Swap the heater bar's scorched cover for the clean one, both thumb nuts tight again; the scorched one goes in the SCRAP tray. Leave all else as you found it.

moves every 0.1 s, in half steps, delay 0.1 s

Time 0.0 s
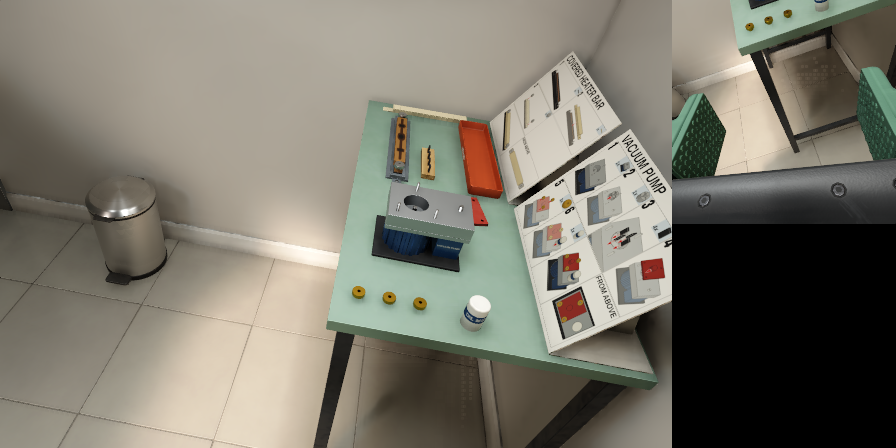C542 R526616267531520593594504467094e455552256

hold
B503500500
B509500500
B518500499
B528500499
B538500499
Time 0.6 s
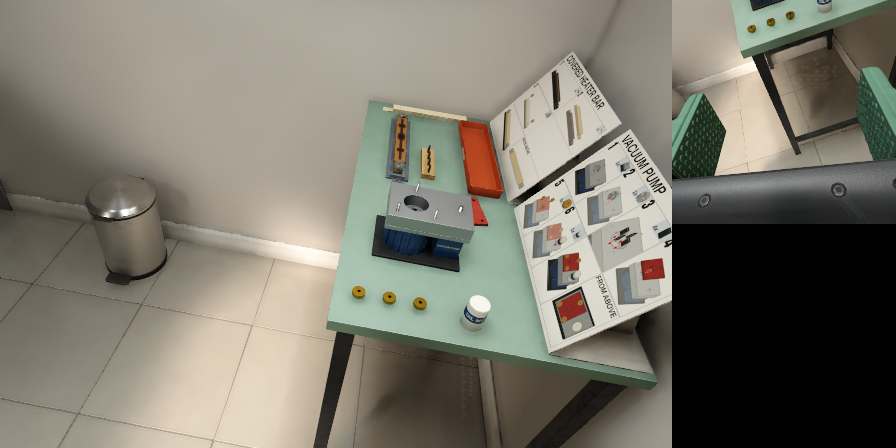C542 R525616272531520593594504467094e454552260

B546500499
B553500498
B559500498
B564500498
B568500498
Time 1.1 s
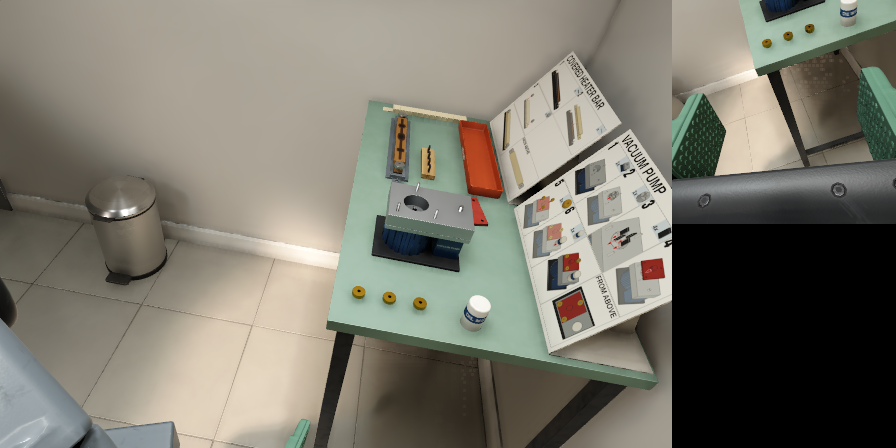C542 R520616298532520593594504467094e450552284

B571500498
B572500498
B572500498
B570500498
B567500498
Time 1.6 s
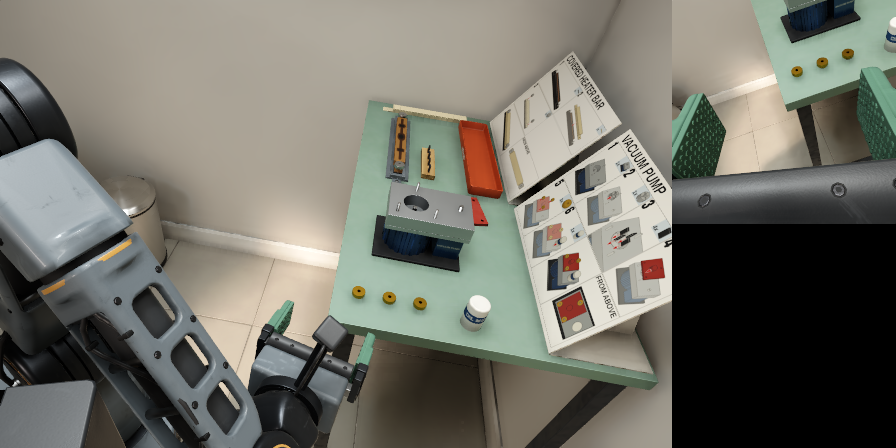C542 R513616334532520593594504466094e443552320

B563500498
B558500498
B552500498
B544500498
B536500499
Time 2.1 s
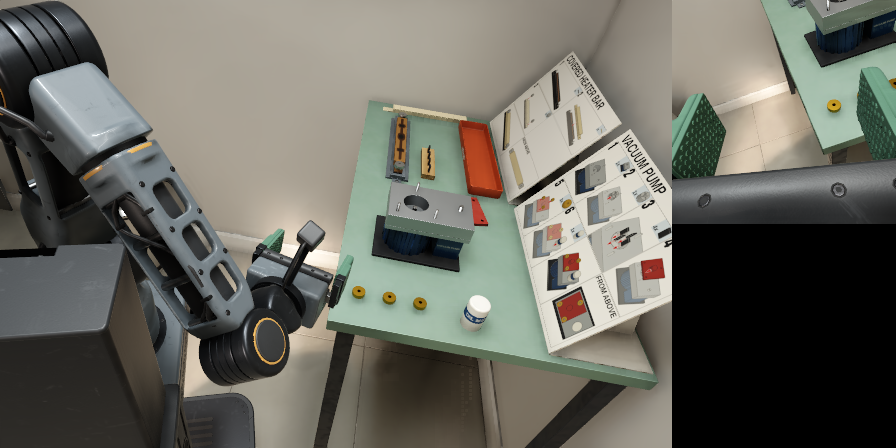C542 R508616364533520592594504466094e437552352

B527500500
B517500500
B508500500
B505500497
B510500491
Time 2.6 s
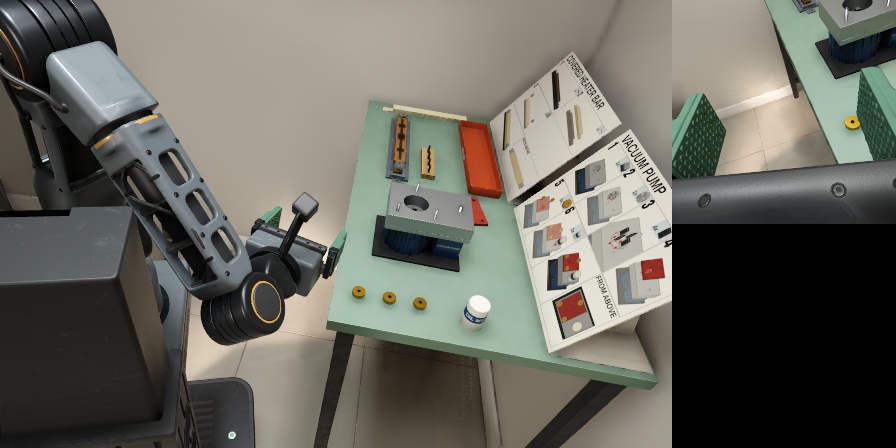C542 R506616373533520592594504465094e435552364

B518499483
B526499475
B533499469
R500500500 B540498464
B547498456
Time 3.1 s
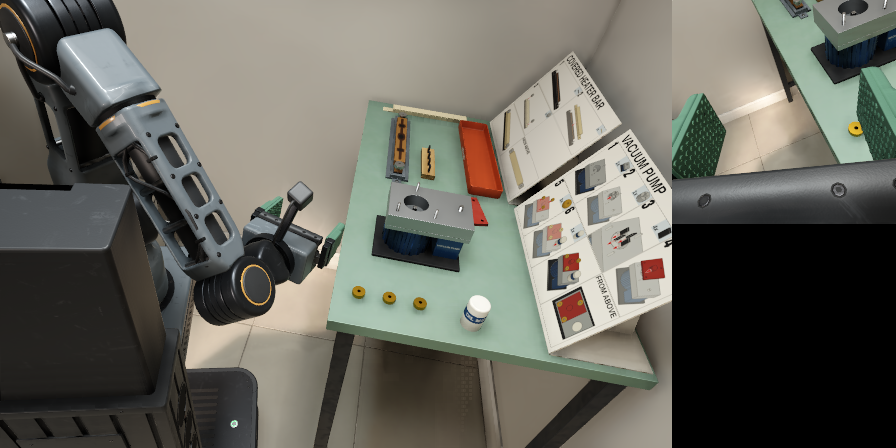C542 R505616379540520589591504458094e434552374

B553497451
B559497447
B564496443
B567496440
B570496436
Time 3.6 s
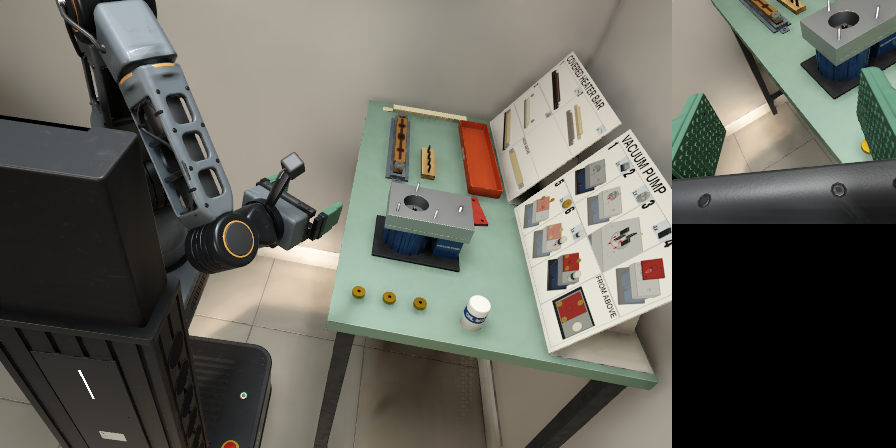C542 R506616394557520580581504441094e435552401

B572496435
B574495433
B574495432
B574495433
B572495435
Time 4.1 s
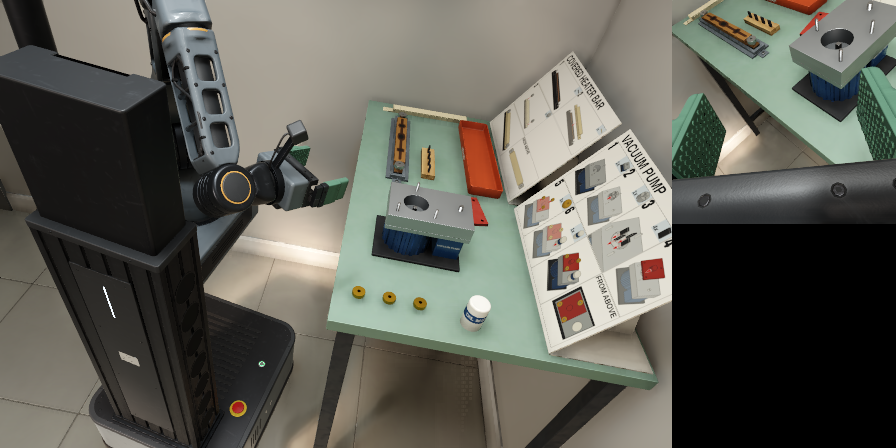C542 R511616412575520563564504423094e444552436

B570495437
B567496440
B563496445
B558497448
B552497453
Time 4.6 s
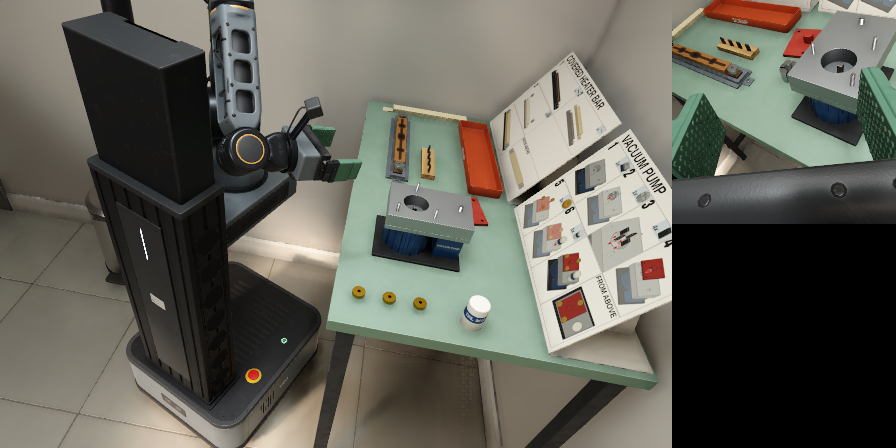C542 R520616428587520545545504411094e460552467

B546498458
B540498464
B533498471
B525499478
B517499487
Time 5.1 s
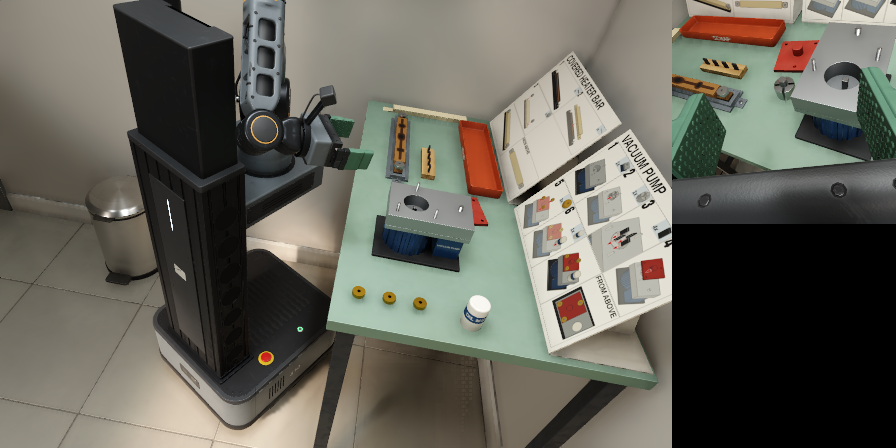C542 R527616436593520532532504405094e474552484

R500500500 B509499494
R500500500
hold
hold
hold
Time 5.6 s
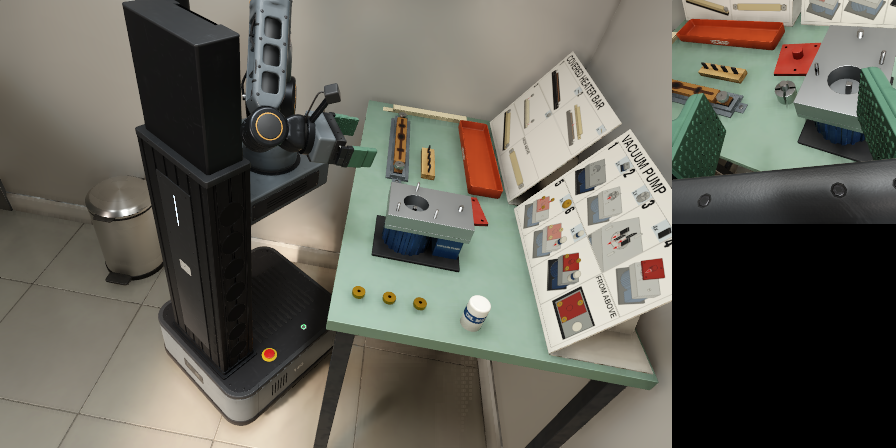C542 R529616438593520531531504405094e477552488

R506504515505494507460 B500500500
R511510534509486516460
R518518561514474527460
R524524583517466539500
R528530604518460551460
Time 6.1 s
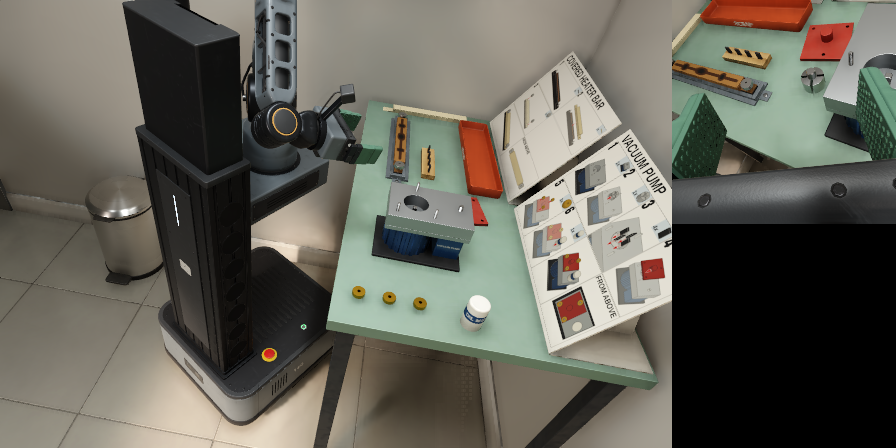C542 R531619447584530545542516411088e478551490

R528534619517456556466
R528536622509458559500
R528534619502460559500
R529534616491462557500
R530534613483466553500
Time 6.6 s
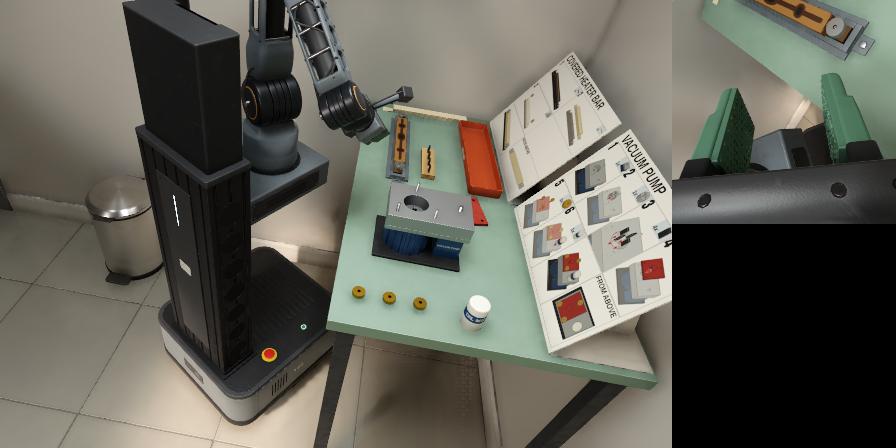C542 R540628478539558571553549431050e477551498

R531532612478468549500
R533532611473470545500
R535532607465474537500
R537532606460478527500
R537532606459478518500
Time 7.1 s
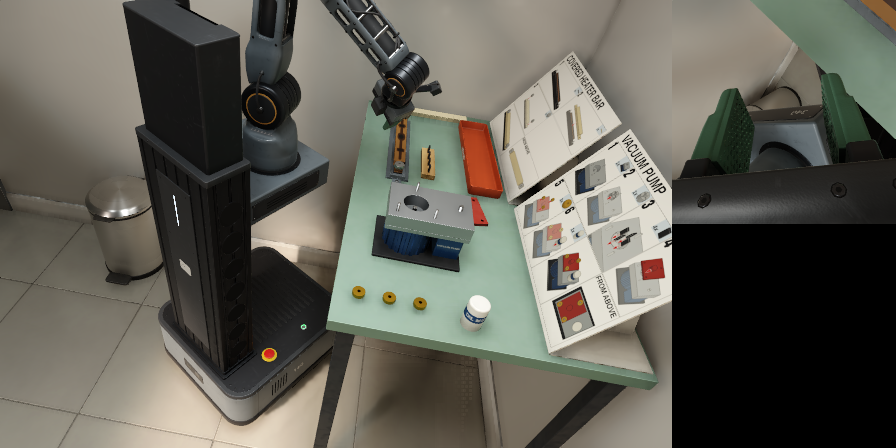C542 R549636507493582557551552431050e480551496

R541532605459480511500
R544530606459482504500
R547530606461482496500
R549530610465482488500
R551530608469484483500
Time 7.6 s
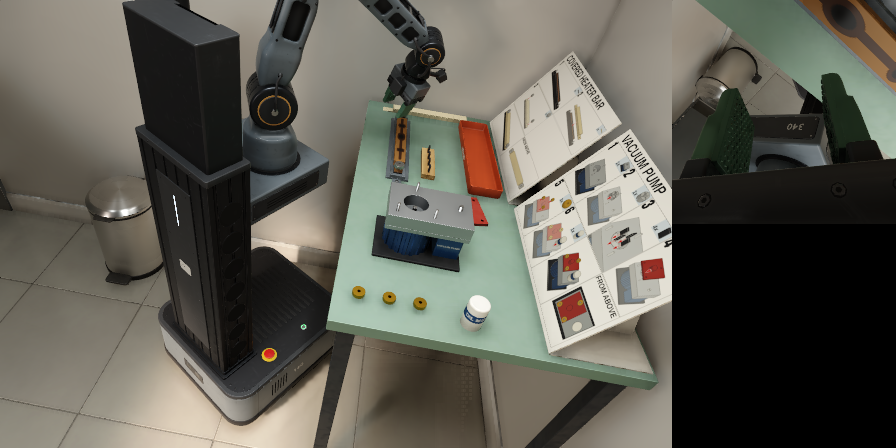C542 R559645535482596521561528426050e496554502

R548528605474484477500
R544526596479486476500
R534520574486488480500
R524514549493492486500
R511506524
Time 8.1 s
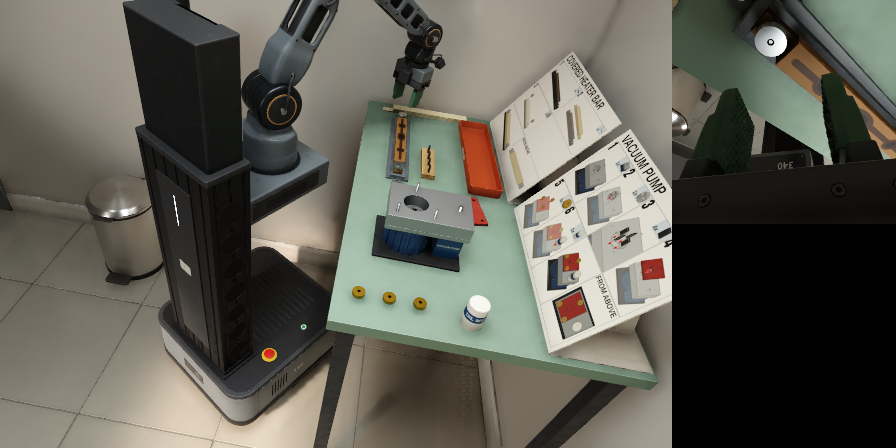C542 R570651559498600501573502431050e507560516

hold
hold
hold
R501516502500500500483
R502532506
R501544509
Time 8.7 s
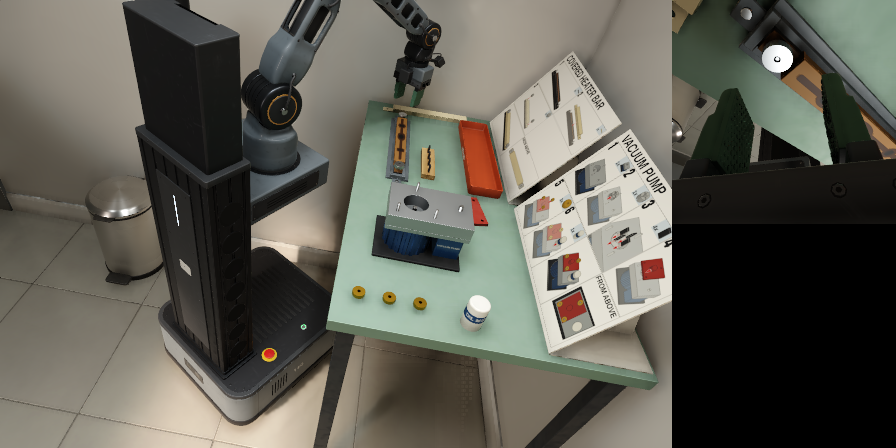C542 R570652561500600500573500432050e509561519

R501546509
R499538506
R499526503
R501518502
R500516500
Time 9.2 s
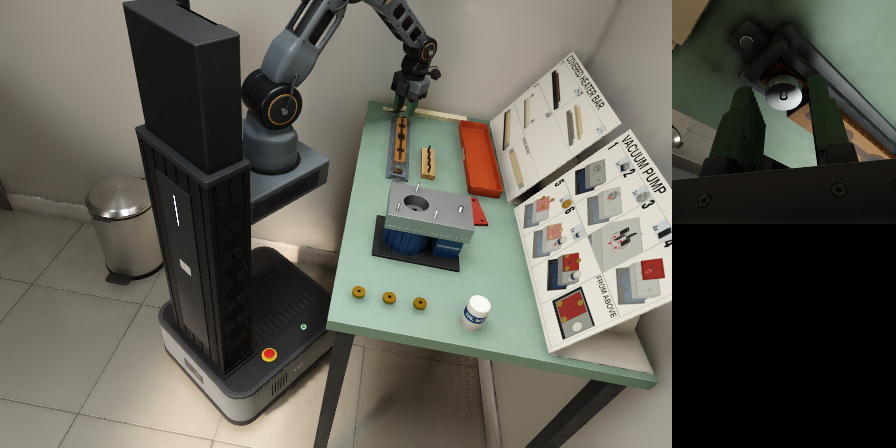C542 R571662563500600500573500432033e513565522

R500512500
hold
hold
R500502500
R500500500500500500467
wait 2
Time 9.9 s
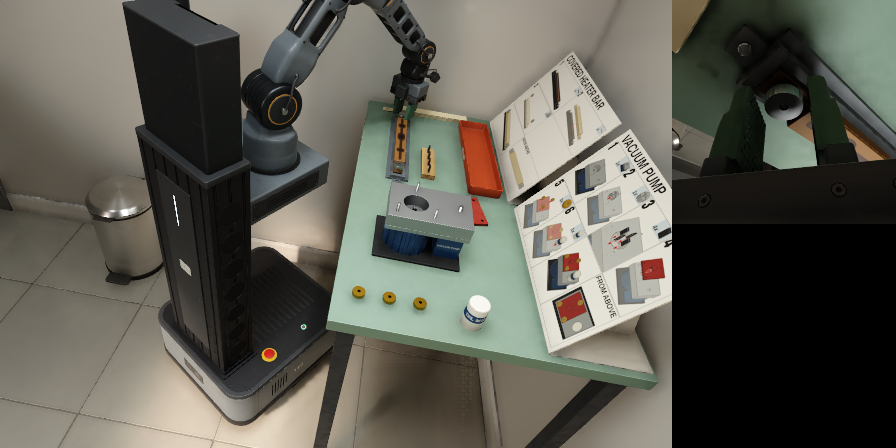C542 R571664563500600500573500432033e514565523

hold
hold
hold
R500500500500492500500
R500500500501452502500
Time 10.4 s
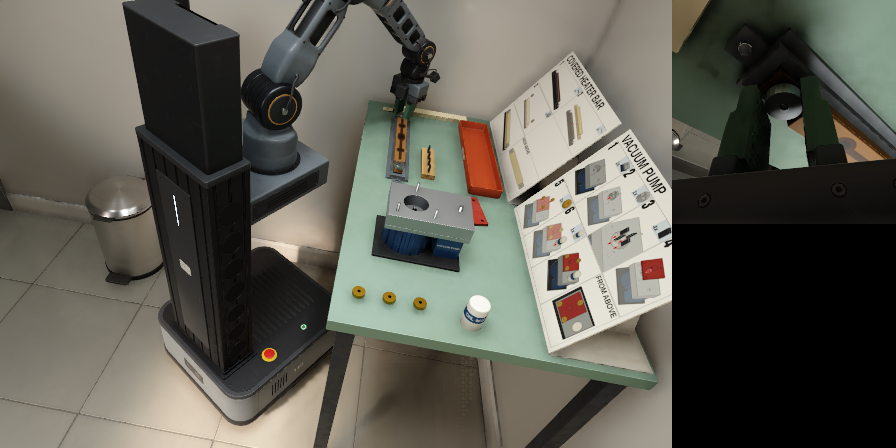C542 R571664563500600500573500432025e514565523

R500500500501406502500
R500500500501382502500
R500500500503378501500
R500500500501378502500
R500500500501378502500
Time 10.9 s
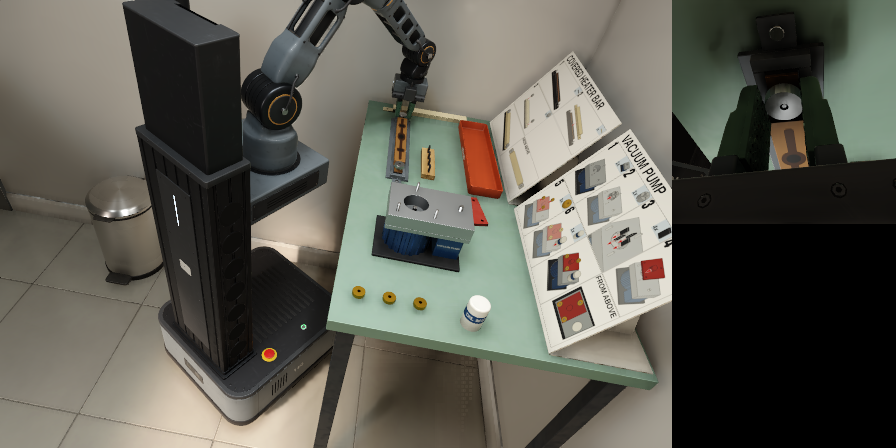C542 R571664563500600500600500503025e514565523

R500500500501378502500
R500500500501378502500
R500500500501378502500
R500500500501378502500
R500502500500378500500
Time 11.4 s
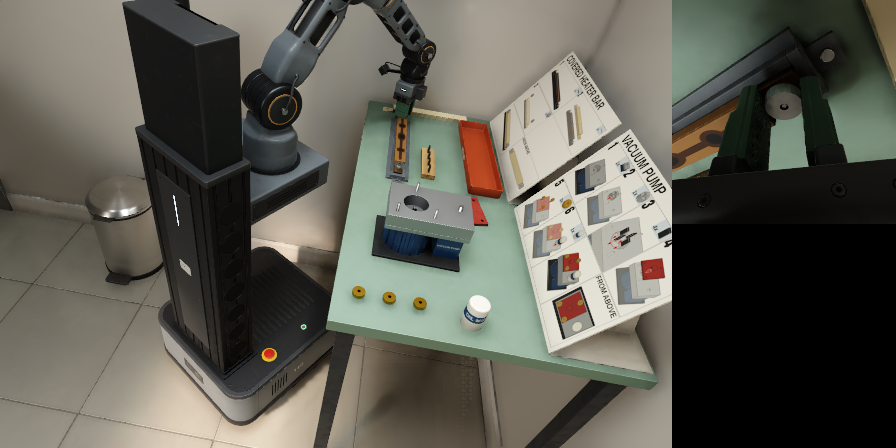C542 R571664563500600500542500591025e514565522

R500500500500378500500
R500500500500378500500
R500500500501378502500
R500500500501378502500
R500500500501378502500
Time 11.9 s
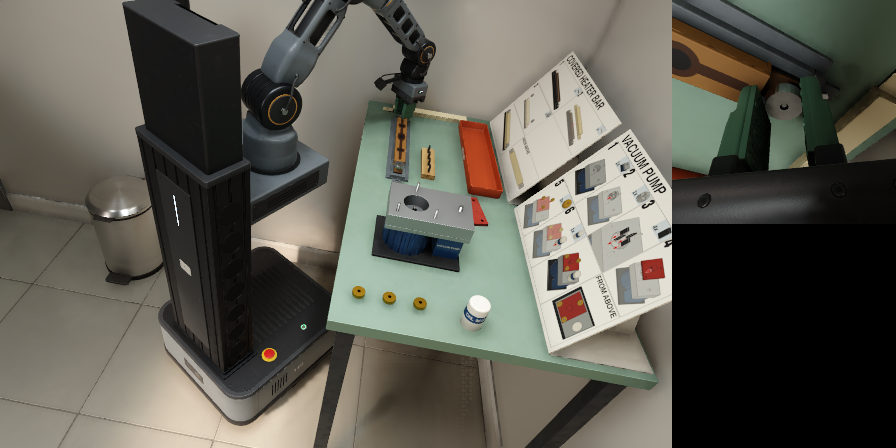C542 R570664563500600500438500579025e513565522

R500500500501378502500
R500500500501378502500
R500500500501378502500
R500500500503378501500
R500500500503378501500
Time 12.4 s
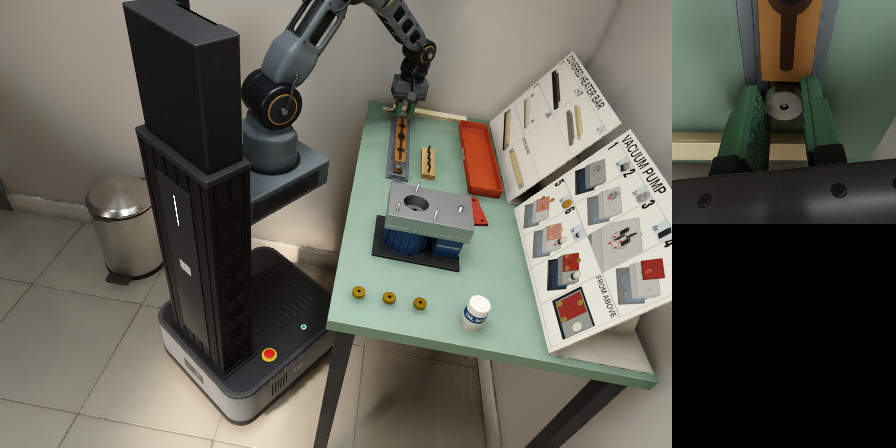C542 R571664563500600500402500480025e514565523

R500500500501378502500
R500500500500378500500
R500500500500386500510
R500500500500426500507
hold
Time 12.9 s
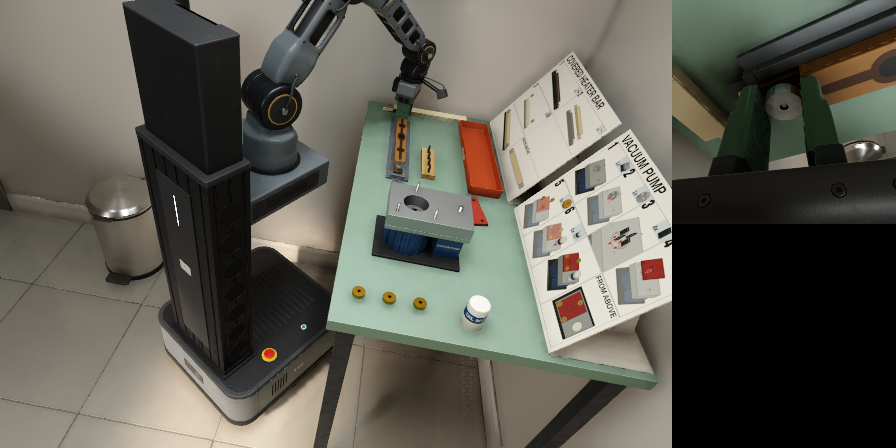C542 R571664563500600500472501404025e513565522

R500500500498496501500
hold
R500500500500500500500
R500500500500504500500
R500498500500520500500
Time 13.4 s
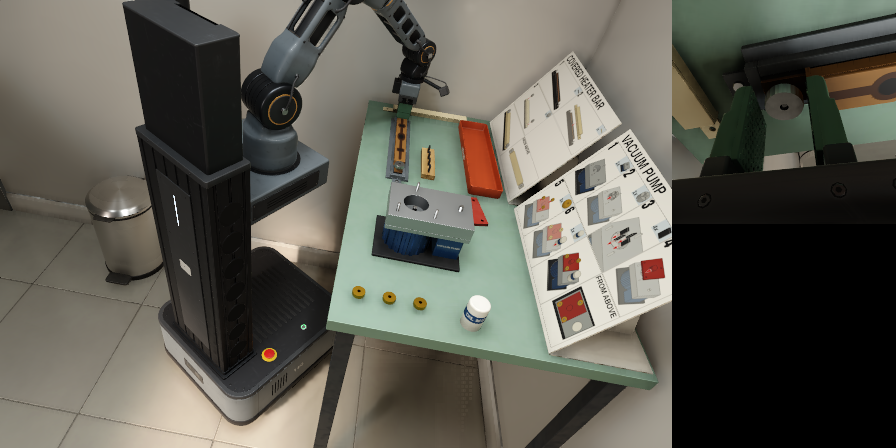C542 R571664563500600500484500401032e514565523

R500496500500542500500
R500496500499574498500
R500498500499602498500
R500500500499614498500
R500500500500618500500
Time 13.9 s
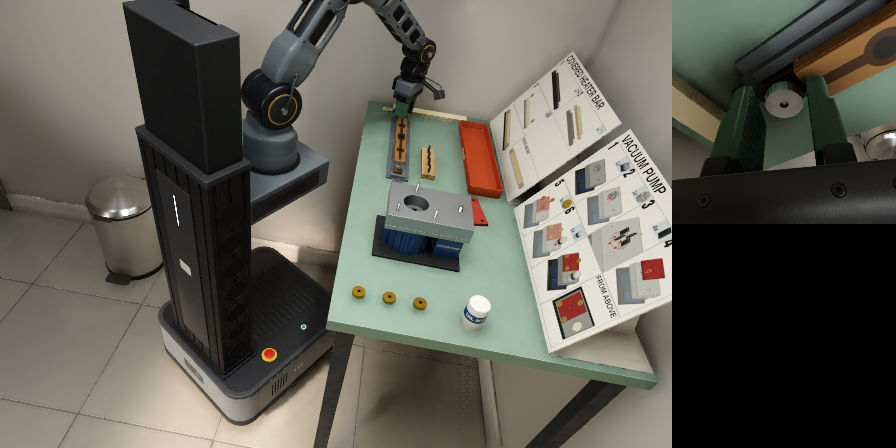C542 R571663563500600500439500421032e513565522

R500500500498618501500
R500500500498618501500
R500500500499618498500
R500500500499618498500
R500500500499618498500
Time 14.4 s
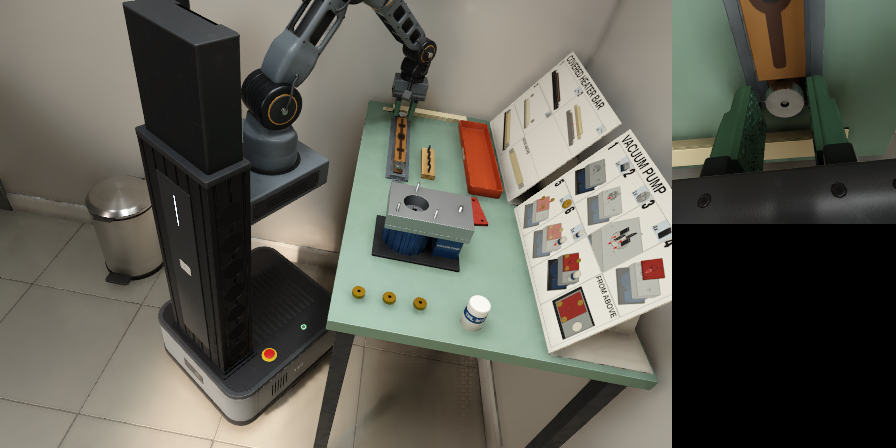C542 R571664563500600500401500516032e513565522

R500500500498618501500
R500500500498618501500
R500500500499618498500
R500500500499618498500
R500500500499618498500
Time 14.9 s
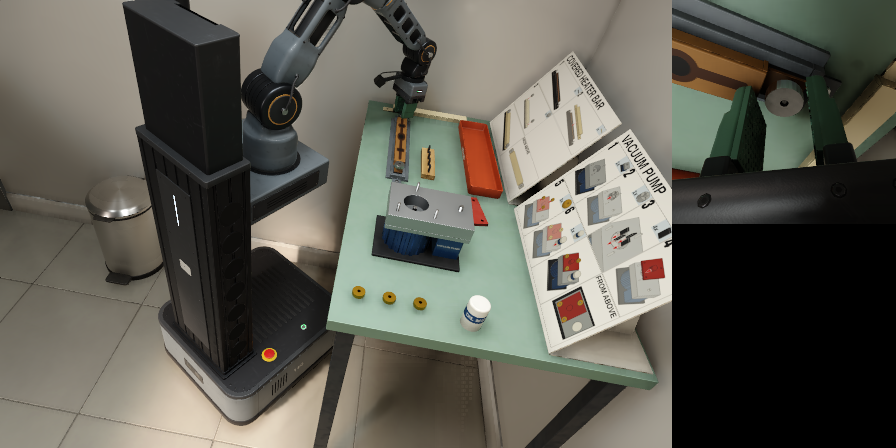C542 R571664563500600500467500594032e513565522

R502500499499618498500
R500500500500618500500
R500500500500618500500
R500500500497618499500
R500500500497616499500
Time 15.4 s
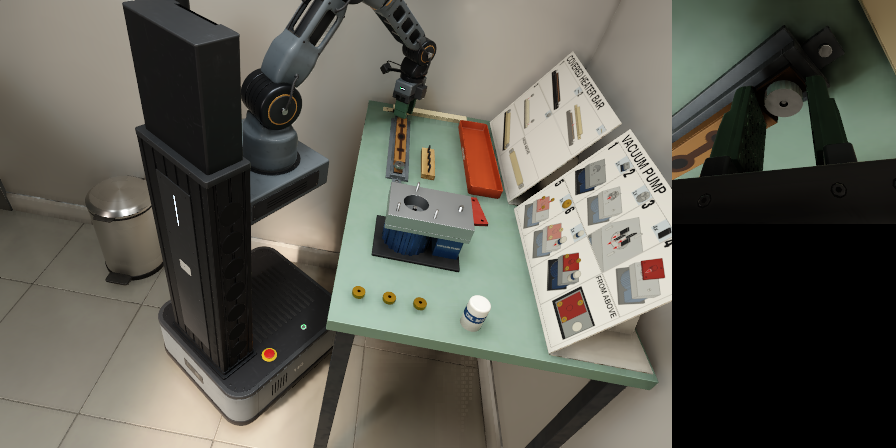C542 R571664563500600500567500575032e513565522

R500500500499616498500
R500500500499618498500
R500500500499618498500
R500500500499618498500
R500500500500610500500
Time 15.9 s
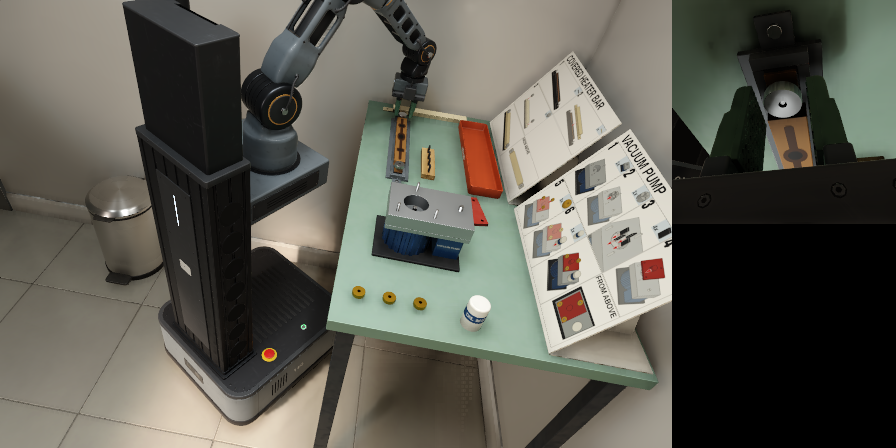C542 R571664563500600500598500478032e513565522

R500502500500570500500
R500506500500528500468
hold
hold
hold
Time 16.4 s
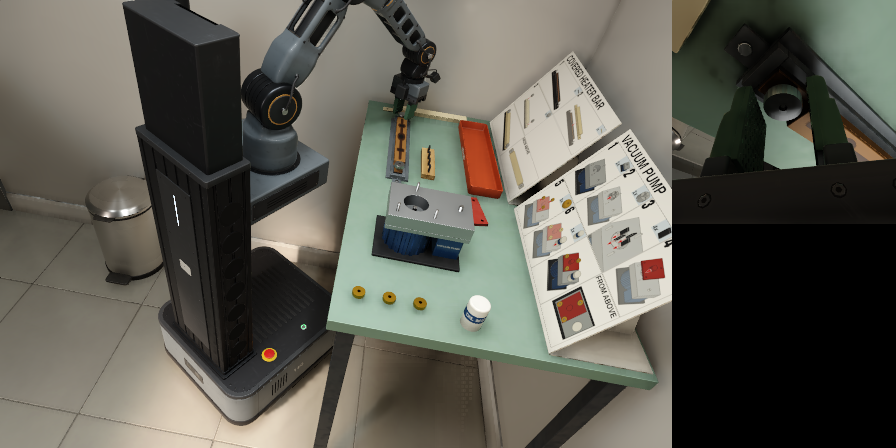C542 R571664563500600500573500431032e514565523

hold
hold
hold
hold
R500500500500450500500
R500500500500402500500
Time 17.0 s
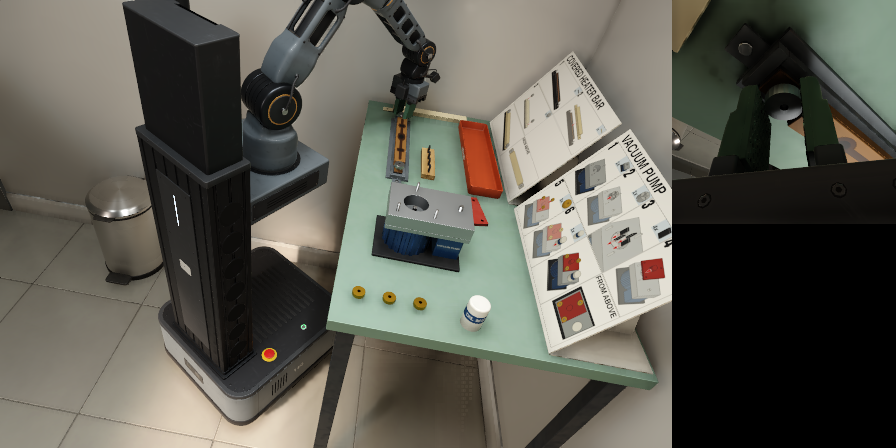C542 R571664563500600500573500432024e514565523

R500500500501380502500
R500500500501378502500
R500500500501378502500
R500500500501378502500
R500500500501378502500
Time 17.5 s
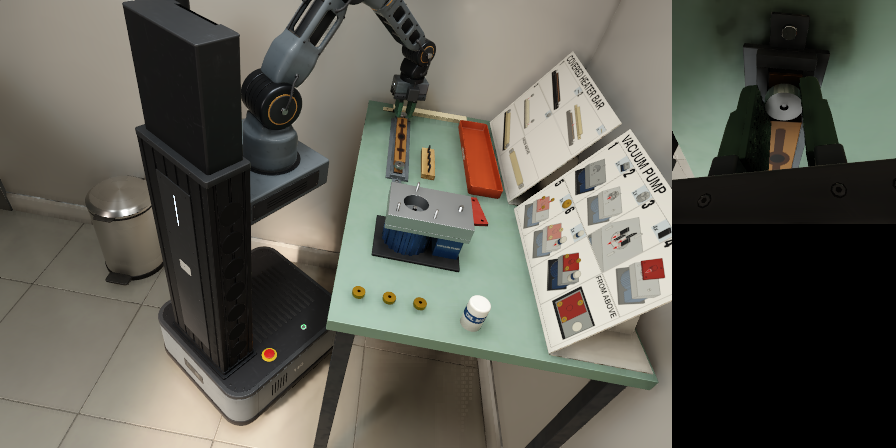C542 R571664563500600500597500525024e514565523

R500500500501378502500
R500502500501378502500
R500502500501378502500
R500502500501378502500
R500500500501378502500
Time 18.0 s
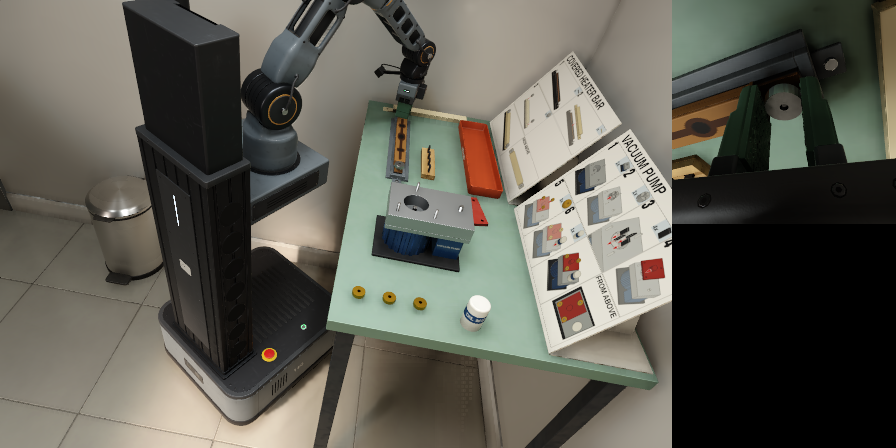C542 R571664563500600500521500598024e513565522

R500500500501378502500
R500500500501378502500
R500500500501378502500
R500500500503378501500
R500500500503378501500
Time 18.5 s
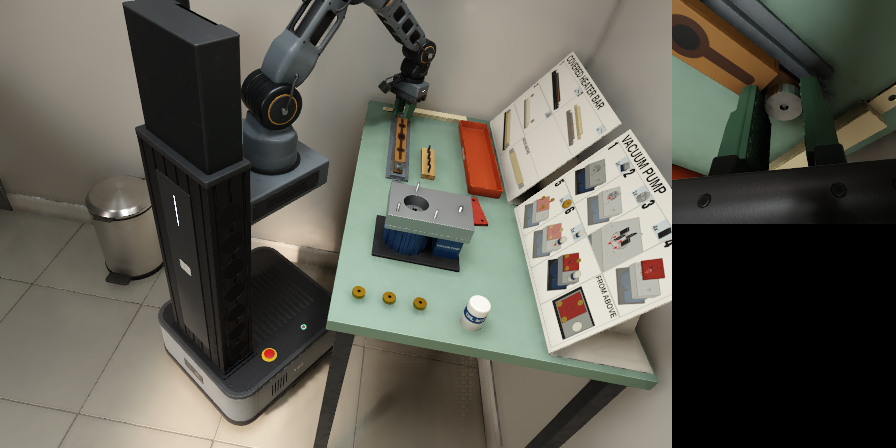C542 R571664563500600500422500563024e514565523

R500502500501378502500
R500502500500378500500
R500502500500378500500
R500502500501378502500
R500502500501378502500
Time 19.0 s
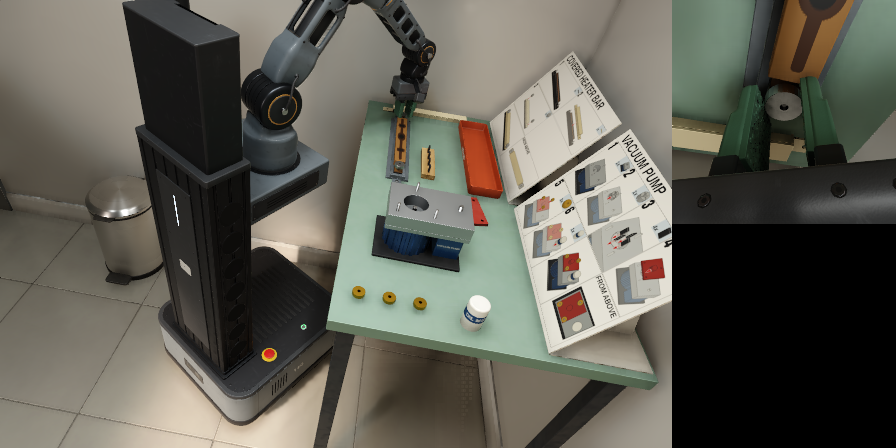C542 R571664563501600500409501459024e513565522

R500502500501378502500
R500502500500386500510
R500500500500426500508
hold
R500500500498496501500
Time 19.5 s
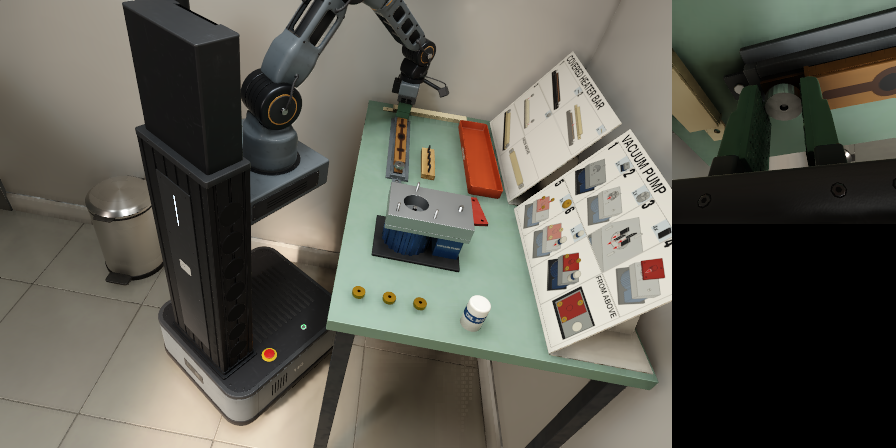C542 R571664563500600500482500402027e513565522

R500500500498502501500
R500498500500520500500
R500496500500542500500
R500496500499574498500
R500498500499602498500
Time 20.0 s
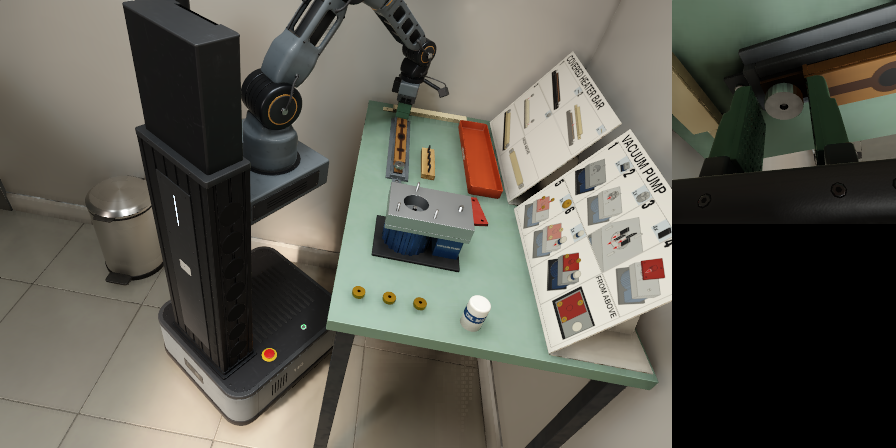C542 R571664563500600500470500405032e513565522

R500500500499616498500
R500500500500618500500
R500500500500618500500
R500500500497618499500
R500500500497618499500
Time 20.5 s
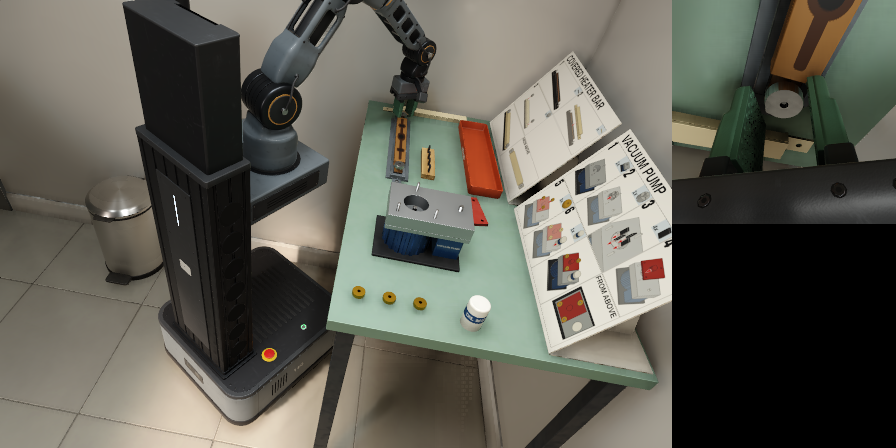C542 R571664563500600500404500473032e513565522

R500500500499618498500
R500500500499618498500
R500500500500618500500
R500500500500618500500
R502500499499618498500
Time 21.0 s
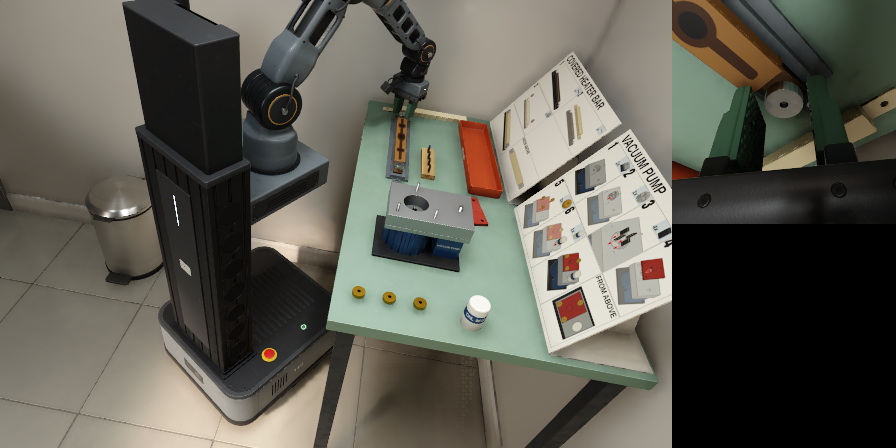C542 R571664563500600500430500572032e513565522

R500500500497616499500
R500500500500618500500
R500500500500618500500
R500500500499618498500
R500500500497618499500
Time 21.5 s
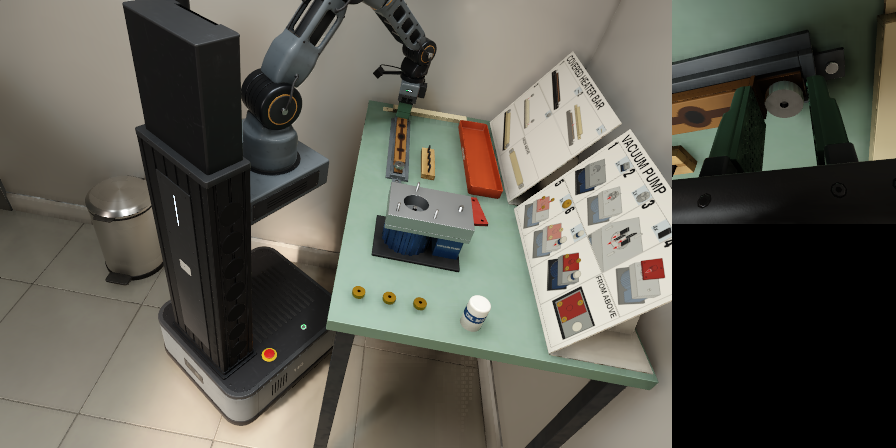C542 R571664563500600500529500596032e513565522

R500500500499618498500
R500500500499618498500
R500500500500618500500
R500500500500618500500
R500500500499618498500
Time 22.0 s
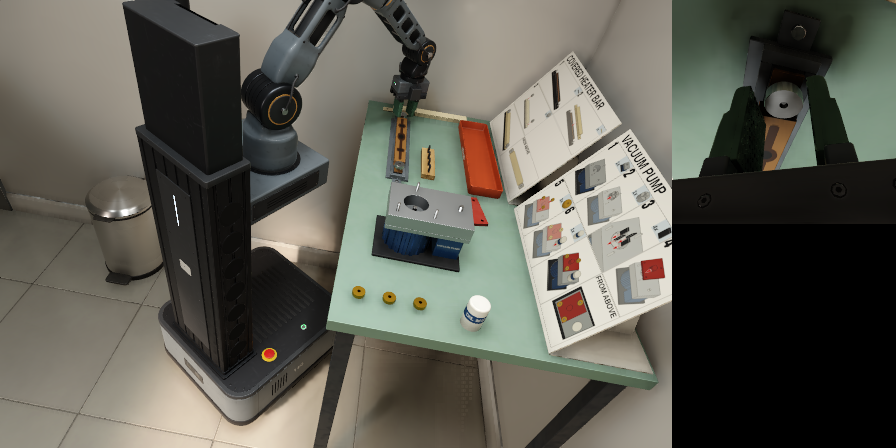C542 R571664563500600500598500520032e513565522

R500500500497616499500
R500500500499610498500
R500502500500570500500
R500504500500528500468
R500504500
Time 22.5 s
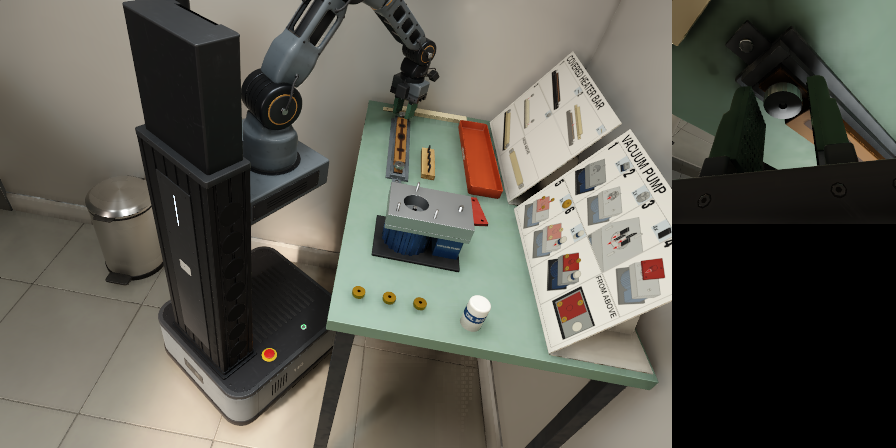C542 R571664563500600500574500433032e513565522

hold
hold
hold
hold
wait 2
R500500500500450500500
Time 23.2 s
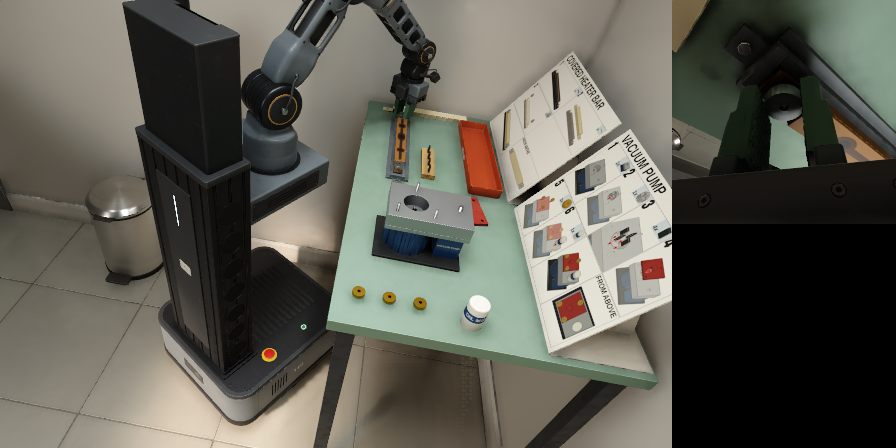C542 R571664563500600500573500432024e514565522

R500500500500402500500
R500500500501380502500
R500500500501378502500
R500500500503378501500
R500500500503378501500
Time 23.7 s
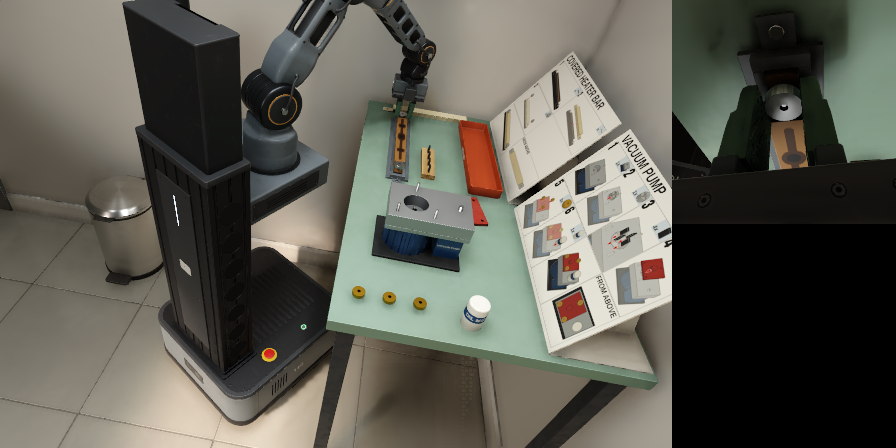C542 R571664563500600499600500503024e514565523

R500500500501378502500
R500500500501378502500
R500500500501378502500
R500500500501378502500
R500500500501378502500
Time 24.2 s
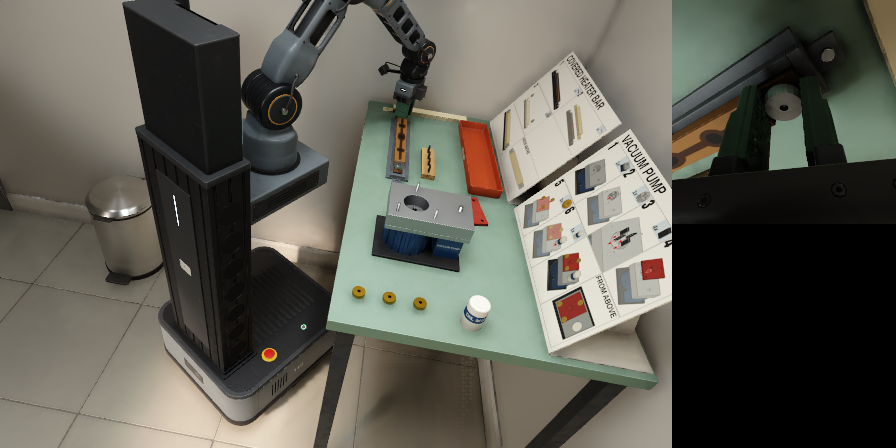C542 R571664563500600500542500591024e513565522

R500500500501378502500
R500500500501378502500
R500500500501378502500
R500500500501378502500
R500500500501378502500
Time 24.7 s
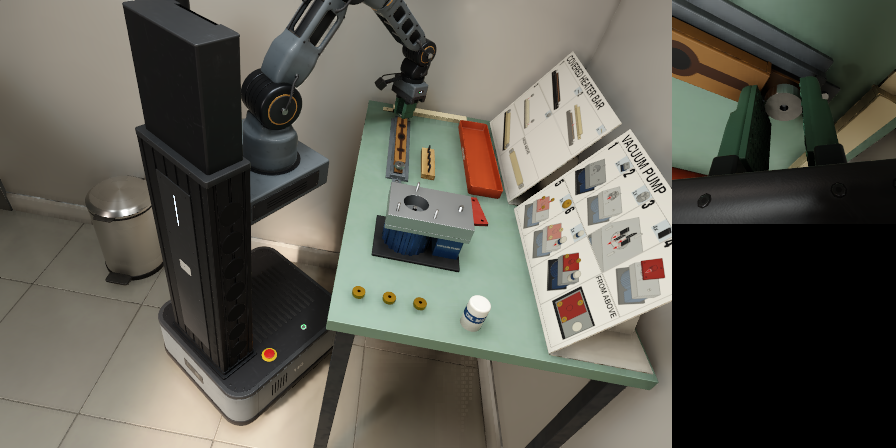C542 R571664563500600500438500579024e514565522

R500500500501378502500
R500500500500378500500
R500500500502378499500
R500500500501378502500
R500500500501378502500
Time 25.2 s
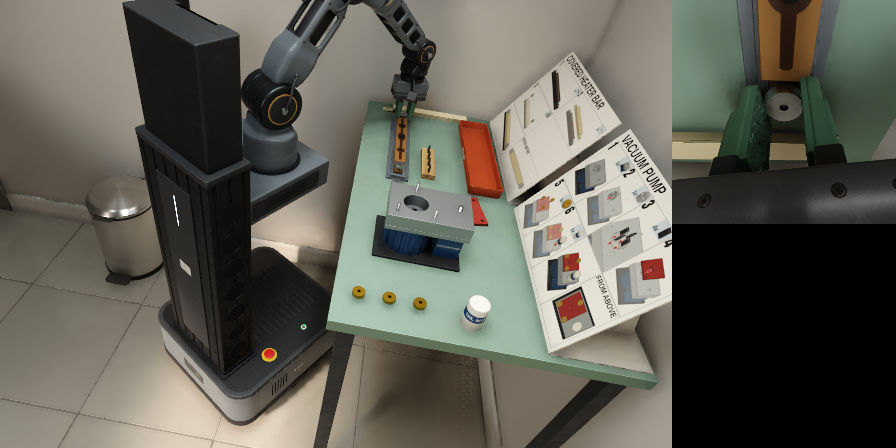C542 R571664563500600500402500480024e513565522

R500500500501378502500
R500500500501378502500
R500500500501386502510
R500500500500426500508
hold
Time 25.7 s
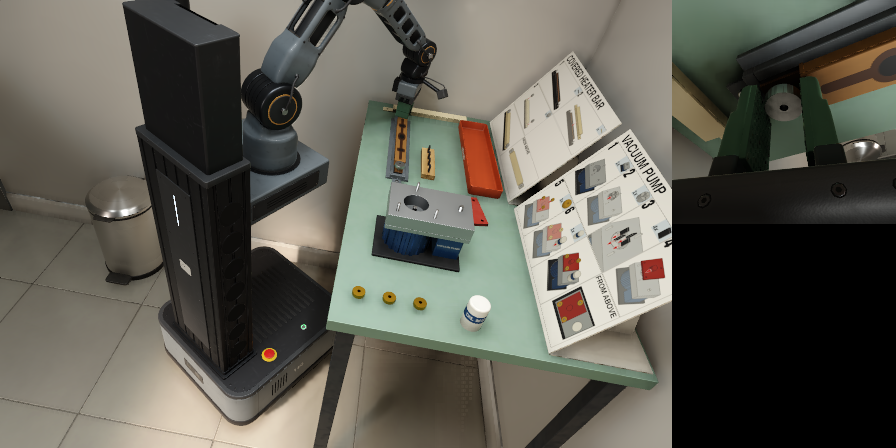C542 R571664563500600501472500404024e514565522

hold
R500500500498500501500
hold
R500500500500502500500
R500498500500520500500
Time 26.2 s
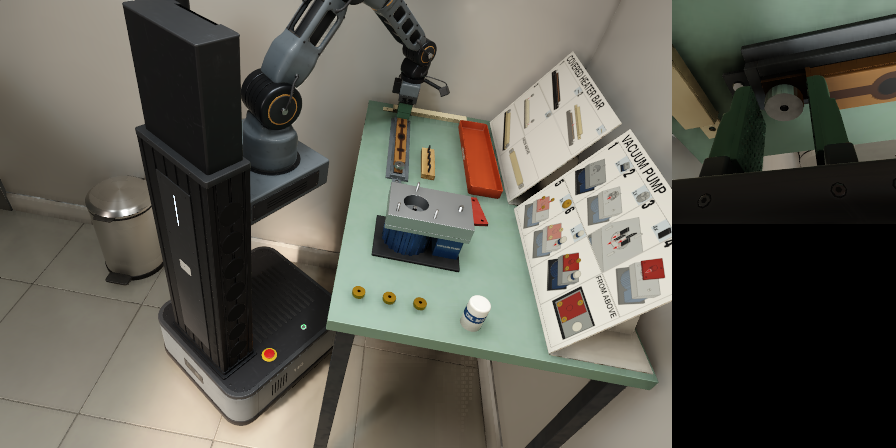C542 R571664563500600500484500401032e514565523

R500496500500542500500
R500496500499574498500
R500498500499602498500
R500500500499616498500
R500500500499618498500
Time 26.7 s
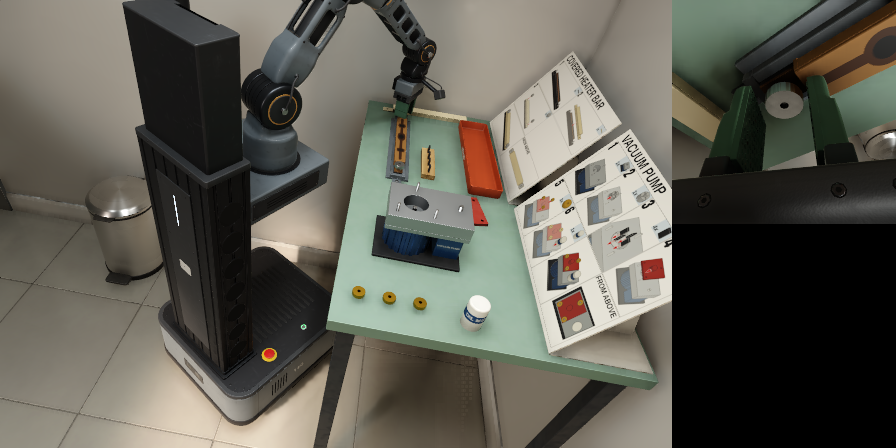C542 R571663563500600500439500421032e513565522

R500500500498618501500
R500500500500618500500
R500500500499618498500
R500500500497618499500
R500500500498618501500
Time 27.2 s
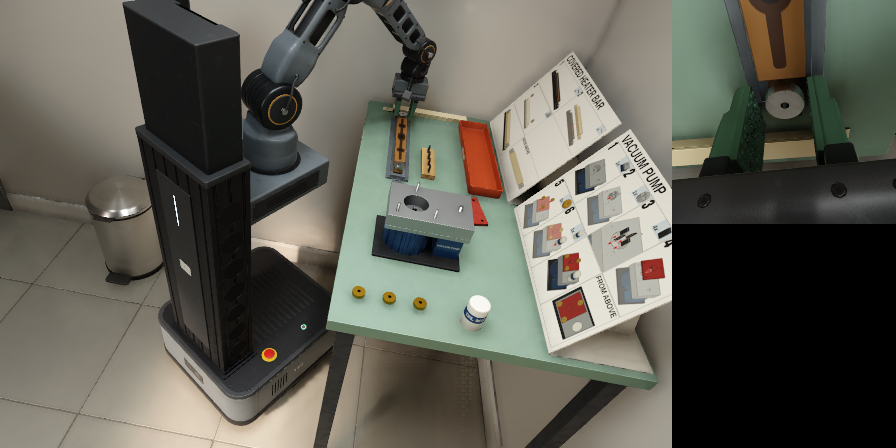C542 R571663563500600500401500516032e513565522

R500500500500618500500
R499500498499618498500
R500500500499618498500
R500500500499618498500
R500500500499618498500
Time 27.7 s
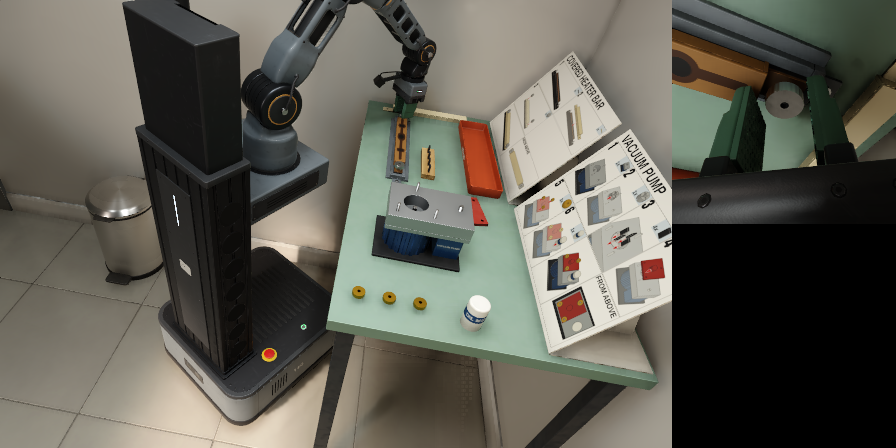C542 R571663563500600500467500594032e513565522

R500500500500618500500
R501500502500616500500
R500500500498616501500
R500500500497618499500
R500500500499618498500
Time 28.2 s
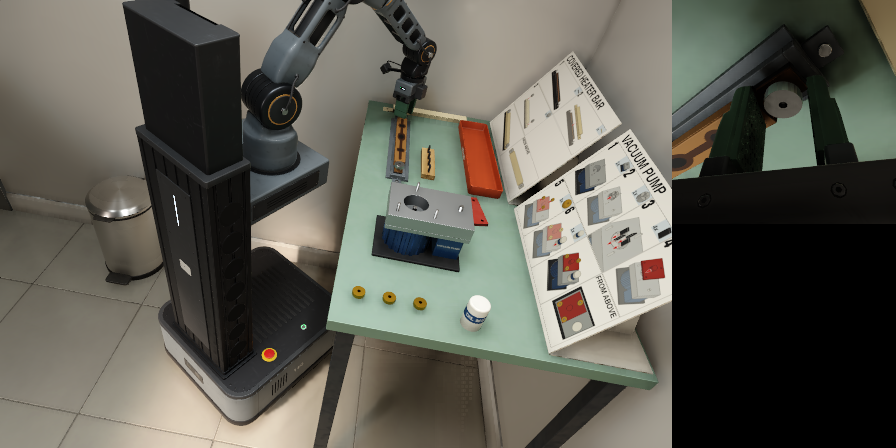C542 R571663563500600500566500575032e513565522

R500500500499618498500
R500500500499618498500
R500500500499618498500
R500500500499618498500
R500500500500610500500
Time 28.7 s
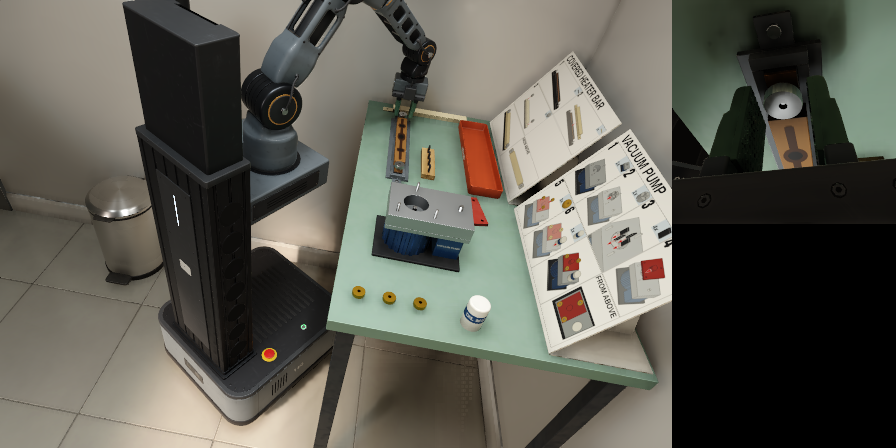C542 R571664563500600500598500478032e513565522

R500502500500570500500
R500504500500528500468
R500504500
hold
hold
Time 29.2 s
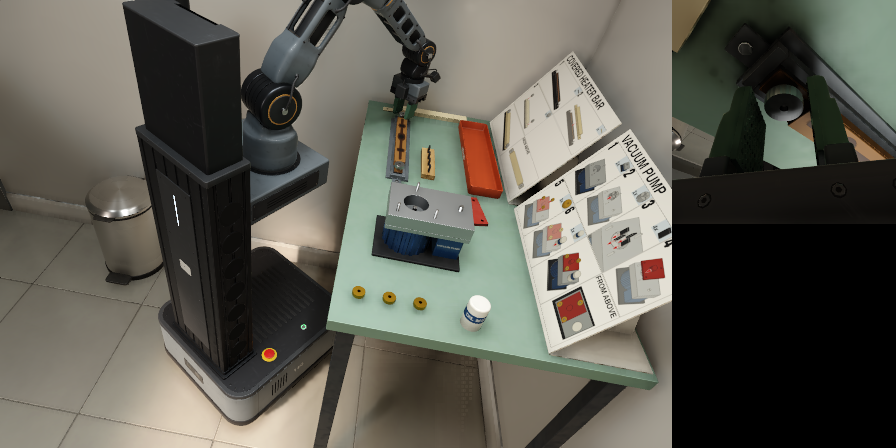C542 R571664563500600500573500431032e514565522

hold
hold
hold
hold
R500500500500450500500
R500500500500402500500
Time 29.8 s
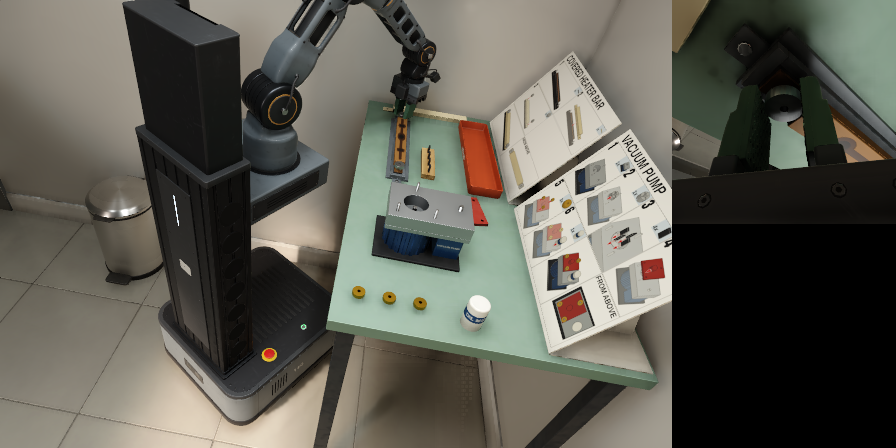C542 R571664563500600500573500432024e514565522

R500500500501380502500
R500500500501378502500
R500500500501378502500
R500500500501378502500
R500500500501378502500
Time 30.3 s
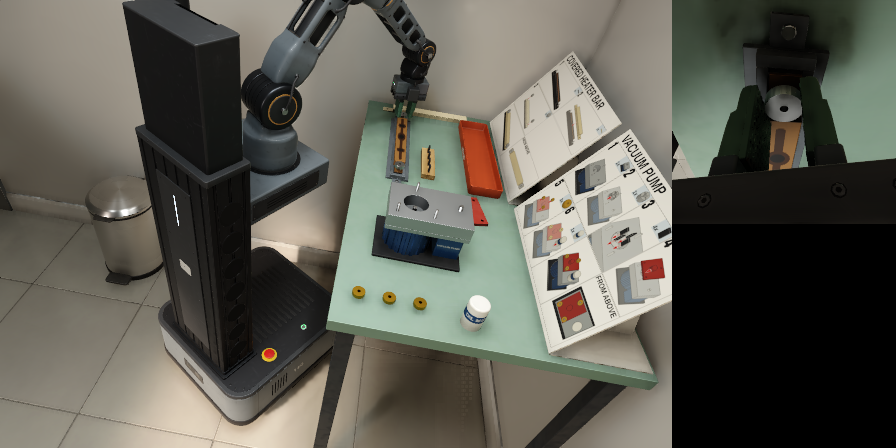C542 R571664563500600500597500525024e514565523

R500500500501378502500
R500500500501378502500
R500500500501378502500
R500500500501378502500
R500500500501378502500
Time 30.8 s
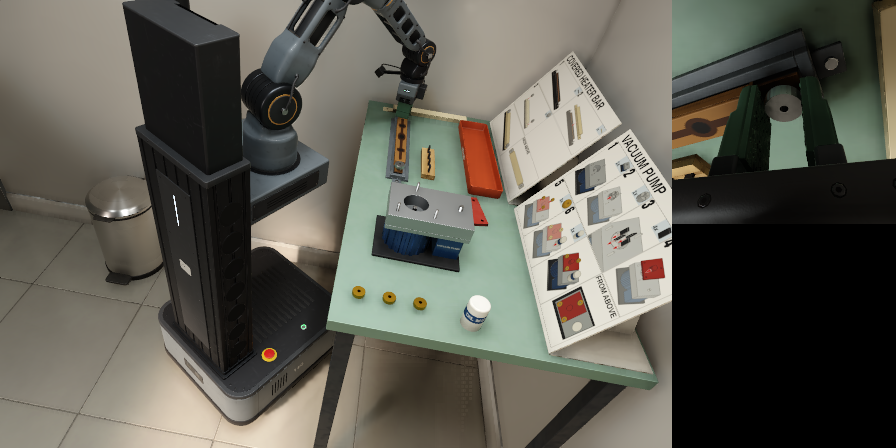C542 R571664563500600500522500598024e514565522

R500500500501378502500
R500500500500378500500
R500500500500378500500
R500500500500378500500
R500500500501378502500
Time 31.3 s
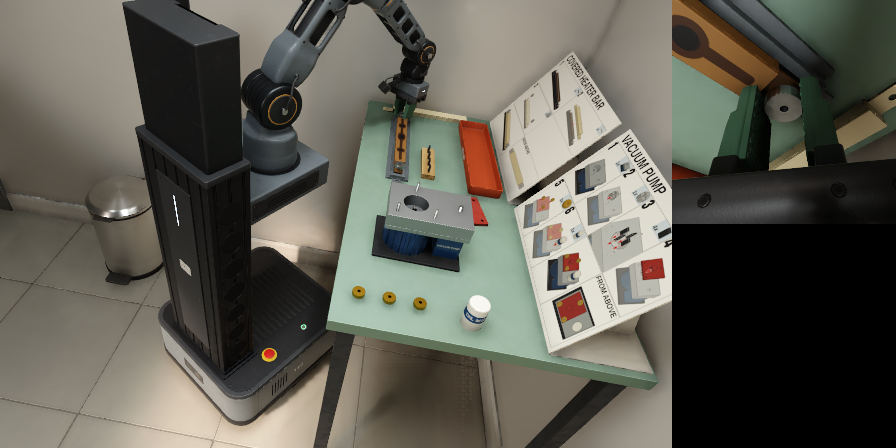C542 R571664563500600500423500563024e513565522

R500500500501378502500
R500500500501378502500
R500500500500378500500
R498500501500378500500
R498500501501376502500
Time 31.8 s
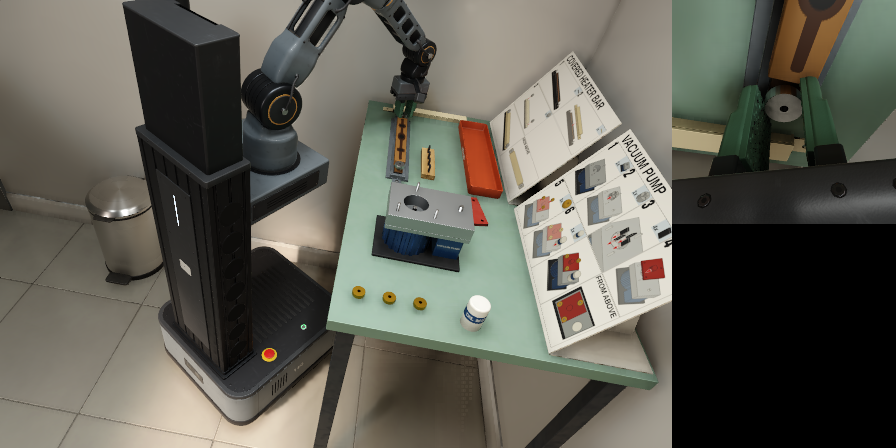C542 R571664563500600500409500459024e514565522

R500500500501378502500
R500500500501386502510
R500500500500428500508
R500500500498472501500
hold
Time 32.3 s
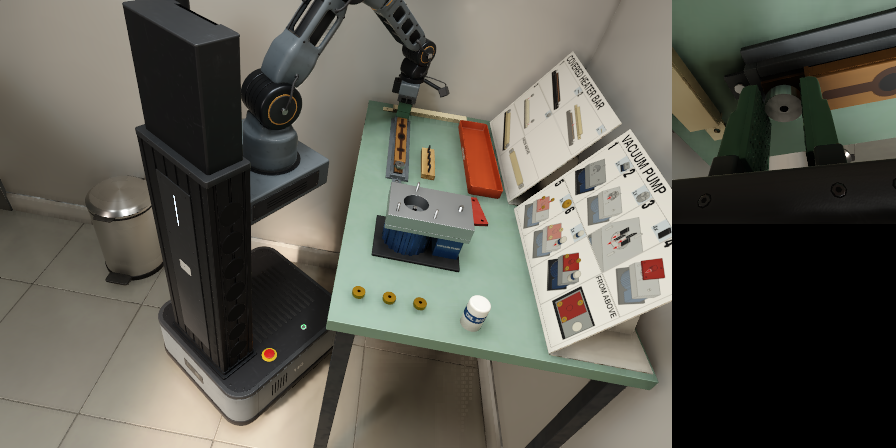C542 R571664563500600501482501402028e513565522

R500500500500502500500
R500498500500520500500
R500496500500542500500
R500496500499574498500
R500498500499602498500
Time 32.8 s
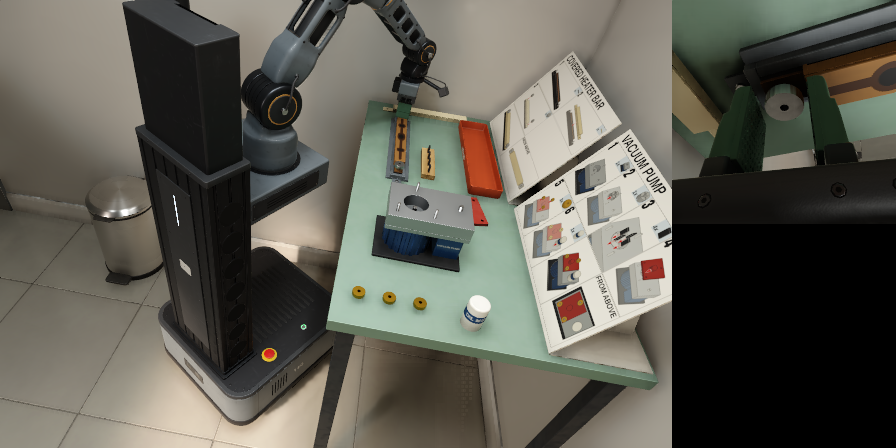C542 R571664563500600500470500405032e513565522

R500500500499616498500
R500500500500618500500
R500500500498618501500
R500500500498618501500
R500500500499618498500
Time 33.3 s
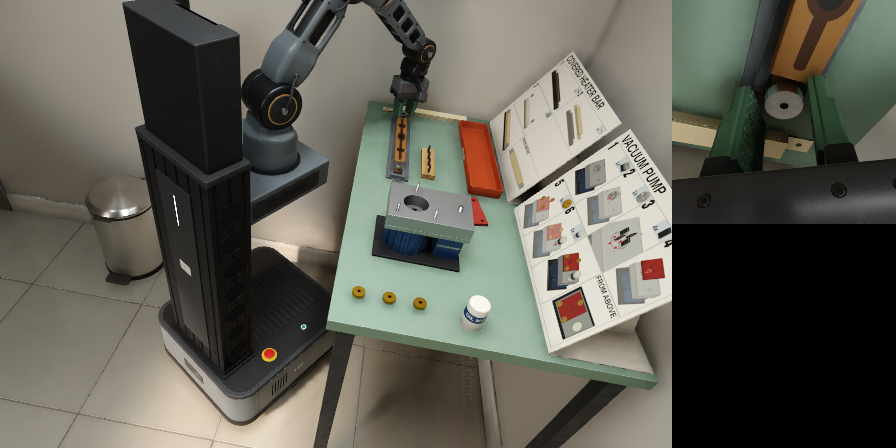C542 R571663563500600500404500473032e513565522

R499500498499618498500
R500500500499618498500
R500500500498618501500
R500500500500618500500
R500500500499618498500
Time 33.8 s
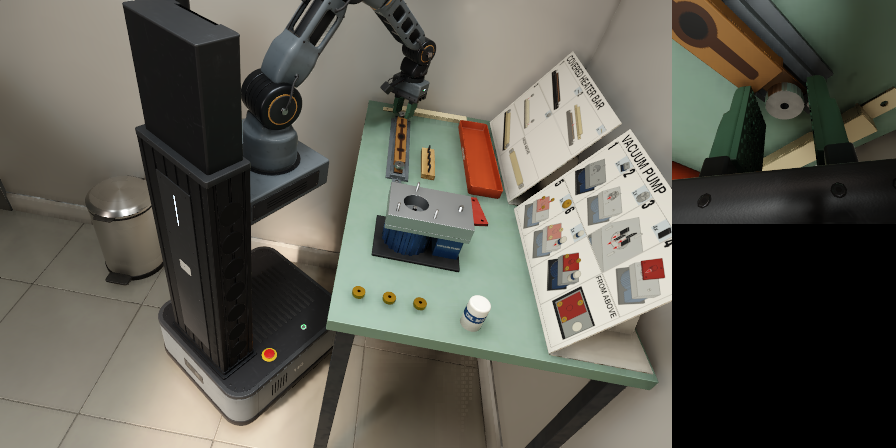C542 R570663563500600500430500572032e513565522

R500500500497618499500
R501500502497618499500
R502500499499618498500
R500500500499616498500
R500500500500616500500
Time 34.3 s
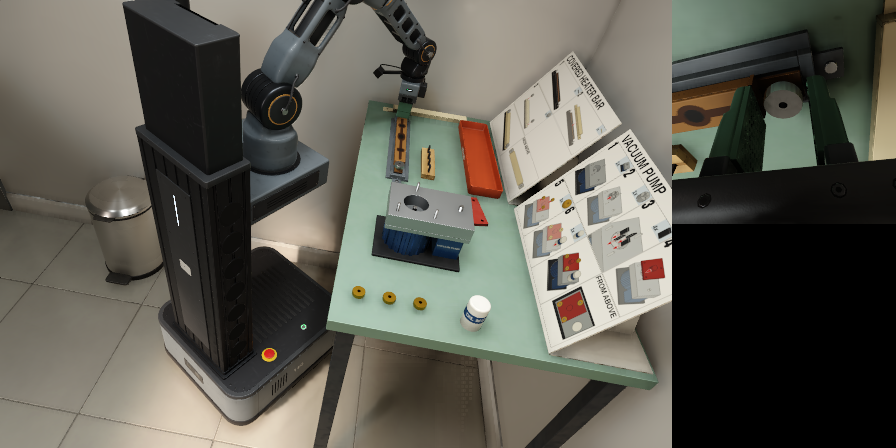C542 R571663563500600499530500595032e513565522

R500500500500618500500
R499500498499618498500
R500500500499618498500
R500500500499618498500
R500500500499618498500
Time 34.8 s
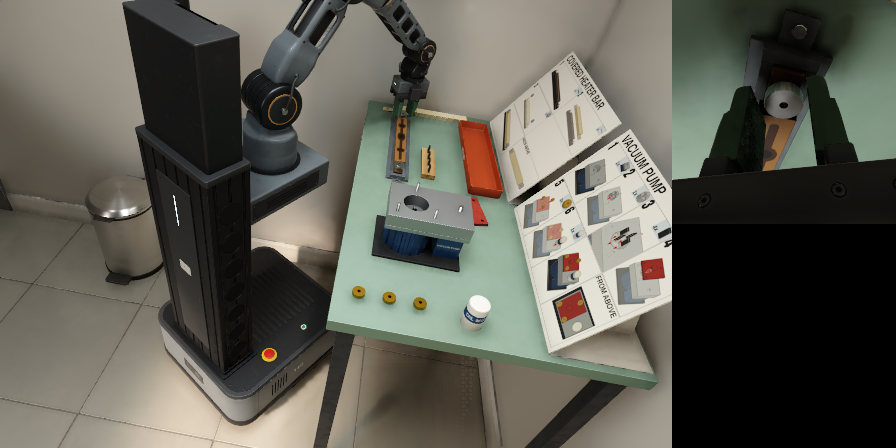C542 R571663563500600500598500521032e513565522

R500500500499618498500
R500500500500610500500
R500502500500570500500
R500504500500528500468
hold
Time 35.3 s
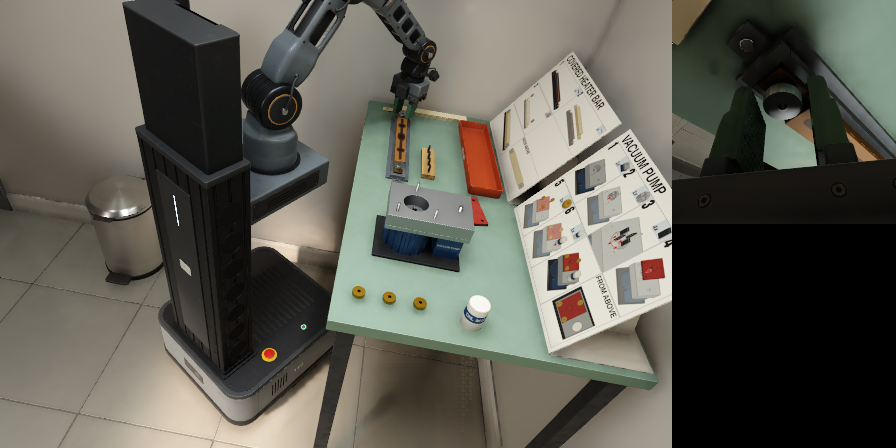C542 R571664563500600500574500433032e513565522

hold
hold
hold
hold
hold
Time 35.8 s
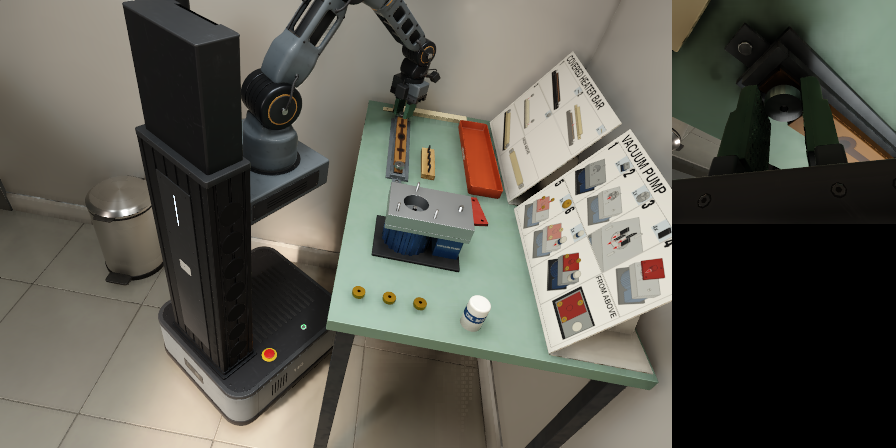C542 R571664563500600500573500432025e513565522

hold
R500500500500450500500
R500500500500402500500
R500500500501380502500
R500500500501378502500
R500500500501378502500
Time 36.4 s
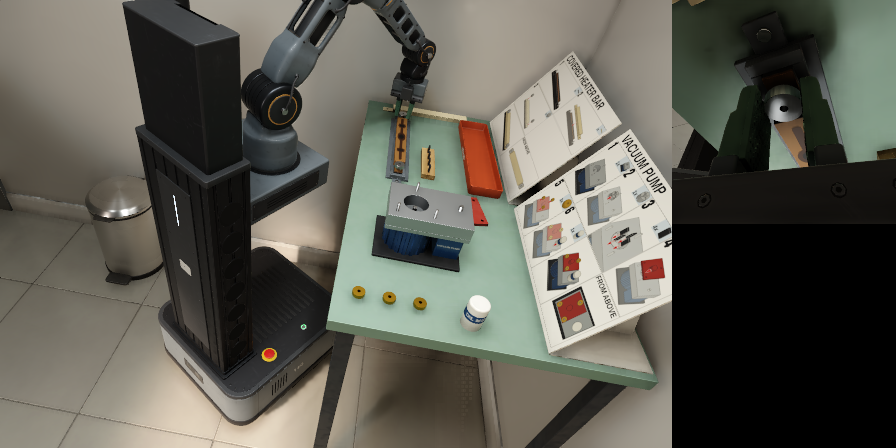C542 R571664563500600500598500481024e513565522

R500500500501378502500
R500500500501378502500
R500500500501378502500
R500500500501378502500
R500500500501378502500
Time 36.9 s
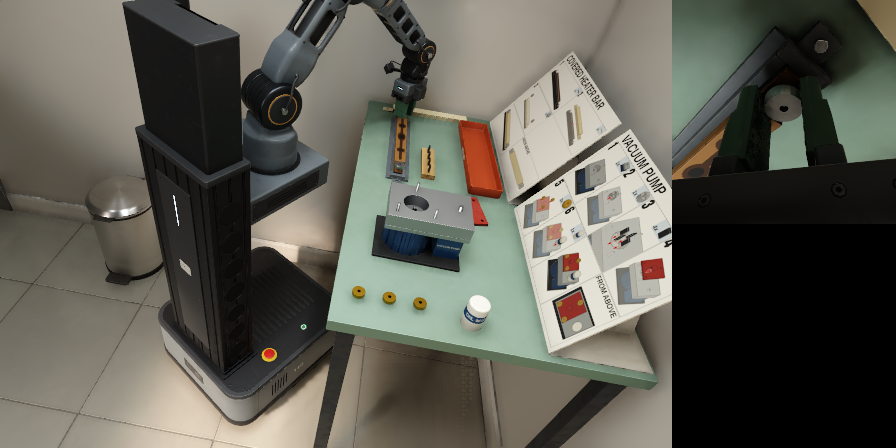C542 R571664563500600500561500579024e514565522

R500500500501378502500
R500500500501378502500
R500500500501378502500
R500500500500378500500
R500500500500378500500
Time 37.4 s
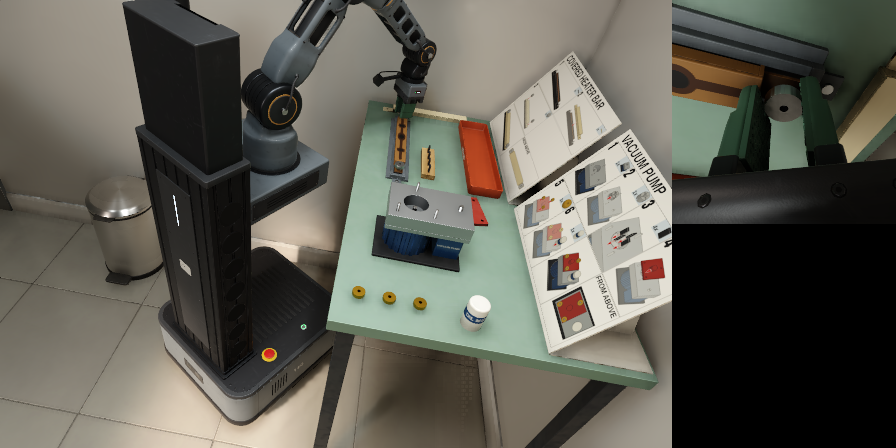C542 R571664563500600500457500590024e514565522

R500500500501378502500
R500500500501378502500
R500500500501378502500
R500500500500378500500
R500500500501378502500
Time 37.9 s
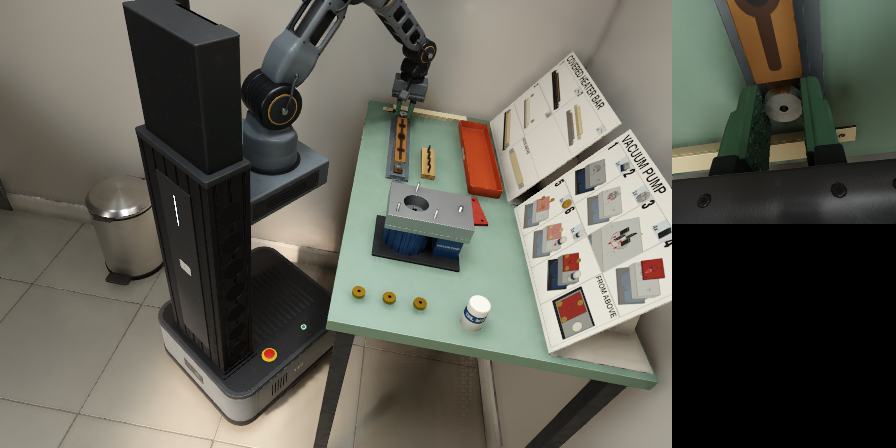C542 R571664563500600500400500502024e514565522

R500500500503378501500
R500500500503378501500
R500500500501378502500
R500500500500386500500
R500498500500426500500
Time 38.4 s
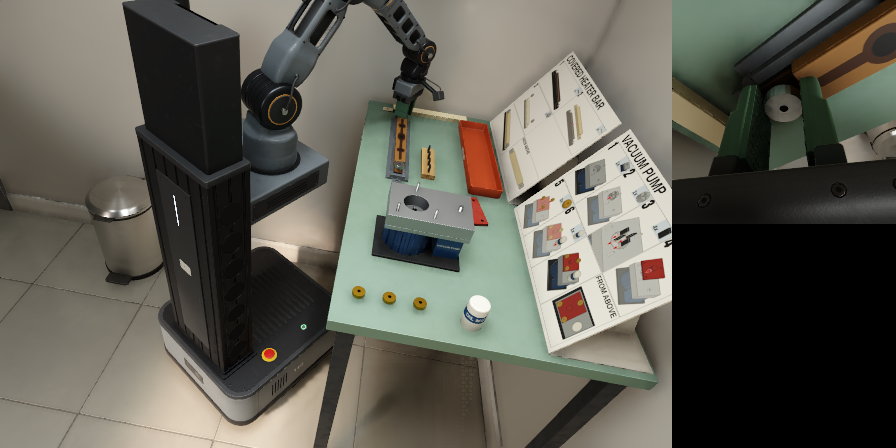C542 R571664563500600500453500412024e514565523

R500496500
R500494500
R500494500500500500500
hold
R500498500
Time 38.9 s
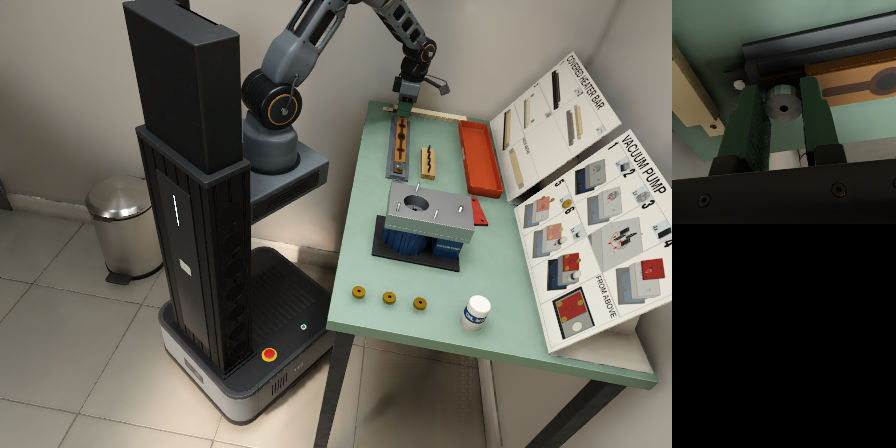C542 R571663563500600500484500401024e513565522

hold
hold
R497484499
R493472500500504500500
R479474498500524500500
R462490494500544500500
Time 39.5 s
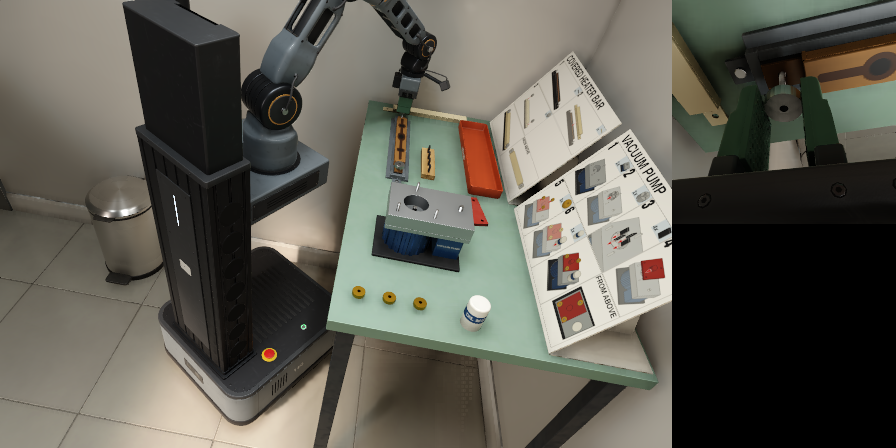C542 R569659563500600500481500402025e511563521

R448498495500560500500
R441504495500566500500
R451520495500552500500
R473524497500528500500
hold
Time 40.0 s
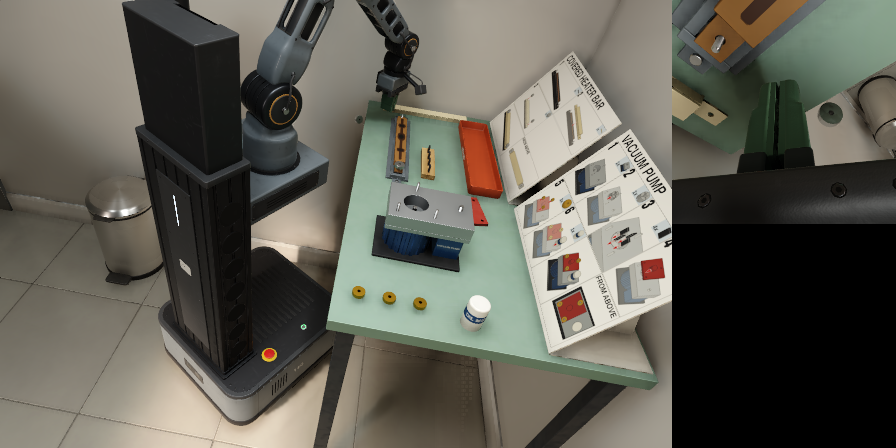C542 R557661562500600500438500422000e504559519

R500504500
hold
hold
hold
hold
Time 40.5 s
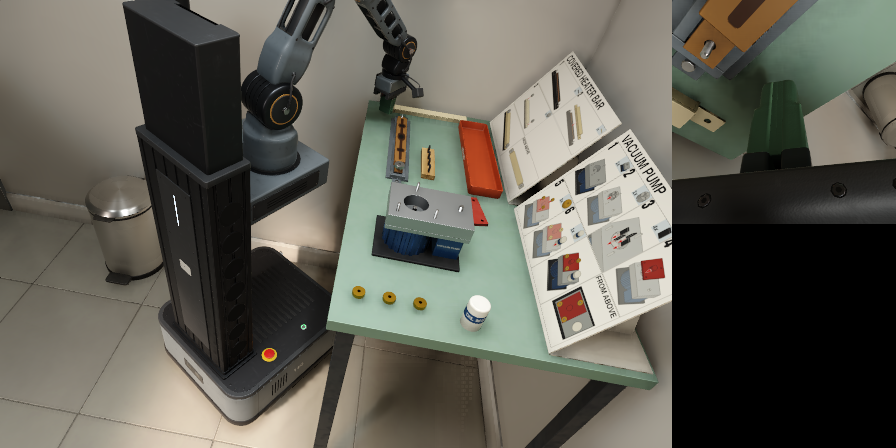C542 R557662562500600500437500423000e504559519

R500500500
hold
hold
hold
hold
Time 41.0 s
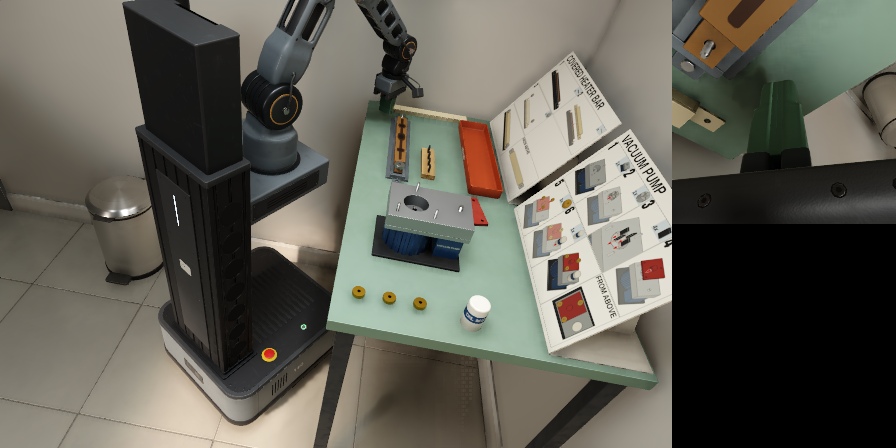C542 R557662562500600500437500423000e504559519

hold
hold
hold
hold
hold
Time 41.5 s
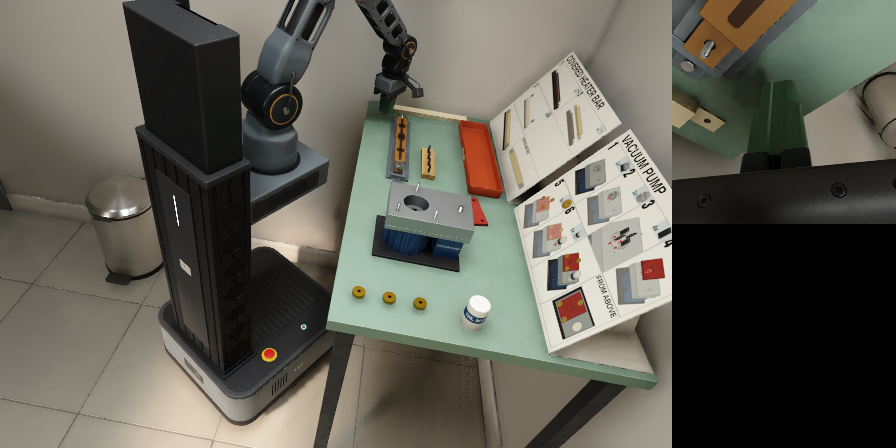C542 R557662562500600500437500423000e504559519

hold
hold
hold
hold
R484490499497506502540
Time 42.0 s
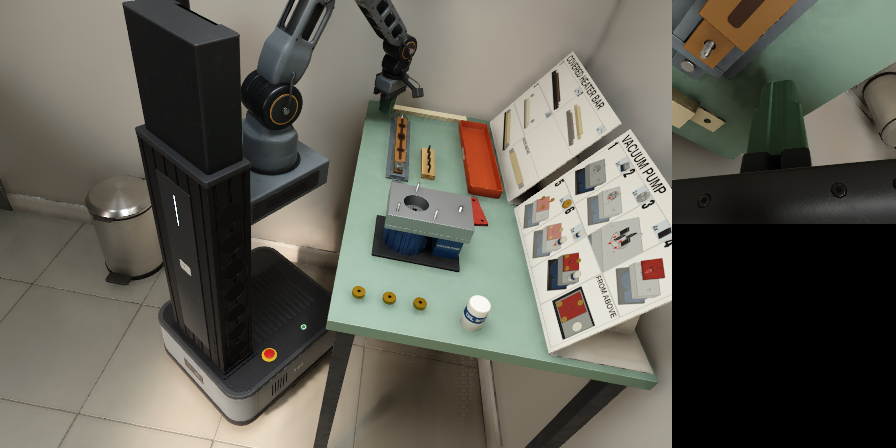C542 R557662562500600500437500423000e504559519

R464480498491514504540
R437466497485522506540
R414458496478528508540
R402454495475534505540
R396456494471536500540
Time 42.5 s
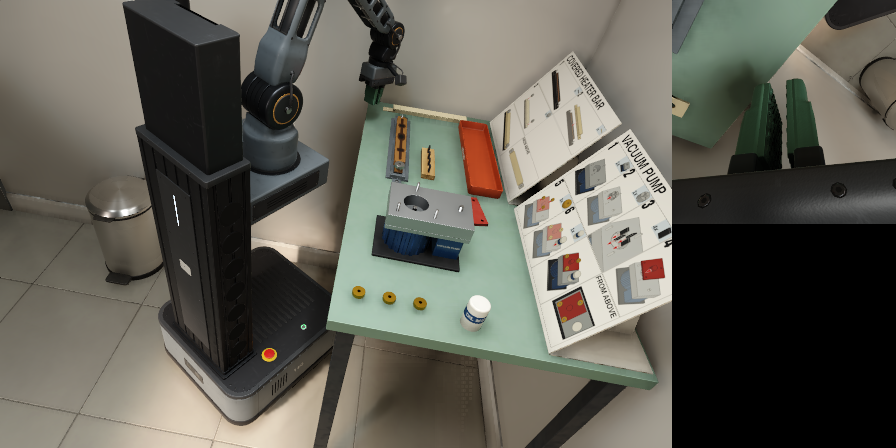C542 R542654561495599489424489436013e497556517

R393460493468538496540
R393466493467538491540
R392474494467538484540
R393480493465536478540
R398486493467534474540
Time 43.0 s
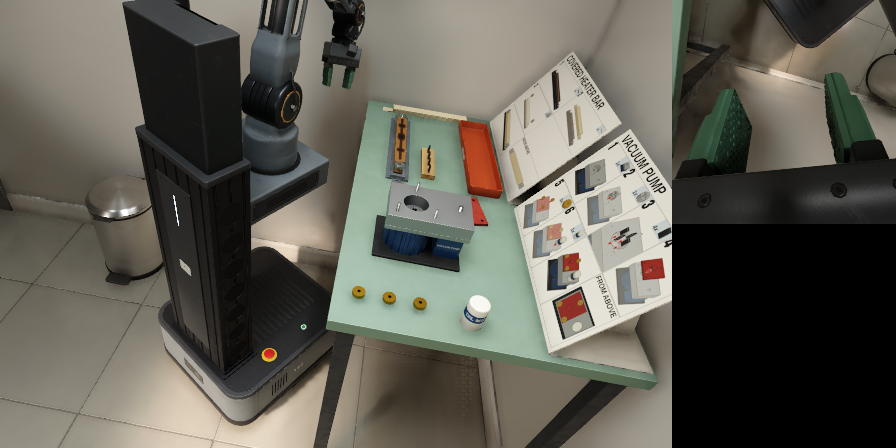C542 R514646559496593464406484469058e485553513

R409492495473530472532
R432496496481522476500
R454500497487514485500
R477500499493508493500
hold
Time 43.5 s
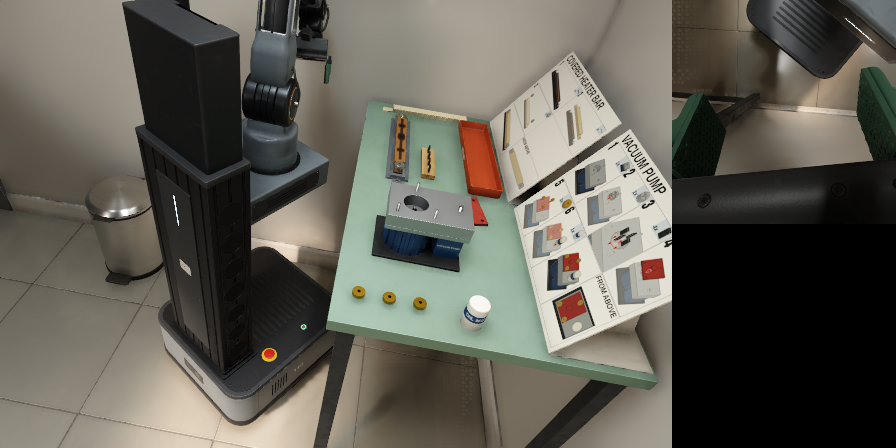C542 R495644558504585448400500491094e480553515

hold
hold
R486502505503508505500
R471504510508520512500
R446508520516536520500
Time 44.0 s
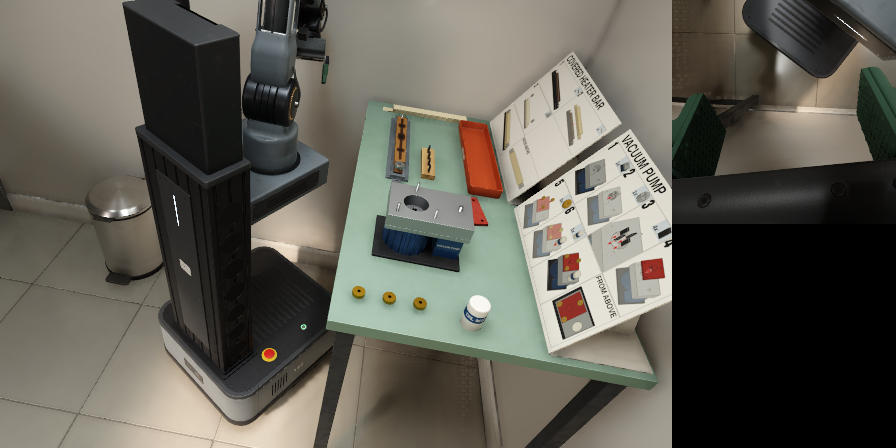C542 R493644559500586448400498496094e480553515

R424510528521552527500
R403512535518566534500
R392512541515576536500
R390510544507584534500
R393508545499590534500
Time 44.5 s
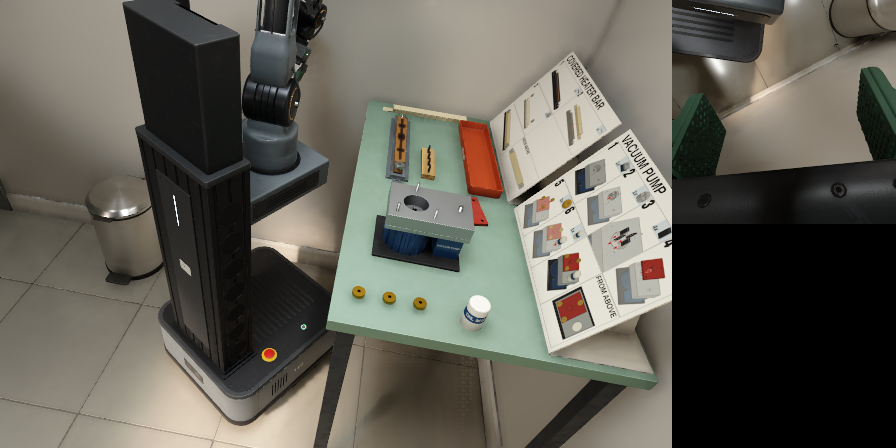C542 R470647567456586474416470545094e480553513

R399506543491590533500
R403506543484590530500
R406508540480588528500
R409508541475588527500
R412508539469588526500
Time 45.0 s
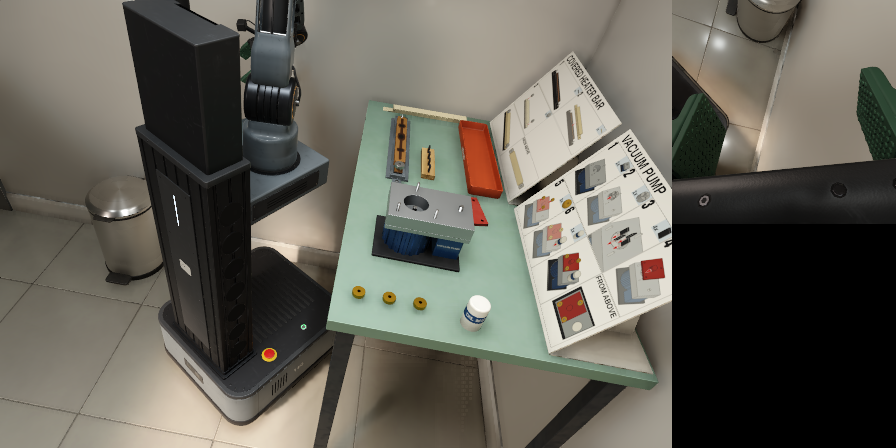C542 R444649578429569513484465592094e478553513

R417510538467584523500
R428510533468576520500
R442508525469564519500
R460504516477546513500
R475504510486528507500
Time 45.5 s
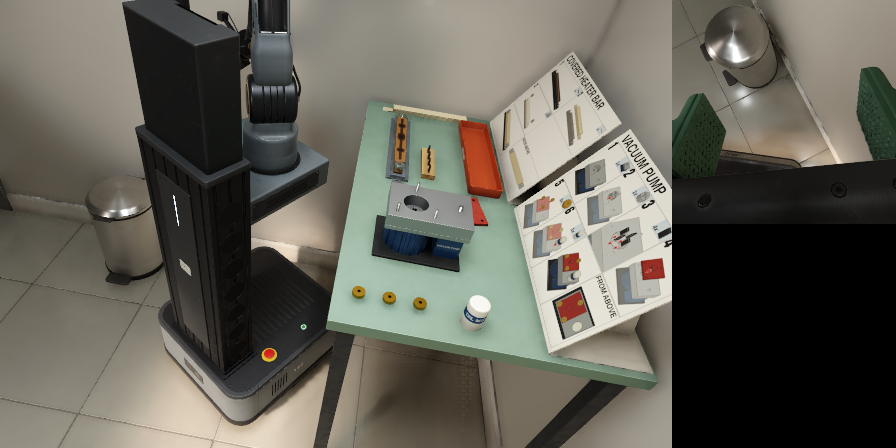C542 R425651586435564541550495586094e473553514

R487502506493514505500
hold
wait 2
B500500501
B501500506
B502500512
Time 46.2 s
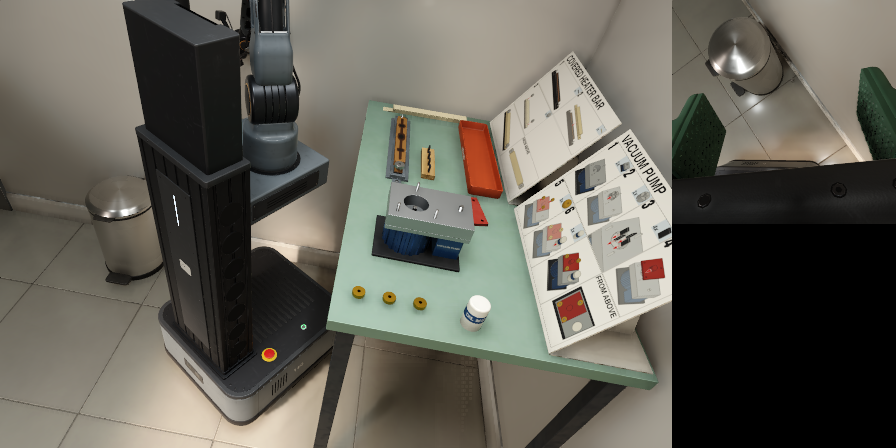C542 R422652588437564544558500582094e471553515

B503500520
B503500526
R499500498 B504500532
B505500538
B506500544
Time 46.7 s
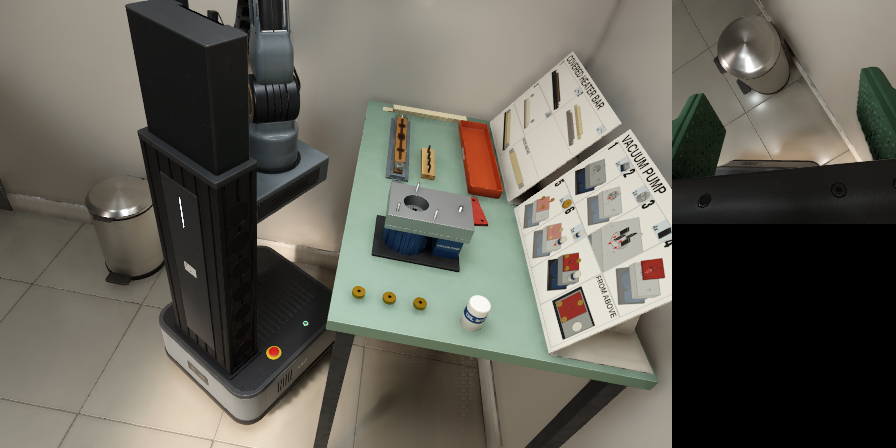C542 R416652585434564539552500586094e470553516

B507500550
B508500555
B509500560
B509501564
B509501569
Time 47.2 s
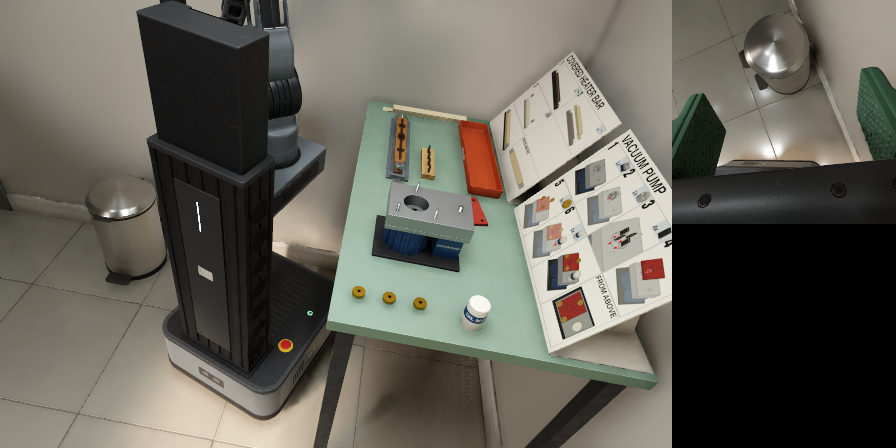C542 R401652577428564527535500594094e467553519

R499498498 B510501573
B511501576
R500500500500498500500 B511501579
B511501582
B512501585
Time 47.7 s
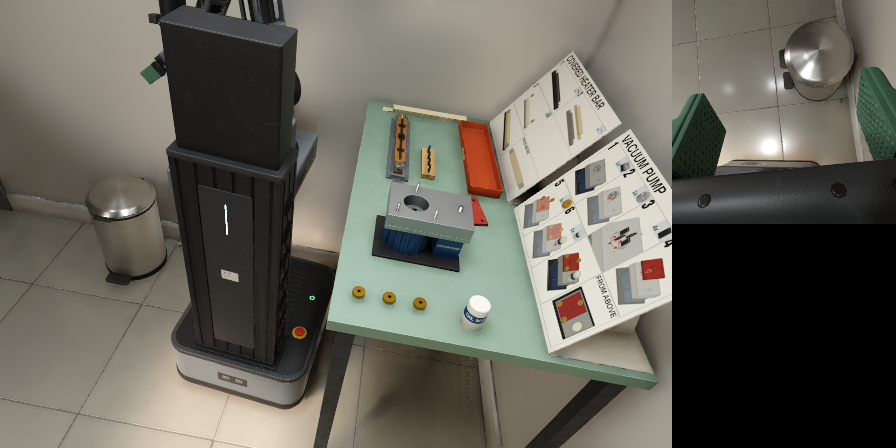C542 R382652560424564506508500600094e461553522

B512501587
B512501588
B512501588
B513501589
R500500500 B513501589
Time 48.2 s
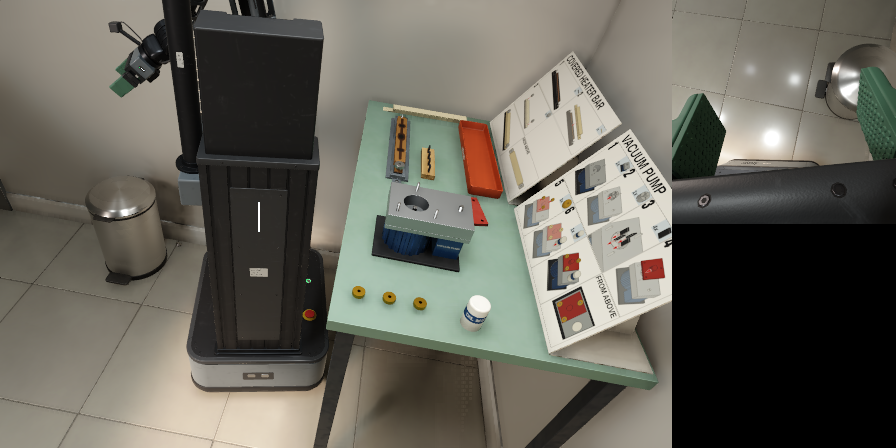C542 R367652536425564482477500597094e453553524

B512501588
B512501587
B512501586
B512501584
B511501580
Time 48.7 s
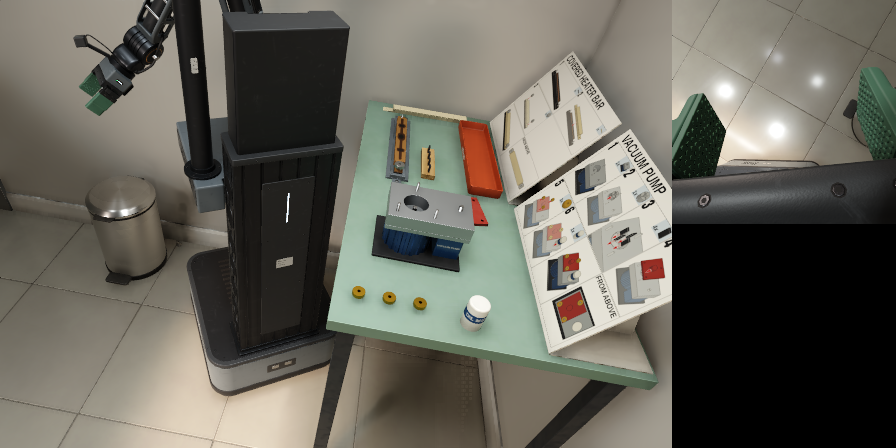C542 R359652507435564459447500585094e445553523

B511501577
B510501574
B510501570
B509501566
B509501561
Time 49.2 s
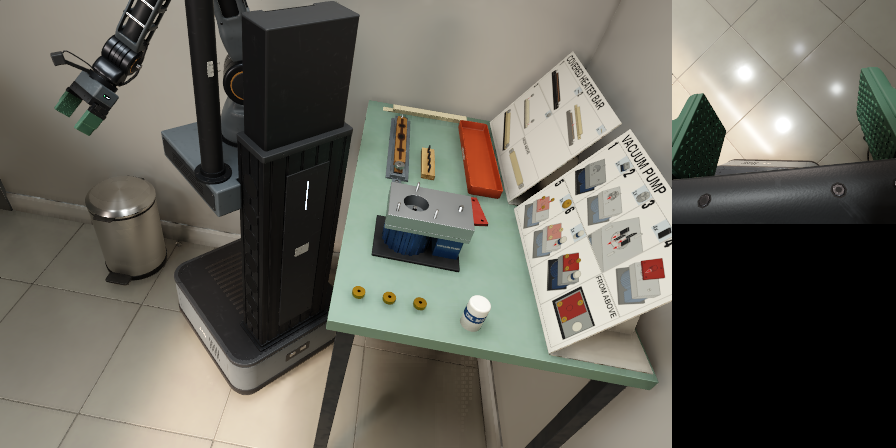C542 R361652481449564443426500567094e439553521

B508501556
B507501550
B506501545
B505501540
R499500503 B505501534
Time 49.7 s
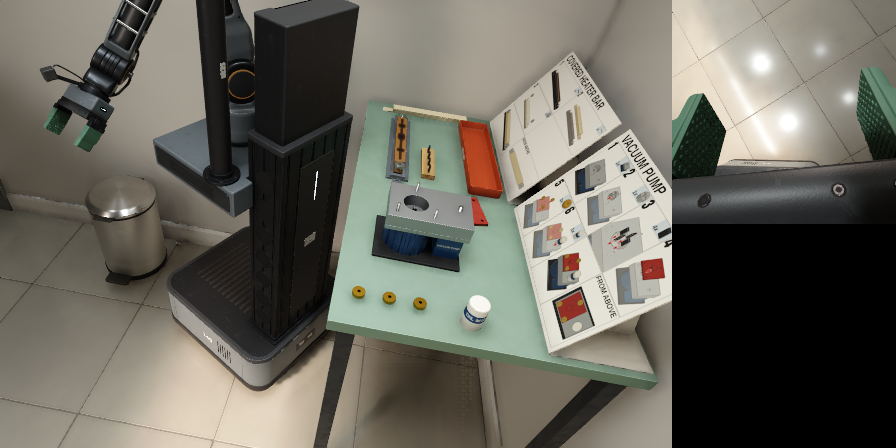C542 R366652464461564434414500551094e435553518

B504501527
R498500501500502500500 B503501521
B502501515
R500500500 B501501509
hold
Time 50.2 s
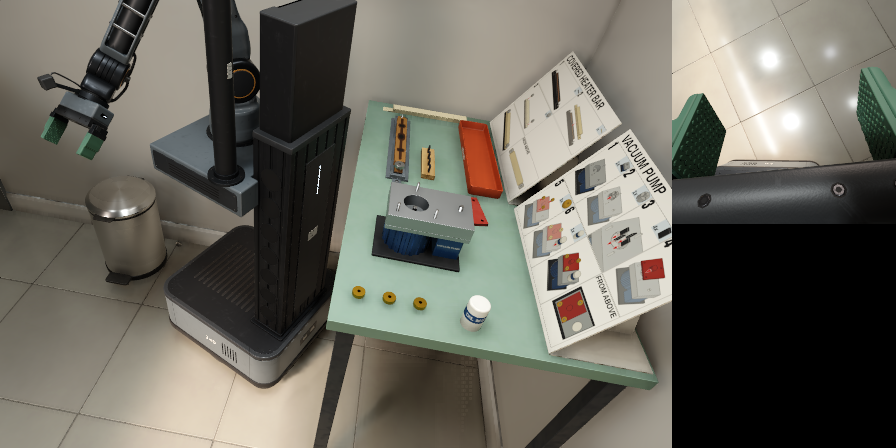C542 R370652456467564431410500543094e434553516

hold
hold
B500500500
R500502500
R500508500e500508500
R500516500e501516502
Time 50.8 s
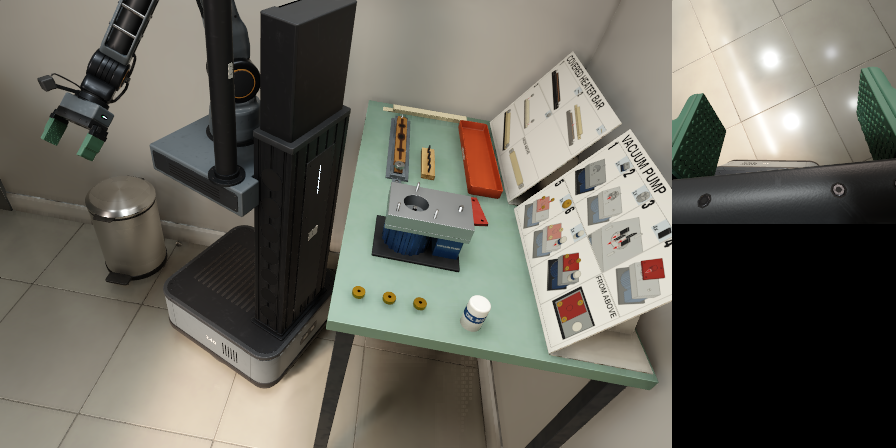C542 R370652456467564431410500543094e433553516

R500522500e503524501
R500528500e501530502
R500534500e501536502
R500542500e500540500
R500546500e496544498
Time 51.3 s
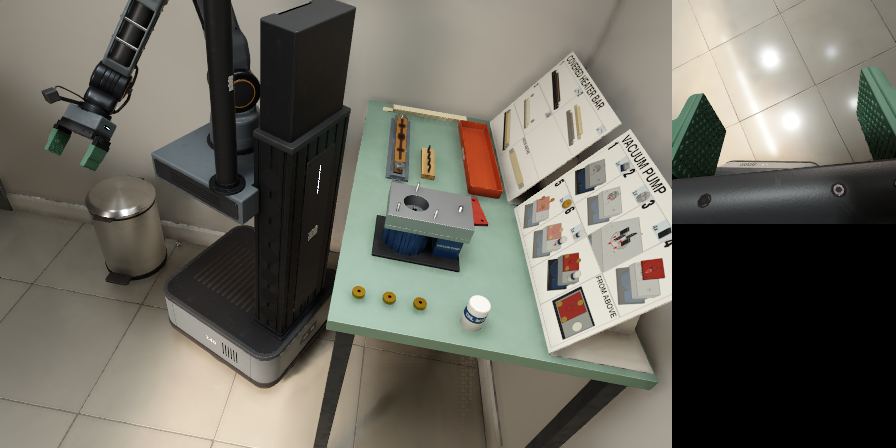C542 R370660456467564431410500543094e433560516

R500552500e492546496
R500552500e492546496
R501550502e496544498
R501544502e500542500
R500540500e501542502
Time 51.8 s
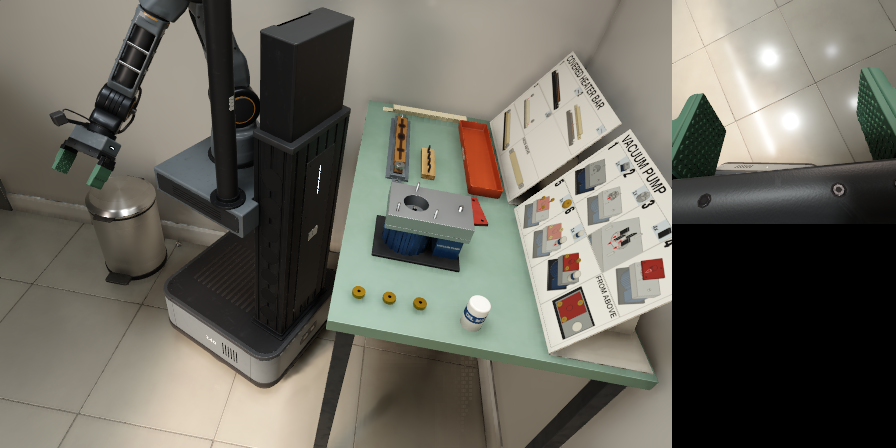C542 R370673456467564431410500543094e432572515

R499540498e500542500
R500540500e503542501
R500542500e501542502
R500544500e500544500
R500546500e499544498
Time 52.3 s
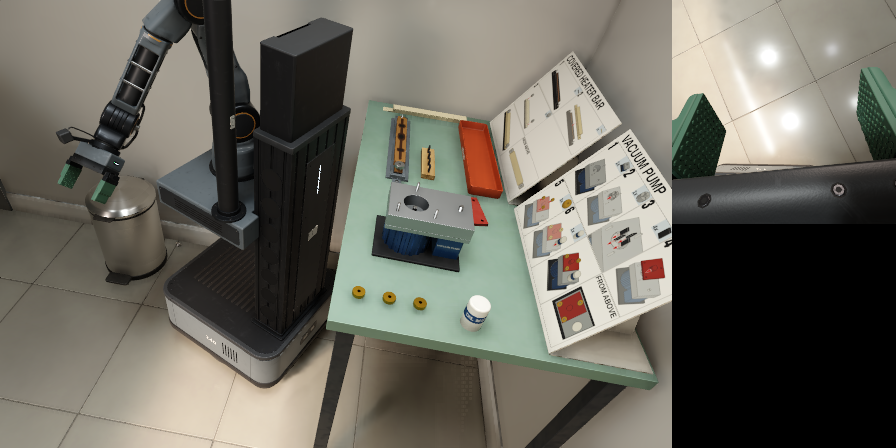C542 R370684456467564431410500543094e432583515

R500544500e500544500
R501544502e500544500
R500542500e501542502
R500540500e501542502
R500540500e503542501
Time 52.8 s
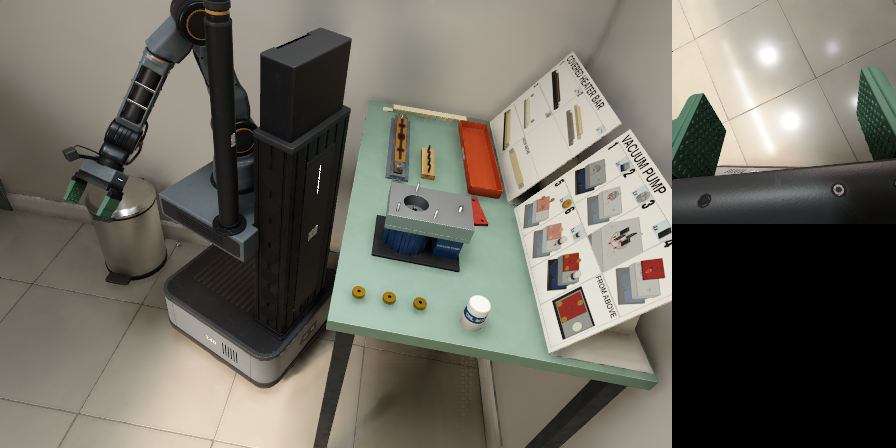C542 R370696456467564431410500543094e432594515

R500544500e500544500
R500544500e500544500
R500542500e500544500
R500540500e501542502
R500544500e499542498
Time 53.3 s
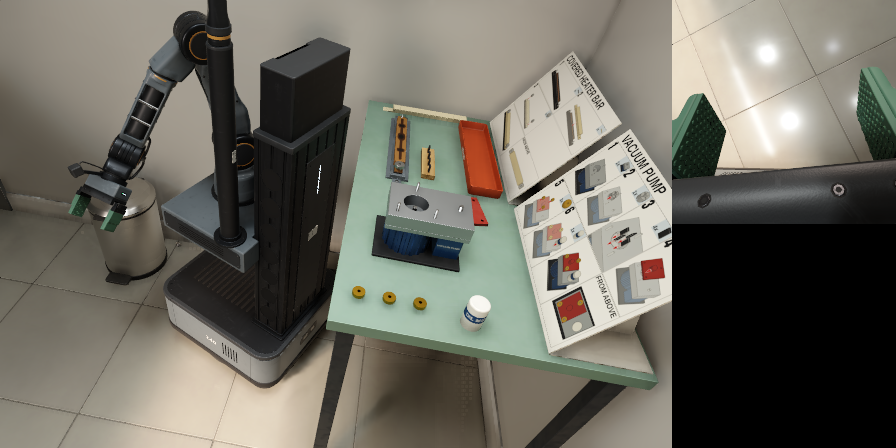C542 R370707456467564431410500543094e432606515

R500544500e499542498
R500542500e500542500
R501538502e504542502
R500542500e501542502
R500546500e499544498
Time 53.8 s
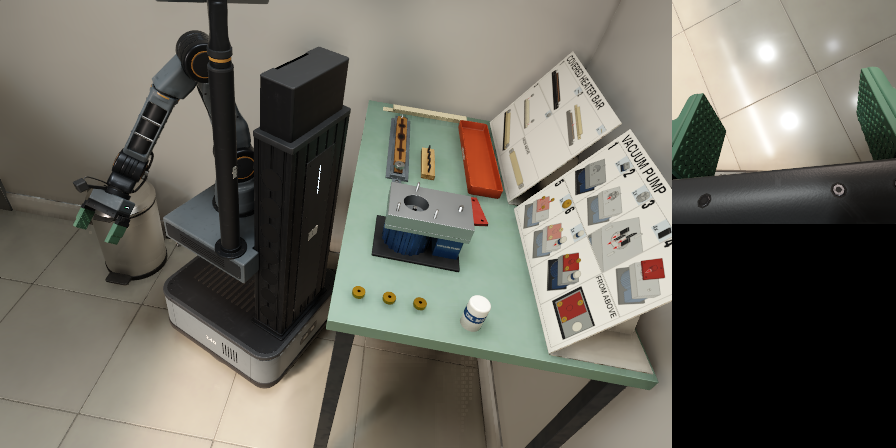C542 R370718456467564431410500543094e432617515

R500546500e499544498
R501542502e500544500
R500542500e500542500
R500542500e500542500
R500540500e501542502
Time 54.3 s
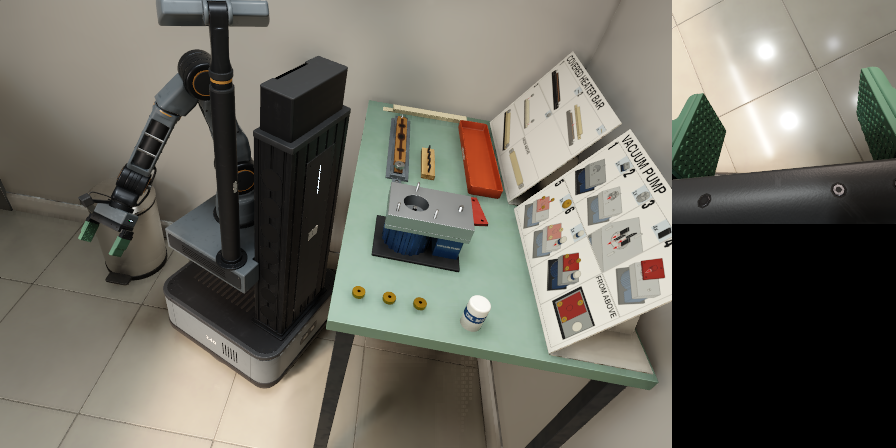C542 R370729456467564431410500543094e432628515

R500540500e501542502
R500542500e500542500
R500544500e500542500
R500542500e501542502
R500542500e500544500
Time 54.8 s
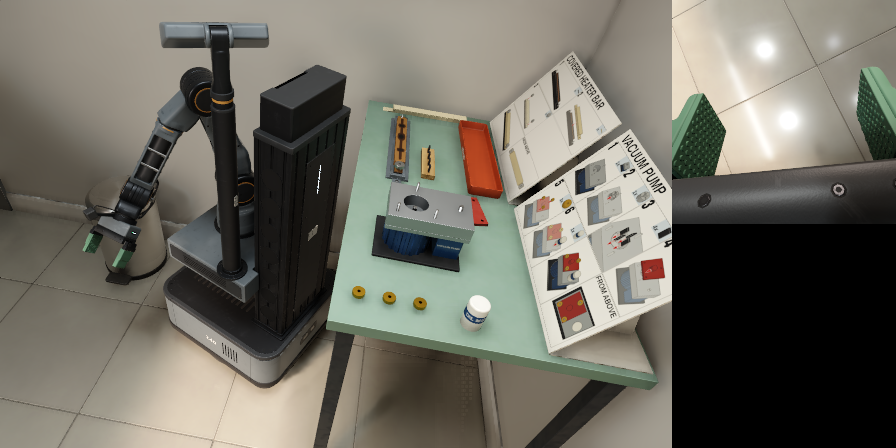C542 R370740456467564431410500543094e432639515

R500540500e501542502
R500538500e504542502
R500532500e511540505
R500524500e508532504
R500516500e504520502
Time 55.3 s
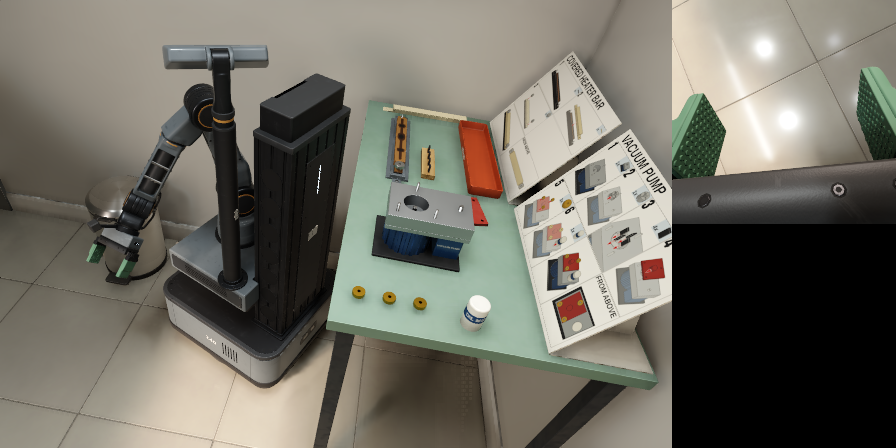C542 R370750456467564431410500543094e433650516

R500510500e500510500
hold
hold
hold
R499514516504498499500
R496528532512496499500
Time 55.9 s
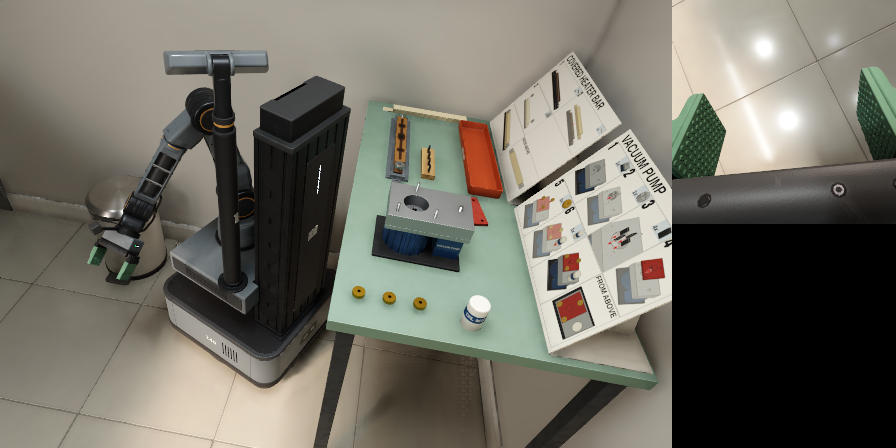C542 R370752455467564431410500543094e434653516

R493548556520492501500
R492564576527490501500
R493578592530488498500
R493582599532486497500
R494582604533484494500
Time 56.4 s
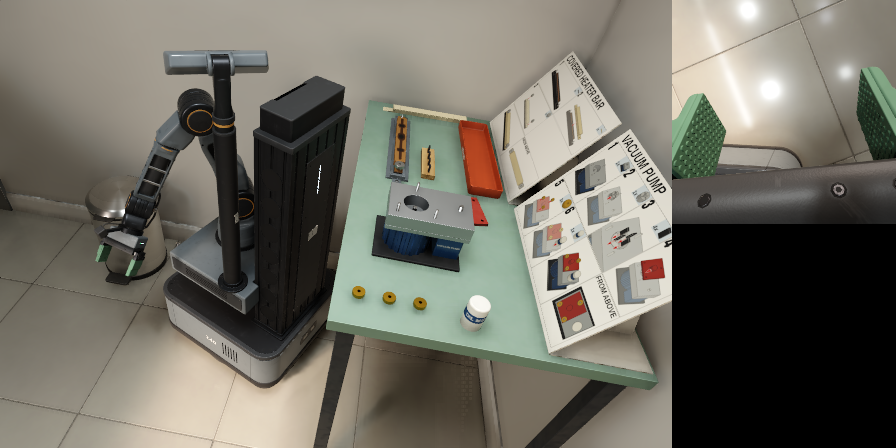C542 R368765472472576442407493535094e426655516

R497582604532484493500
R499580605526484492500
R501580604523484491500
R503580603520484491500
R506580603519484489500
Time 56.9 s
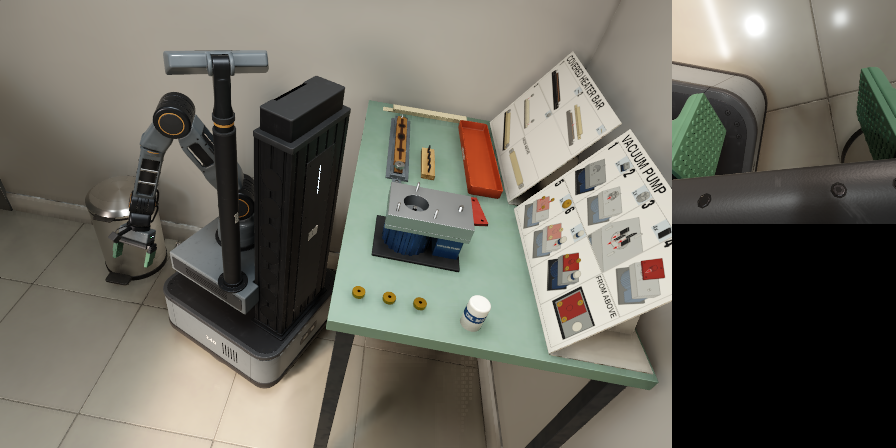C542 R367786499484590459402492519094e408663522

R509580605518484490500
R511578604516484491500
R513578603514482493500
R513578603511482495500
R515578603509480496500
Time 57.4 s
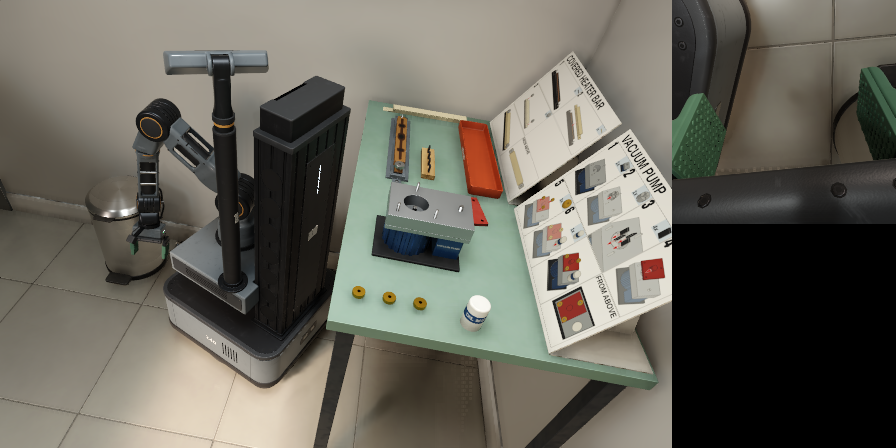C542 R370807526497596471400498503094e393677537

R519578601509480496500
R520580600511480498500
R523580601510480500500
R523580601508478502500
R525580599508476502500
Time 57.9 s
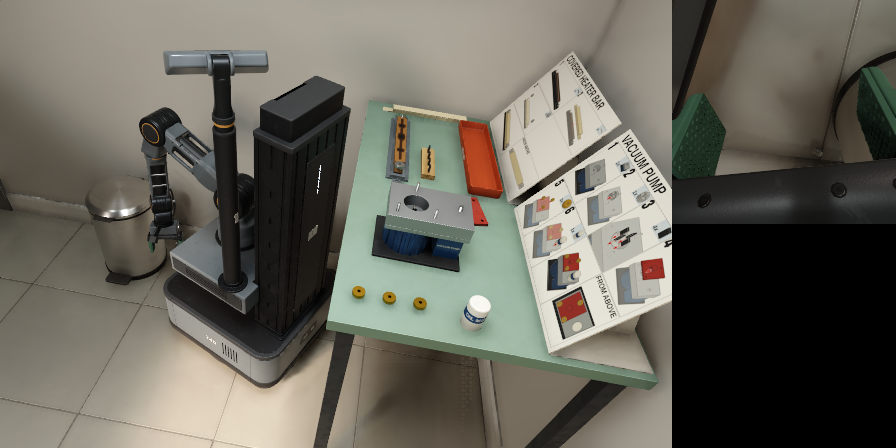C542 R375828553504598479401501485094e387695557

R528580597509474503500
R530580596511474505500
R530578589509476506500
R527570581509478506500
R519552560508482504500
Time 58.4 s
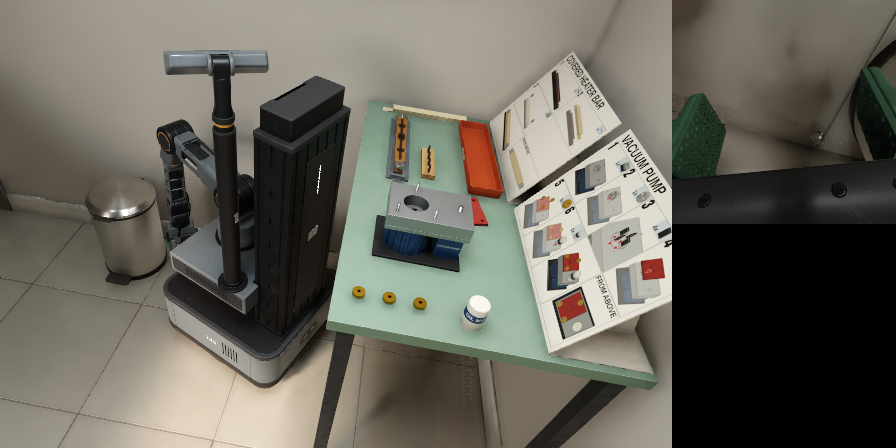C542 R383849578505599486407500463094e392715576

R512532538506488501500
R505516518
hold
hold
hold
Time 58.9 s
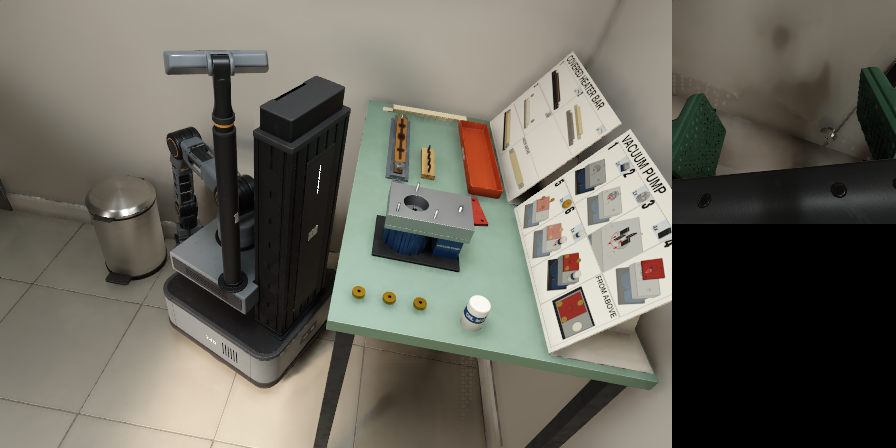C542 R386857587505599490411500455094e395724581

hold
R501500497498510501500
R503502493497526499500
R505506489494546499500
R507508485492562498460
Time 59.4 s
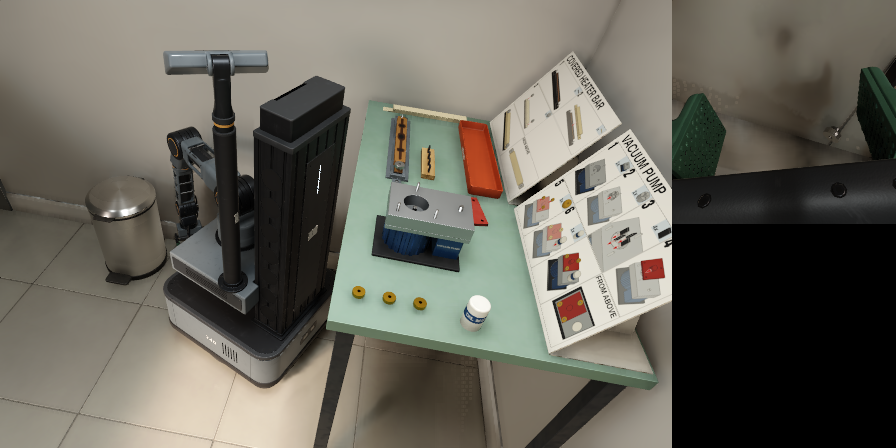C542 R386857587504599489407500463094e396724581

R509510482490574500460
R509512482487580499460
R507514485484582501460
R502512489482582502460
R497512495483580504460
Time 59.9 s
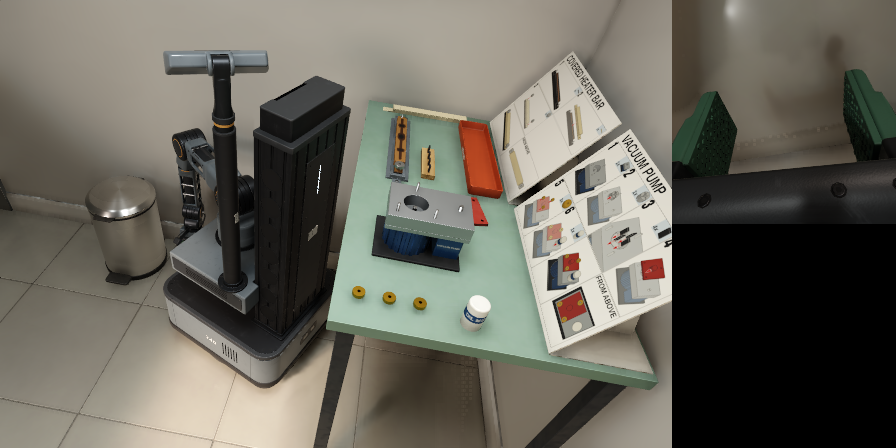C542 R388860582494598479404500527072e399727585

R494512499483580507462
R492514506482580510500
R486512512482580512500
R483512517484580516500
R478512525486580519500
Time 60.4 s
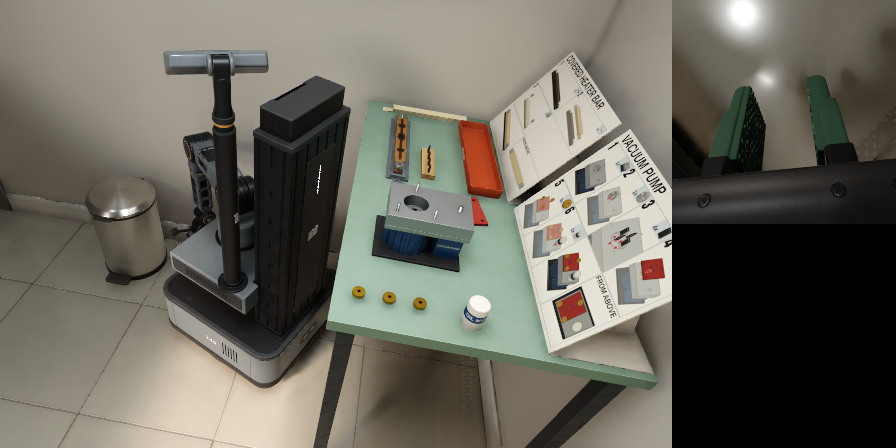C542 R387864583470592476447505584028e406732590

R474514533490578524500
R469514543496578529500
R464514554504576534500
R462514561512572535500
R462510561521562534500
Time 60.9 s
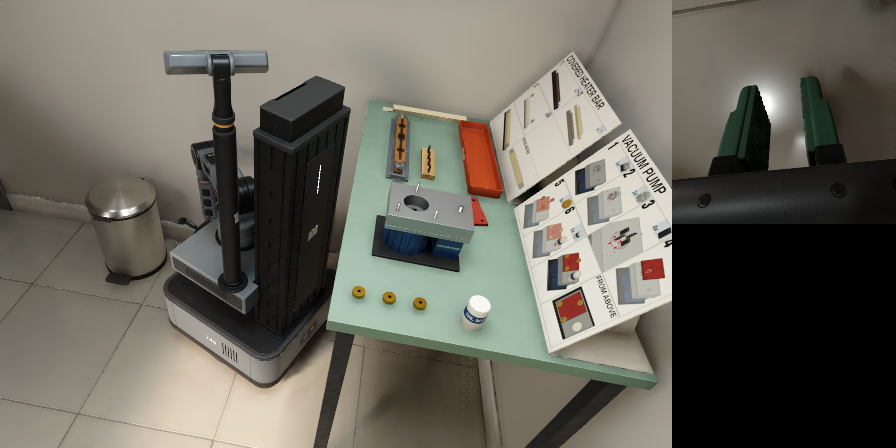C542 R379867592440580502513508599025e410742591

R465508555524550532500
R475504541521534524500
R483502524516520516500
R491500511508510509500
hold
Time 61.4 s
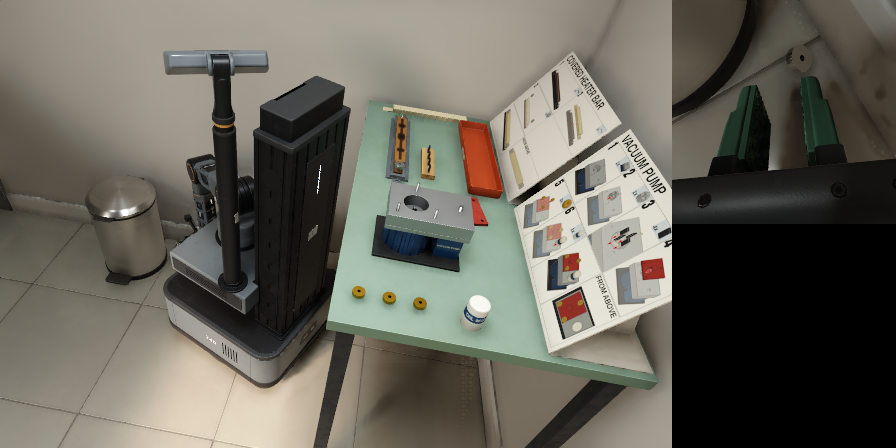C542 R372869604430560539550500587025e406753586

hold
hold
R486504507501500502500
R471506518
R461508524502500503500
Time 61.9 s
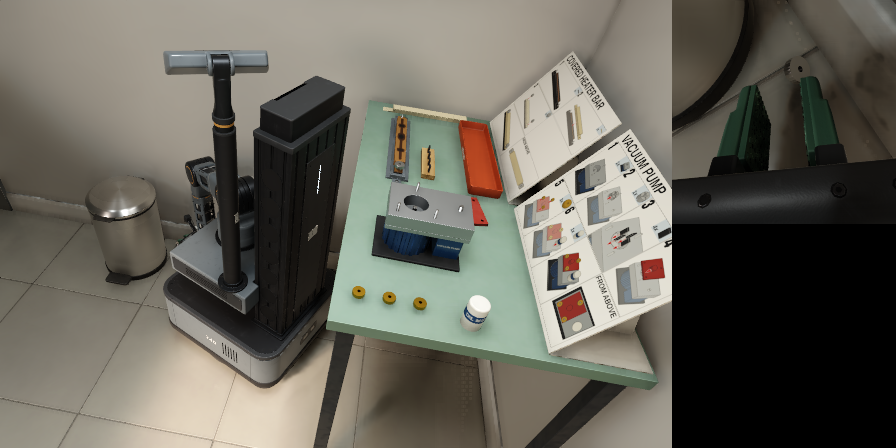C542 R370869605430558542551500586025e406755585

R458508527503502505500
R461512524
R468516520502502503500
R479520512
R491522504
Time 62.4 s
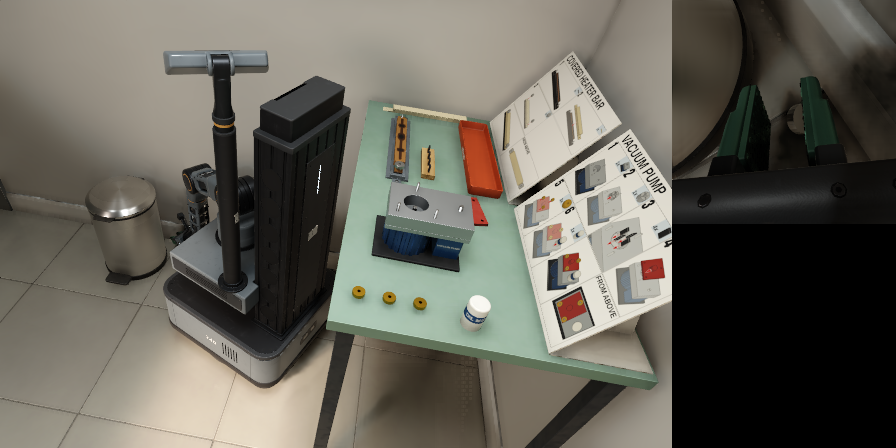C542 R360873611428554544552500585025e404760581

R497518499
R497512495
R494506492
R492500491
R492498491
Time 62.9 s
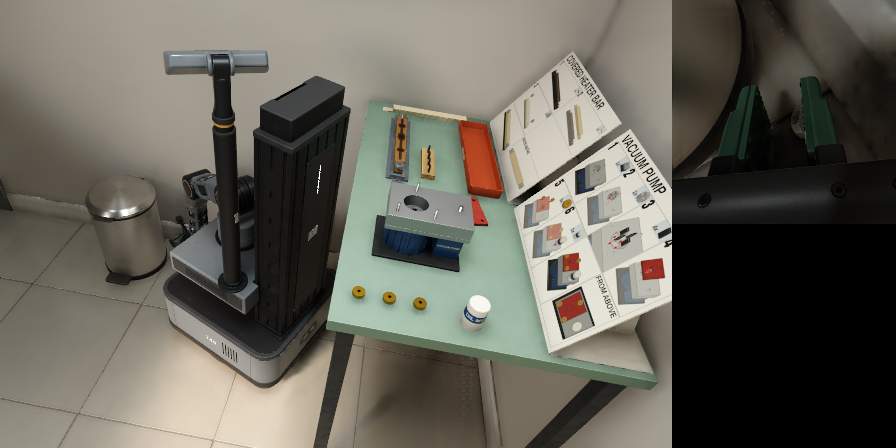C542 R358876611428554544552500585025e404765578

R493498493
R497498495
hold
hold
hold
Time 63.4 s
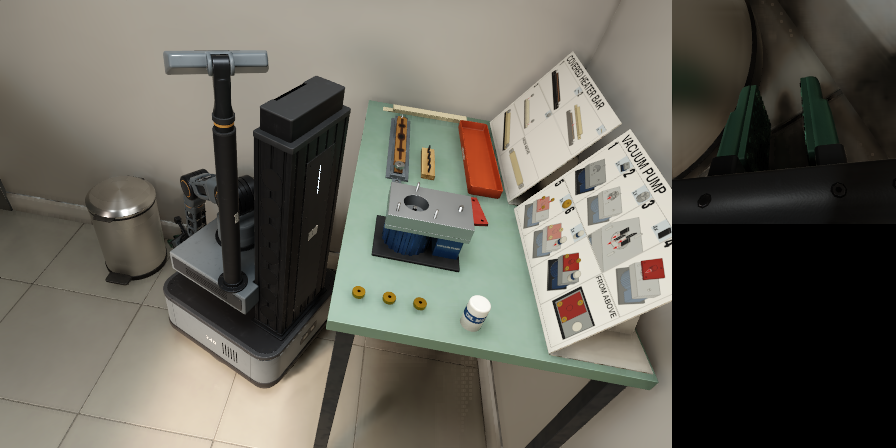C542 R357876609428554544552500585025e403764577

hold
hold
R505500507
R509500513
R510502515
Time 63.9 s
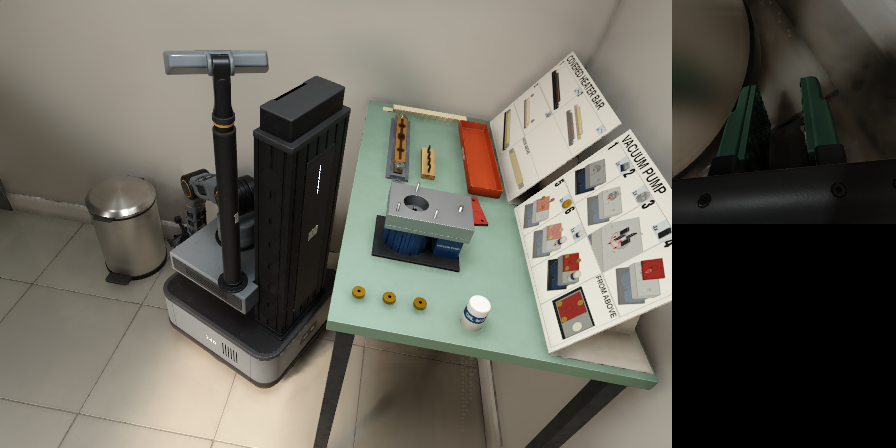C542 R358876610428554544552500585025e403764578

R507508510
R501510504
R496508498
R495504493
R494502492
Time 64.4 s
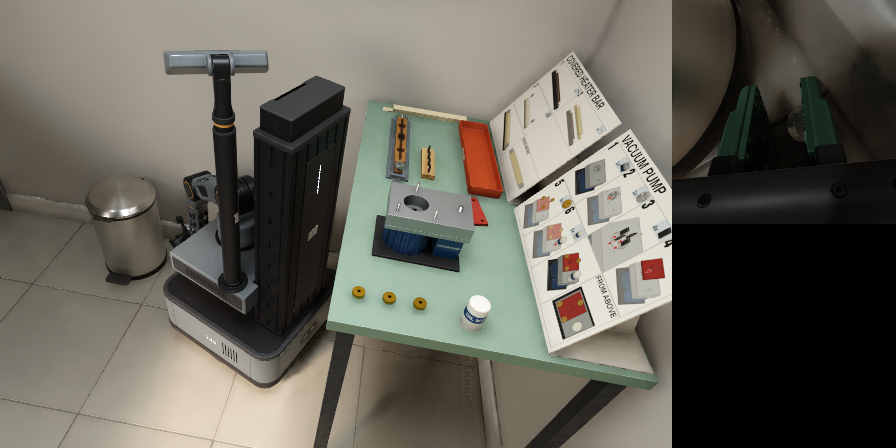C542 R358877611428554544552500585025e405766578

R492500491
R492498491
hold
R499500498500500500509
R504500502
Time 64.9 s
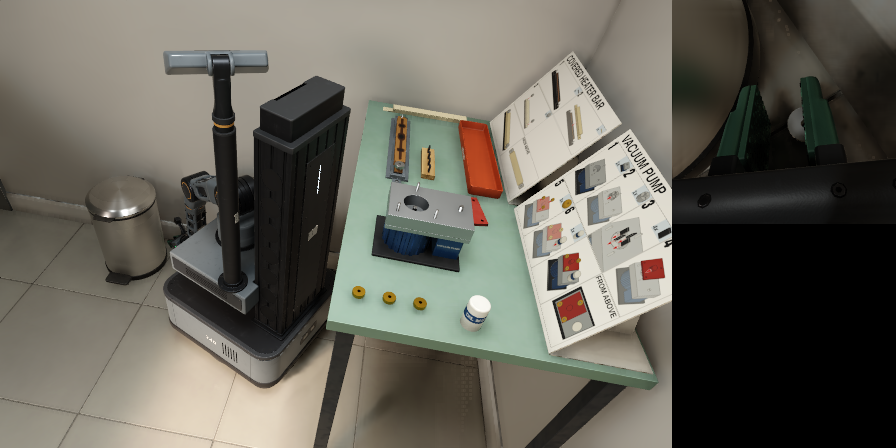C542 R357877610428554544552500585025e404766577

R507498507
R508498512
R507500510
R505500504
hold
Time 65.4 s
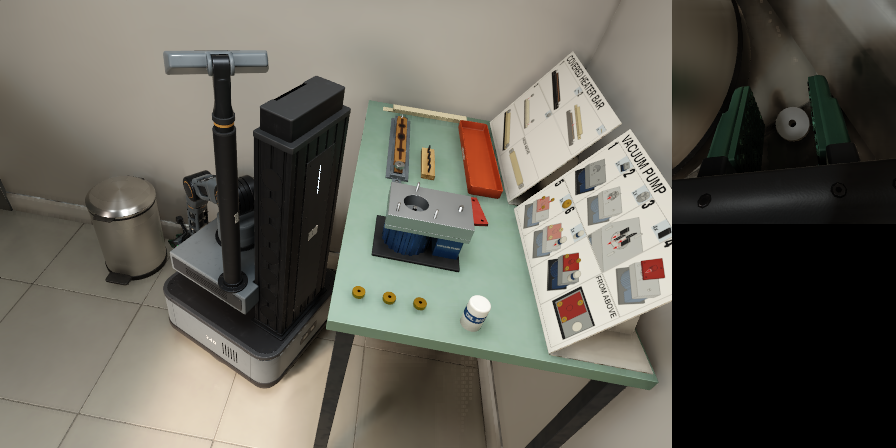C542 R358877612428554544552500585034e405766578

hold
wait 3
R499508503
R499516503
R500520500
R500516500
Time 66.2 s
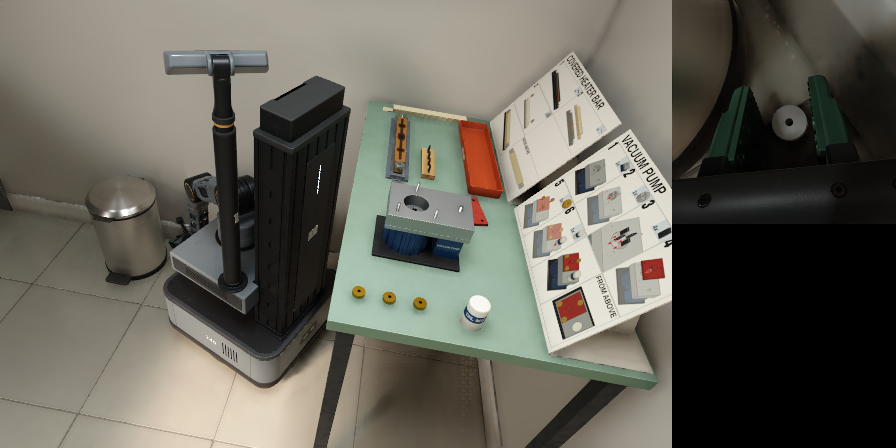C542 R359879612428554544552500585034e406768578

R500510500
hold
hold
R500500500500500500466
hold
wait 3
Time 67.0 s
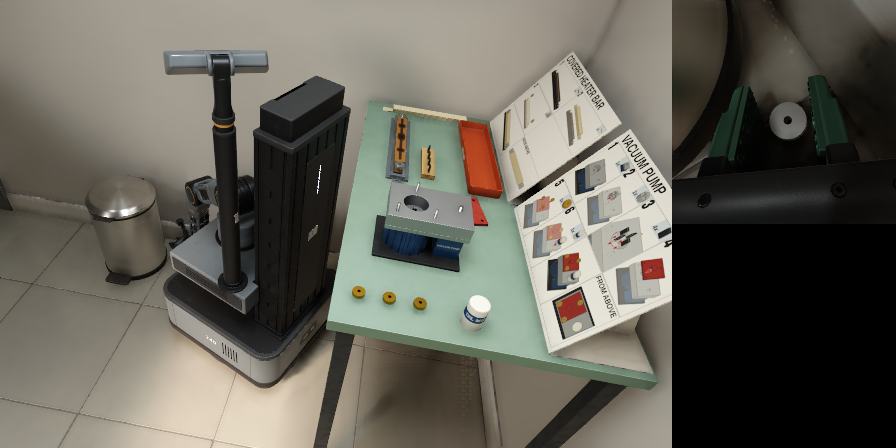C542 R359881612428554544552500585033e407770576

hold
hold
hold
R502488499
R503476498
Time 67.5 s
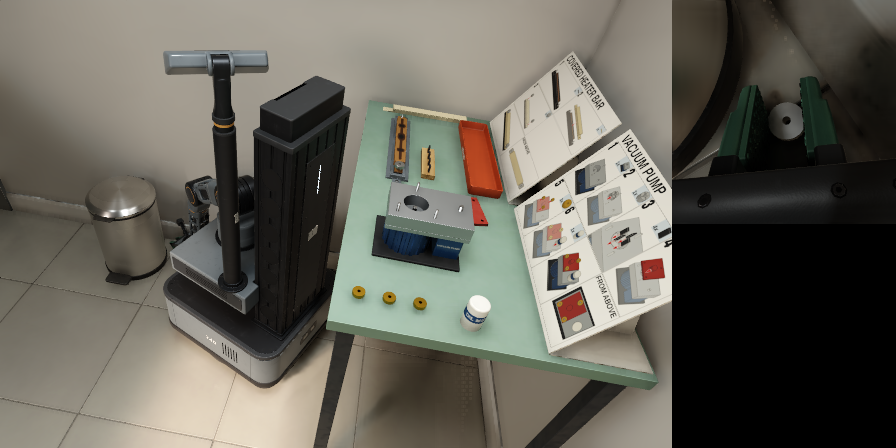C542 R359881612428554544552500585024e407770576

R513466491
R522462482
R525464480
R520472484
R512484489
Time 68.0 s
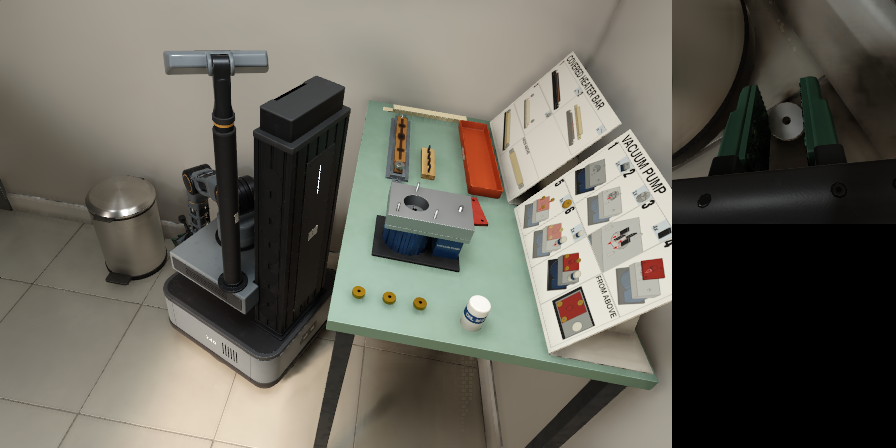C542 R363872608429554544552500585024e404761581

hold
hold
hold
R504484495
R508462490500498500500
R510434483502496499500
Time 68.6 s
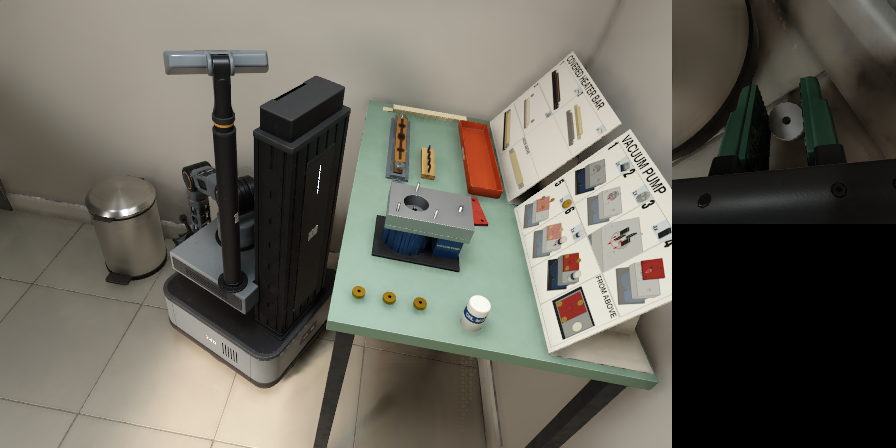C542 R364870607428554544552500585024e404757582

R514412478500494500500
R515400475500492500500
R512396475500492500500
R506388474500488500500
R501380473500484500500
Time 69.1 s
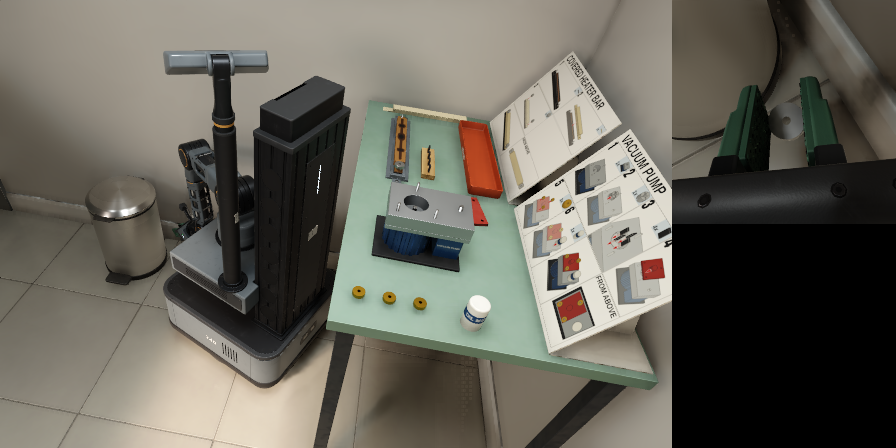C542 R368848602427555540548499588024e402735586

R496374473498482501500
R495372475498482501500
R493370476501482502500
R492372474501482502500
R492372474498480501500
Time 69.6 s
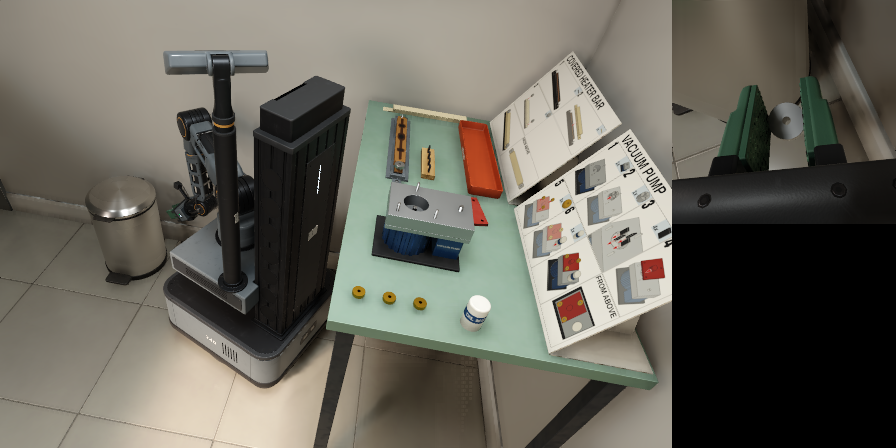C542 R367815595422555529534499594024e405702583

R492372474498480501500
R495372475500482500500
R498372472500482500500
R504372471500480500500
R510374469500480500500
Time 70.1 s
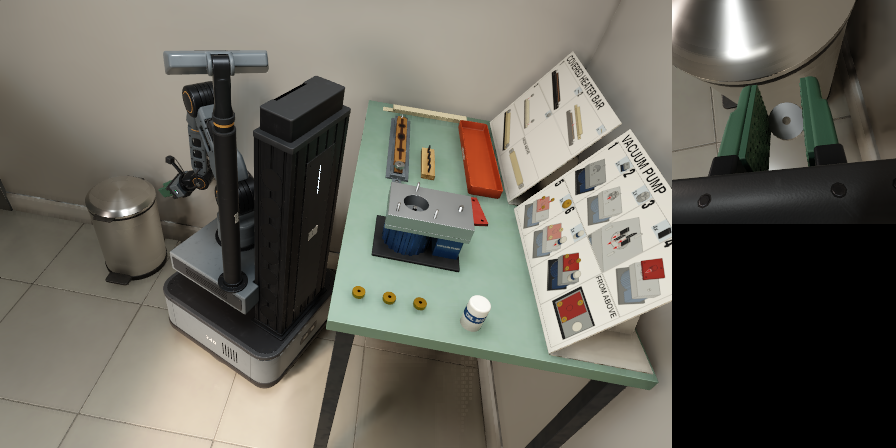C542 R366781588418555516519500598024e419670566

R515376465500480500500
R520376462498478501500
R529378461498476501500
R535382459500476500500
R541384457500478500500
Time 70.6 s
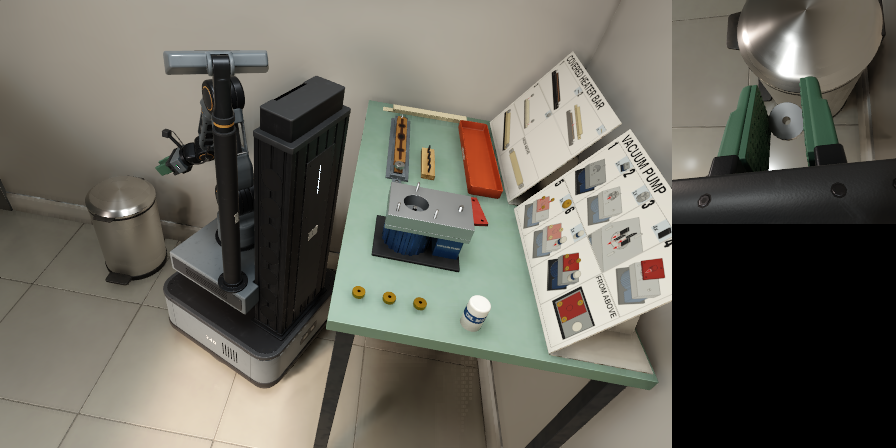C542 R371748579416554500500500600024e442653537

R544388458499478498500
R542400462499480498500
R534416469499482498500
R522442480500488500500
R512468489500494500500
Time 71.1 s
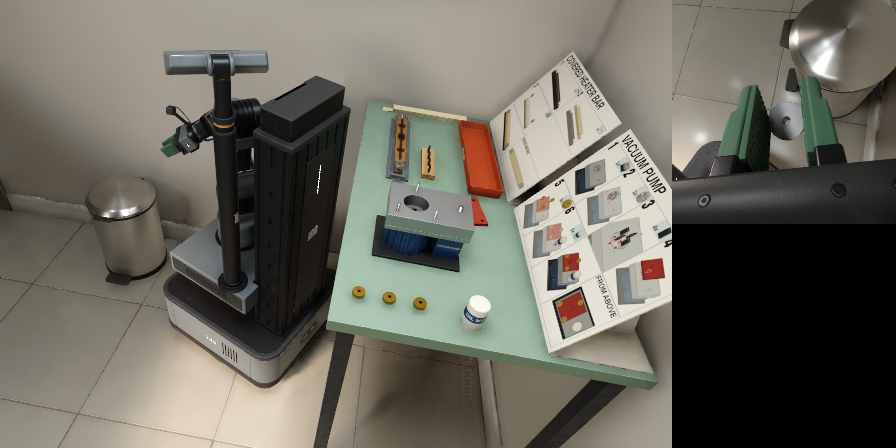C542 R382721568418555485482499598024e458653509

R504486495
hold
hold
hold
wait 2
R500494500
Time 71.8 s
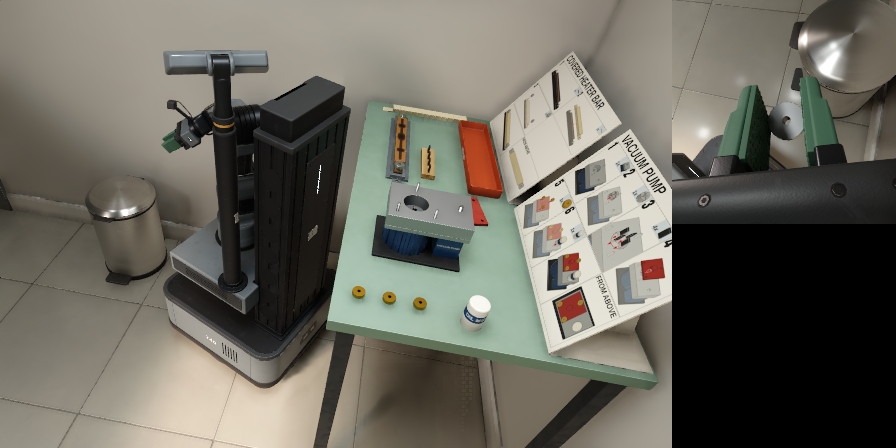C542 R383717567418555483480500598024e459654506

R500486500e498486501
R500478500e498474504
R500470500e498464504
R500462500e498460501
R500452500e500456500
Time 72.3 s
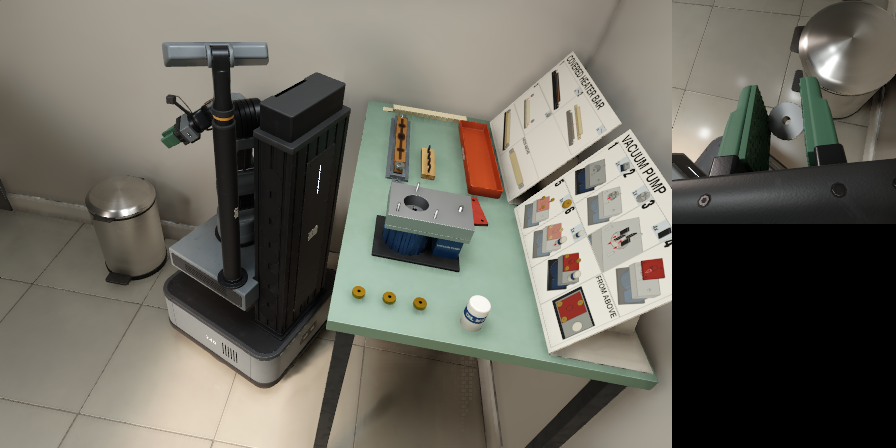C542 R383711567418555483480500598024e459650506

R500446500e501456497
R500446500e501456497
R500448500e500456500
R500450500e500456500
R500456500e498456501
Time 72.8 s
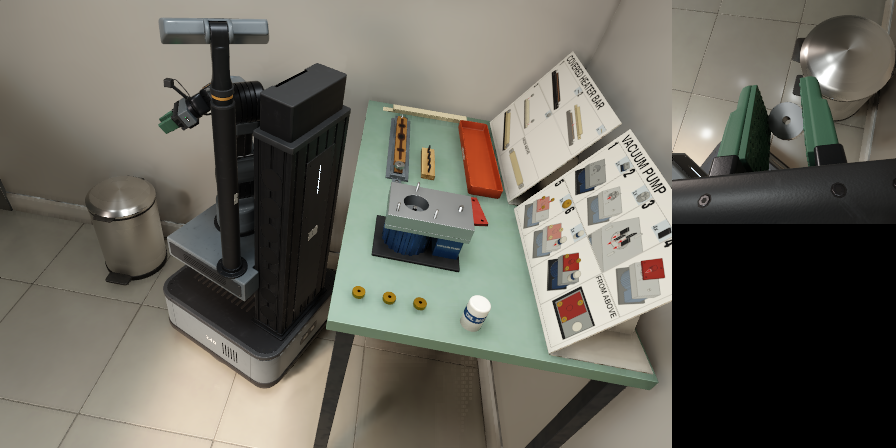C542 R383697567418555483480499598024e459638505

R500458500e498456501
R500458500e498456501
R502454499e498456501
R500454500e498454501
R500452500e498454501
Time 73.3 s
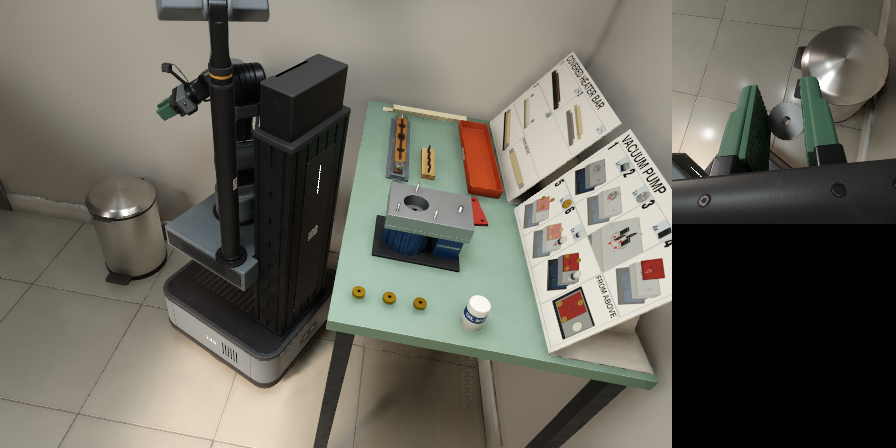C542 R383686567418555483480500598024e459626505

R500456500e499454503
R500456500e498454501
R500456500e498454501
R500454500e498454501
R500452500e498454501
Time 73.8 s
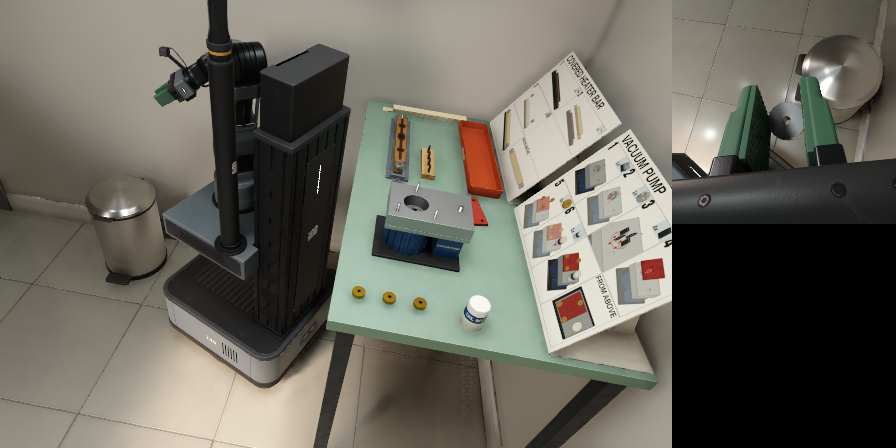C542 R383674567418555483480499598024e459614505

R500454500e498454501
R500454500e498454501
R500454500e498454501
R500454500e498454501
R500454500e498454501
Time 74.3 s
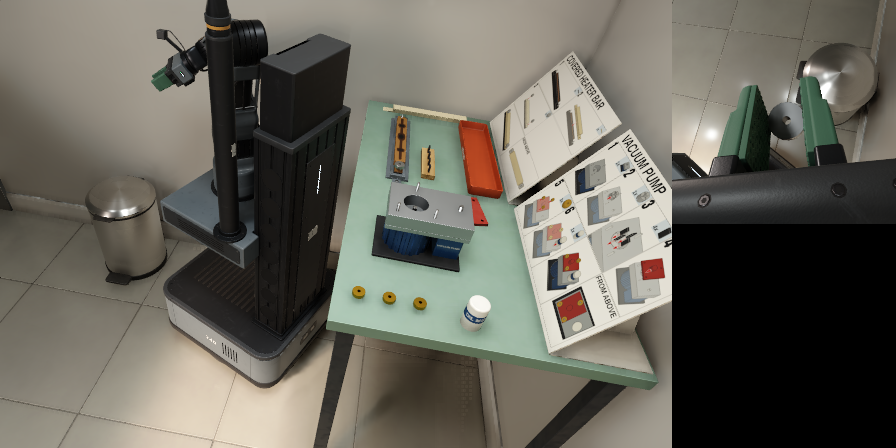C542 R383662567418555483480499598024e459602505

R500452500e498454501
R500456500e499454503
R500464500e496454505
R500474500e496462508
R500482500e498476504
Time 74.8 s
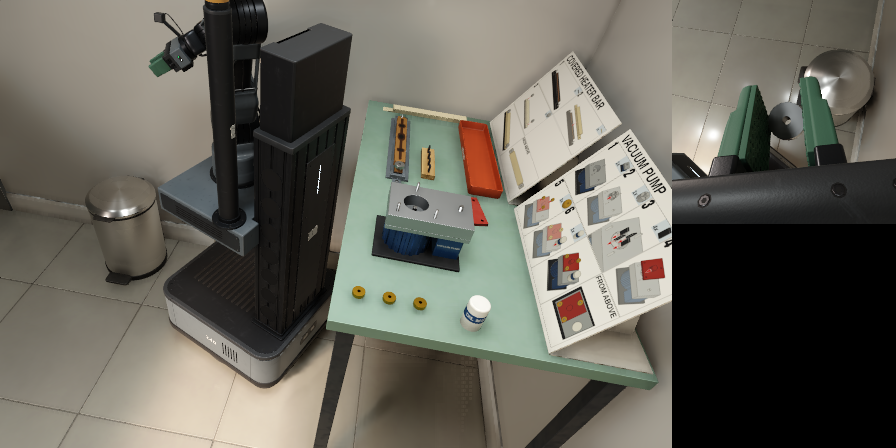C542 R383651567418555483480500598024e459590505

hold
hold
hold
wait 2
B500500499
B499500495
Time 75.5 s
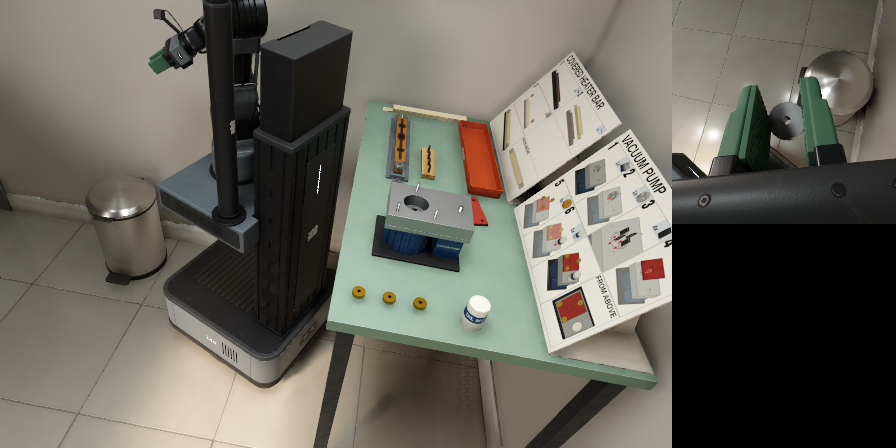C542 R383649567418555483480500598024e459586506

B498500488
B498500481
B497500475
R501500502 B496500469
B495500462
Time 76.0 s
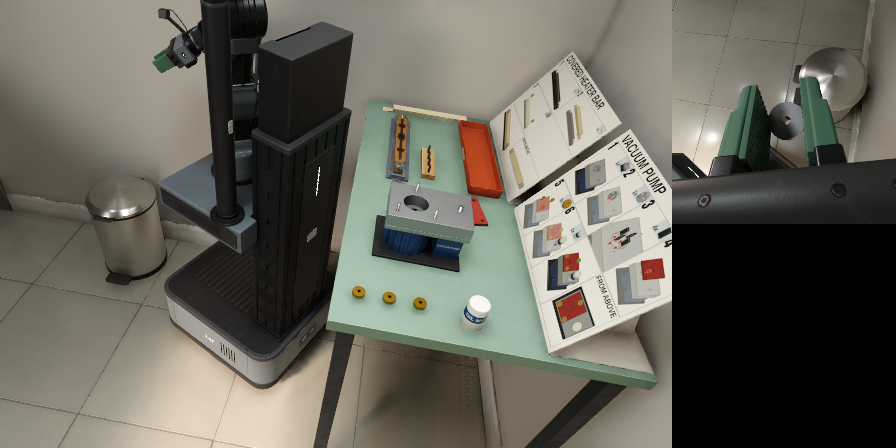C542 R386649570417555487484500599024e459586505

B494500456
B493500451
B492500446
B492500441
B491501435
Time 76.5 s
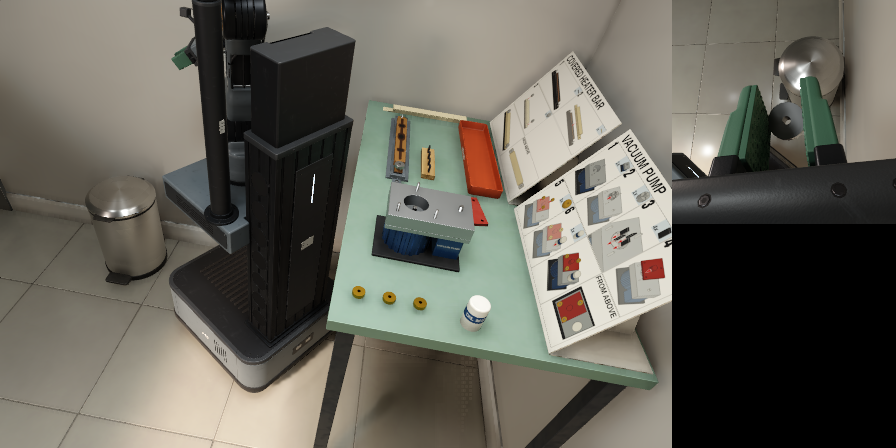C542 R399649580416555501501499600024e460586504

R501498502 B491501431
B490501427
B490501424
B489501421
B489501418
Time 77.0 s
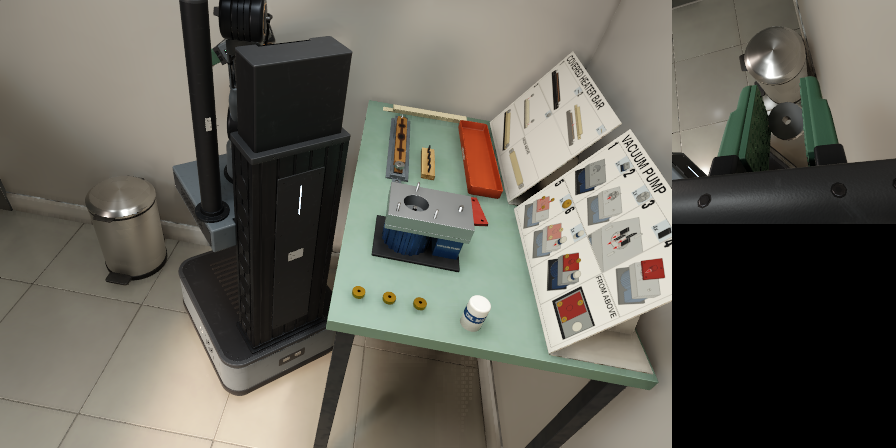C542 R421649591419555522526500597024e461586502

B488501416
B488501413
B488501412
B488501411
B488501411
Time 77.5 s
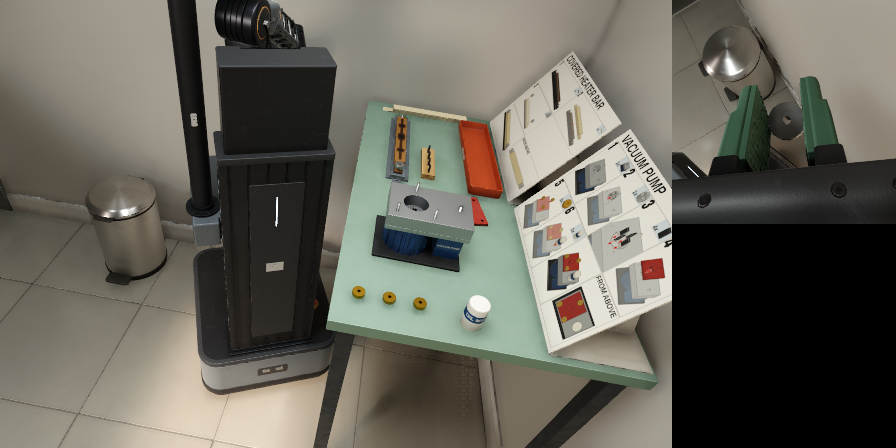C542 R450649596430555545554499584024e461586499

B488501411
B488501412
B488501413
B488501415
B489501417
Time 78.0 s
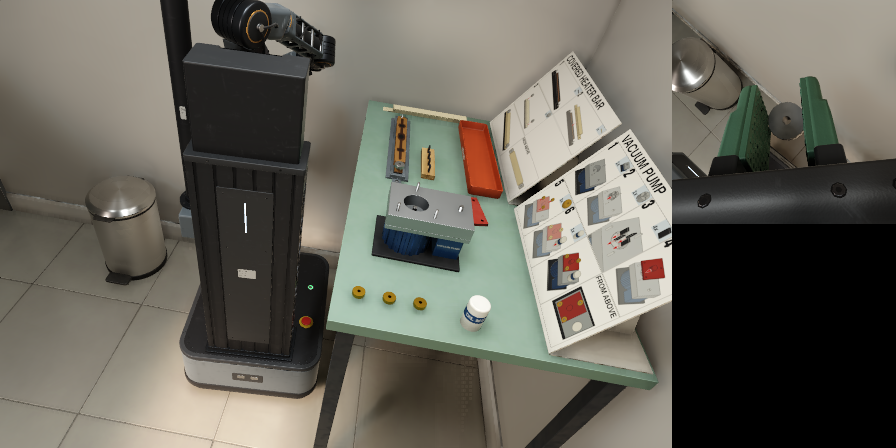C542 R481649591448555565578500563024e460586497

B489501419
B490501422
B490501426
B490501431
B491501435
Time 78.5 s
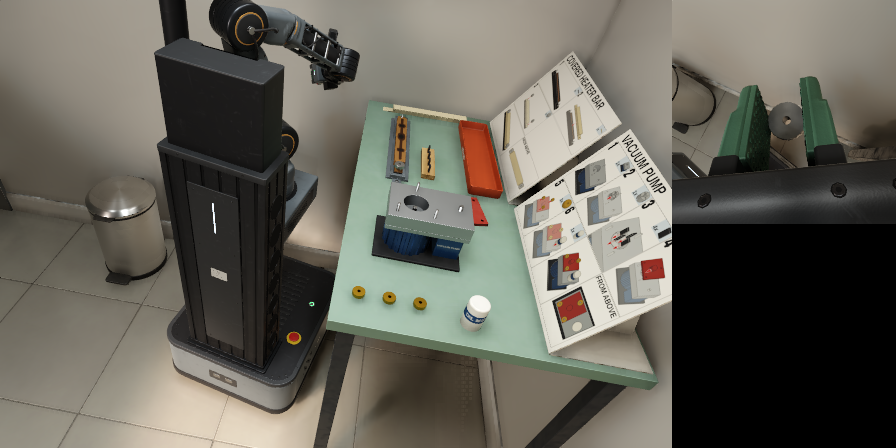C542 R506649580469555577593500538024e459586494

B492501439
B493501444
B493501450
B494501455
R498500501 B494501461
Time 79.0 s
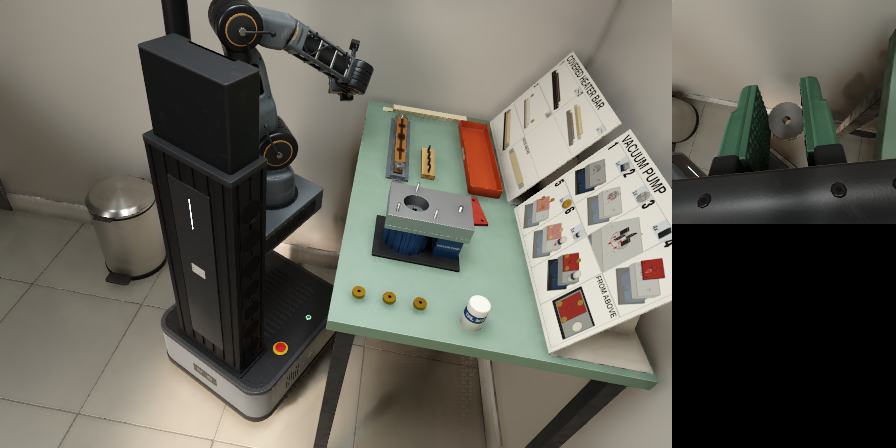C542 R522649566486555582599500517024e458586493

B495501467
B496501474
B498501480
B499501485
B499501492
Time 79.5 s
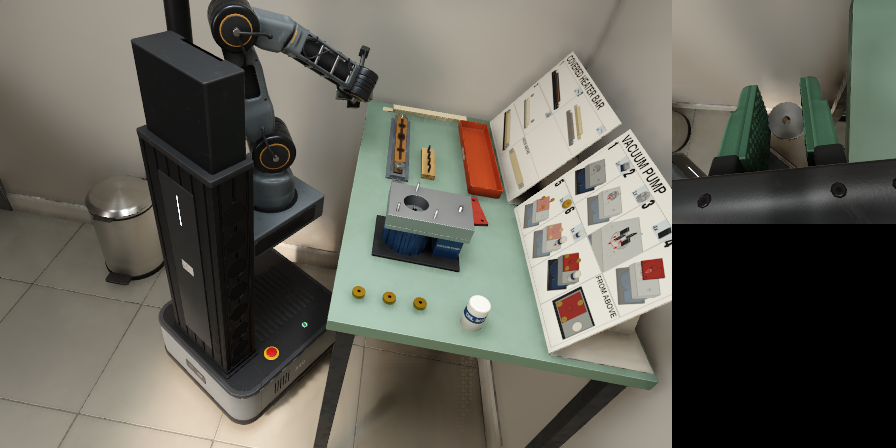C542 R528649558496555583600499506024e457586492

hold
hold
hold
R515502504500506500500
R533506509500514500500
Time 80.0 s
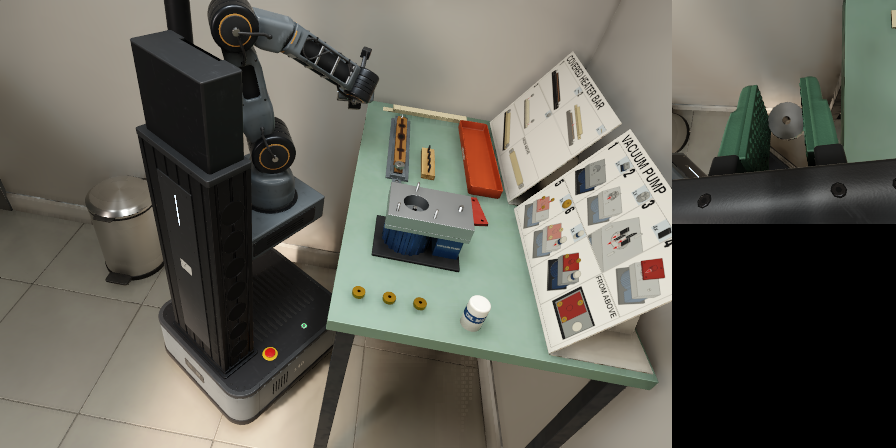C542 R529649557497555583600499504024e457586492

R557512516500526500500
R574516519500534500500
R585518521500538500500
R585520521500538500500
R572524516502534499500
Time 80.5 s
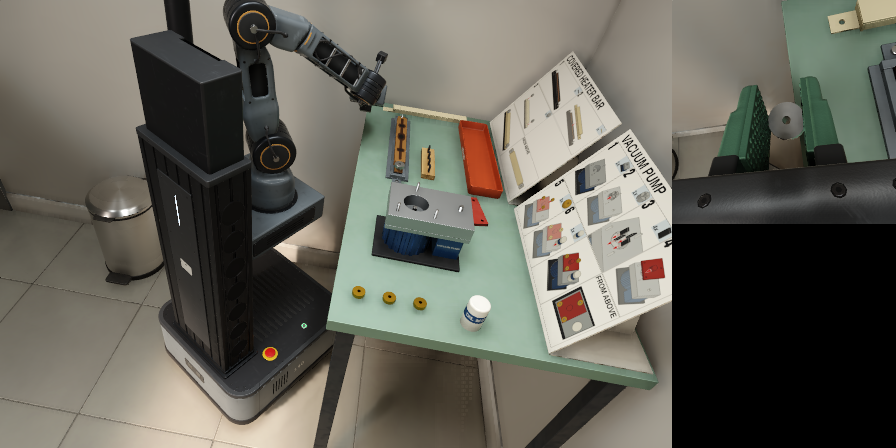C542 R544652561515555582598500482024e466584494

R551530511502526499500
R528534505500514500500
R512534504
R504522499
hold
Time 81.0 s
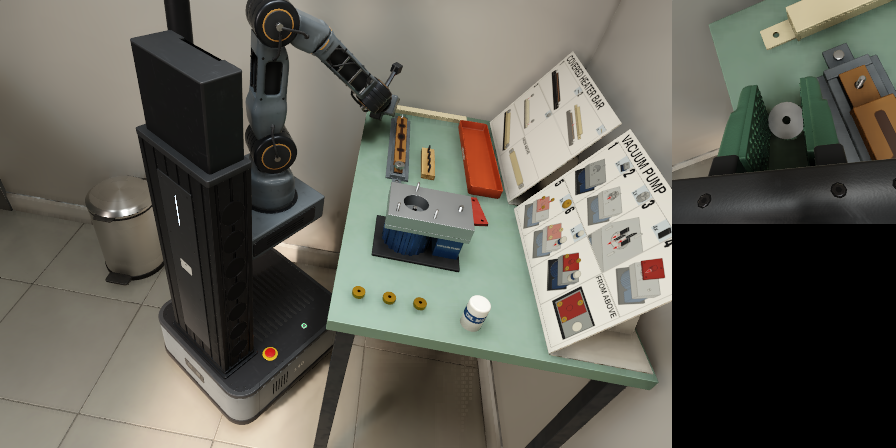C542 R556660564530555578593500464024e477584498

hold
hold
R498512501
R497522499
R497526499
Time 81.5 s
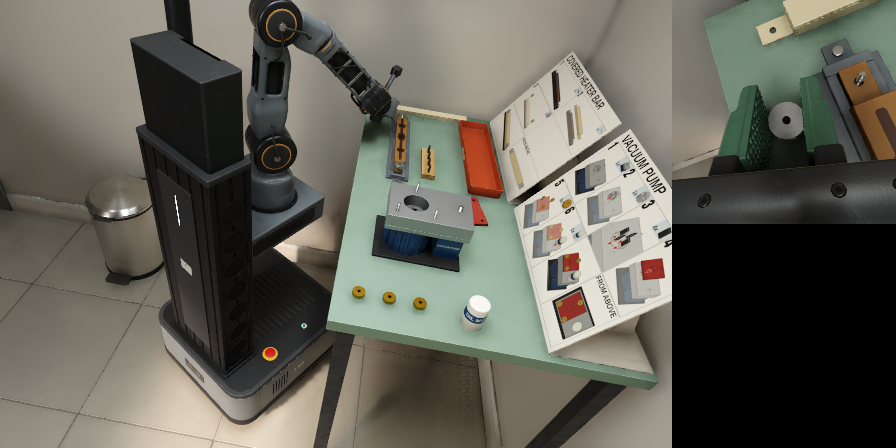C542 R556662564530555578593500464024e478584499

R497522499
R497520499
R500514500
R500508500
hold
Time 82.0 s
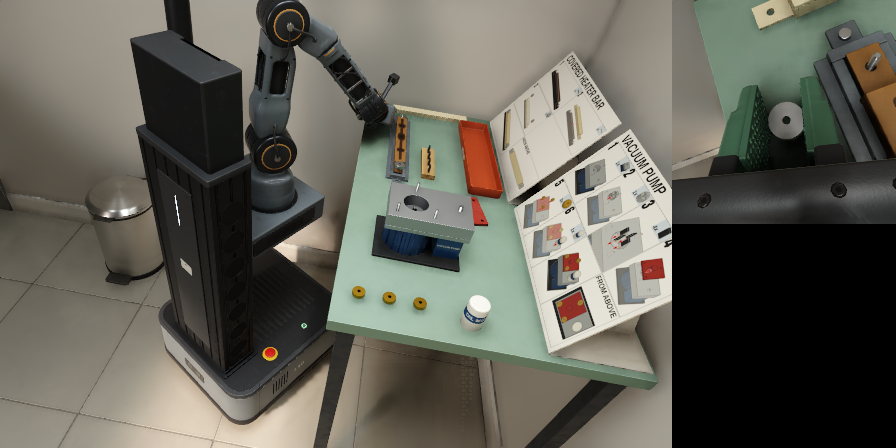C542 R556667564530554578593500464024e482584500

hold
R500500500500500500500 B500500500
hold
hold
hold
R501500502500500500510
R501500502500500500509
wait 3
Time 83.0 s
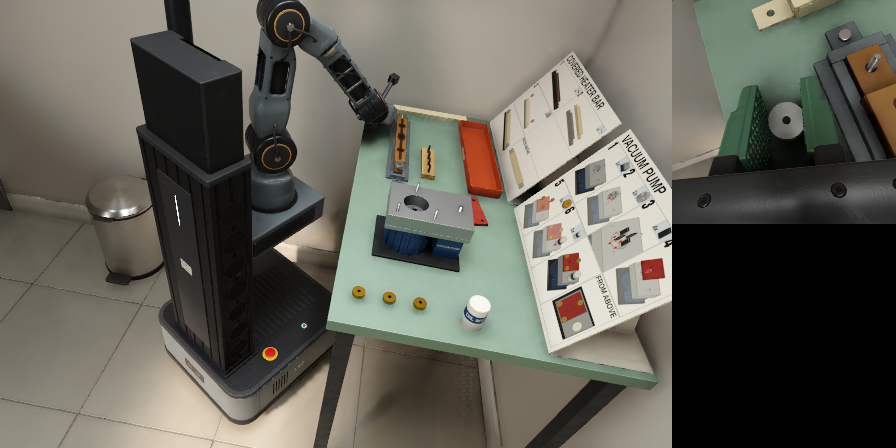C542 R556667564530554578593500464028e482584500

hold
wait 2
R499486498
R501470497498500501500
R501456487498500504500
R503452473496500508500
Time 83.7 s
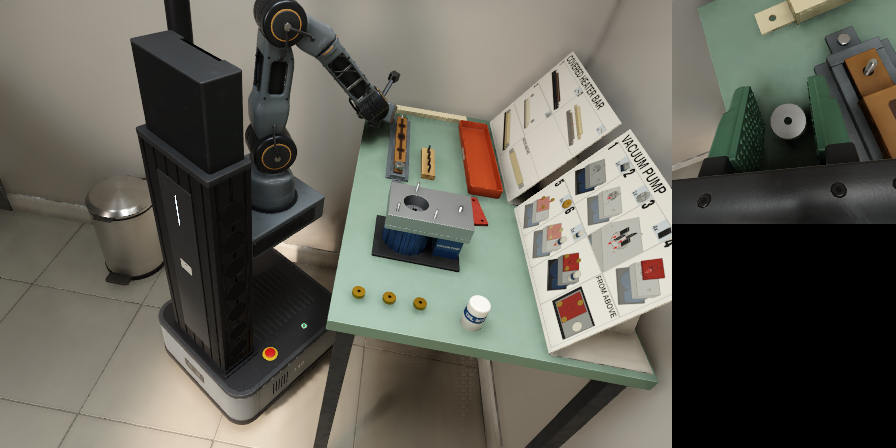C542 R556665564530554578593500464033e479584499

R507460447491500516500
R509476421487500526500
R509488404479504534500
R509492397473510535500
R511494396466516535500
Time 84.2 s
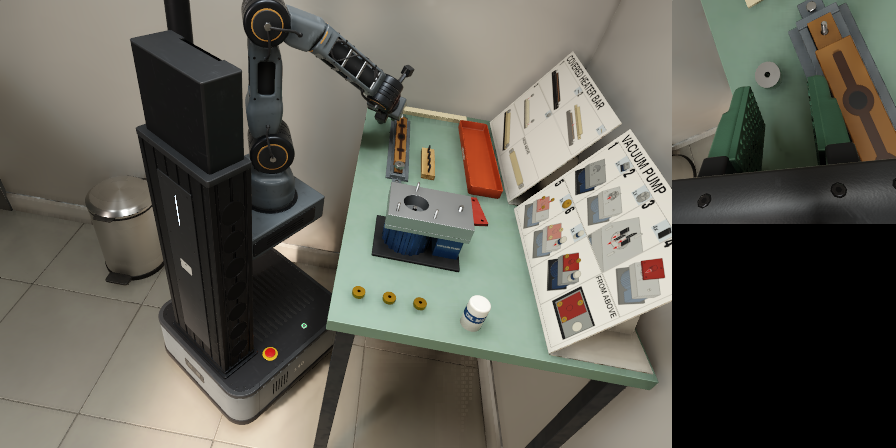C542 R557656548520566572592513462033e473584497

R511498393462520536500
R511502393456526535500
R512504390452532533500
R513506392450538530500
R511508396449542525500
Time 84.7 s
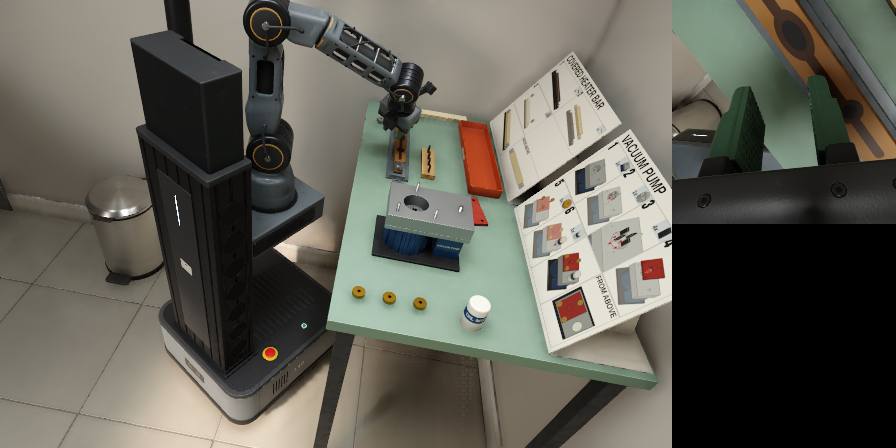C542 R560655519508591542576522438033e475584498

R510508408452542519500
R507506425457538512500
R505504448470528509500
R503504469480518506500
R503504486
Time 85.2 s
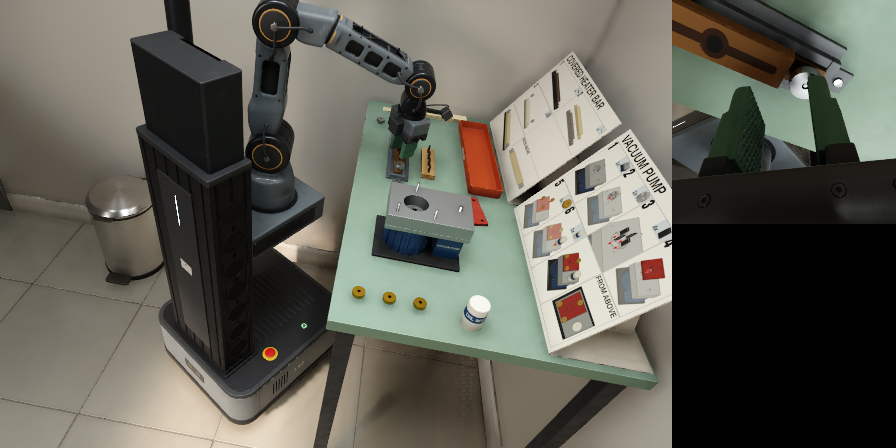C542 R562656498501600504547503412033e480584498

hold
R500500500
hold
R500502500
R498514497
R495526493
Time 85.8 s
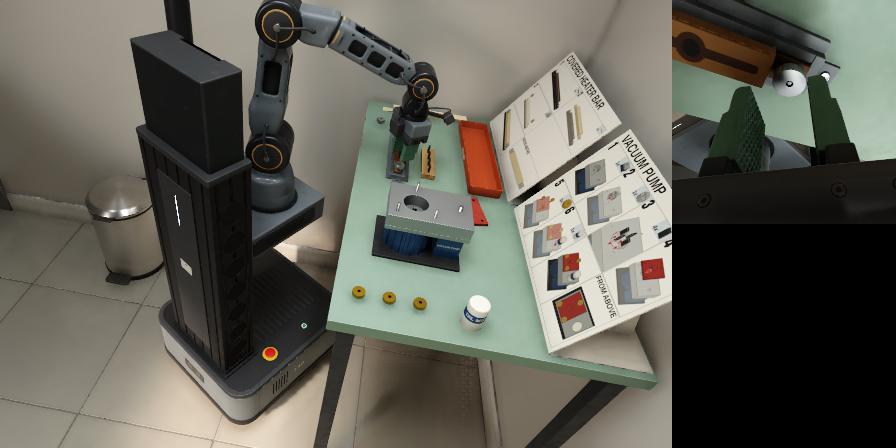C542 R563657496500600500544500410033e481584498

R497528495
R498524497
R499522498
R499518498
R500510500
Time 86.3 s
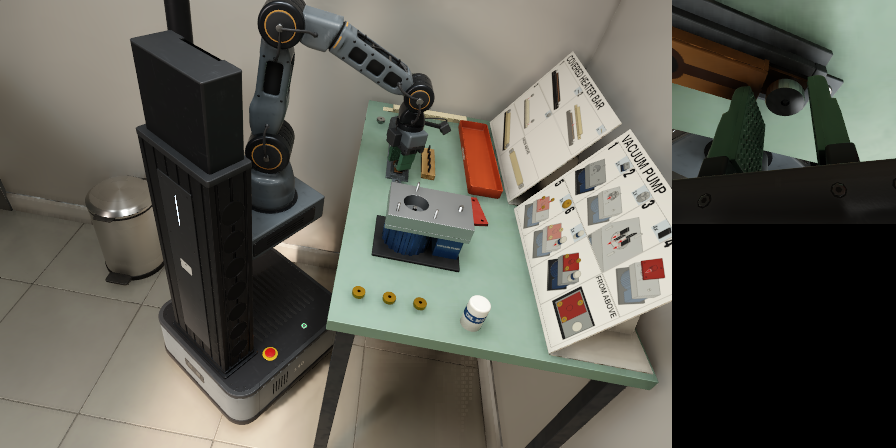C542 R562664495500600500544500410033e482584498

hold
hold
R503504501
R503500501498500501467
hold
R503500501
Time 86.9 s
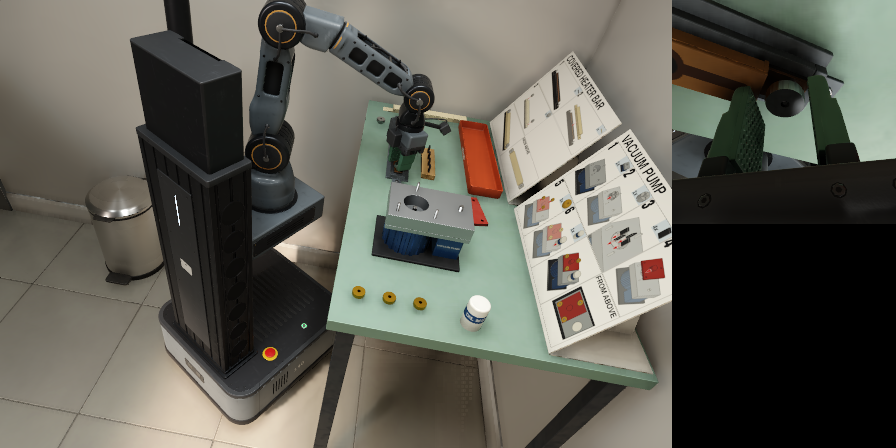C542 R562664495500600500544500410033e482584498

hold
hold
hold
R500502500500492500500
R500500500500452500500
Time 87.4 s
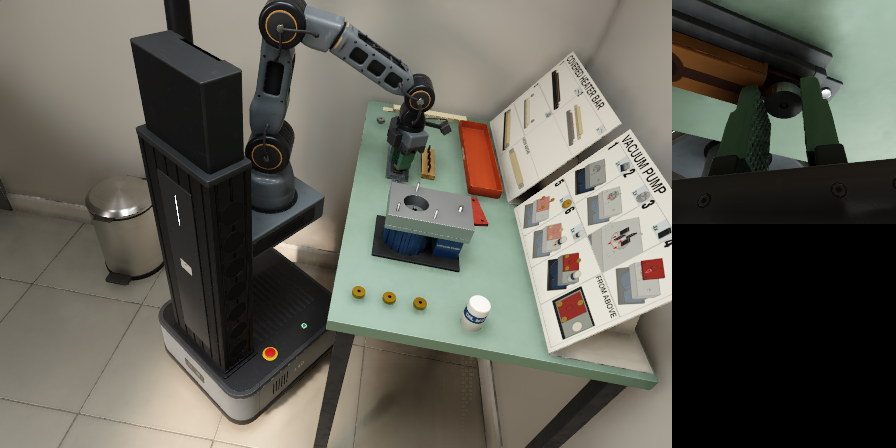C542 R562664495500600500544500410025e483584498

R500500500500408500500
R500500500503382501500
R500500500503378501500
R500500500503378501500
R500500500501378502500
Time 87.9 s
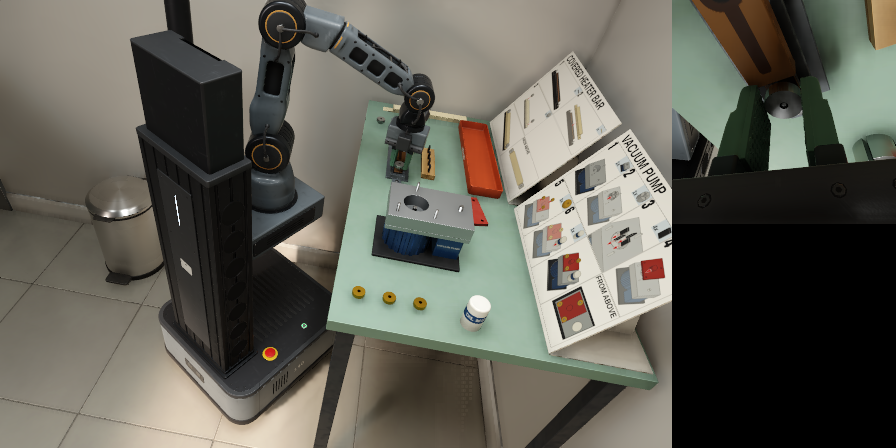C542 R563664495500600499597500477025e483584498

R500500500501378502500
R500502500501378502500
R500502500503378501500
R498502501501378502500
R498500501501378502500
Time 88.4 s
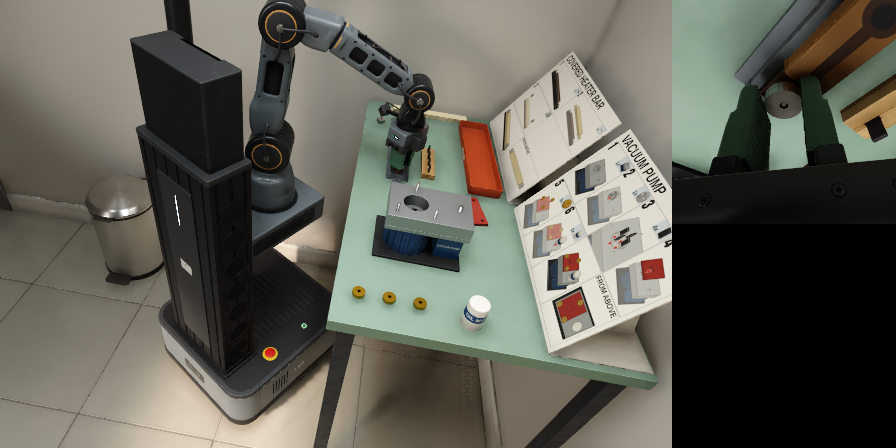C542 R563664495500600500564500577025e483584498

R500500500501378502500
R500500500501378502500
R500500500501378502500
R500500500501378502500
R500500500503378501500
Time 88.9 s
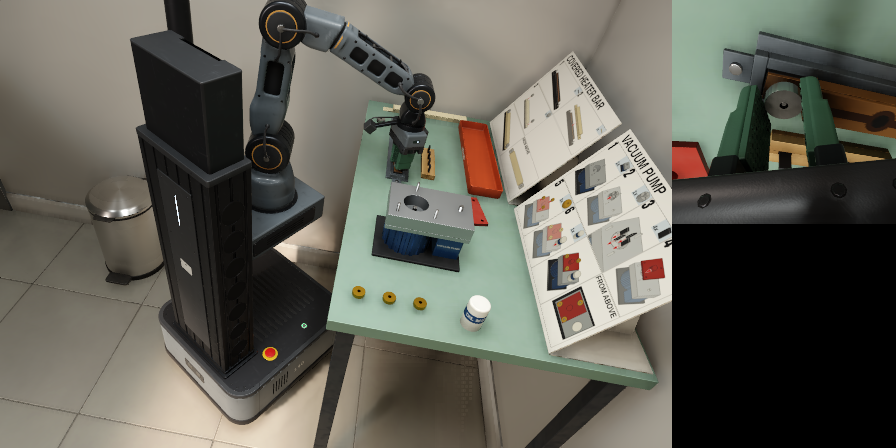C542 R563664495500600499460501592025e483584498

R500500500503378501500
R499502498503378501500
R499502498501378502500
R500502500501378502500
R500502500501378502500
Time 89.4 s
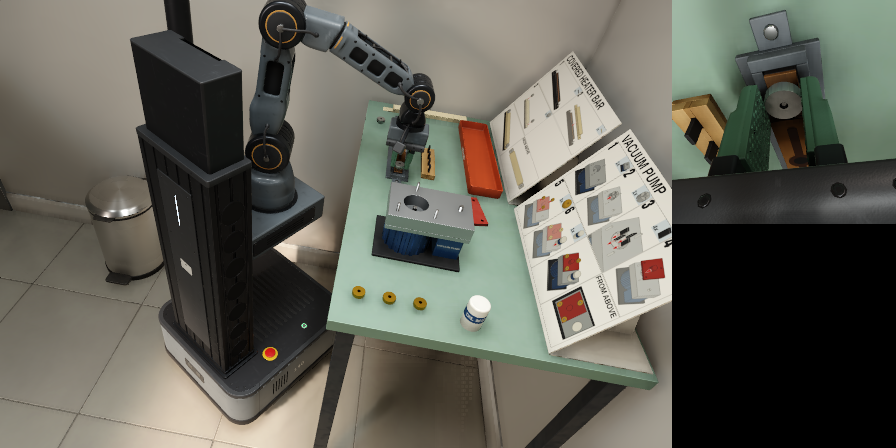C542 R563664495500600499400500506025e483584498

R500502500503378501500
R500502500503378501500
R500502500502386499510
R500502500500426500507
hold
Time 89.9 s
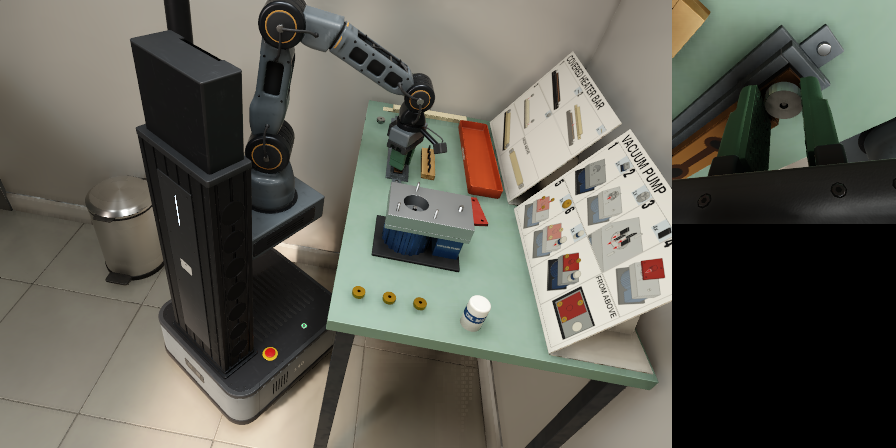C542 R562664495500600500445500416025e483584498

hold
R500502500500500500500
hold
R500500500500504500500
R500498500500520500500
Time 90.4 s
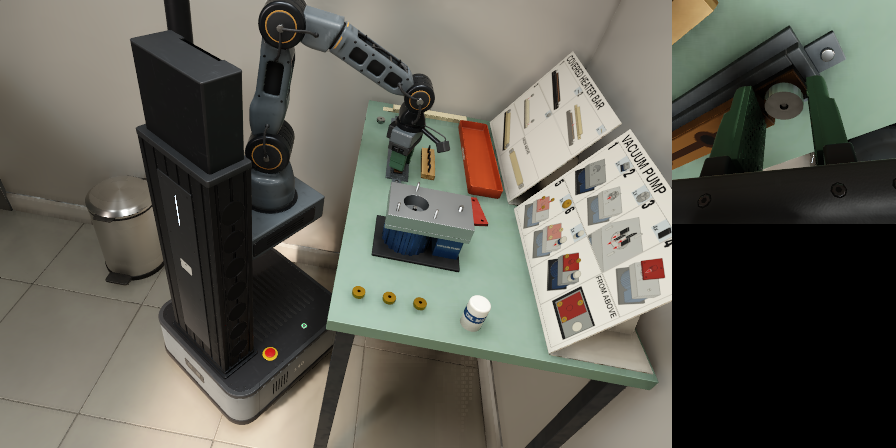C542 R562664495500600500450500413032e483584498

R500496500500542500500
R500496500498574501500
R500498500497602499500
R501500502497616499500
R500500500499618498500
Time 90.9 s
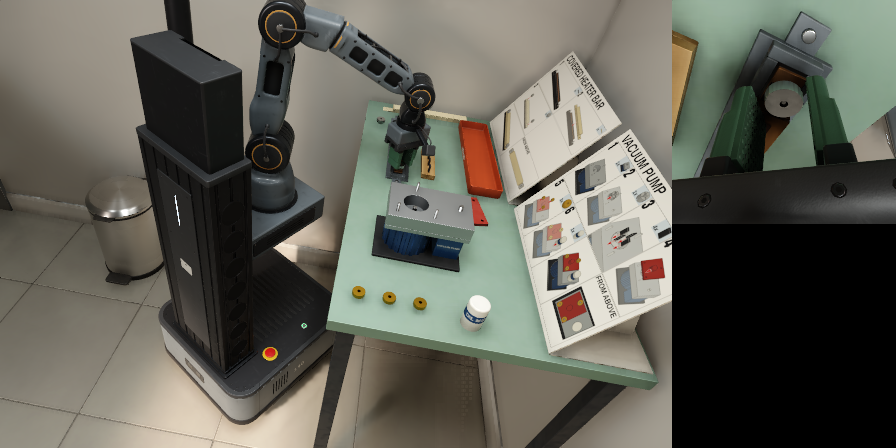C542 R562663495500600499409500458032e482584498

R502500499500618500500
R500500500498618501500
R500500500497618499500
R500500500497618499500
R500500500499618498500
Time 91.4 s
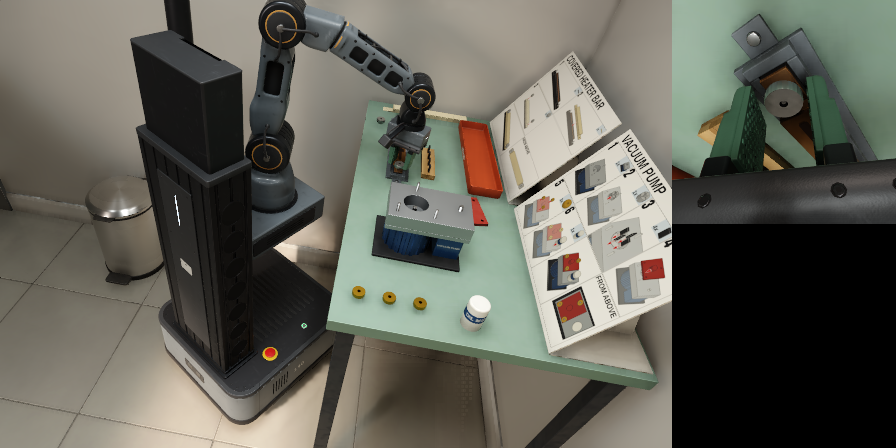C542 R563663495500600499419500559032e482584498

R500500500500618500500
R500500500500618500500
R500500500497618499500
R500500500497618499500
R500500500499618498500
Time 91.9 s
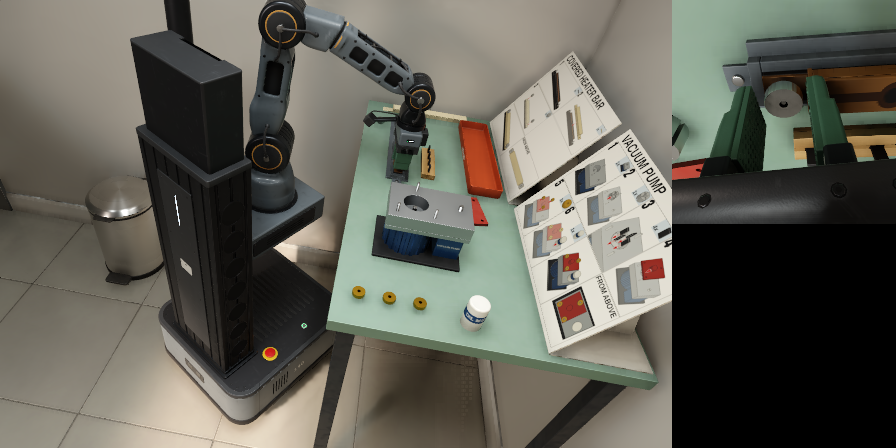C542 R563663495500600499513501599032e482584498

R500500500500618500500
R500500500498618501500
R500500500497618499500
R500500500497616499500
R500500500499618498500
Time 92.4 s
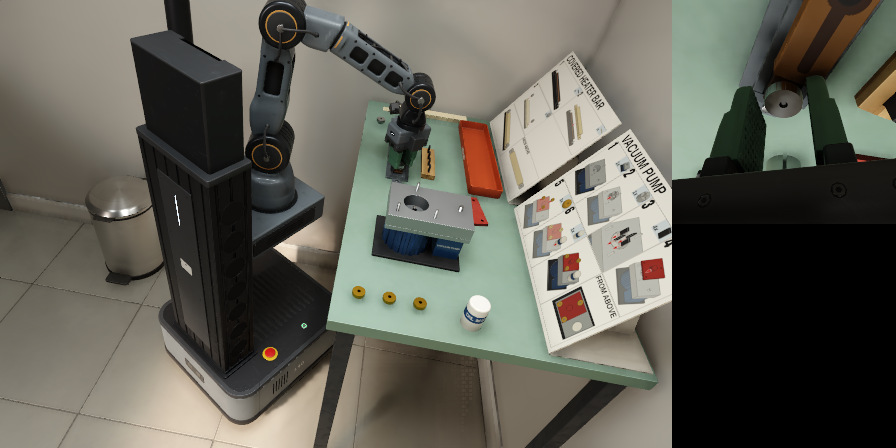C542 R563663495500600499593501536032e483584498

R500500500499618498500
R500500500499618498500
R500500500499618498500
R500500500498618501500
R500500500498610501500
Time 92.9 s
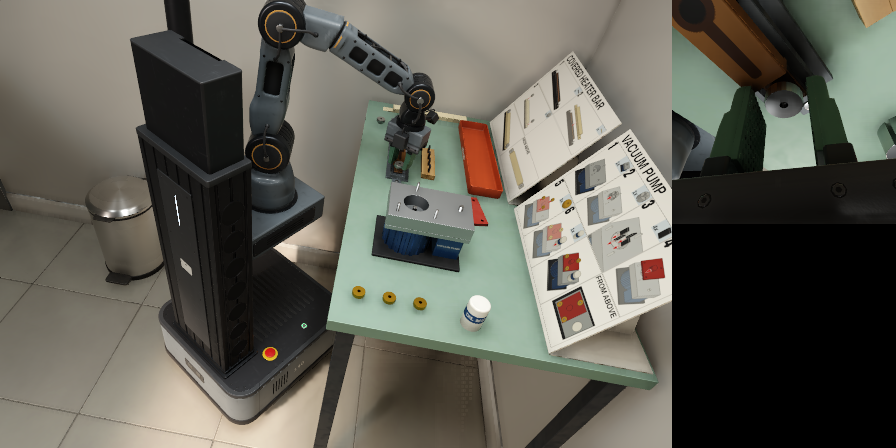C542 R563663495500600499577500436032e482584498

R500502500499570498500
R500504500499528498468
R500504500500504500500
hold
hold
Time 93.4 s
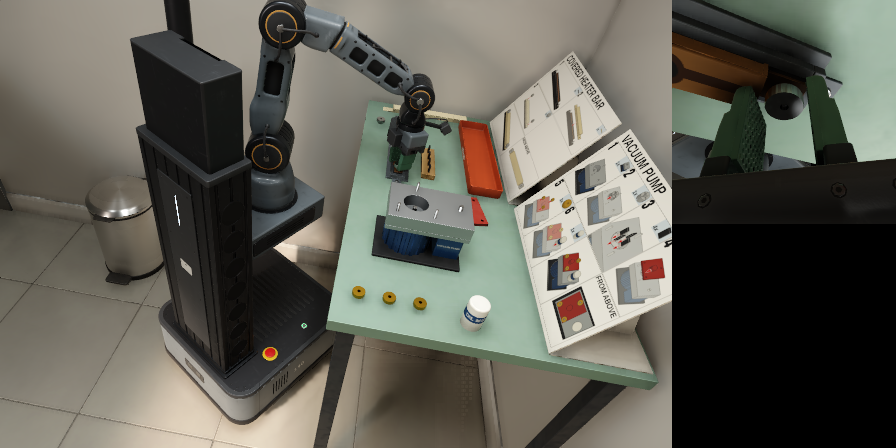C542 R563664495500600500543500410032e483584498

hold
hold
hold
hold
R500500500500452500500
R500500500500402500500
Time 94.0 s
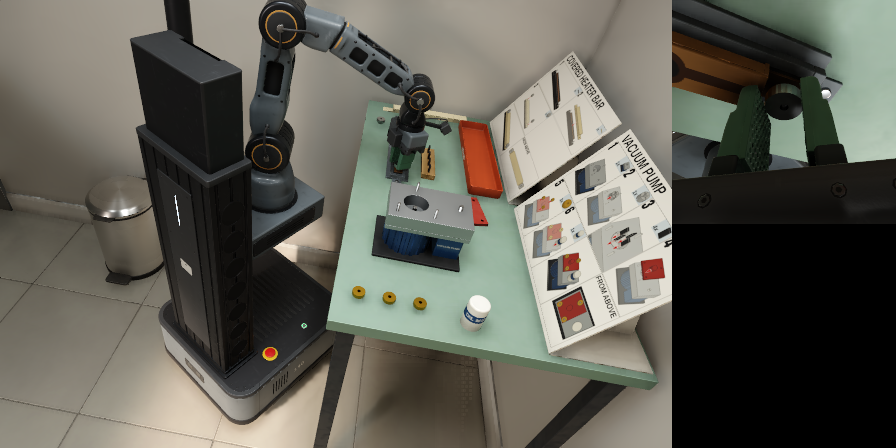C542 R563664495500600500546500411025e483584498

R500500500501380502500
R500500500503378501500
R500500500503378501500
R500502500503378501500
R500502500501378502500
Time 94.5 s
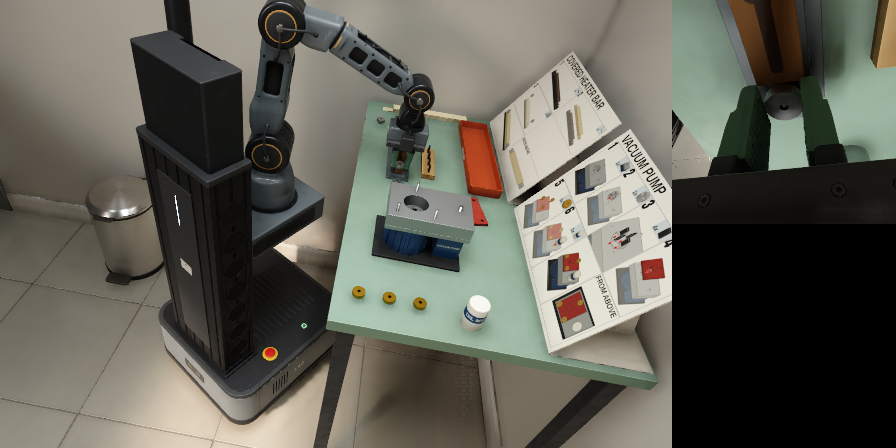C542 R563664495500600500600500499025e482584498

R500502500501378502500
R500502500501378502500
R500502500501378502500
R500502500501378502500
R500502500501378502500
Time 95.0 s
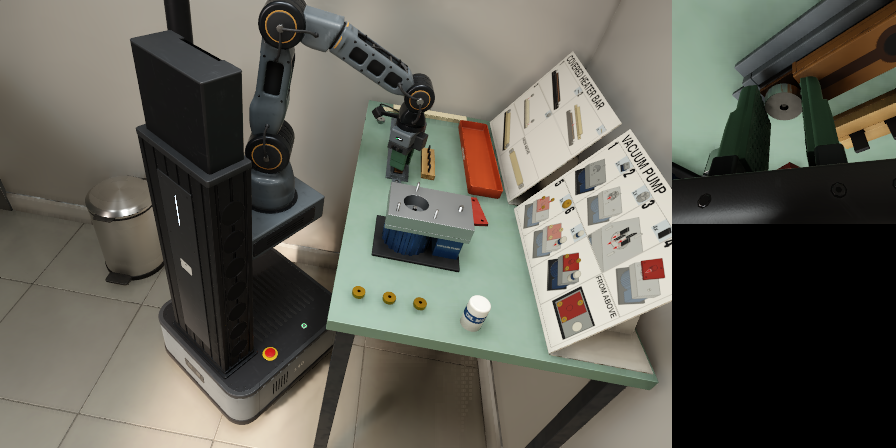C542 R563664495500600500546500589025e483584498

R500502500501378502500
R500500500501378502500
R501500502503378501500
R501500502503378501500
R500502500503378501500
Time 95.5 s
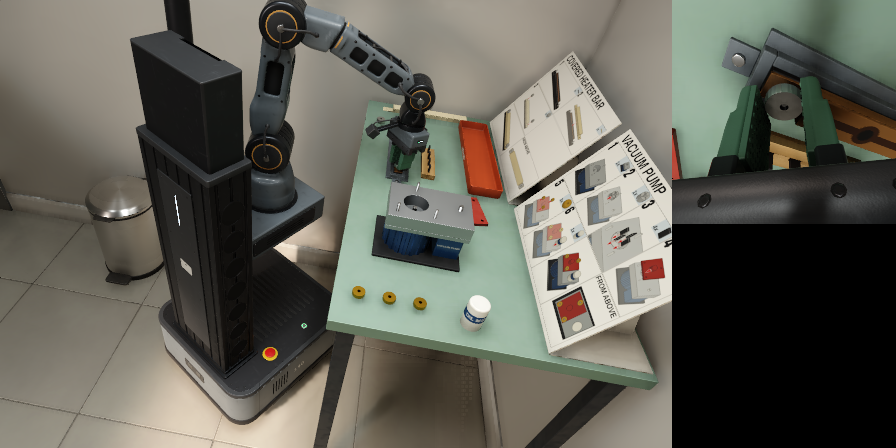C542 R563664495500600500441500581025e483584498

R500502500503378501500
R500502500503378501500
R500502500500378500500
R498502501500378500500
R498502501501378502500
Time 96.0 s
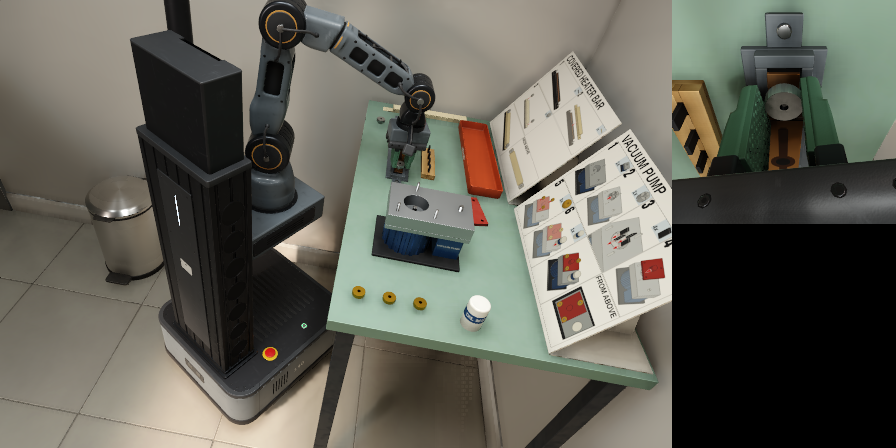C542 R563664495500600499401500484025e483584498

R500502500501378502500
R500502500501386502510
R500502500501426502507
hold
hold
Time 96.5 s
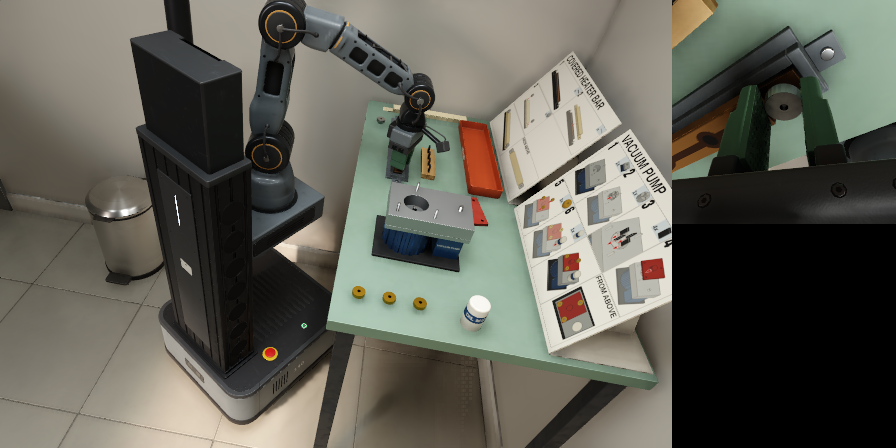C542 R563664495500600500450500414025e483584498

R500502500500500500500
hold
R500500500500504500500
R500498500500520500500
R500496500498542501500
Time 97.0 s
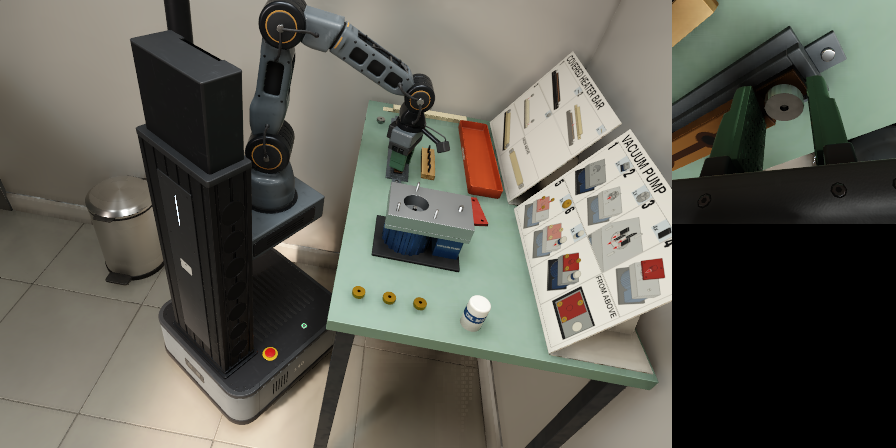C542 R563664495500600500448500415032e483584498

R500496500498574501500
R500498500497602499500
R500500500499616498500
R500500500499618498500
R500500500498618501500
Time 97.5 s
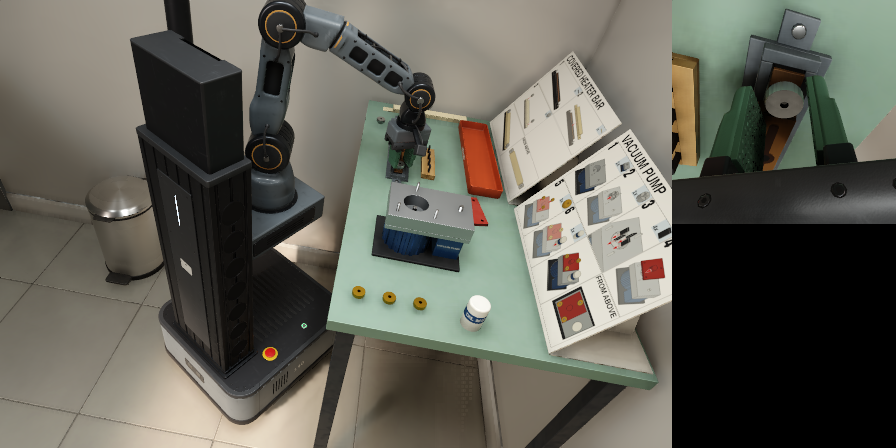C542 R563663495500600500402500478032e482584498

R500500500498618501500
R500500500497618499500
R500500500499618498500
R500500500499618498500
R500500500497618499500
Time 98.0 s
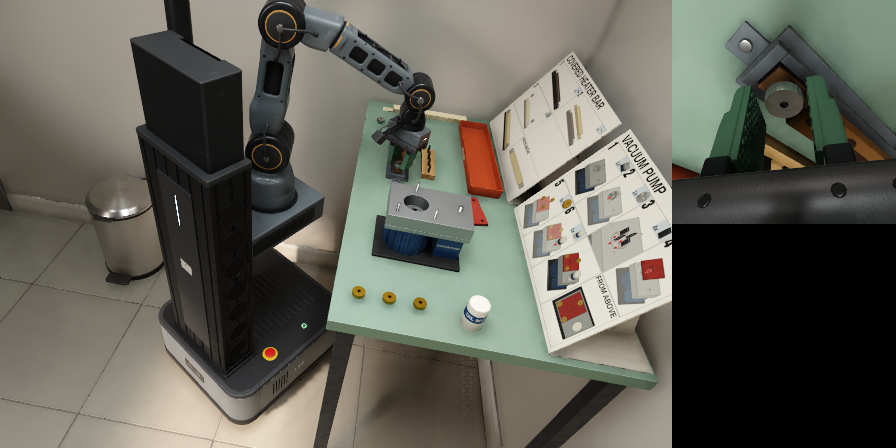C542 R563663495500600500434500575032e482584498

R500500500498618501500
R500500500500618500500
R500500500499618498500
R500500500497618499500
R500500500497616499500
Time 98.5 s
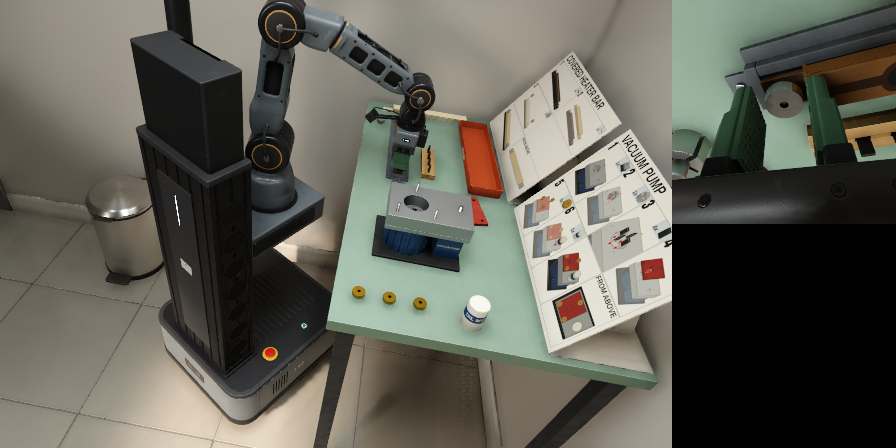C542 R563663495500600499534501594032e482584498

R500500500499618498500
R500500500499618498500
R500500500500618500500
R500500500500618500500
R500500500497618499500
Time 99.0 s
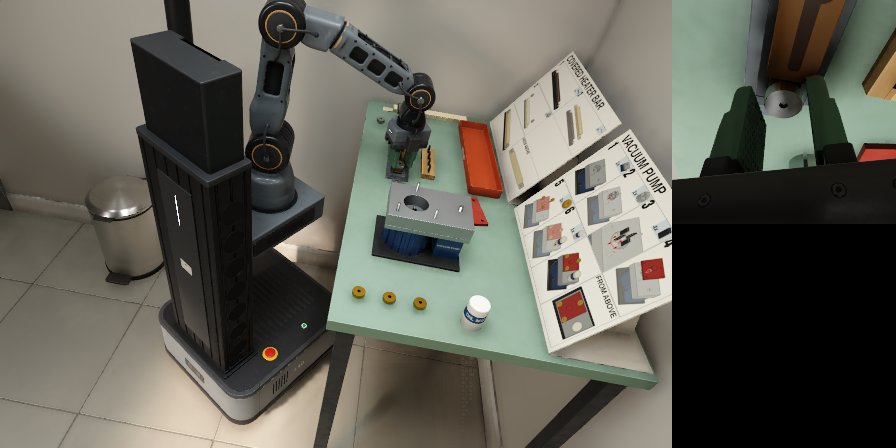C542 R563663495500600500599500516032e482584498

R500500500497618499500
R500500500499618498500
R500500500499618498500
R500500500500610500500
R500502500500570500500
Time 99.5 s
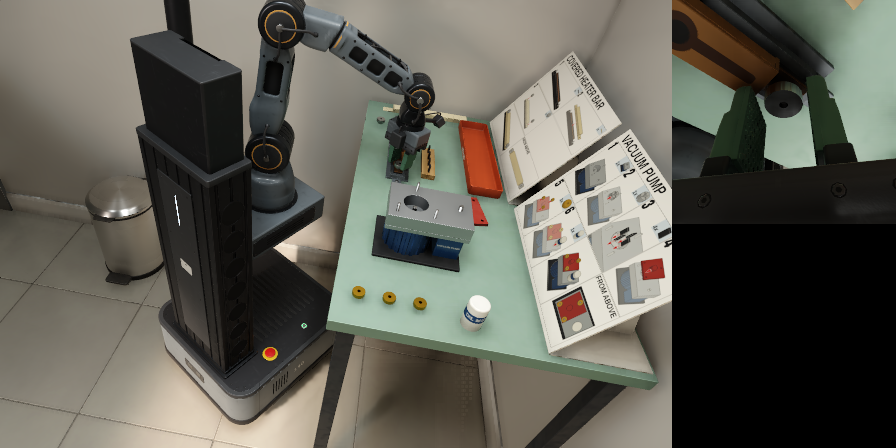C542 R563663495500600499561500421032e482584498

R500504500500526500468
hold
hold
hold
R500500500
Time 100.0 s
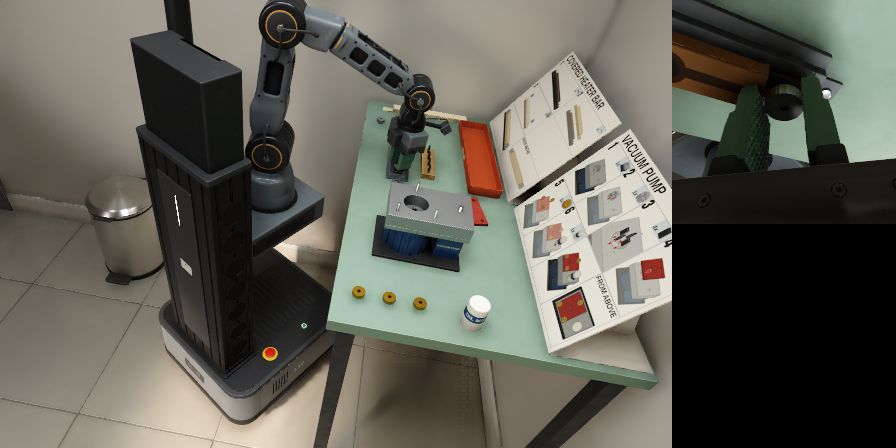C542 R563664495500600500544500410025e483584498

hold
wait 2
R500500500500452500500
R500500500500402500500
R500500500500380500500
R500500500501378502500
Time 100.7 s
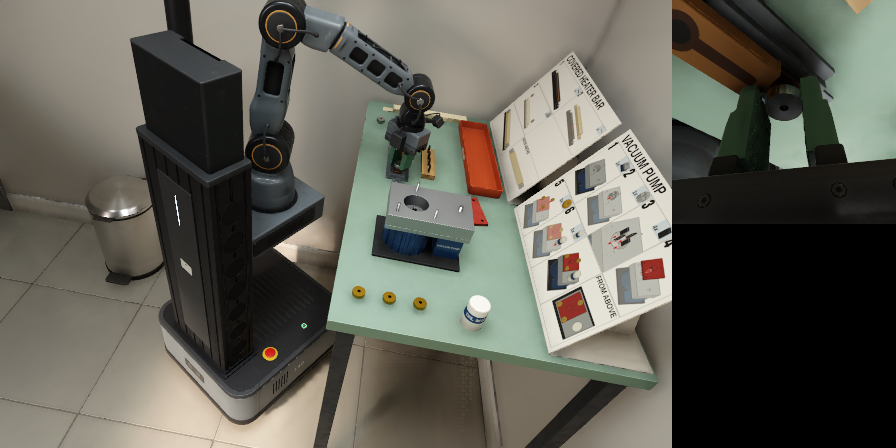C542 R563664495500600499578500438025e483584498

R500500500501378502500
R500500500503378501500
R500500500503378501500
R500500500501378502500
R500500500501378502500
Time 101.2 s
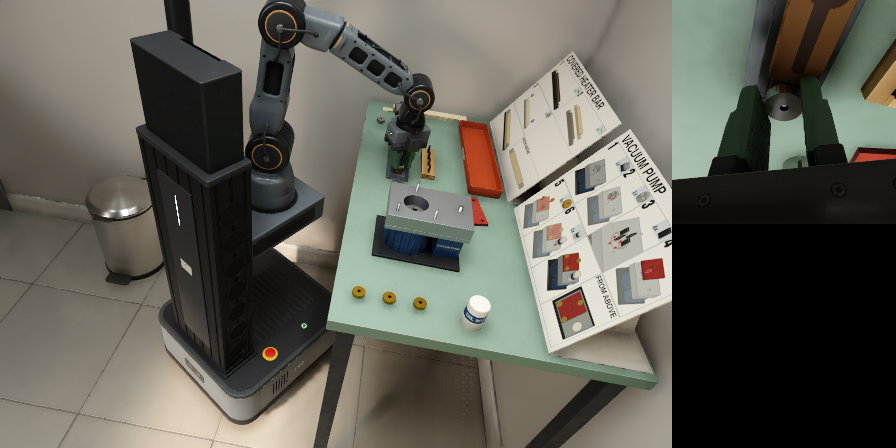C542 R563664495500600499591500542025e482584498

R500500500501378502500
R500500500501378502500
R500500500501378502500
R500500500501378502500
R500500500501378502500
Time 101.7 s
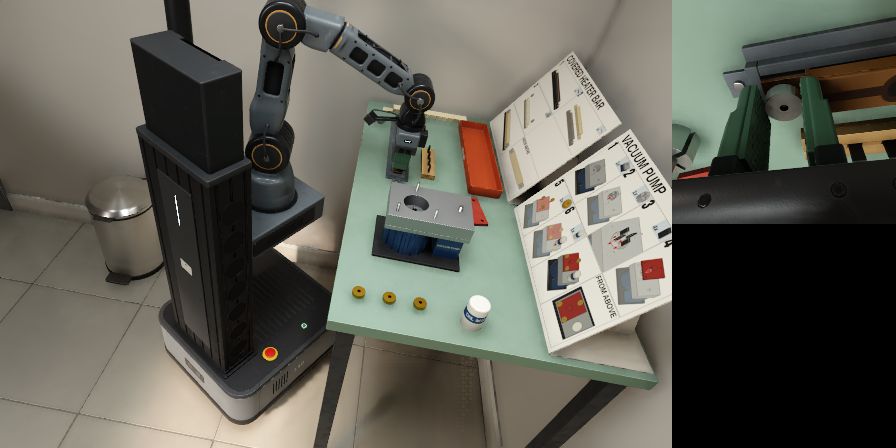C542 R563664495500600499503501600025e483584498

R500500500503378501500
R500500500503378501500
R500500500503378501500
R500500500501378502500
R498500501501378502500
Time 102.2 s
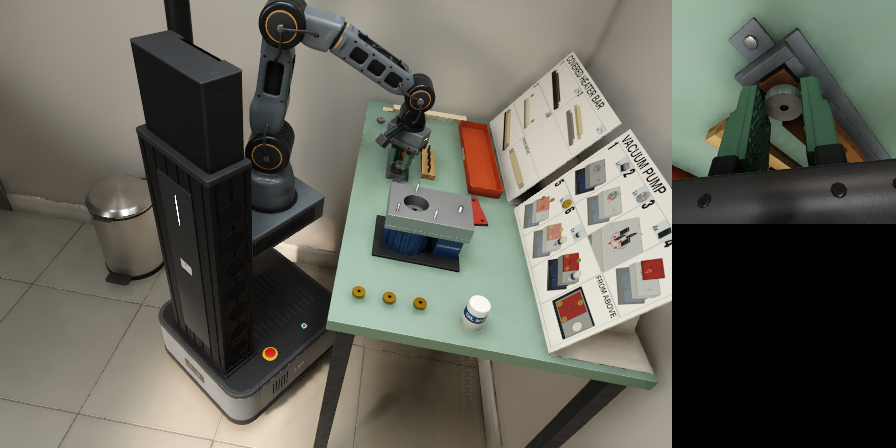C542 R563664495500600500412500548025e483584498

R498500501503378501500
R500500500503378501500
R500500500501378502500
R500500500500378500500
R500500500502386499510
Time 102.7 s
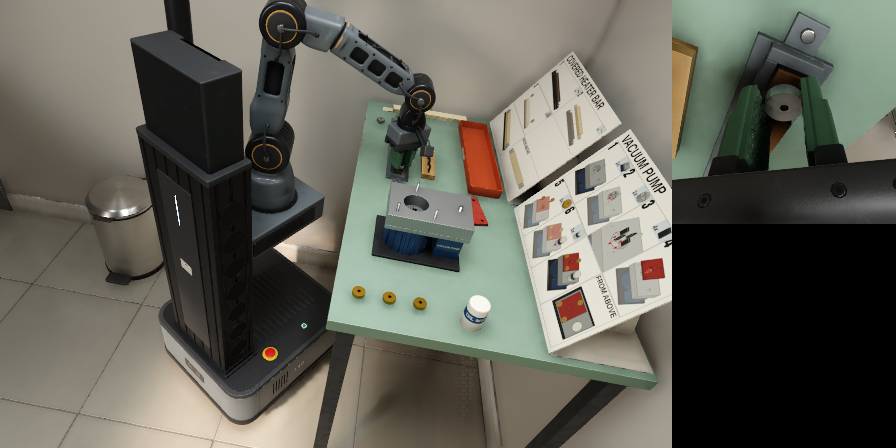C542 R563664495500600499418499443025e483584498

R500502500500426500507
hold
R500500500500494500500
R500498500500502500500
R500498500500520500500
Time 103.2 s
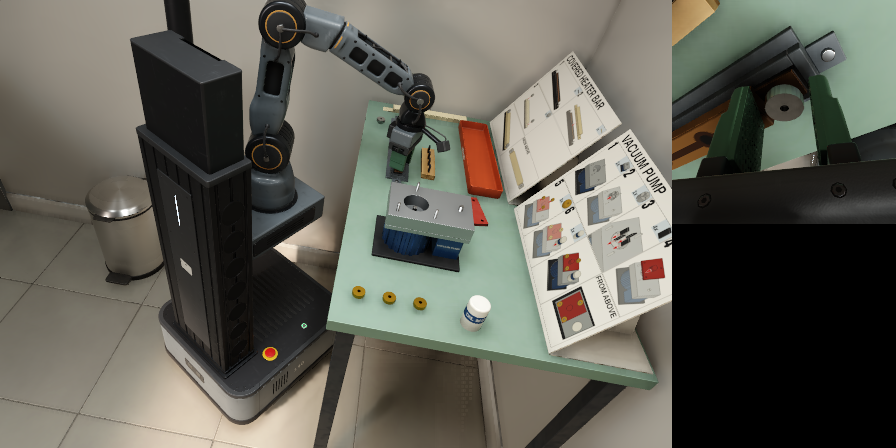C542 R563664495500600499450500413033e483584498

R500496500500542500500
R500496500500576500500
R500498500498602501500
R500500500498616501500
R500500500497618499500
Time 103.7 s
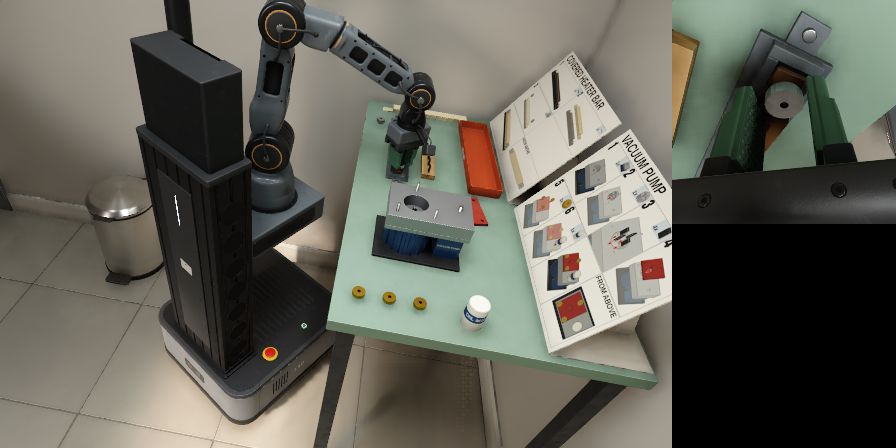C542 R563663495500600500409499458032e482584498

R500500500497618499500
R500500500499618498500
R500500500499618498500
R500500500500618500500
R500500500498618501500
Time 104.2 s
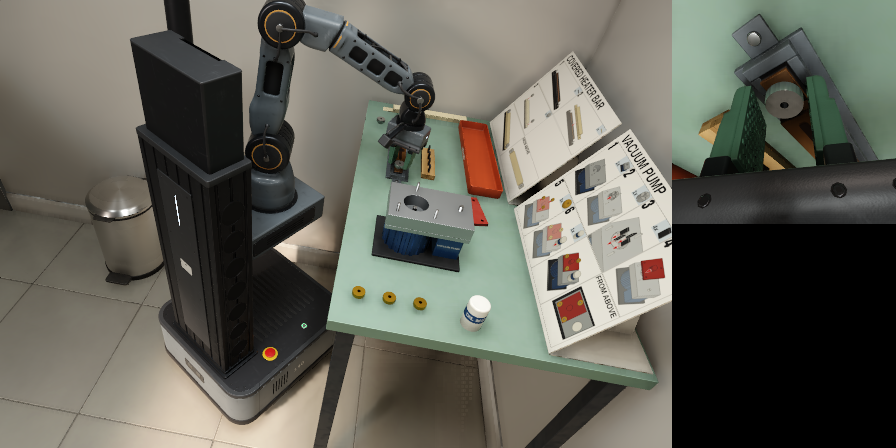C542 R563663495500600499419501559032e482584498

R500500500498618501500
R500500500497618499500
R500500500499618498500
R500500500499618498500
R500500500499618498500
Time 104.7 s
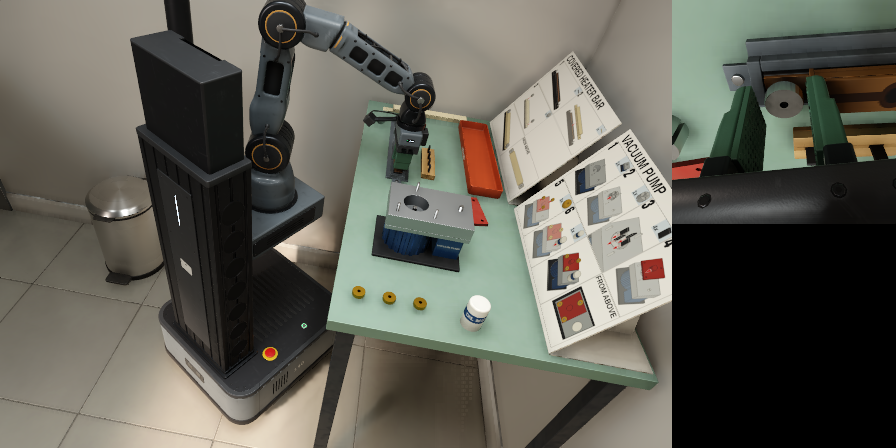C542 R563663495500600500513500599032e482584498

R500500500498616501500
R500500500498618501500
R500500500499618498500
R500500500499618498500
R500500500499618498500
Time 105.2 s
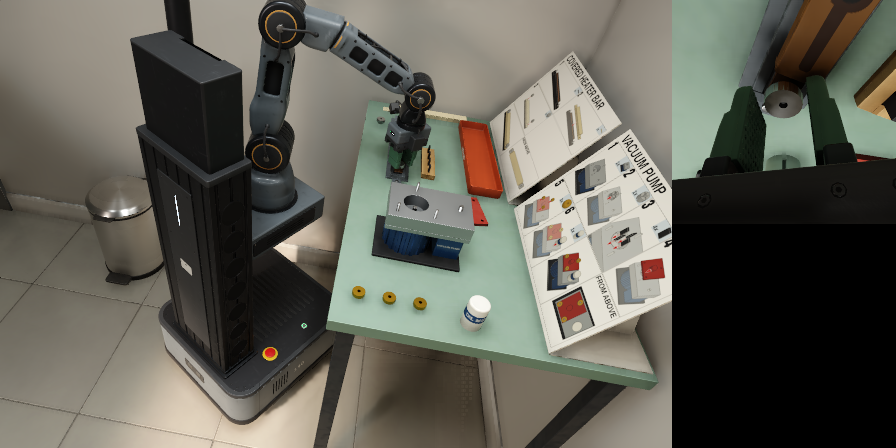C542 R563663495500600499593500536032e482584498

R500500500498618501500
R498500501498618501500
R500500500497618499500
R500500500499618498500
R500500500499610498500
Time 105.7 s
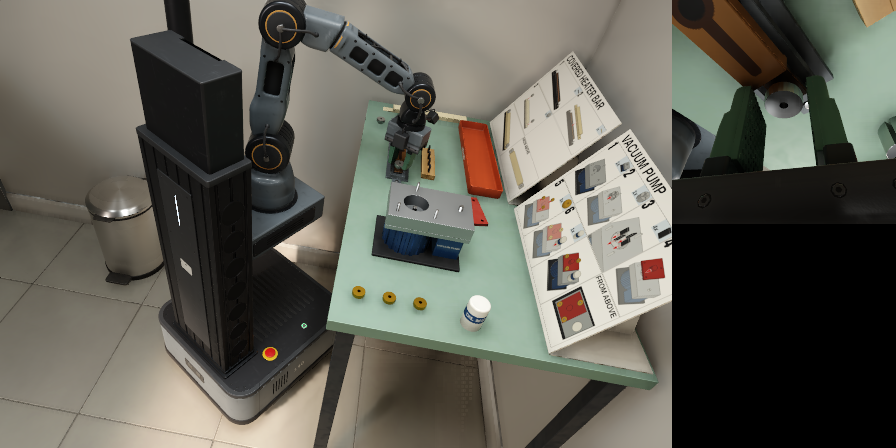C542 R563663495500600499576500436032e483584498

R500502500500570500500
R500506500500526500468
hold
hold
hold
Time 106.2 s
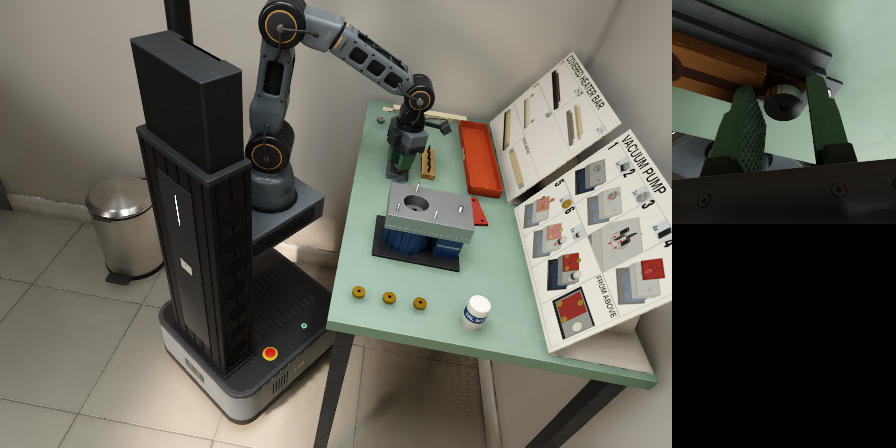C542 R562664495500600500544500410032e483584498

hold
hold
hold
hold
R500500500500452500500
R500500500500402500500
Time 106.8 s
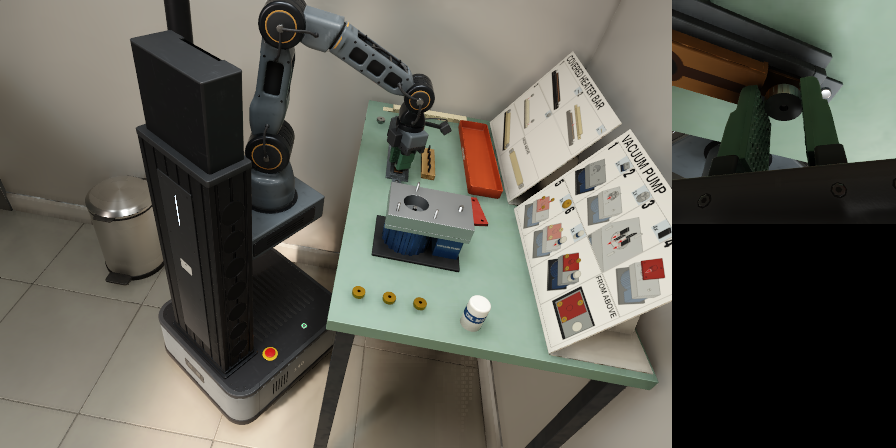C542 R562664495500600500544500410025e483584498

R500500500501380502500
R501500502501378502500
R501500502503378501500
R500500500503378501500
R500500500503378501500
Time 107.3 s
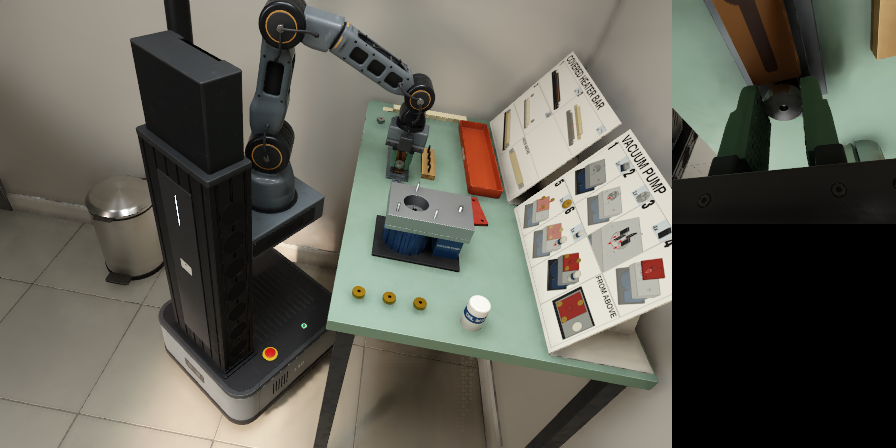C542 R563664495500600499599500488025e483584498

R500500500501378502500
R500500500501378502500
R498500501501378502500
R498500501501378502500
R500500500501378502500
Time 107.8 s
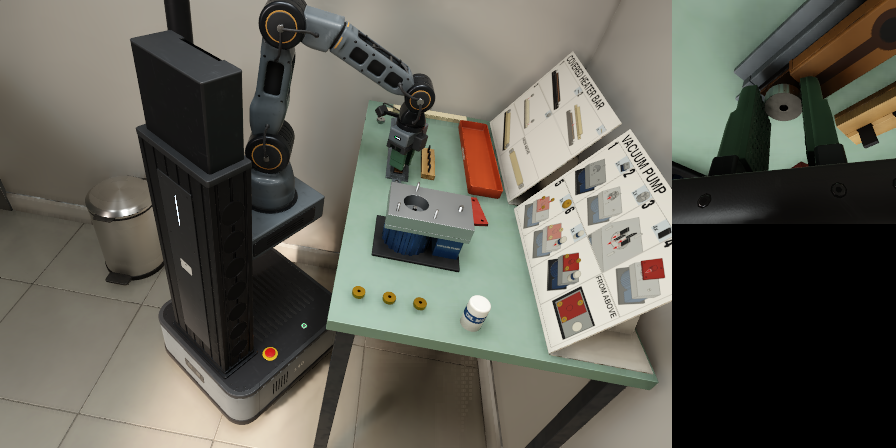C542 R563664495500600499555500583025e483584498

R500500500501378502500
R500500500503378501500
R500500500503378501500
R500500500503378501500
R500500500501378502500
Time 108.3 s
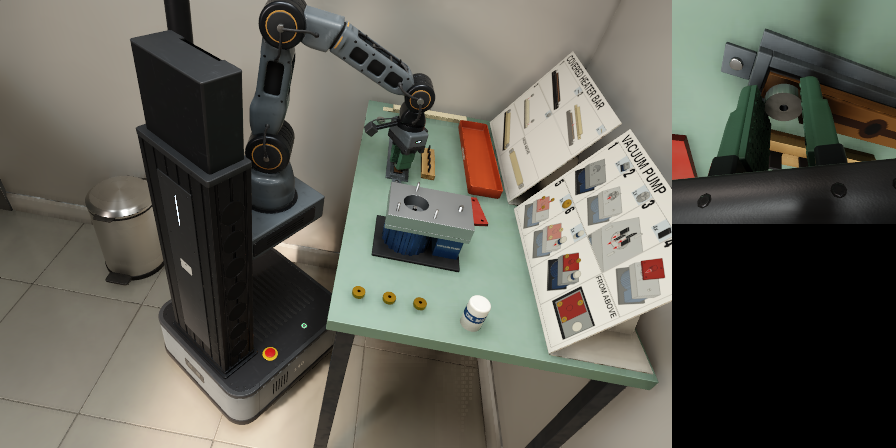C542 R563664495500600499450500587025e483584498

R499500498501378502500
R499500498503378501500
R500500500503378501500
R500500500500378500500
R500500500500378500500
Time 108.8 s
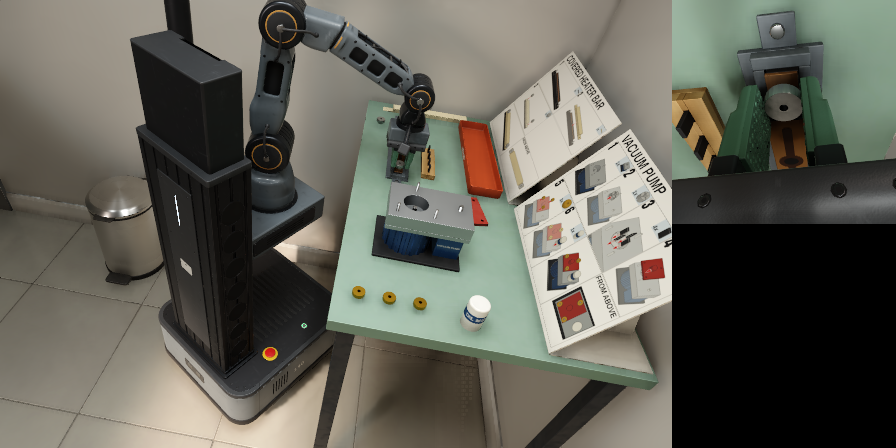C542 R563664495500600500400500495025e483584498

R500500500503378501500
R500500500501386502510
R500500500500426500507
hold
R500500500500496500500
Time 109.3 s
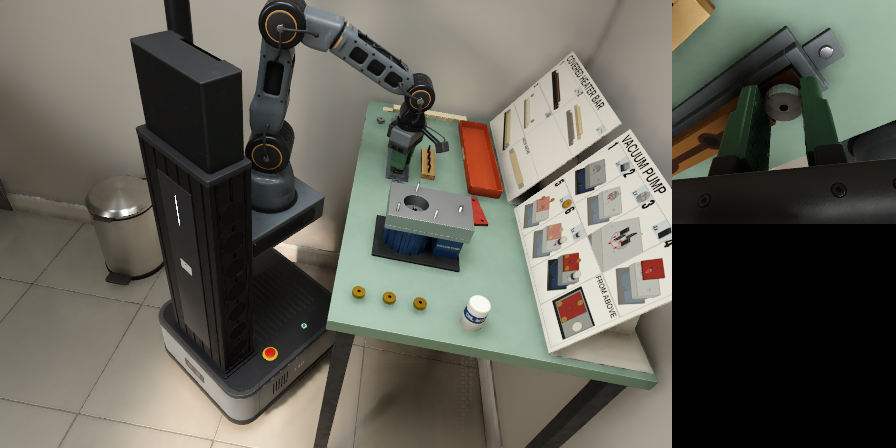C542 R563664495500600499448499415026e482584498

R500500500500504500500
R500498500500520500500
R500496500500542500500
R500496500500574500500
R500498500498602501500
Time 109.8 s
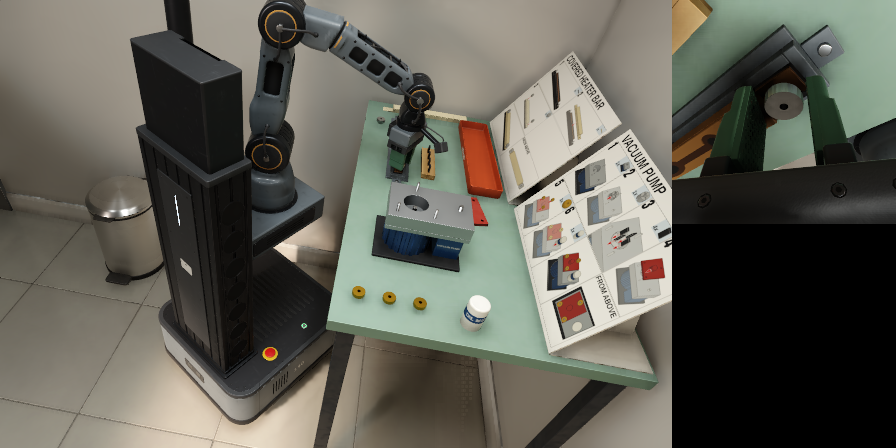C542 R563663495500600500438500422032e482584498

R500500500497614499500
R500500500497618499500
R500500500499618498500
R500500500500618500500
R500500500498618501500
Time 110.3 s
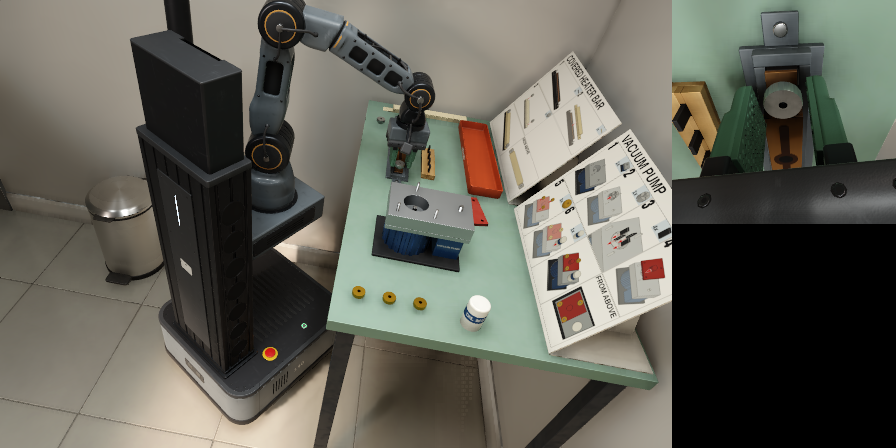C542 R563663495500600499400500510032e482584498

R500500500498618501500
R500500500497618499500
R500500500499618498500
R500500500499618498500
R500500500497618499500
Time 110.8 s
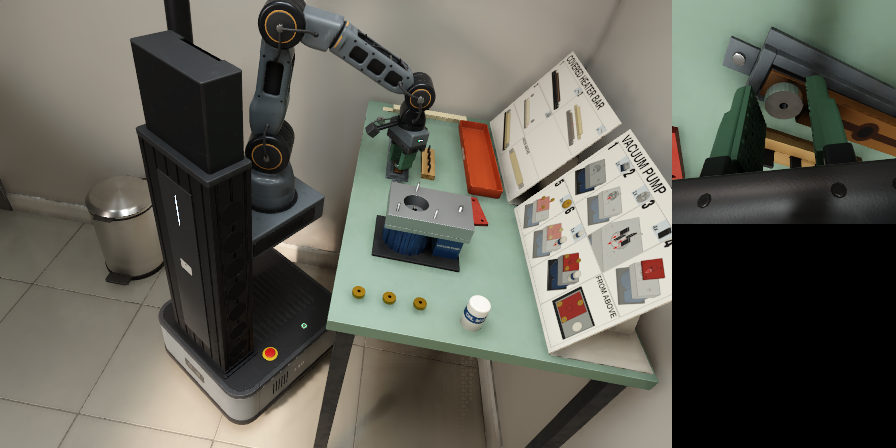C542 R563663495500600499461501592032e482584498

R500500500498618501500
R500500500500618500500
R500500500499618498500
R500500500497618499500
R500500500497618499500
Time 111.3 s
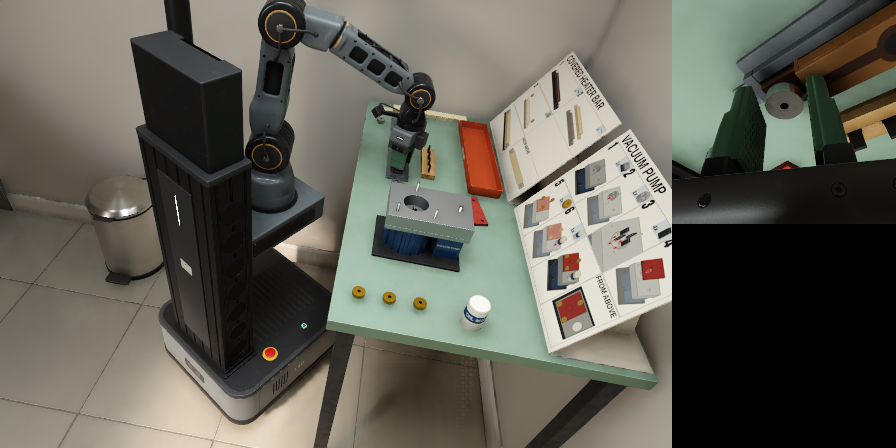C542 R563663495500600500562500579032e482584498

R500500500499618498500
R500500500499616498500
R500500500500618500500
R500500500500618500500
R500500500497618499500
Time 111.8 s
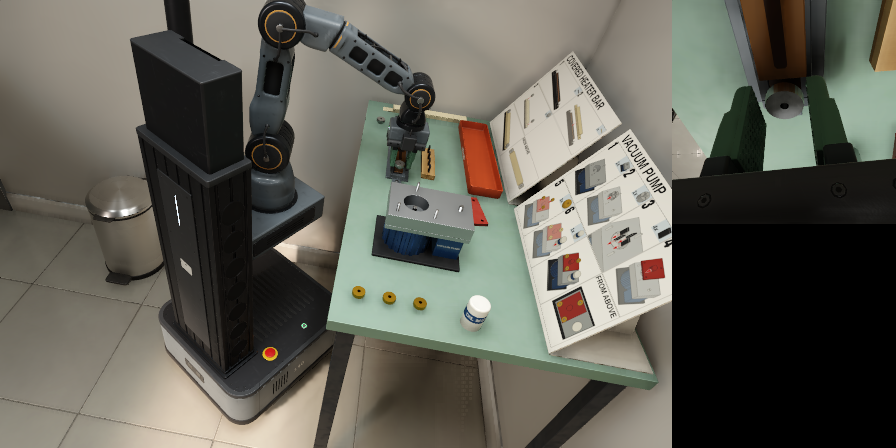C542 R563663495500600500599500484032e482584498

R500500500497618499500
R501500502497610499500
R500502500500570500500
R500504500500528500468
R500504500
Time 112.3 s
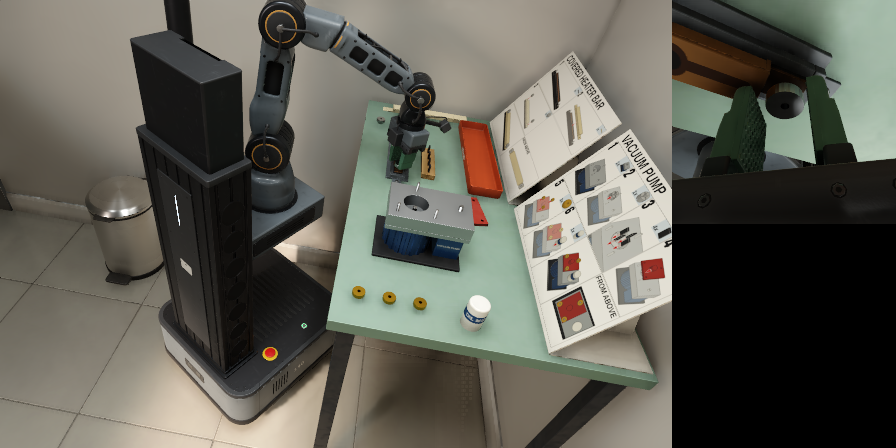C542 R563663495500600499545500411032e483584498

hold
hold
hold
hold
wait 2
R500500500500450500500
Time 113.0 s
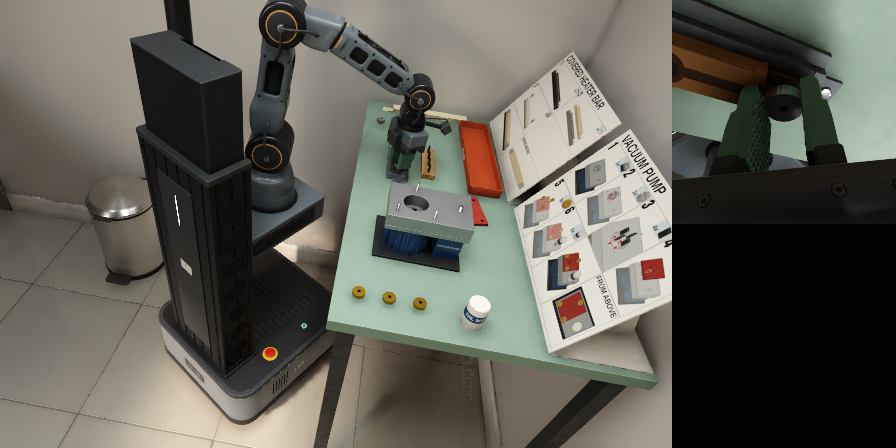C542 R563664495500600499543500410024e483584498

R500500500502400499500
R500500500503380501500
R500500500501380502500
R500500500501378502500
R500500500503378501500
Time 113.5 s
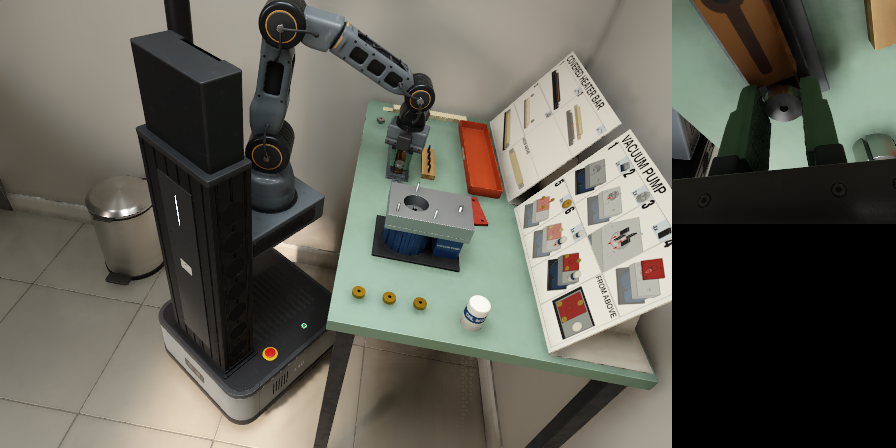C542 R563664495500600499597500477024e483584498

R500500500503378501500
R500500500501378502500
R500500500501378502500
R500500500501378502500
R500500500501378502500
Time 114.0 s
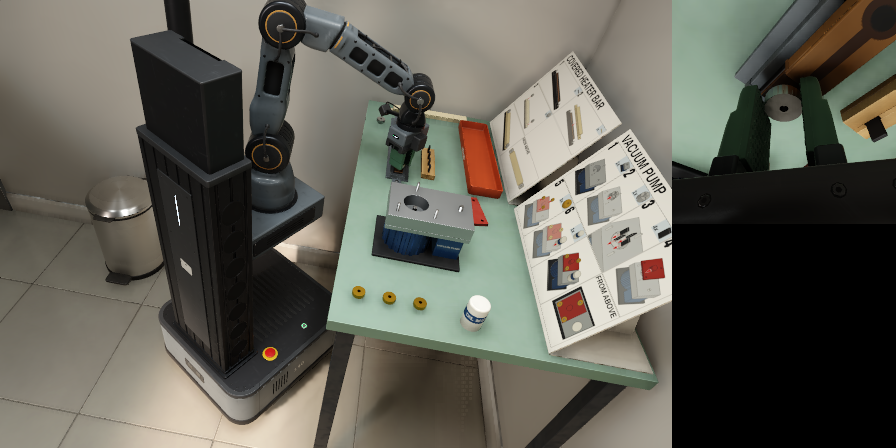C542 R563664495500600499564500577024e483584498

R500500500501378502500
R500500500501378502500
R500500500503378501500
R500500500503378501500
R500500500501378502500
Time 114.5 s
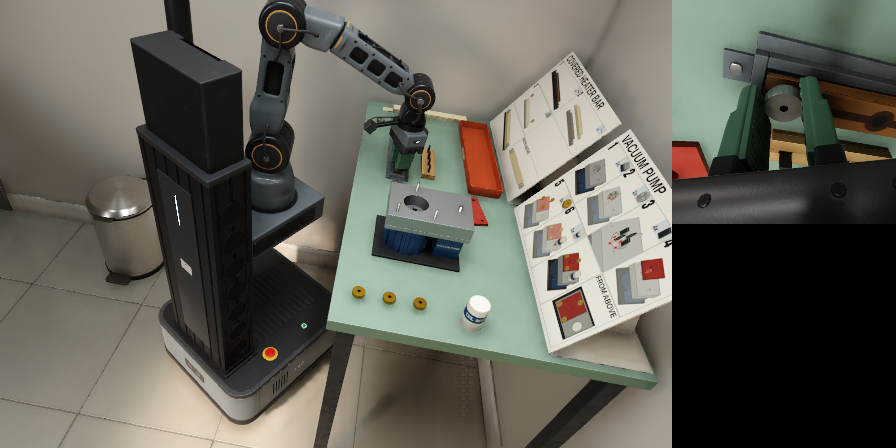C542 R563663495500600500460500592024e483584498

R500500500500378500500
R500500500503378501500
R500500500503376501500
R500500500501378502500
R500500500500378500500
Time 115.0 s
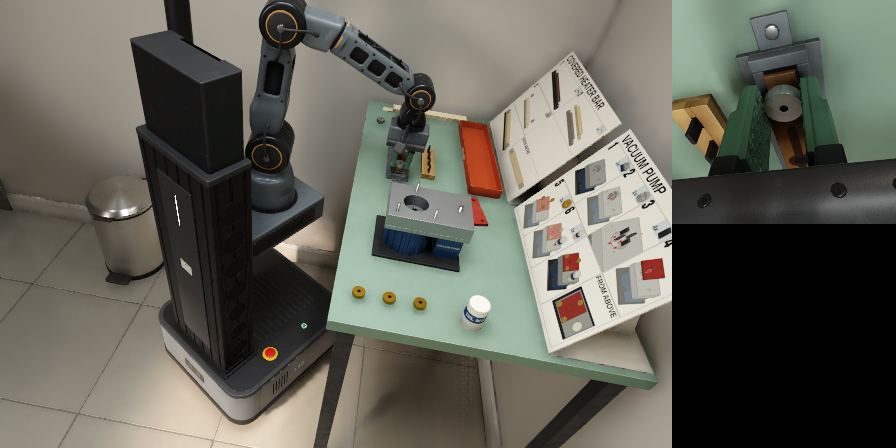C542 R563663495500600500400500505024e483584498

R500500500502378499500
R500500500503378501500
R500500500503386501500
R500498500500426500500
R500496500500472500500
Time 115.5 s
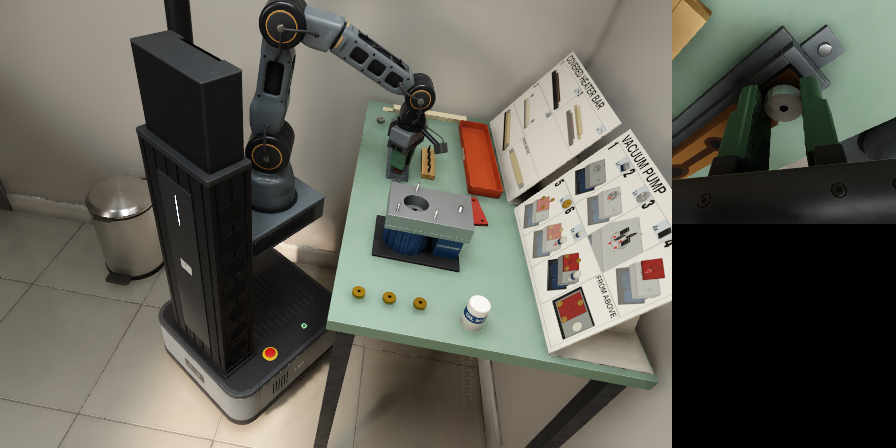C542 R563663495500600500446500416024e483584498

R500494500
R500494500
hold
hold
hold
R500492500
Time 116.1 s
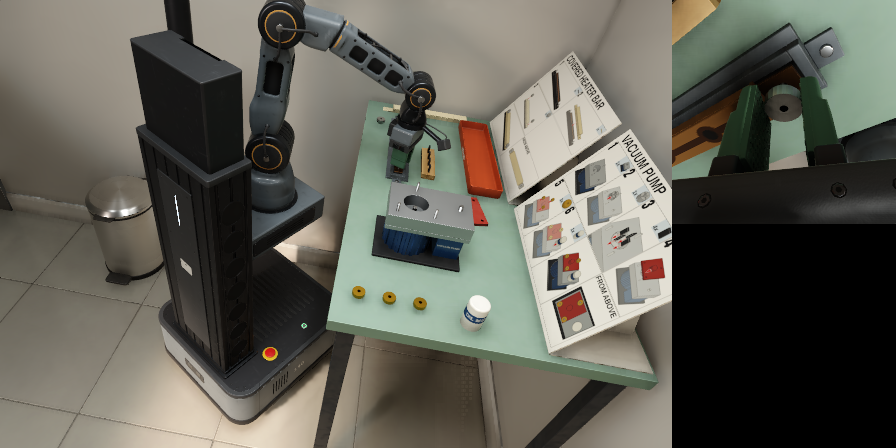C542 R563662495500600499450499414024e482584498

R500482500
R500478500
R502480499
R507488495500510500500
R512494489500522500500
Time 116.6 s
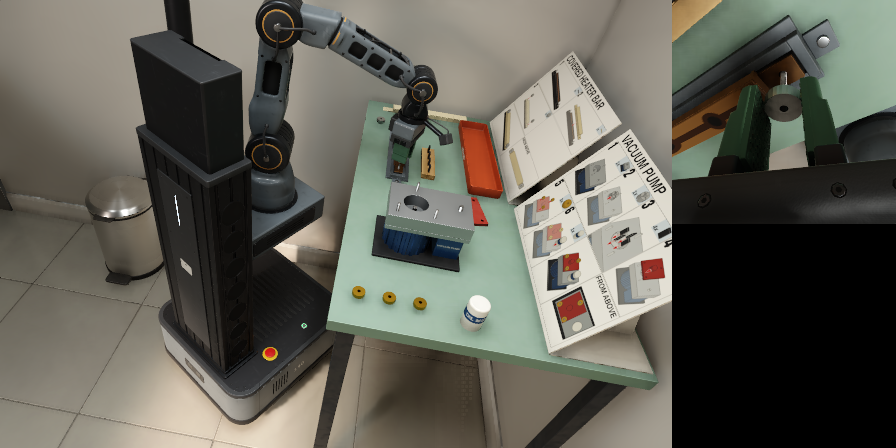C542 R563658495500600499449499414024e481584498

R524500481500542500500
R534500472500558500500
R544500465499574498500
R544504462497578499500
R536518471497562499500
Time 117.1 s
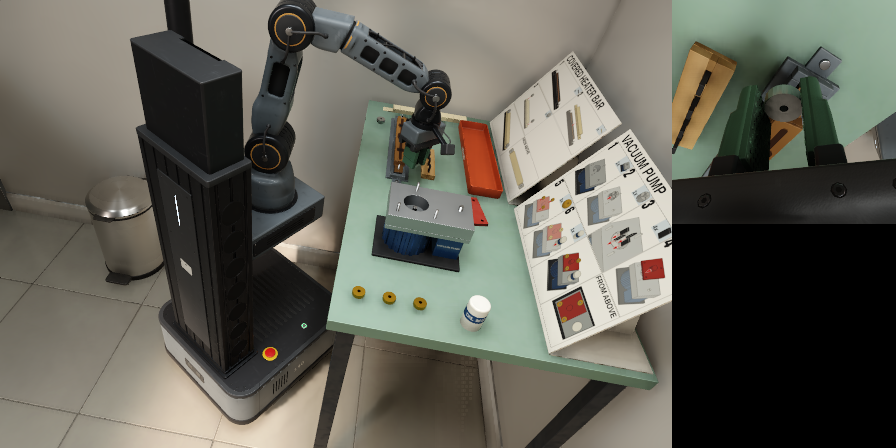C542 R571658488500600500414500448024e488584497

R524534481500538500500
R510544490500518500500
R502546496
R500536500
R500522500
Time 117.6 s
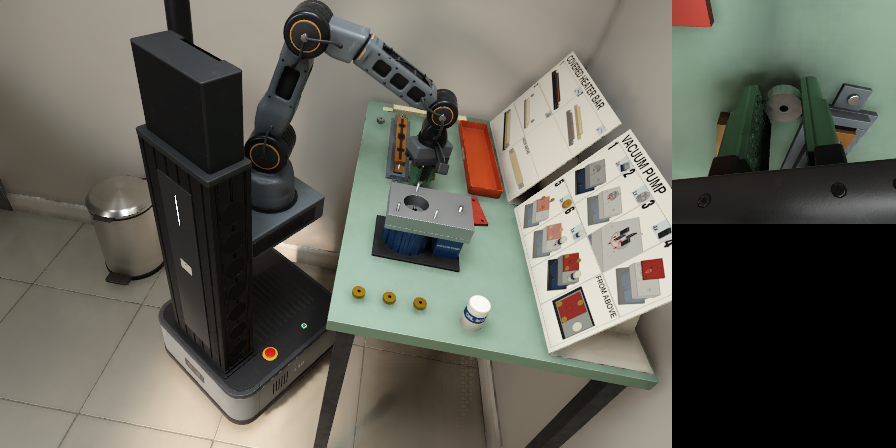C542 R575668484499600500404499471024e496586495

R500512500
hold
hold
R500500500500500500512
hold
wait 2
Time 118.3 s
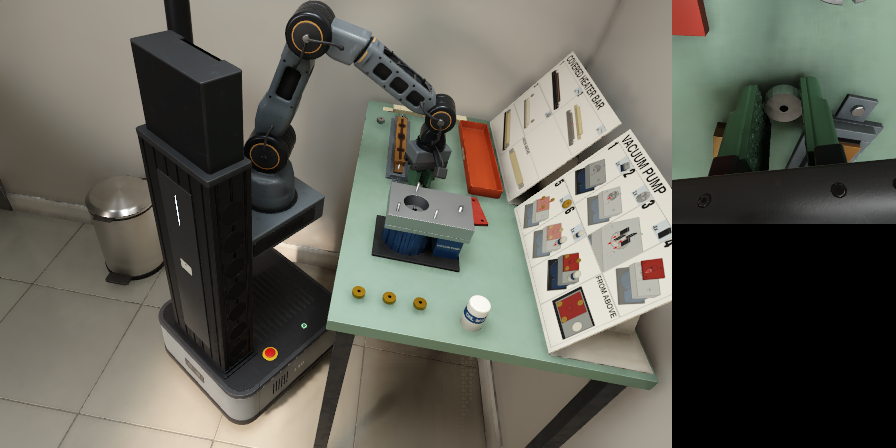C542 R575670484500600500404500471024e497586495

hold
hold
hold
hold
R500480500
R498460501500502500508
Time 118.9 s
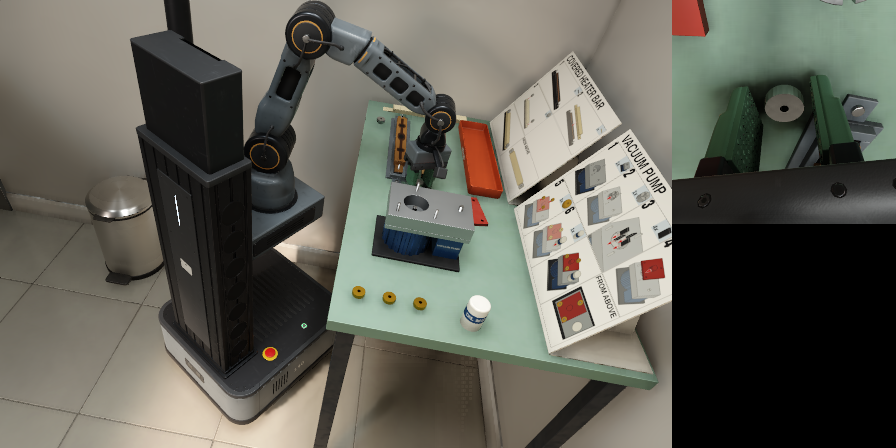C542 R575669484500600500404499471036e497586495

R498450504503512501500
R497454507506526501500
R495466513511556505500
R491476518515582507500
R490484521516598513500
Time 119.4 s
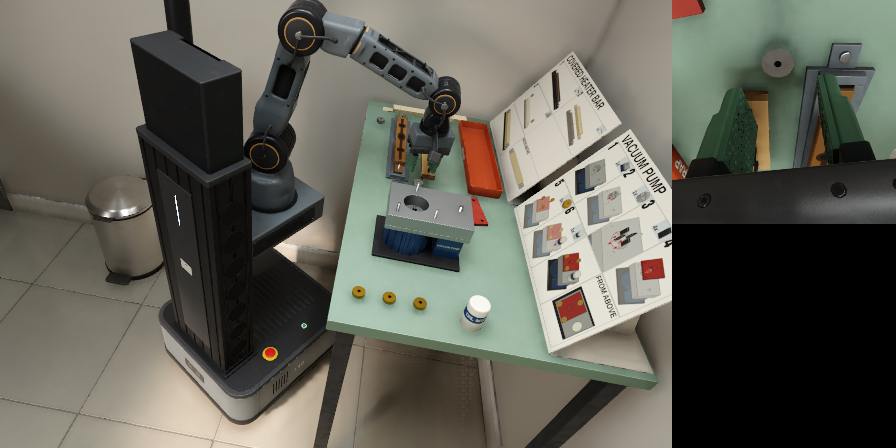C542 R574659486499600506400499500044e494585495

R489484522517602515500
R487486524518604519500
R487486524519604521500
R488488525518604526500
R490490524518602529500
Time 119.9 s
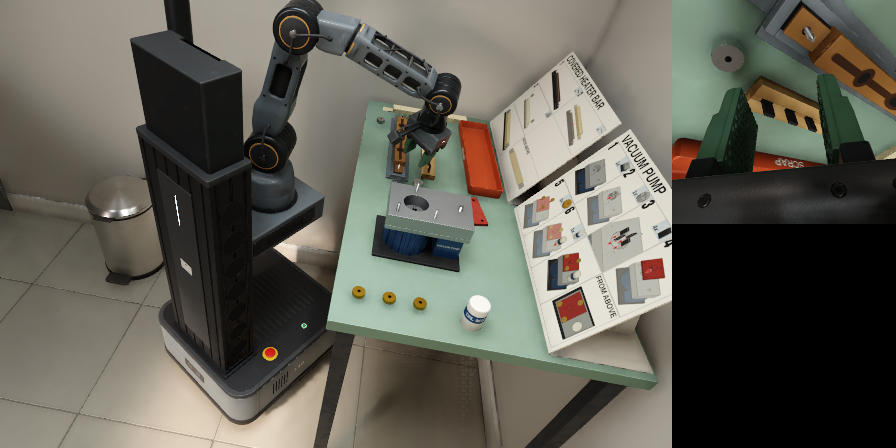C542 R571655492497597525441478578044e491585495

R489490522517602532500
R489492522519600535500
R488492525520598540500
R490494524521598541500
R489494522521596544500
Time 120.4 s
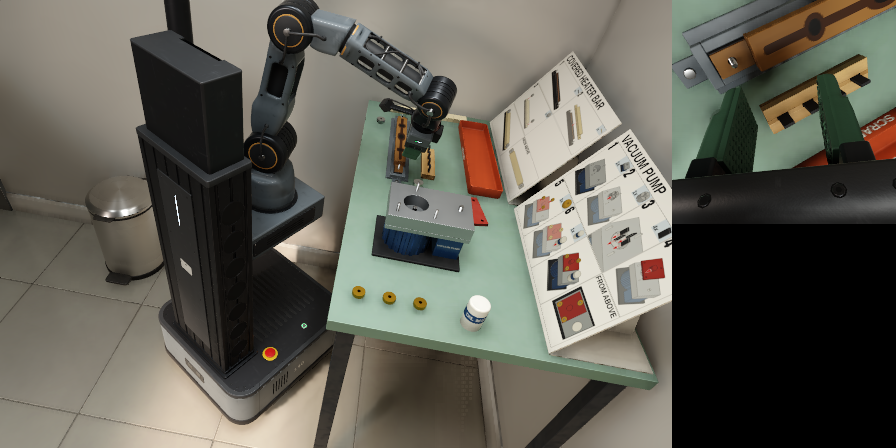C542 R568652498499590544533459585044e489585495

R489496522521594548500
R490498524524592552500
R489500522525588553500
R489500520522578550500
R493500517521566544500
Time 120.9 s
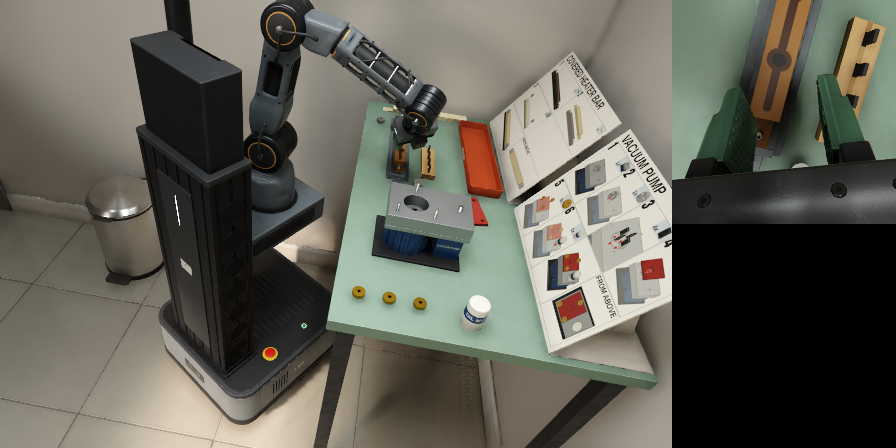C542 R565652504504579561596480520044e485584496

R496500512514546531500
R497500507509528520500
R499498503504514509500
hold
R500500500
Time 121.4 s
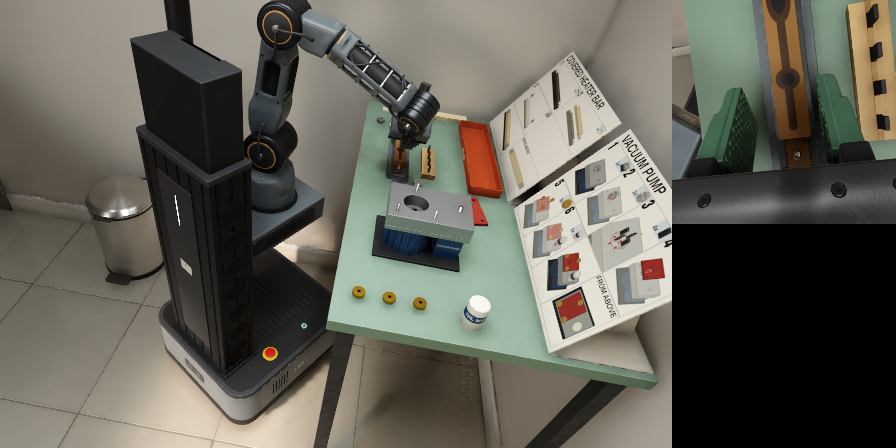C542 R564651506508575566599500488044e484584496

hold
R499502503
R501504516
R505506535
R509512562
R511518582
R510522588
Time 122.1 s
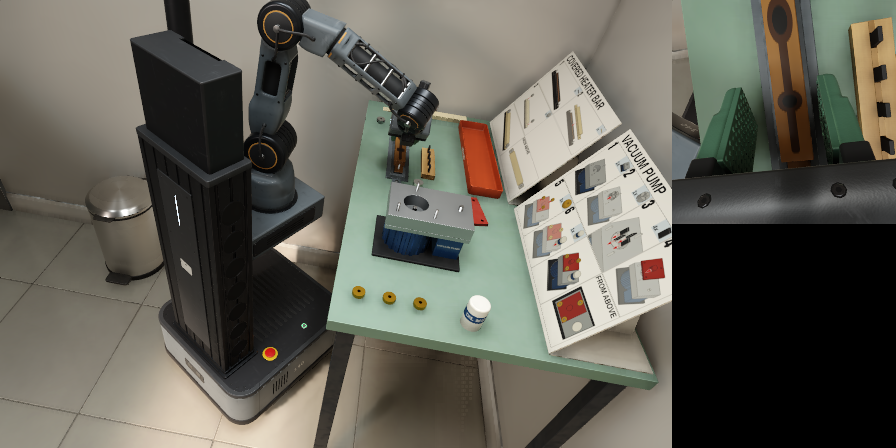C542 R565653514508575566599500488044e483584497

R510524581502502499500
R507528556
R504532531
R502532511
R501530502
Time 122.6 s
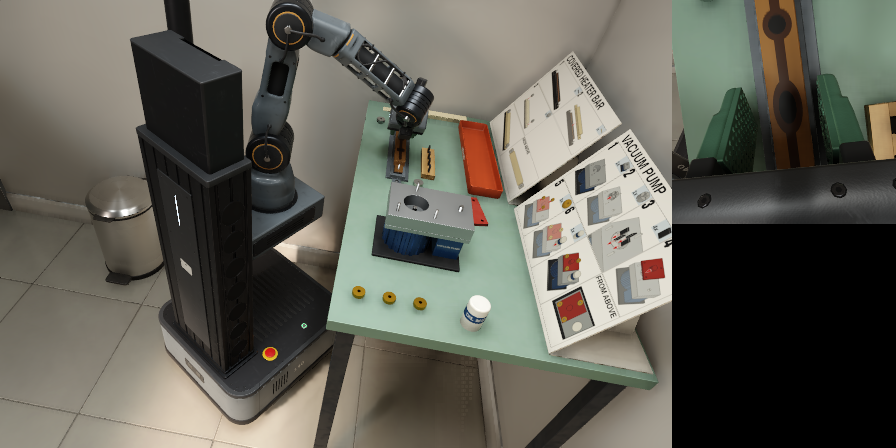C542 R567660531509574566599500488044e487584498

R500518500
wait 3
R500500500500500500460
R500500500500500500460
R500500500500500500460
hold
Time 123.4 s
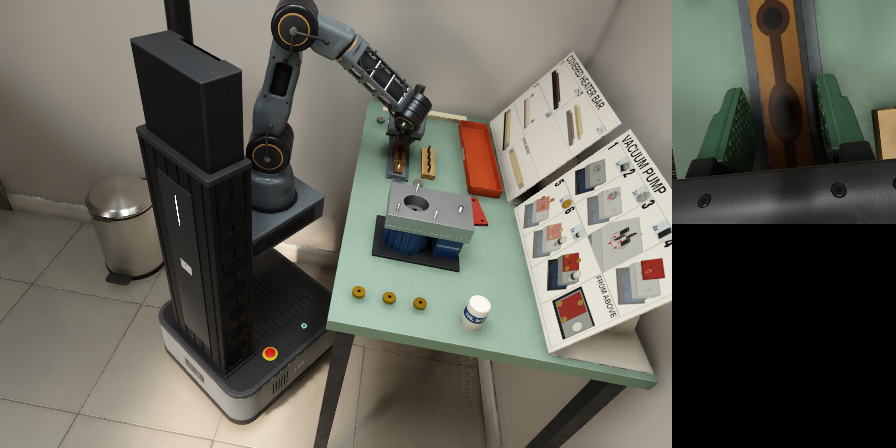C542 R567664532509574567599500487044e489584498

R500500500500500500460
R500500500500500500466
hold
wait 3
R500490500
R500478500
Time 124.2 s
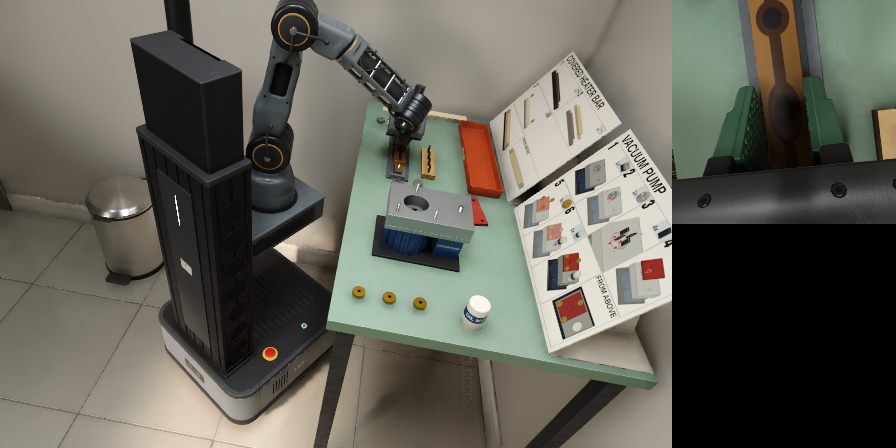C542 R567664532509574567599500487029e489584498

R500468500
R504466499
R519458499
R539454497
R567468495
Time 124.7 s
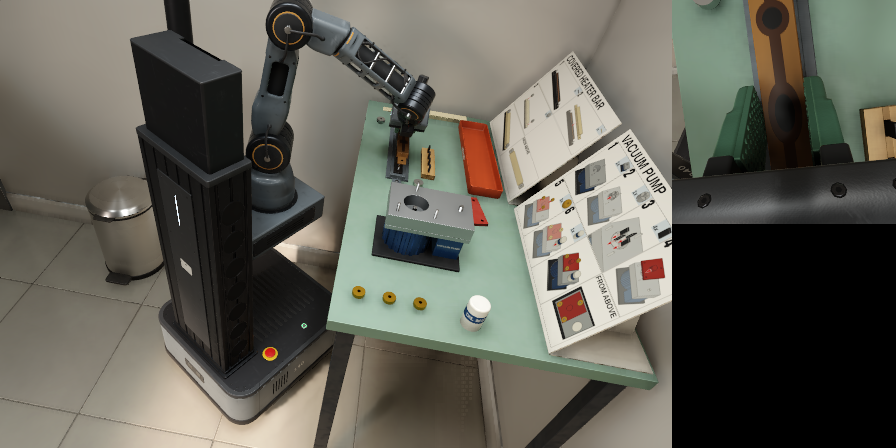C542 R569656531509574567599499487029e486584498

R589490492
R604500492
R604500492
R604500492
R604500492
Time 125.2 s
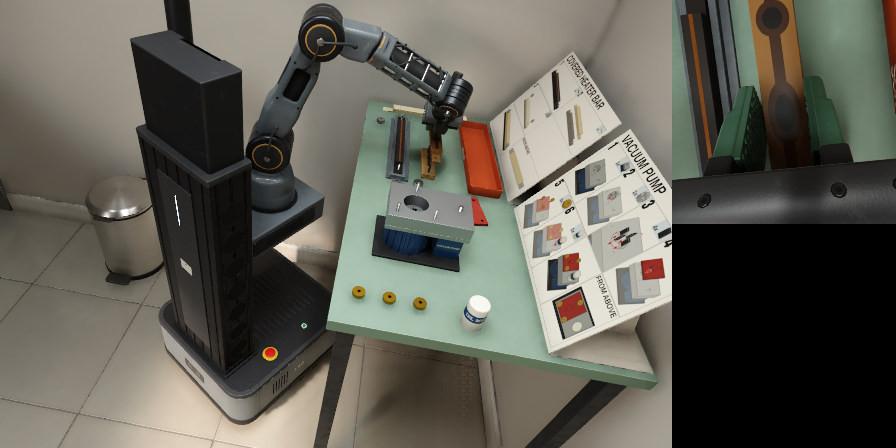C542 R591652530508574567599500488029e505589497

R602500493
R602500493
R595508493
R580516493
R551526496
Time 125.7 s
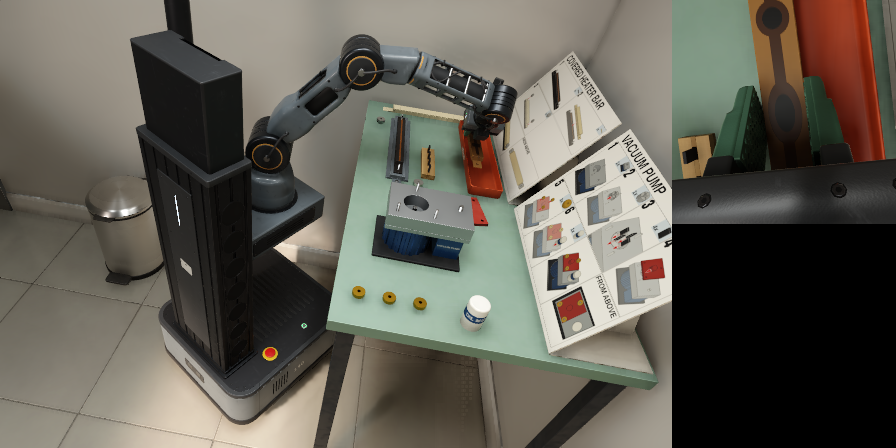C542 R617653528508574566599500488029e528603496

R523530499
R506522501
hold
R500500500
hold
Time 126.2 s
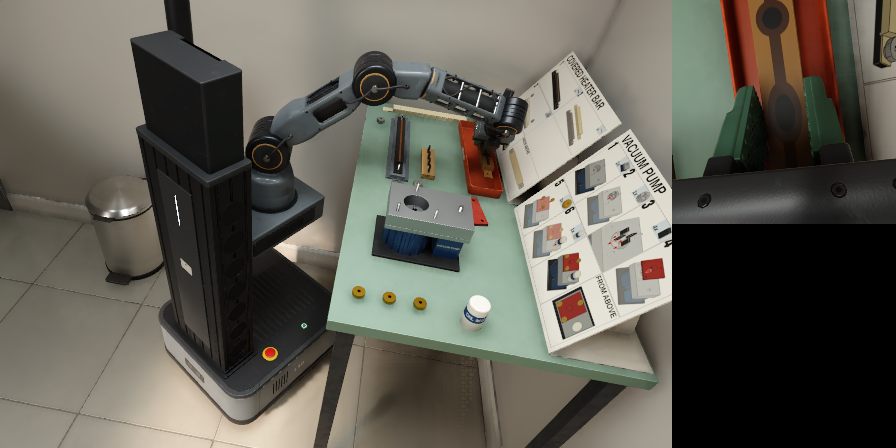C542 R624658527509574567599500487029e535609496

R500502500
R497516499
R496530501
R497536499
R497536499
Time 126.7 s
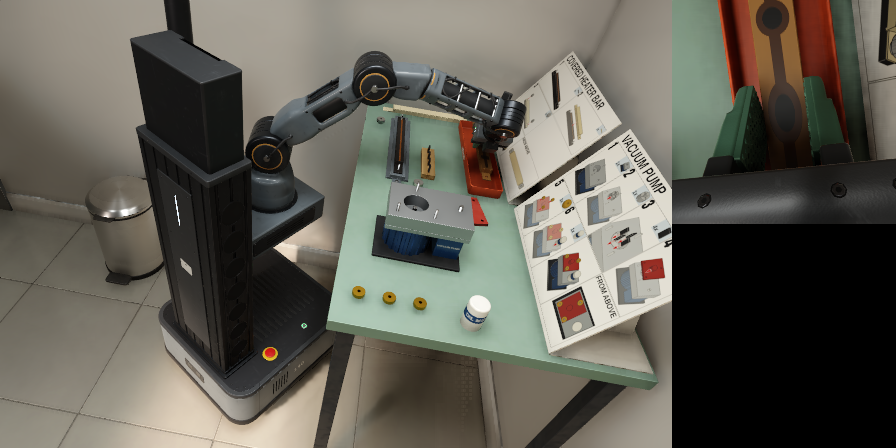C542 R623661527509574567599500487029e535609496

R500530500
R500520500
R500510500
hold
hold
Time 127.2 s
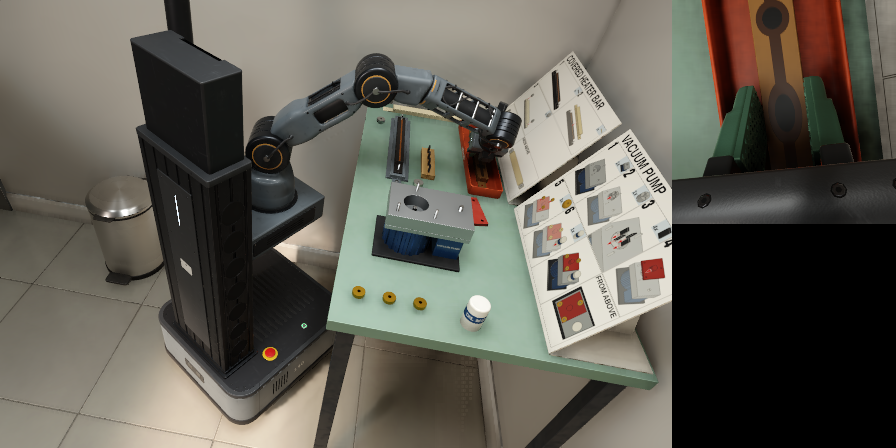C542 R623668527509574567599500487029e536610496

R500500500500500500510
R500500500500500500508
hold
hold
hold
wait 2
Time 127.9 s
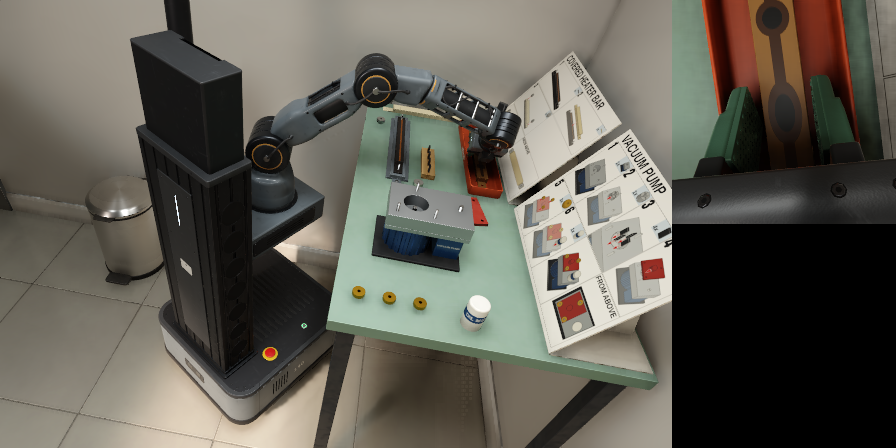C542 R623668527509574567599500487037e536610496

hold
R500480500
R500460500
R498440501
R495436506500504500511
R484448526509520499500
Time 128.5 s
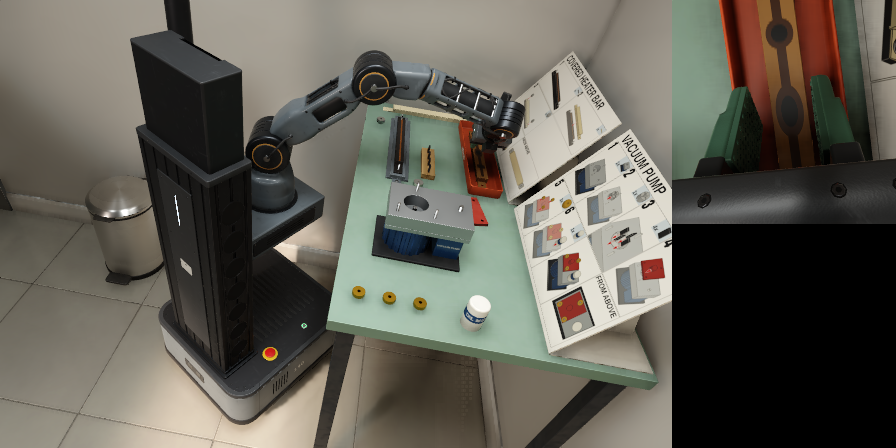C542 R623659528509574567599499487037e535609496

R467468547519538496500
R452482565525556495500
R442488571524566493500
R436494576520568494500
R435498574515568494500
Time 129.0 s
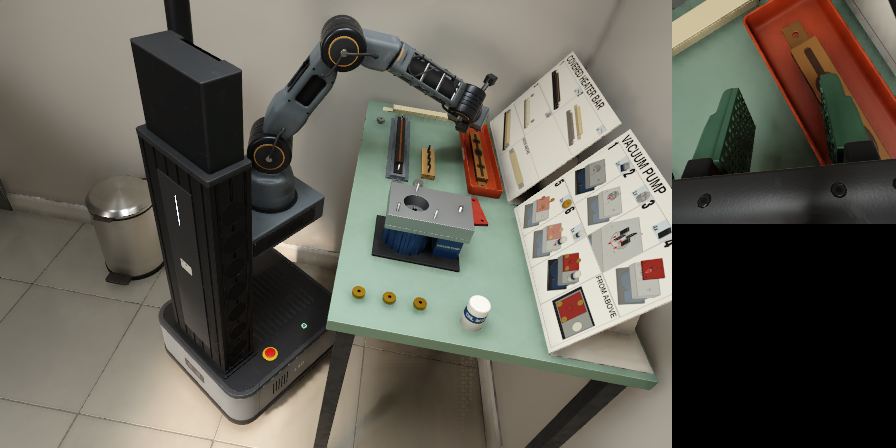C542 R612652542542560568584501446048e515593500

R433502573509566496500
R432504571506562498500
R431506569501558502500
R431510569499558506500
R431510569497558509500
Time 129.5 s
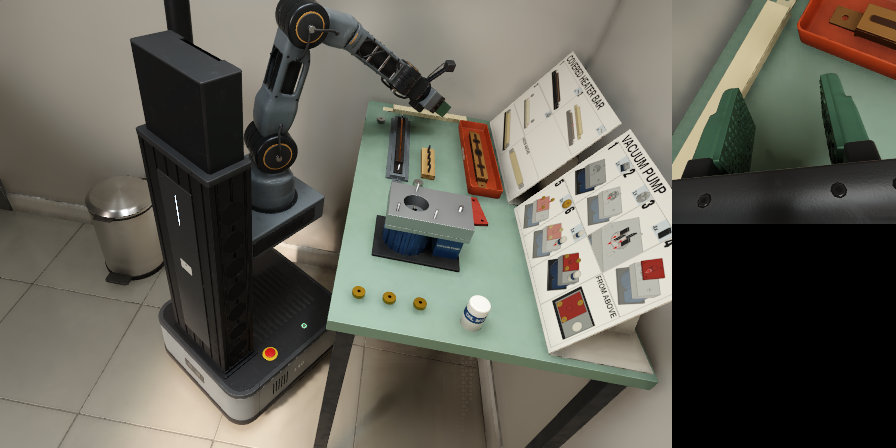C542 R594652562574555538542505410048e492585505

R430514568494556512500
R432516564490552517500
R439514559491548518500
R453512545493538517500
R470508528494526512500
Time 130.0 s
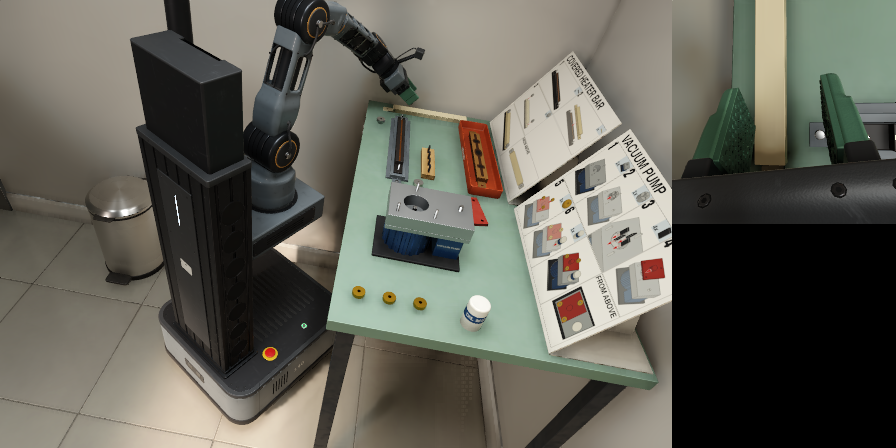C542 R576655579575566498496502400048e491587516

R488504511
R498500504498504501500
hold
hold
hold
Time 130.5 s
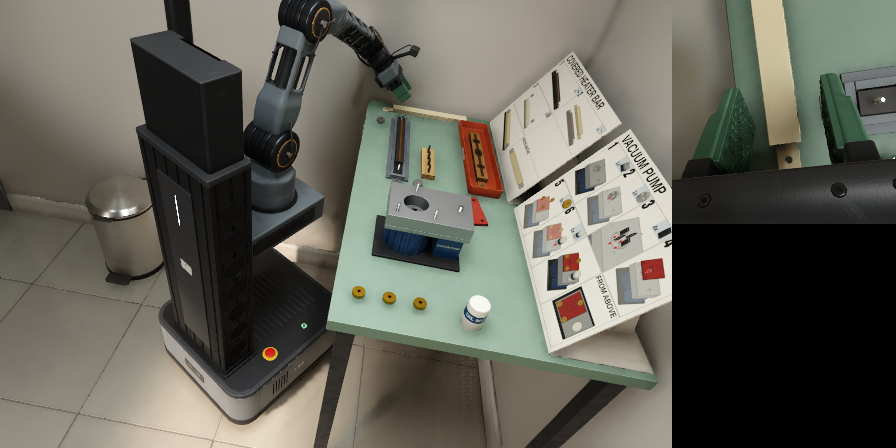C542 R573656581572569490487499401048e493589521

hold
R502500499
R503498498
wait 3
R517504500
R536508499
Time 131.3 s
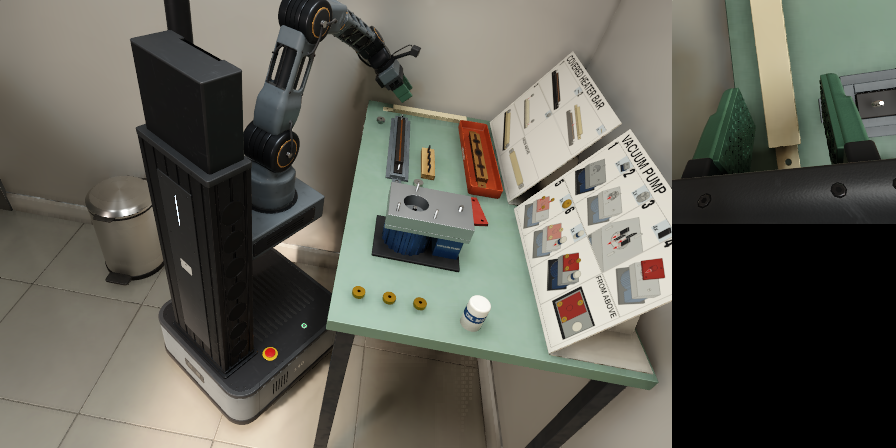C542 R574656581572569490487499401048e493589521

R564514497
R583516496
R589520495
R580524496502498499500
R554528497
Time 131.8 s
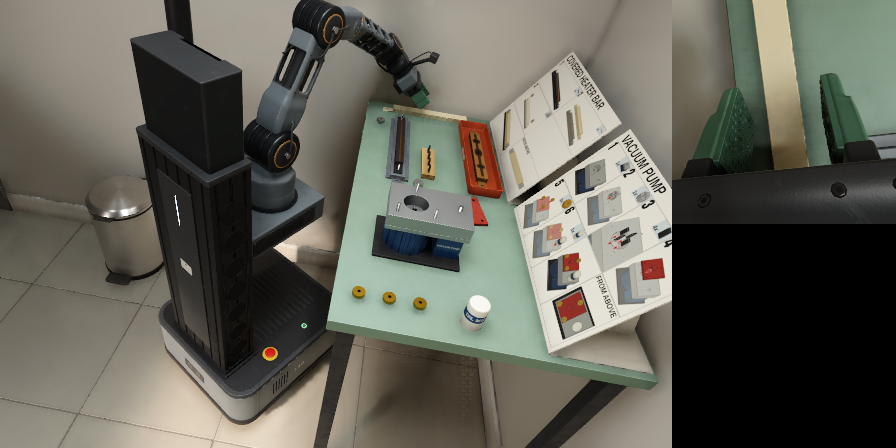C542 R590660580572569490487499401048e502593526

R530532498
R512532499
R503530501
R500518500
hold
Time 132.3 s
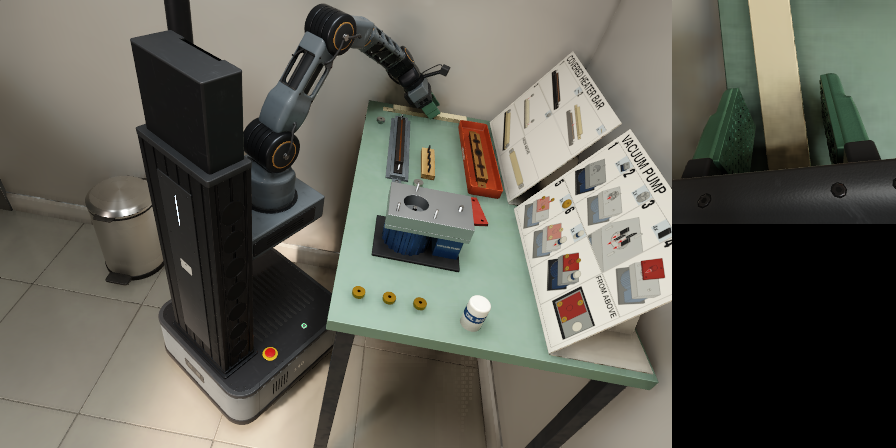C542 R598668580572569491488500401048e508597529

R500500500
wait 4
R498500501
hold
hold
hold
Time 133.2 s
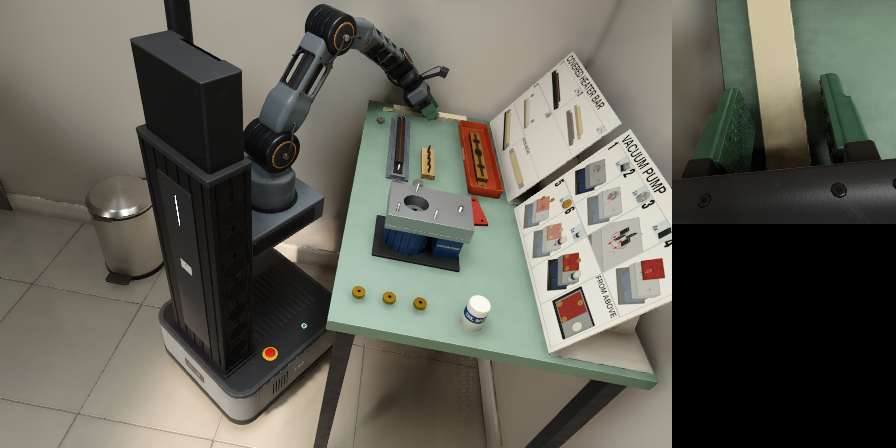C542 R598668580572569491488500401048e508597529

R500500500500500500460
R500500500500500500460
R500500500500500500460
hold
R500500500500500500460
R500500500500500500464
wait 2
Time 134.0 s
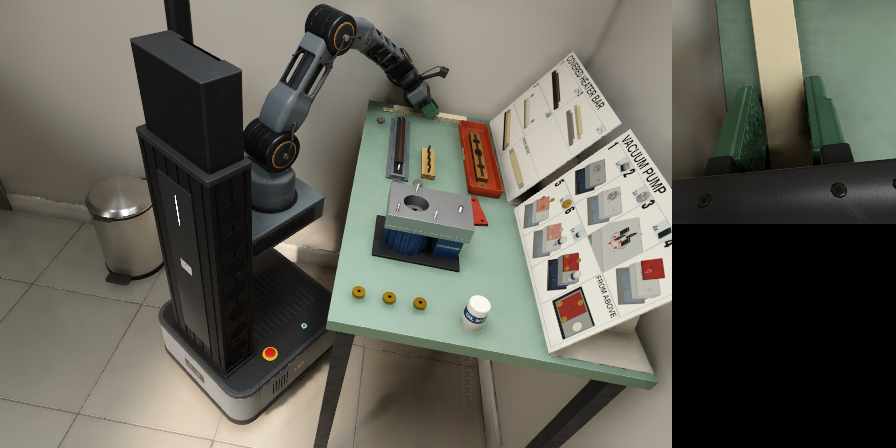C542 R598668580572569491488500401029e508597529

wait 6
R500478500
R499456498
R497430492501494497500
R494422485498484494500
R485432467498464487500
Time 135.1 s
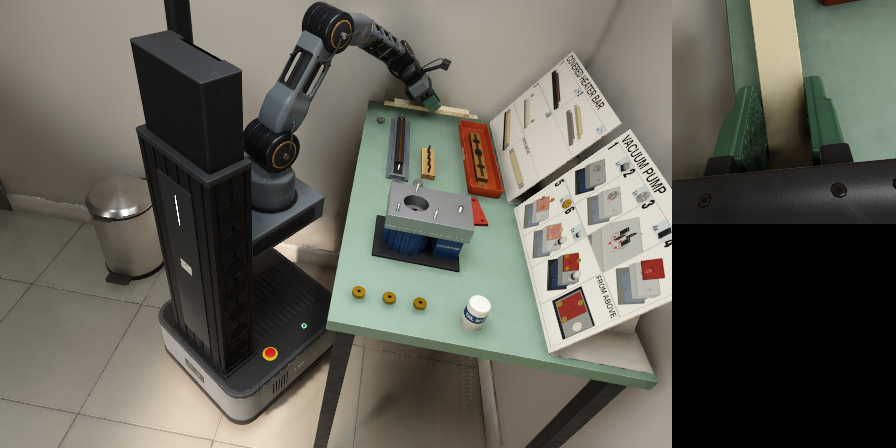C542 R598660579573568492490500401029e506595526

R474456452496448481500
R466472443497440478500
R463478443496438481500
R458482439496438483500
R456486436495438486500
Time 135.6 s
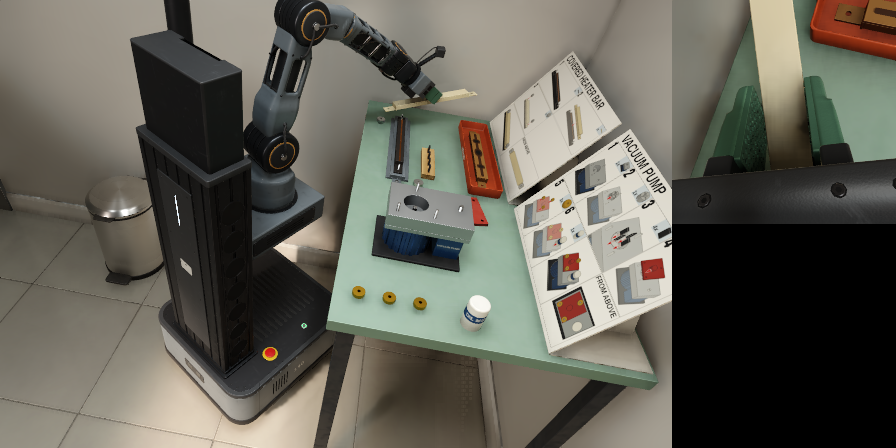C542 R591648567579556525533495406029e490585508

R452494431494436492500
R451502429492436496500
R449510426488436504500
R449516426485436510500
R450520428485438517500
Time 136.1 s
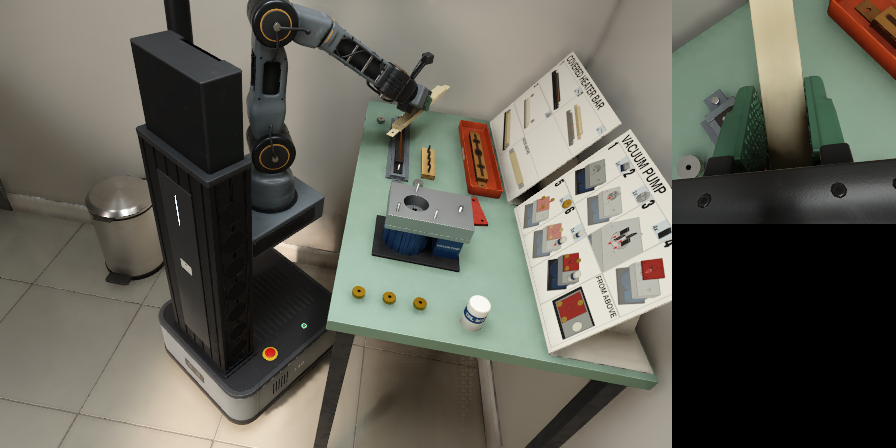C542 R579647549557554562579486440029e476584498

R453524432487442524500
R461528444490452524500
R473530458491462523500
R487532477495478513500
R499534491
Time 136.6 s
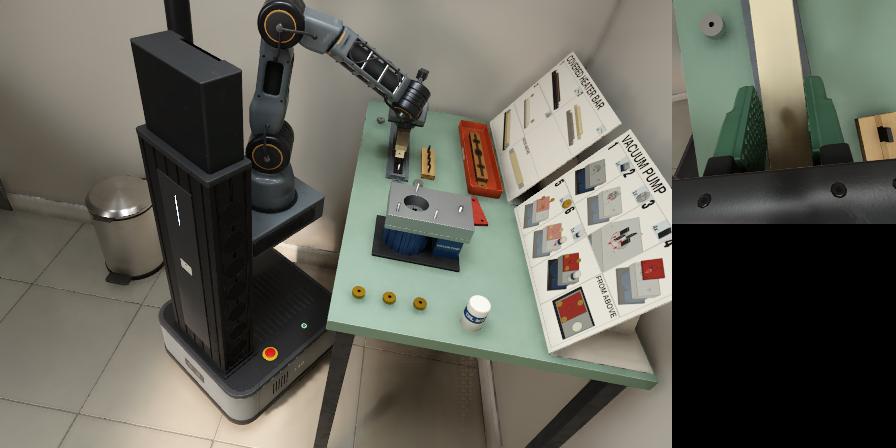C542 R567653532513568572599498484029e483584498

R502524499
hold
hold
hold
hold
R500500500
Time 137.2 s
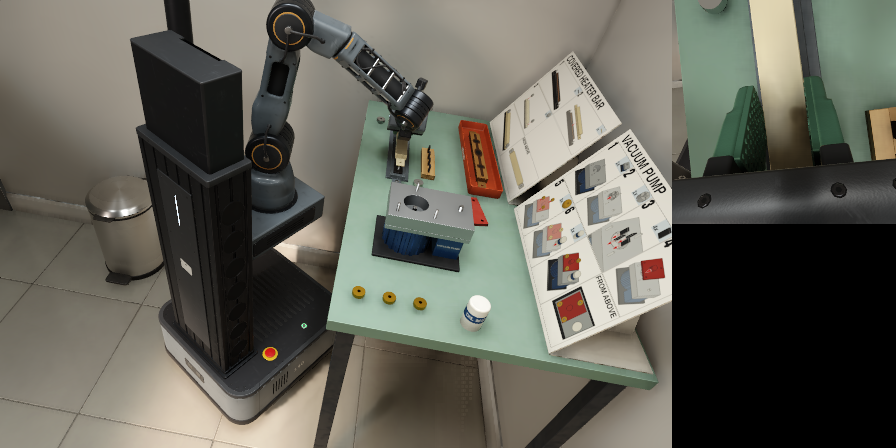C542 R567658531509569572599500487029e487584498

R500504500
R502508499
R502510499
R502510499
R500510500
R500512500
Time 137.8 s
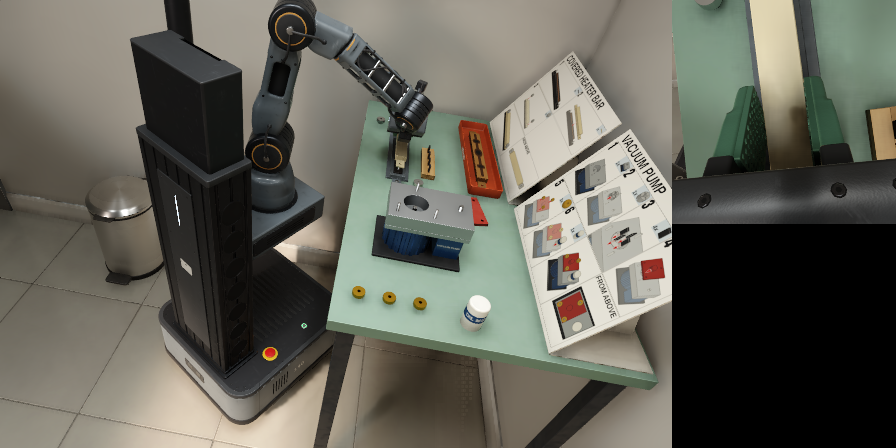C542 R567660531509569572599500487029e488584498

R500510500
R500510500
R500512500
R500512500
R500510500
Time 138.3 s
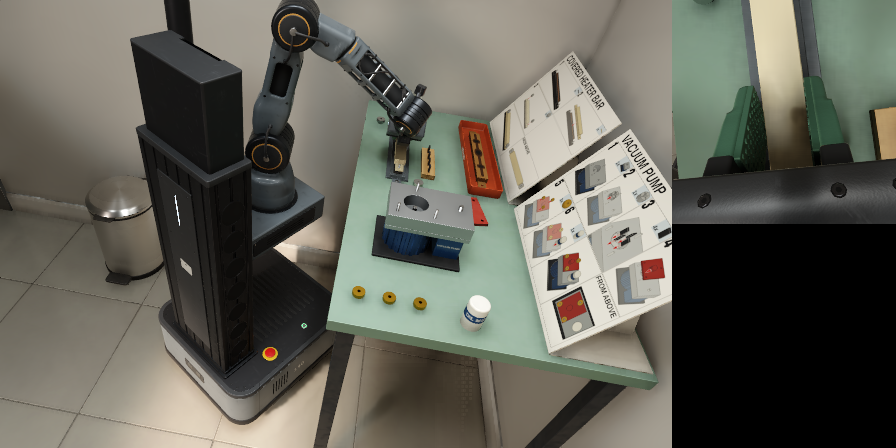C542 R567663531509569572599500487029e489585498

R500510500
hold
R500500500
hold
hold
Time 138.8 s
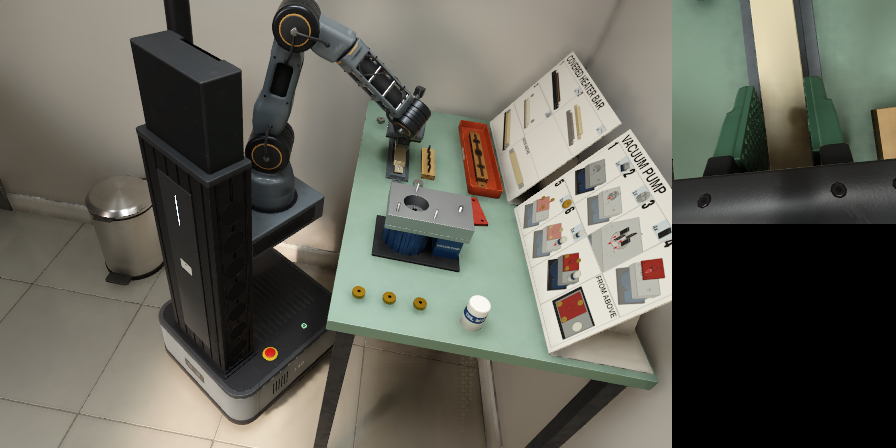C542 R567664531510569572599500487029e490585498

hold
hold
hold
R500500500500500500511
hold
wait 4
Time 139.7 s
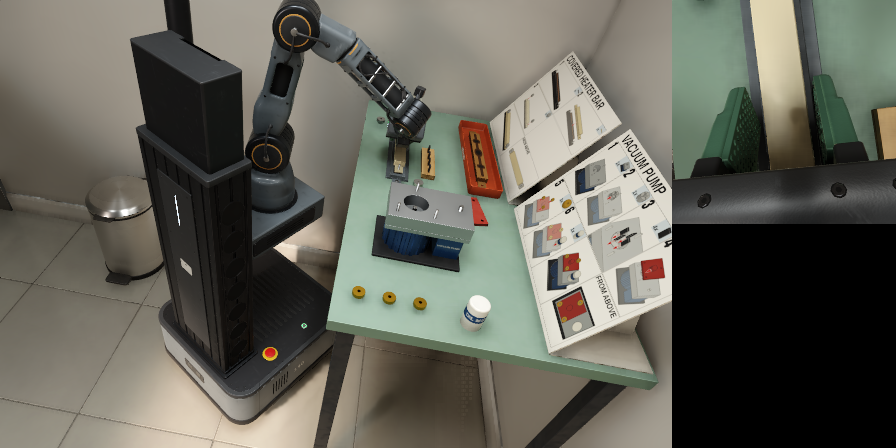C542 R567664531509569572599500487040e490585498

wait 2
R500480500
R500462500500498500497
R498454504498490494500
R497458509497480485500
R494470516491456470500
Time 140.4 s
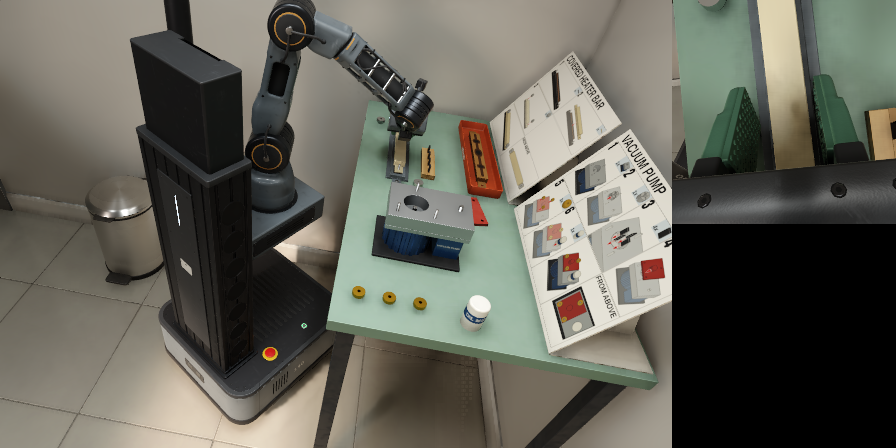C542 R567658531509569572599498490040e487584498

R493484517487434456500
R492496520483420446500
R490498521483416444500
R490498524486412444500
R490500524488410447500
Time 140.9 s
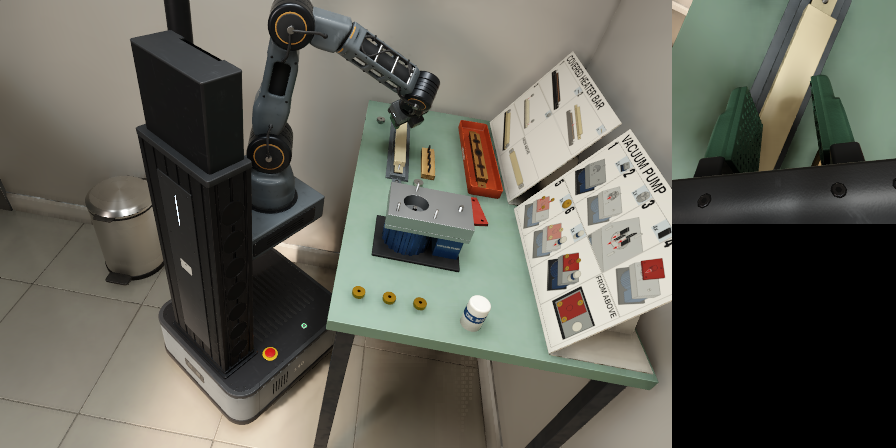C542 R565653536497577564580463547037e487584499

R490500524489408449500
R490500524490408451500
R491500523493408451500
R491502523495406455500
R491504523495404457500
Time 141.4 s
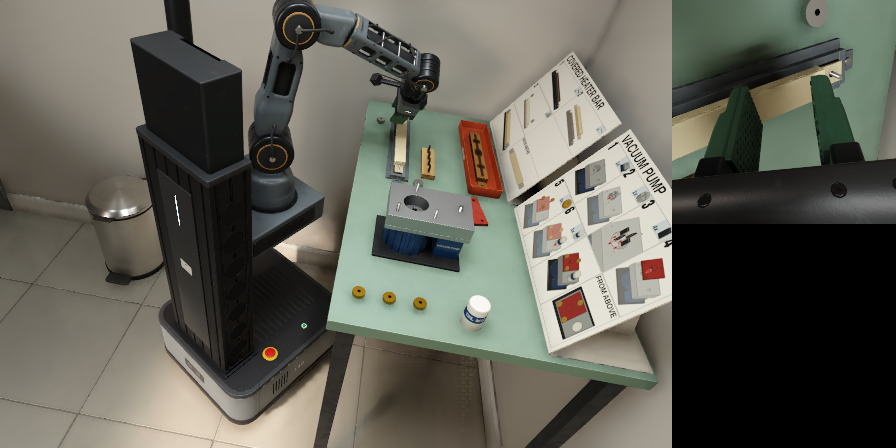C542 R562653543488586549498450587037e489585501

R493504522495404457500
R491504523496402462500
R491504523498400465500
R493506522496400466500
R493506522497400468500
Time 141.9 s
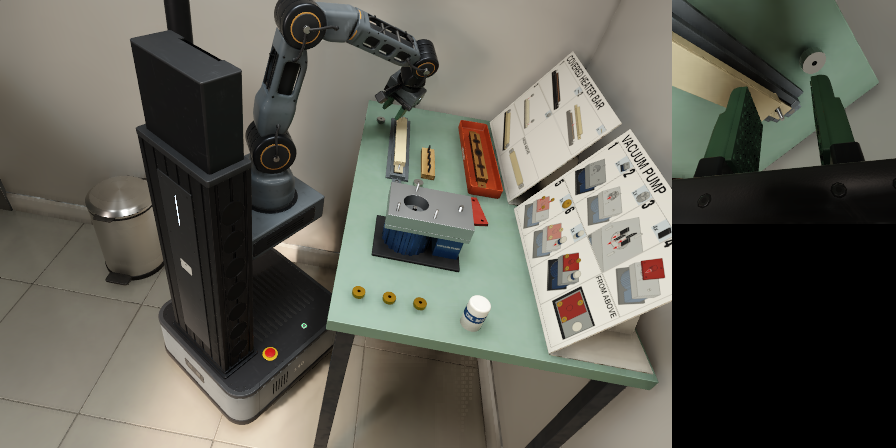C542 R560654549484593532417470548037e491585503

R494506523497400471500
R494508523496398473500
R494508523495398475500
R493508525496398476500
R494510523494398480500
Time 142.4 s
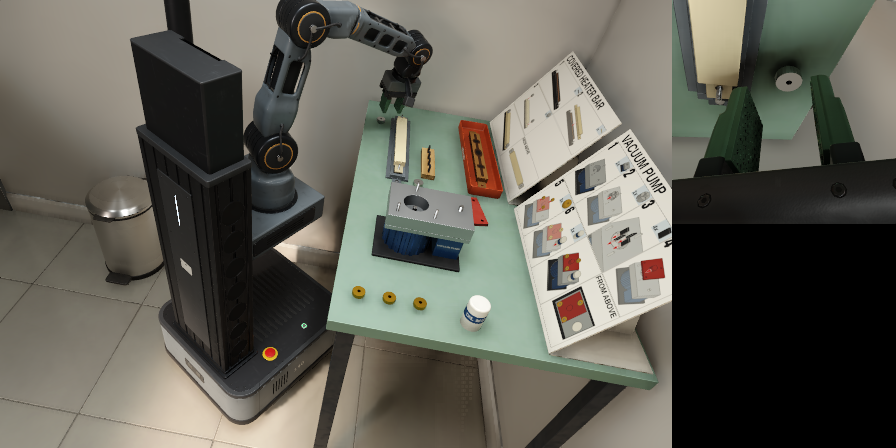C542 R558656555489598515408495461037e492586507

R495510521493400483500
R498508518493410486500
R497506517494424487500
R498504511496448491500
R497502507498470494500
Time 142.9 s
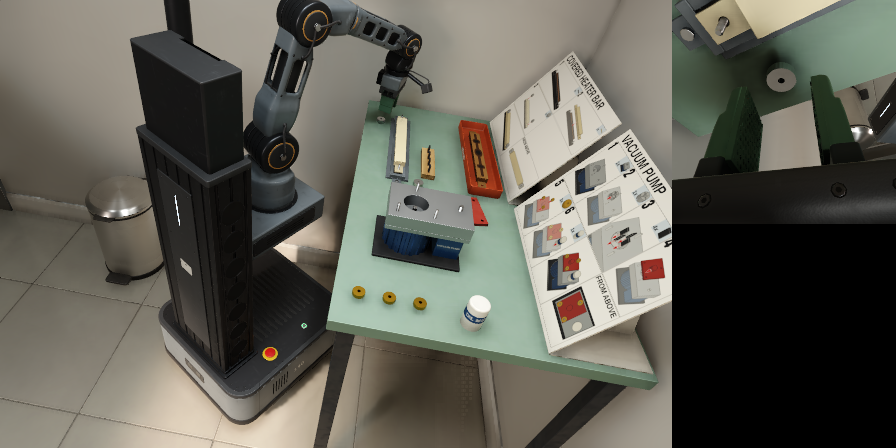C542 R557658560497600502468501405037e493586510

R501500502499488498500
hold
hold
hold
R495516503
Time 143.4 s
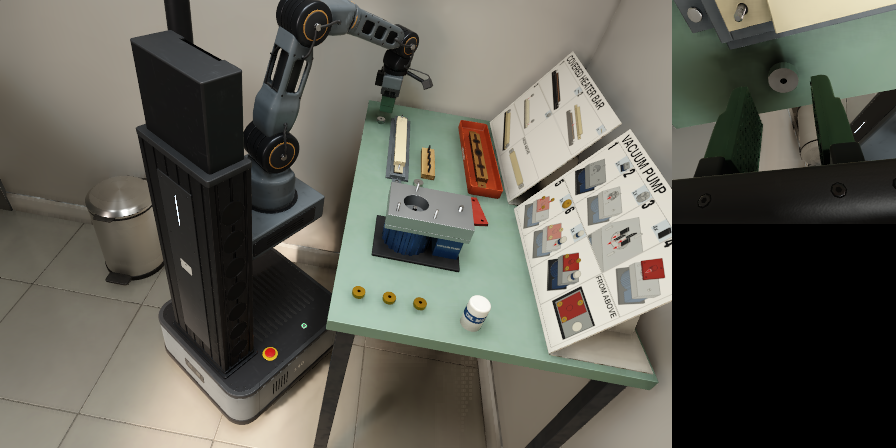C542 R557659561500600500481500402037e492586510

R489532505
R487542506
R492540506
R495534503
R497524499
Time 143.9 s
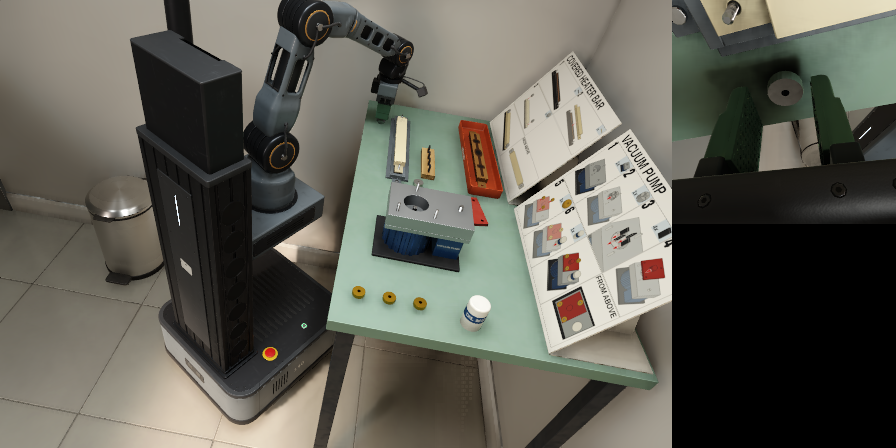C542 R555666562499600500481500402037e493587511

R499514498
hold
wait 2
R500500500500500500463
hold
hold
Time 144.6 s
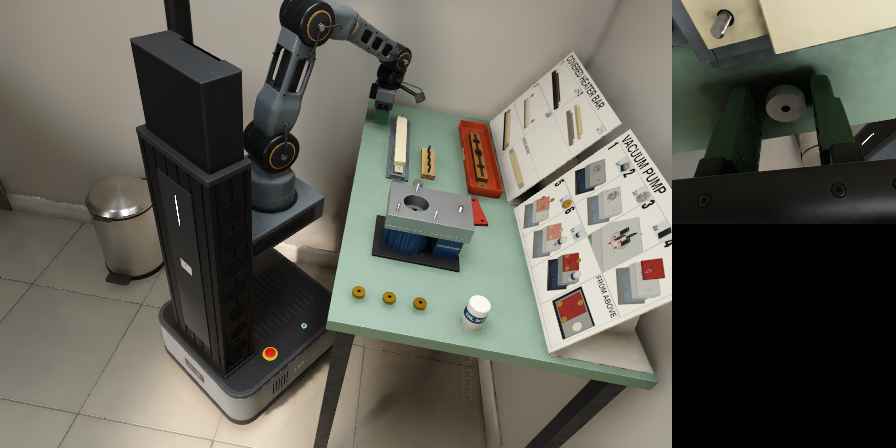C542 R555670562500600500481500402037e494587512

hold
hold
hold
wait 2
R500480500
R503458501
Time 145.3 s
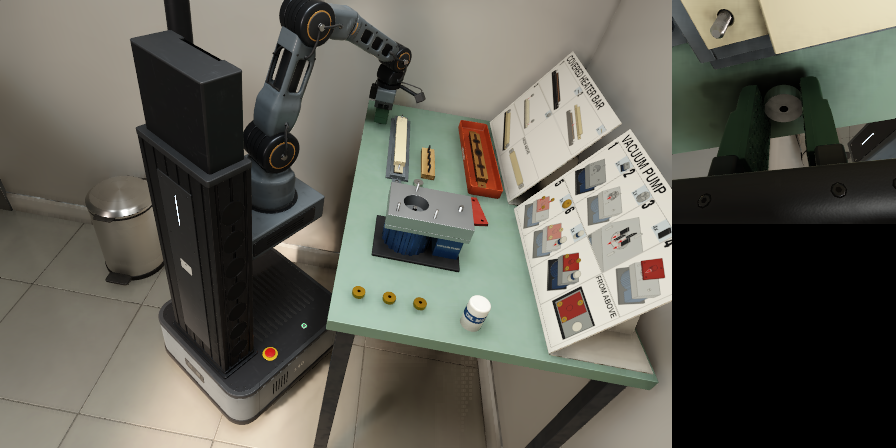C542 R555670562500600500481500402025e494587512

R508434502502496499500
R520426501500486500500
R540442502500460500500
R558472504500434500500
R563492503500430500500
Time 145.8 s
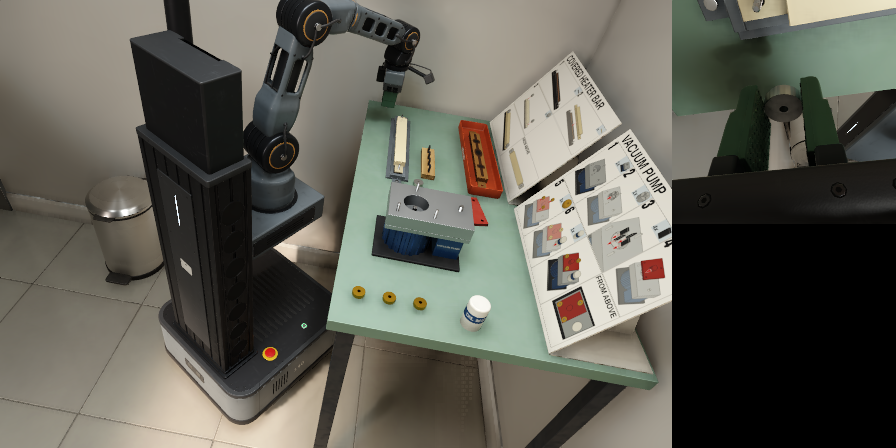C542 R559655563500600500494500400025e493586511

R554500501500442500500
R534510501502464499500
R517520500502482499500
R504516499
hold
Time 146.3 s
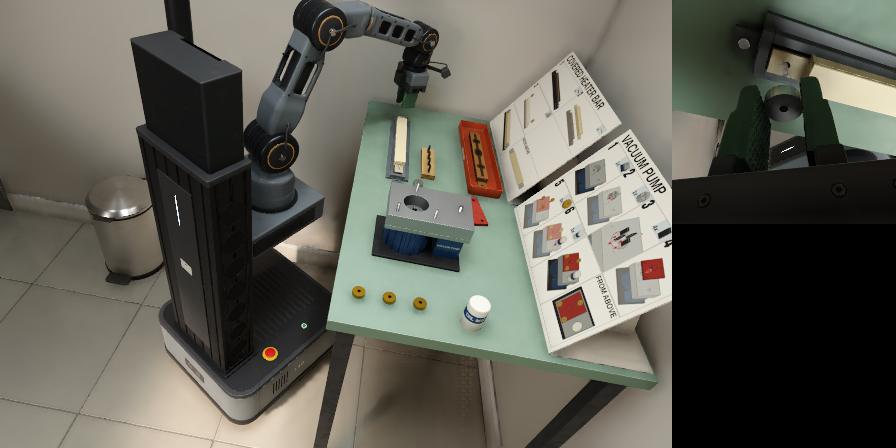C542 R570656563500600501537500407025e501589515

hold
hold
R500502500
R500506500
R500510500
R500510500
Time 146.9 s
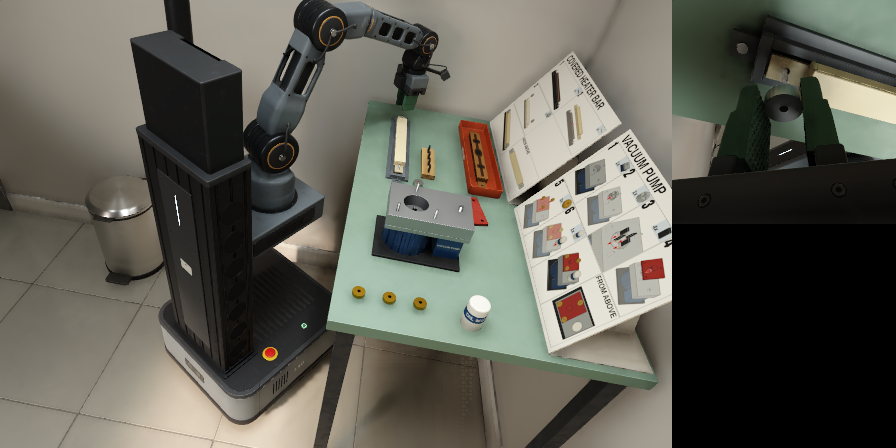C542 R570658563500600501537500407025e502590515

R500510500
R500510500
R500512500
R500512500
R500512500
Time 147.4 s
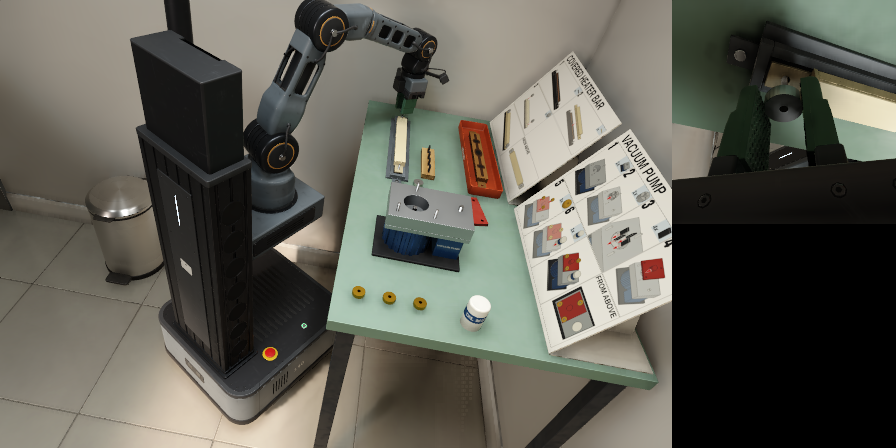C542 R570661563500600501537500407025e502590515

R500510500
R500514500
R500512500
R500508500
hold
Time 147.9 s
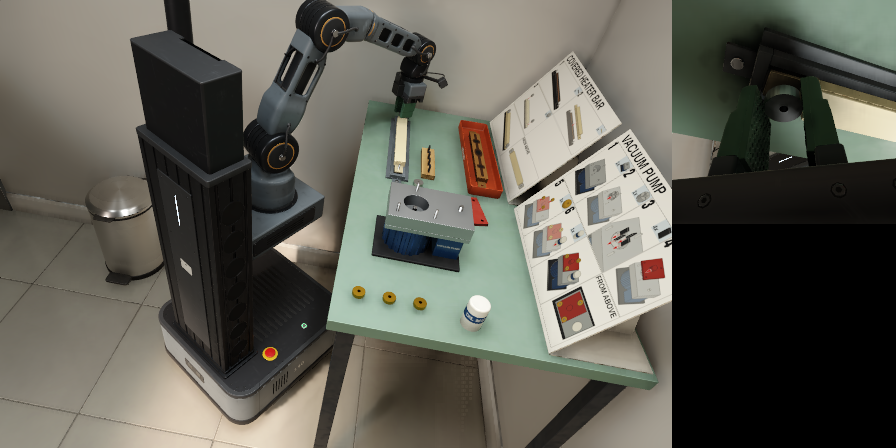C542 R570664563500600501537500407025e503590516

hold
R500502500500550500500
R500502500500600500500
R500502500498622501500
R500500500500622500500
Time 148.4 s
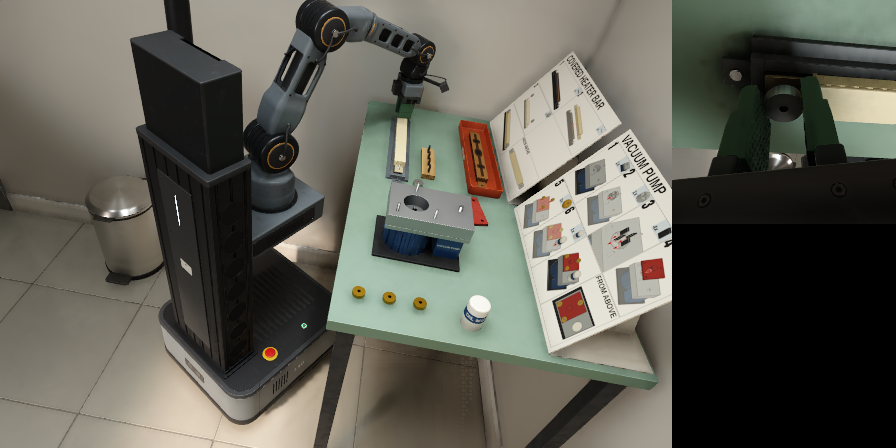C542 R570664563500600500503500400025e503590516

R500500500500624500500
R500500500499624498500
R500500500498624501500
R500500500498624501500
R500500500498624501500
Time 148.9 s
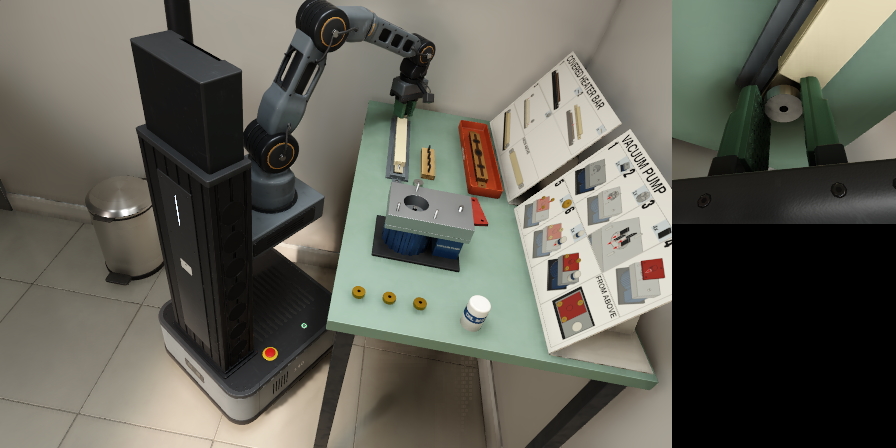C542 R570664563500600500412501453025e503590516

R500500500497622499500
R500500500497622499500
R500500500498624501500
R500500500500624500500
R500500500499624498500
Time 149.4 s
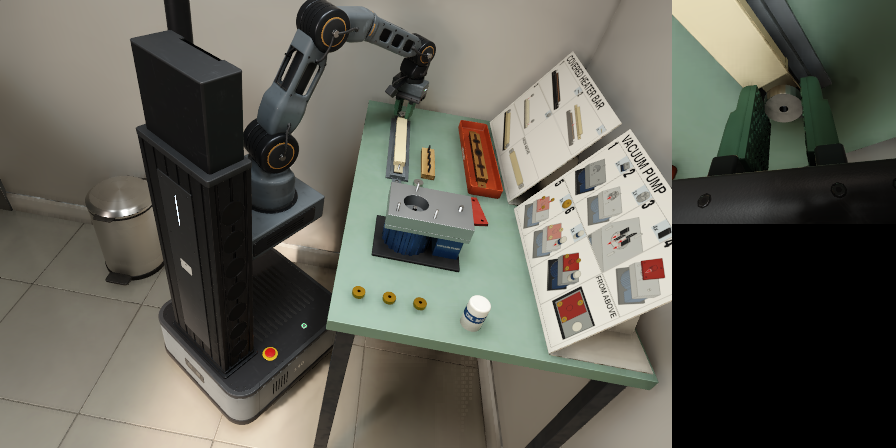C542 R570664563500600500419500559025e503590516

R500500500499626498500
R500500500500626500500
R500500500500624500500
R500500500500624500500
R498500501500626500500
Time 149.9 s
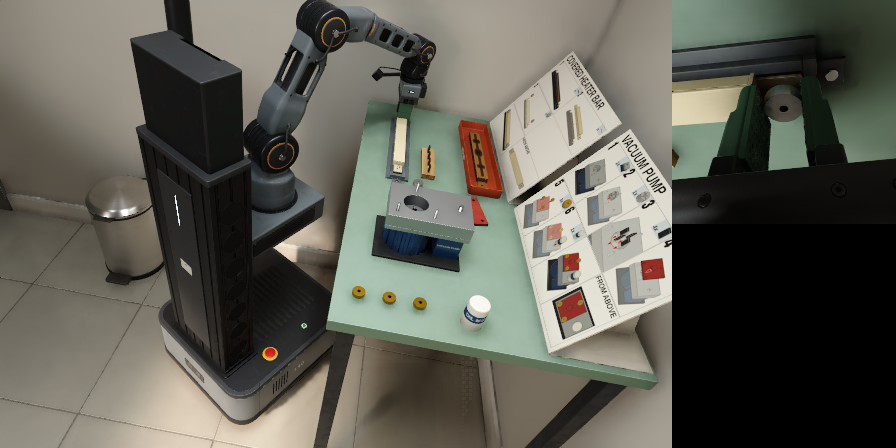C542 R571664563500600500517500598025e503590516

R498500501500626500500
R498498501500624500500
R500498500500624500500
R500498500500624500500
R500498500500616500510
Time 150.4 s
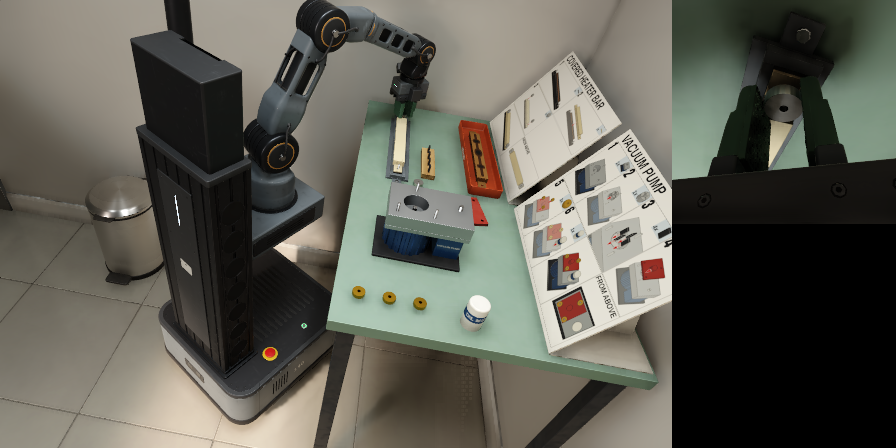C542 R570664563500600500596500527025e503590516

R500498500500574500507
R498500501500532500500
hold
R500500500500498500500
R502496499500480500500
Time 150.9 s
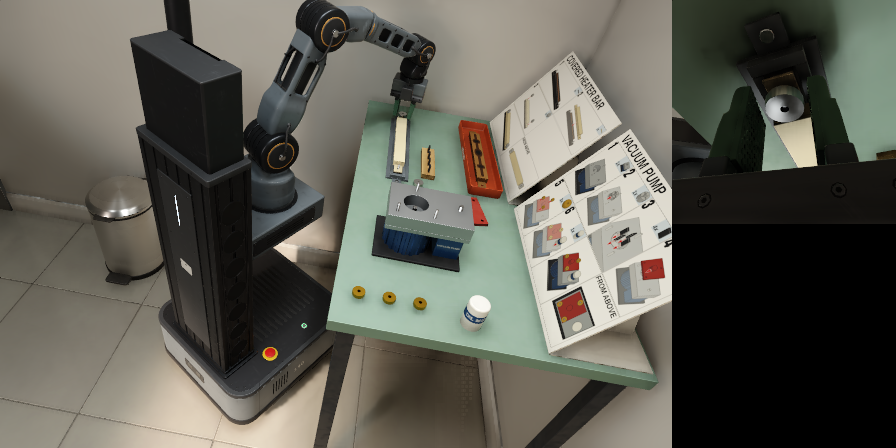C542 R570664563500600500596500471032e503590516

R500494500500458500500
R500496500500424500500
R500498500500396500500
R500498500501384502500
R498500501501382502500
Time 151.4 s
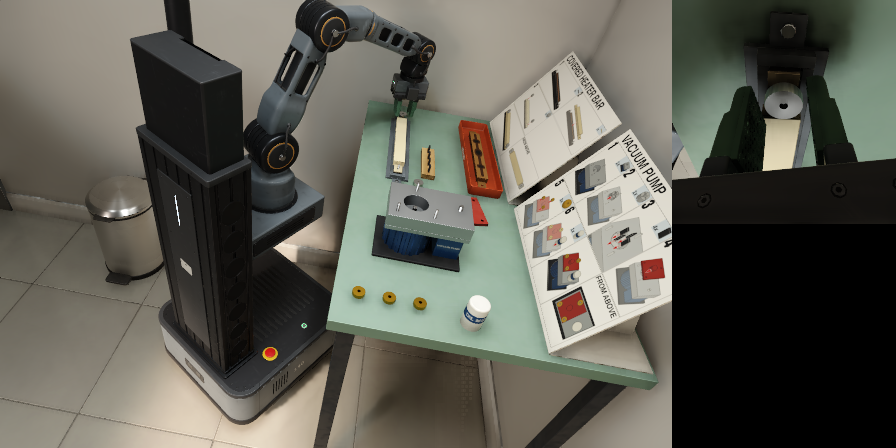C542 R570663563501600500598499522032e503590516

R500500500501380502500
R500500500500380500500
R500500500500380500500
R500500500503380501500
R500500500501380502500
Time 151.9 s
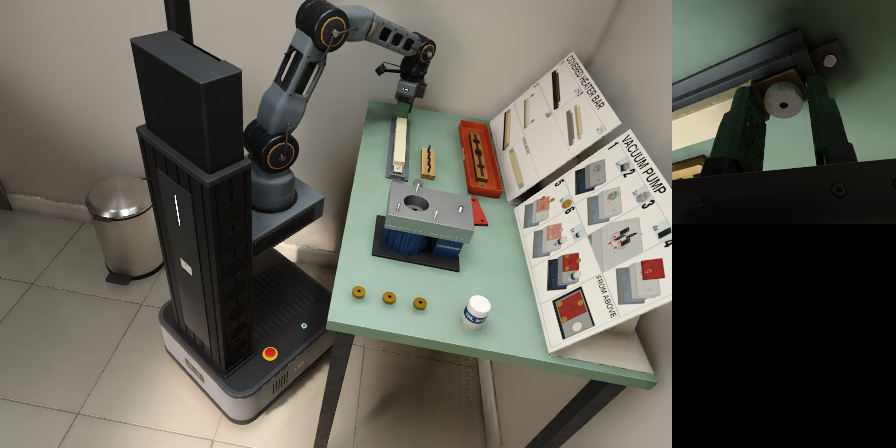C542 R570663563500600500527500596032e503590516

R500500500500382500500
R501500502500380500500
R500500500501380502500
R500500500501380502500
R500500500503380501500
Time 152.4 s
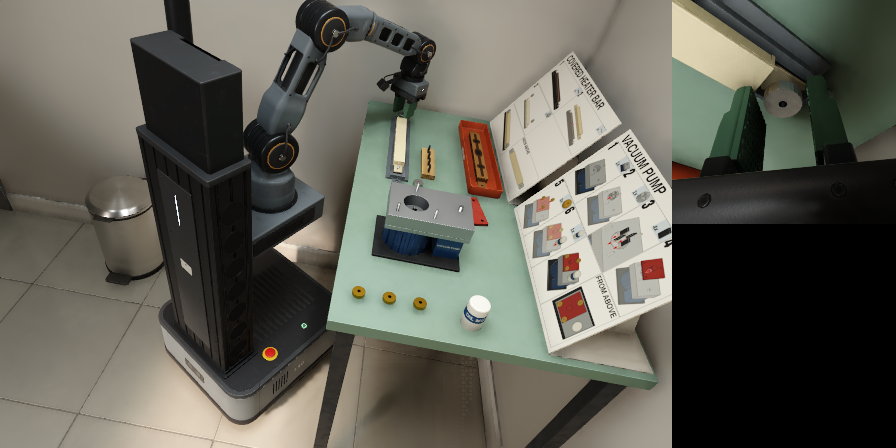C542 R570663563500600500427500568032e503590516

R500500500502380499500
R500500500500380500500
R500500500500380500500
R500500500501382502500
R500500500501382502500
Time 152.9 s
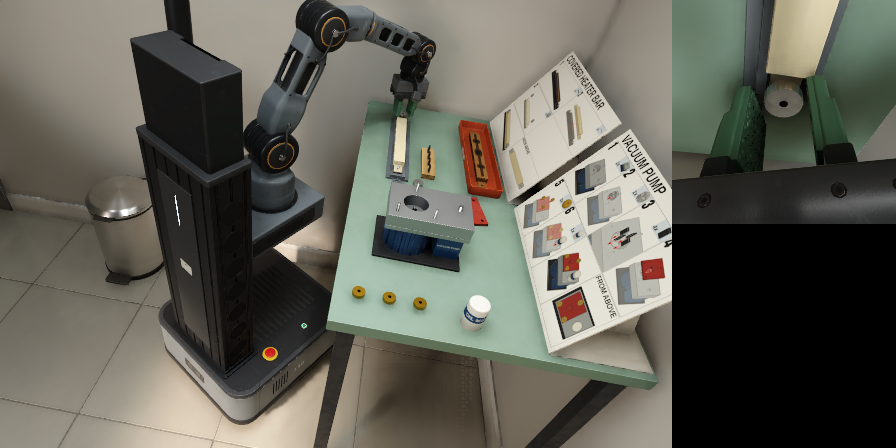C542 R570663563500600500406500467032e503590516

R500500500500380500500
R500500500502380499500
R500500500503380501500
R500500500501380502500
R500500500500388500500
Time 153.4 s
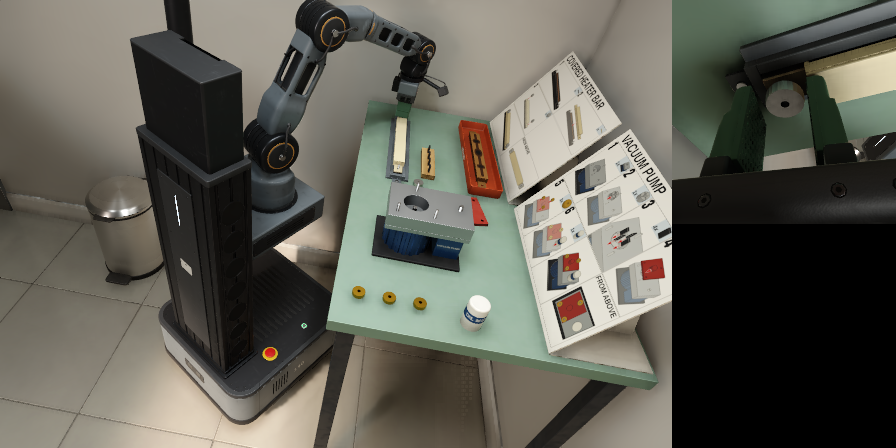C542 R570663563500600500484500401032e503590516

R500502500500428500500
R500504500500472500468
hold
hold
hold
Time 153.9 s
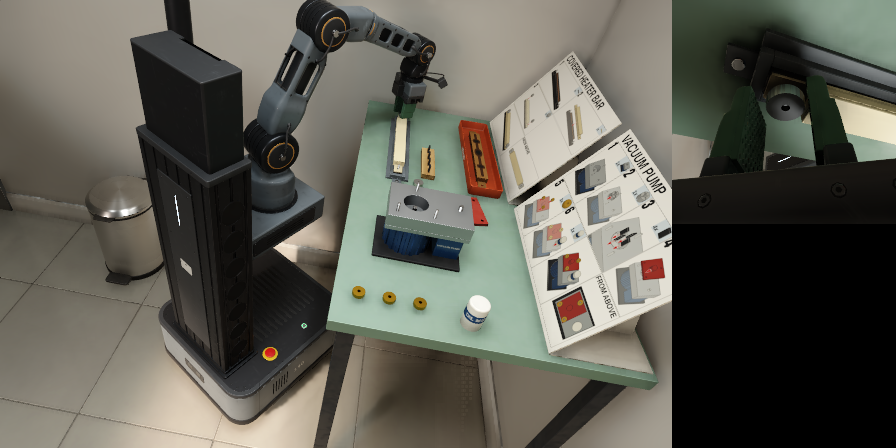C542 R570664563500600500538500407032e503590516

hold
R500500500
hold
hold
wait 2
R500500500500550500500
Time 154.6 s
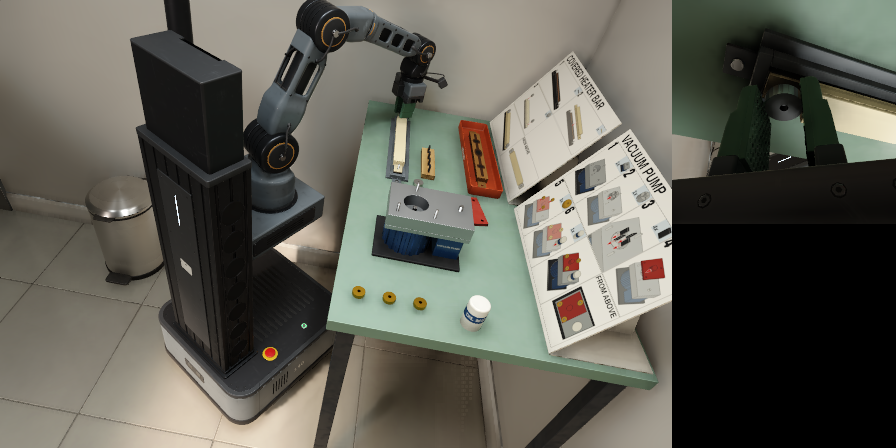C542 R570664563500600500537500407025e503590516

R500500500500600500500
R500500500500622500500
R500500500499624498500
R500500500499624498500
R500500500497624499500
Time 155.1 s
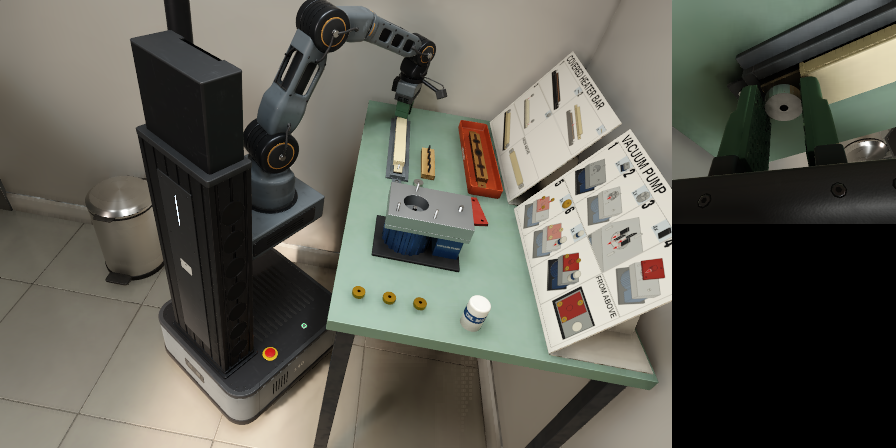C542 R570664563500600500450501413025e503590516

R500500500498624501500
R500500500500624500500
R498500501499624498500
R500500500498624501500
R500500500500624500500
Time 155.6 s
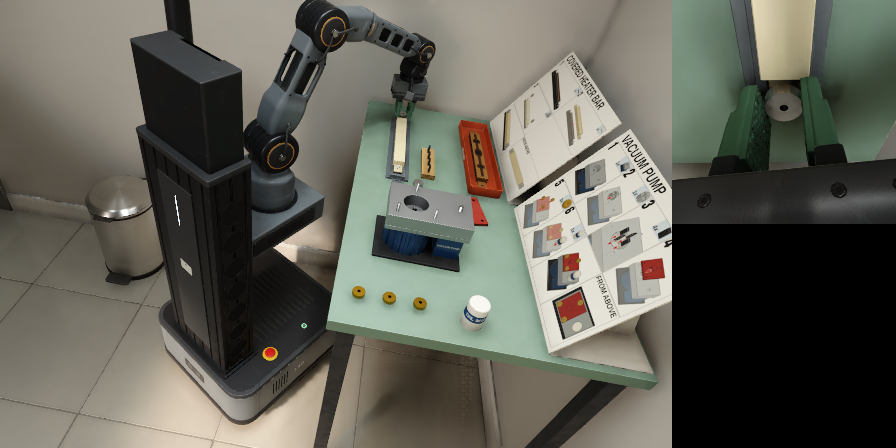C542 R570664563501600500400501507025e503590516

R500500500500624500500
R500500500499624498500
R500500500498624501500
R500500500498624501500
R500500500499624498500
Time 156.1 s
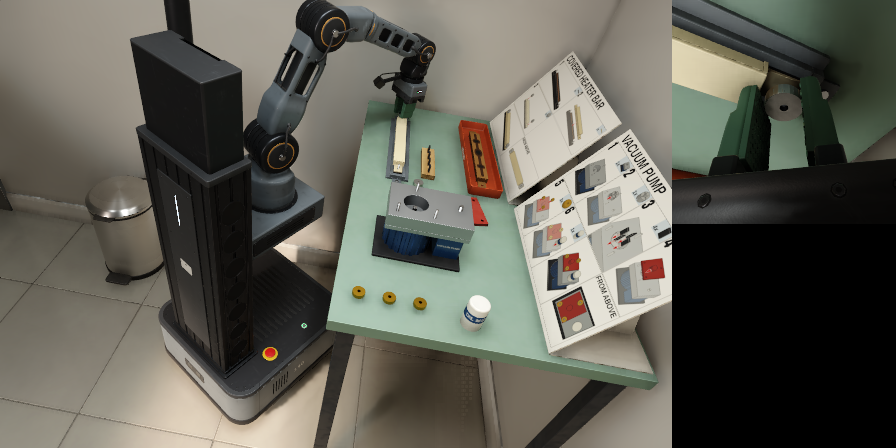C542 R570664563500600500464500593025e503590516

R500500500499624498500
R500500500497624499500
R500500500498622501500
R500500500498624501500
R500500500500624500500
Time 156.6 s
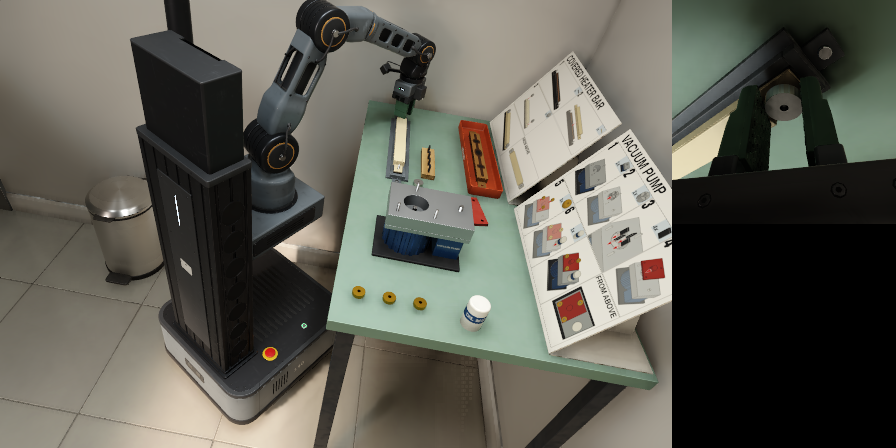C542 R570664563500600500568500574025e503590516

R500500500499624498500
R500500500499624498500
R500500500498616501510
R500500500500574500507
R500500500500528500500
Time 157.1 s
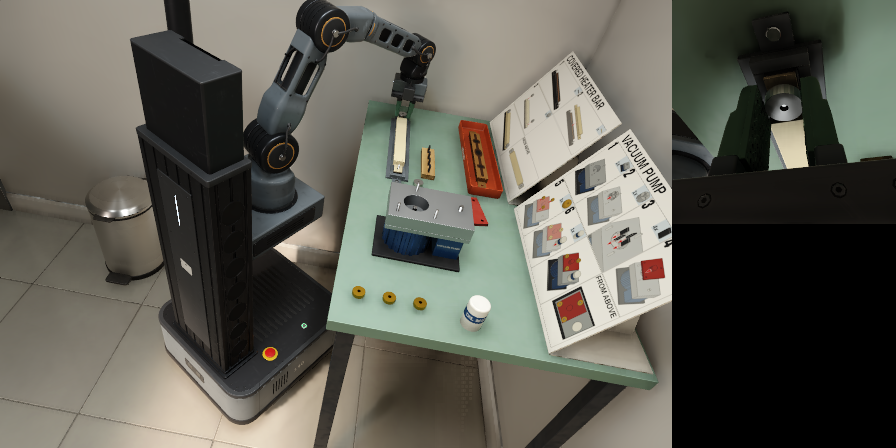C542 R570664563500600500597500476025e503590516

hold
hold
R500500500500500500500
R500500500500498500500
R500498500500480500500
R500494500500458500500
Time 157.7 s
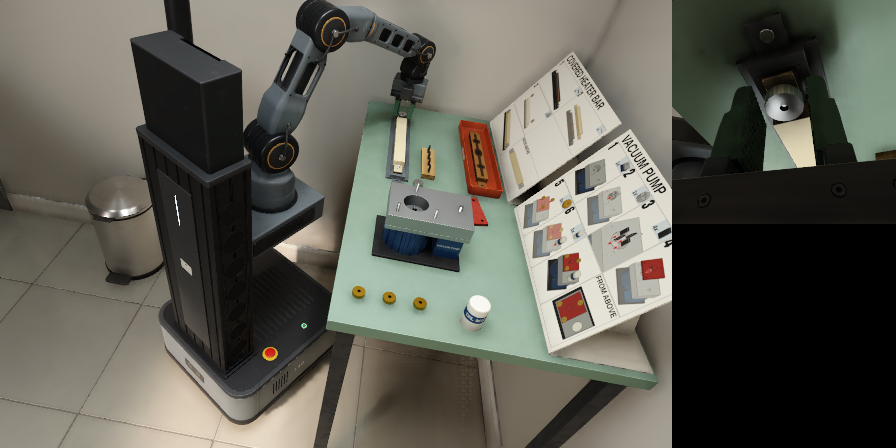C542 R570664563500600500596500473032e503590516

R500496500500424500500
R500498500500396500500
R500500500501384502500
R500500500501382502500
R500500500501380502500
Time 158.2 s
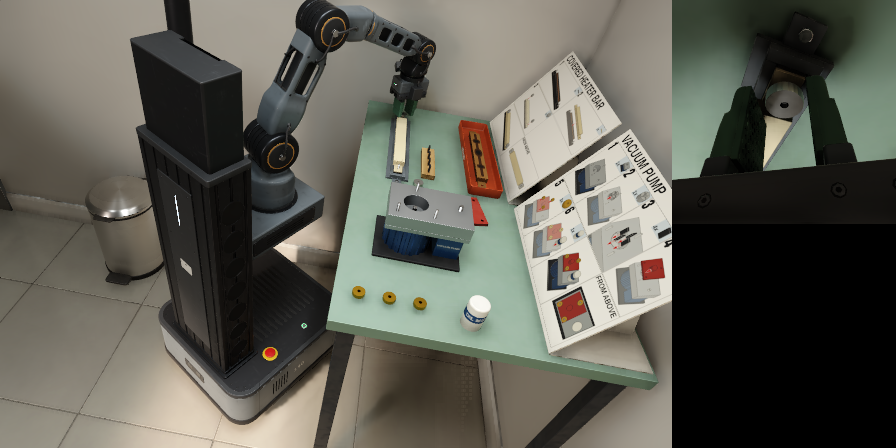C542 R570663563500600500586500551032e503590516

R500500500502380499500
R500500500502380499500
R500500500501380502500
R500500500501380502500
R500500500500380500500
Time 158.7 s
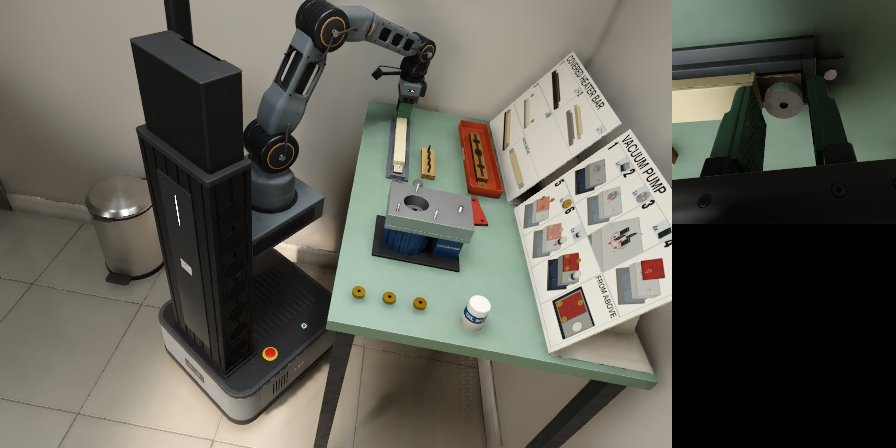C542 R570663563500600500494500600032e503590516

R500500500500380500500
R500500500500380500500
R500500500501380502500
R500498500501382502500
R500500500501382502500
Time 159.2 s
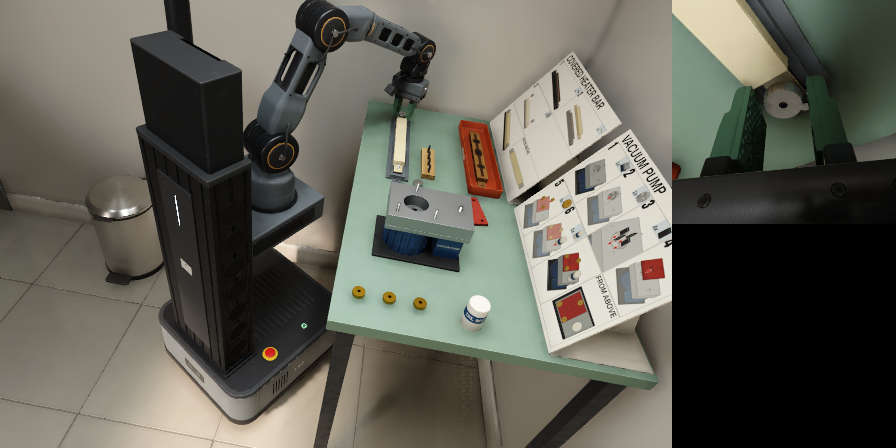C542 R570663563500600500409500541032e503590516

R500500500502380499500
R500500500502380499500
R500500500500380500500
R500500500500380500500
R500500500501380502500
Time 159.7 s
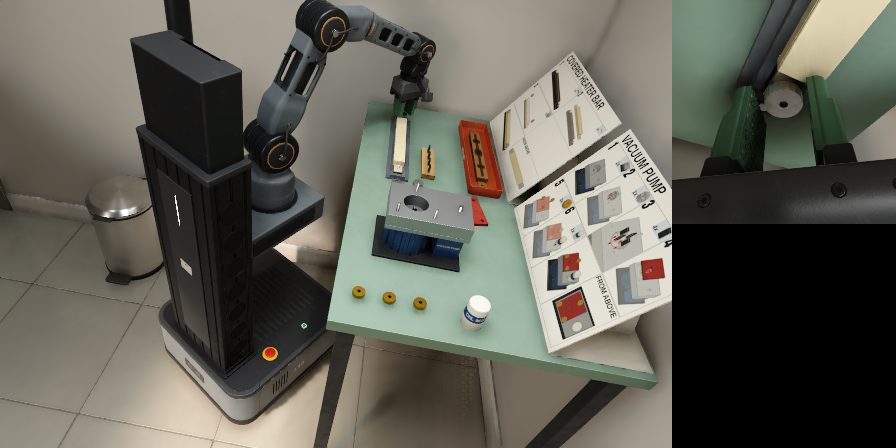C542 R570663563500600500421500439032e503590516

R500500500501380502500
R500500500501380502500
R500500500502380499500
R500500500502388499500
R500502500500430500500
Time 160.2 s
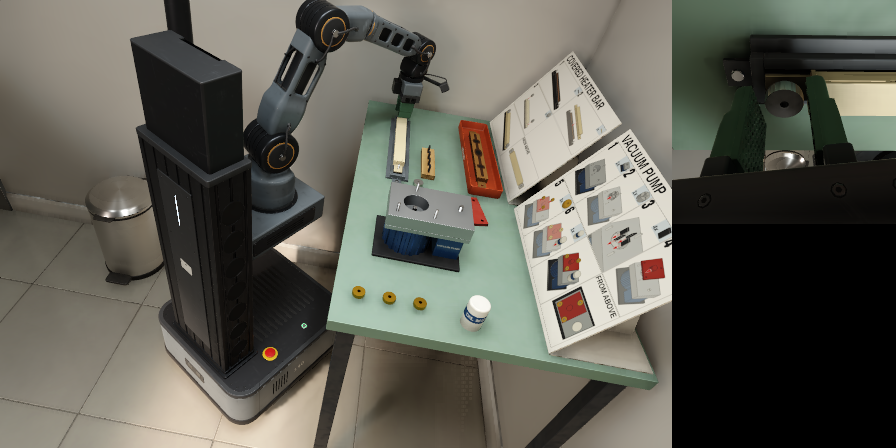C542 R570663563500600500517500401032e503590516

R500504500500472500468
hold
hold
hold
hold
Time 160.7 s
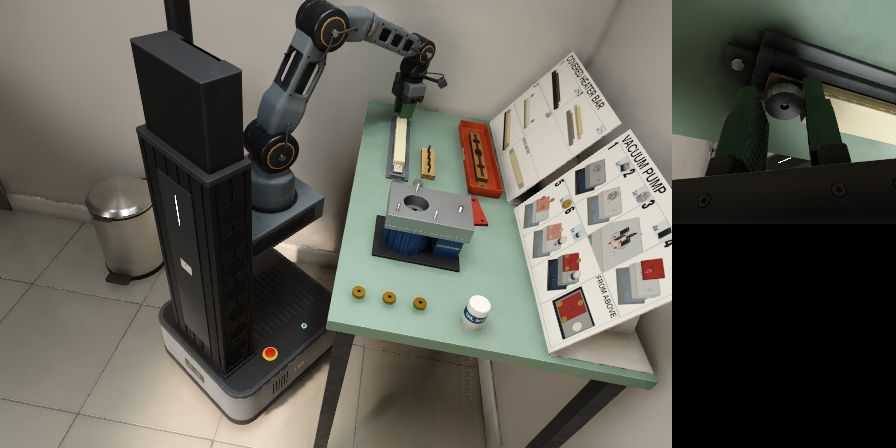C542 R570664563501600500538500407025e503590516

hold
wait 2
R500500500500550500500
R500500500500600500500
R500500500500622500500
R500500500498624501500
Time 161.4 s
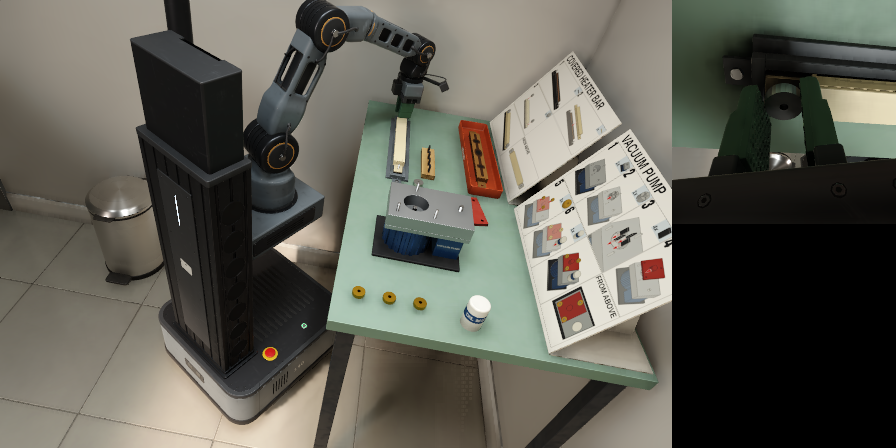C542 R570664563501600500504500400024e503590516

R500500500498624501500
R500500500497624499500
R500500500497624499500
R500500500498624501500
R500500500500624500500
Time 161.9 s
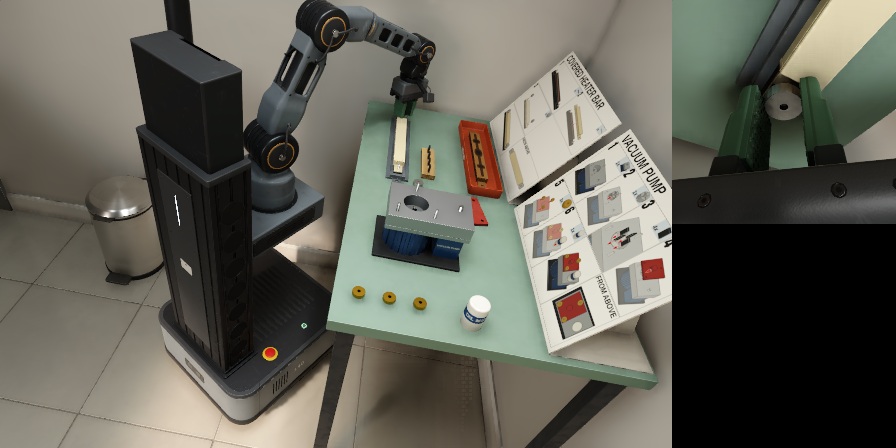C542 R570664563500600500412501453024e503590516

R500500500499624498500
R500500500497624499500
R500500500498624501500
R500500500500624500500
R500500500500624500500
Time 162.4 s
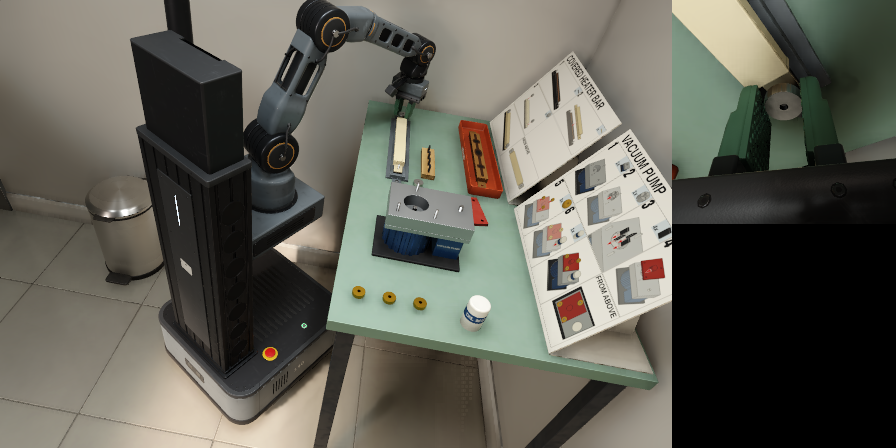C542 R570664563500600500419500559024e503590516

R500500500500624500500
R500500500499624498500
R500500500497624499500
R500500500498624501500
R500500500498624501500
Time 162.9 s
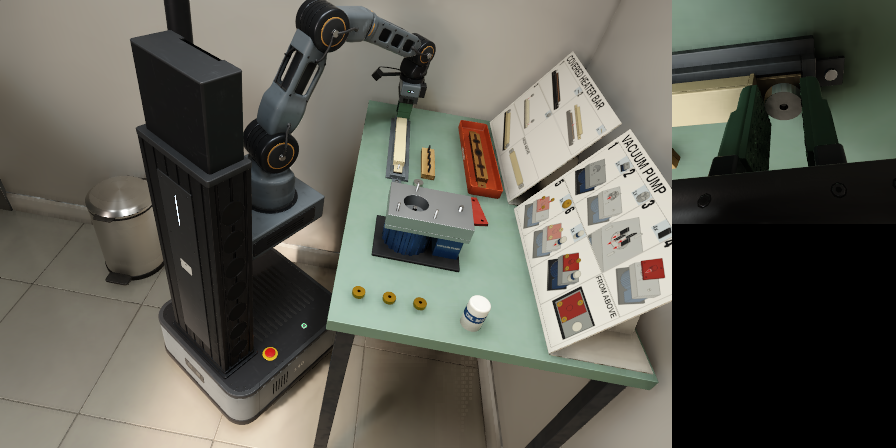C542 R570664563500600501519499598024e503590516

R498500501497624499500
R498500501497624499500
R500500500497624499500
R500500500500624500500
R500500500500614500510
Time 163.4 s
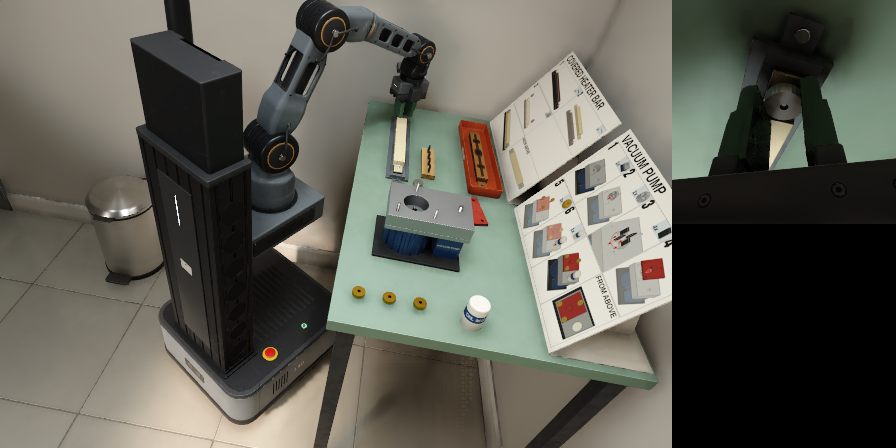C542 R570664563500600500597500526024e503590516

R500500500500574500508
hold
hold
hold
hold
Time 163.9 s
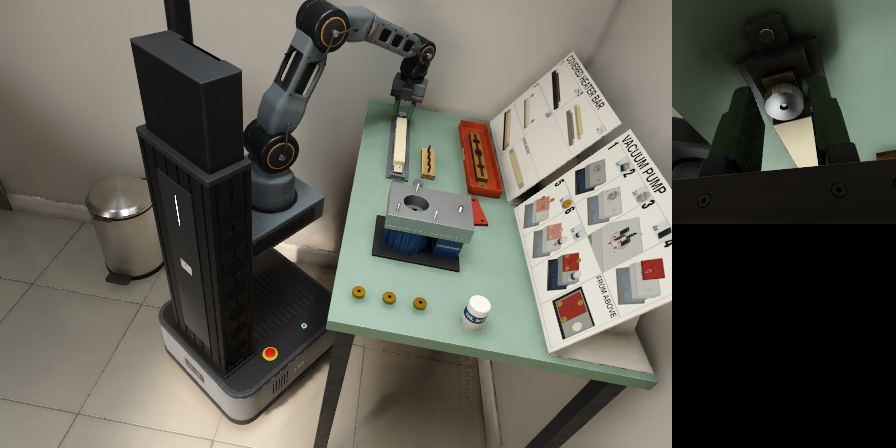C542 R570664563500600501596500471032e503590516

R500500500500498500500
R500498500500482500500
R500496500500458500500
R500496500500424500500
R500498500500396500500
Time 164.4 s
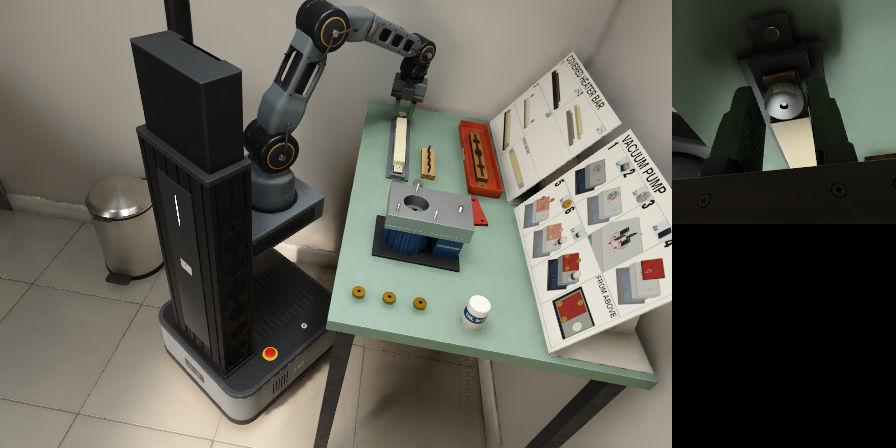C542 R570664563500600501599500486032e503590516

R500500500500384500500
R500500500501382502500
R500500500501380502500
R500500500501380502500
R500500500502380499500
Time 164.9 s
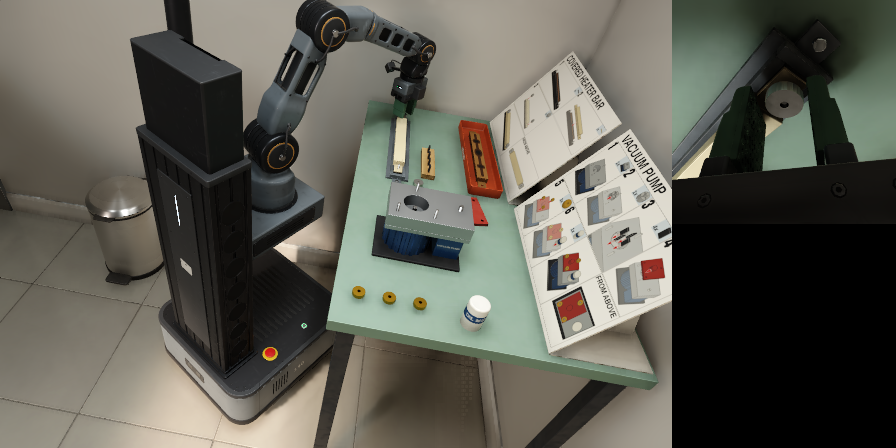C542 R570663563500600500565500576032e503590516

R501500502502380499500
R500500500500380500500
R500500500501380502500
R500500500501380502500
R500500500500380500500
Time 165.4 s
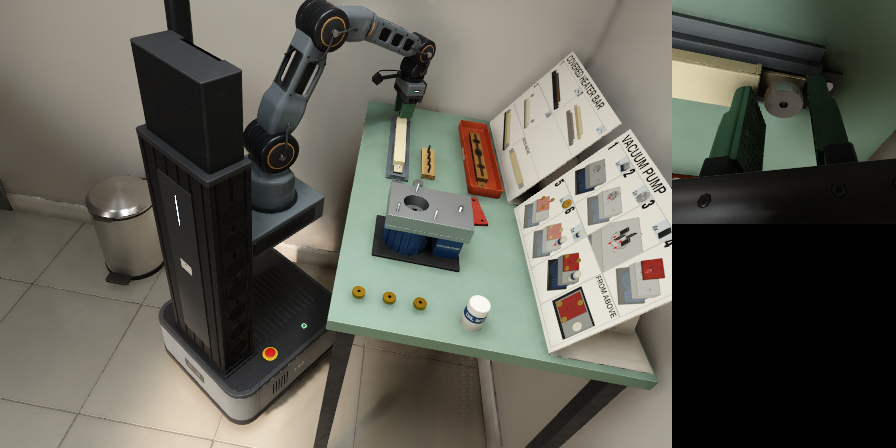C542 R570663563500600500463500593032e503590516

R500500500500380500500
R500500500500382500500
R500500500501382502500
R500500500501380502500
R500500500500380500500
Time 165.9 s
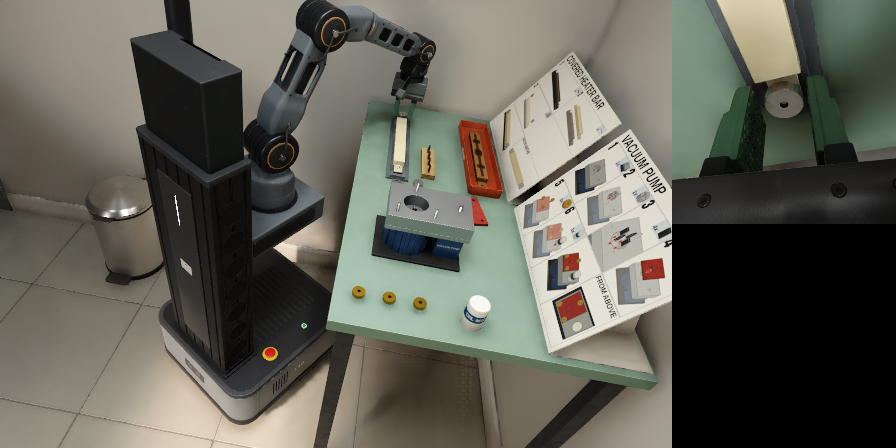C542 R570663563500600500401500511032e503590516

R500500500502380499500
R500500500503380501500
R500500500501380502500
R500500500500380500500
R500500500500380500500
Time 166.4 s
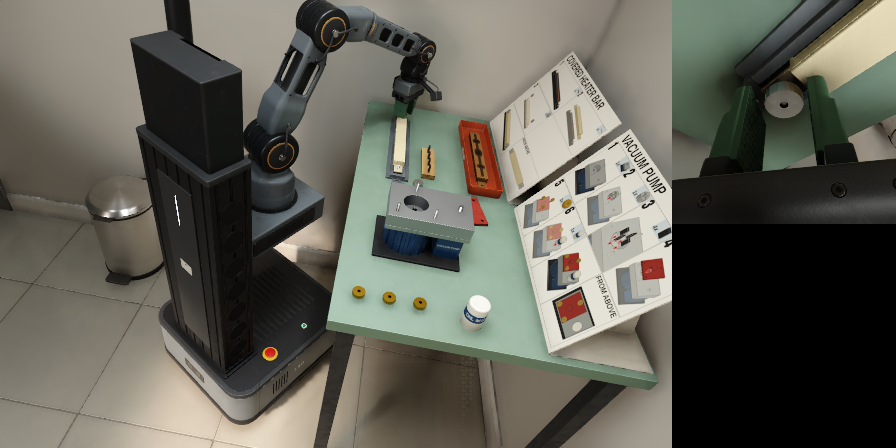C542 R570663563500600500444500417032e503590516

R500500500503380501500
R500500500501388502500
R500502500500430500500
R500504500500474500468
hold
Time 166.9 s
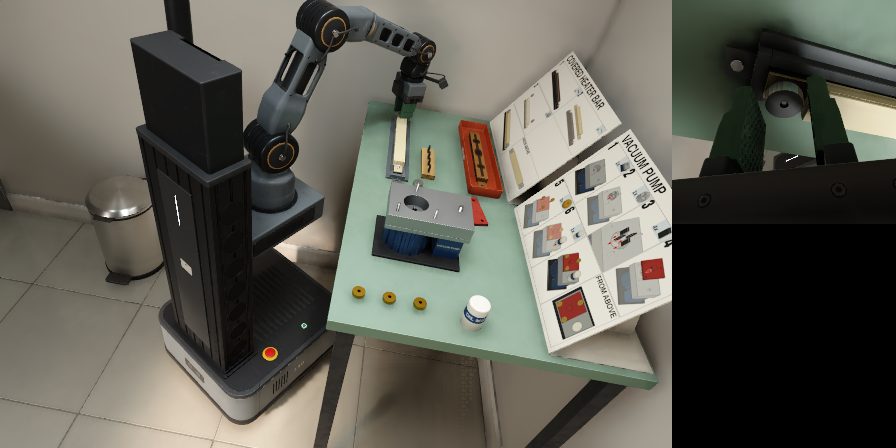C542 R570664563500600500535500406032e503590516

R500500500500500500500
R500500500
hold
hold
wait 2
R500500500500550500500
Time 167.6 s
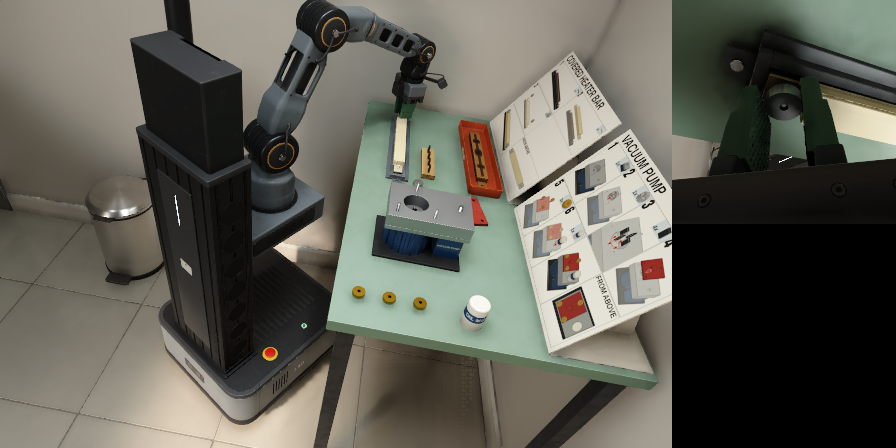C542 R570664563500600500537500407025e503590516

R500500500500600500500
R500500500499622498500
R500500500499622498500
R500500500497624499500
R500500500498624501500
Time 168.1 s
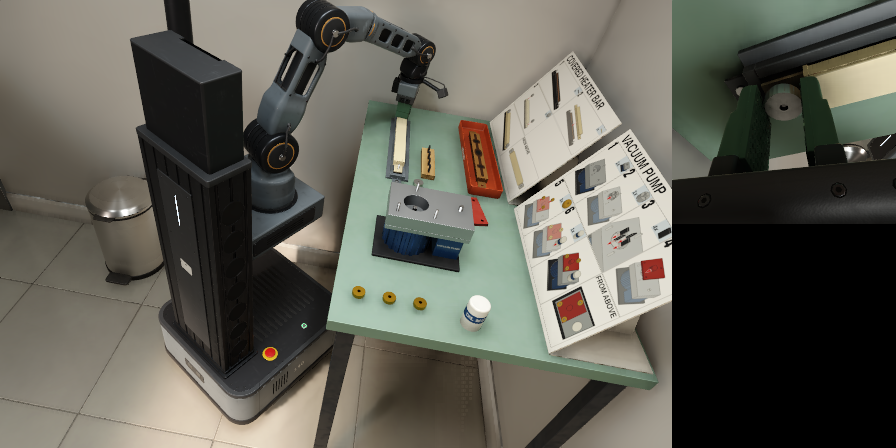C542 R570664563500600501460501408025e503590516

R500500500498624501500
R500500500497624499500
R500500500497624499500
R500500500500624500500
R498500501500624500500
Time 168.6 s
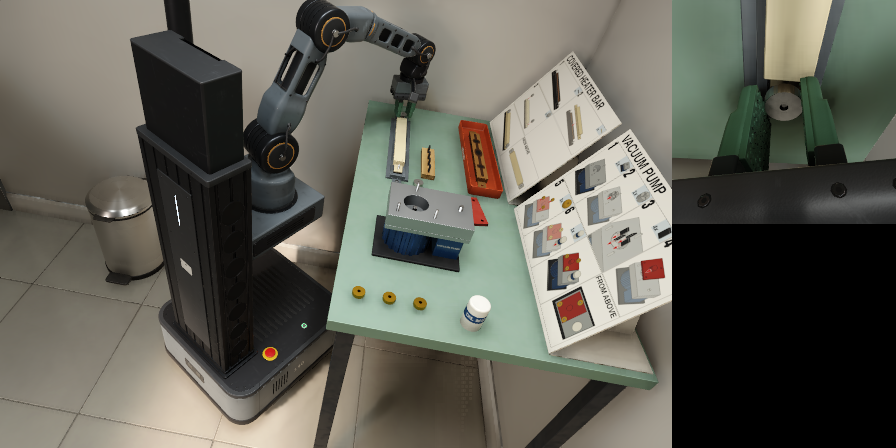C542 R570664563501600500400501496025e503590516

R500500500500624500500
R500500500498624501500
R500500500500624500500
R500500500500624500500
R500500500500624500500
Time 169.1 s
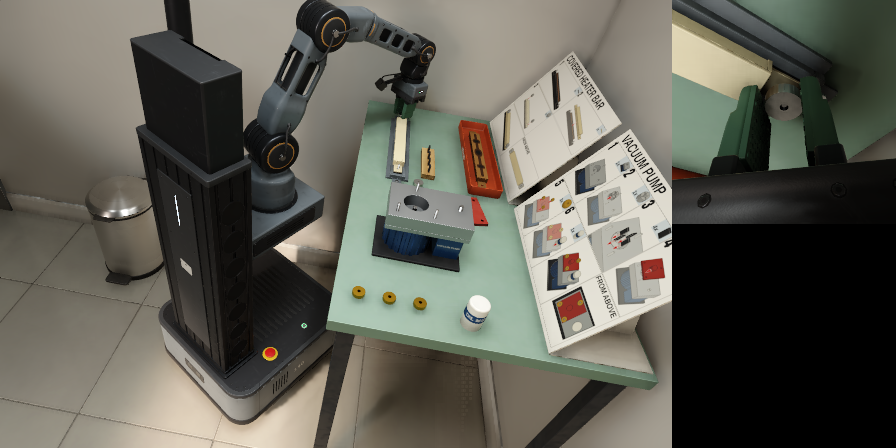C542 R570664563500600500453500588025e503590516

R500500500500624500500
R498500501500626500500
R498500501498626501500
R498500501498624501500
R498500501498624501500
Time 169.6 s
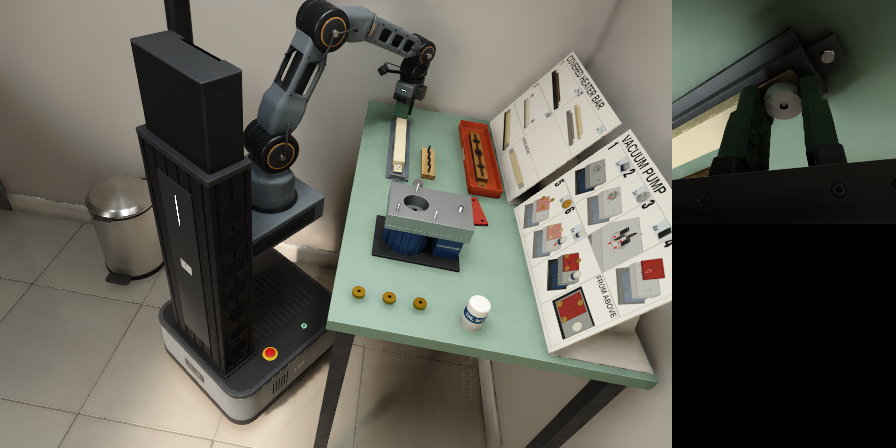C542 R570664563500600500559499581024e503590516

R498500501497624499500
R499500503497624499500
R499500503500616500510
R501500502500574500508
R501500502500528500500
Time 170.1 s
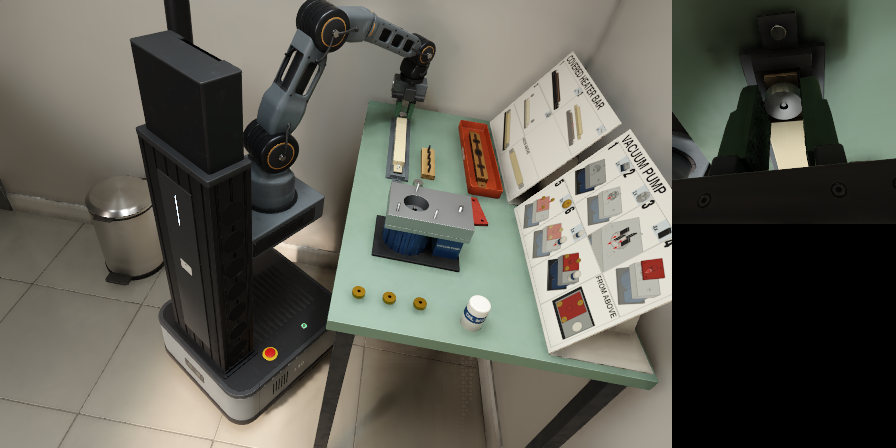C542 R570664563500600500599500483024e503590516

hold
R500500500502496499500
R500498500500480500500
R500496500500458500500
R500496500501424502500
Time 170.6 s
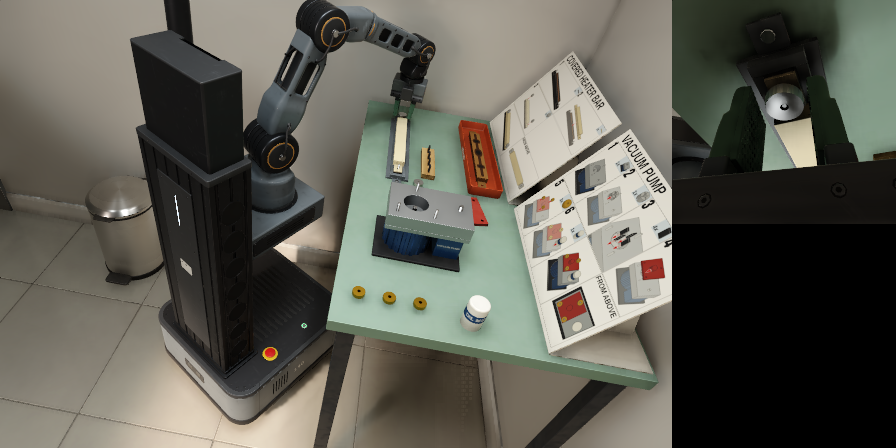C542 R570664563500600500597500477032e503590516

R500498500501396502500
R500500500500384500500
R500500500502382499500
R500498500503380501500
R500500500501380502500
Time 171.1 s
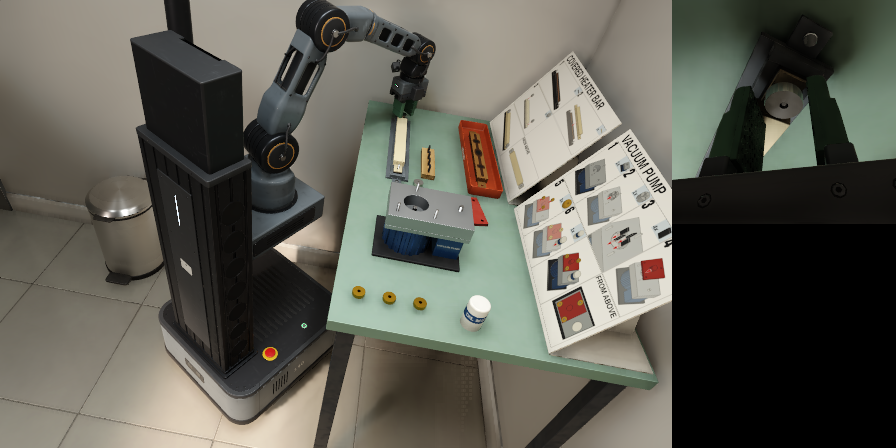C542 R570663563501600500580499560032e503590516

R500500500500380500500
R500500500500380500500
R500500500501380502500
R500500500501380502500
R500500500500382500500
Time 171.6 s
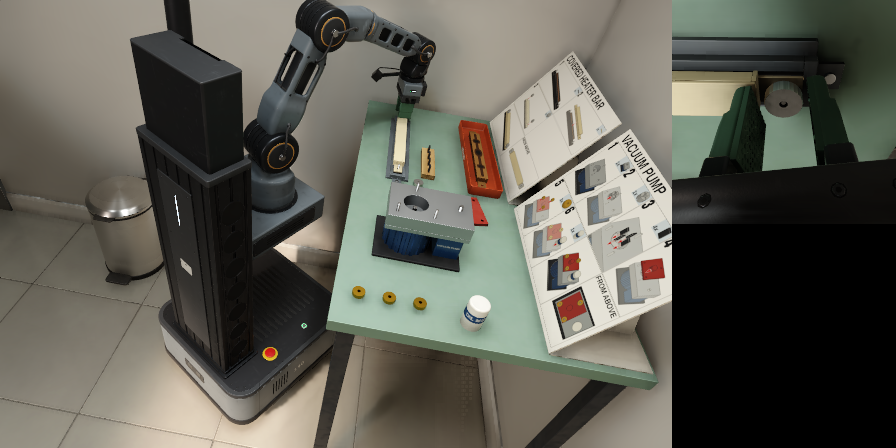C542 R570663563500600500483500599032e503590516

R500500500500382500500
R500500500500380500500
R500500500501380502500
R500500500501380502500
R500500500501380502500
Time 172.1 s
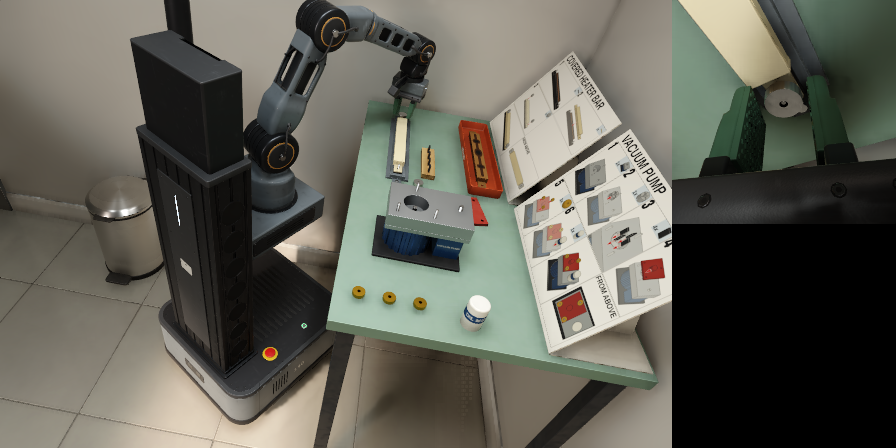C542 R570663563500600500405500532032e503590516

R500500500502380499500
R500500500502380499500
R500500500501380502500
R500500500501380502500
R500500500500382500500
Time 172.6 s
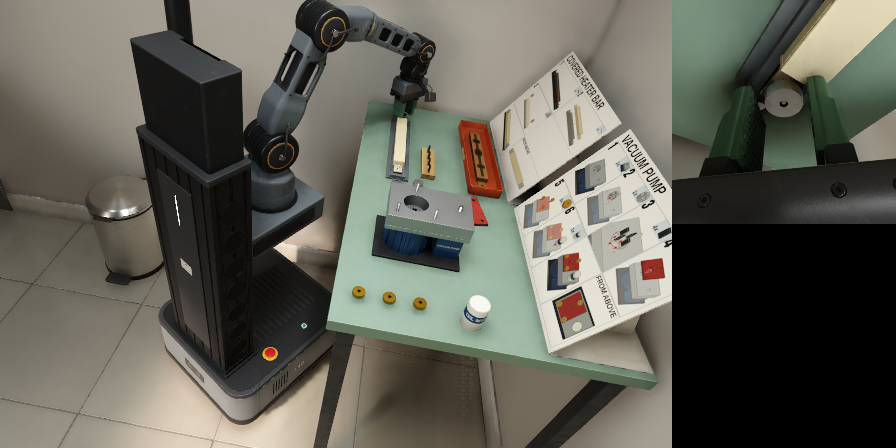C542 R570663563500600500428500431032e503590516

R500500500502382499500
R500500500503380501500
R500500500501388502500
R500502500500428500500
R500504500500472500468
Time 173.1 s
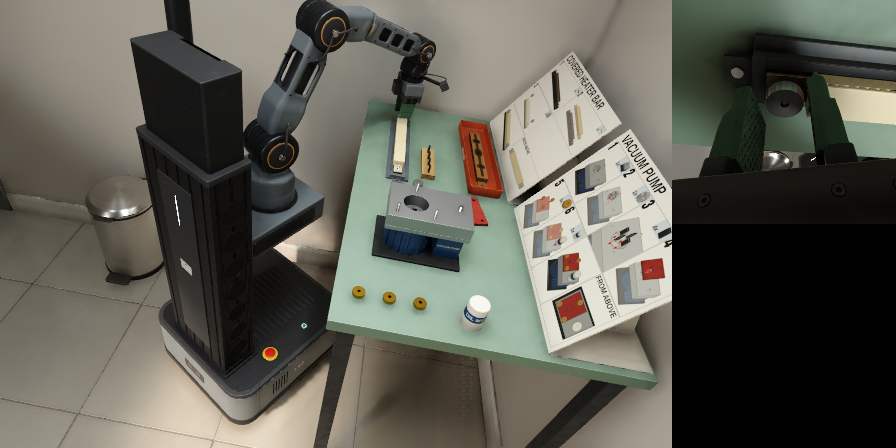C542 R570663563500600500525500403032e503590516

hold
hold
hold
hold
hold
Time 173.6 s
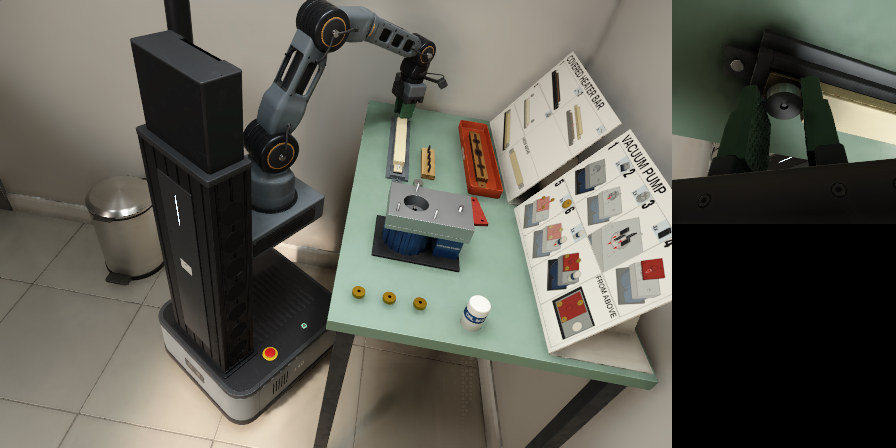C542 R570664563500600500537500407025e503590516

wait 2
R500500500500544500500
R500500500500586500500
R500500500499606498500
R500500500499608498500
R500500500497608499500
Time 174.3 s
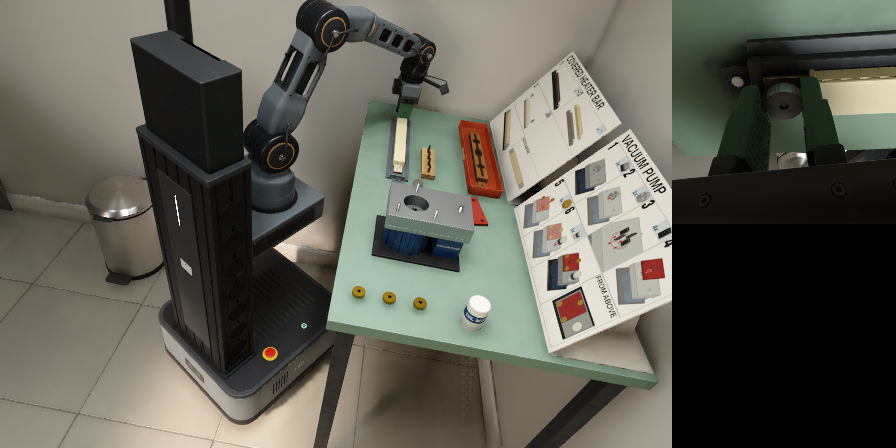C542 R570664563500600501489501401025e503590516

R500500500498606501500
R500500500498606501500
R500500500498608501500
R500500500498608501500
R500500500499608498500
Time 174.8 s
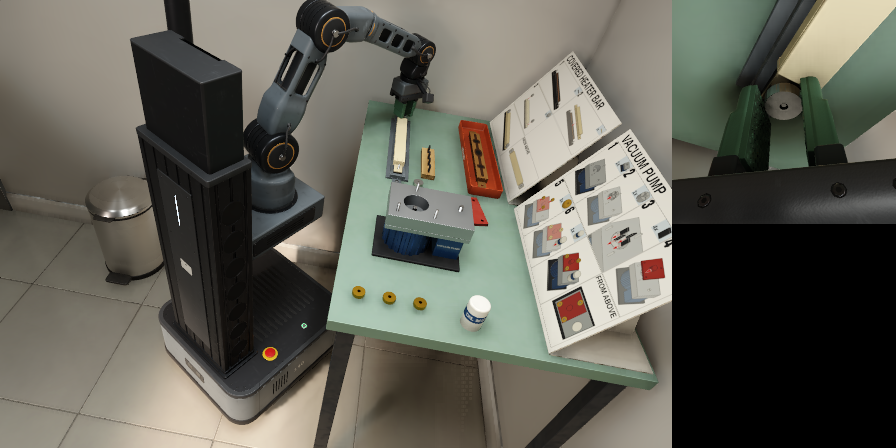C542 R570664563500600500411500454025e503590516

R498500501499608498500
R498500501500608500500
R500500500500608500500
R500500500498608501500
R500500500498608501500
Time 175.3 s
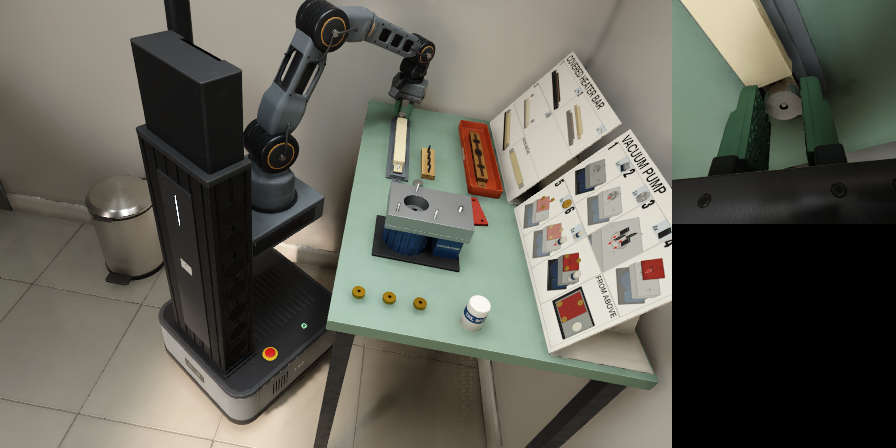C542 R570664563501600500412501548025e503590516

R500500500500608500500
R500500500500608500500
R500500500500606500500
R500500500499598498500
R500500500499588498500
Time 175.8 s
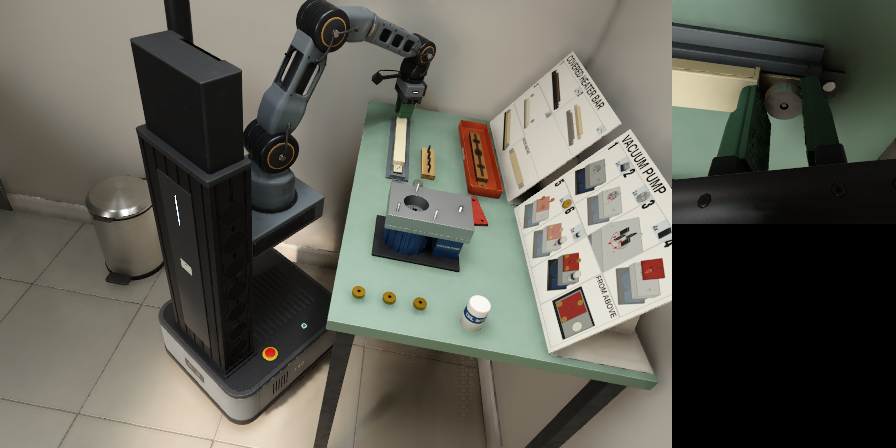C542 R570664563500600500489500599025e503590516

R500500500500584500500
R500500500500582500500
R500500500498582501500
R498500501498582501500
R500500500500582500500
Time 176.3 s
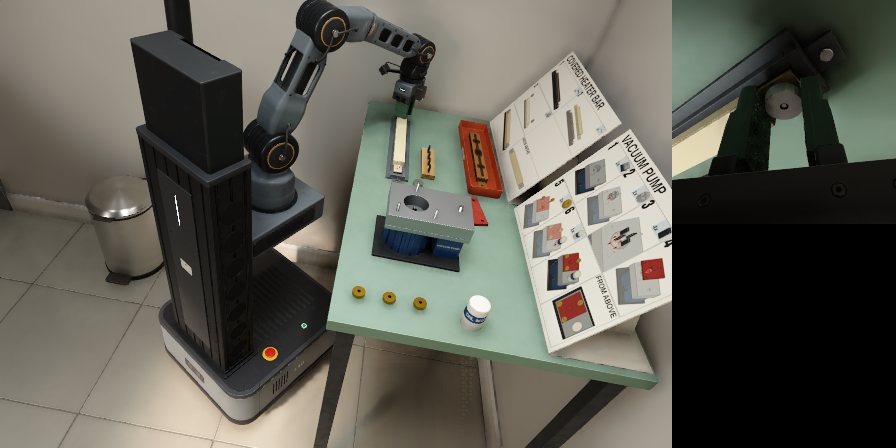C542 R570664563500600500561500579025e503590516

R500500500499584498500
R500500500499584498500
R500500500500580500500
R499500498500558500500
R499500498500534500500
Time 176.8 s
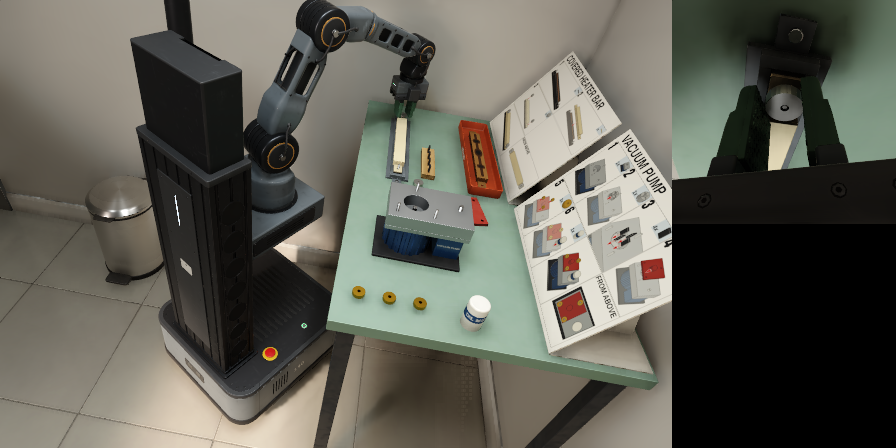C542 R570664563501600500598499518025e503590516

R498500501500520500500
R500500500498516501500
R500500500498516501500
R500500500500518500500
hold
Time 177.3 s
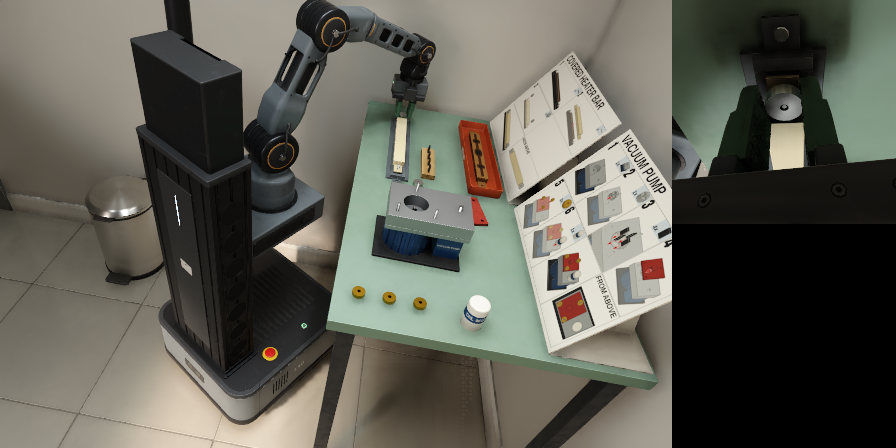C542 R570664563500600500600500498025e503590516

hold
hold
R499500498500504500512
hold
hold
hold
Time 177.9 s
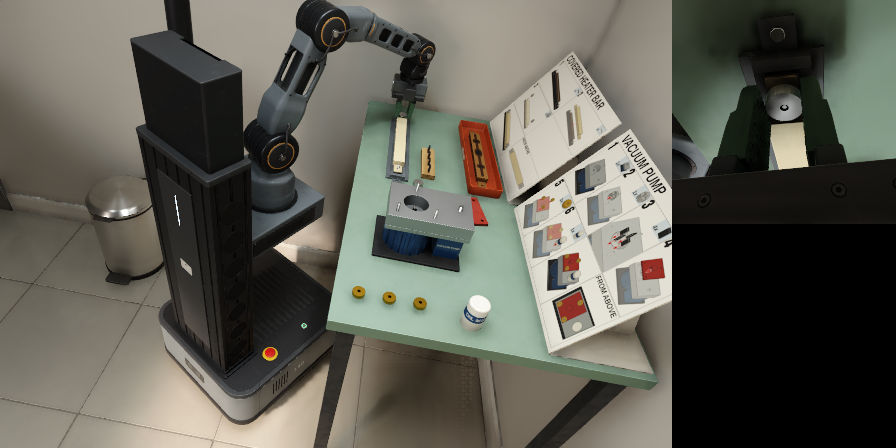C542 R570664563501600500600499492028e503590516

hold
hold
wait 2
R501482497500498500500
R500466493500490500500
R500468476500466500500
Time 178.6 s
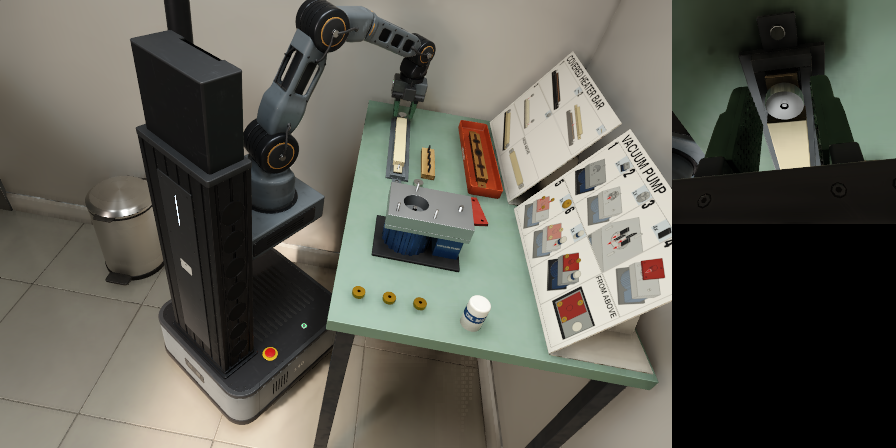C542 R570663563500600500600500492036e503590516

R504482456501438502500
R505490436501414502500
R505490426500400500500
R504492422500392500500
R504494422500390500500
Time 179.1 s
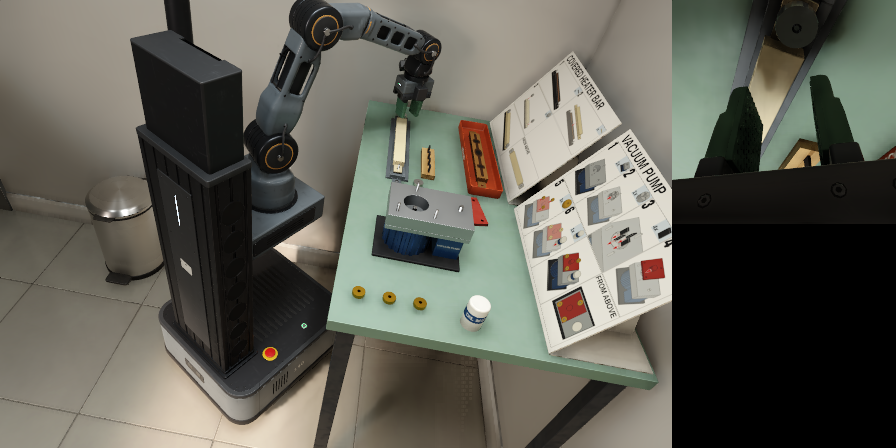C542 R571657550500600500587499549036e498588510

R504494422501390502500
R506494421500392500500
R506498421500392500500
R503498420500390500500
R504500422500390500500
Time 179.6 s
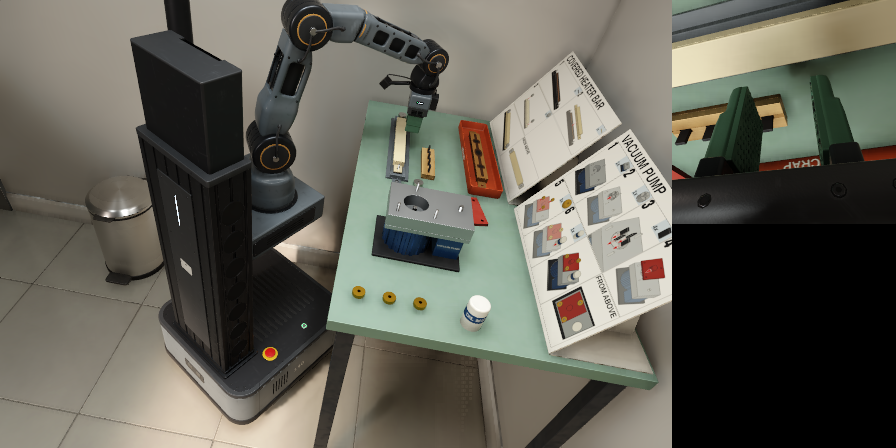C542 R573656529500600501508499600036e494586503

R506500421500390500500
R506502421500390500500
R506502421500392500500
R506506421500392500500
R505506419500390500500
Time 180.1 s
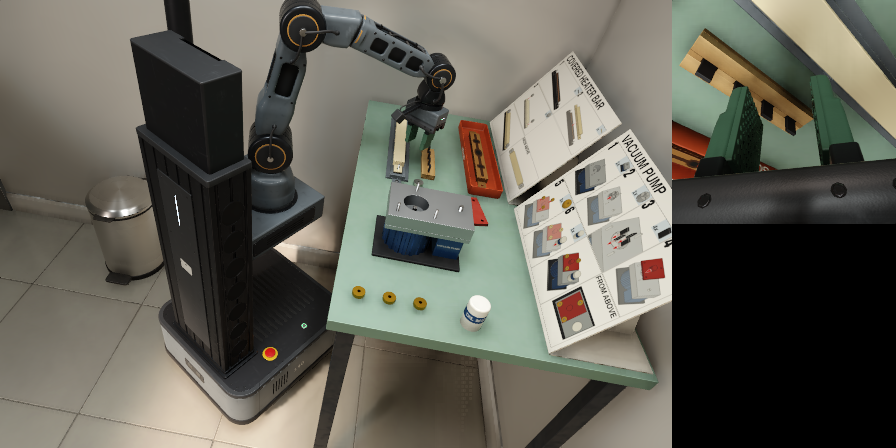C542 R574656508500600501421500561036e492585500

R504508422500392500500
R505508426500394500500
R506508435500406500500
R504506446499424498500
R502504464499448498500
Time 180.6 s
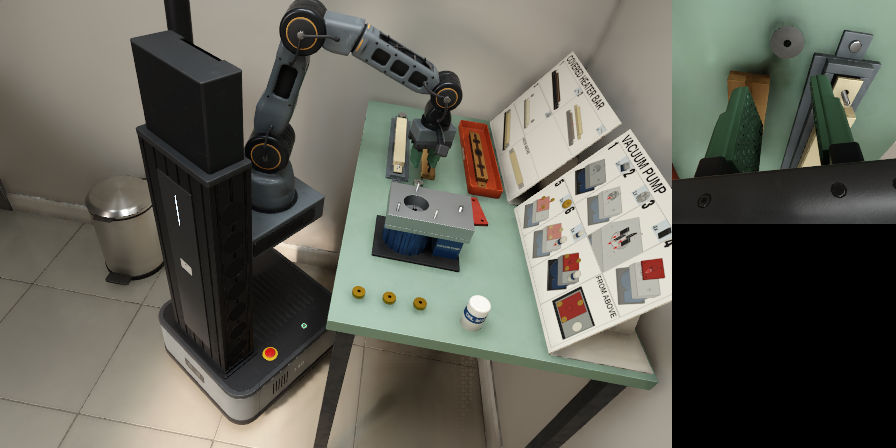C542 R576658488499600500404500472036e494586496

R502502479500468500500
R500500490500486500500
R501500497
hold
R500500500500500500500
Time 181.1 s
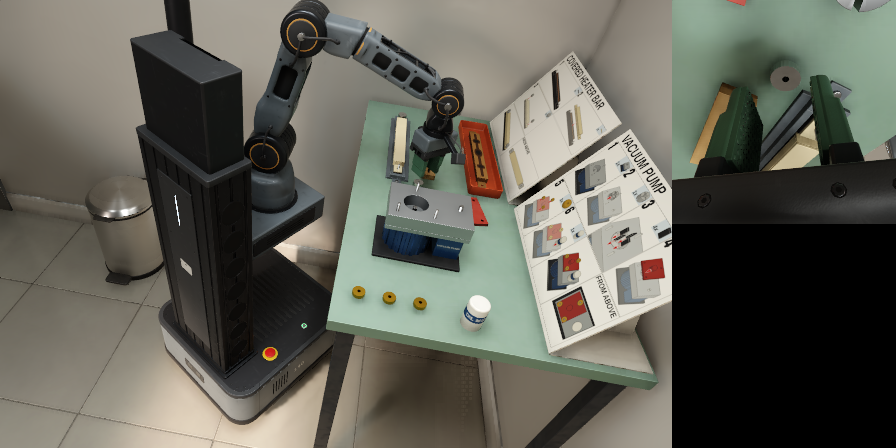C542 R576659482500600500415500447036e495586495

R500500500
R500502500
R498516504
R496530508
R496538508
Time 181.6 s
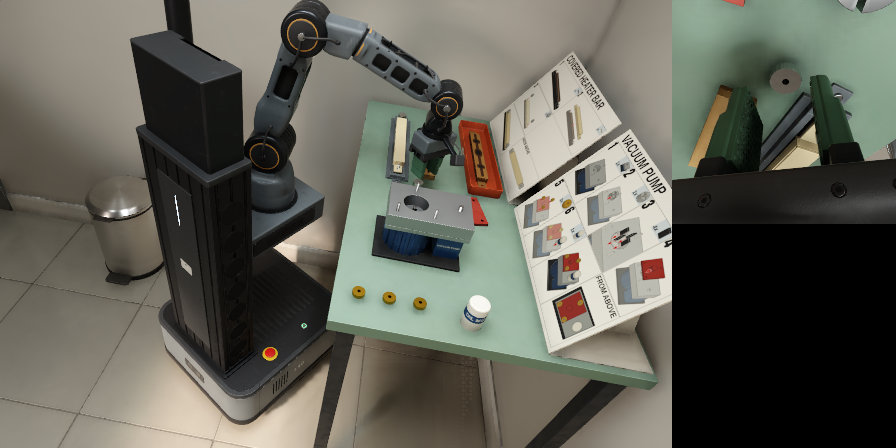C542 R576661483500600500415500447036e495586495

R496538505
R498532504
R499524503
R498514501
hold
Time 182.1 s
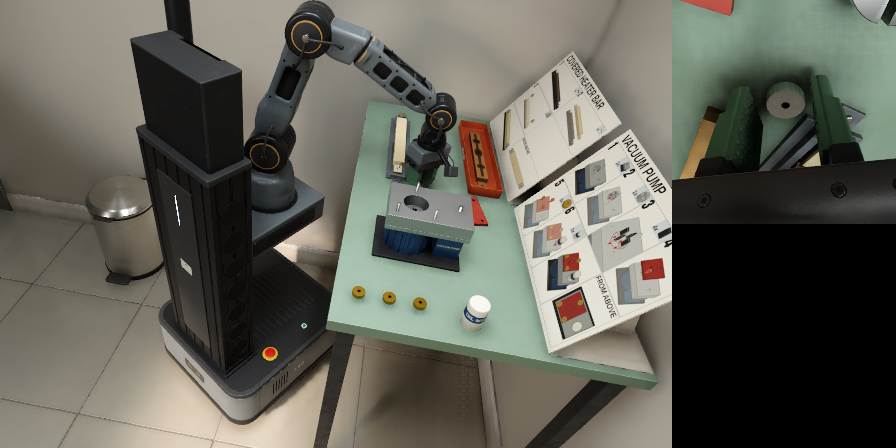C542 R575669484500600500415500447036e497586495

hold
hold
R500500500500500500464
hold
hold
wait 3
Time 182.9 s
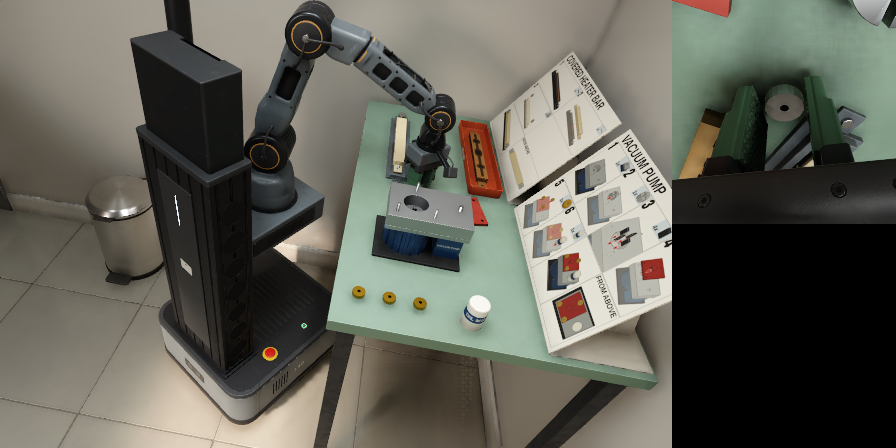C542 R575670484500600500415500447026e497586495

hold
hold
R500484500
R500466500
R497440502
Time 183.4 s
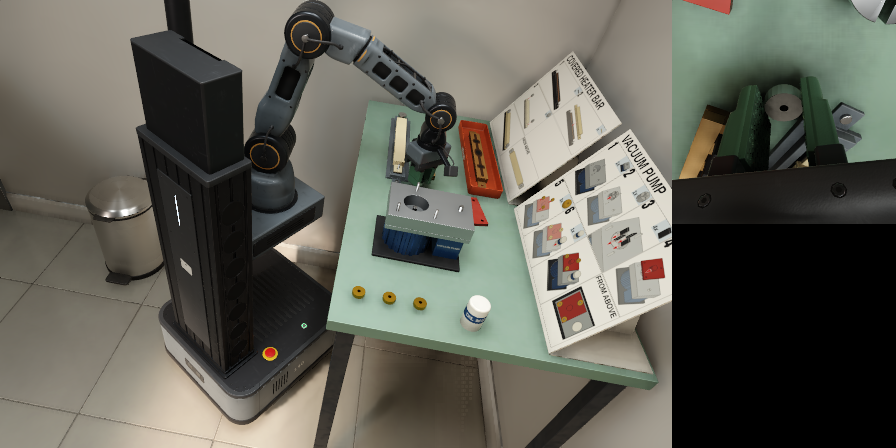C542 R575667484500600500415500447025e497586495

R493428507500496500500
R481440515500470500500
R471466525500442500500
R461486532501426502500
R457494537501424502500
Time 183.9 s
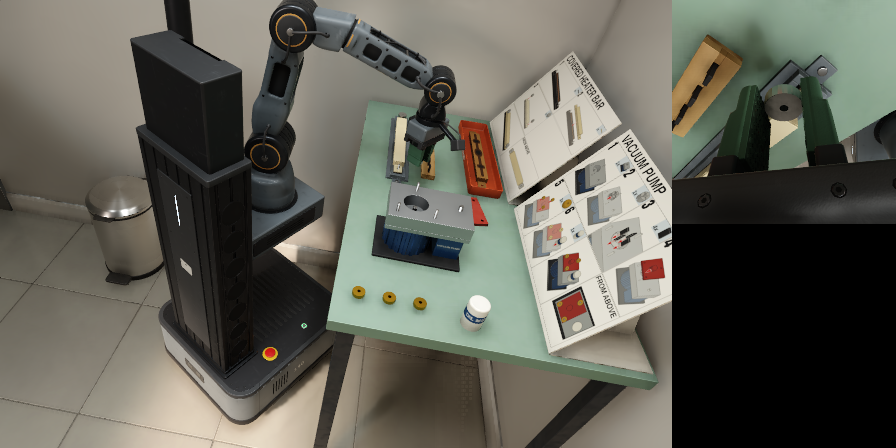C542 R571654488501600500433500426025e489585497

R463500531503434501500
R473504524502448499500
R483512514500470500500
R490518507500488500500
R497512502
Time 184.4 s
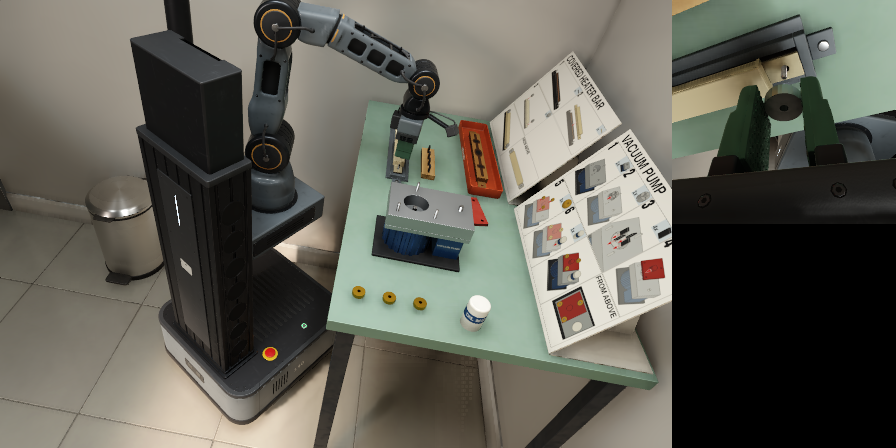C542 R563655494500600500473500404025e480584498

hold
R500500500500500500500
R500500500
hold
R500504500
R500508500
R500512500
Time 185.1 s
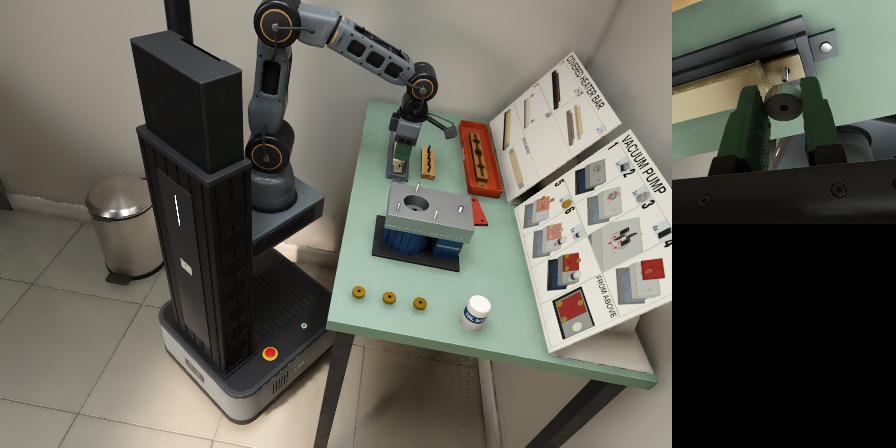C542 R563657495500600500473500404025e480584498

R500512500
R500512500
R498510501
R498510501
R500510500
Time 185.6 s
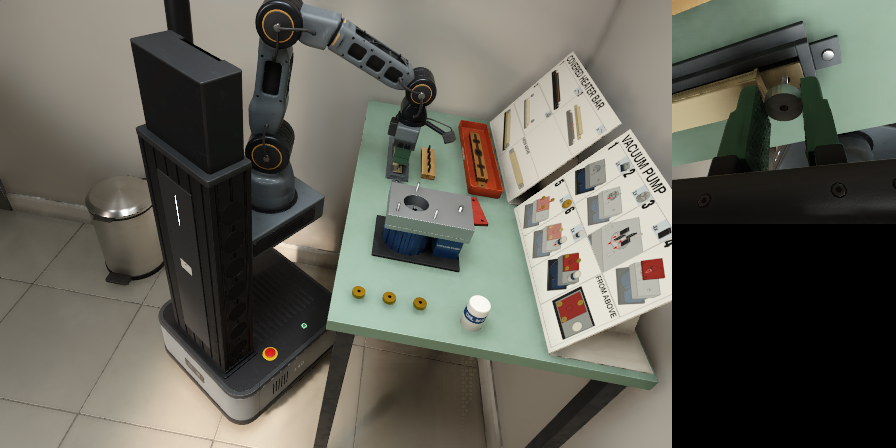C542 R563660495500600500473500404025e481584498

R502512499
R500512500
R500510500
R500510500
hold
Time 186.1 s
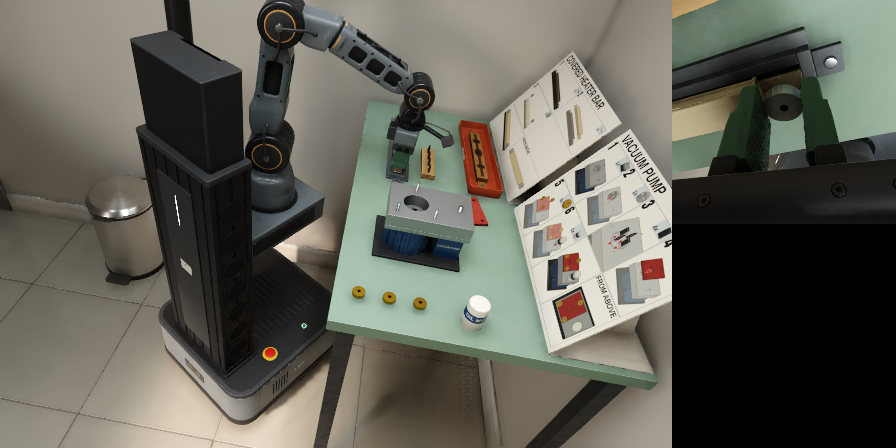C542 R563663495500600500473500404025e482584498

hold
R500504500500550500500
R500504500498600501500
R500504500498622501500
R500504500498624501500
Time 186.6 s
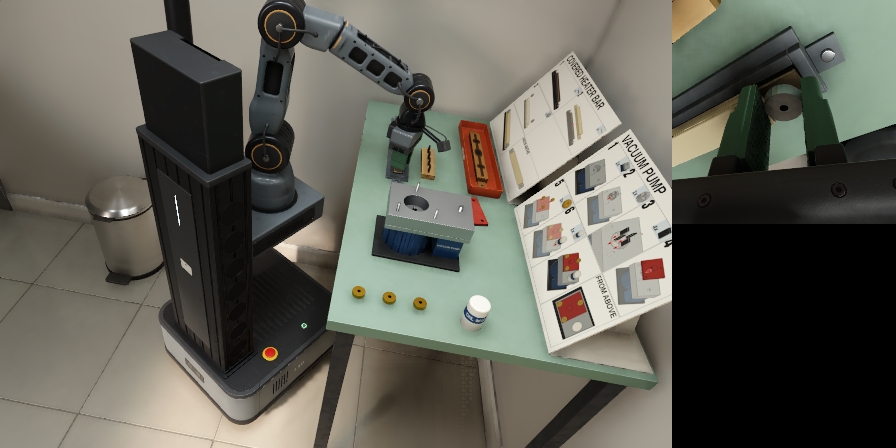C542 R563663495500600500443500418025e482584498

R500504500498624501500
R500504500498624501500
R500502500498626501500
R500502500498626501500
R500502500498626501500
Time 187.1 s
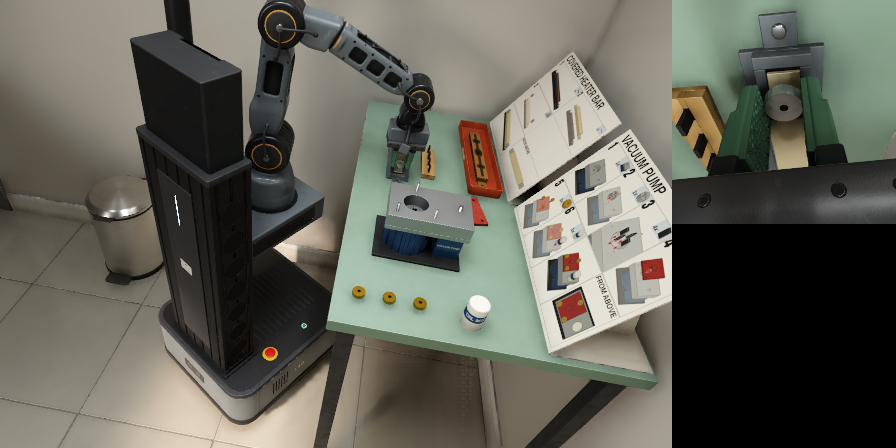C542 R563663495501600500401501515025e482584498

R500502500498624501500
R500502500498624501500
R500502500500624500500
R500502500500626500500
R500502500498626501500
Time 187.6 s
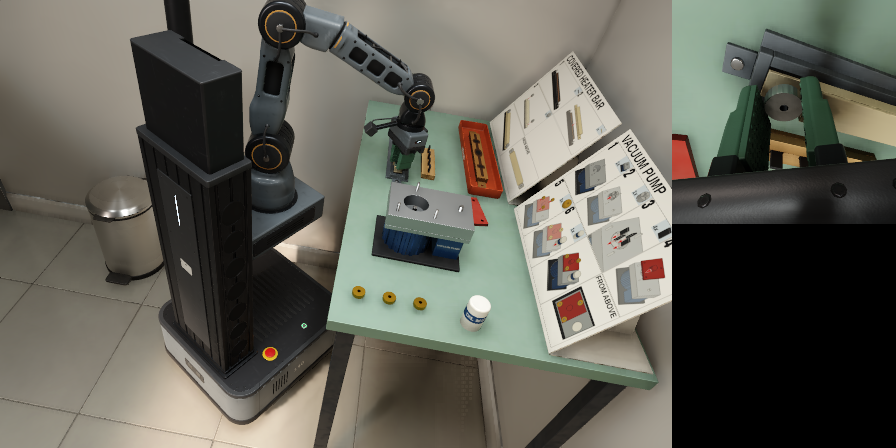C542 R563663495500600500471500596025e482584498

R500502500498624501500
R500502500498624501500
R500502500498624501500
R500502500498624501500
R500502500498624501500
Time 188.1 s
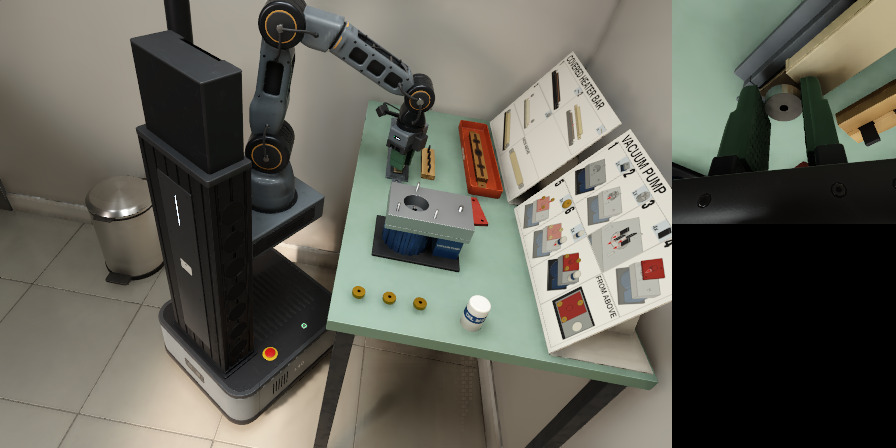C542 R563663495500600501574500568025e483584498

R498502501498624501500
R498500501498624501500
R498500501498624501500
R500500500498624501500
R500500500498616501510
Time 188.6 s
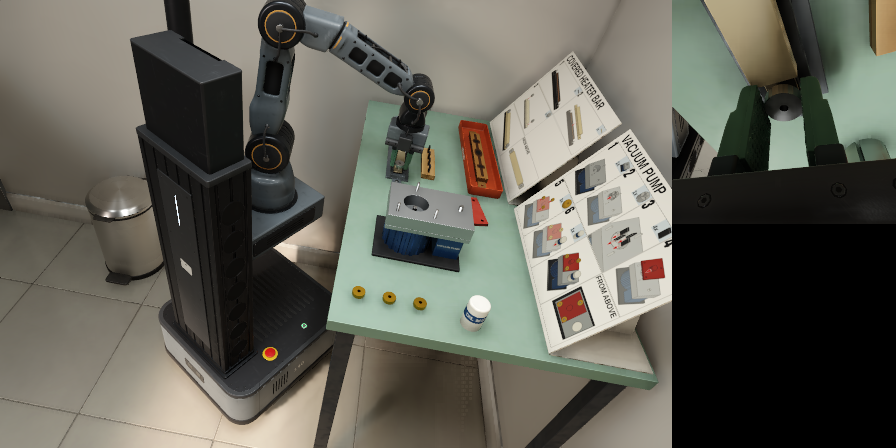C542 R563663495500600501593500463025e482584498

R500500500498574501507
R500500500498530501500
hold
R500500500500496500500
R500498500500480500500
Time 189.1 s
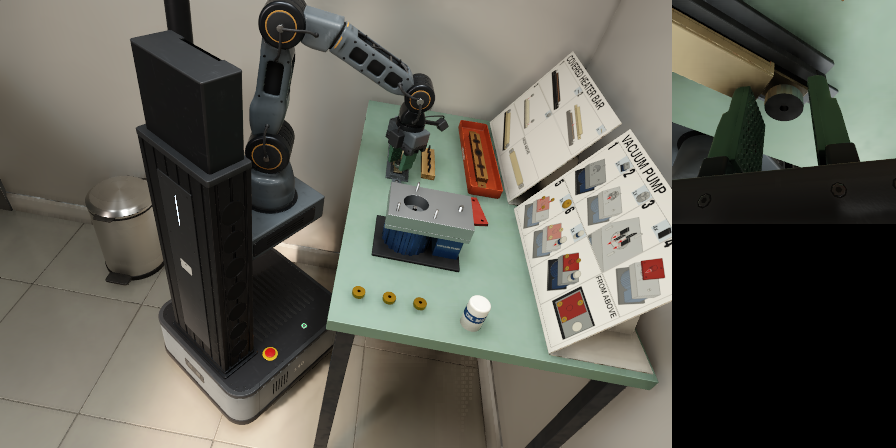C542 R563664495500600500559500419032e483584498

R500496500502458499500
R500496500502424499500
R500498500502396499500
R500500500500384500500
R500500500500382500500
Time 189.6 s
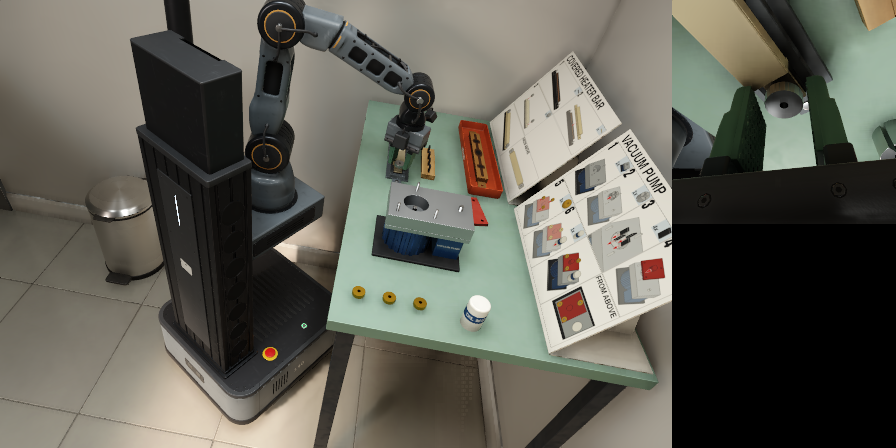C542 R563663495500600500591500458032e482584498

R500500500501380502500
R500500500503380501500
R500500500503380501500
R500500500502380499500
R500500500500380500500
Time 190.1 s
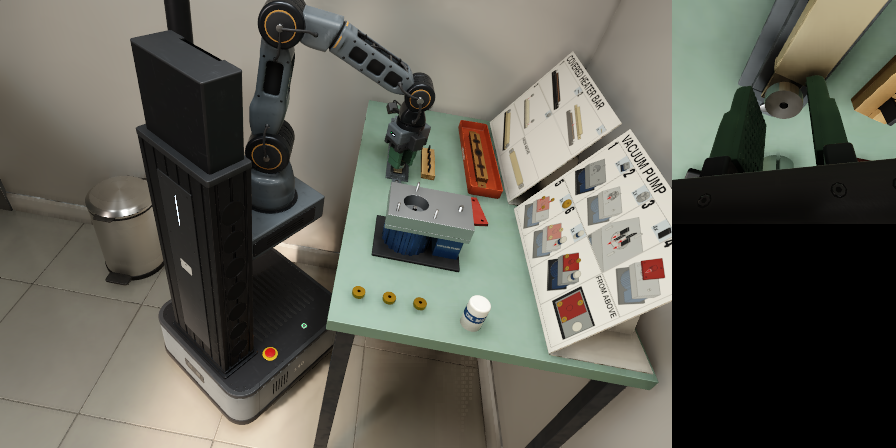C542 R562663495500600500580500561032e482584498

R500500500500380500500
R500500500502380499500
R500500500503380501500
R500500500500380500500
R503500501500380500500
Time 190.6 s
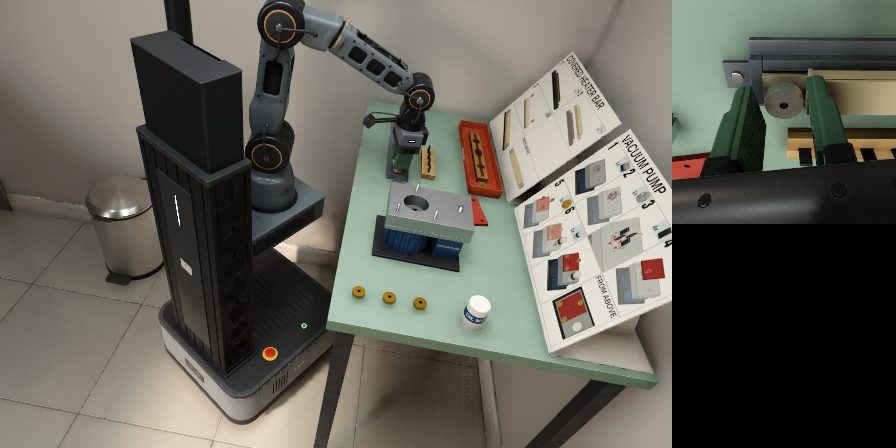C542 R562663495500600500483500599032e482584498

R500500500502380499500
R500500500503382501500
R500500500500382500500
R500500500500380500500
R500500500502380499500
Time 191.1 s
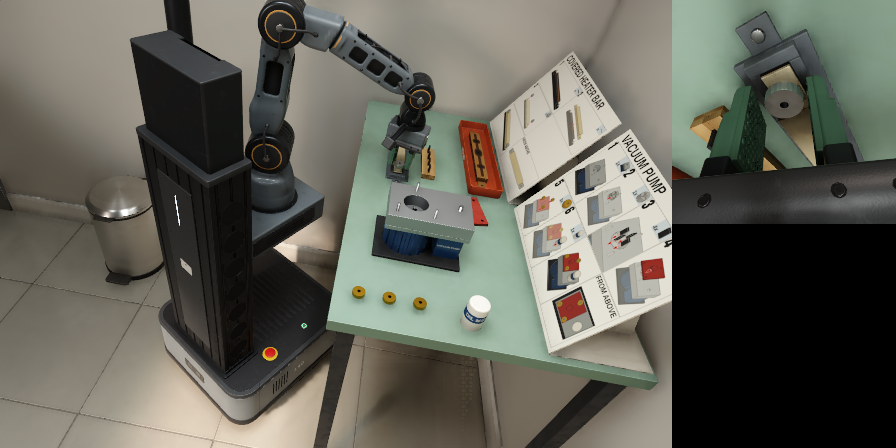C542 R563663495500600500405500532032e482584498

R500500500503380501500
R500500500502380499500
R500500500500380500500
R500500500500380500500
R500500500502388499500
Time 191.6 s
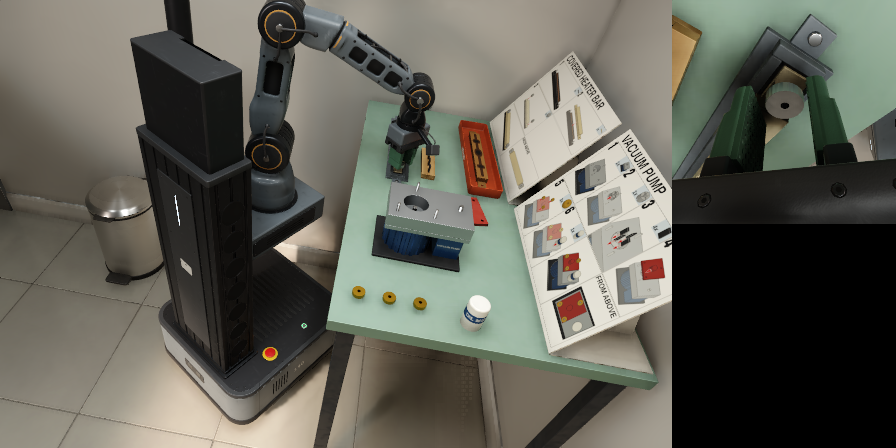C542 R563663495500600500428500431032e482584498

R500502500502428499500
R500504500500472500468
hold
hold
hold
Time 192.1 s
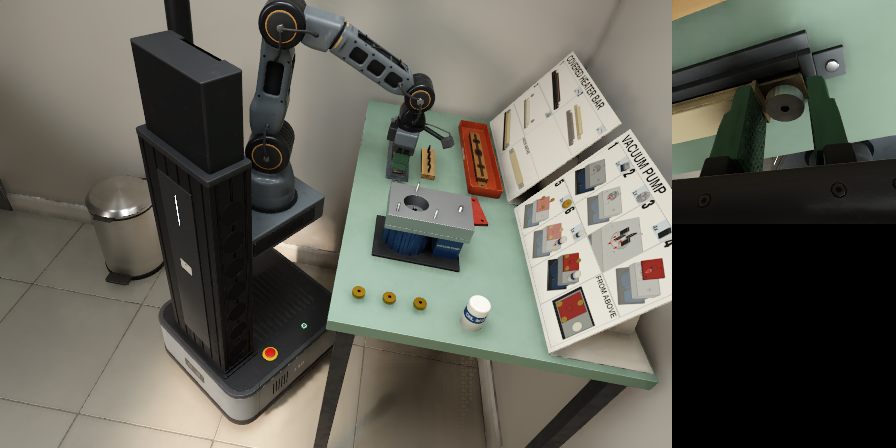C542 R563664495500600500474500403029e483584498

hold
hold
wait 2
R500500500500550500500
R500500500500600500500
R500500500498622501500
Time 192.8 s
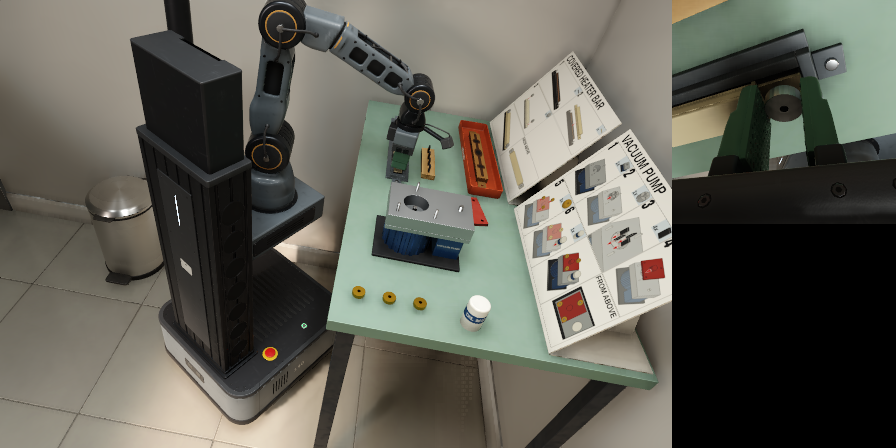C542 R563664495500600500462500408024e483584498

R500500500498624501500
R500500500498624501500
R500500500497624499500
R500500500498624501500
R500500500498624501500
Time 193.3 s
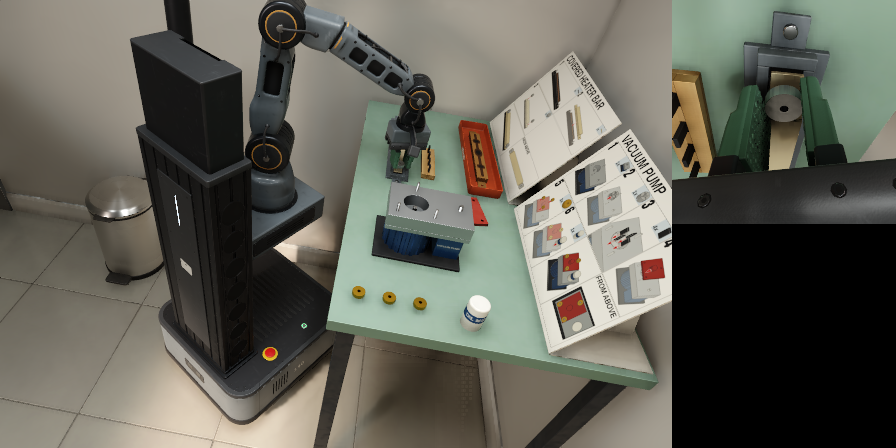C542 R563664495500600500400500494024e482584498

R500500500498624501500
R500500500497624499500
R500500500499624498500
R500500500500624500500
R500500500498624501500
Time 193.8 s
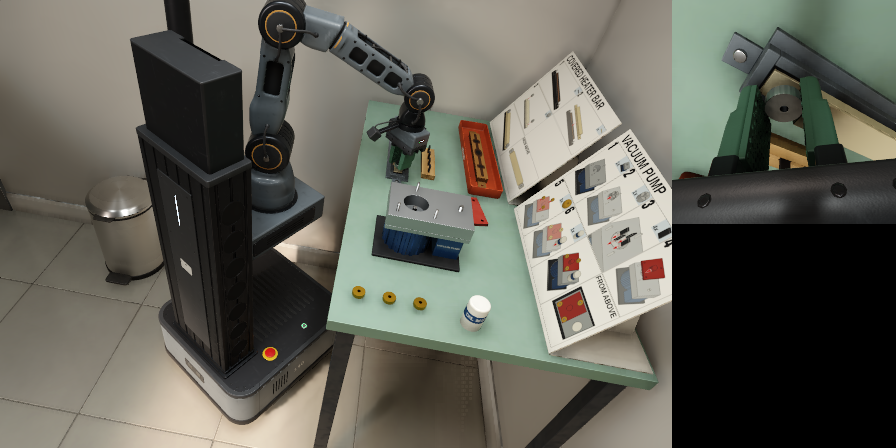C542 R563664495500600500451500587024e482584498

R500500500498624501500
R500500500497624499500
R502500499497624499500
R500500500498624501500
R500500500498624501500
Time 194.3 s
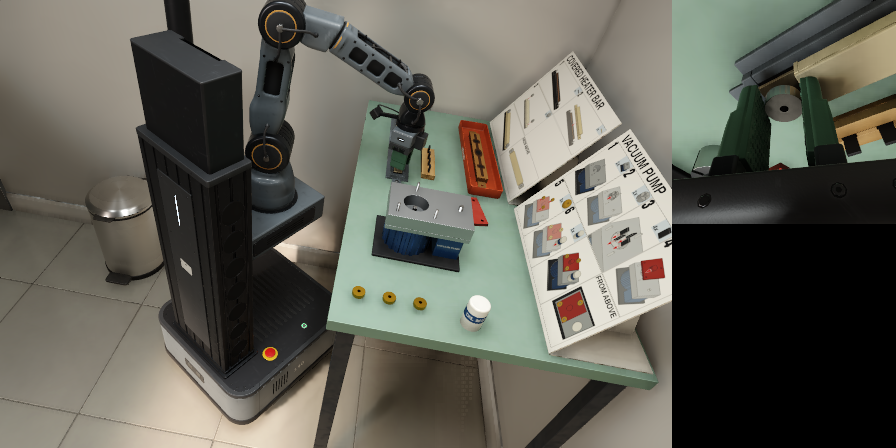C542 R563664495500600500557500582024e482584498

R500500500498624501500
R500500500498624501500
R500500500498624501500
R499500498497624499500
R499500498497624499500
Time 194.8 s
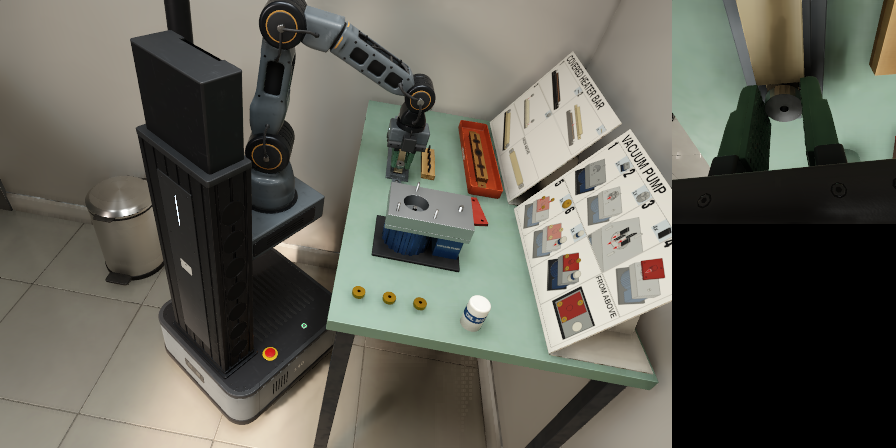C542 R563664495500600500599500484024e483584498

R500500500500614500510
R500500500500574500507
hold
hold
R500500500500500500500
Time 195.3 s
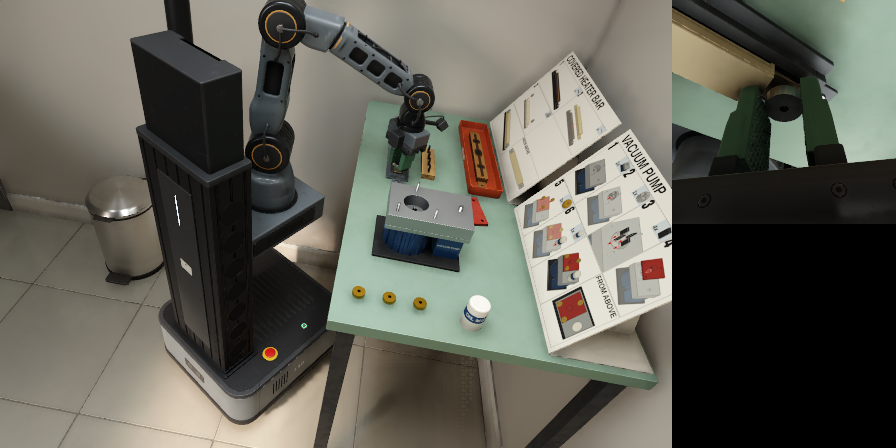C542 R563664494500600500559500419025e483584498

hold
R500500500500496500500
R500496500500480500500
R500494500500458500500
R500496500500426500500
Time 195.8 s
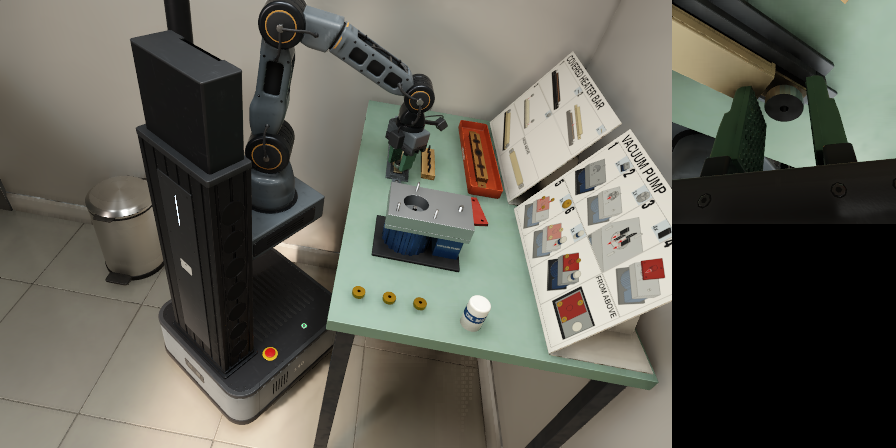C542 R563664494500600500563500423032e482584498

R500498500501398502500
R500500500503384501500
R500500500502380499500
R500500500502380499500
R500500500500380500500
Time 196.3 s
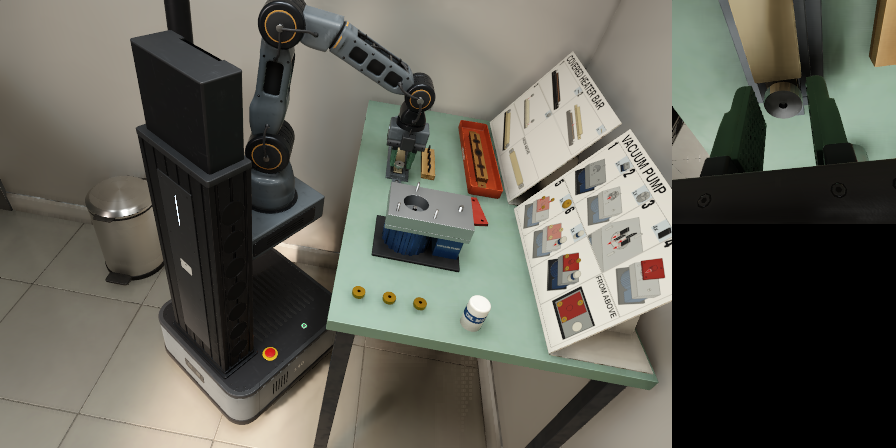C542 R563663494500600500600500500032e482584498

R500500500501380502500
R500500500503380501500
R500500500502380499500
R500500500502380499500
R501500502500380500500
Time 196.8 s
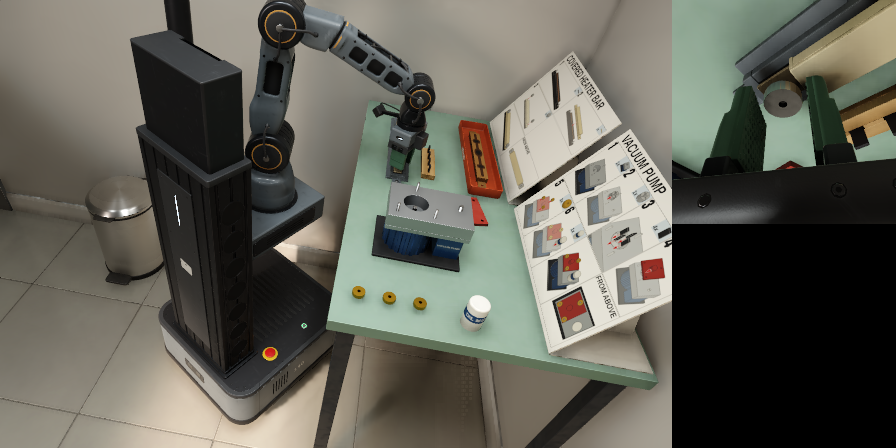C542 R563663494500600500547500588032e482584498

R500500500500380500500
R500500500500380500500
R500500500503380501500
R500500500503380501500
R500500500502382499500
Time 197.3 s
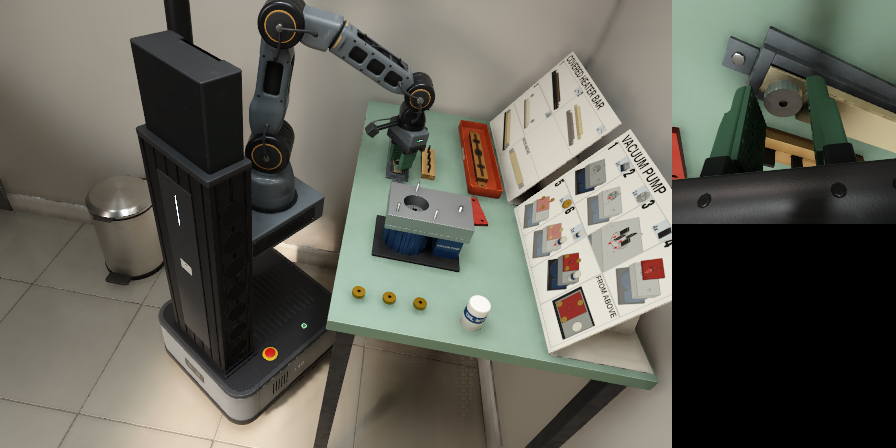C542 R563663495500600500443500582032e482584498

R500500500500382500500
R500500500500380500500
R500500500502380499500
R500500500502380499500
R500500500500380500500
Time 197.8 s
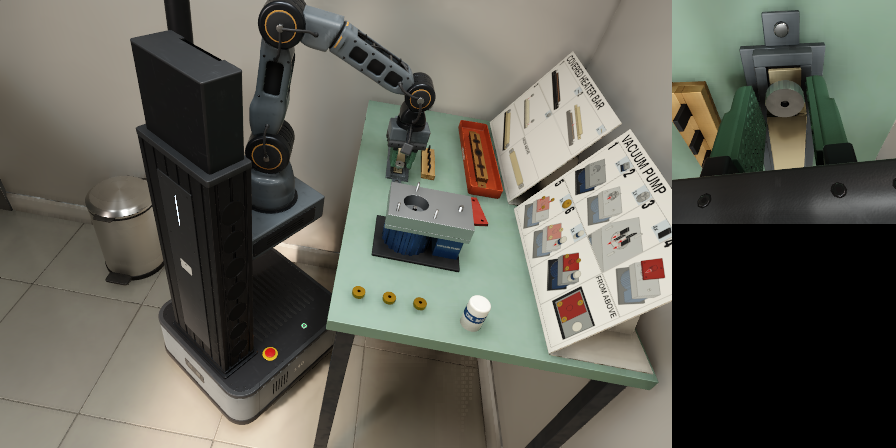C542 R563663495500600500401500489032e482584498

R500500500500380500500
R500500500503380501500
R500500500503388501500
R500502500502428499500
R500504500500472500469
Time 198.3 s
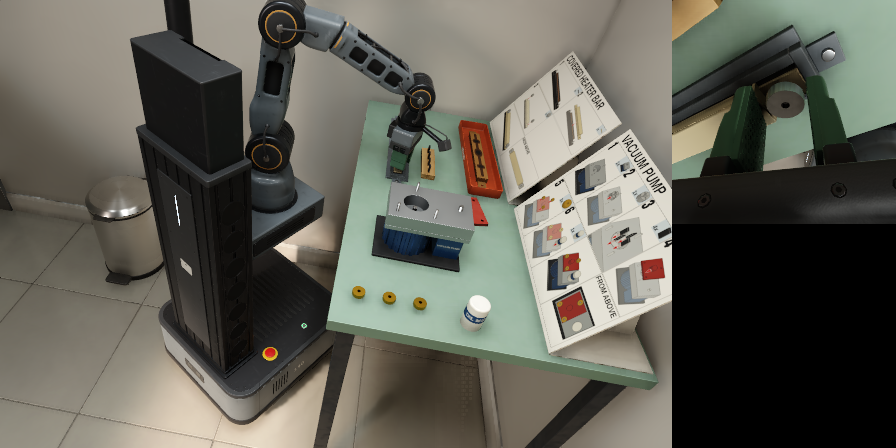C542 R563663495500600500462500407032e483584498

hold
hold
hold
hold
hold
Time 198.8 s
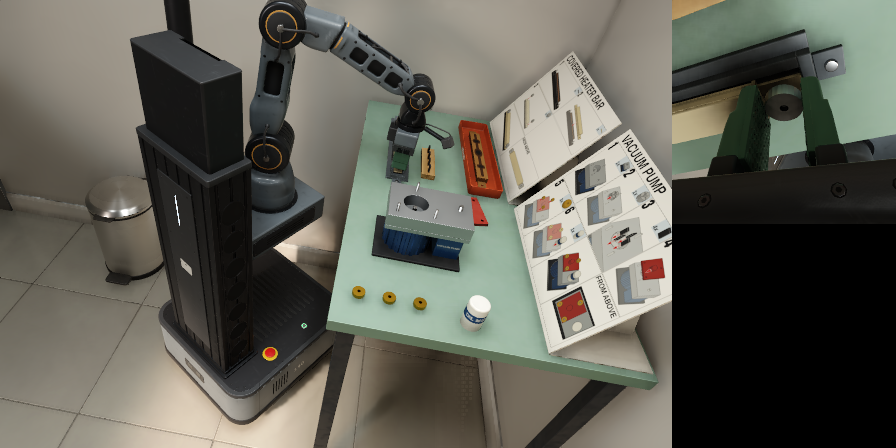C542 R563664495500600500474500403025e483584498

hold
hold
R500500500499550498500
R500500500499600498500
R500500500498622501500
R500500500498624501500
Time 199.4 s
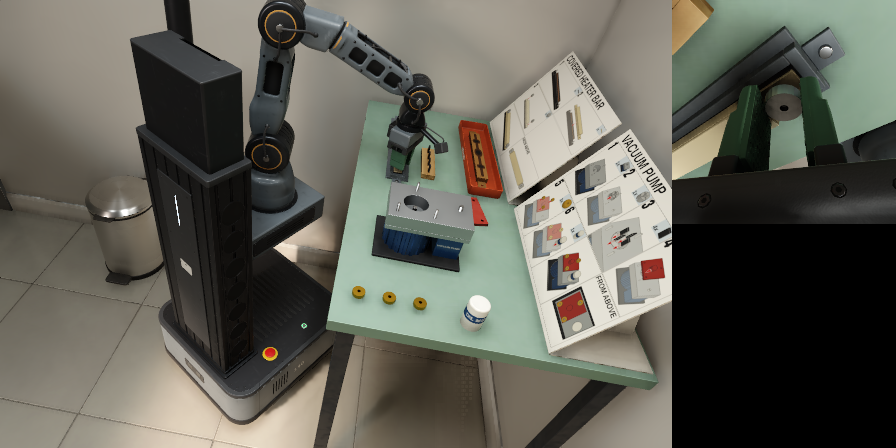C542 R563664495500600500434501425024e482584498

R500500500498624501500
R500500500498624501500
R500500500498624501500
R500500500498624501500
R500500500498624501500
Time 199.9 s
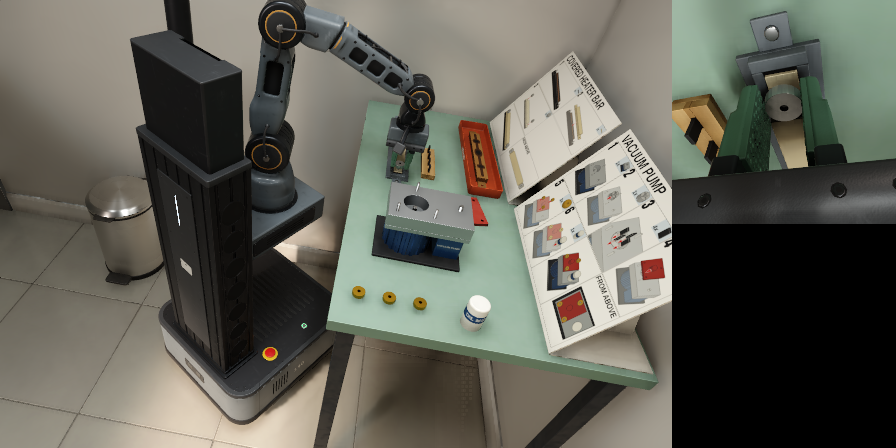C542 R563664494500600500404500527024e483584498

R501500502498624501500
R501500502498624501500
R500500500497624499500
R500500500497624499500
R500500500500624500500
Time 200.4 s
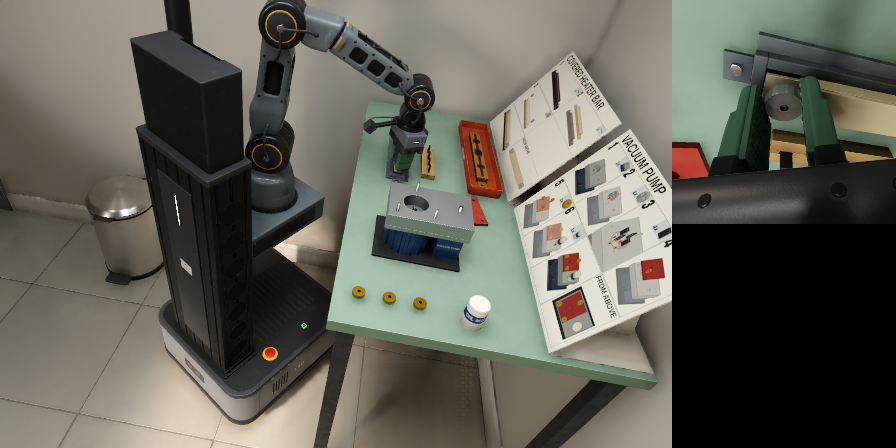C542 R563664495500600500482500598024e483584498

R500500500500624500500
R500500500500624500500
R500500500498624501500
R500500500498624501500
R500500500498624501500
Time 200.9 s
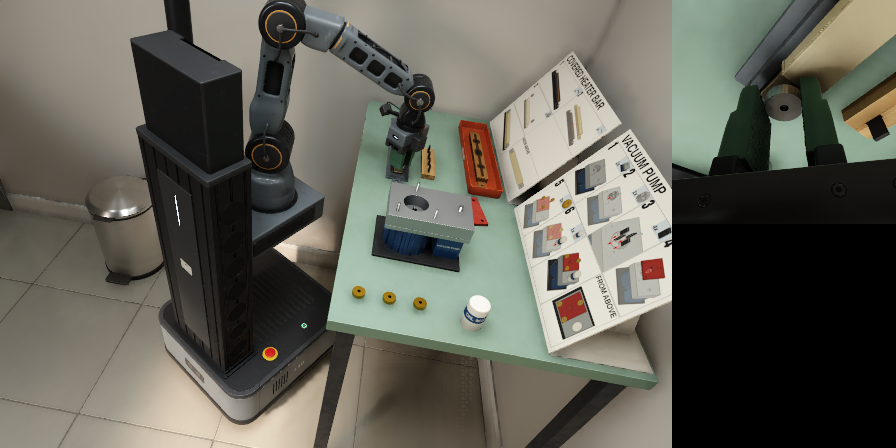C542 R563664495500600500581500559024e483584498

R499500498497624499500
R499500498497624499500
R500500500498624501500
R500500500498624501500
R500500500498616501510
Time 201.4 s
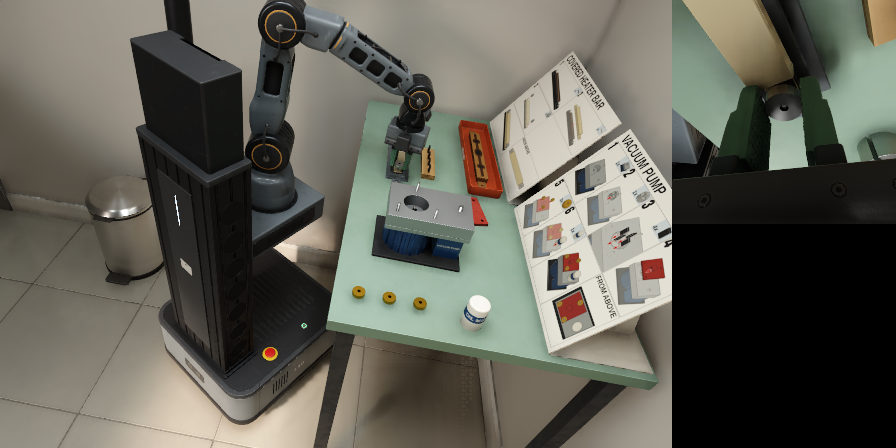C542 R563664495500600500588500452024e482584498

R500500500500574500508
R500500500500528500500
hold
hold
hold
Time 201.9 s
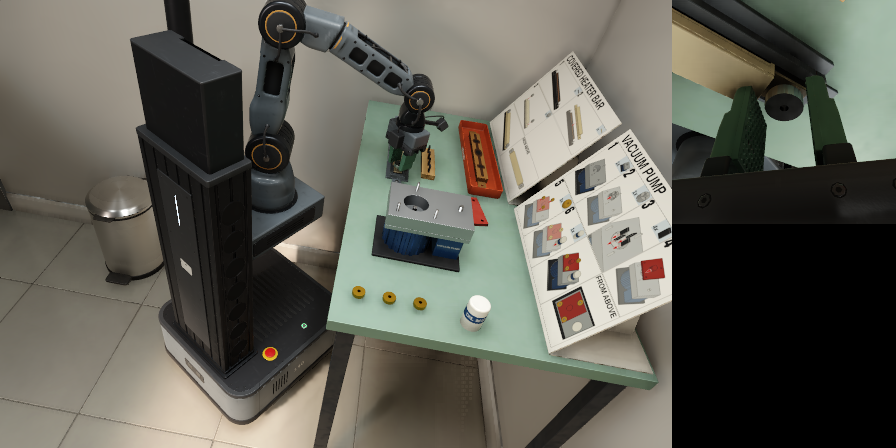C542 R563664495500600500559500419032e483584498

R500500500500498500500
R500498500500482500500
R500496500500458500500
R500496500500424500500
R500498500502396499500
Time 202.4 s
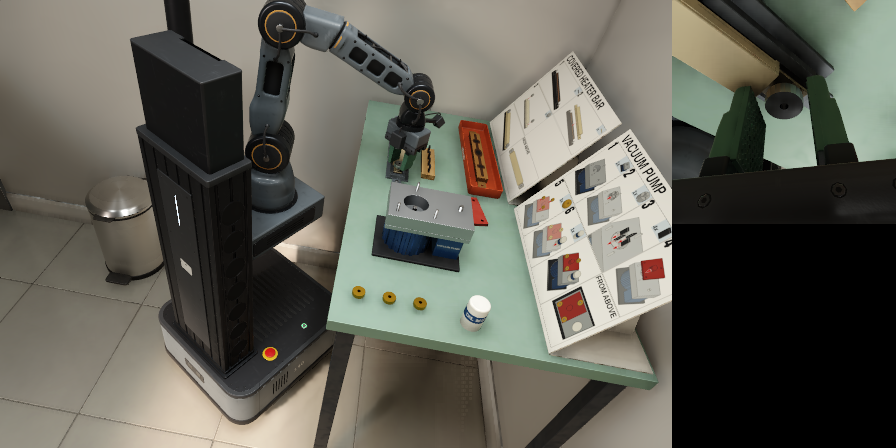C542 R563663495500600500575500434032e482584498

R500500500503384501500
R500500500501382502500
R500500500500380500500
R500500500502380499500
R500500500503380501500
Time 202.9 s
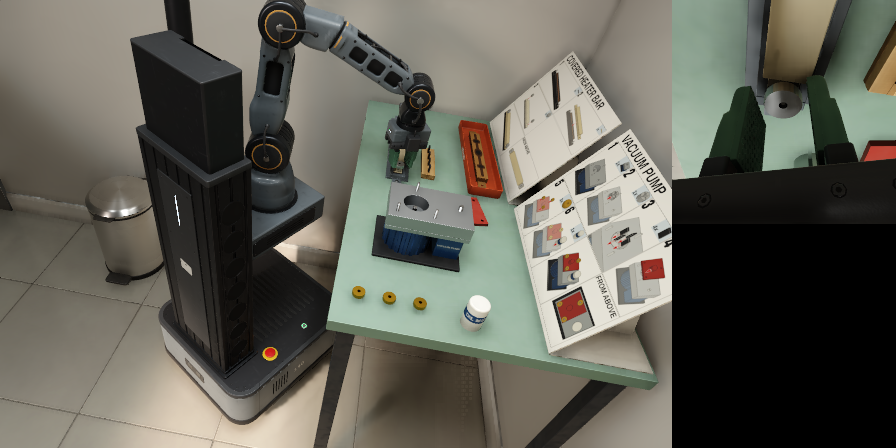C542 R563663495500600500595500532032e482584498

R500500500501380502500
R500500500500380500500
R500500500502380499500
R500500500502380499500
R500500500502380499500
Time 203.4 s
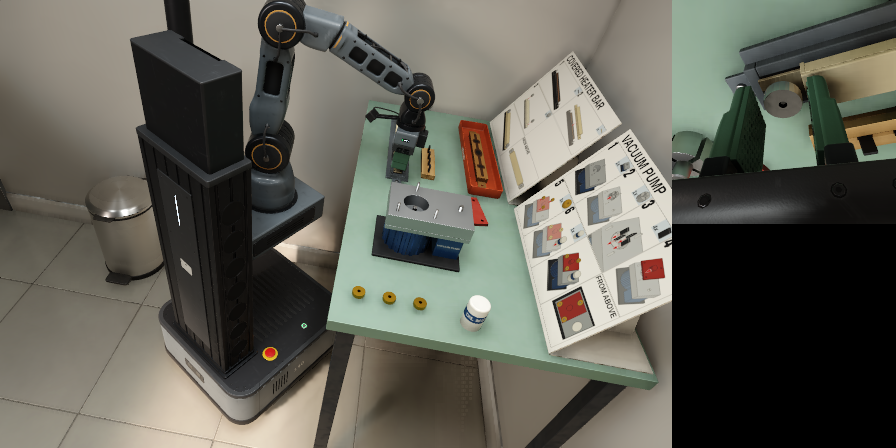C542 R563663495500600500516500599032e482584498

R500500500500380500500
R500500500501380502500
R501500502501380502500
R500500500502382499500
R500500500502382499500
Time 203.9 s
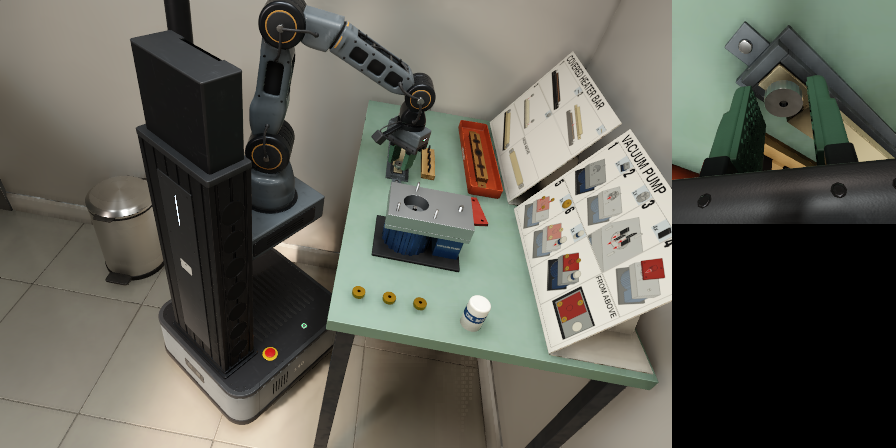C542 R563663495500600500420500560032e483584498

R500500500502380499500
R500500500500380500500
R500500500500380500500
R500500500502380499500
R500500500503380501500
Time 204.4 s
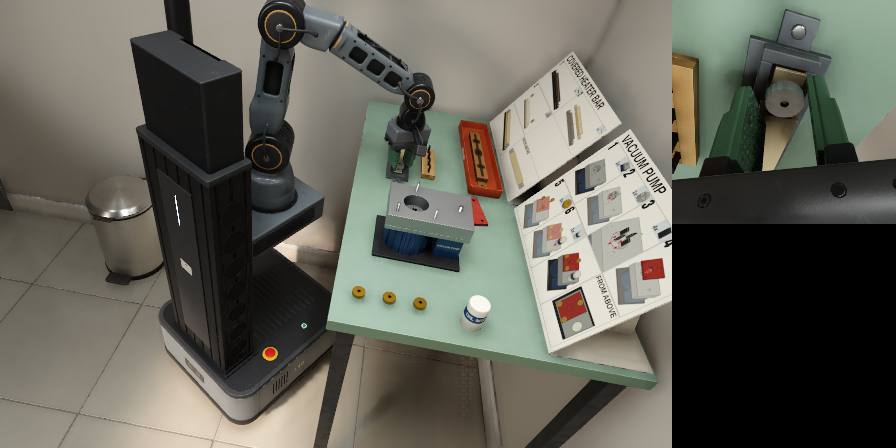C542 R563663495500600500410500457032e482584498

R500498500500380500500
R500500500500388500500
R500502500502428499500
R500504500500472500468
R500504500500496500500
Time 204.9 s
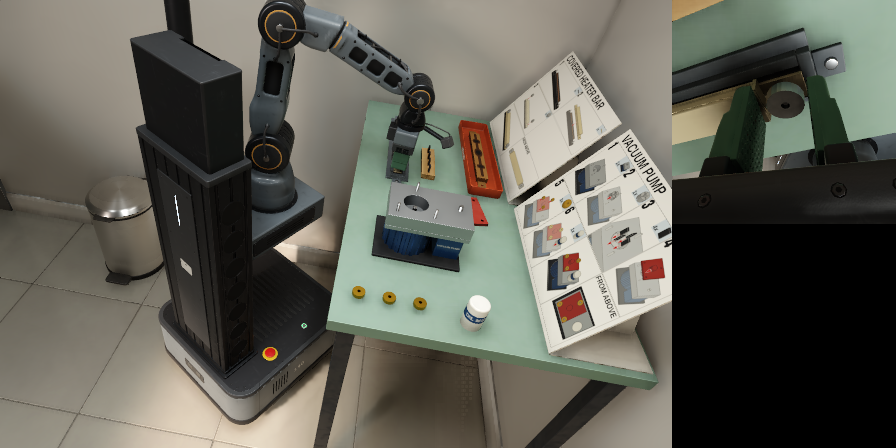C542 R563663495500600500474500404032e482584498

R500502500
hold
hold
hold
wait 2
R500500500500550500500
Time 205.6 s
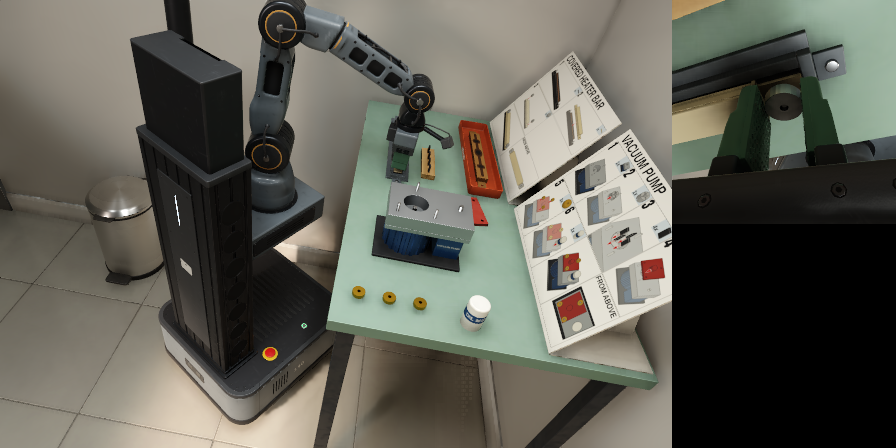C542 R563664495500600500474500404025e483584498

R500500500498600501500
R500500500498622501500
R500500500498624501500
R500500500497624499500
R500500500498624501500
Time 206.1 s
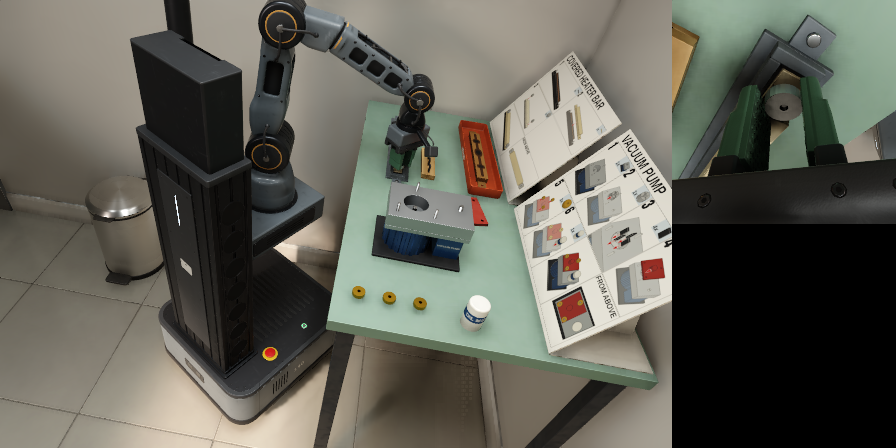C542 R563664495500600501413500451025e483584498

R500500500498624501500
R500500500498624501500
R500500500498624501500
R500500500498624501500
R500500500498624501500
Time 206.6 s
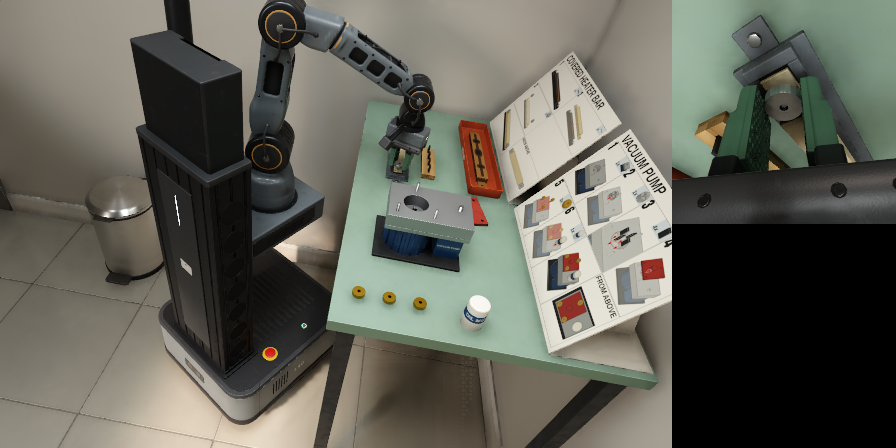C542 R563664495500600500418500557025e483584498

R500500500498624501500
R500500500497624499500
R500500500497624499500
R500500500500624500500
R500500500500624500500
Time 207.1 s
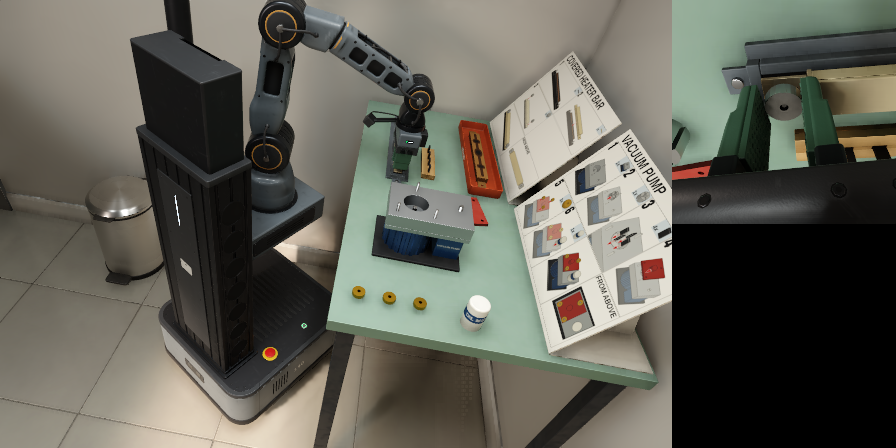C542 R563664495500600500516500599025e482584498

R500500500498624501500
R500500500498624501500
R500500500498624501500
R500500500497624499500
R500500500497624499500
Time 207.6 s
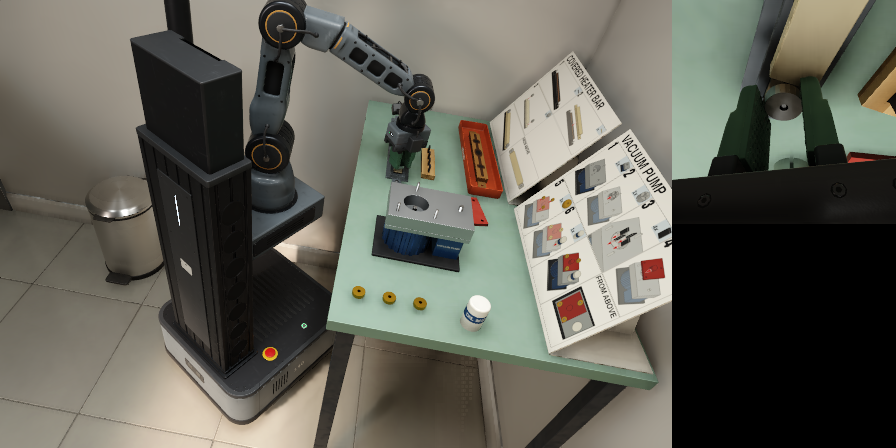C542 R563664495500600500596500529025e483584498

R500500500498624501500
R500500500498626501500
R500500500498616501510
R500500500500574500507
R500500500500530500500
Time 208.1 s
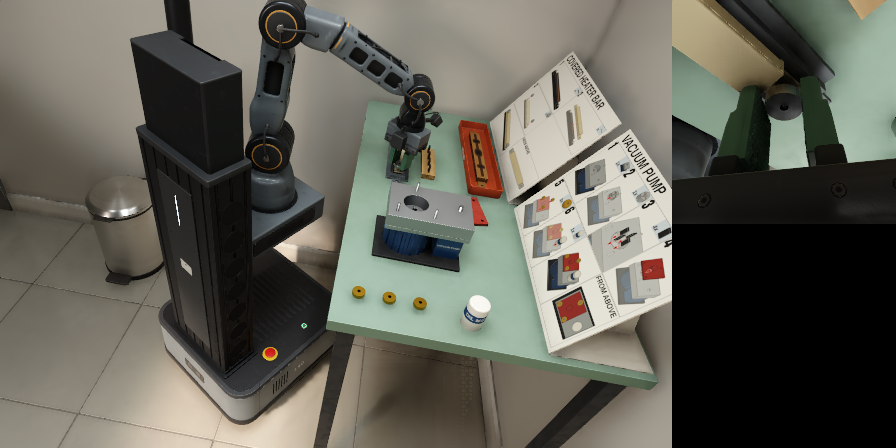C542 R563664495500600500569500428025e483584498

hold
hold
hold
R500500500500496500500
R500498500500480500500
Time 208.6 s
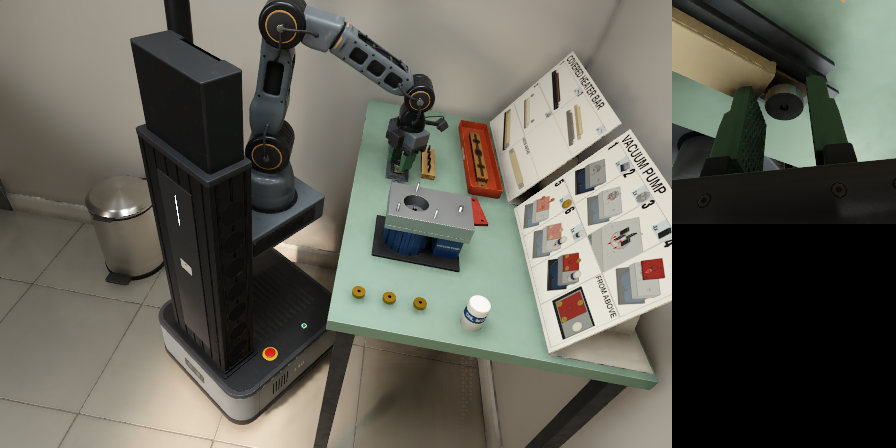C542 R563664495500600500559500419032e483584498

R500496500500458500500
R500496500500424500500
R500498500502396499500
R500500500502384499500
R500500500502382499500
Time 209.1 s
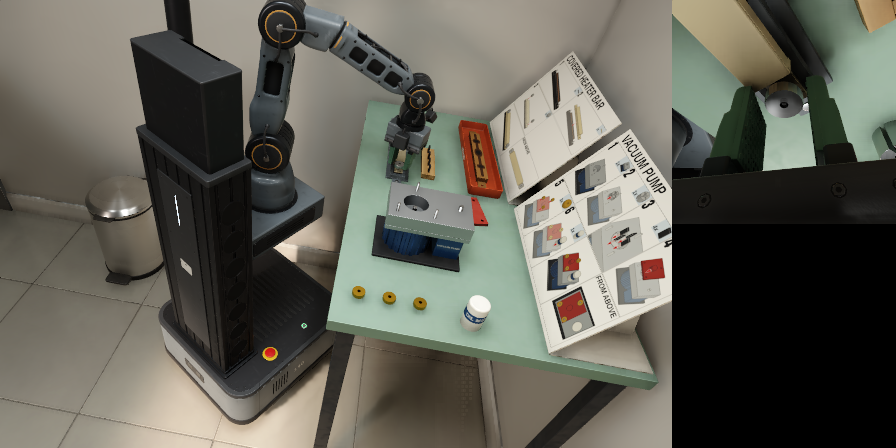C542 R563663495500600500591500459032e482584498

R500500500501380502500
R500500500501380502500
R500500500502380499500
R500500500502380499500
R500500500500380500500
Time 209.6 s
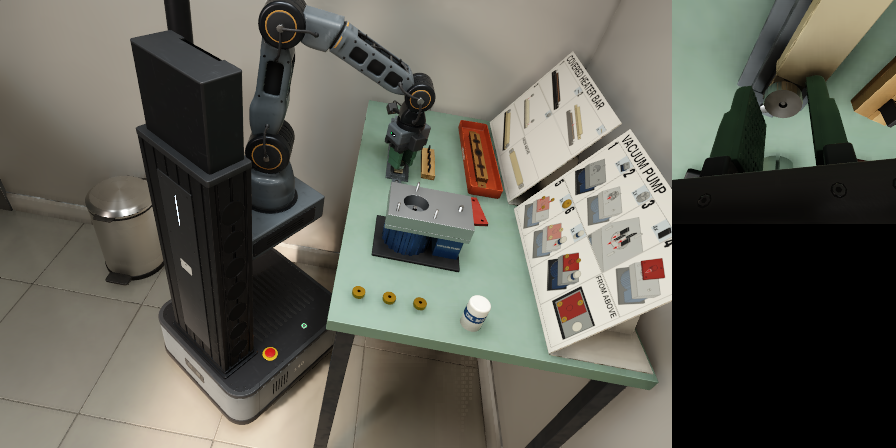C542 R563663495500600500579500561032e482584498

R502500499500380500500
R500500500503380501500
R500500500503380501500
R500500500500380500500
R500500500500380500500
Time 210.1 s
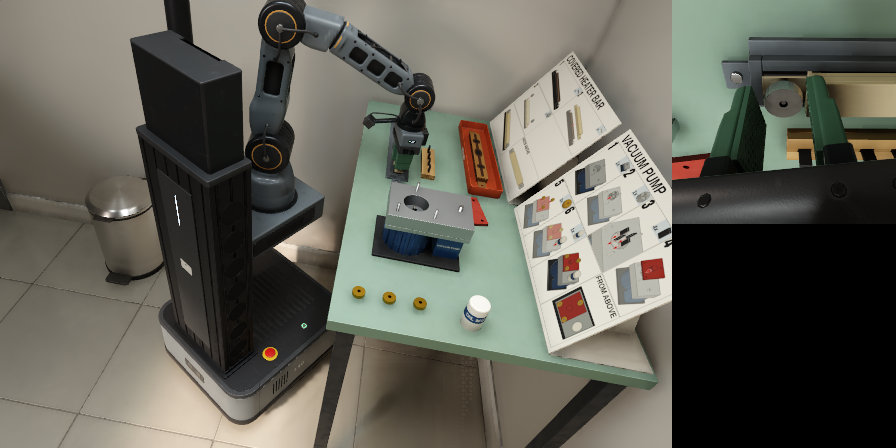C542 R563663495500600501483499599032e482584498

R500500500502382499500
R500500500502382499500
R500498500502380499500
R500500500500380500500
R500500500500380500500
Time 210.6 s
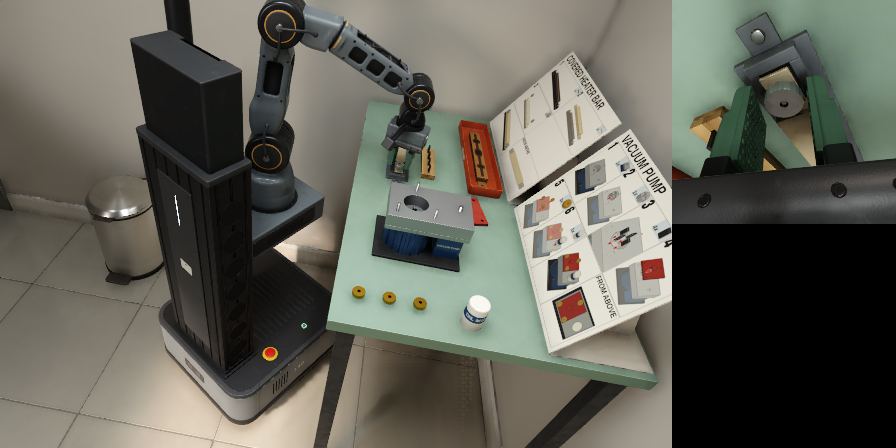C542 R563663495500600500405500531032e482584498

R500500500500380500500
R500500500503380501500
R500500500503380501500
R500500500502380499500
R500500500500388500500
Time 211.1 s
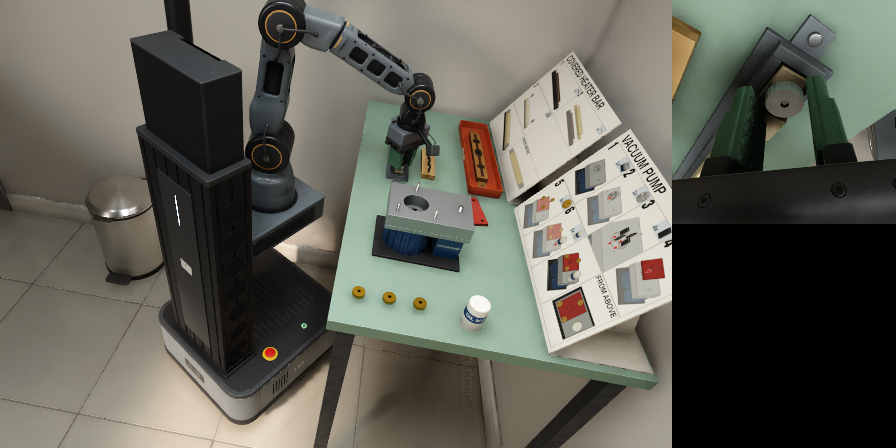C542 R563663495500600500428500431032e483584498

R500502500500428500500
R500504500500472500468
hold
hold
hold
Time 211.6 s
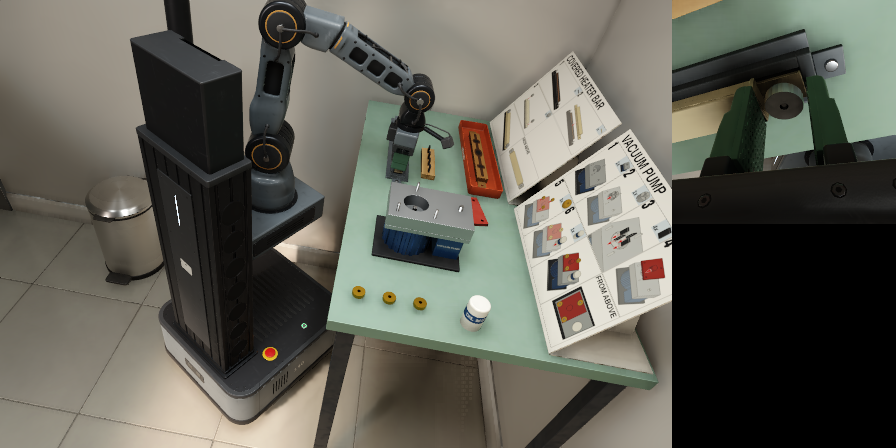C542 R563664495500600500474500403032e483584498

hold
hold
hold
hold
R500500500500544500500
R500500500500588500500
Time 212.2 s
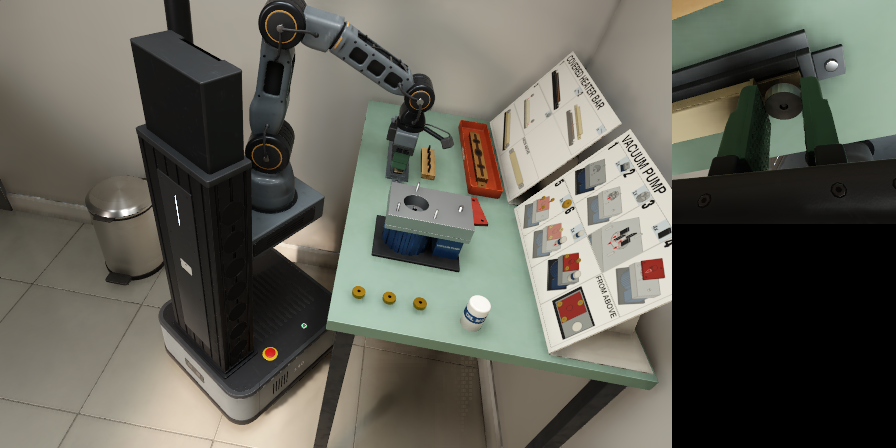C542 R563664495500600500474500403025e483584498

R500500500500606500500
R500500500498606501500
R500500500498608501500
R500500500498608501500
R500500500497608499500
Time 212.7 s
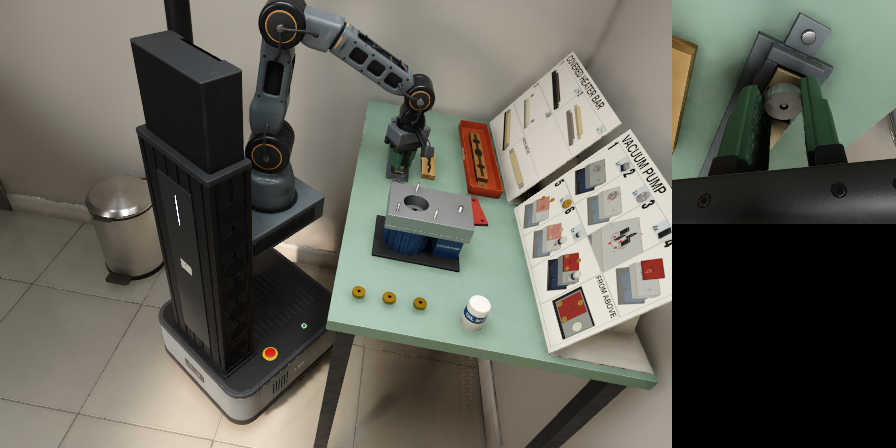C542 R563664495500600500409500459025e483584498

R500500500498608501500
R500500500498608501500
R500500500498608501500
R500500500498608501500
R500500500500608500500
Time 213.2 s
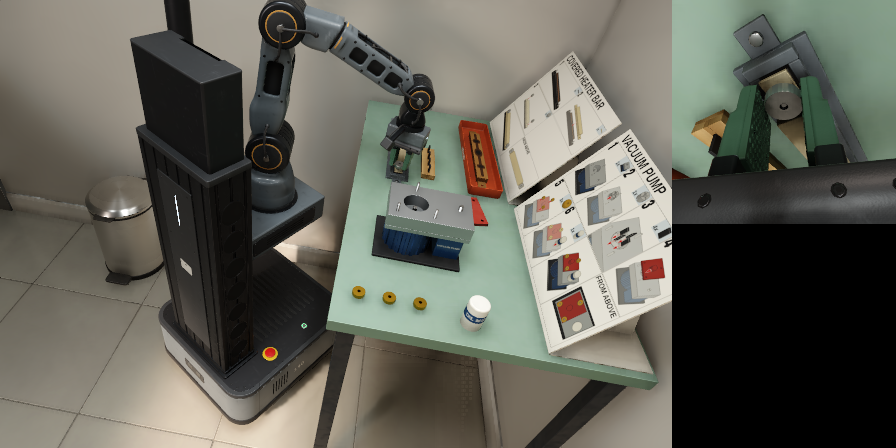C542 R563664495500600500415500553025e483584498

R500500500500608500500
R500500500500606500500
R500500500498608501500
R500500500498608501500
R500500500498608501500
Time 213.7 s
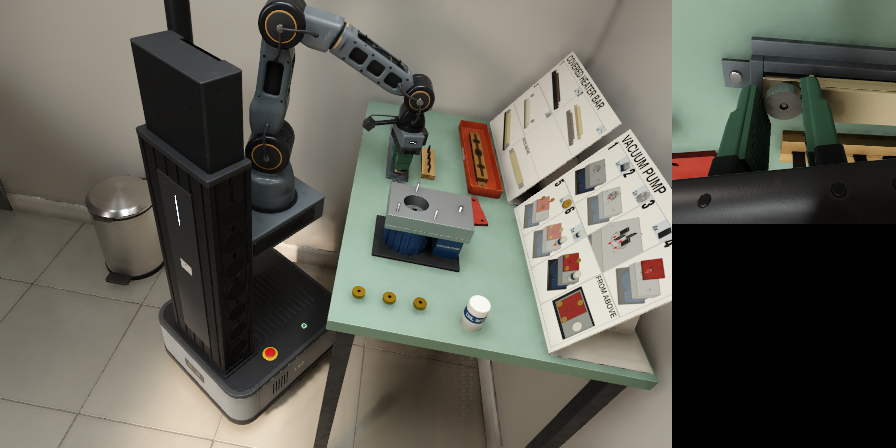C542 R563664495500600500496500600025e483584498

R500500500497606499500
R500500500497598499500
R500500500498588501500
R500500500498582501500
R500500500500582500500
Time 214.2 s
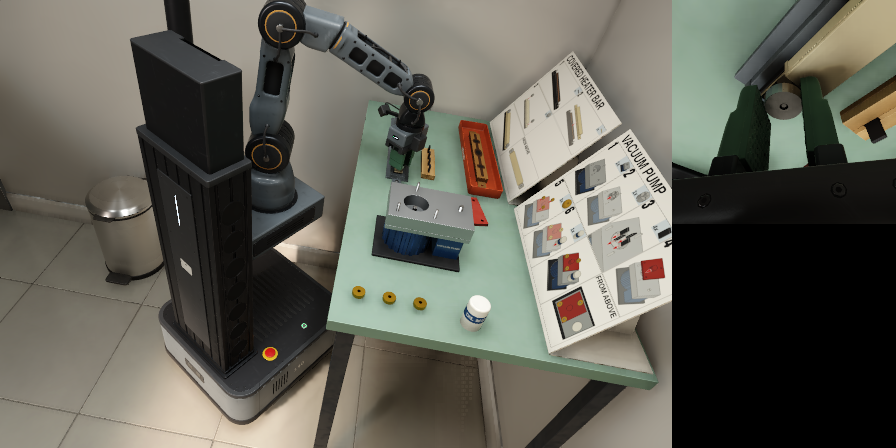C542 R563664495500600500576500565025e483584498

R500500500500582500500
R500500500498582501500
R500500500498584501500
R500500500499584498500
R502500499499584498500
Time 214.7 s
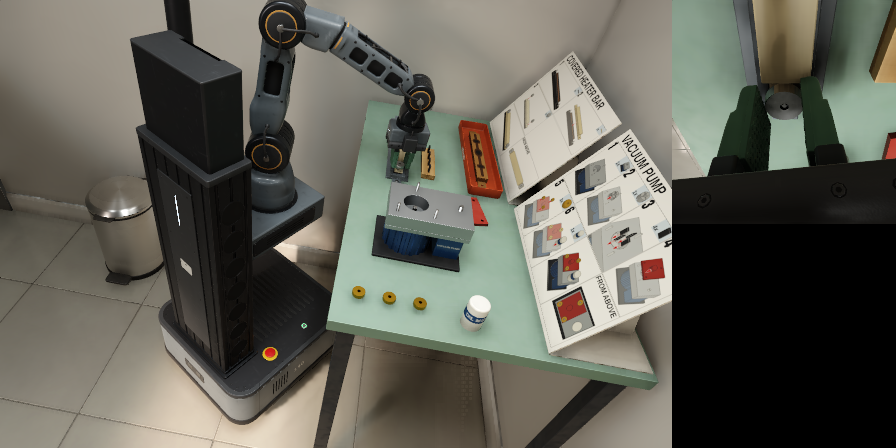C542 R563664495500600500600500497025e483584498

R502500499498580501500
R500500500498570501500
R500500500500556500500
R500500500500532500500
hold
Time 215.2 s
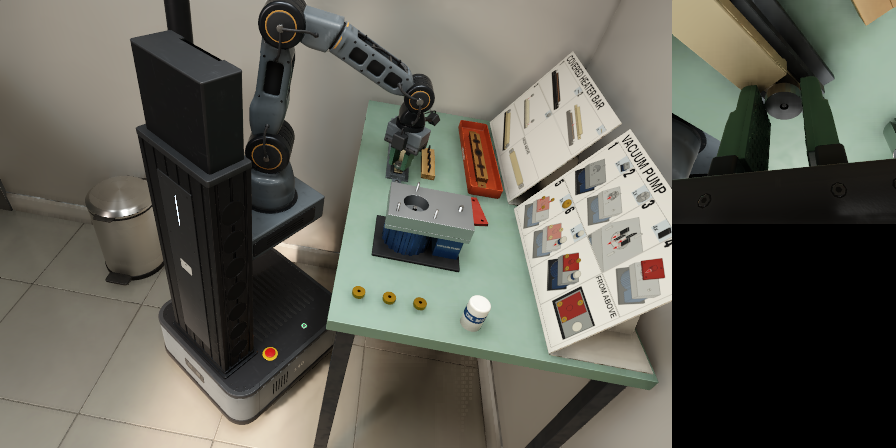C542 R563664495500600500578500437025e482584498

hold
R500500500500524500500
R500500500500548500500
R500500500500558500500
R500500500500556500500
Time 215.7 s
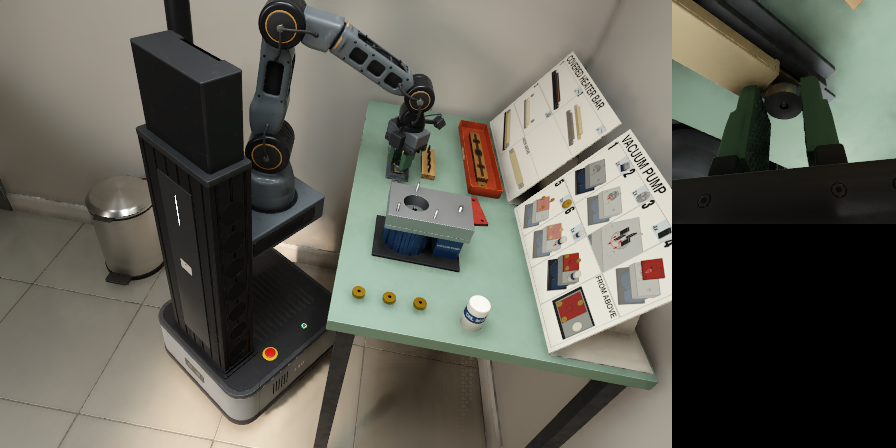C542 R562664495500600500564500423025e483584498

R502500499500536500500
hold
R500500500498504501500
R500500500
hold
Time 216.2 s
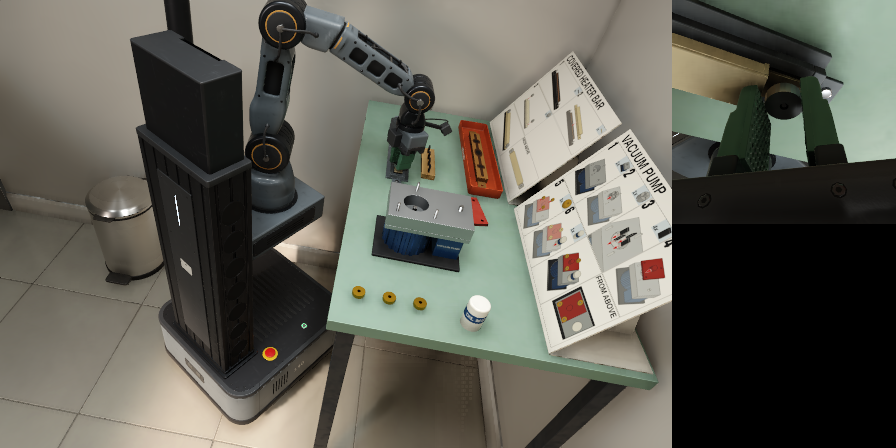C542 R563664495500600500542500409025e483584498

R500500500500504500500
R500500500500522500500
R500500500500538500500
R500500500500530500500
hold
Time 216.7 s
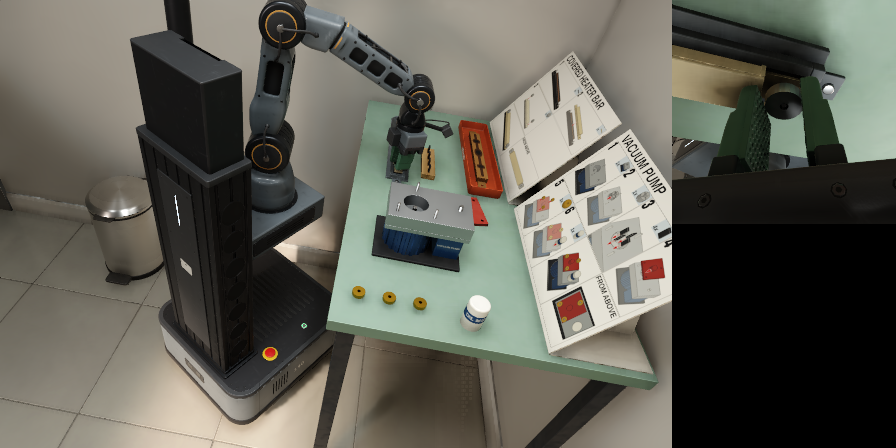C542 R563664495500600500528500404025e483584498

hold
R500500500500500500512
hold
hold
hold
hold
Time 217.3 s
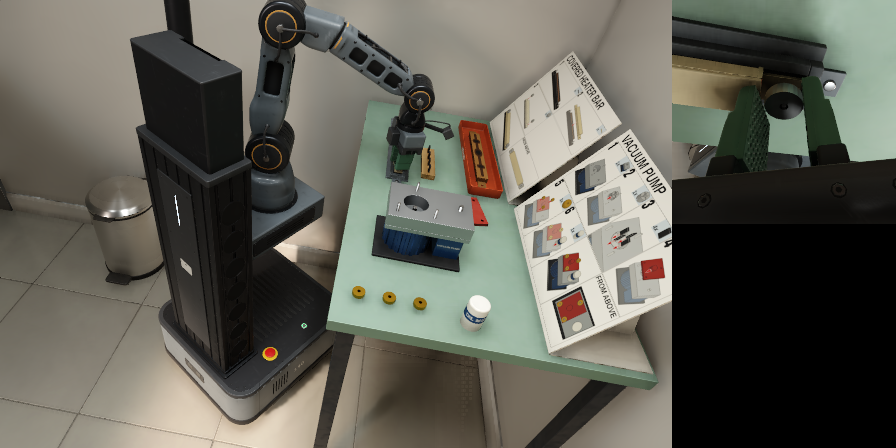C542 R563664495500600500523500403031e483584498

hold
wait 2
R500482500
R500464500
R502448499
R504442499501500497534
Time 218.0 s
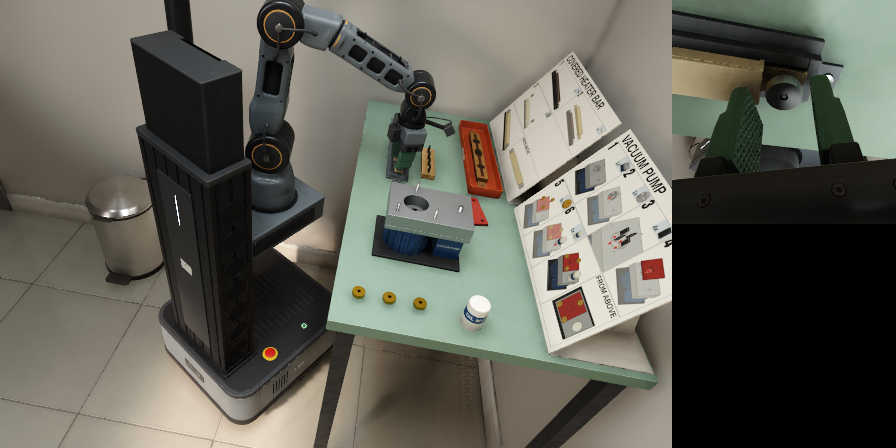C542 R562660495500600500523500403036e481584498

R510442500499500484500
R513450501497500468500
R517454500497500456500
R520454498499500452500
R522454500498500451500
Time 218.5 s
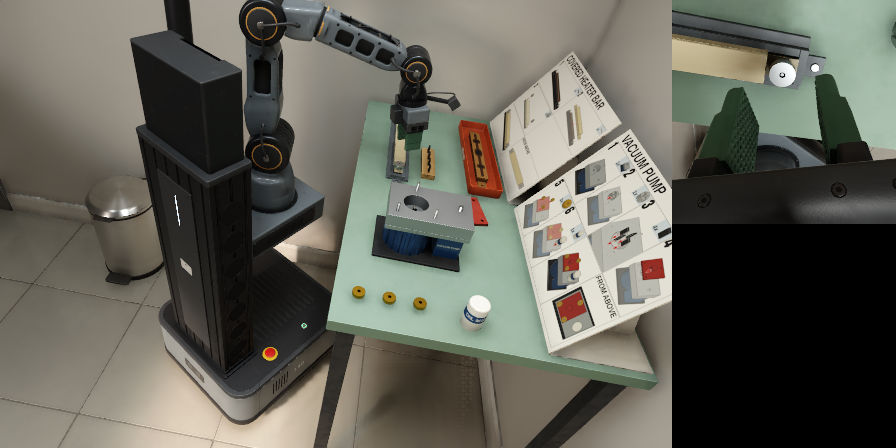C542 R565646495520598499523494403047e471584498

R520454498498500451500
R520454498498500451500
R519456499498500455500
R514468500499500467500
R507480500500500478500
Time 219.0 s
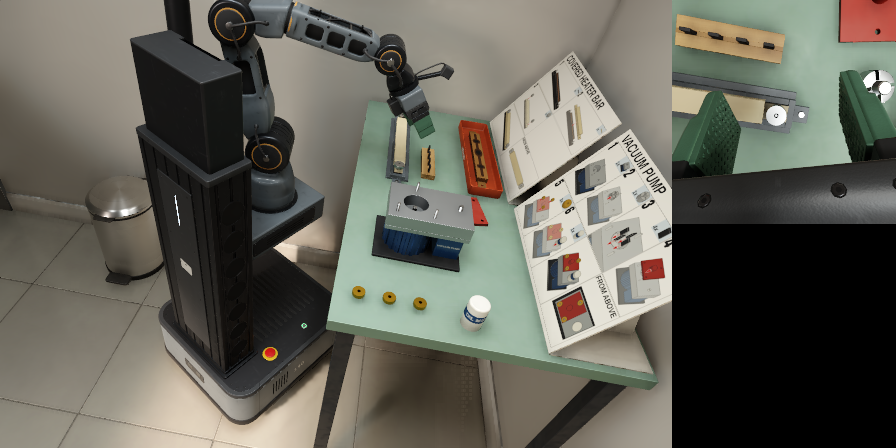C542 R570634494559580498518484403070e456586499

R504492499
hold
hold
R500500500
hold
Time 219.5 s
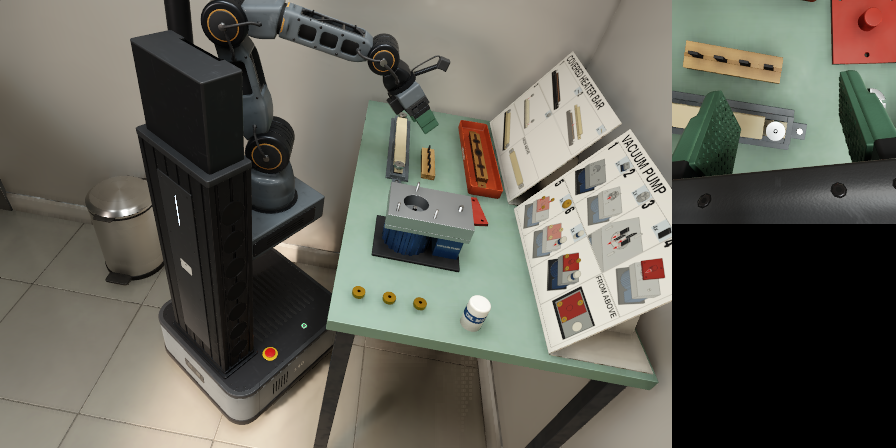C542 R572631494567574498516482403070e453587499

hold
hold
hold
hold
hold
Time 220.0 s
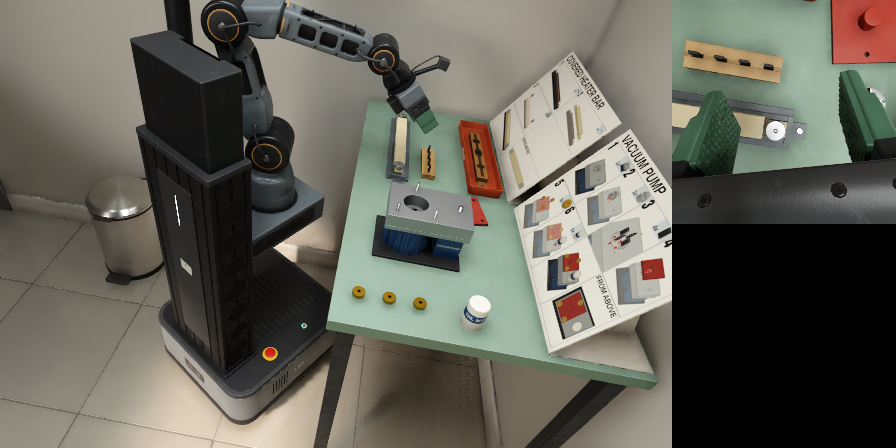C542 R571631494567574498516482403070e453587499

hold
hold
hold
hold
hold
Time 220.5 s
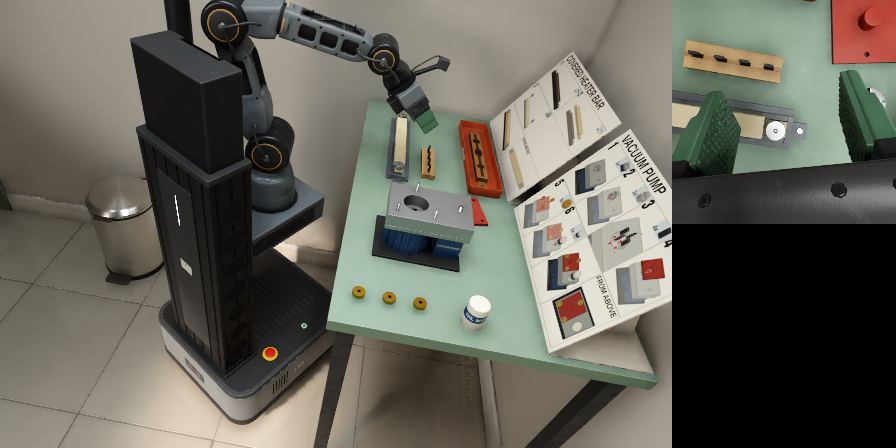C542 R571631494567574498516482403070e453587499

done
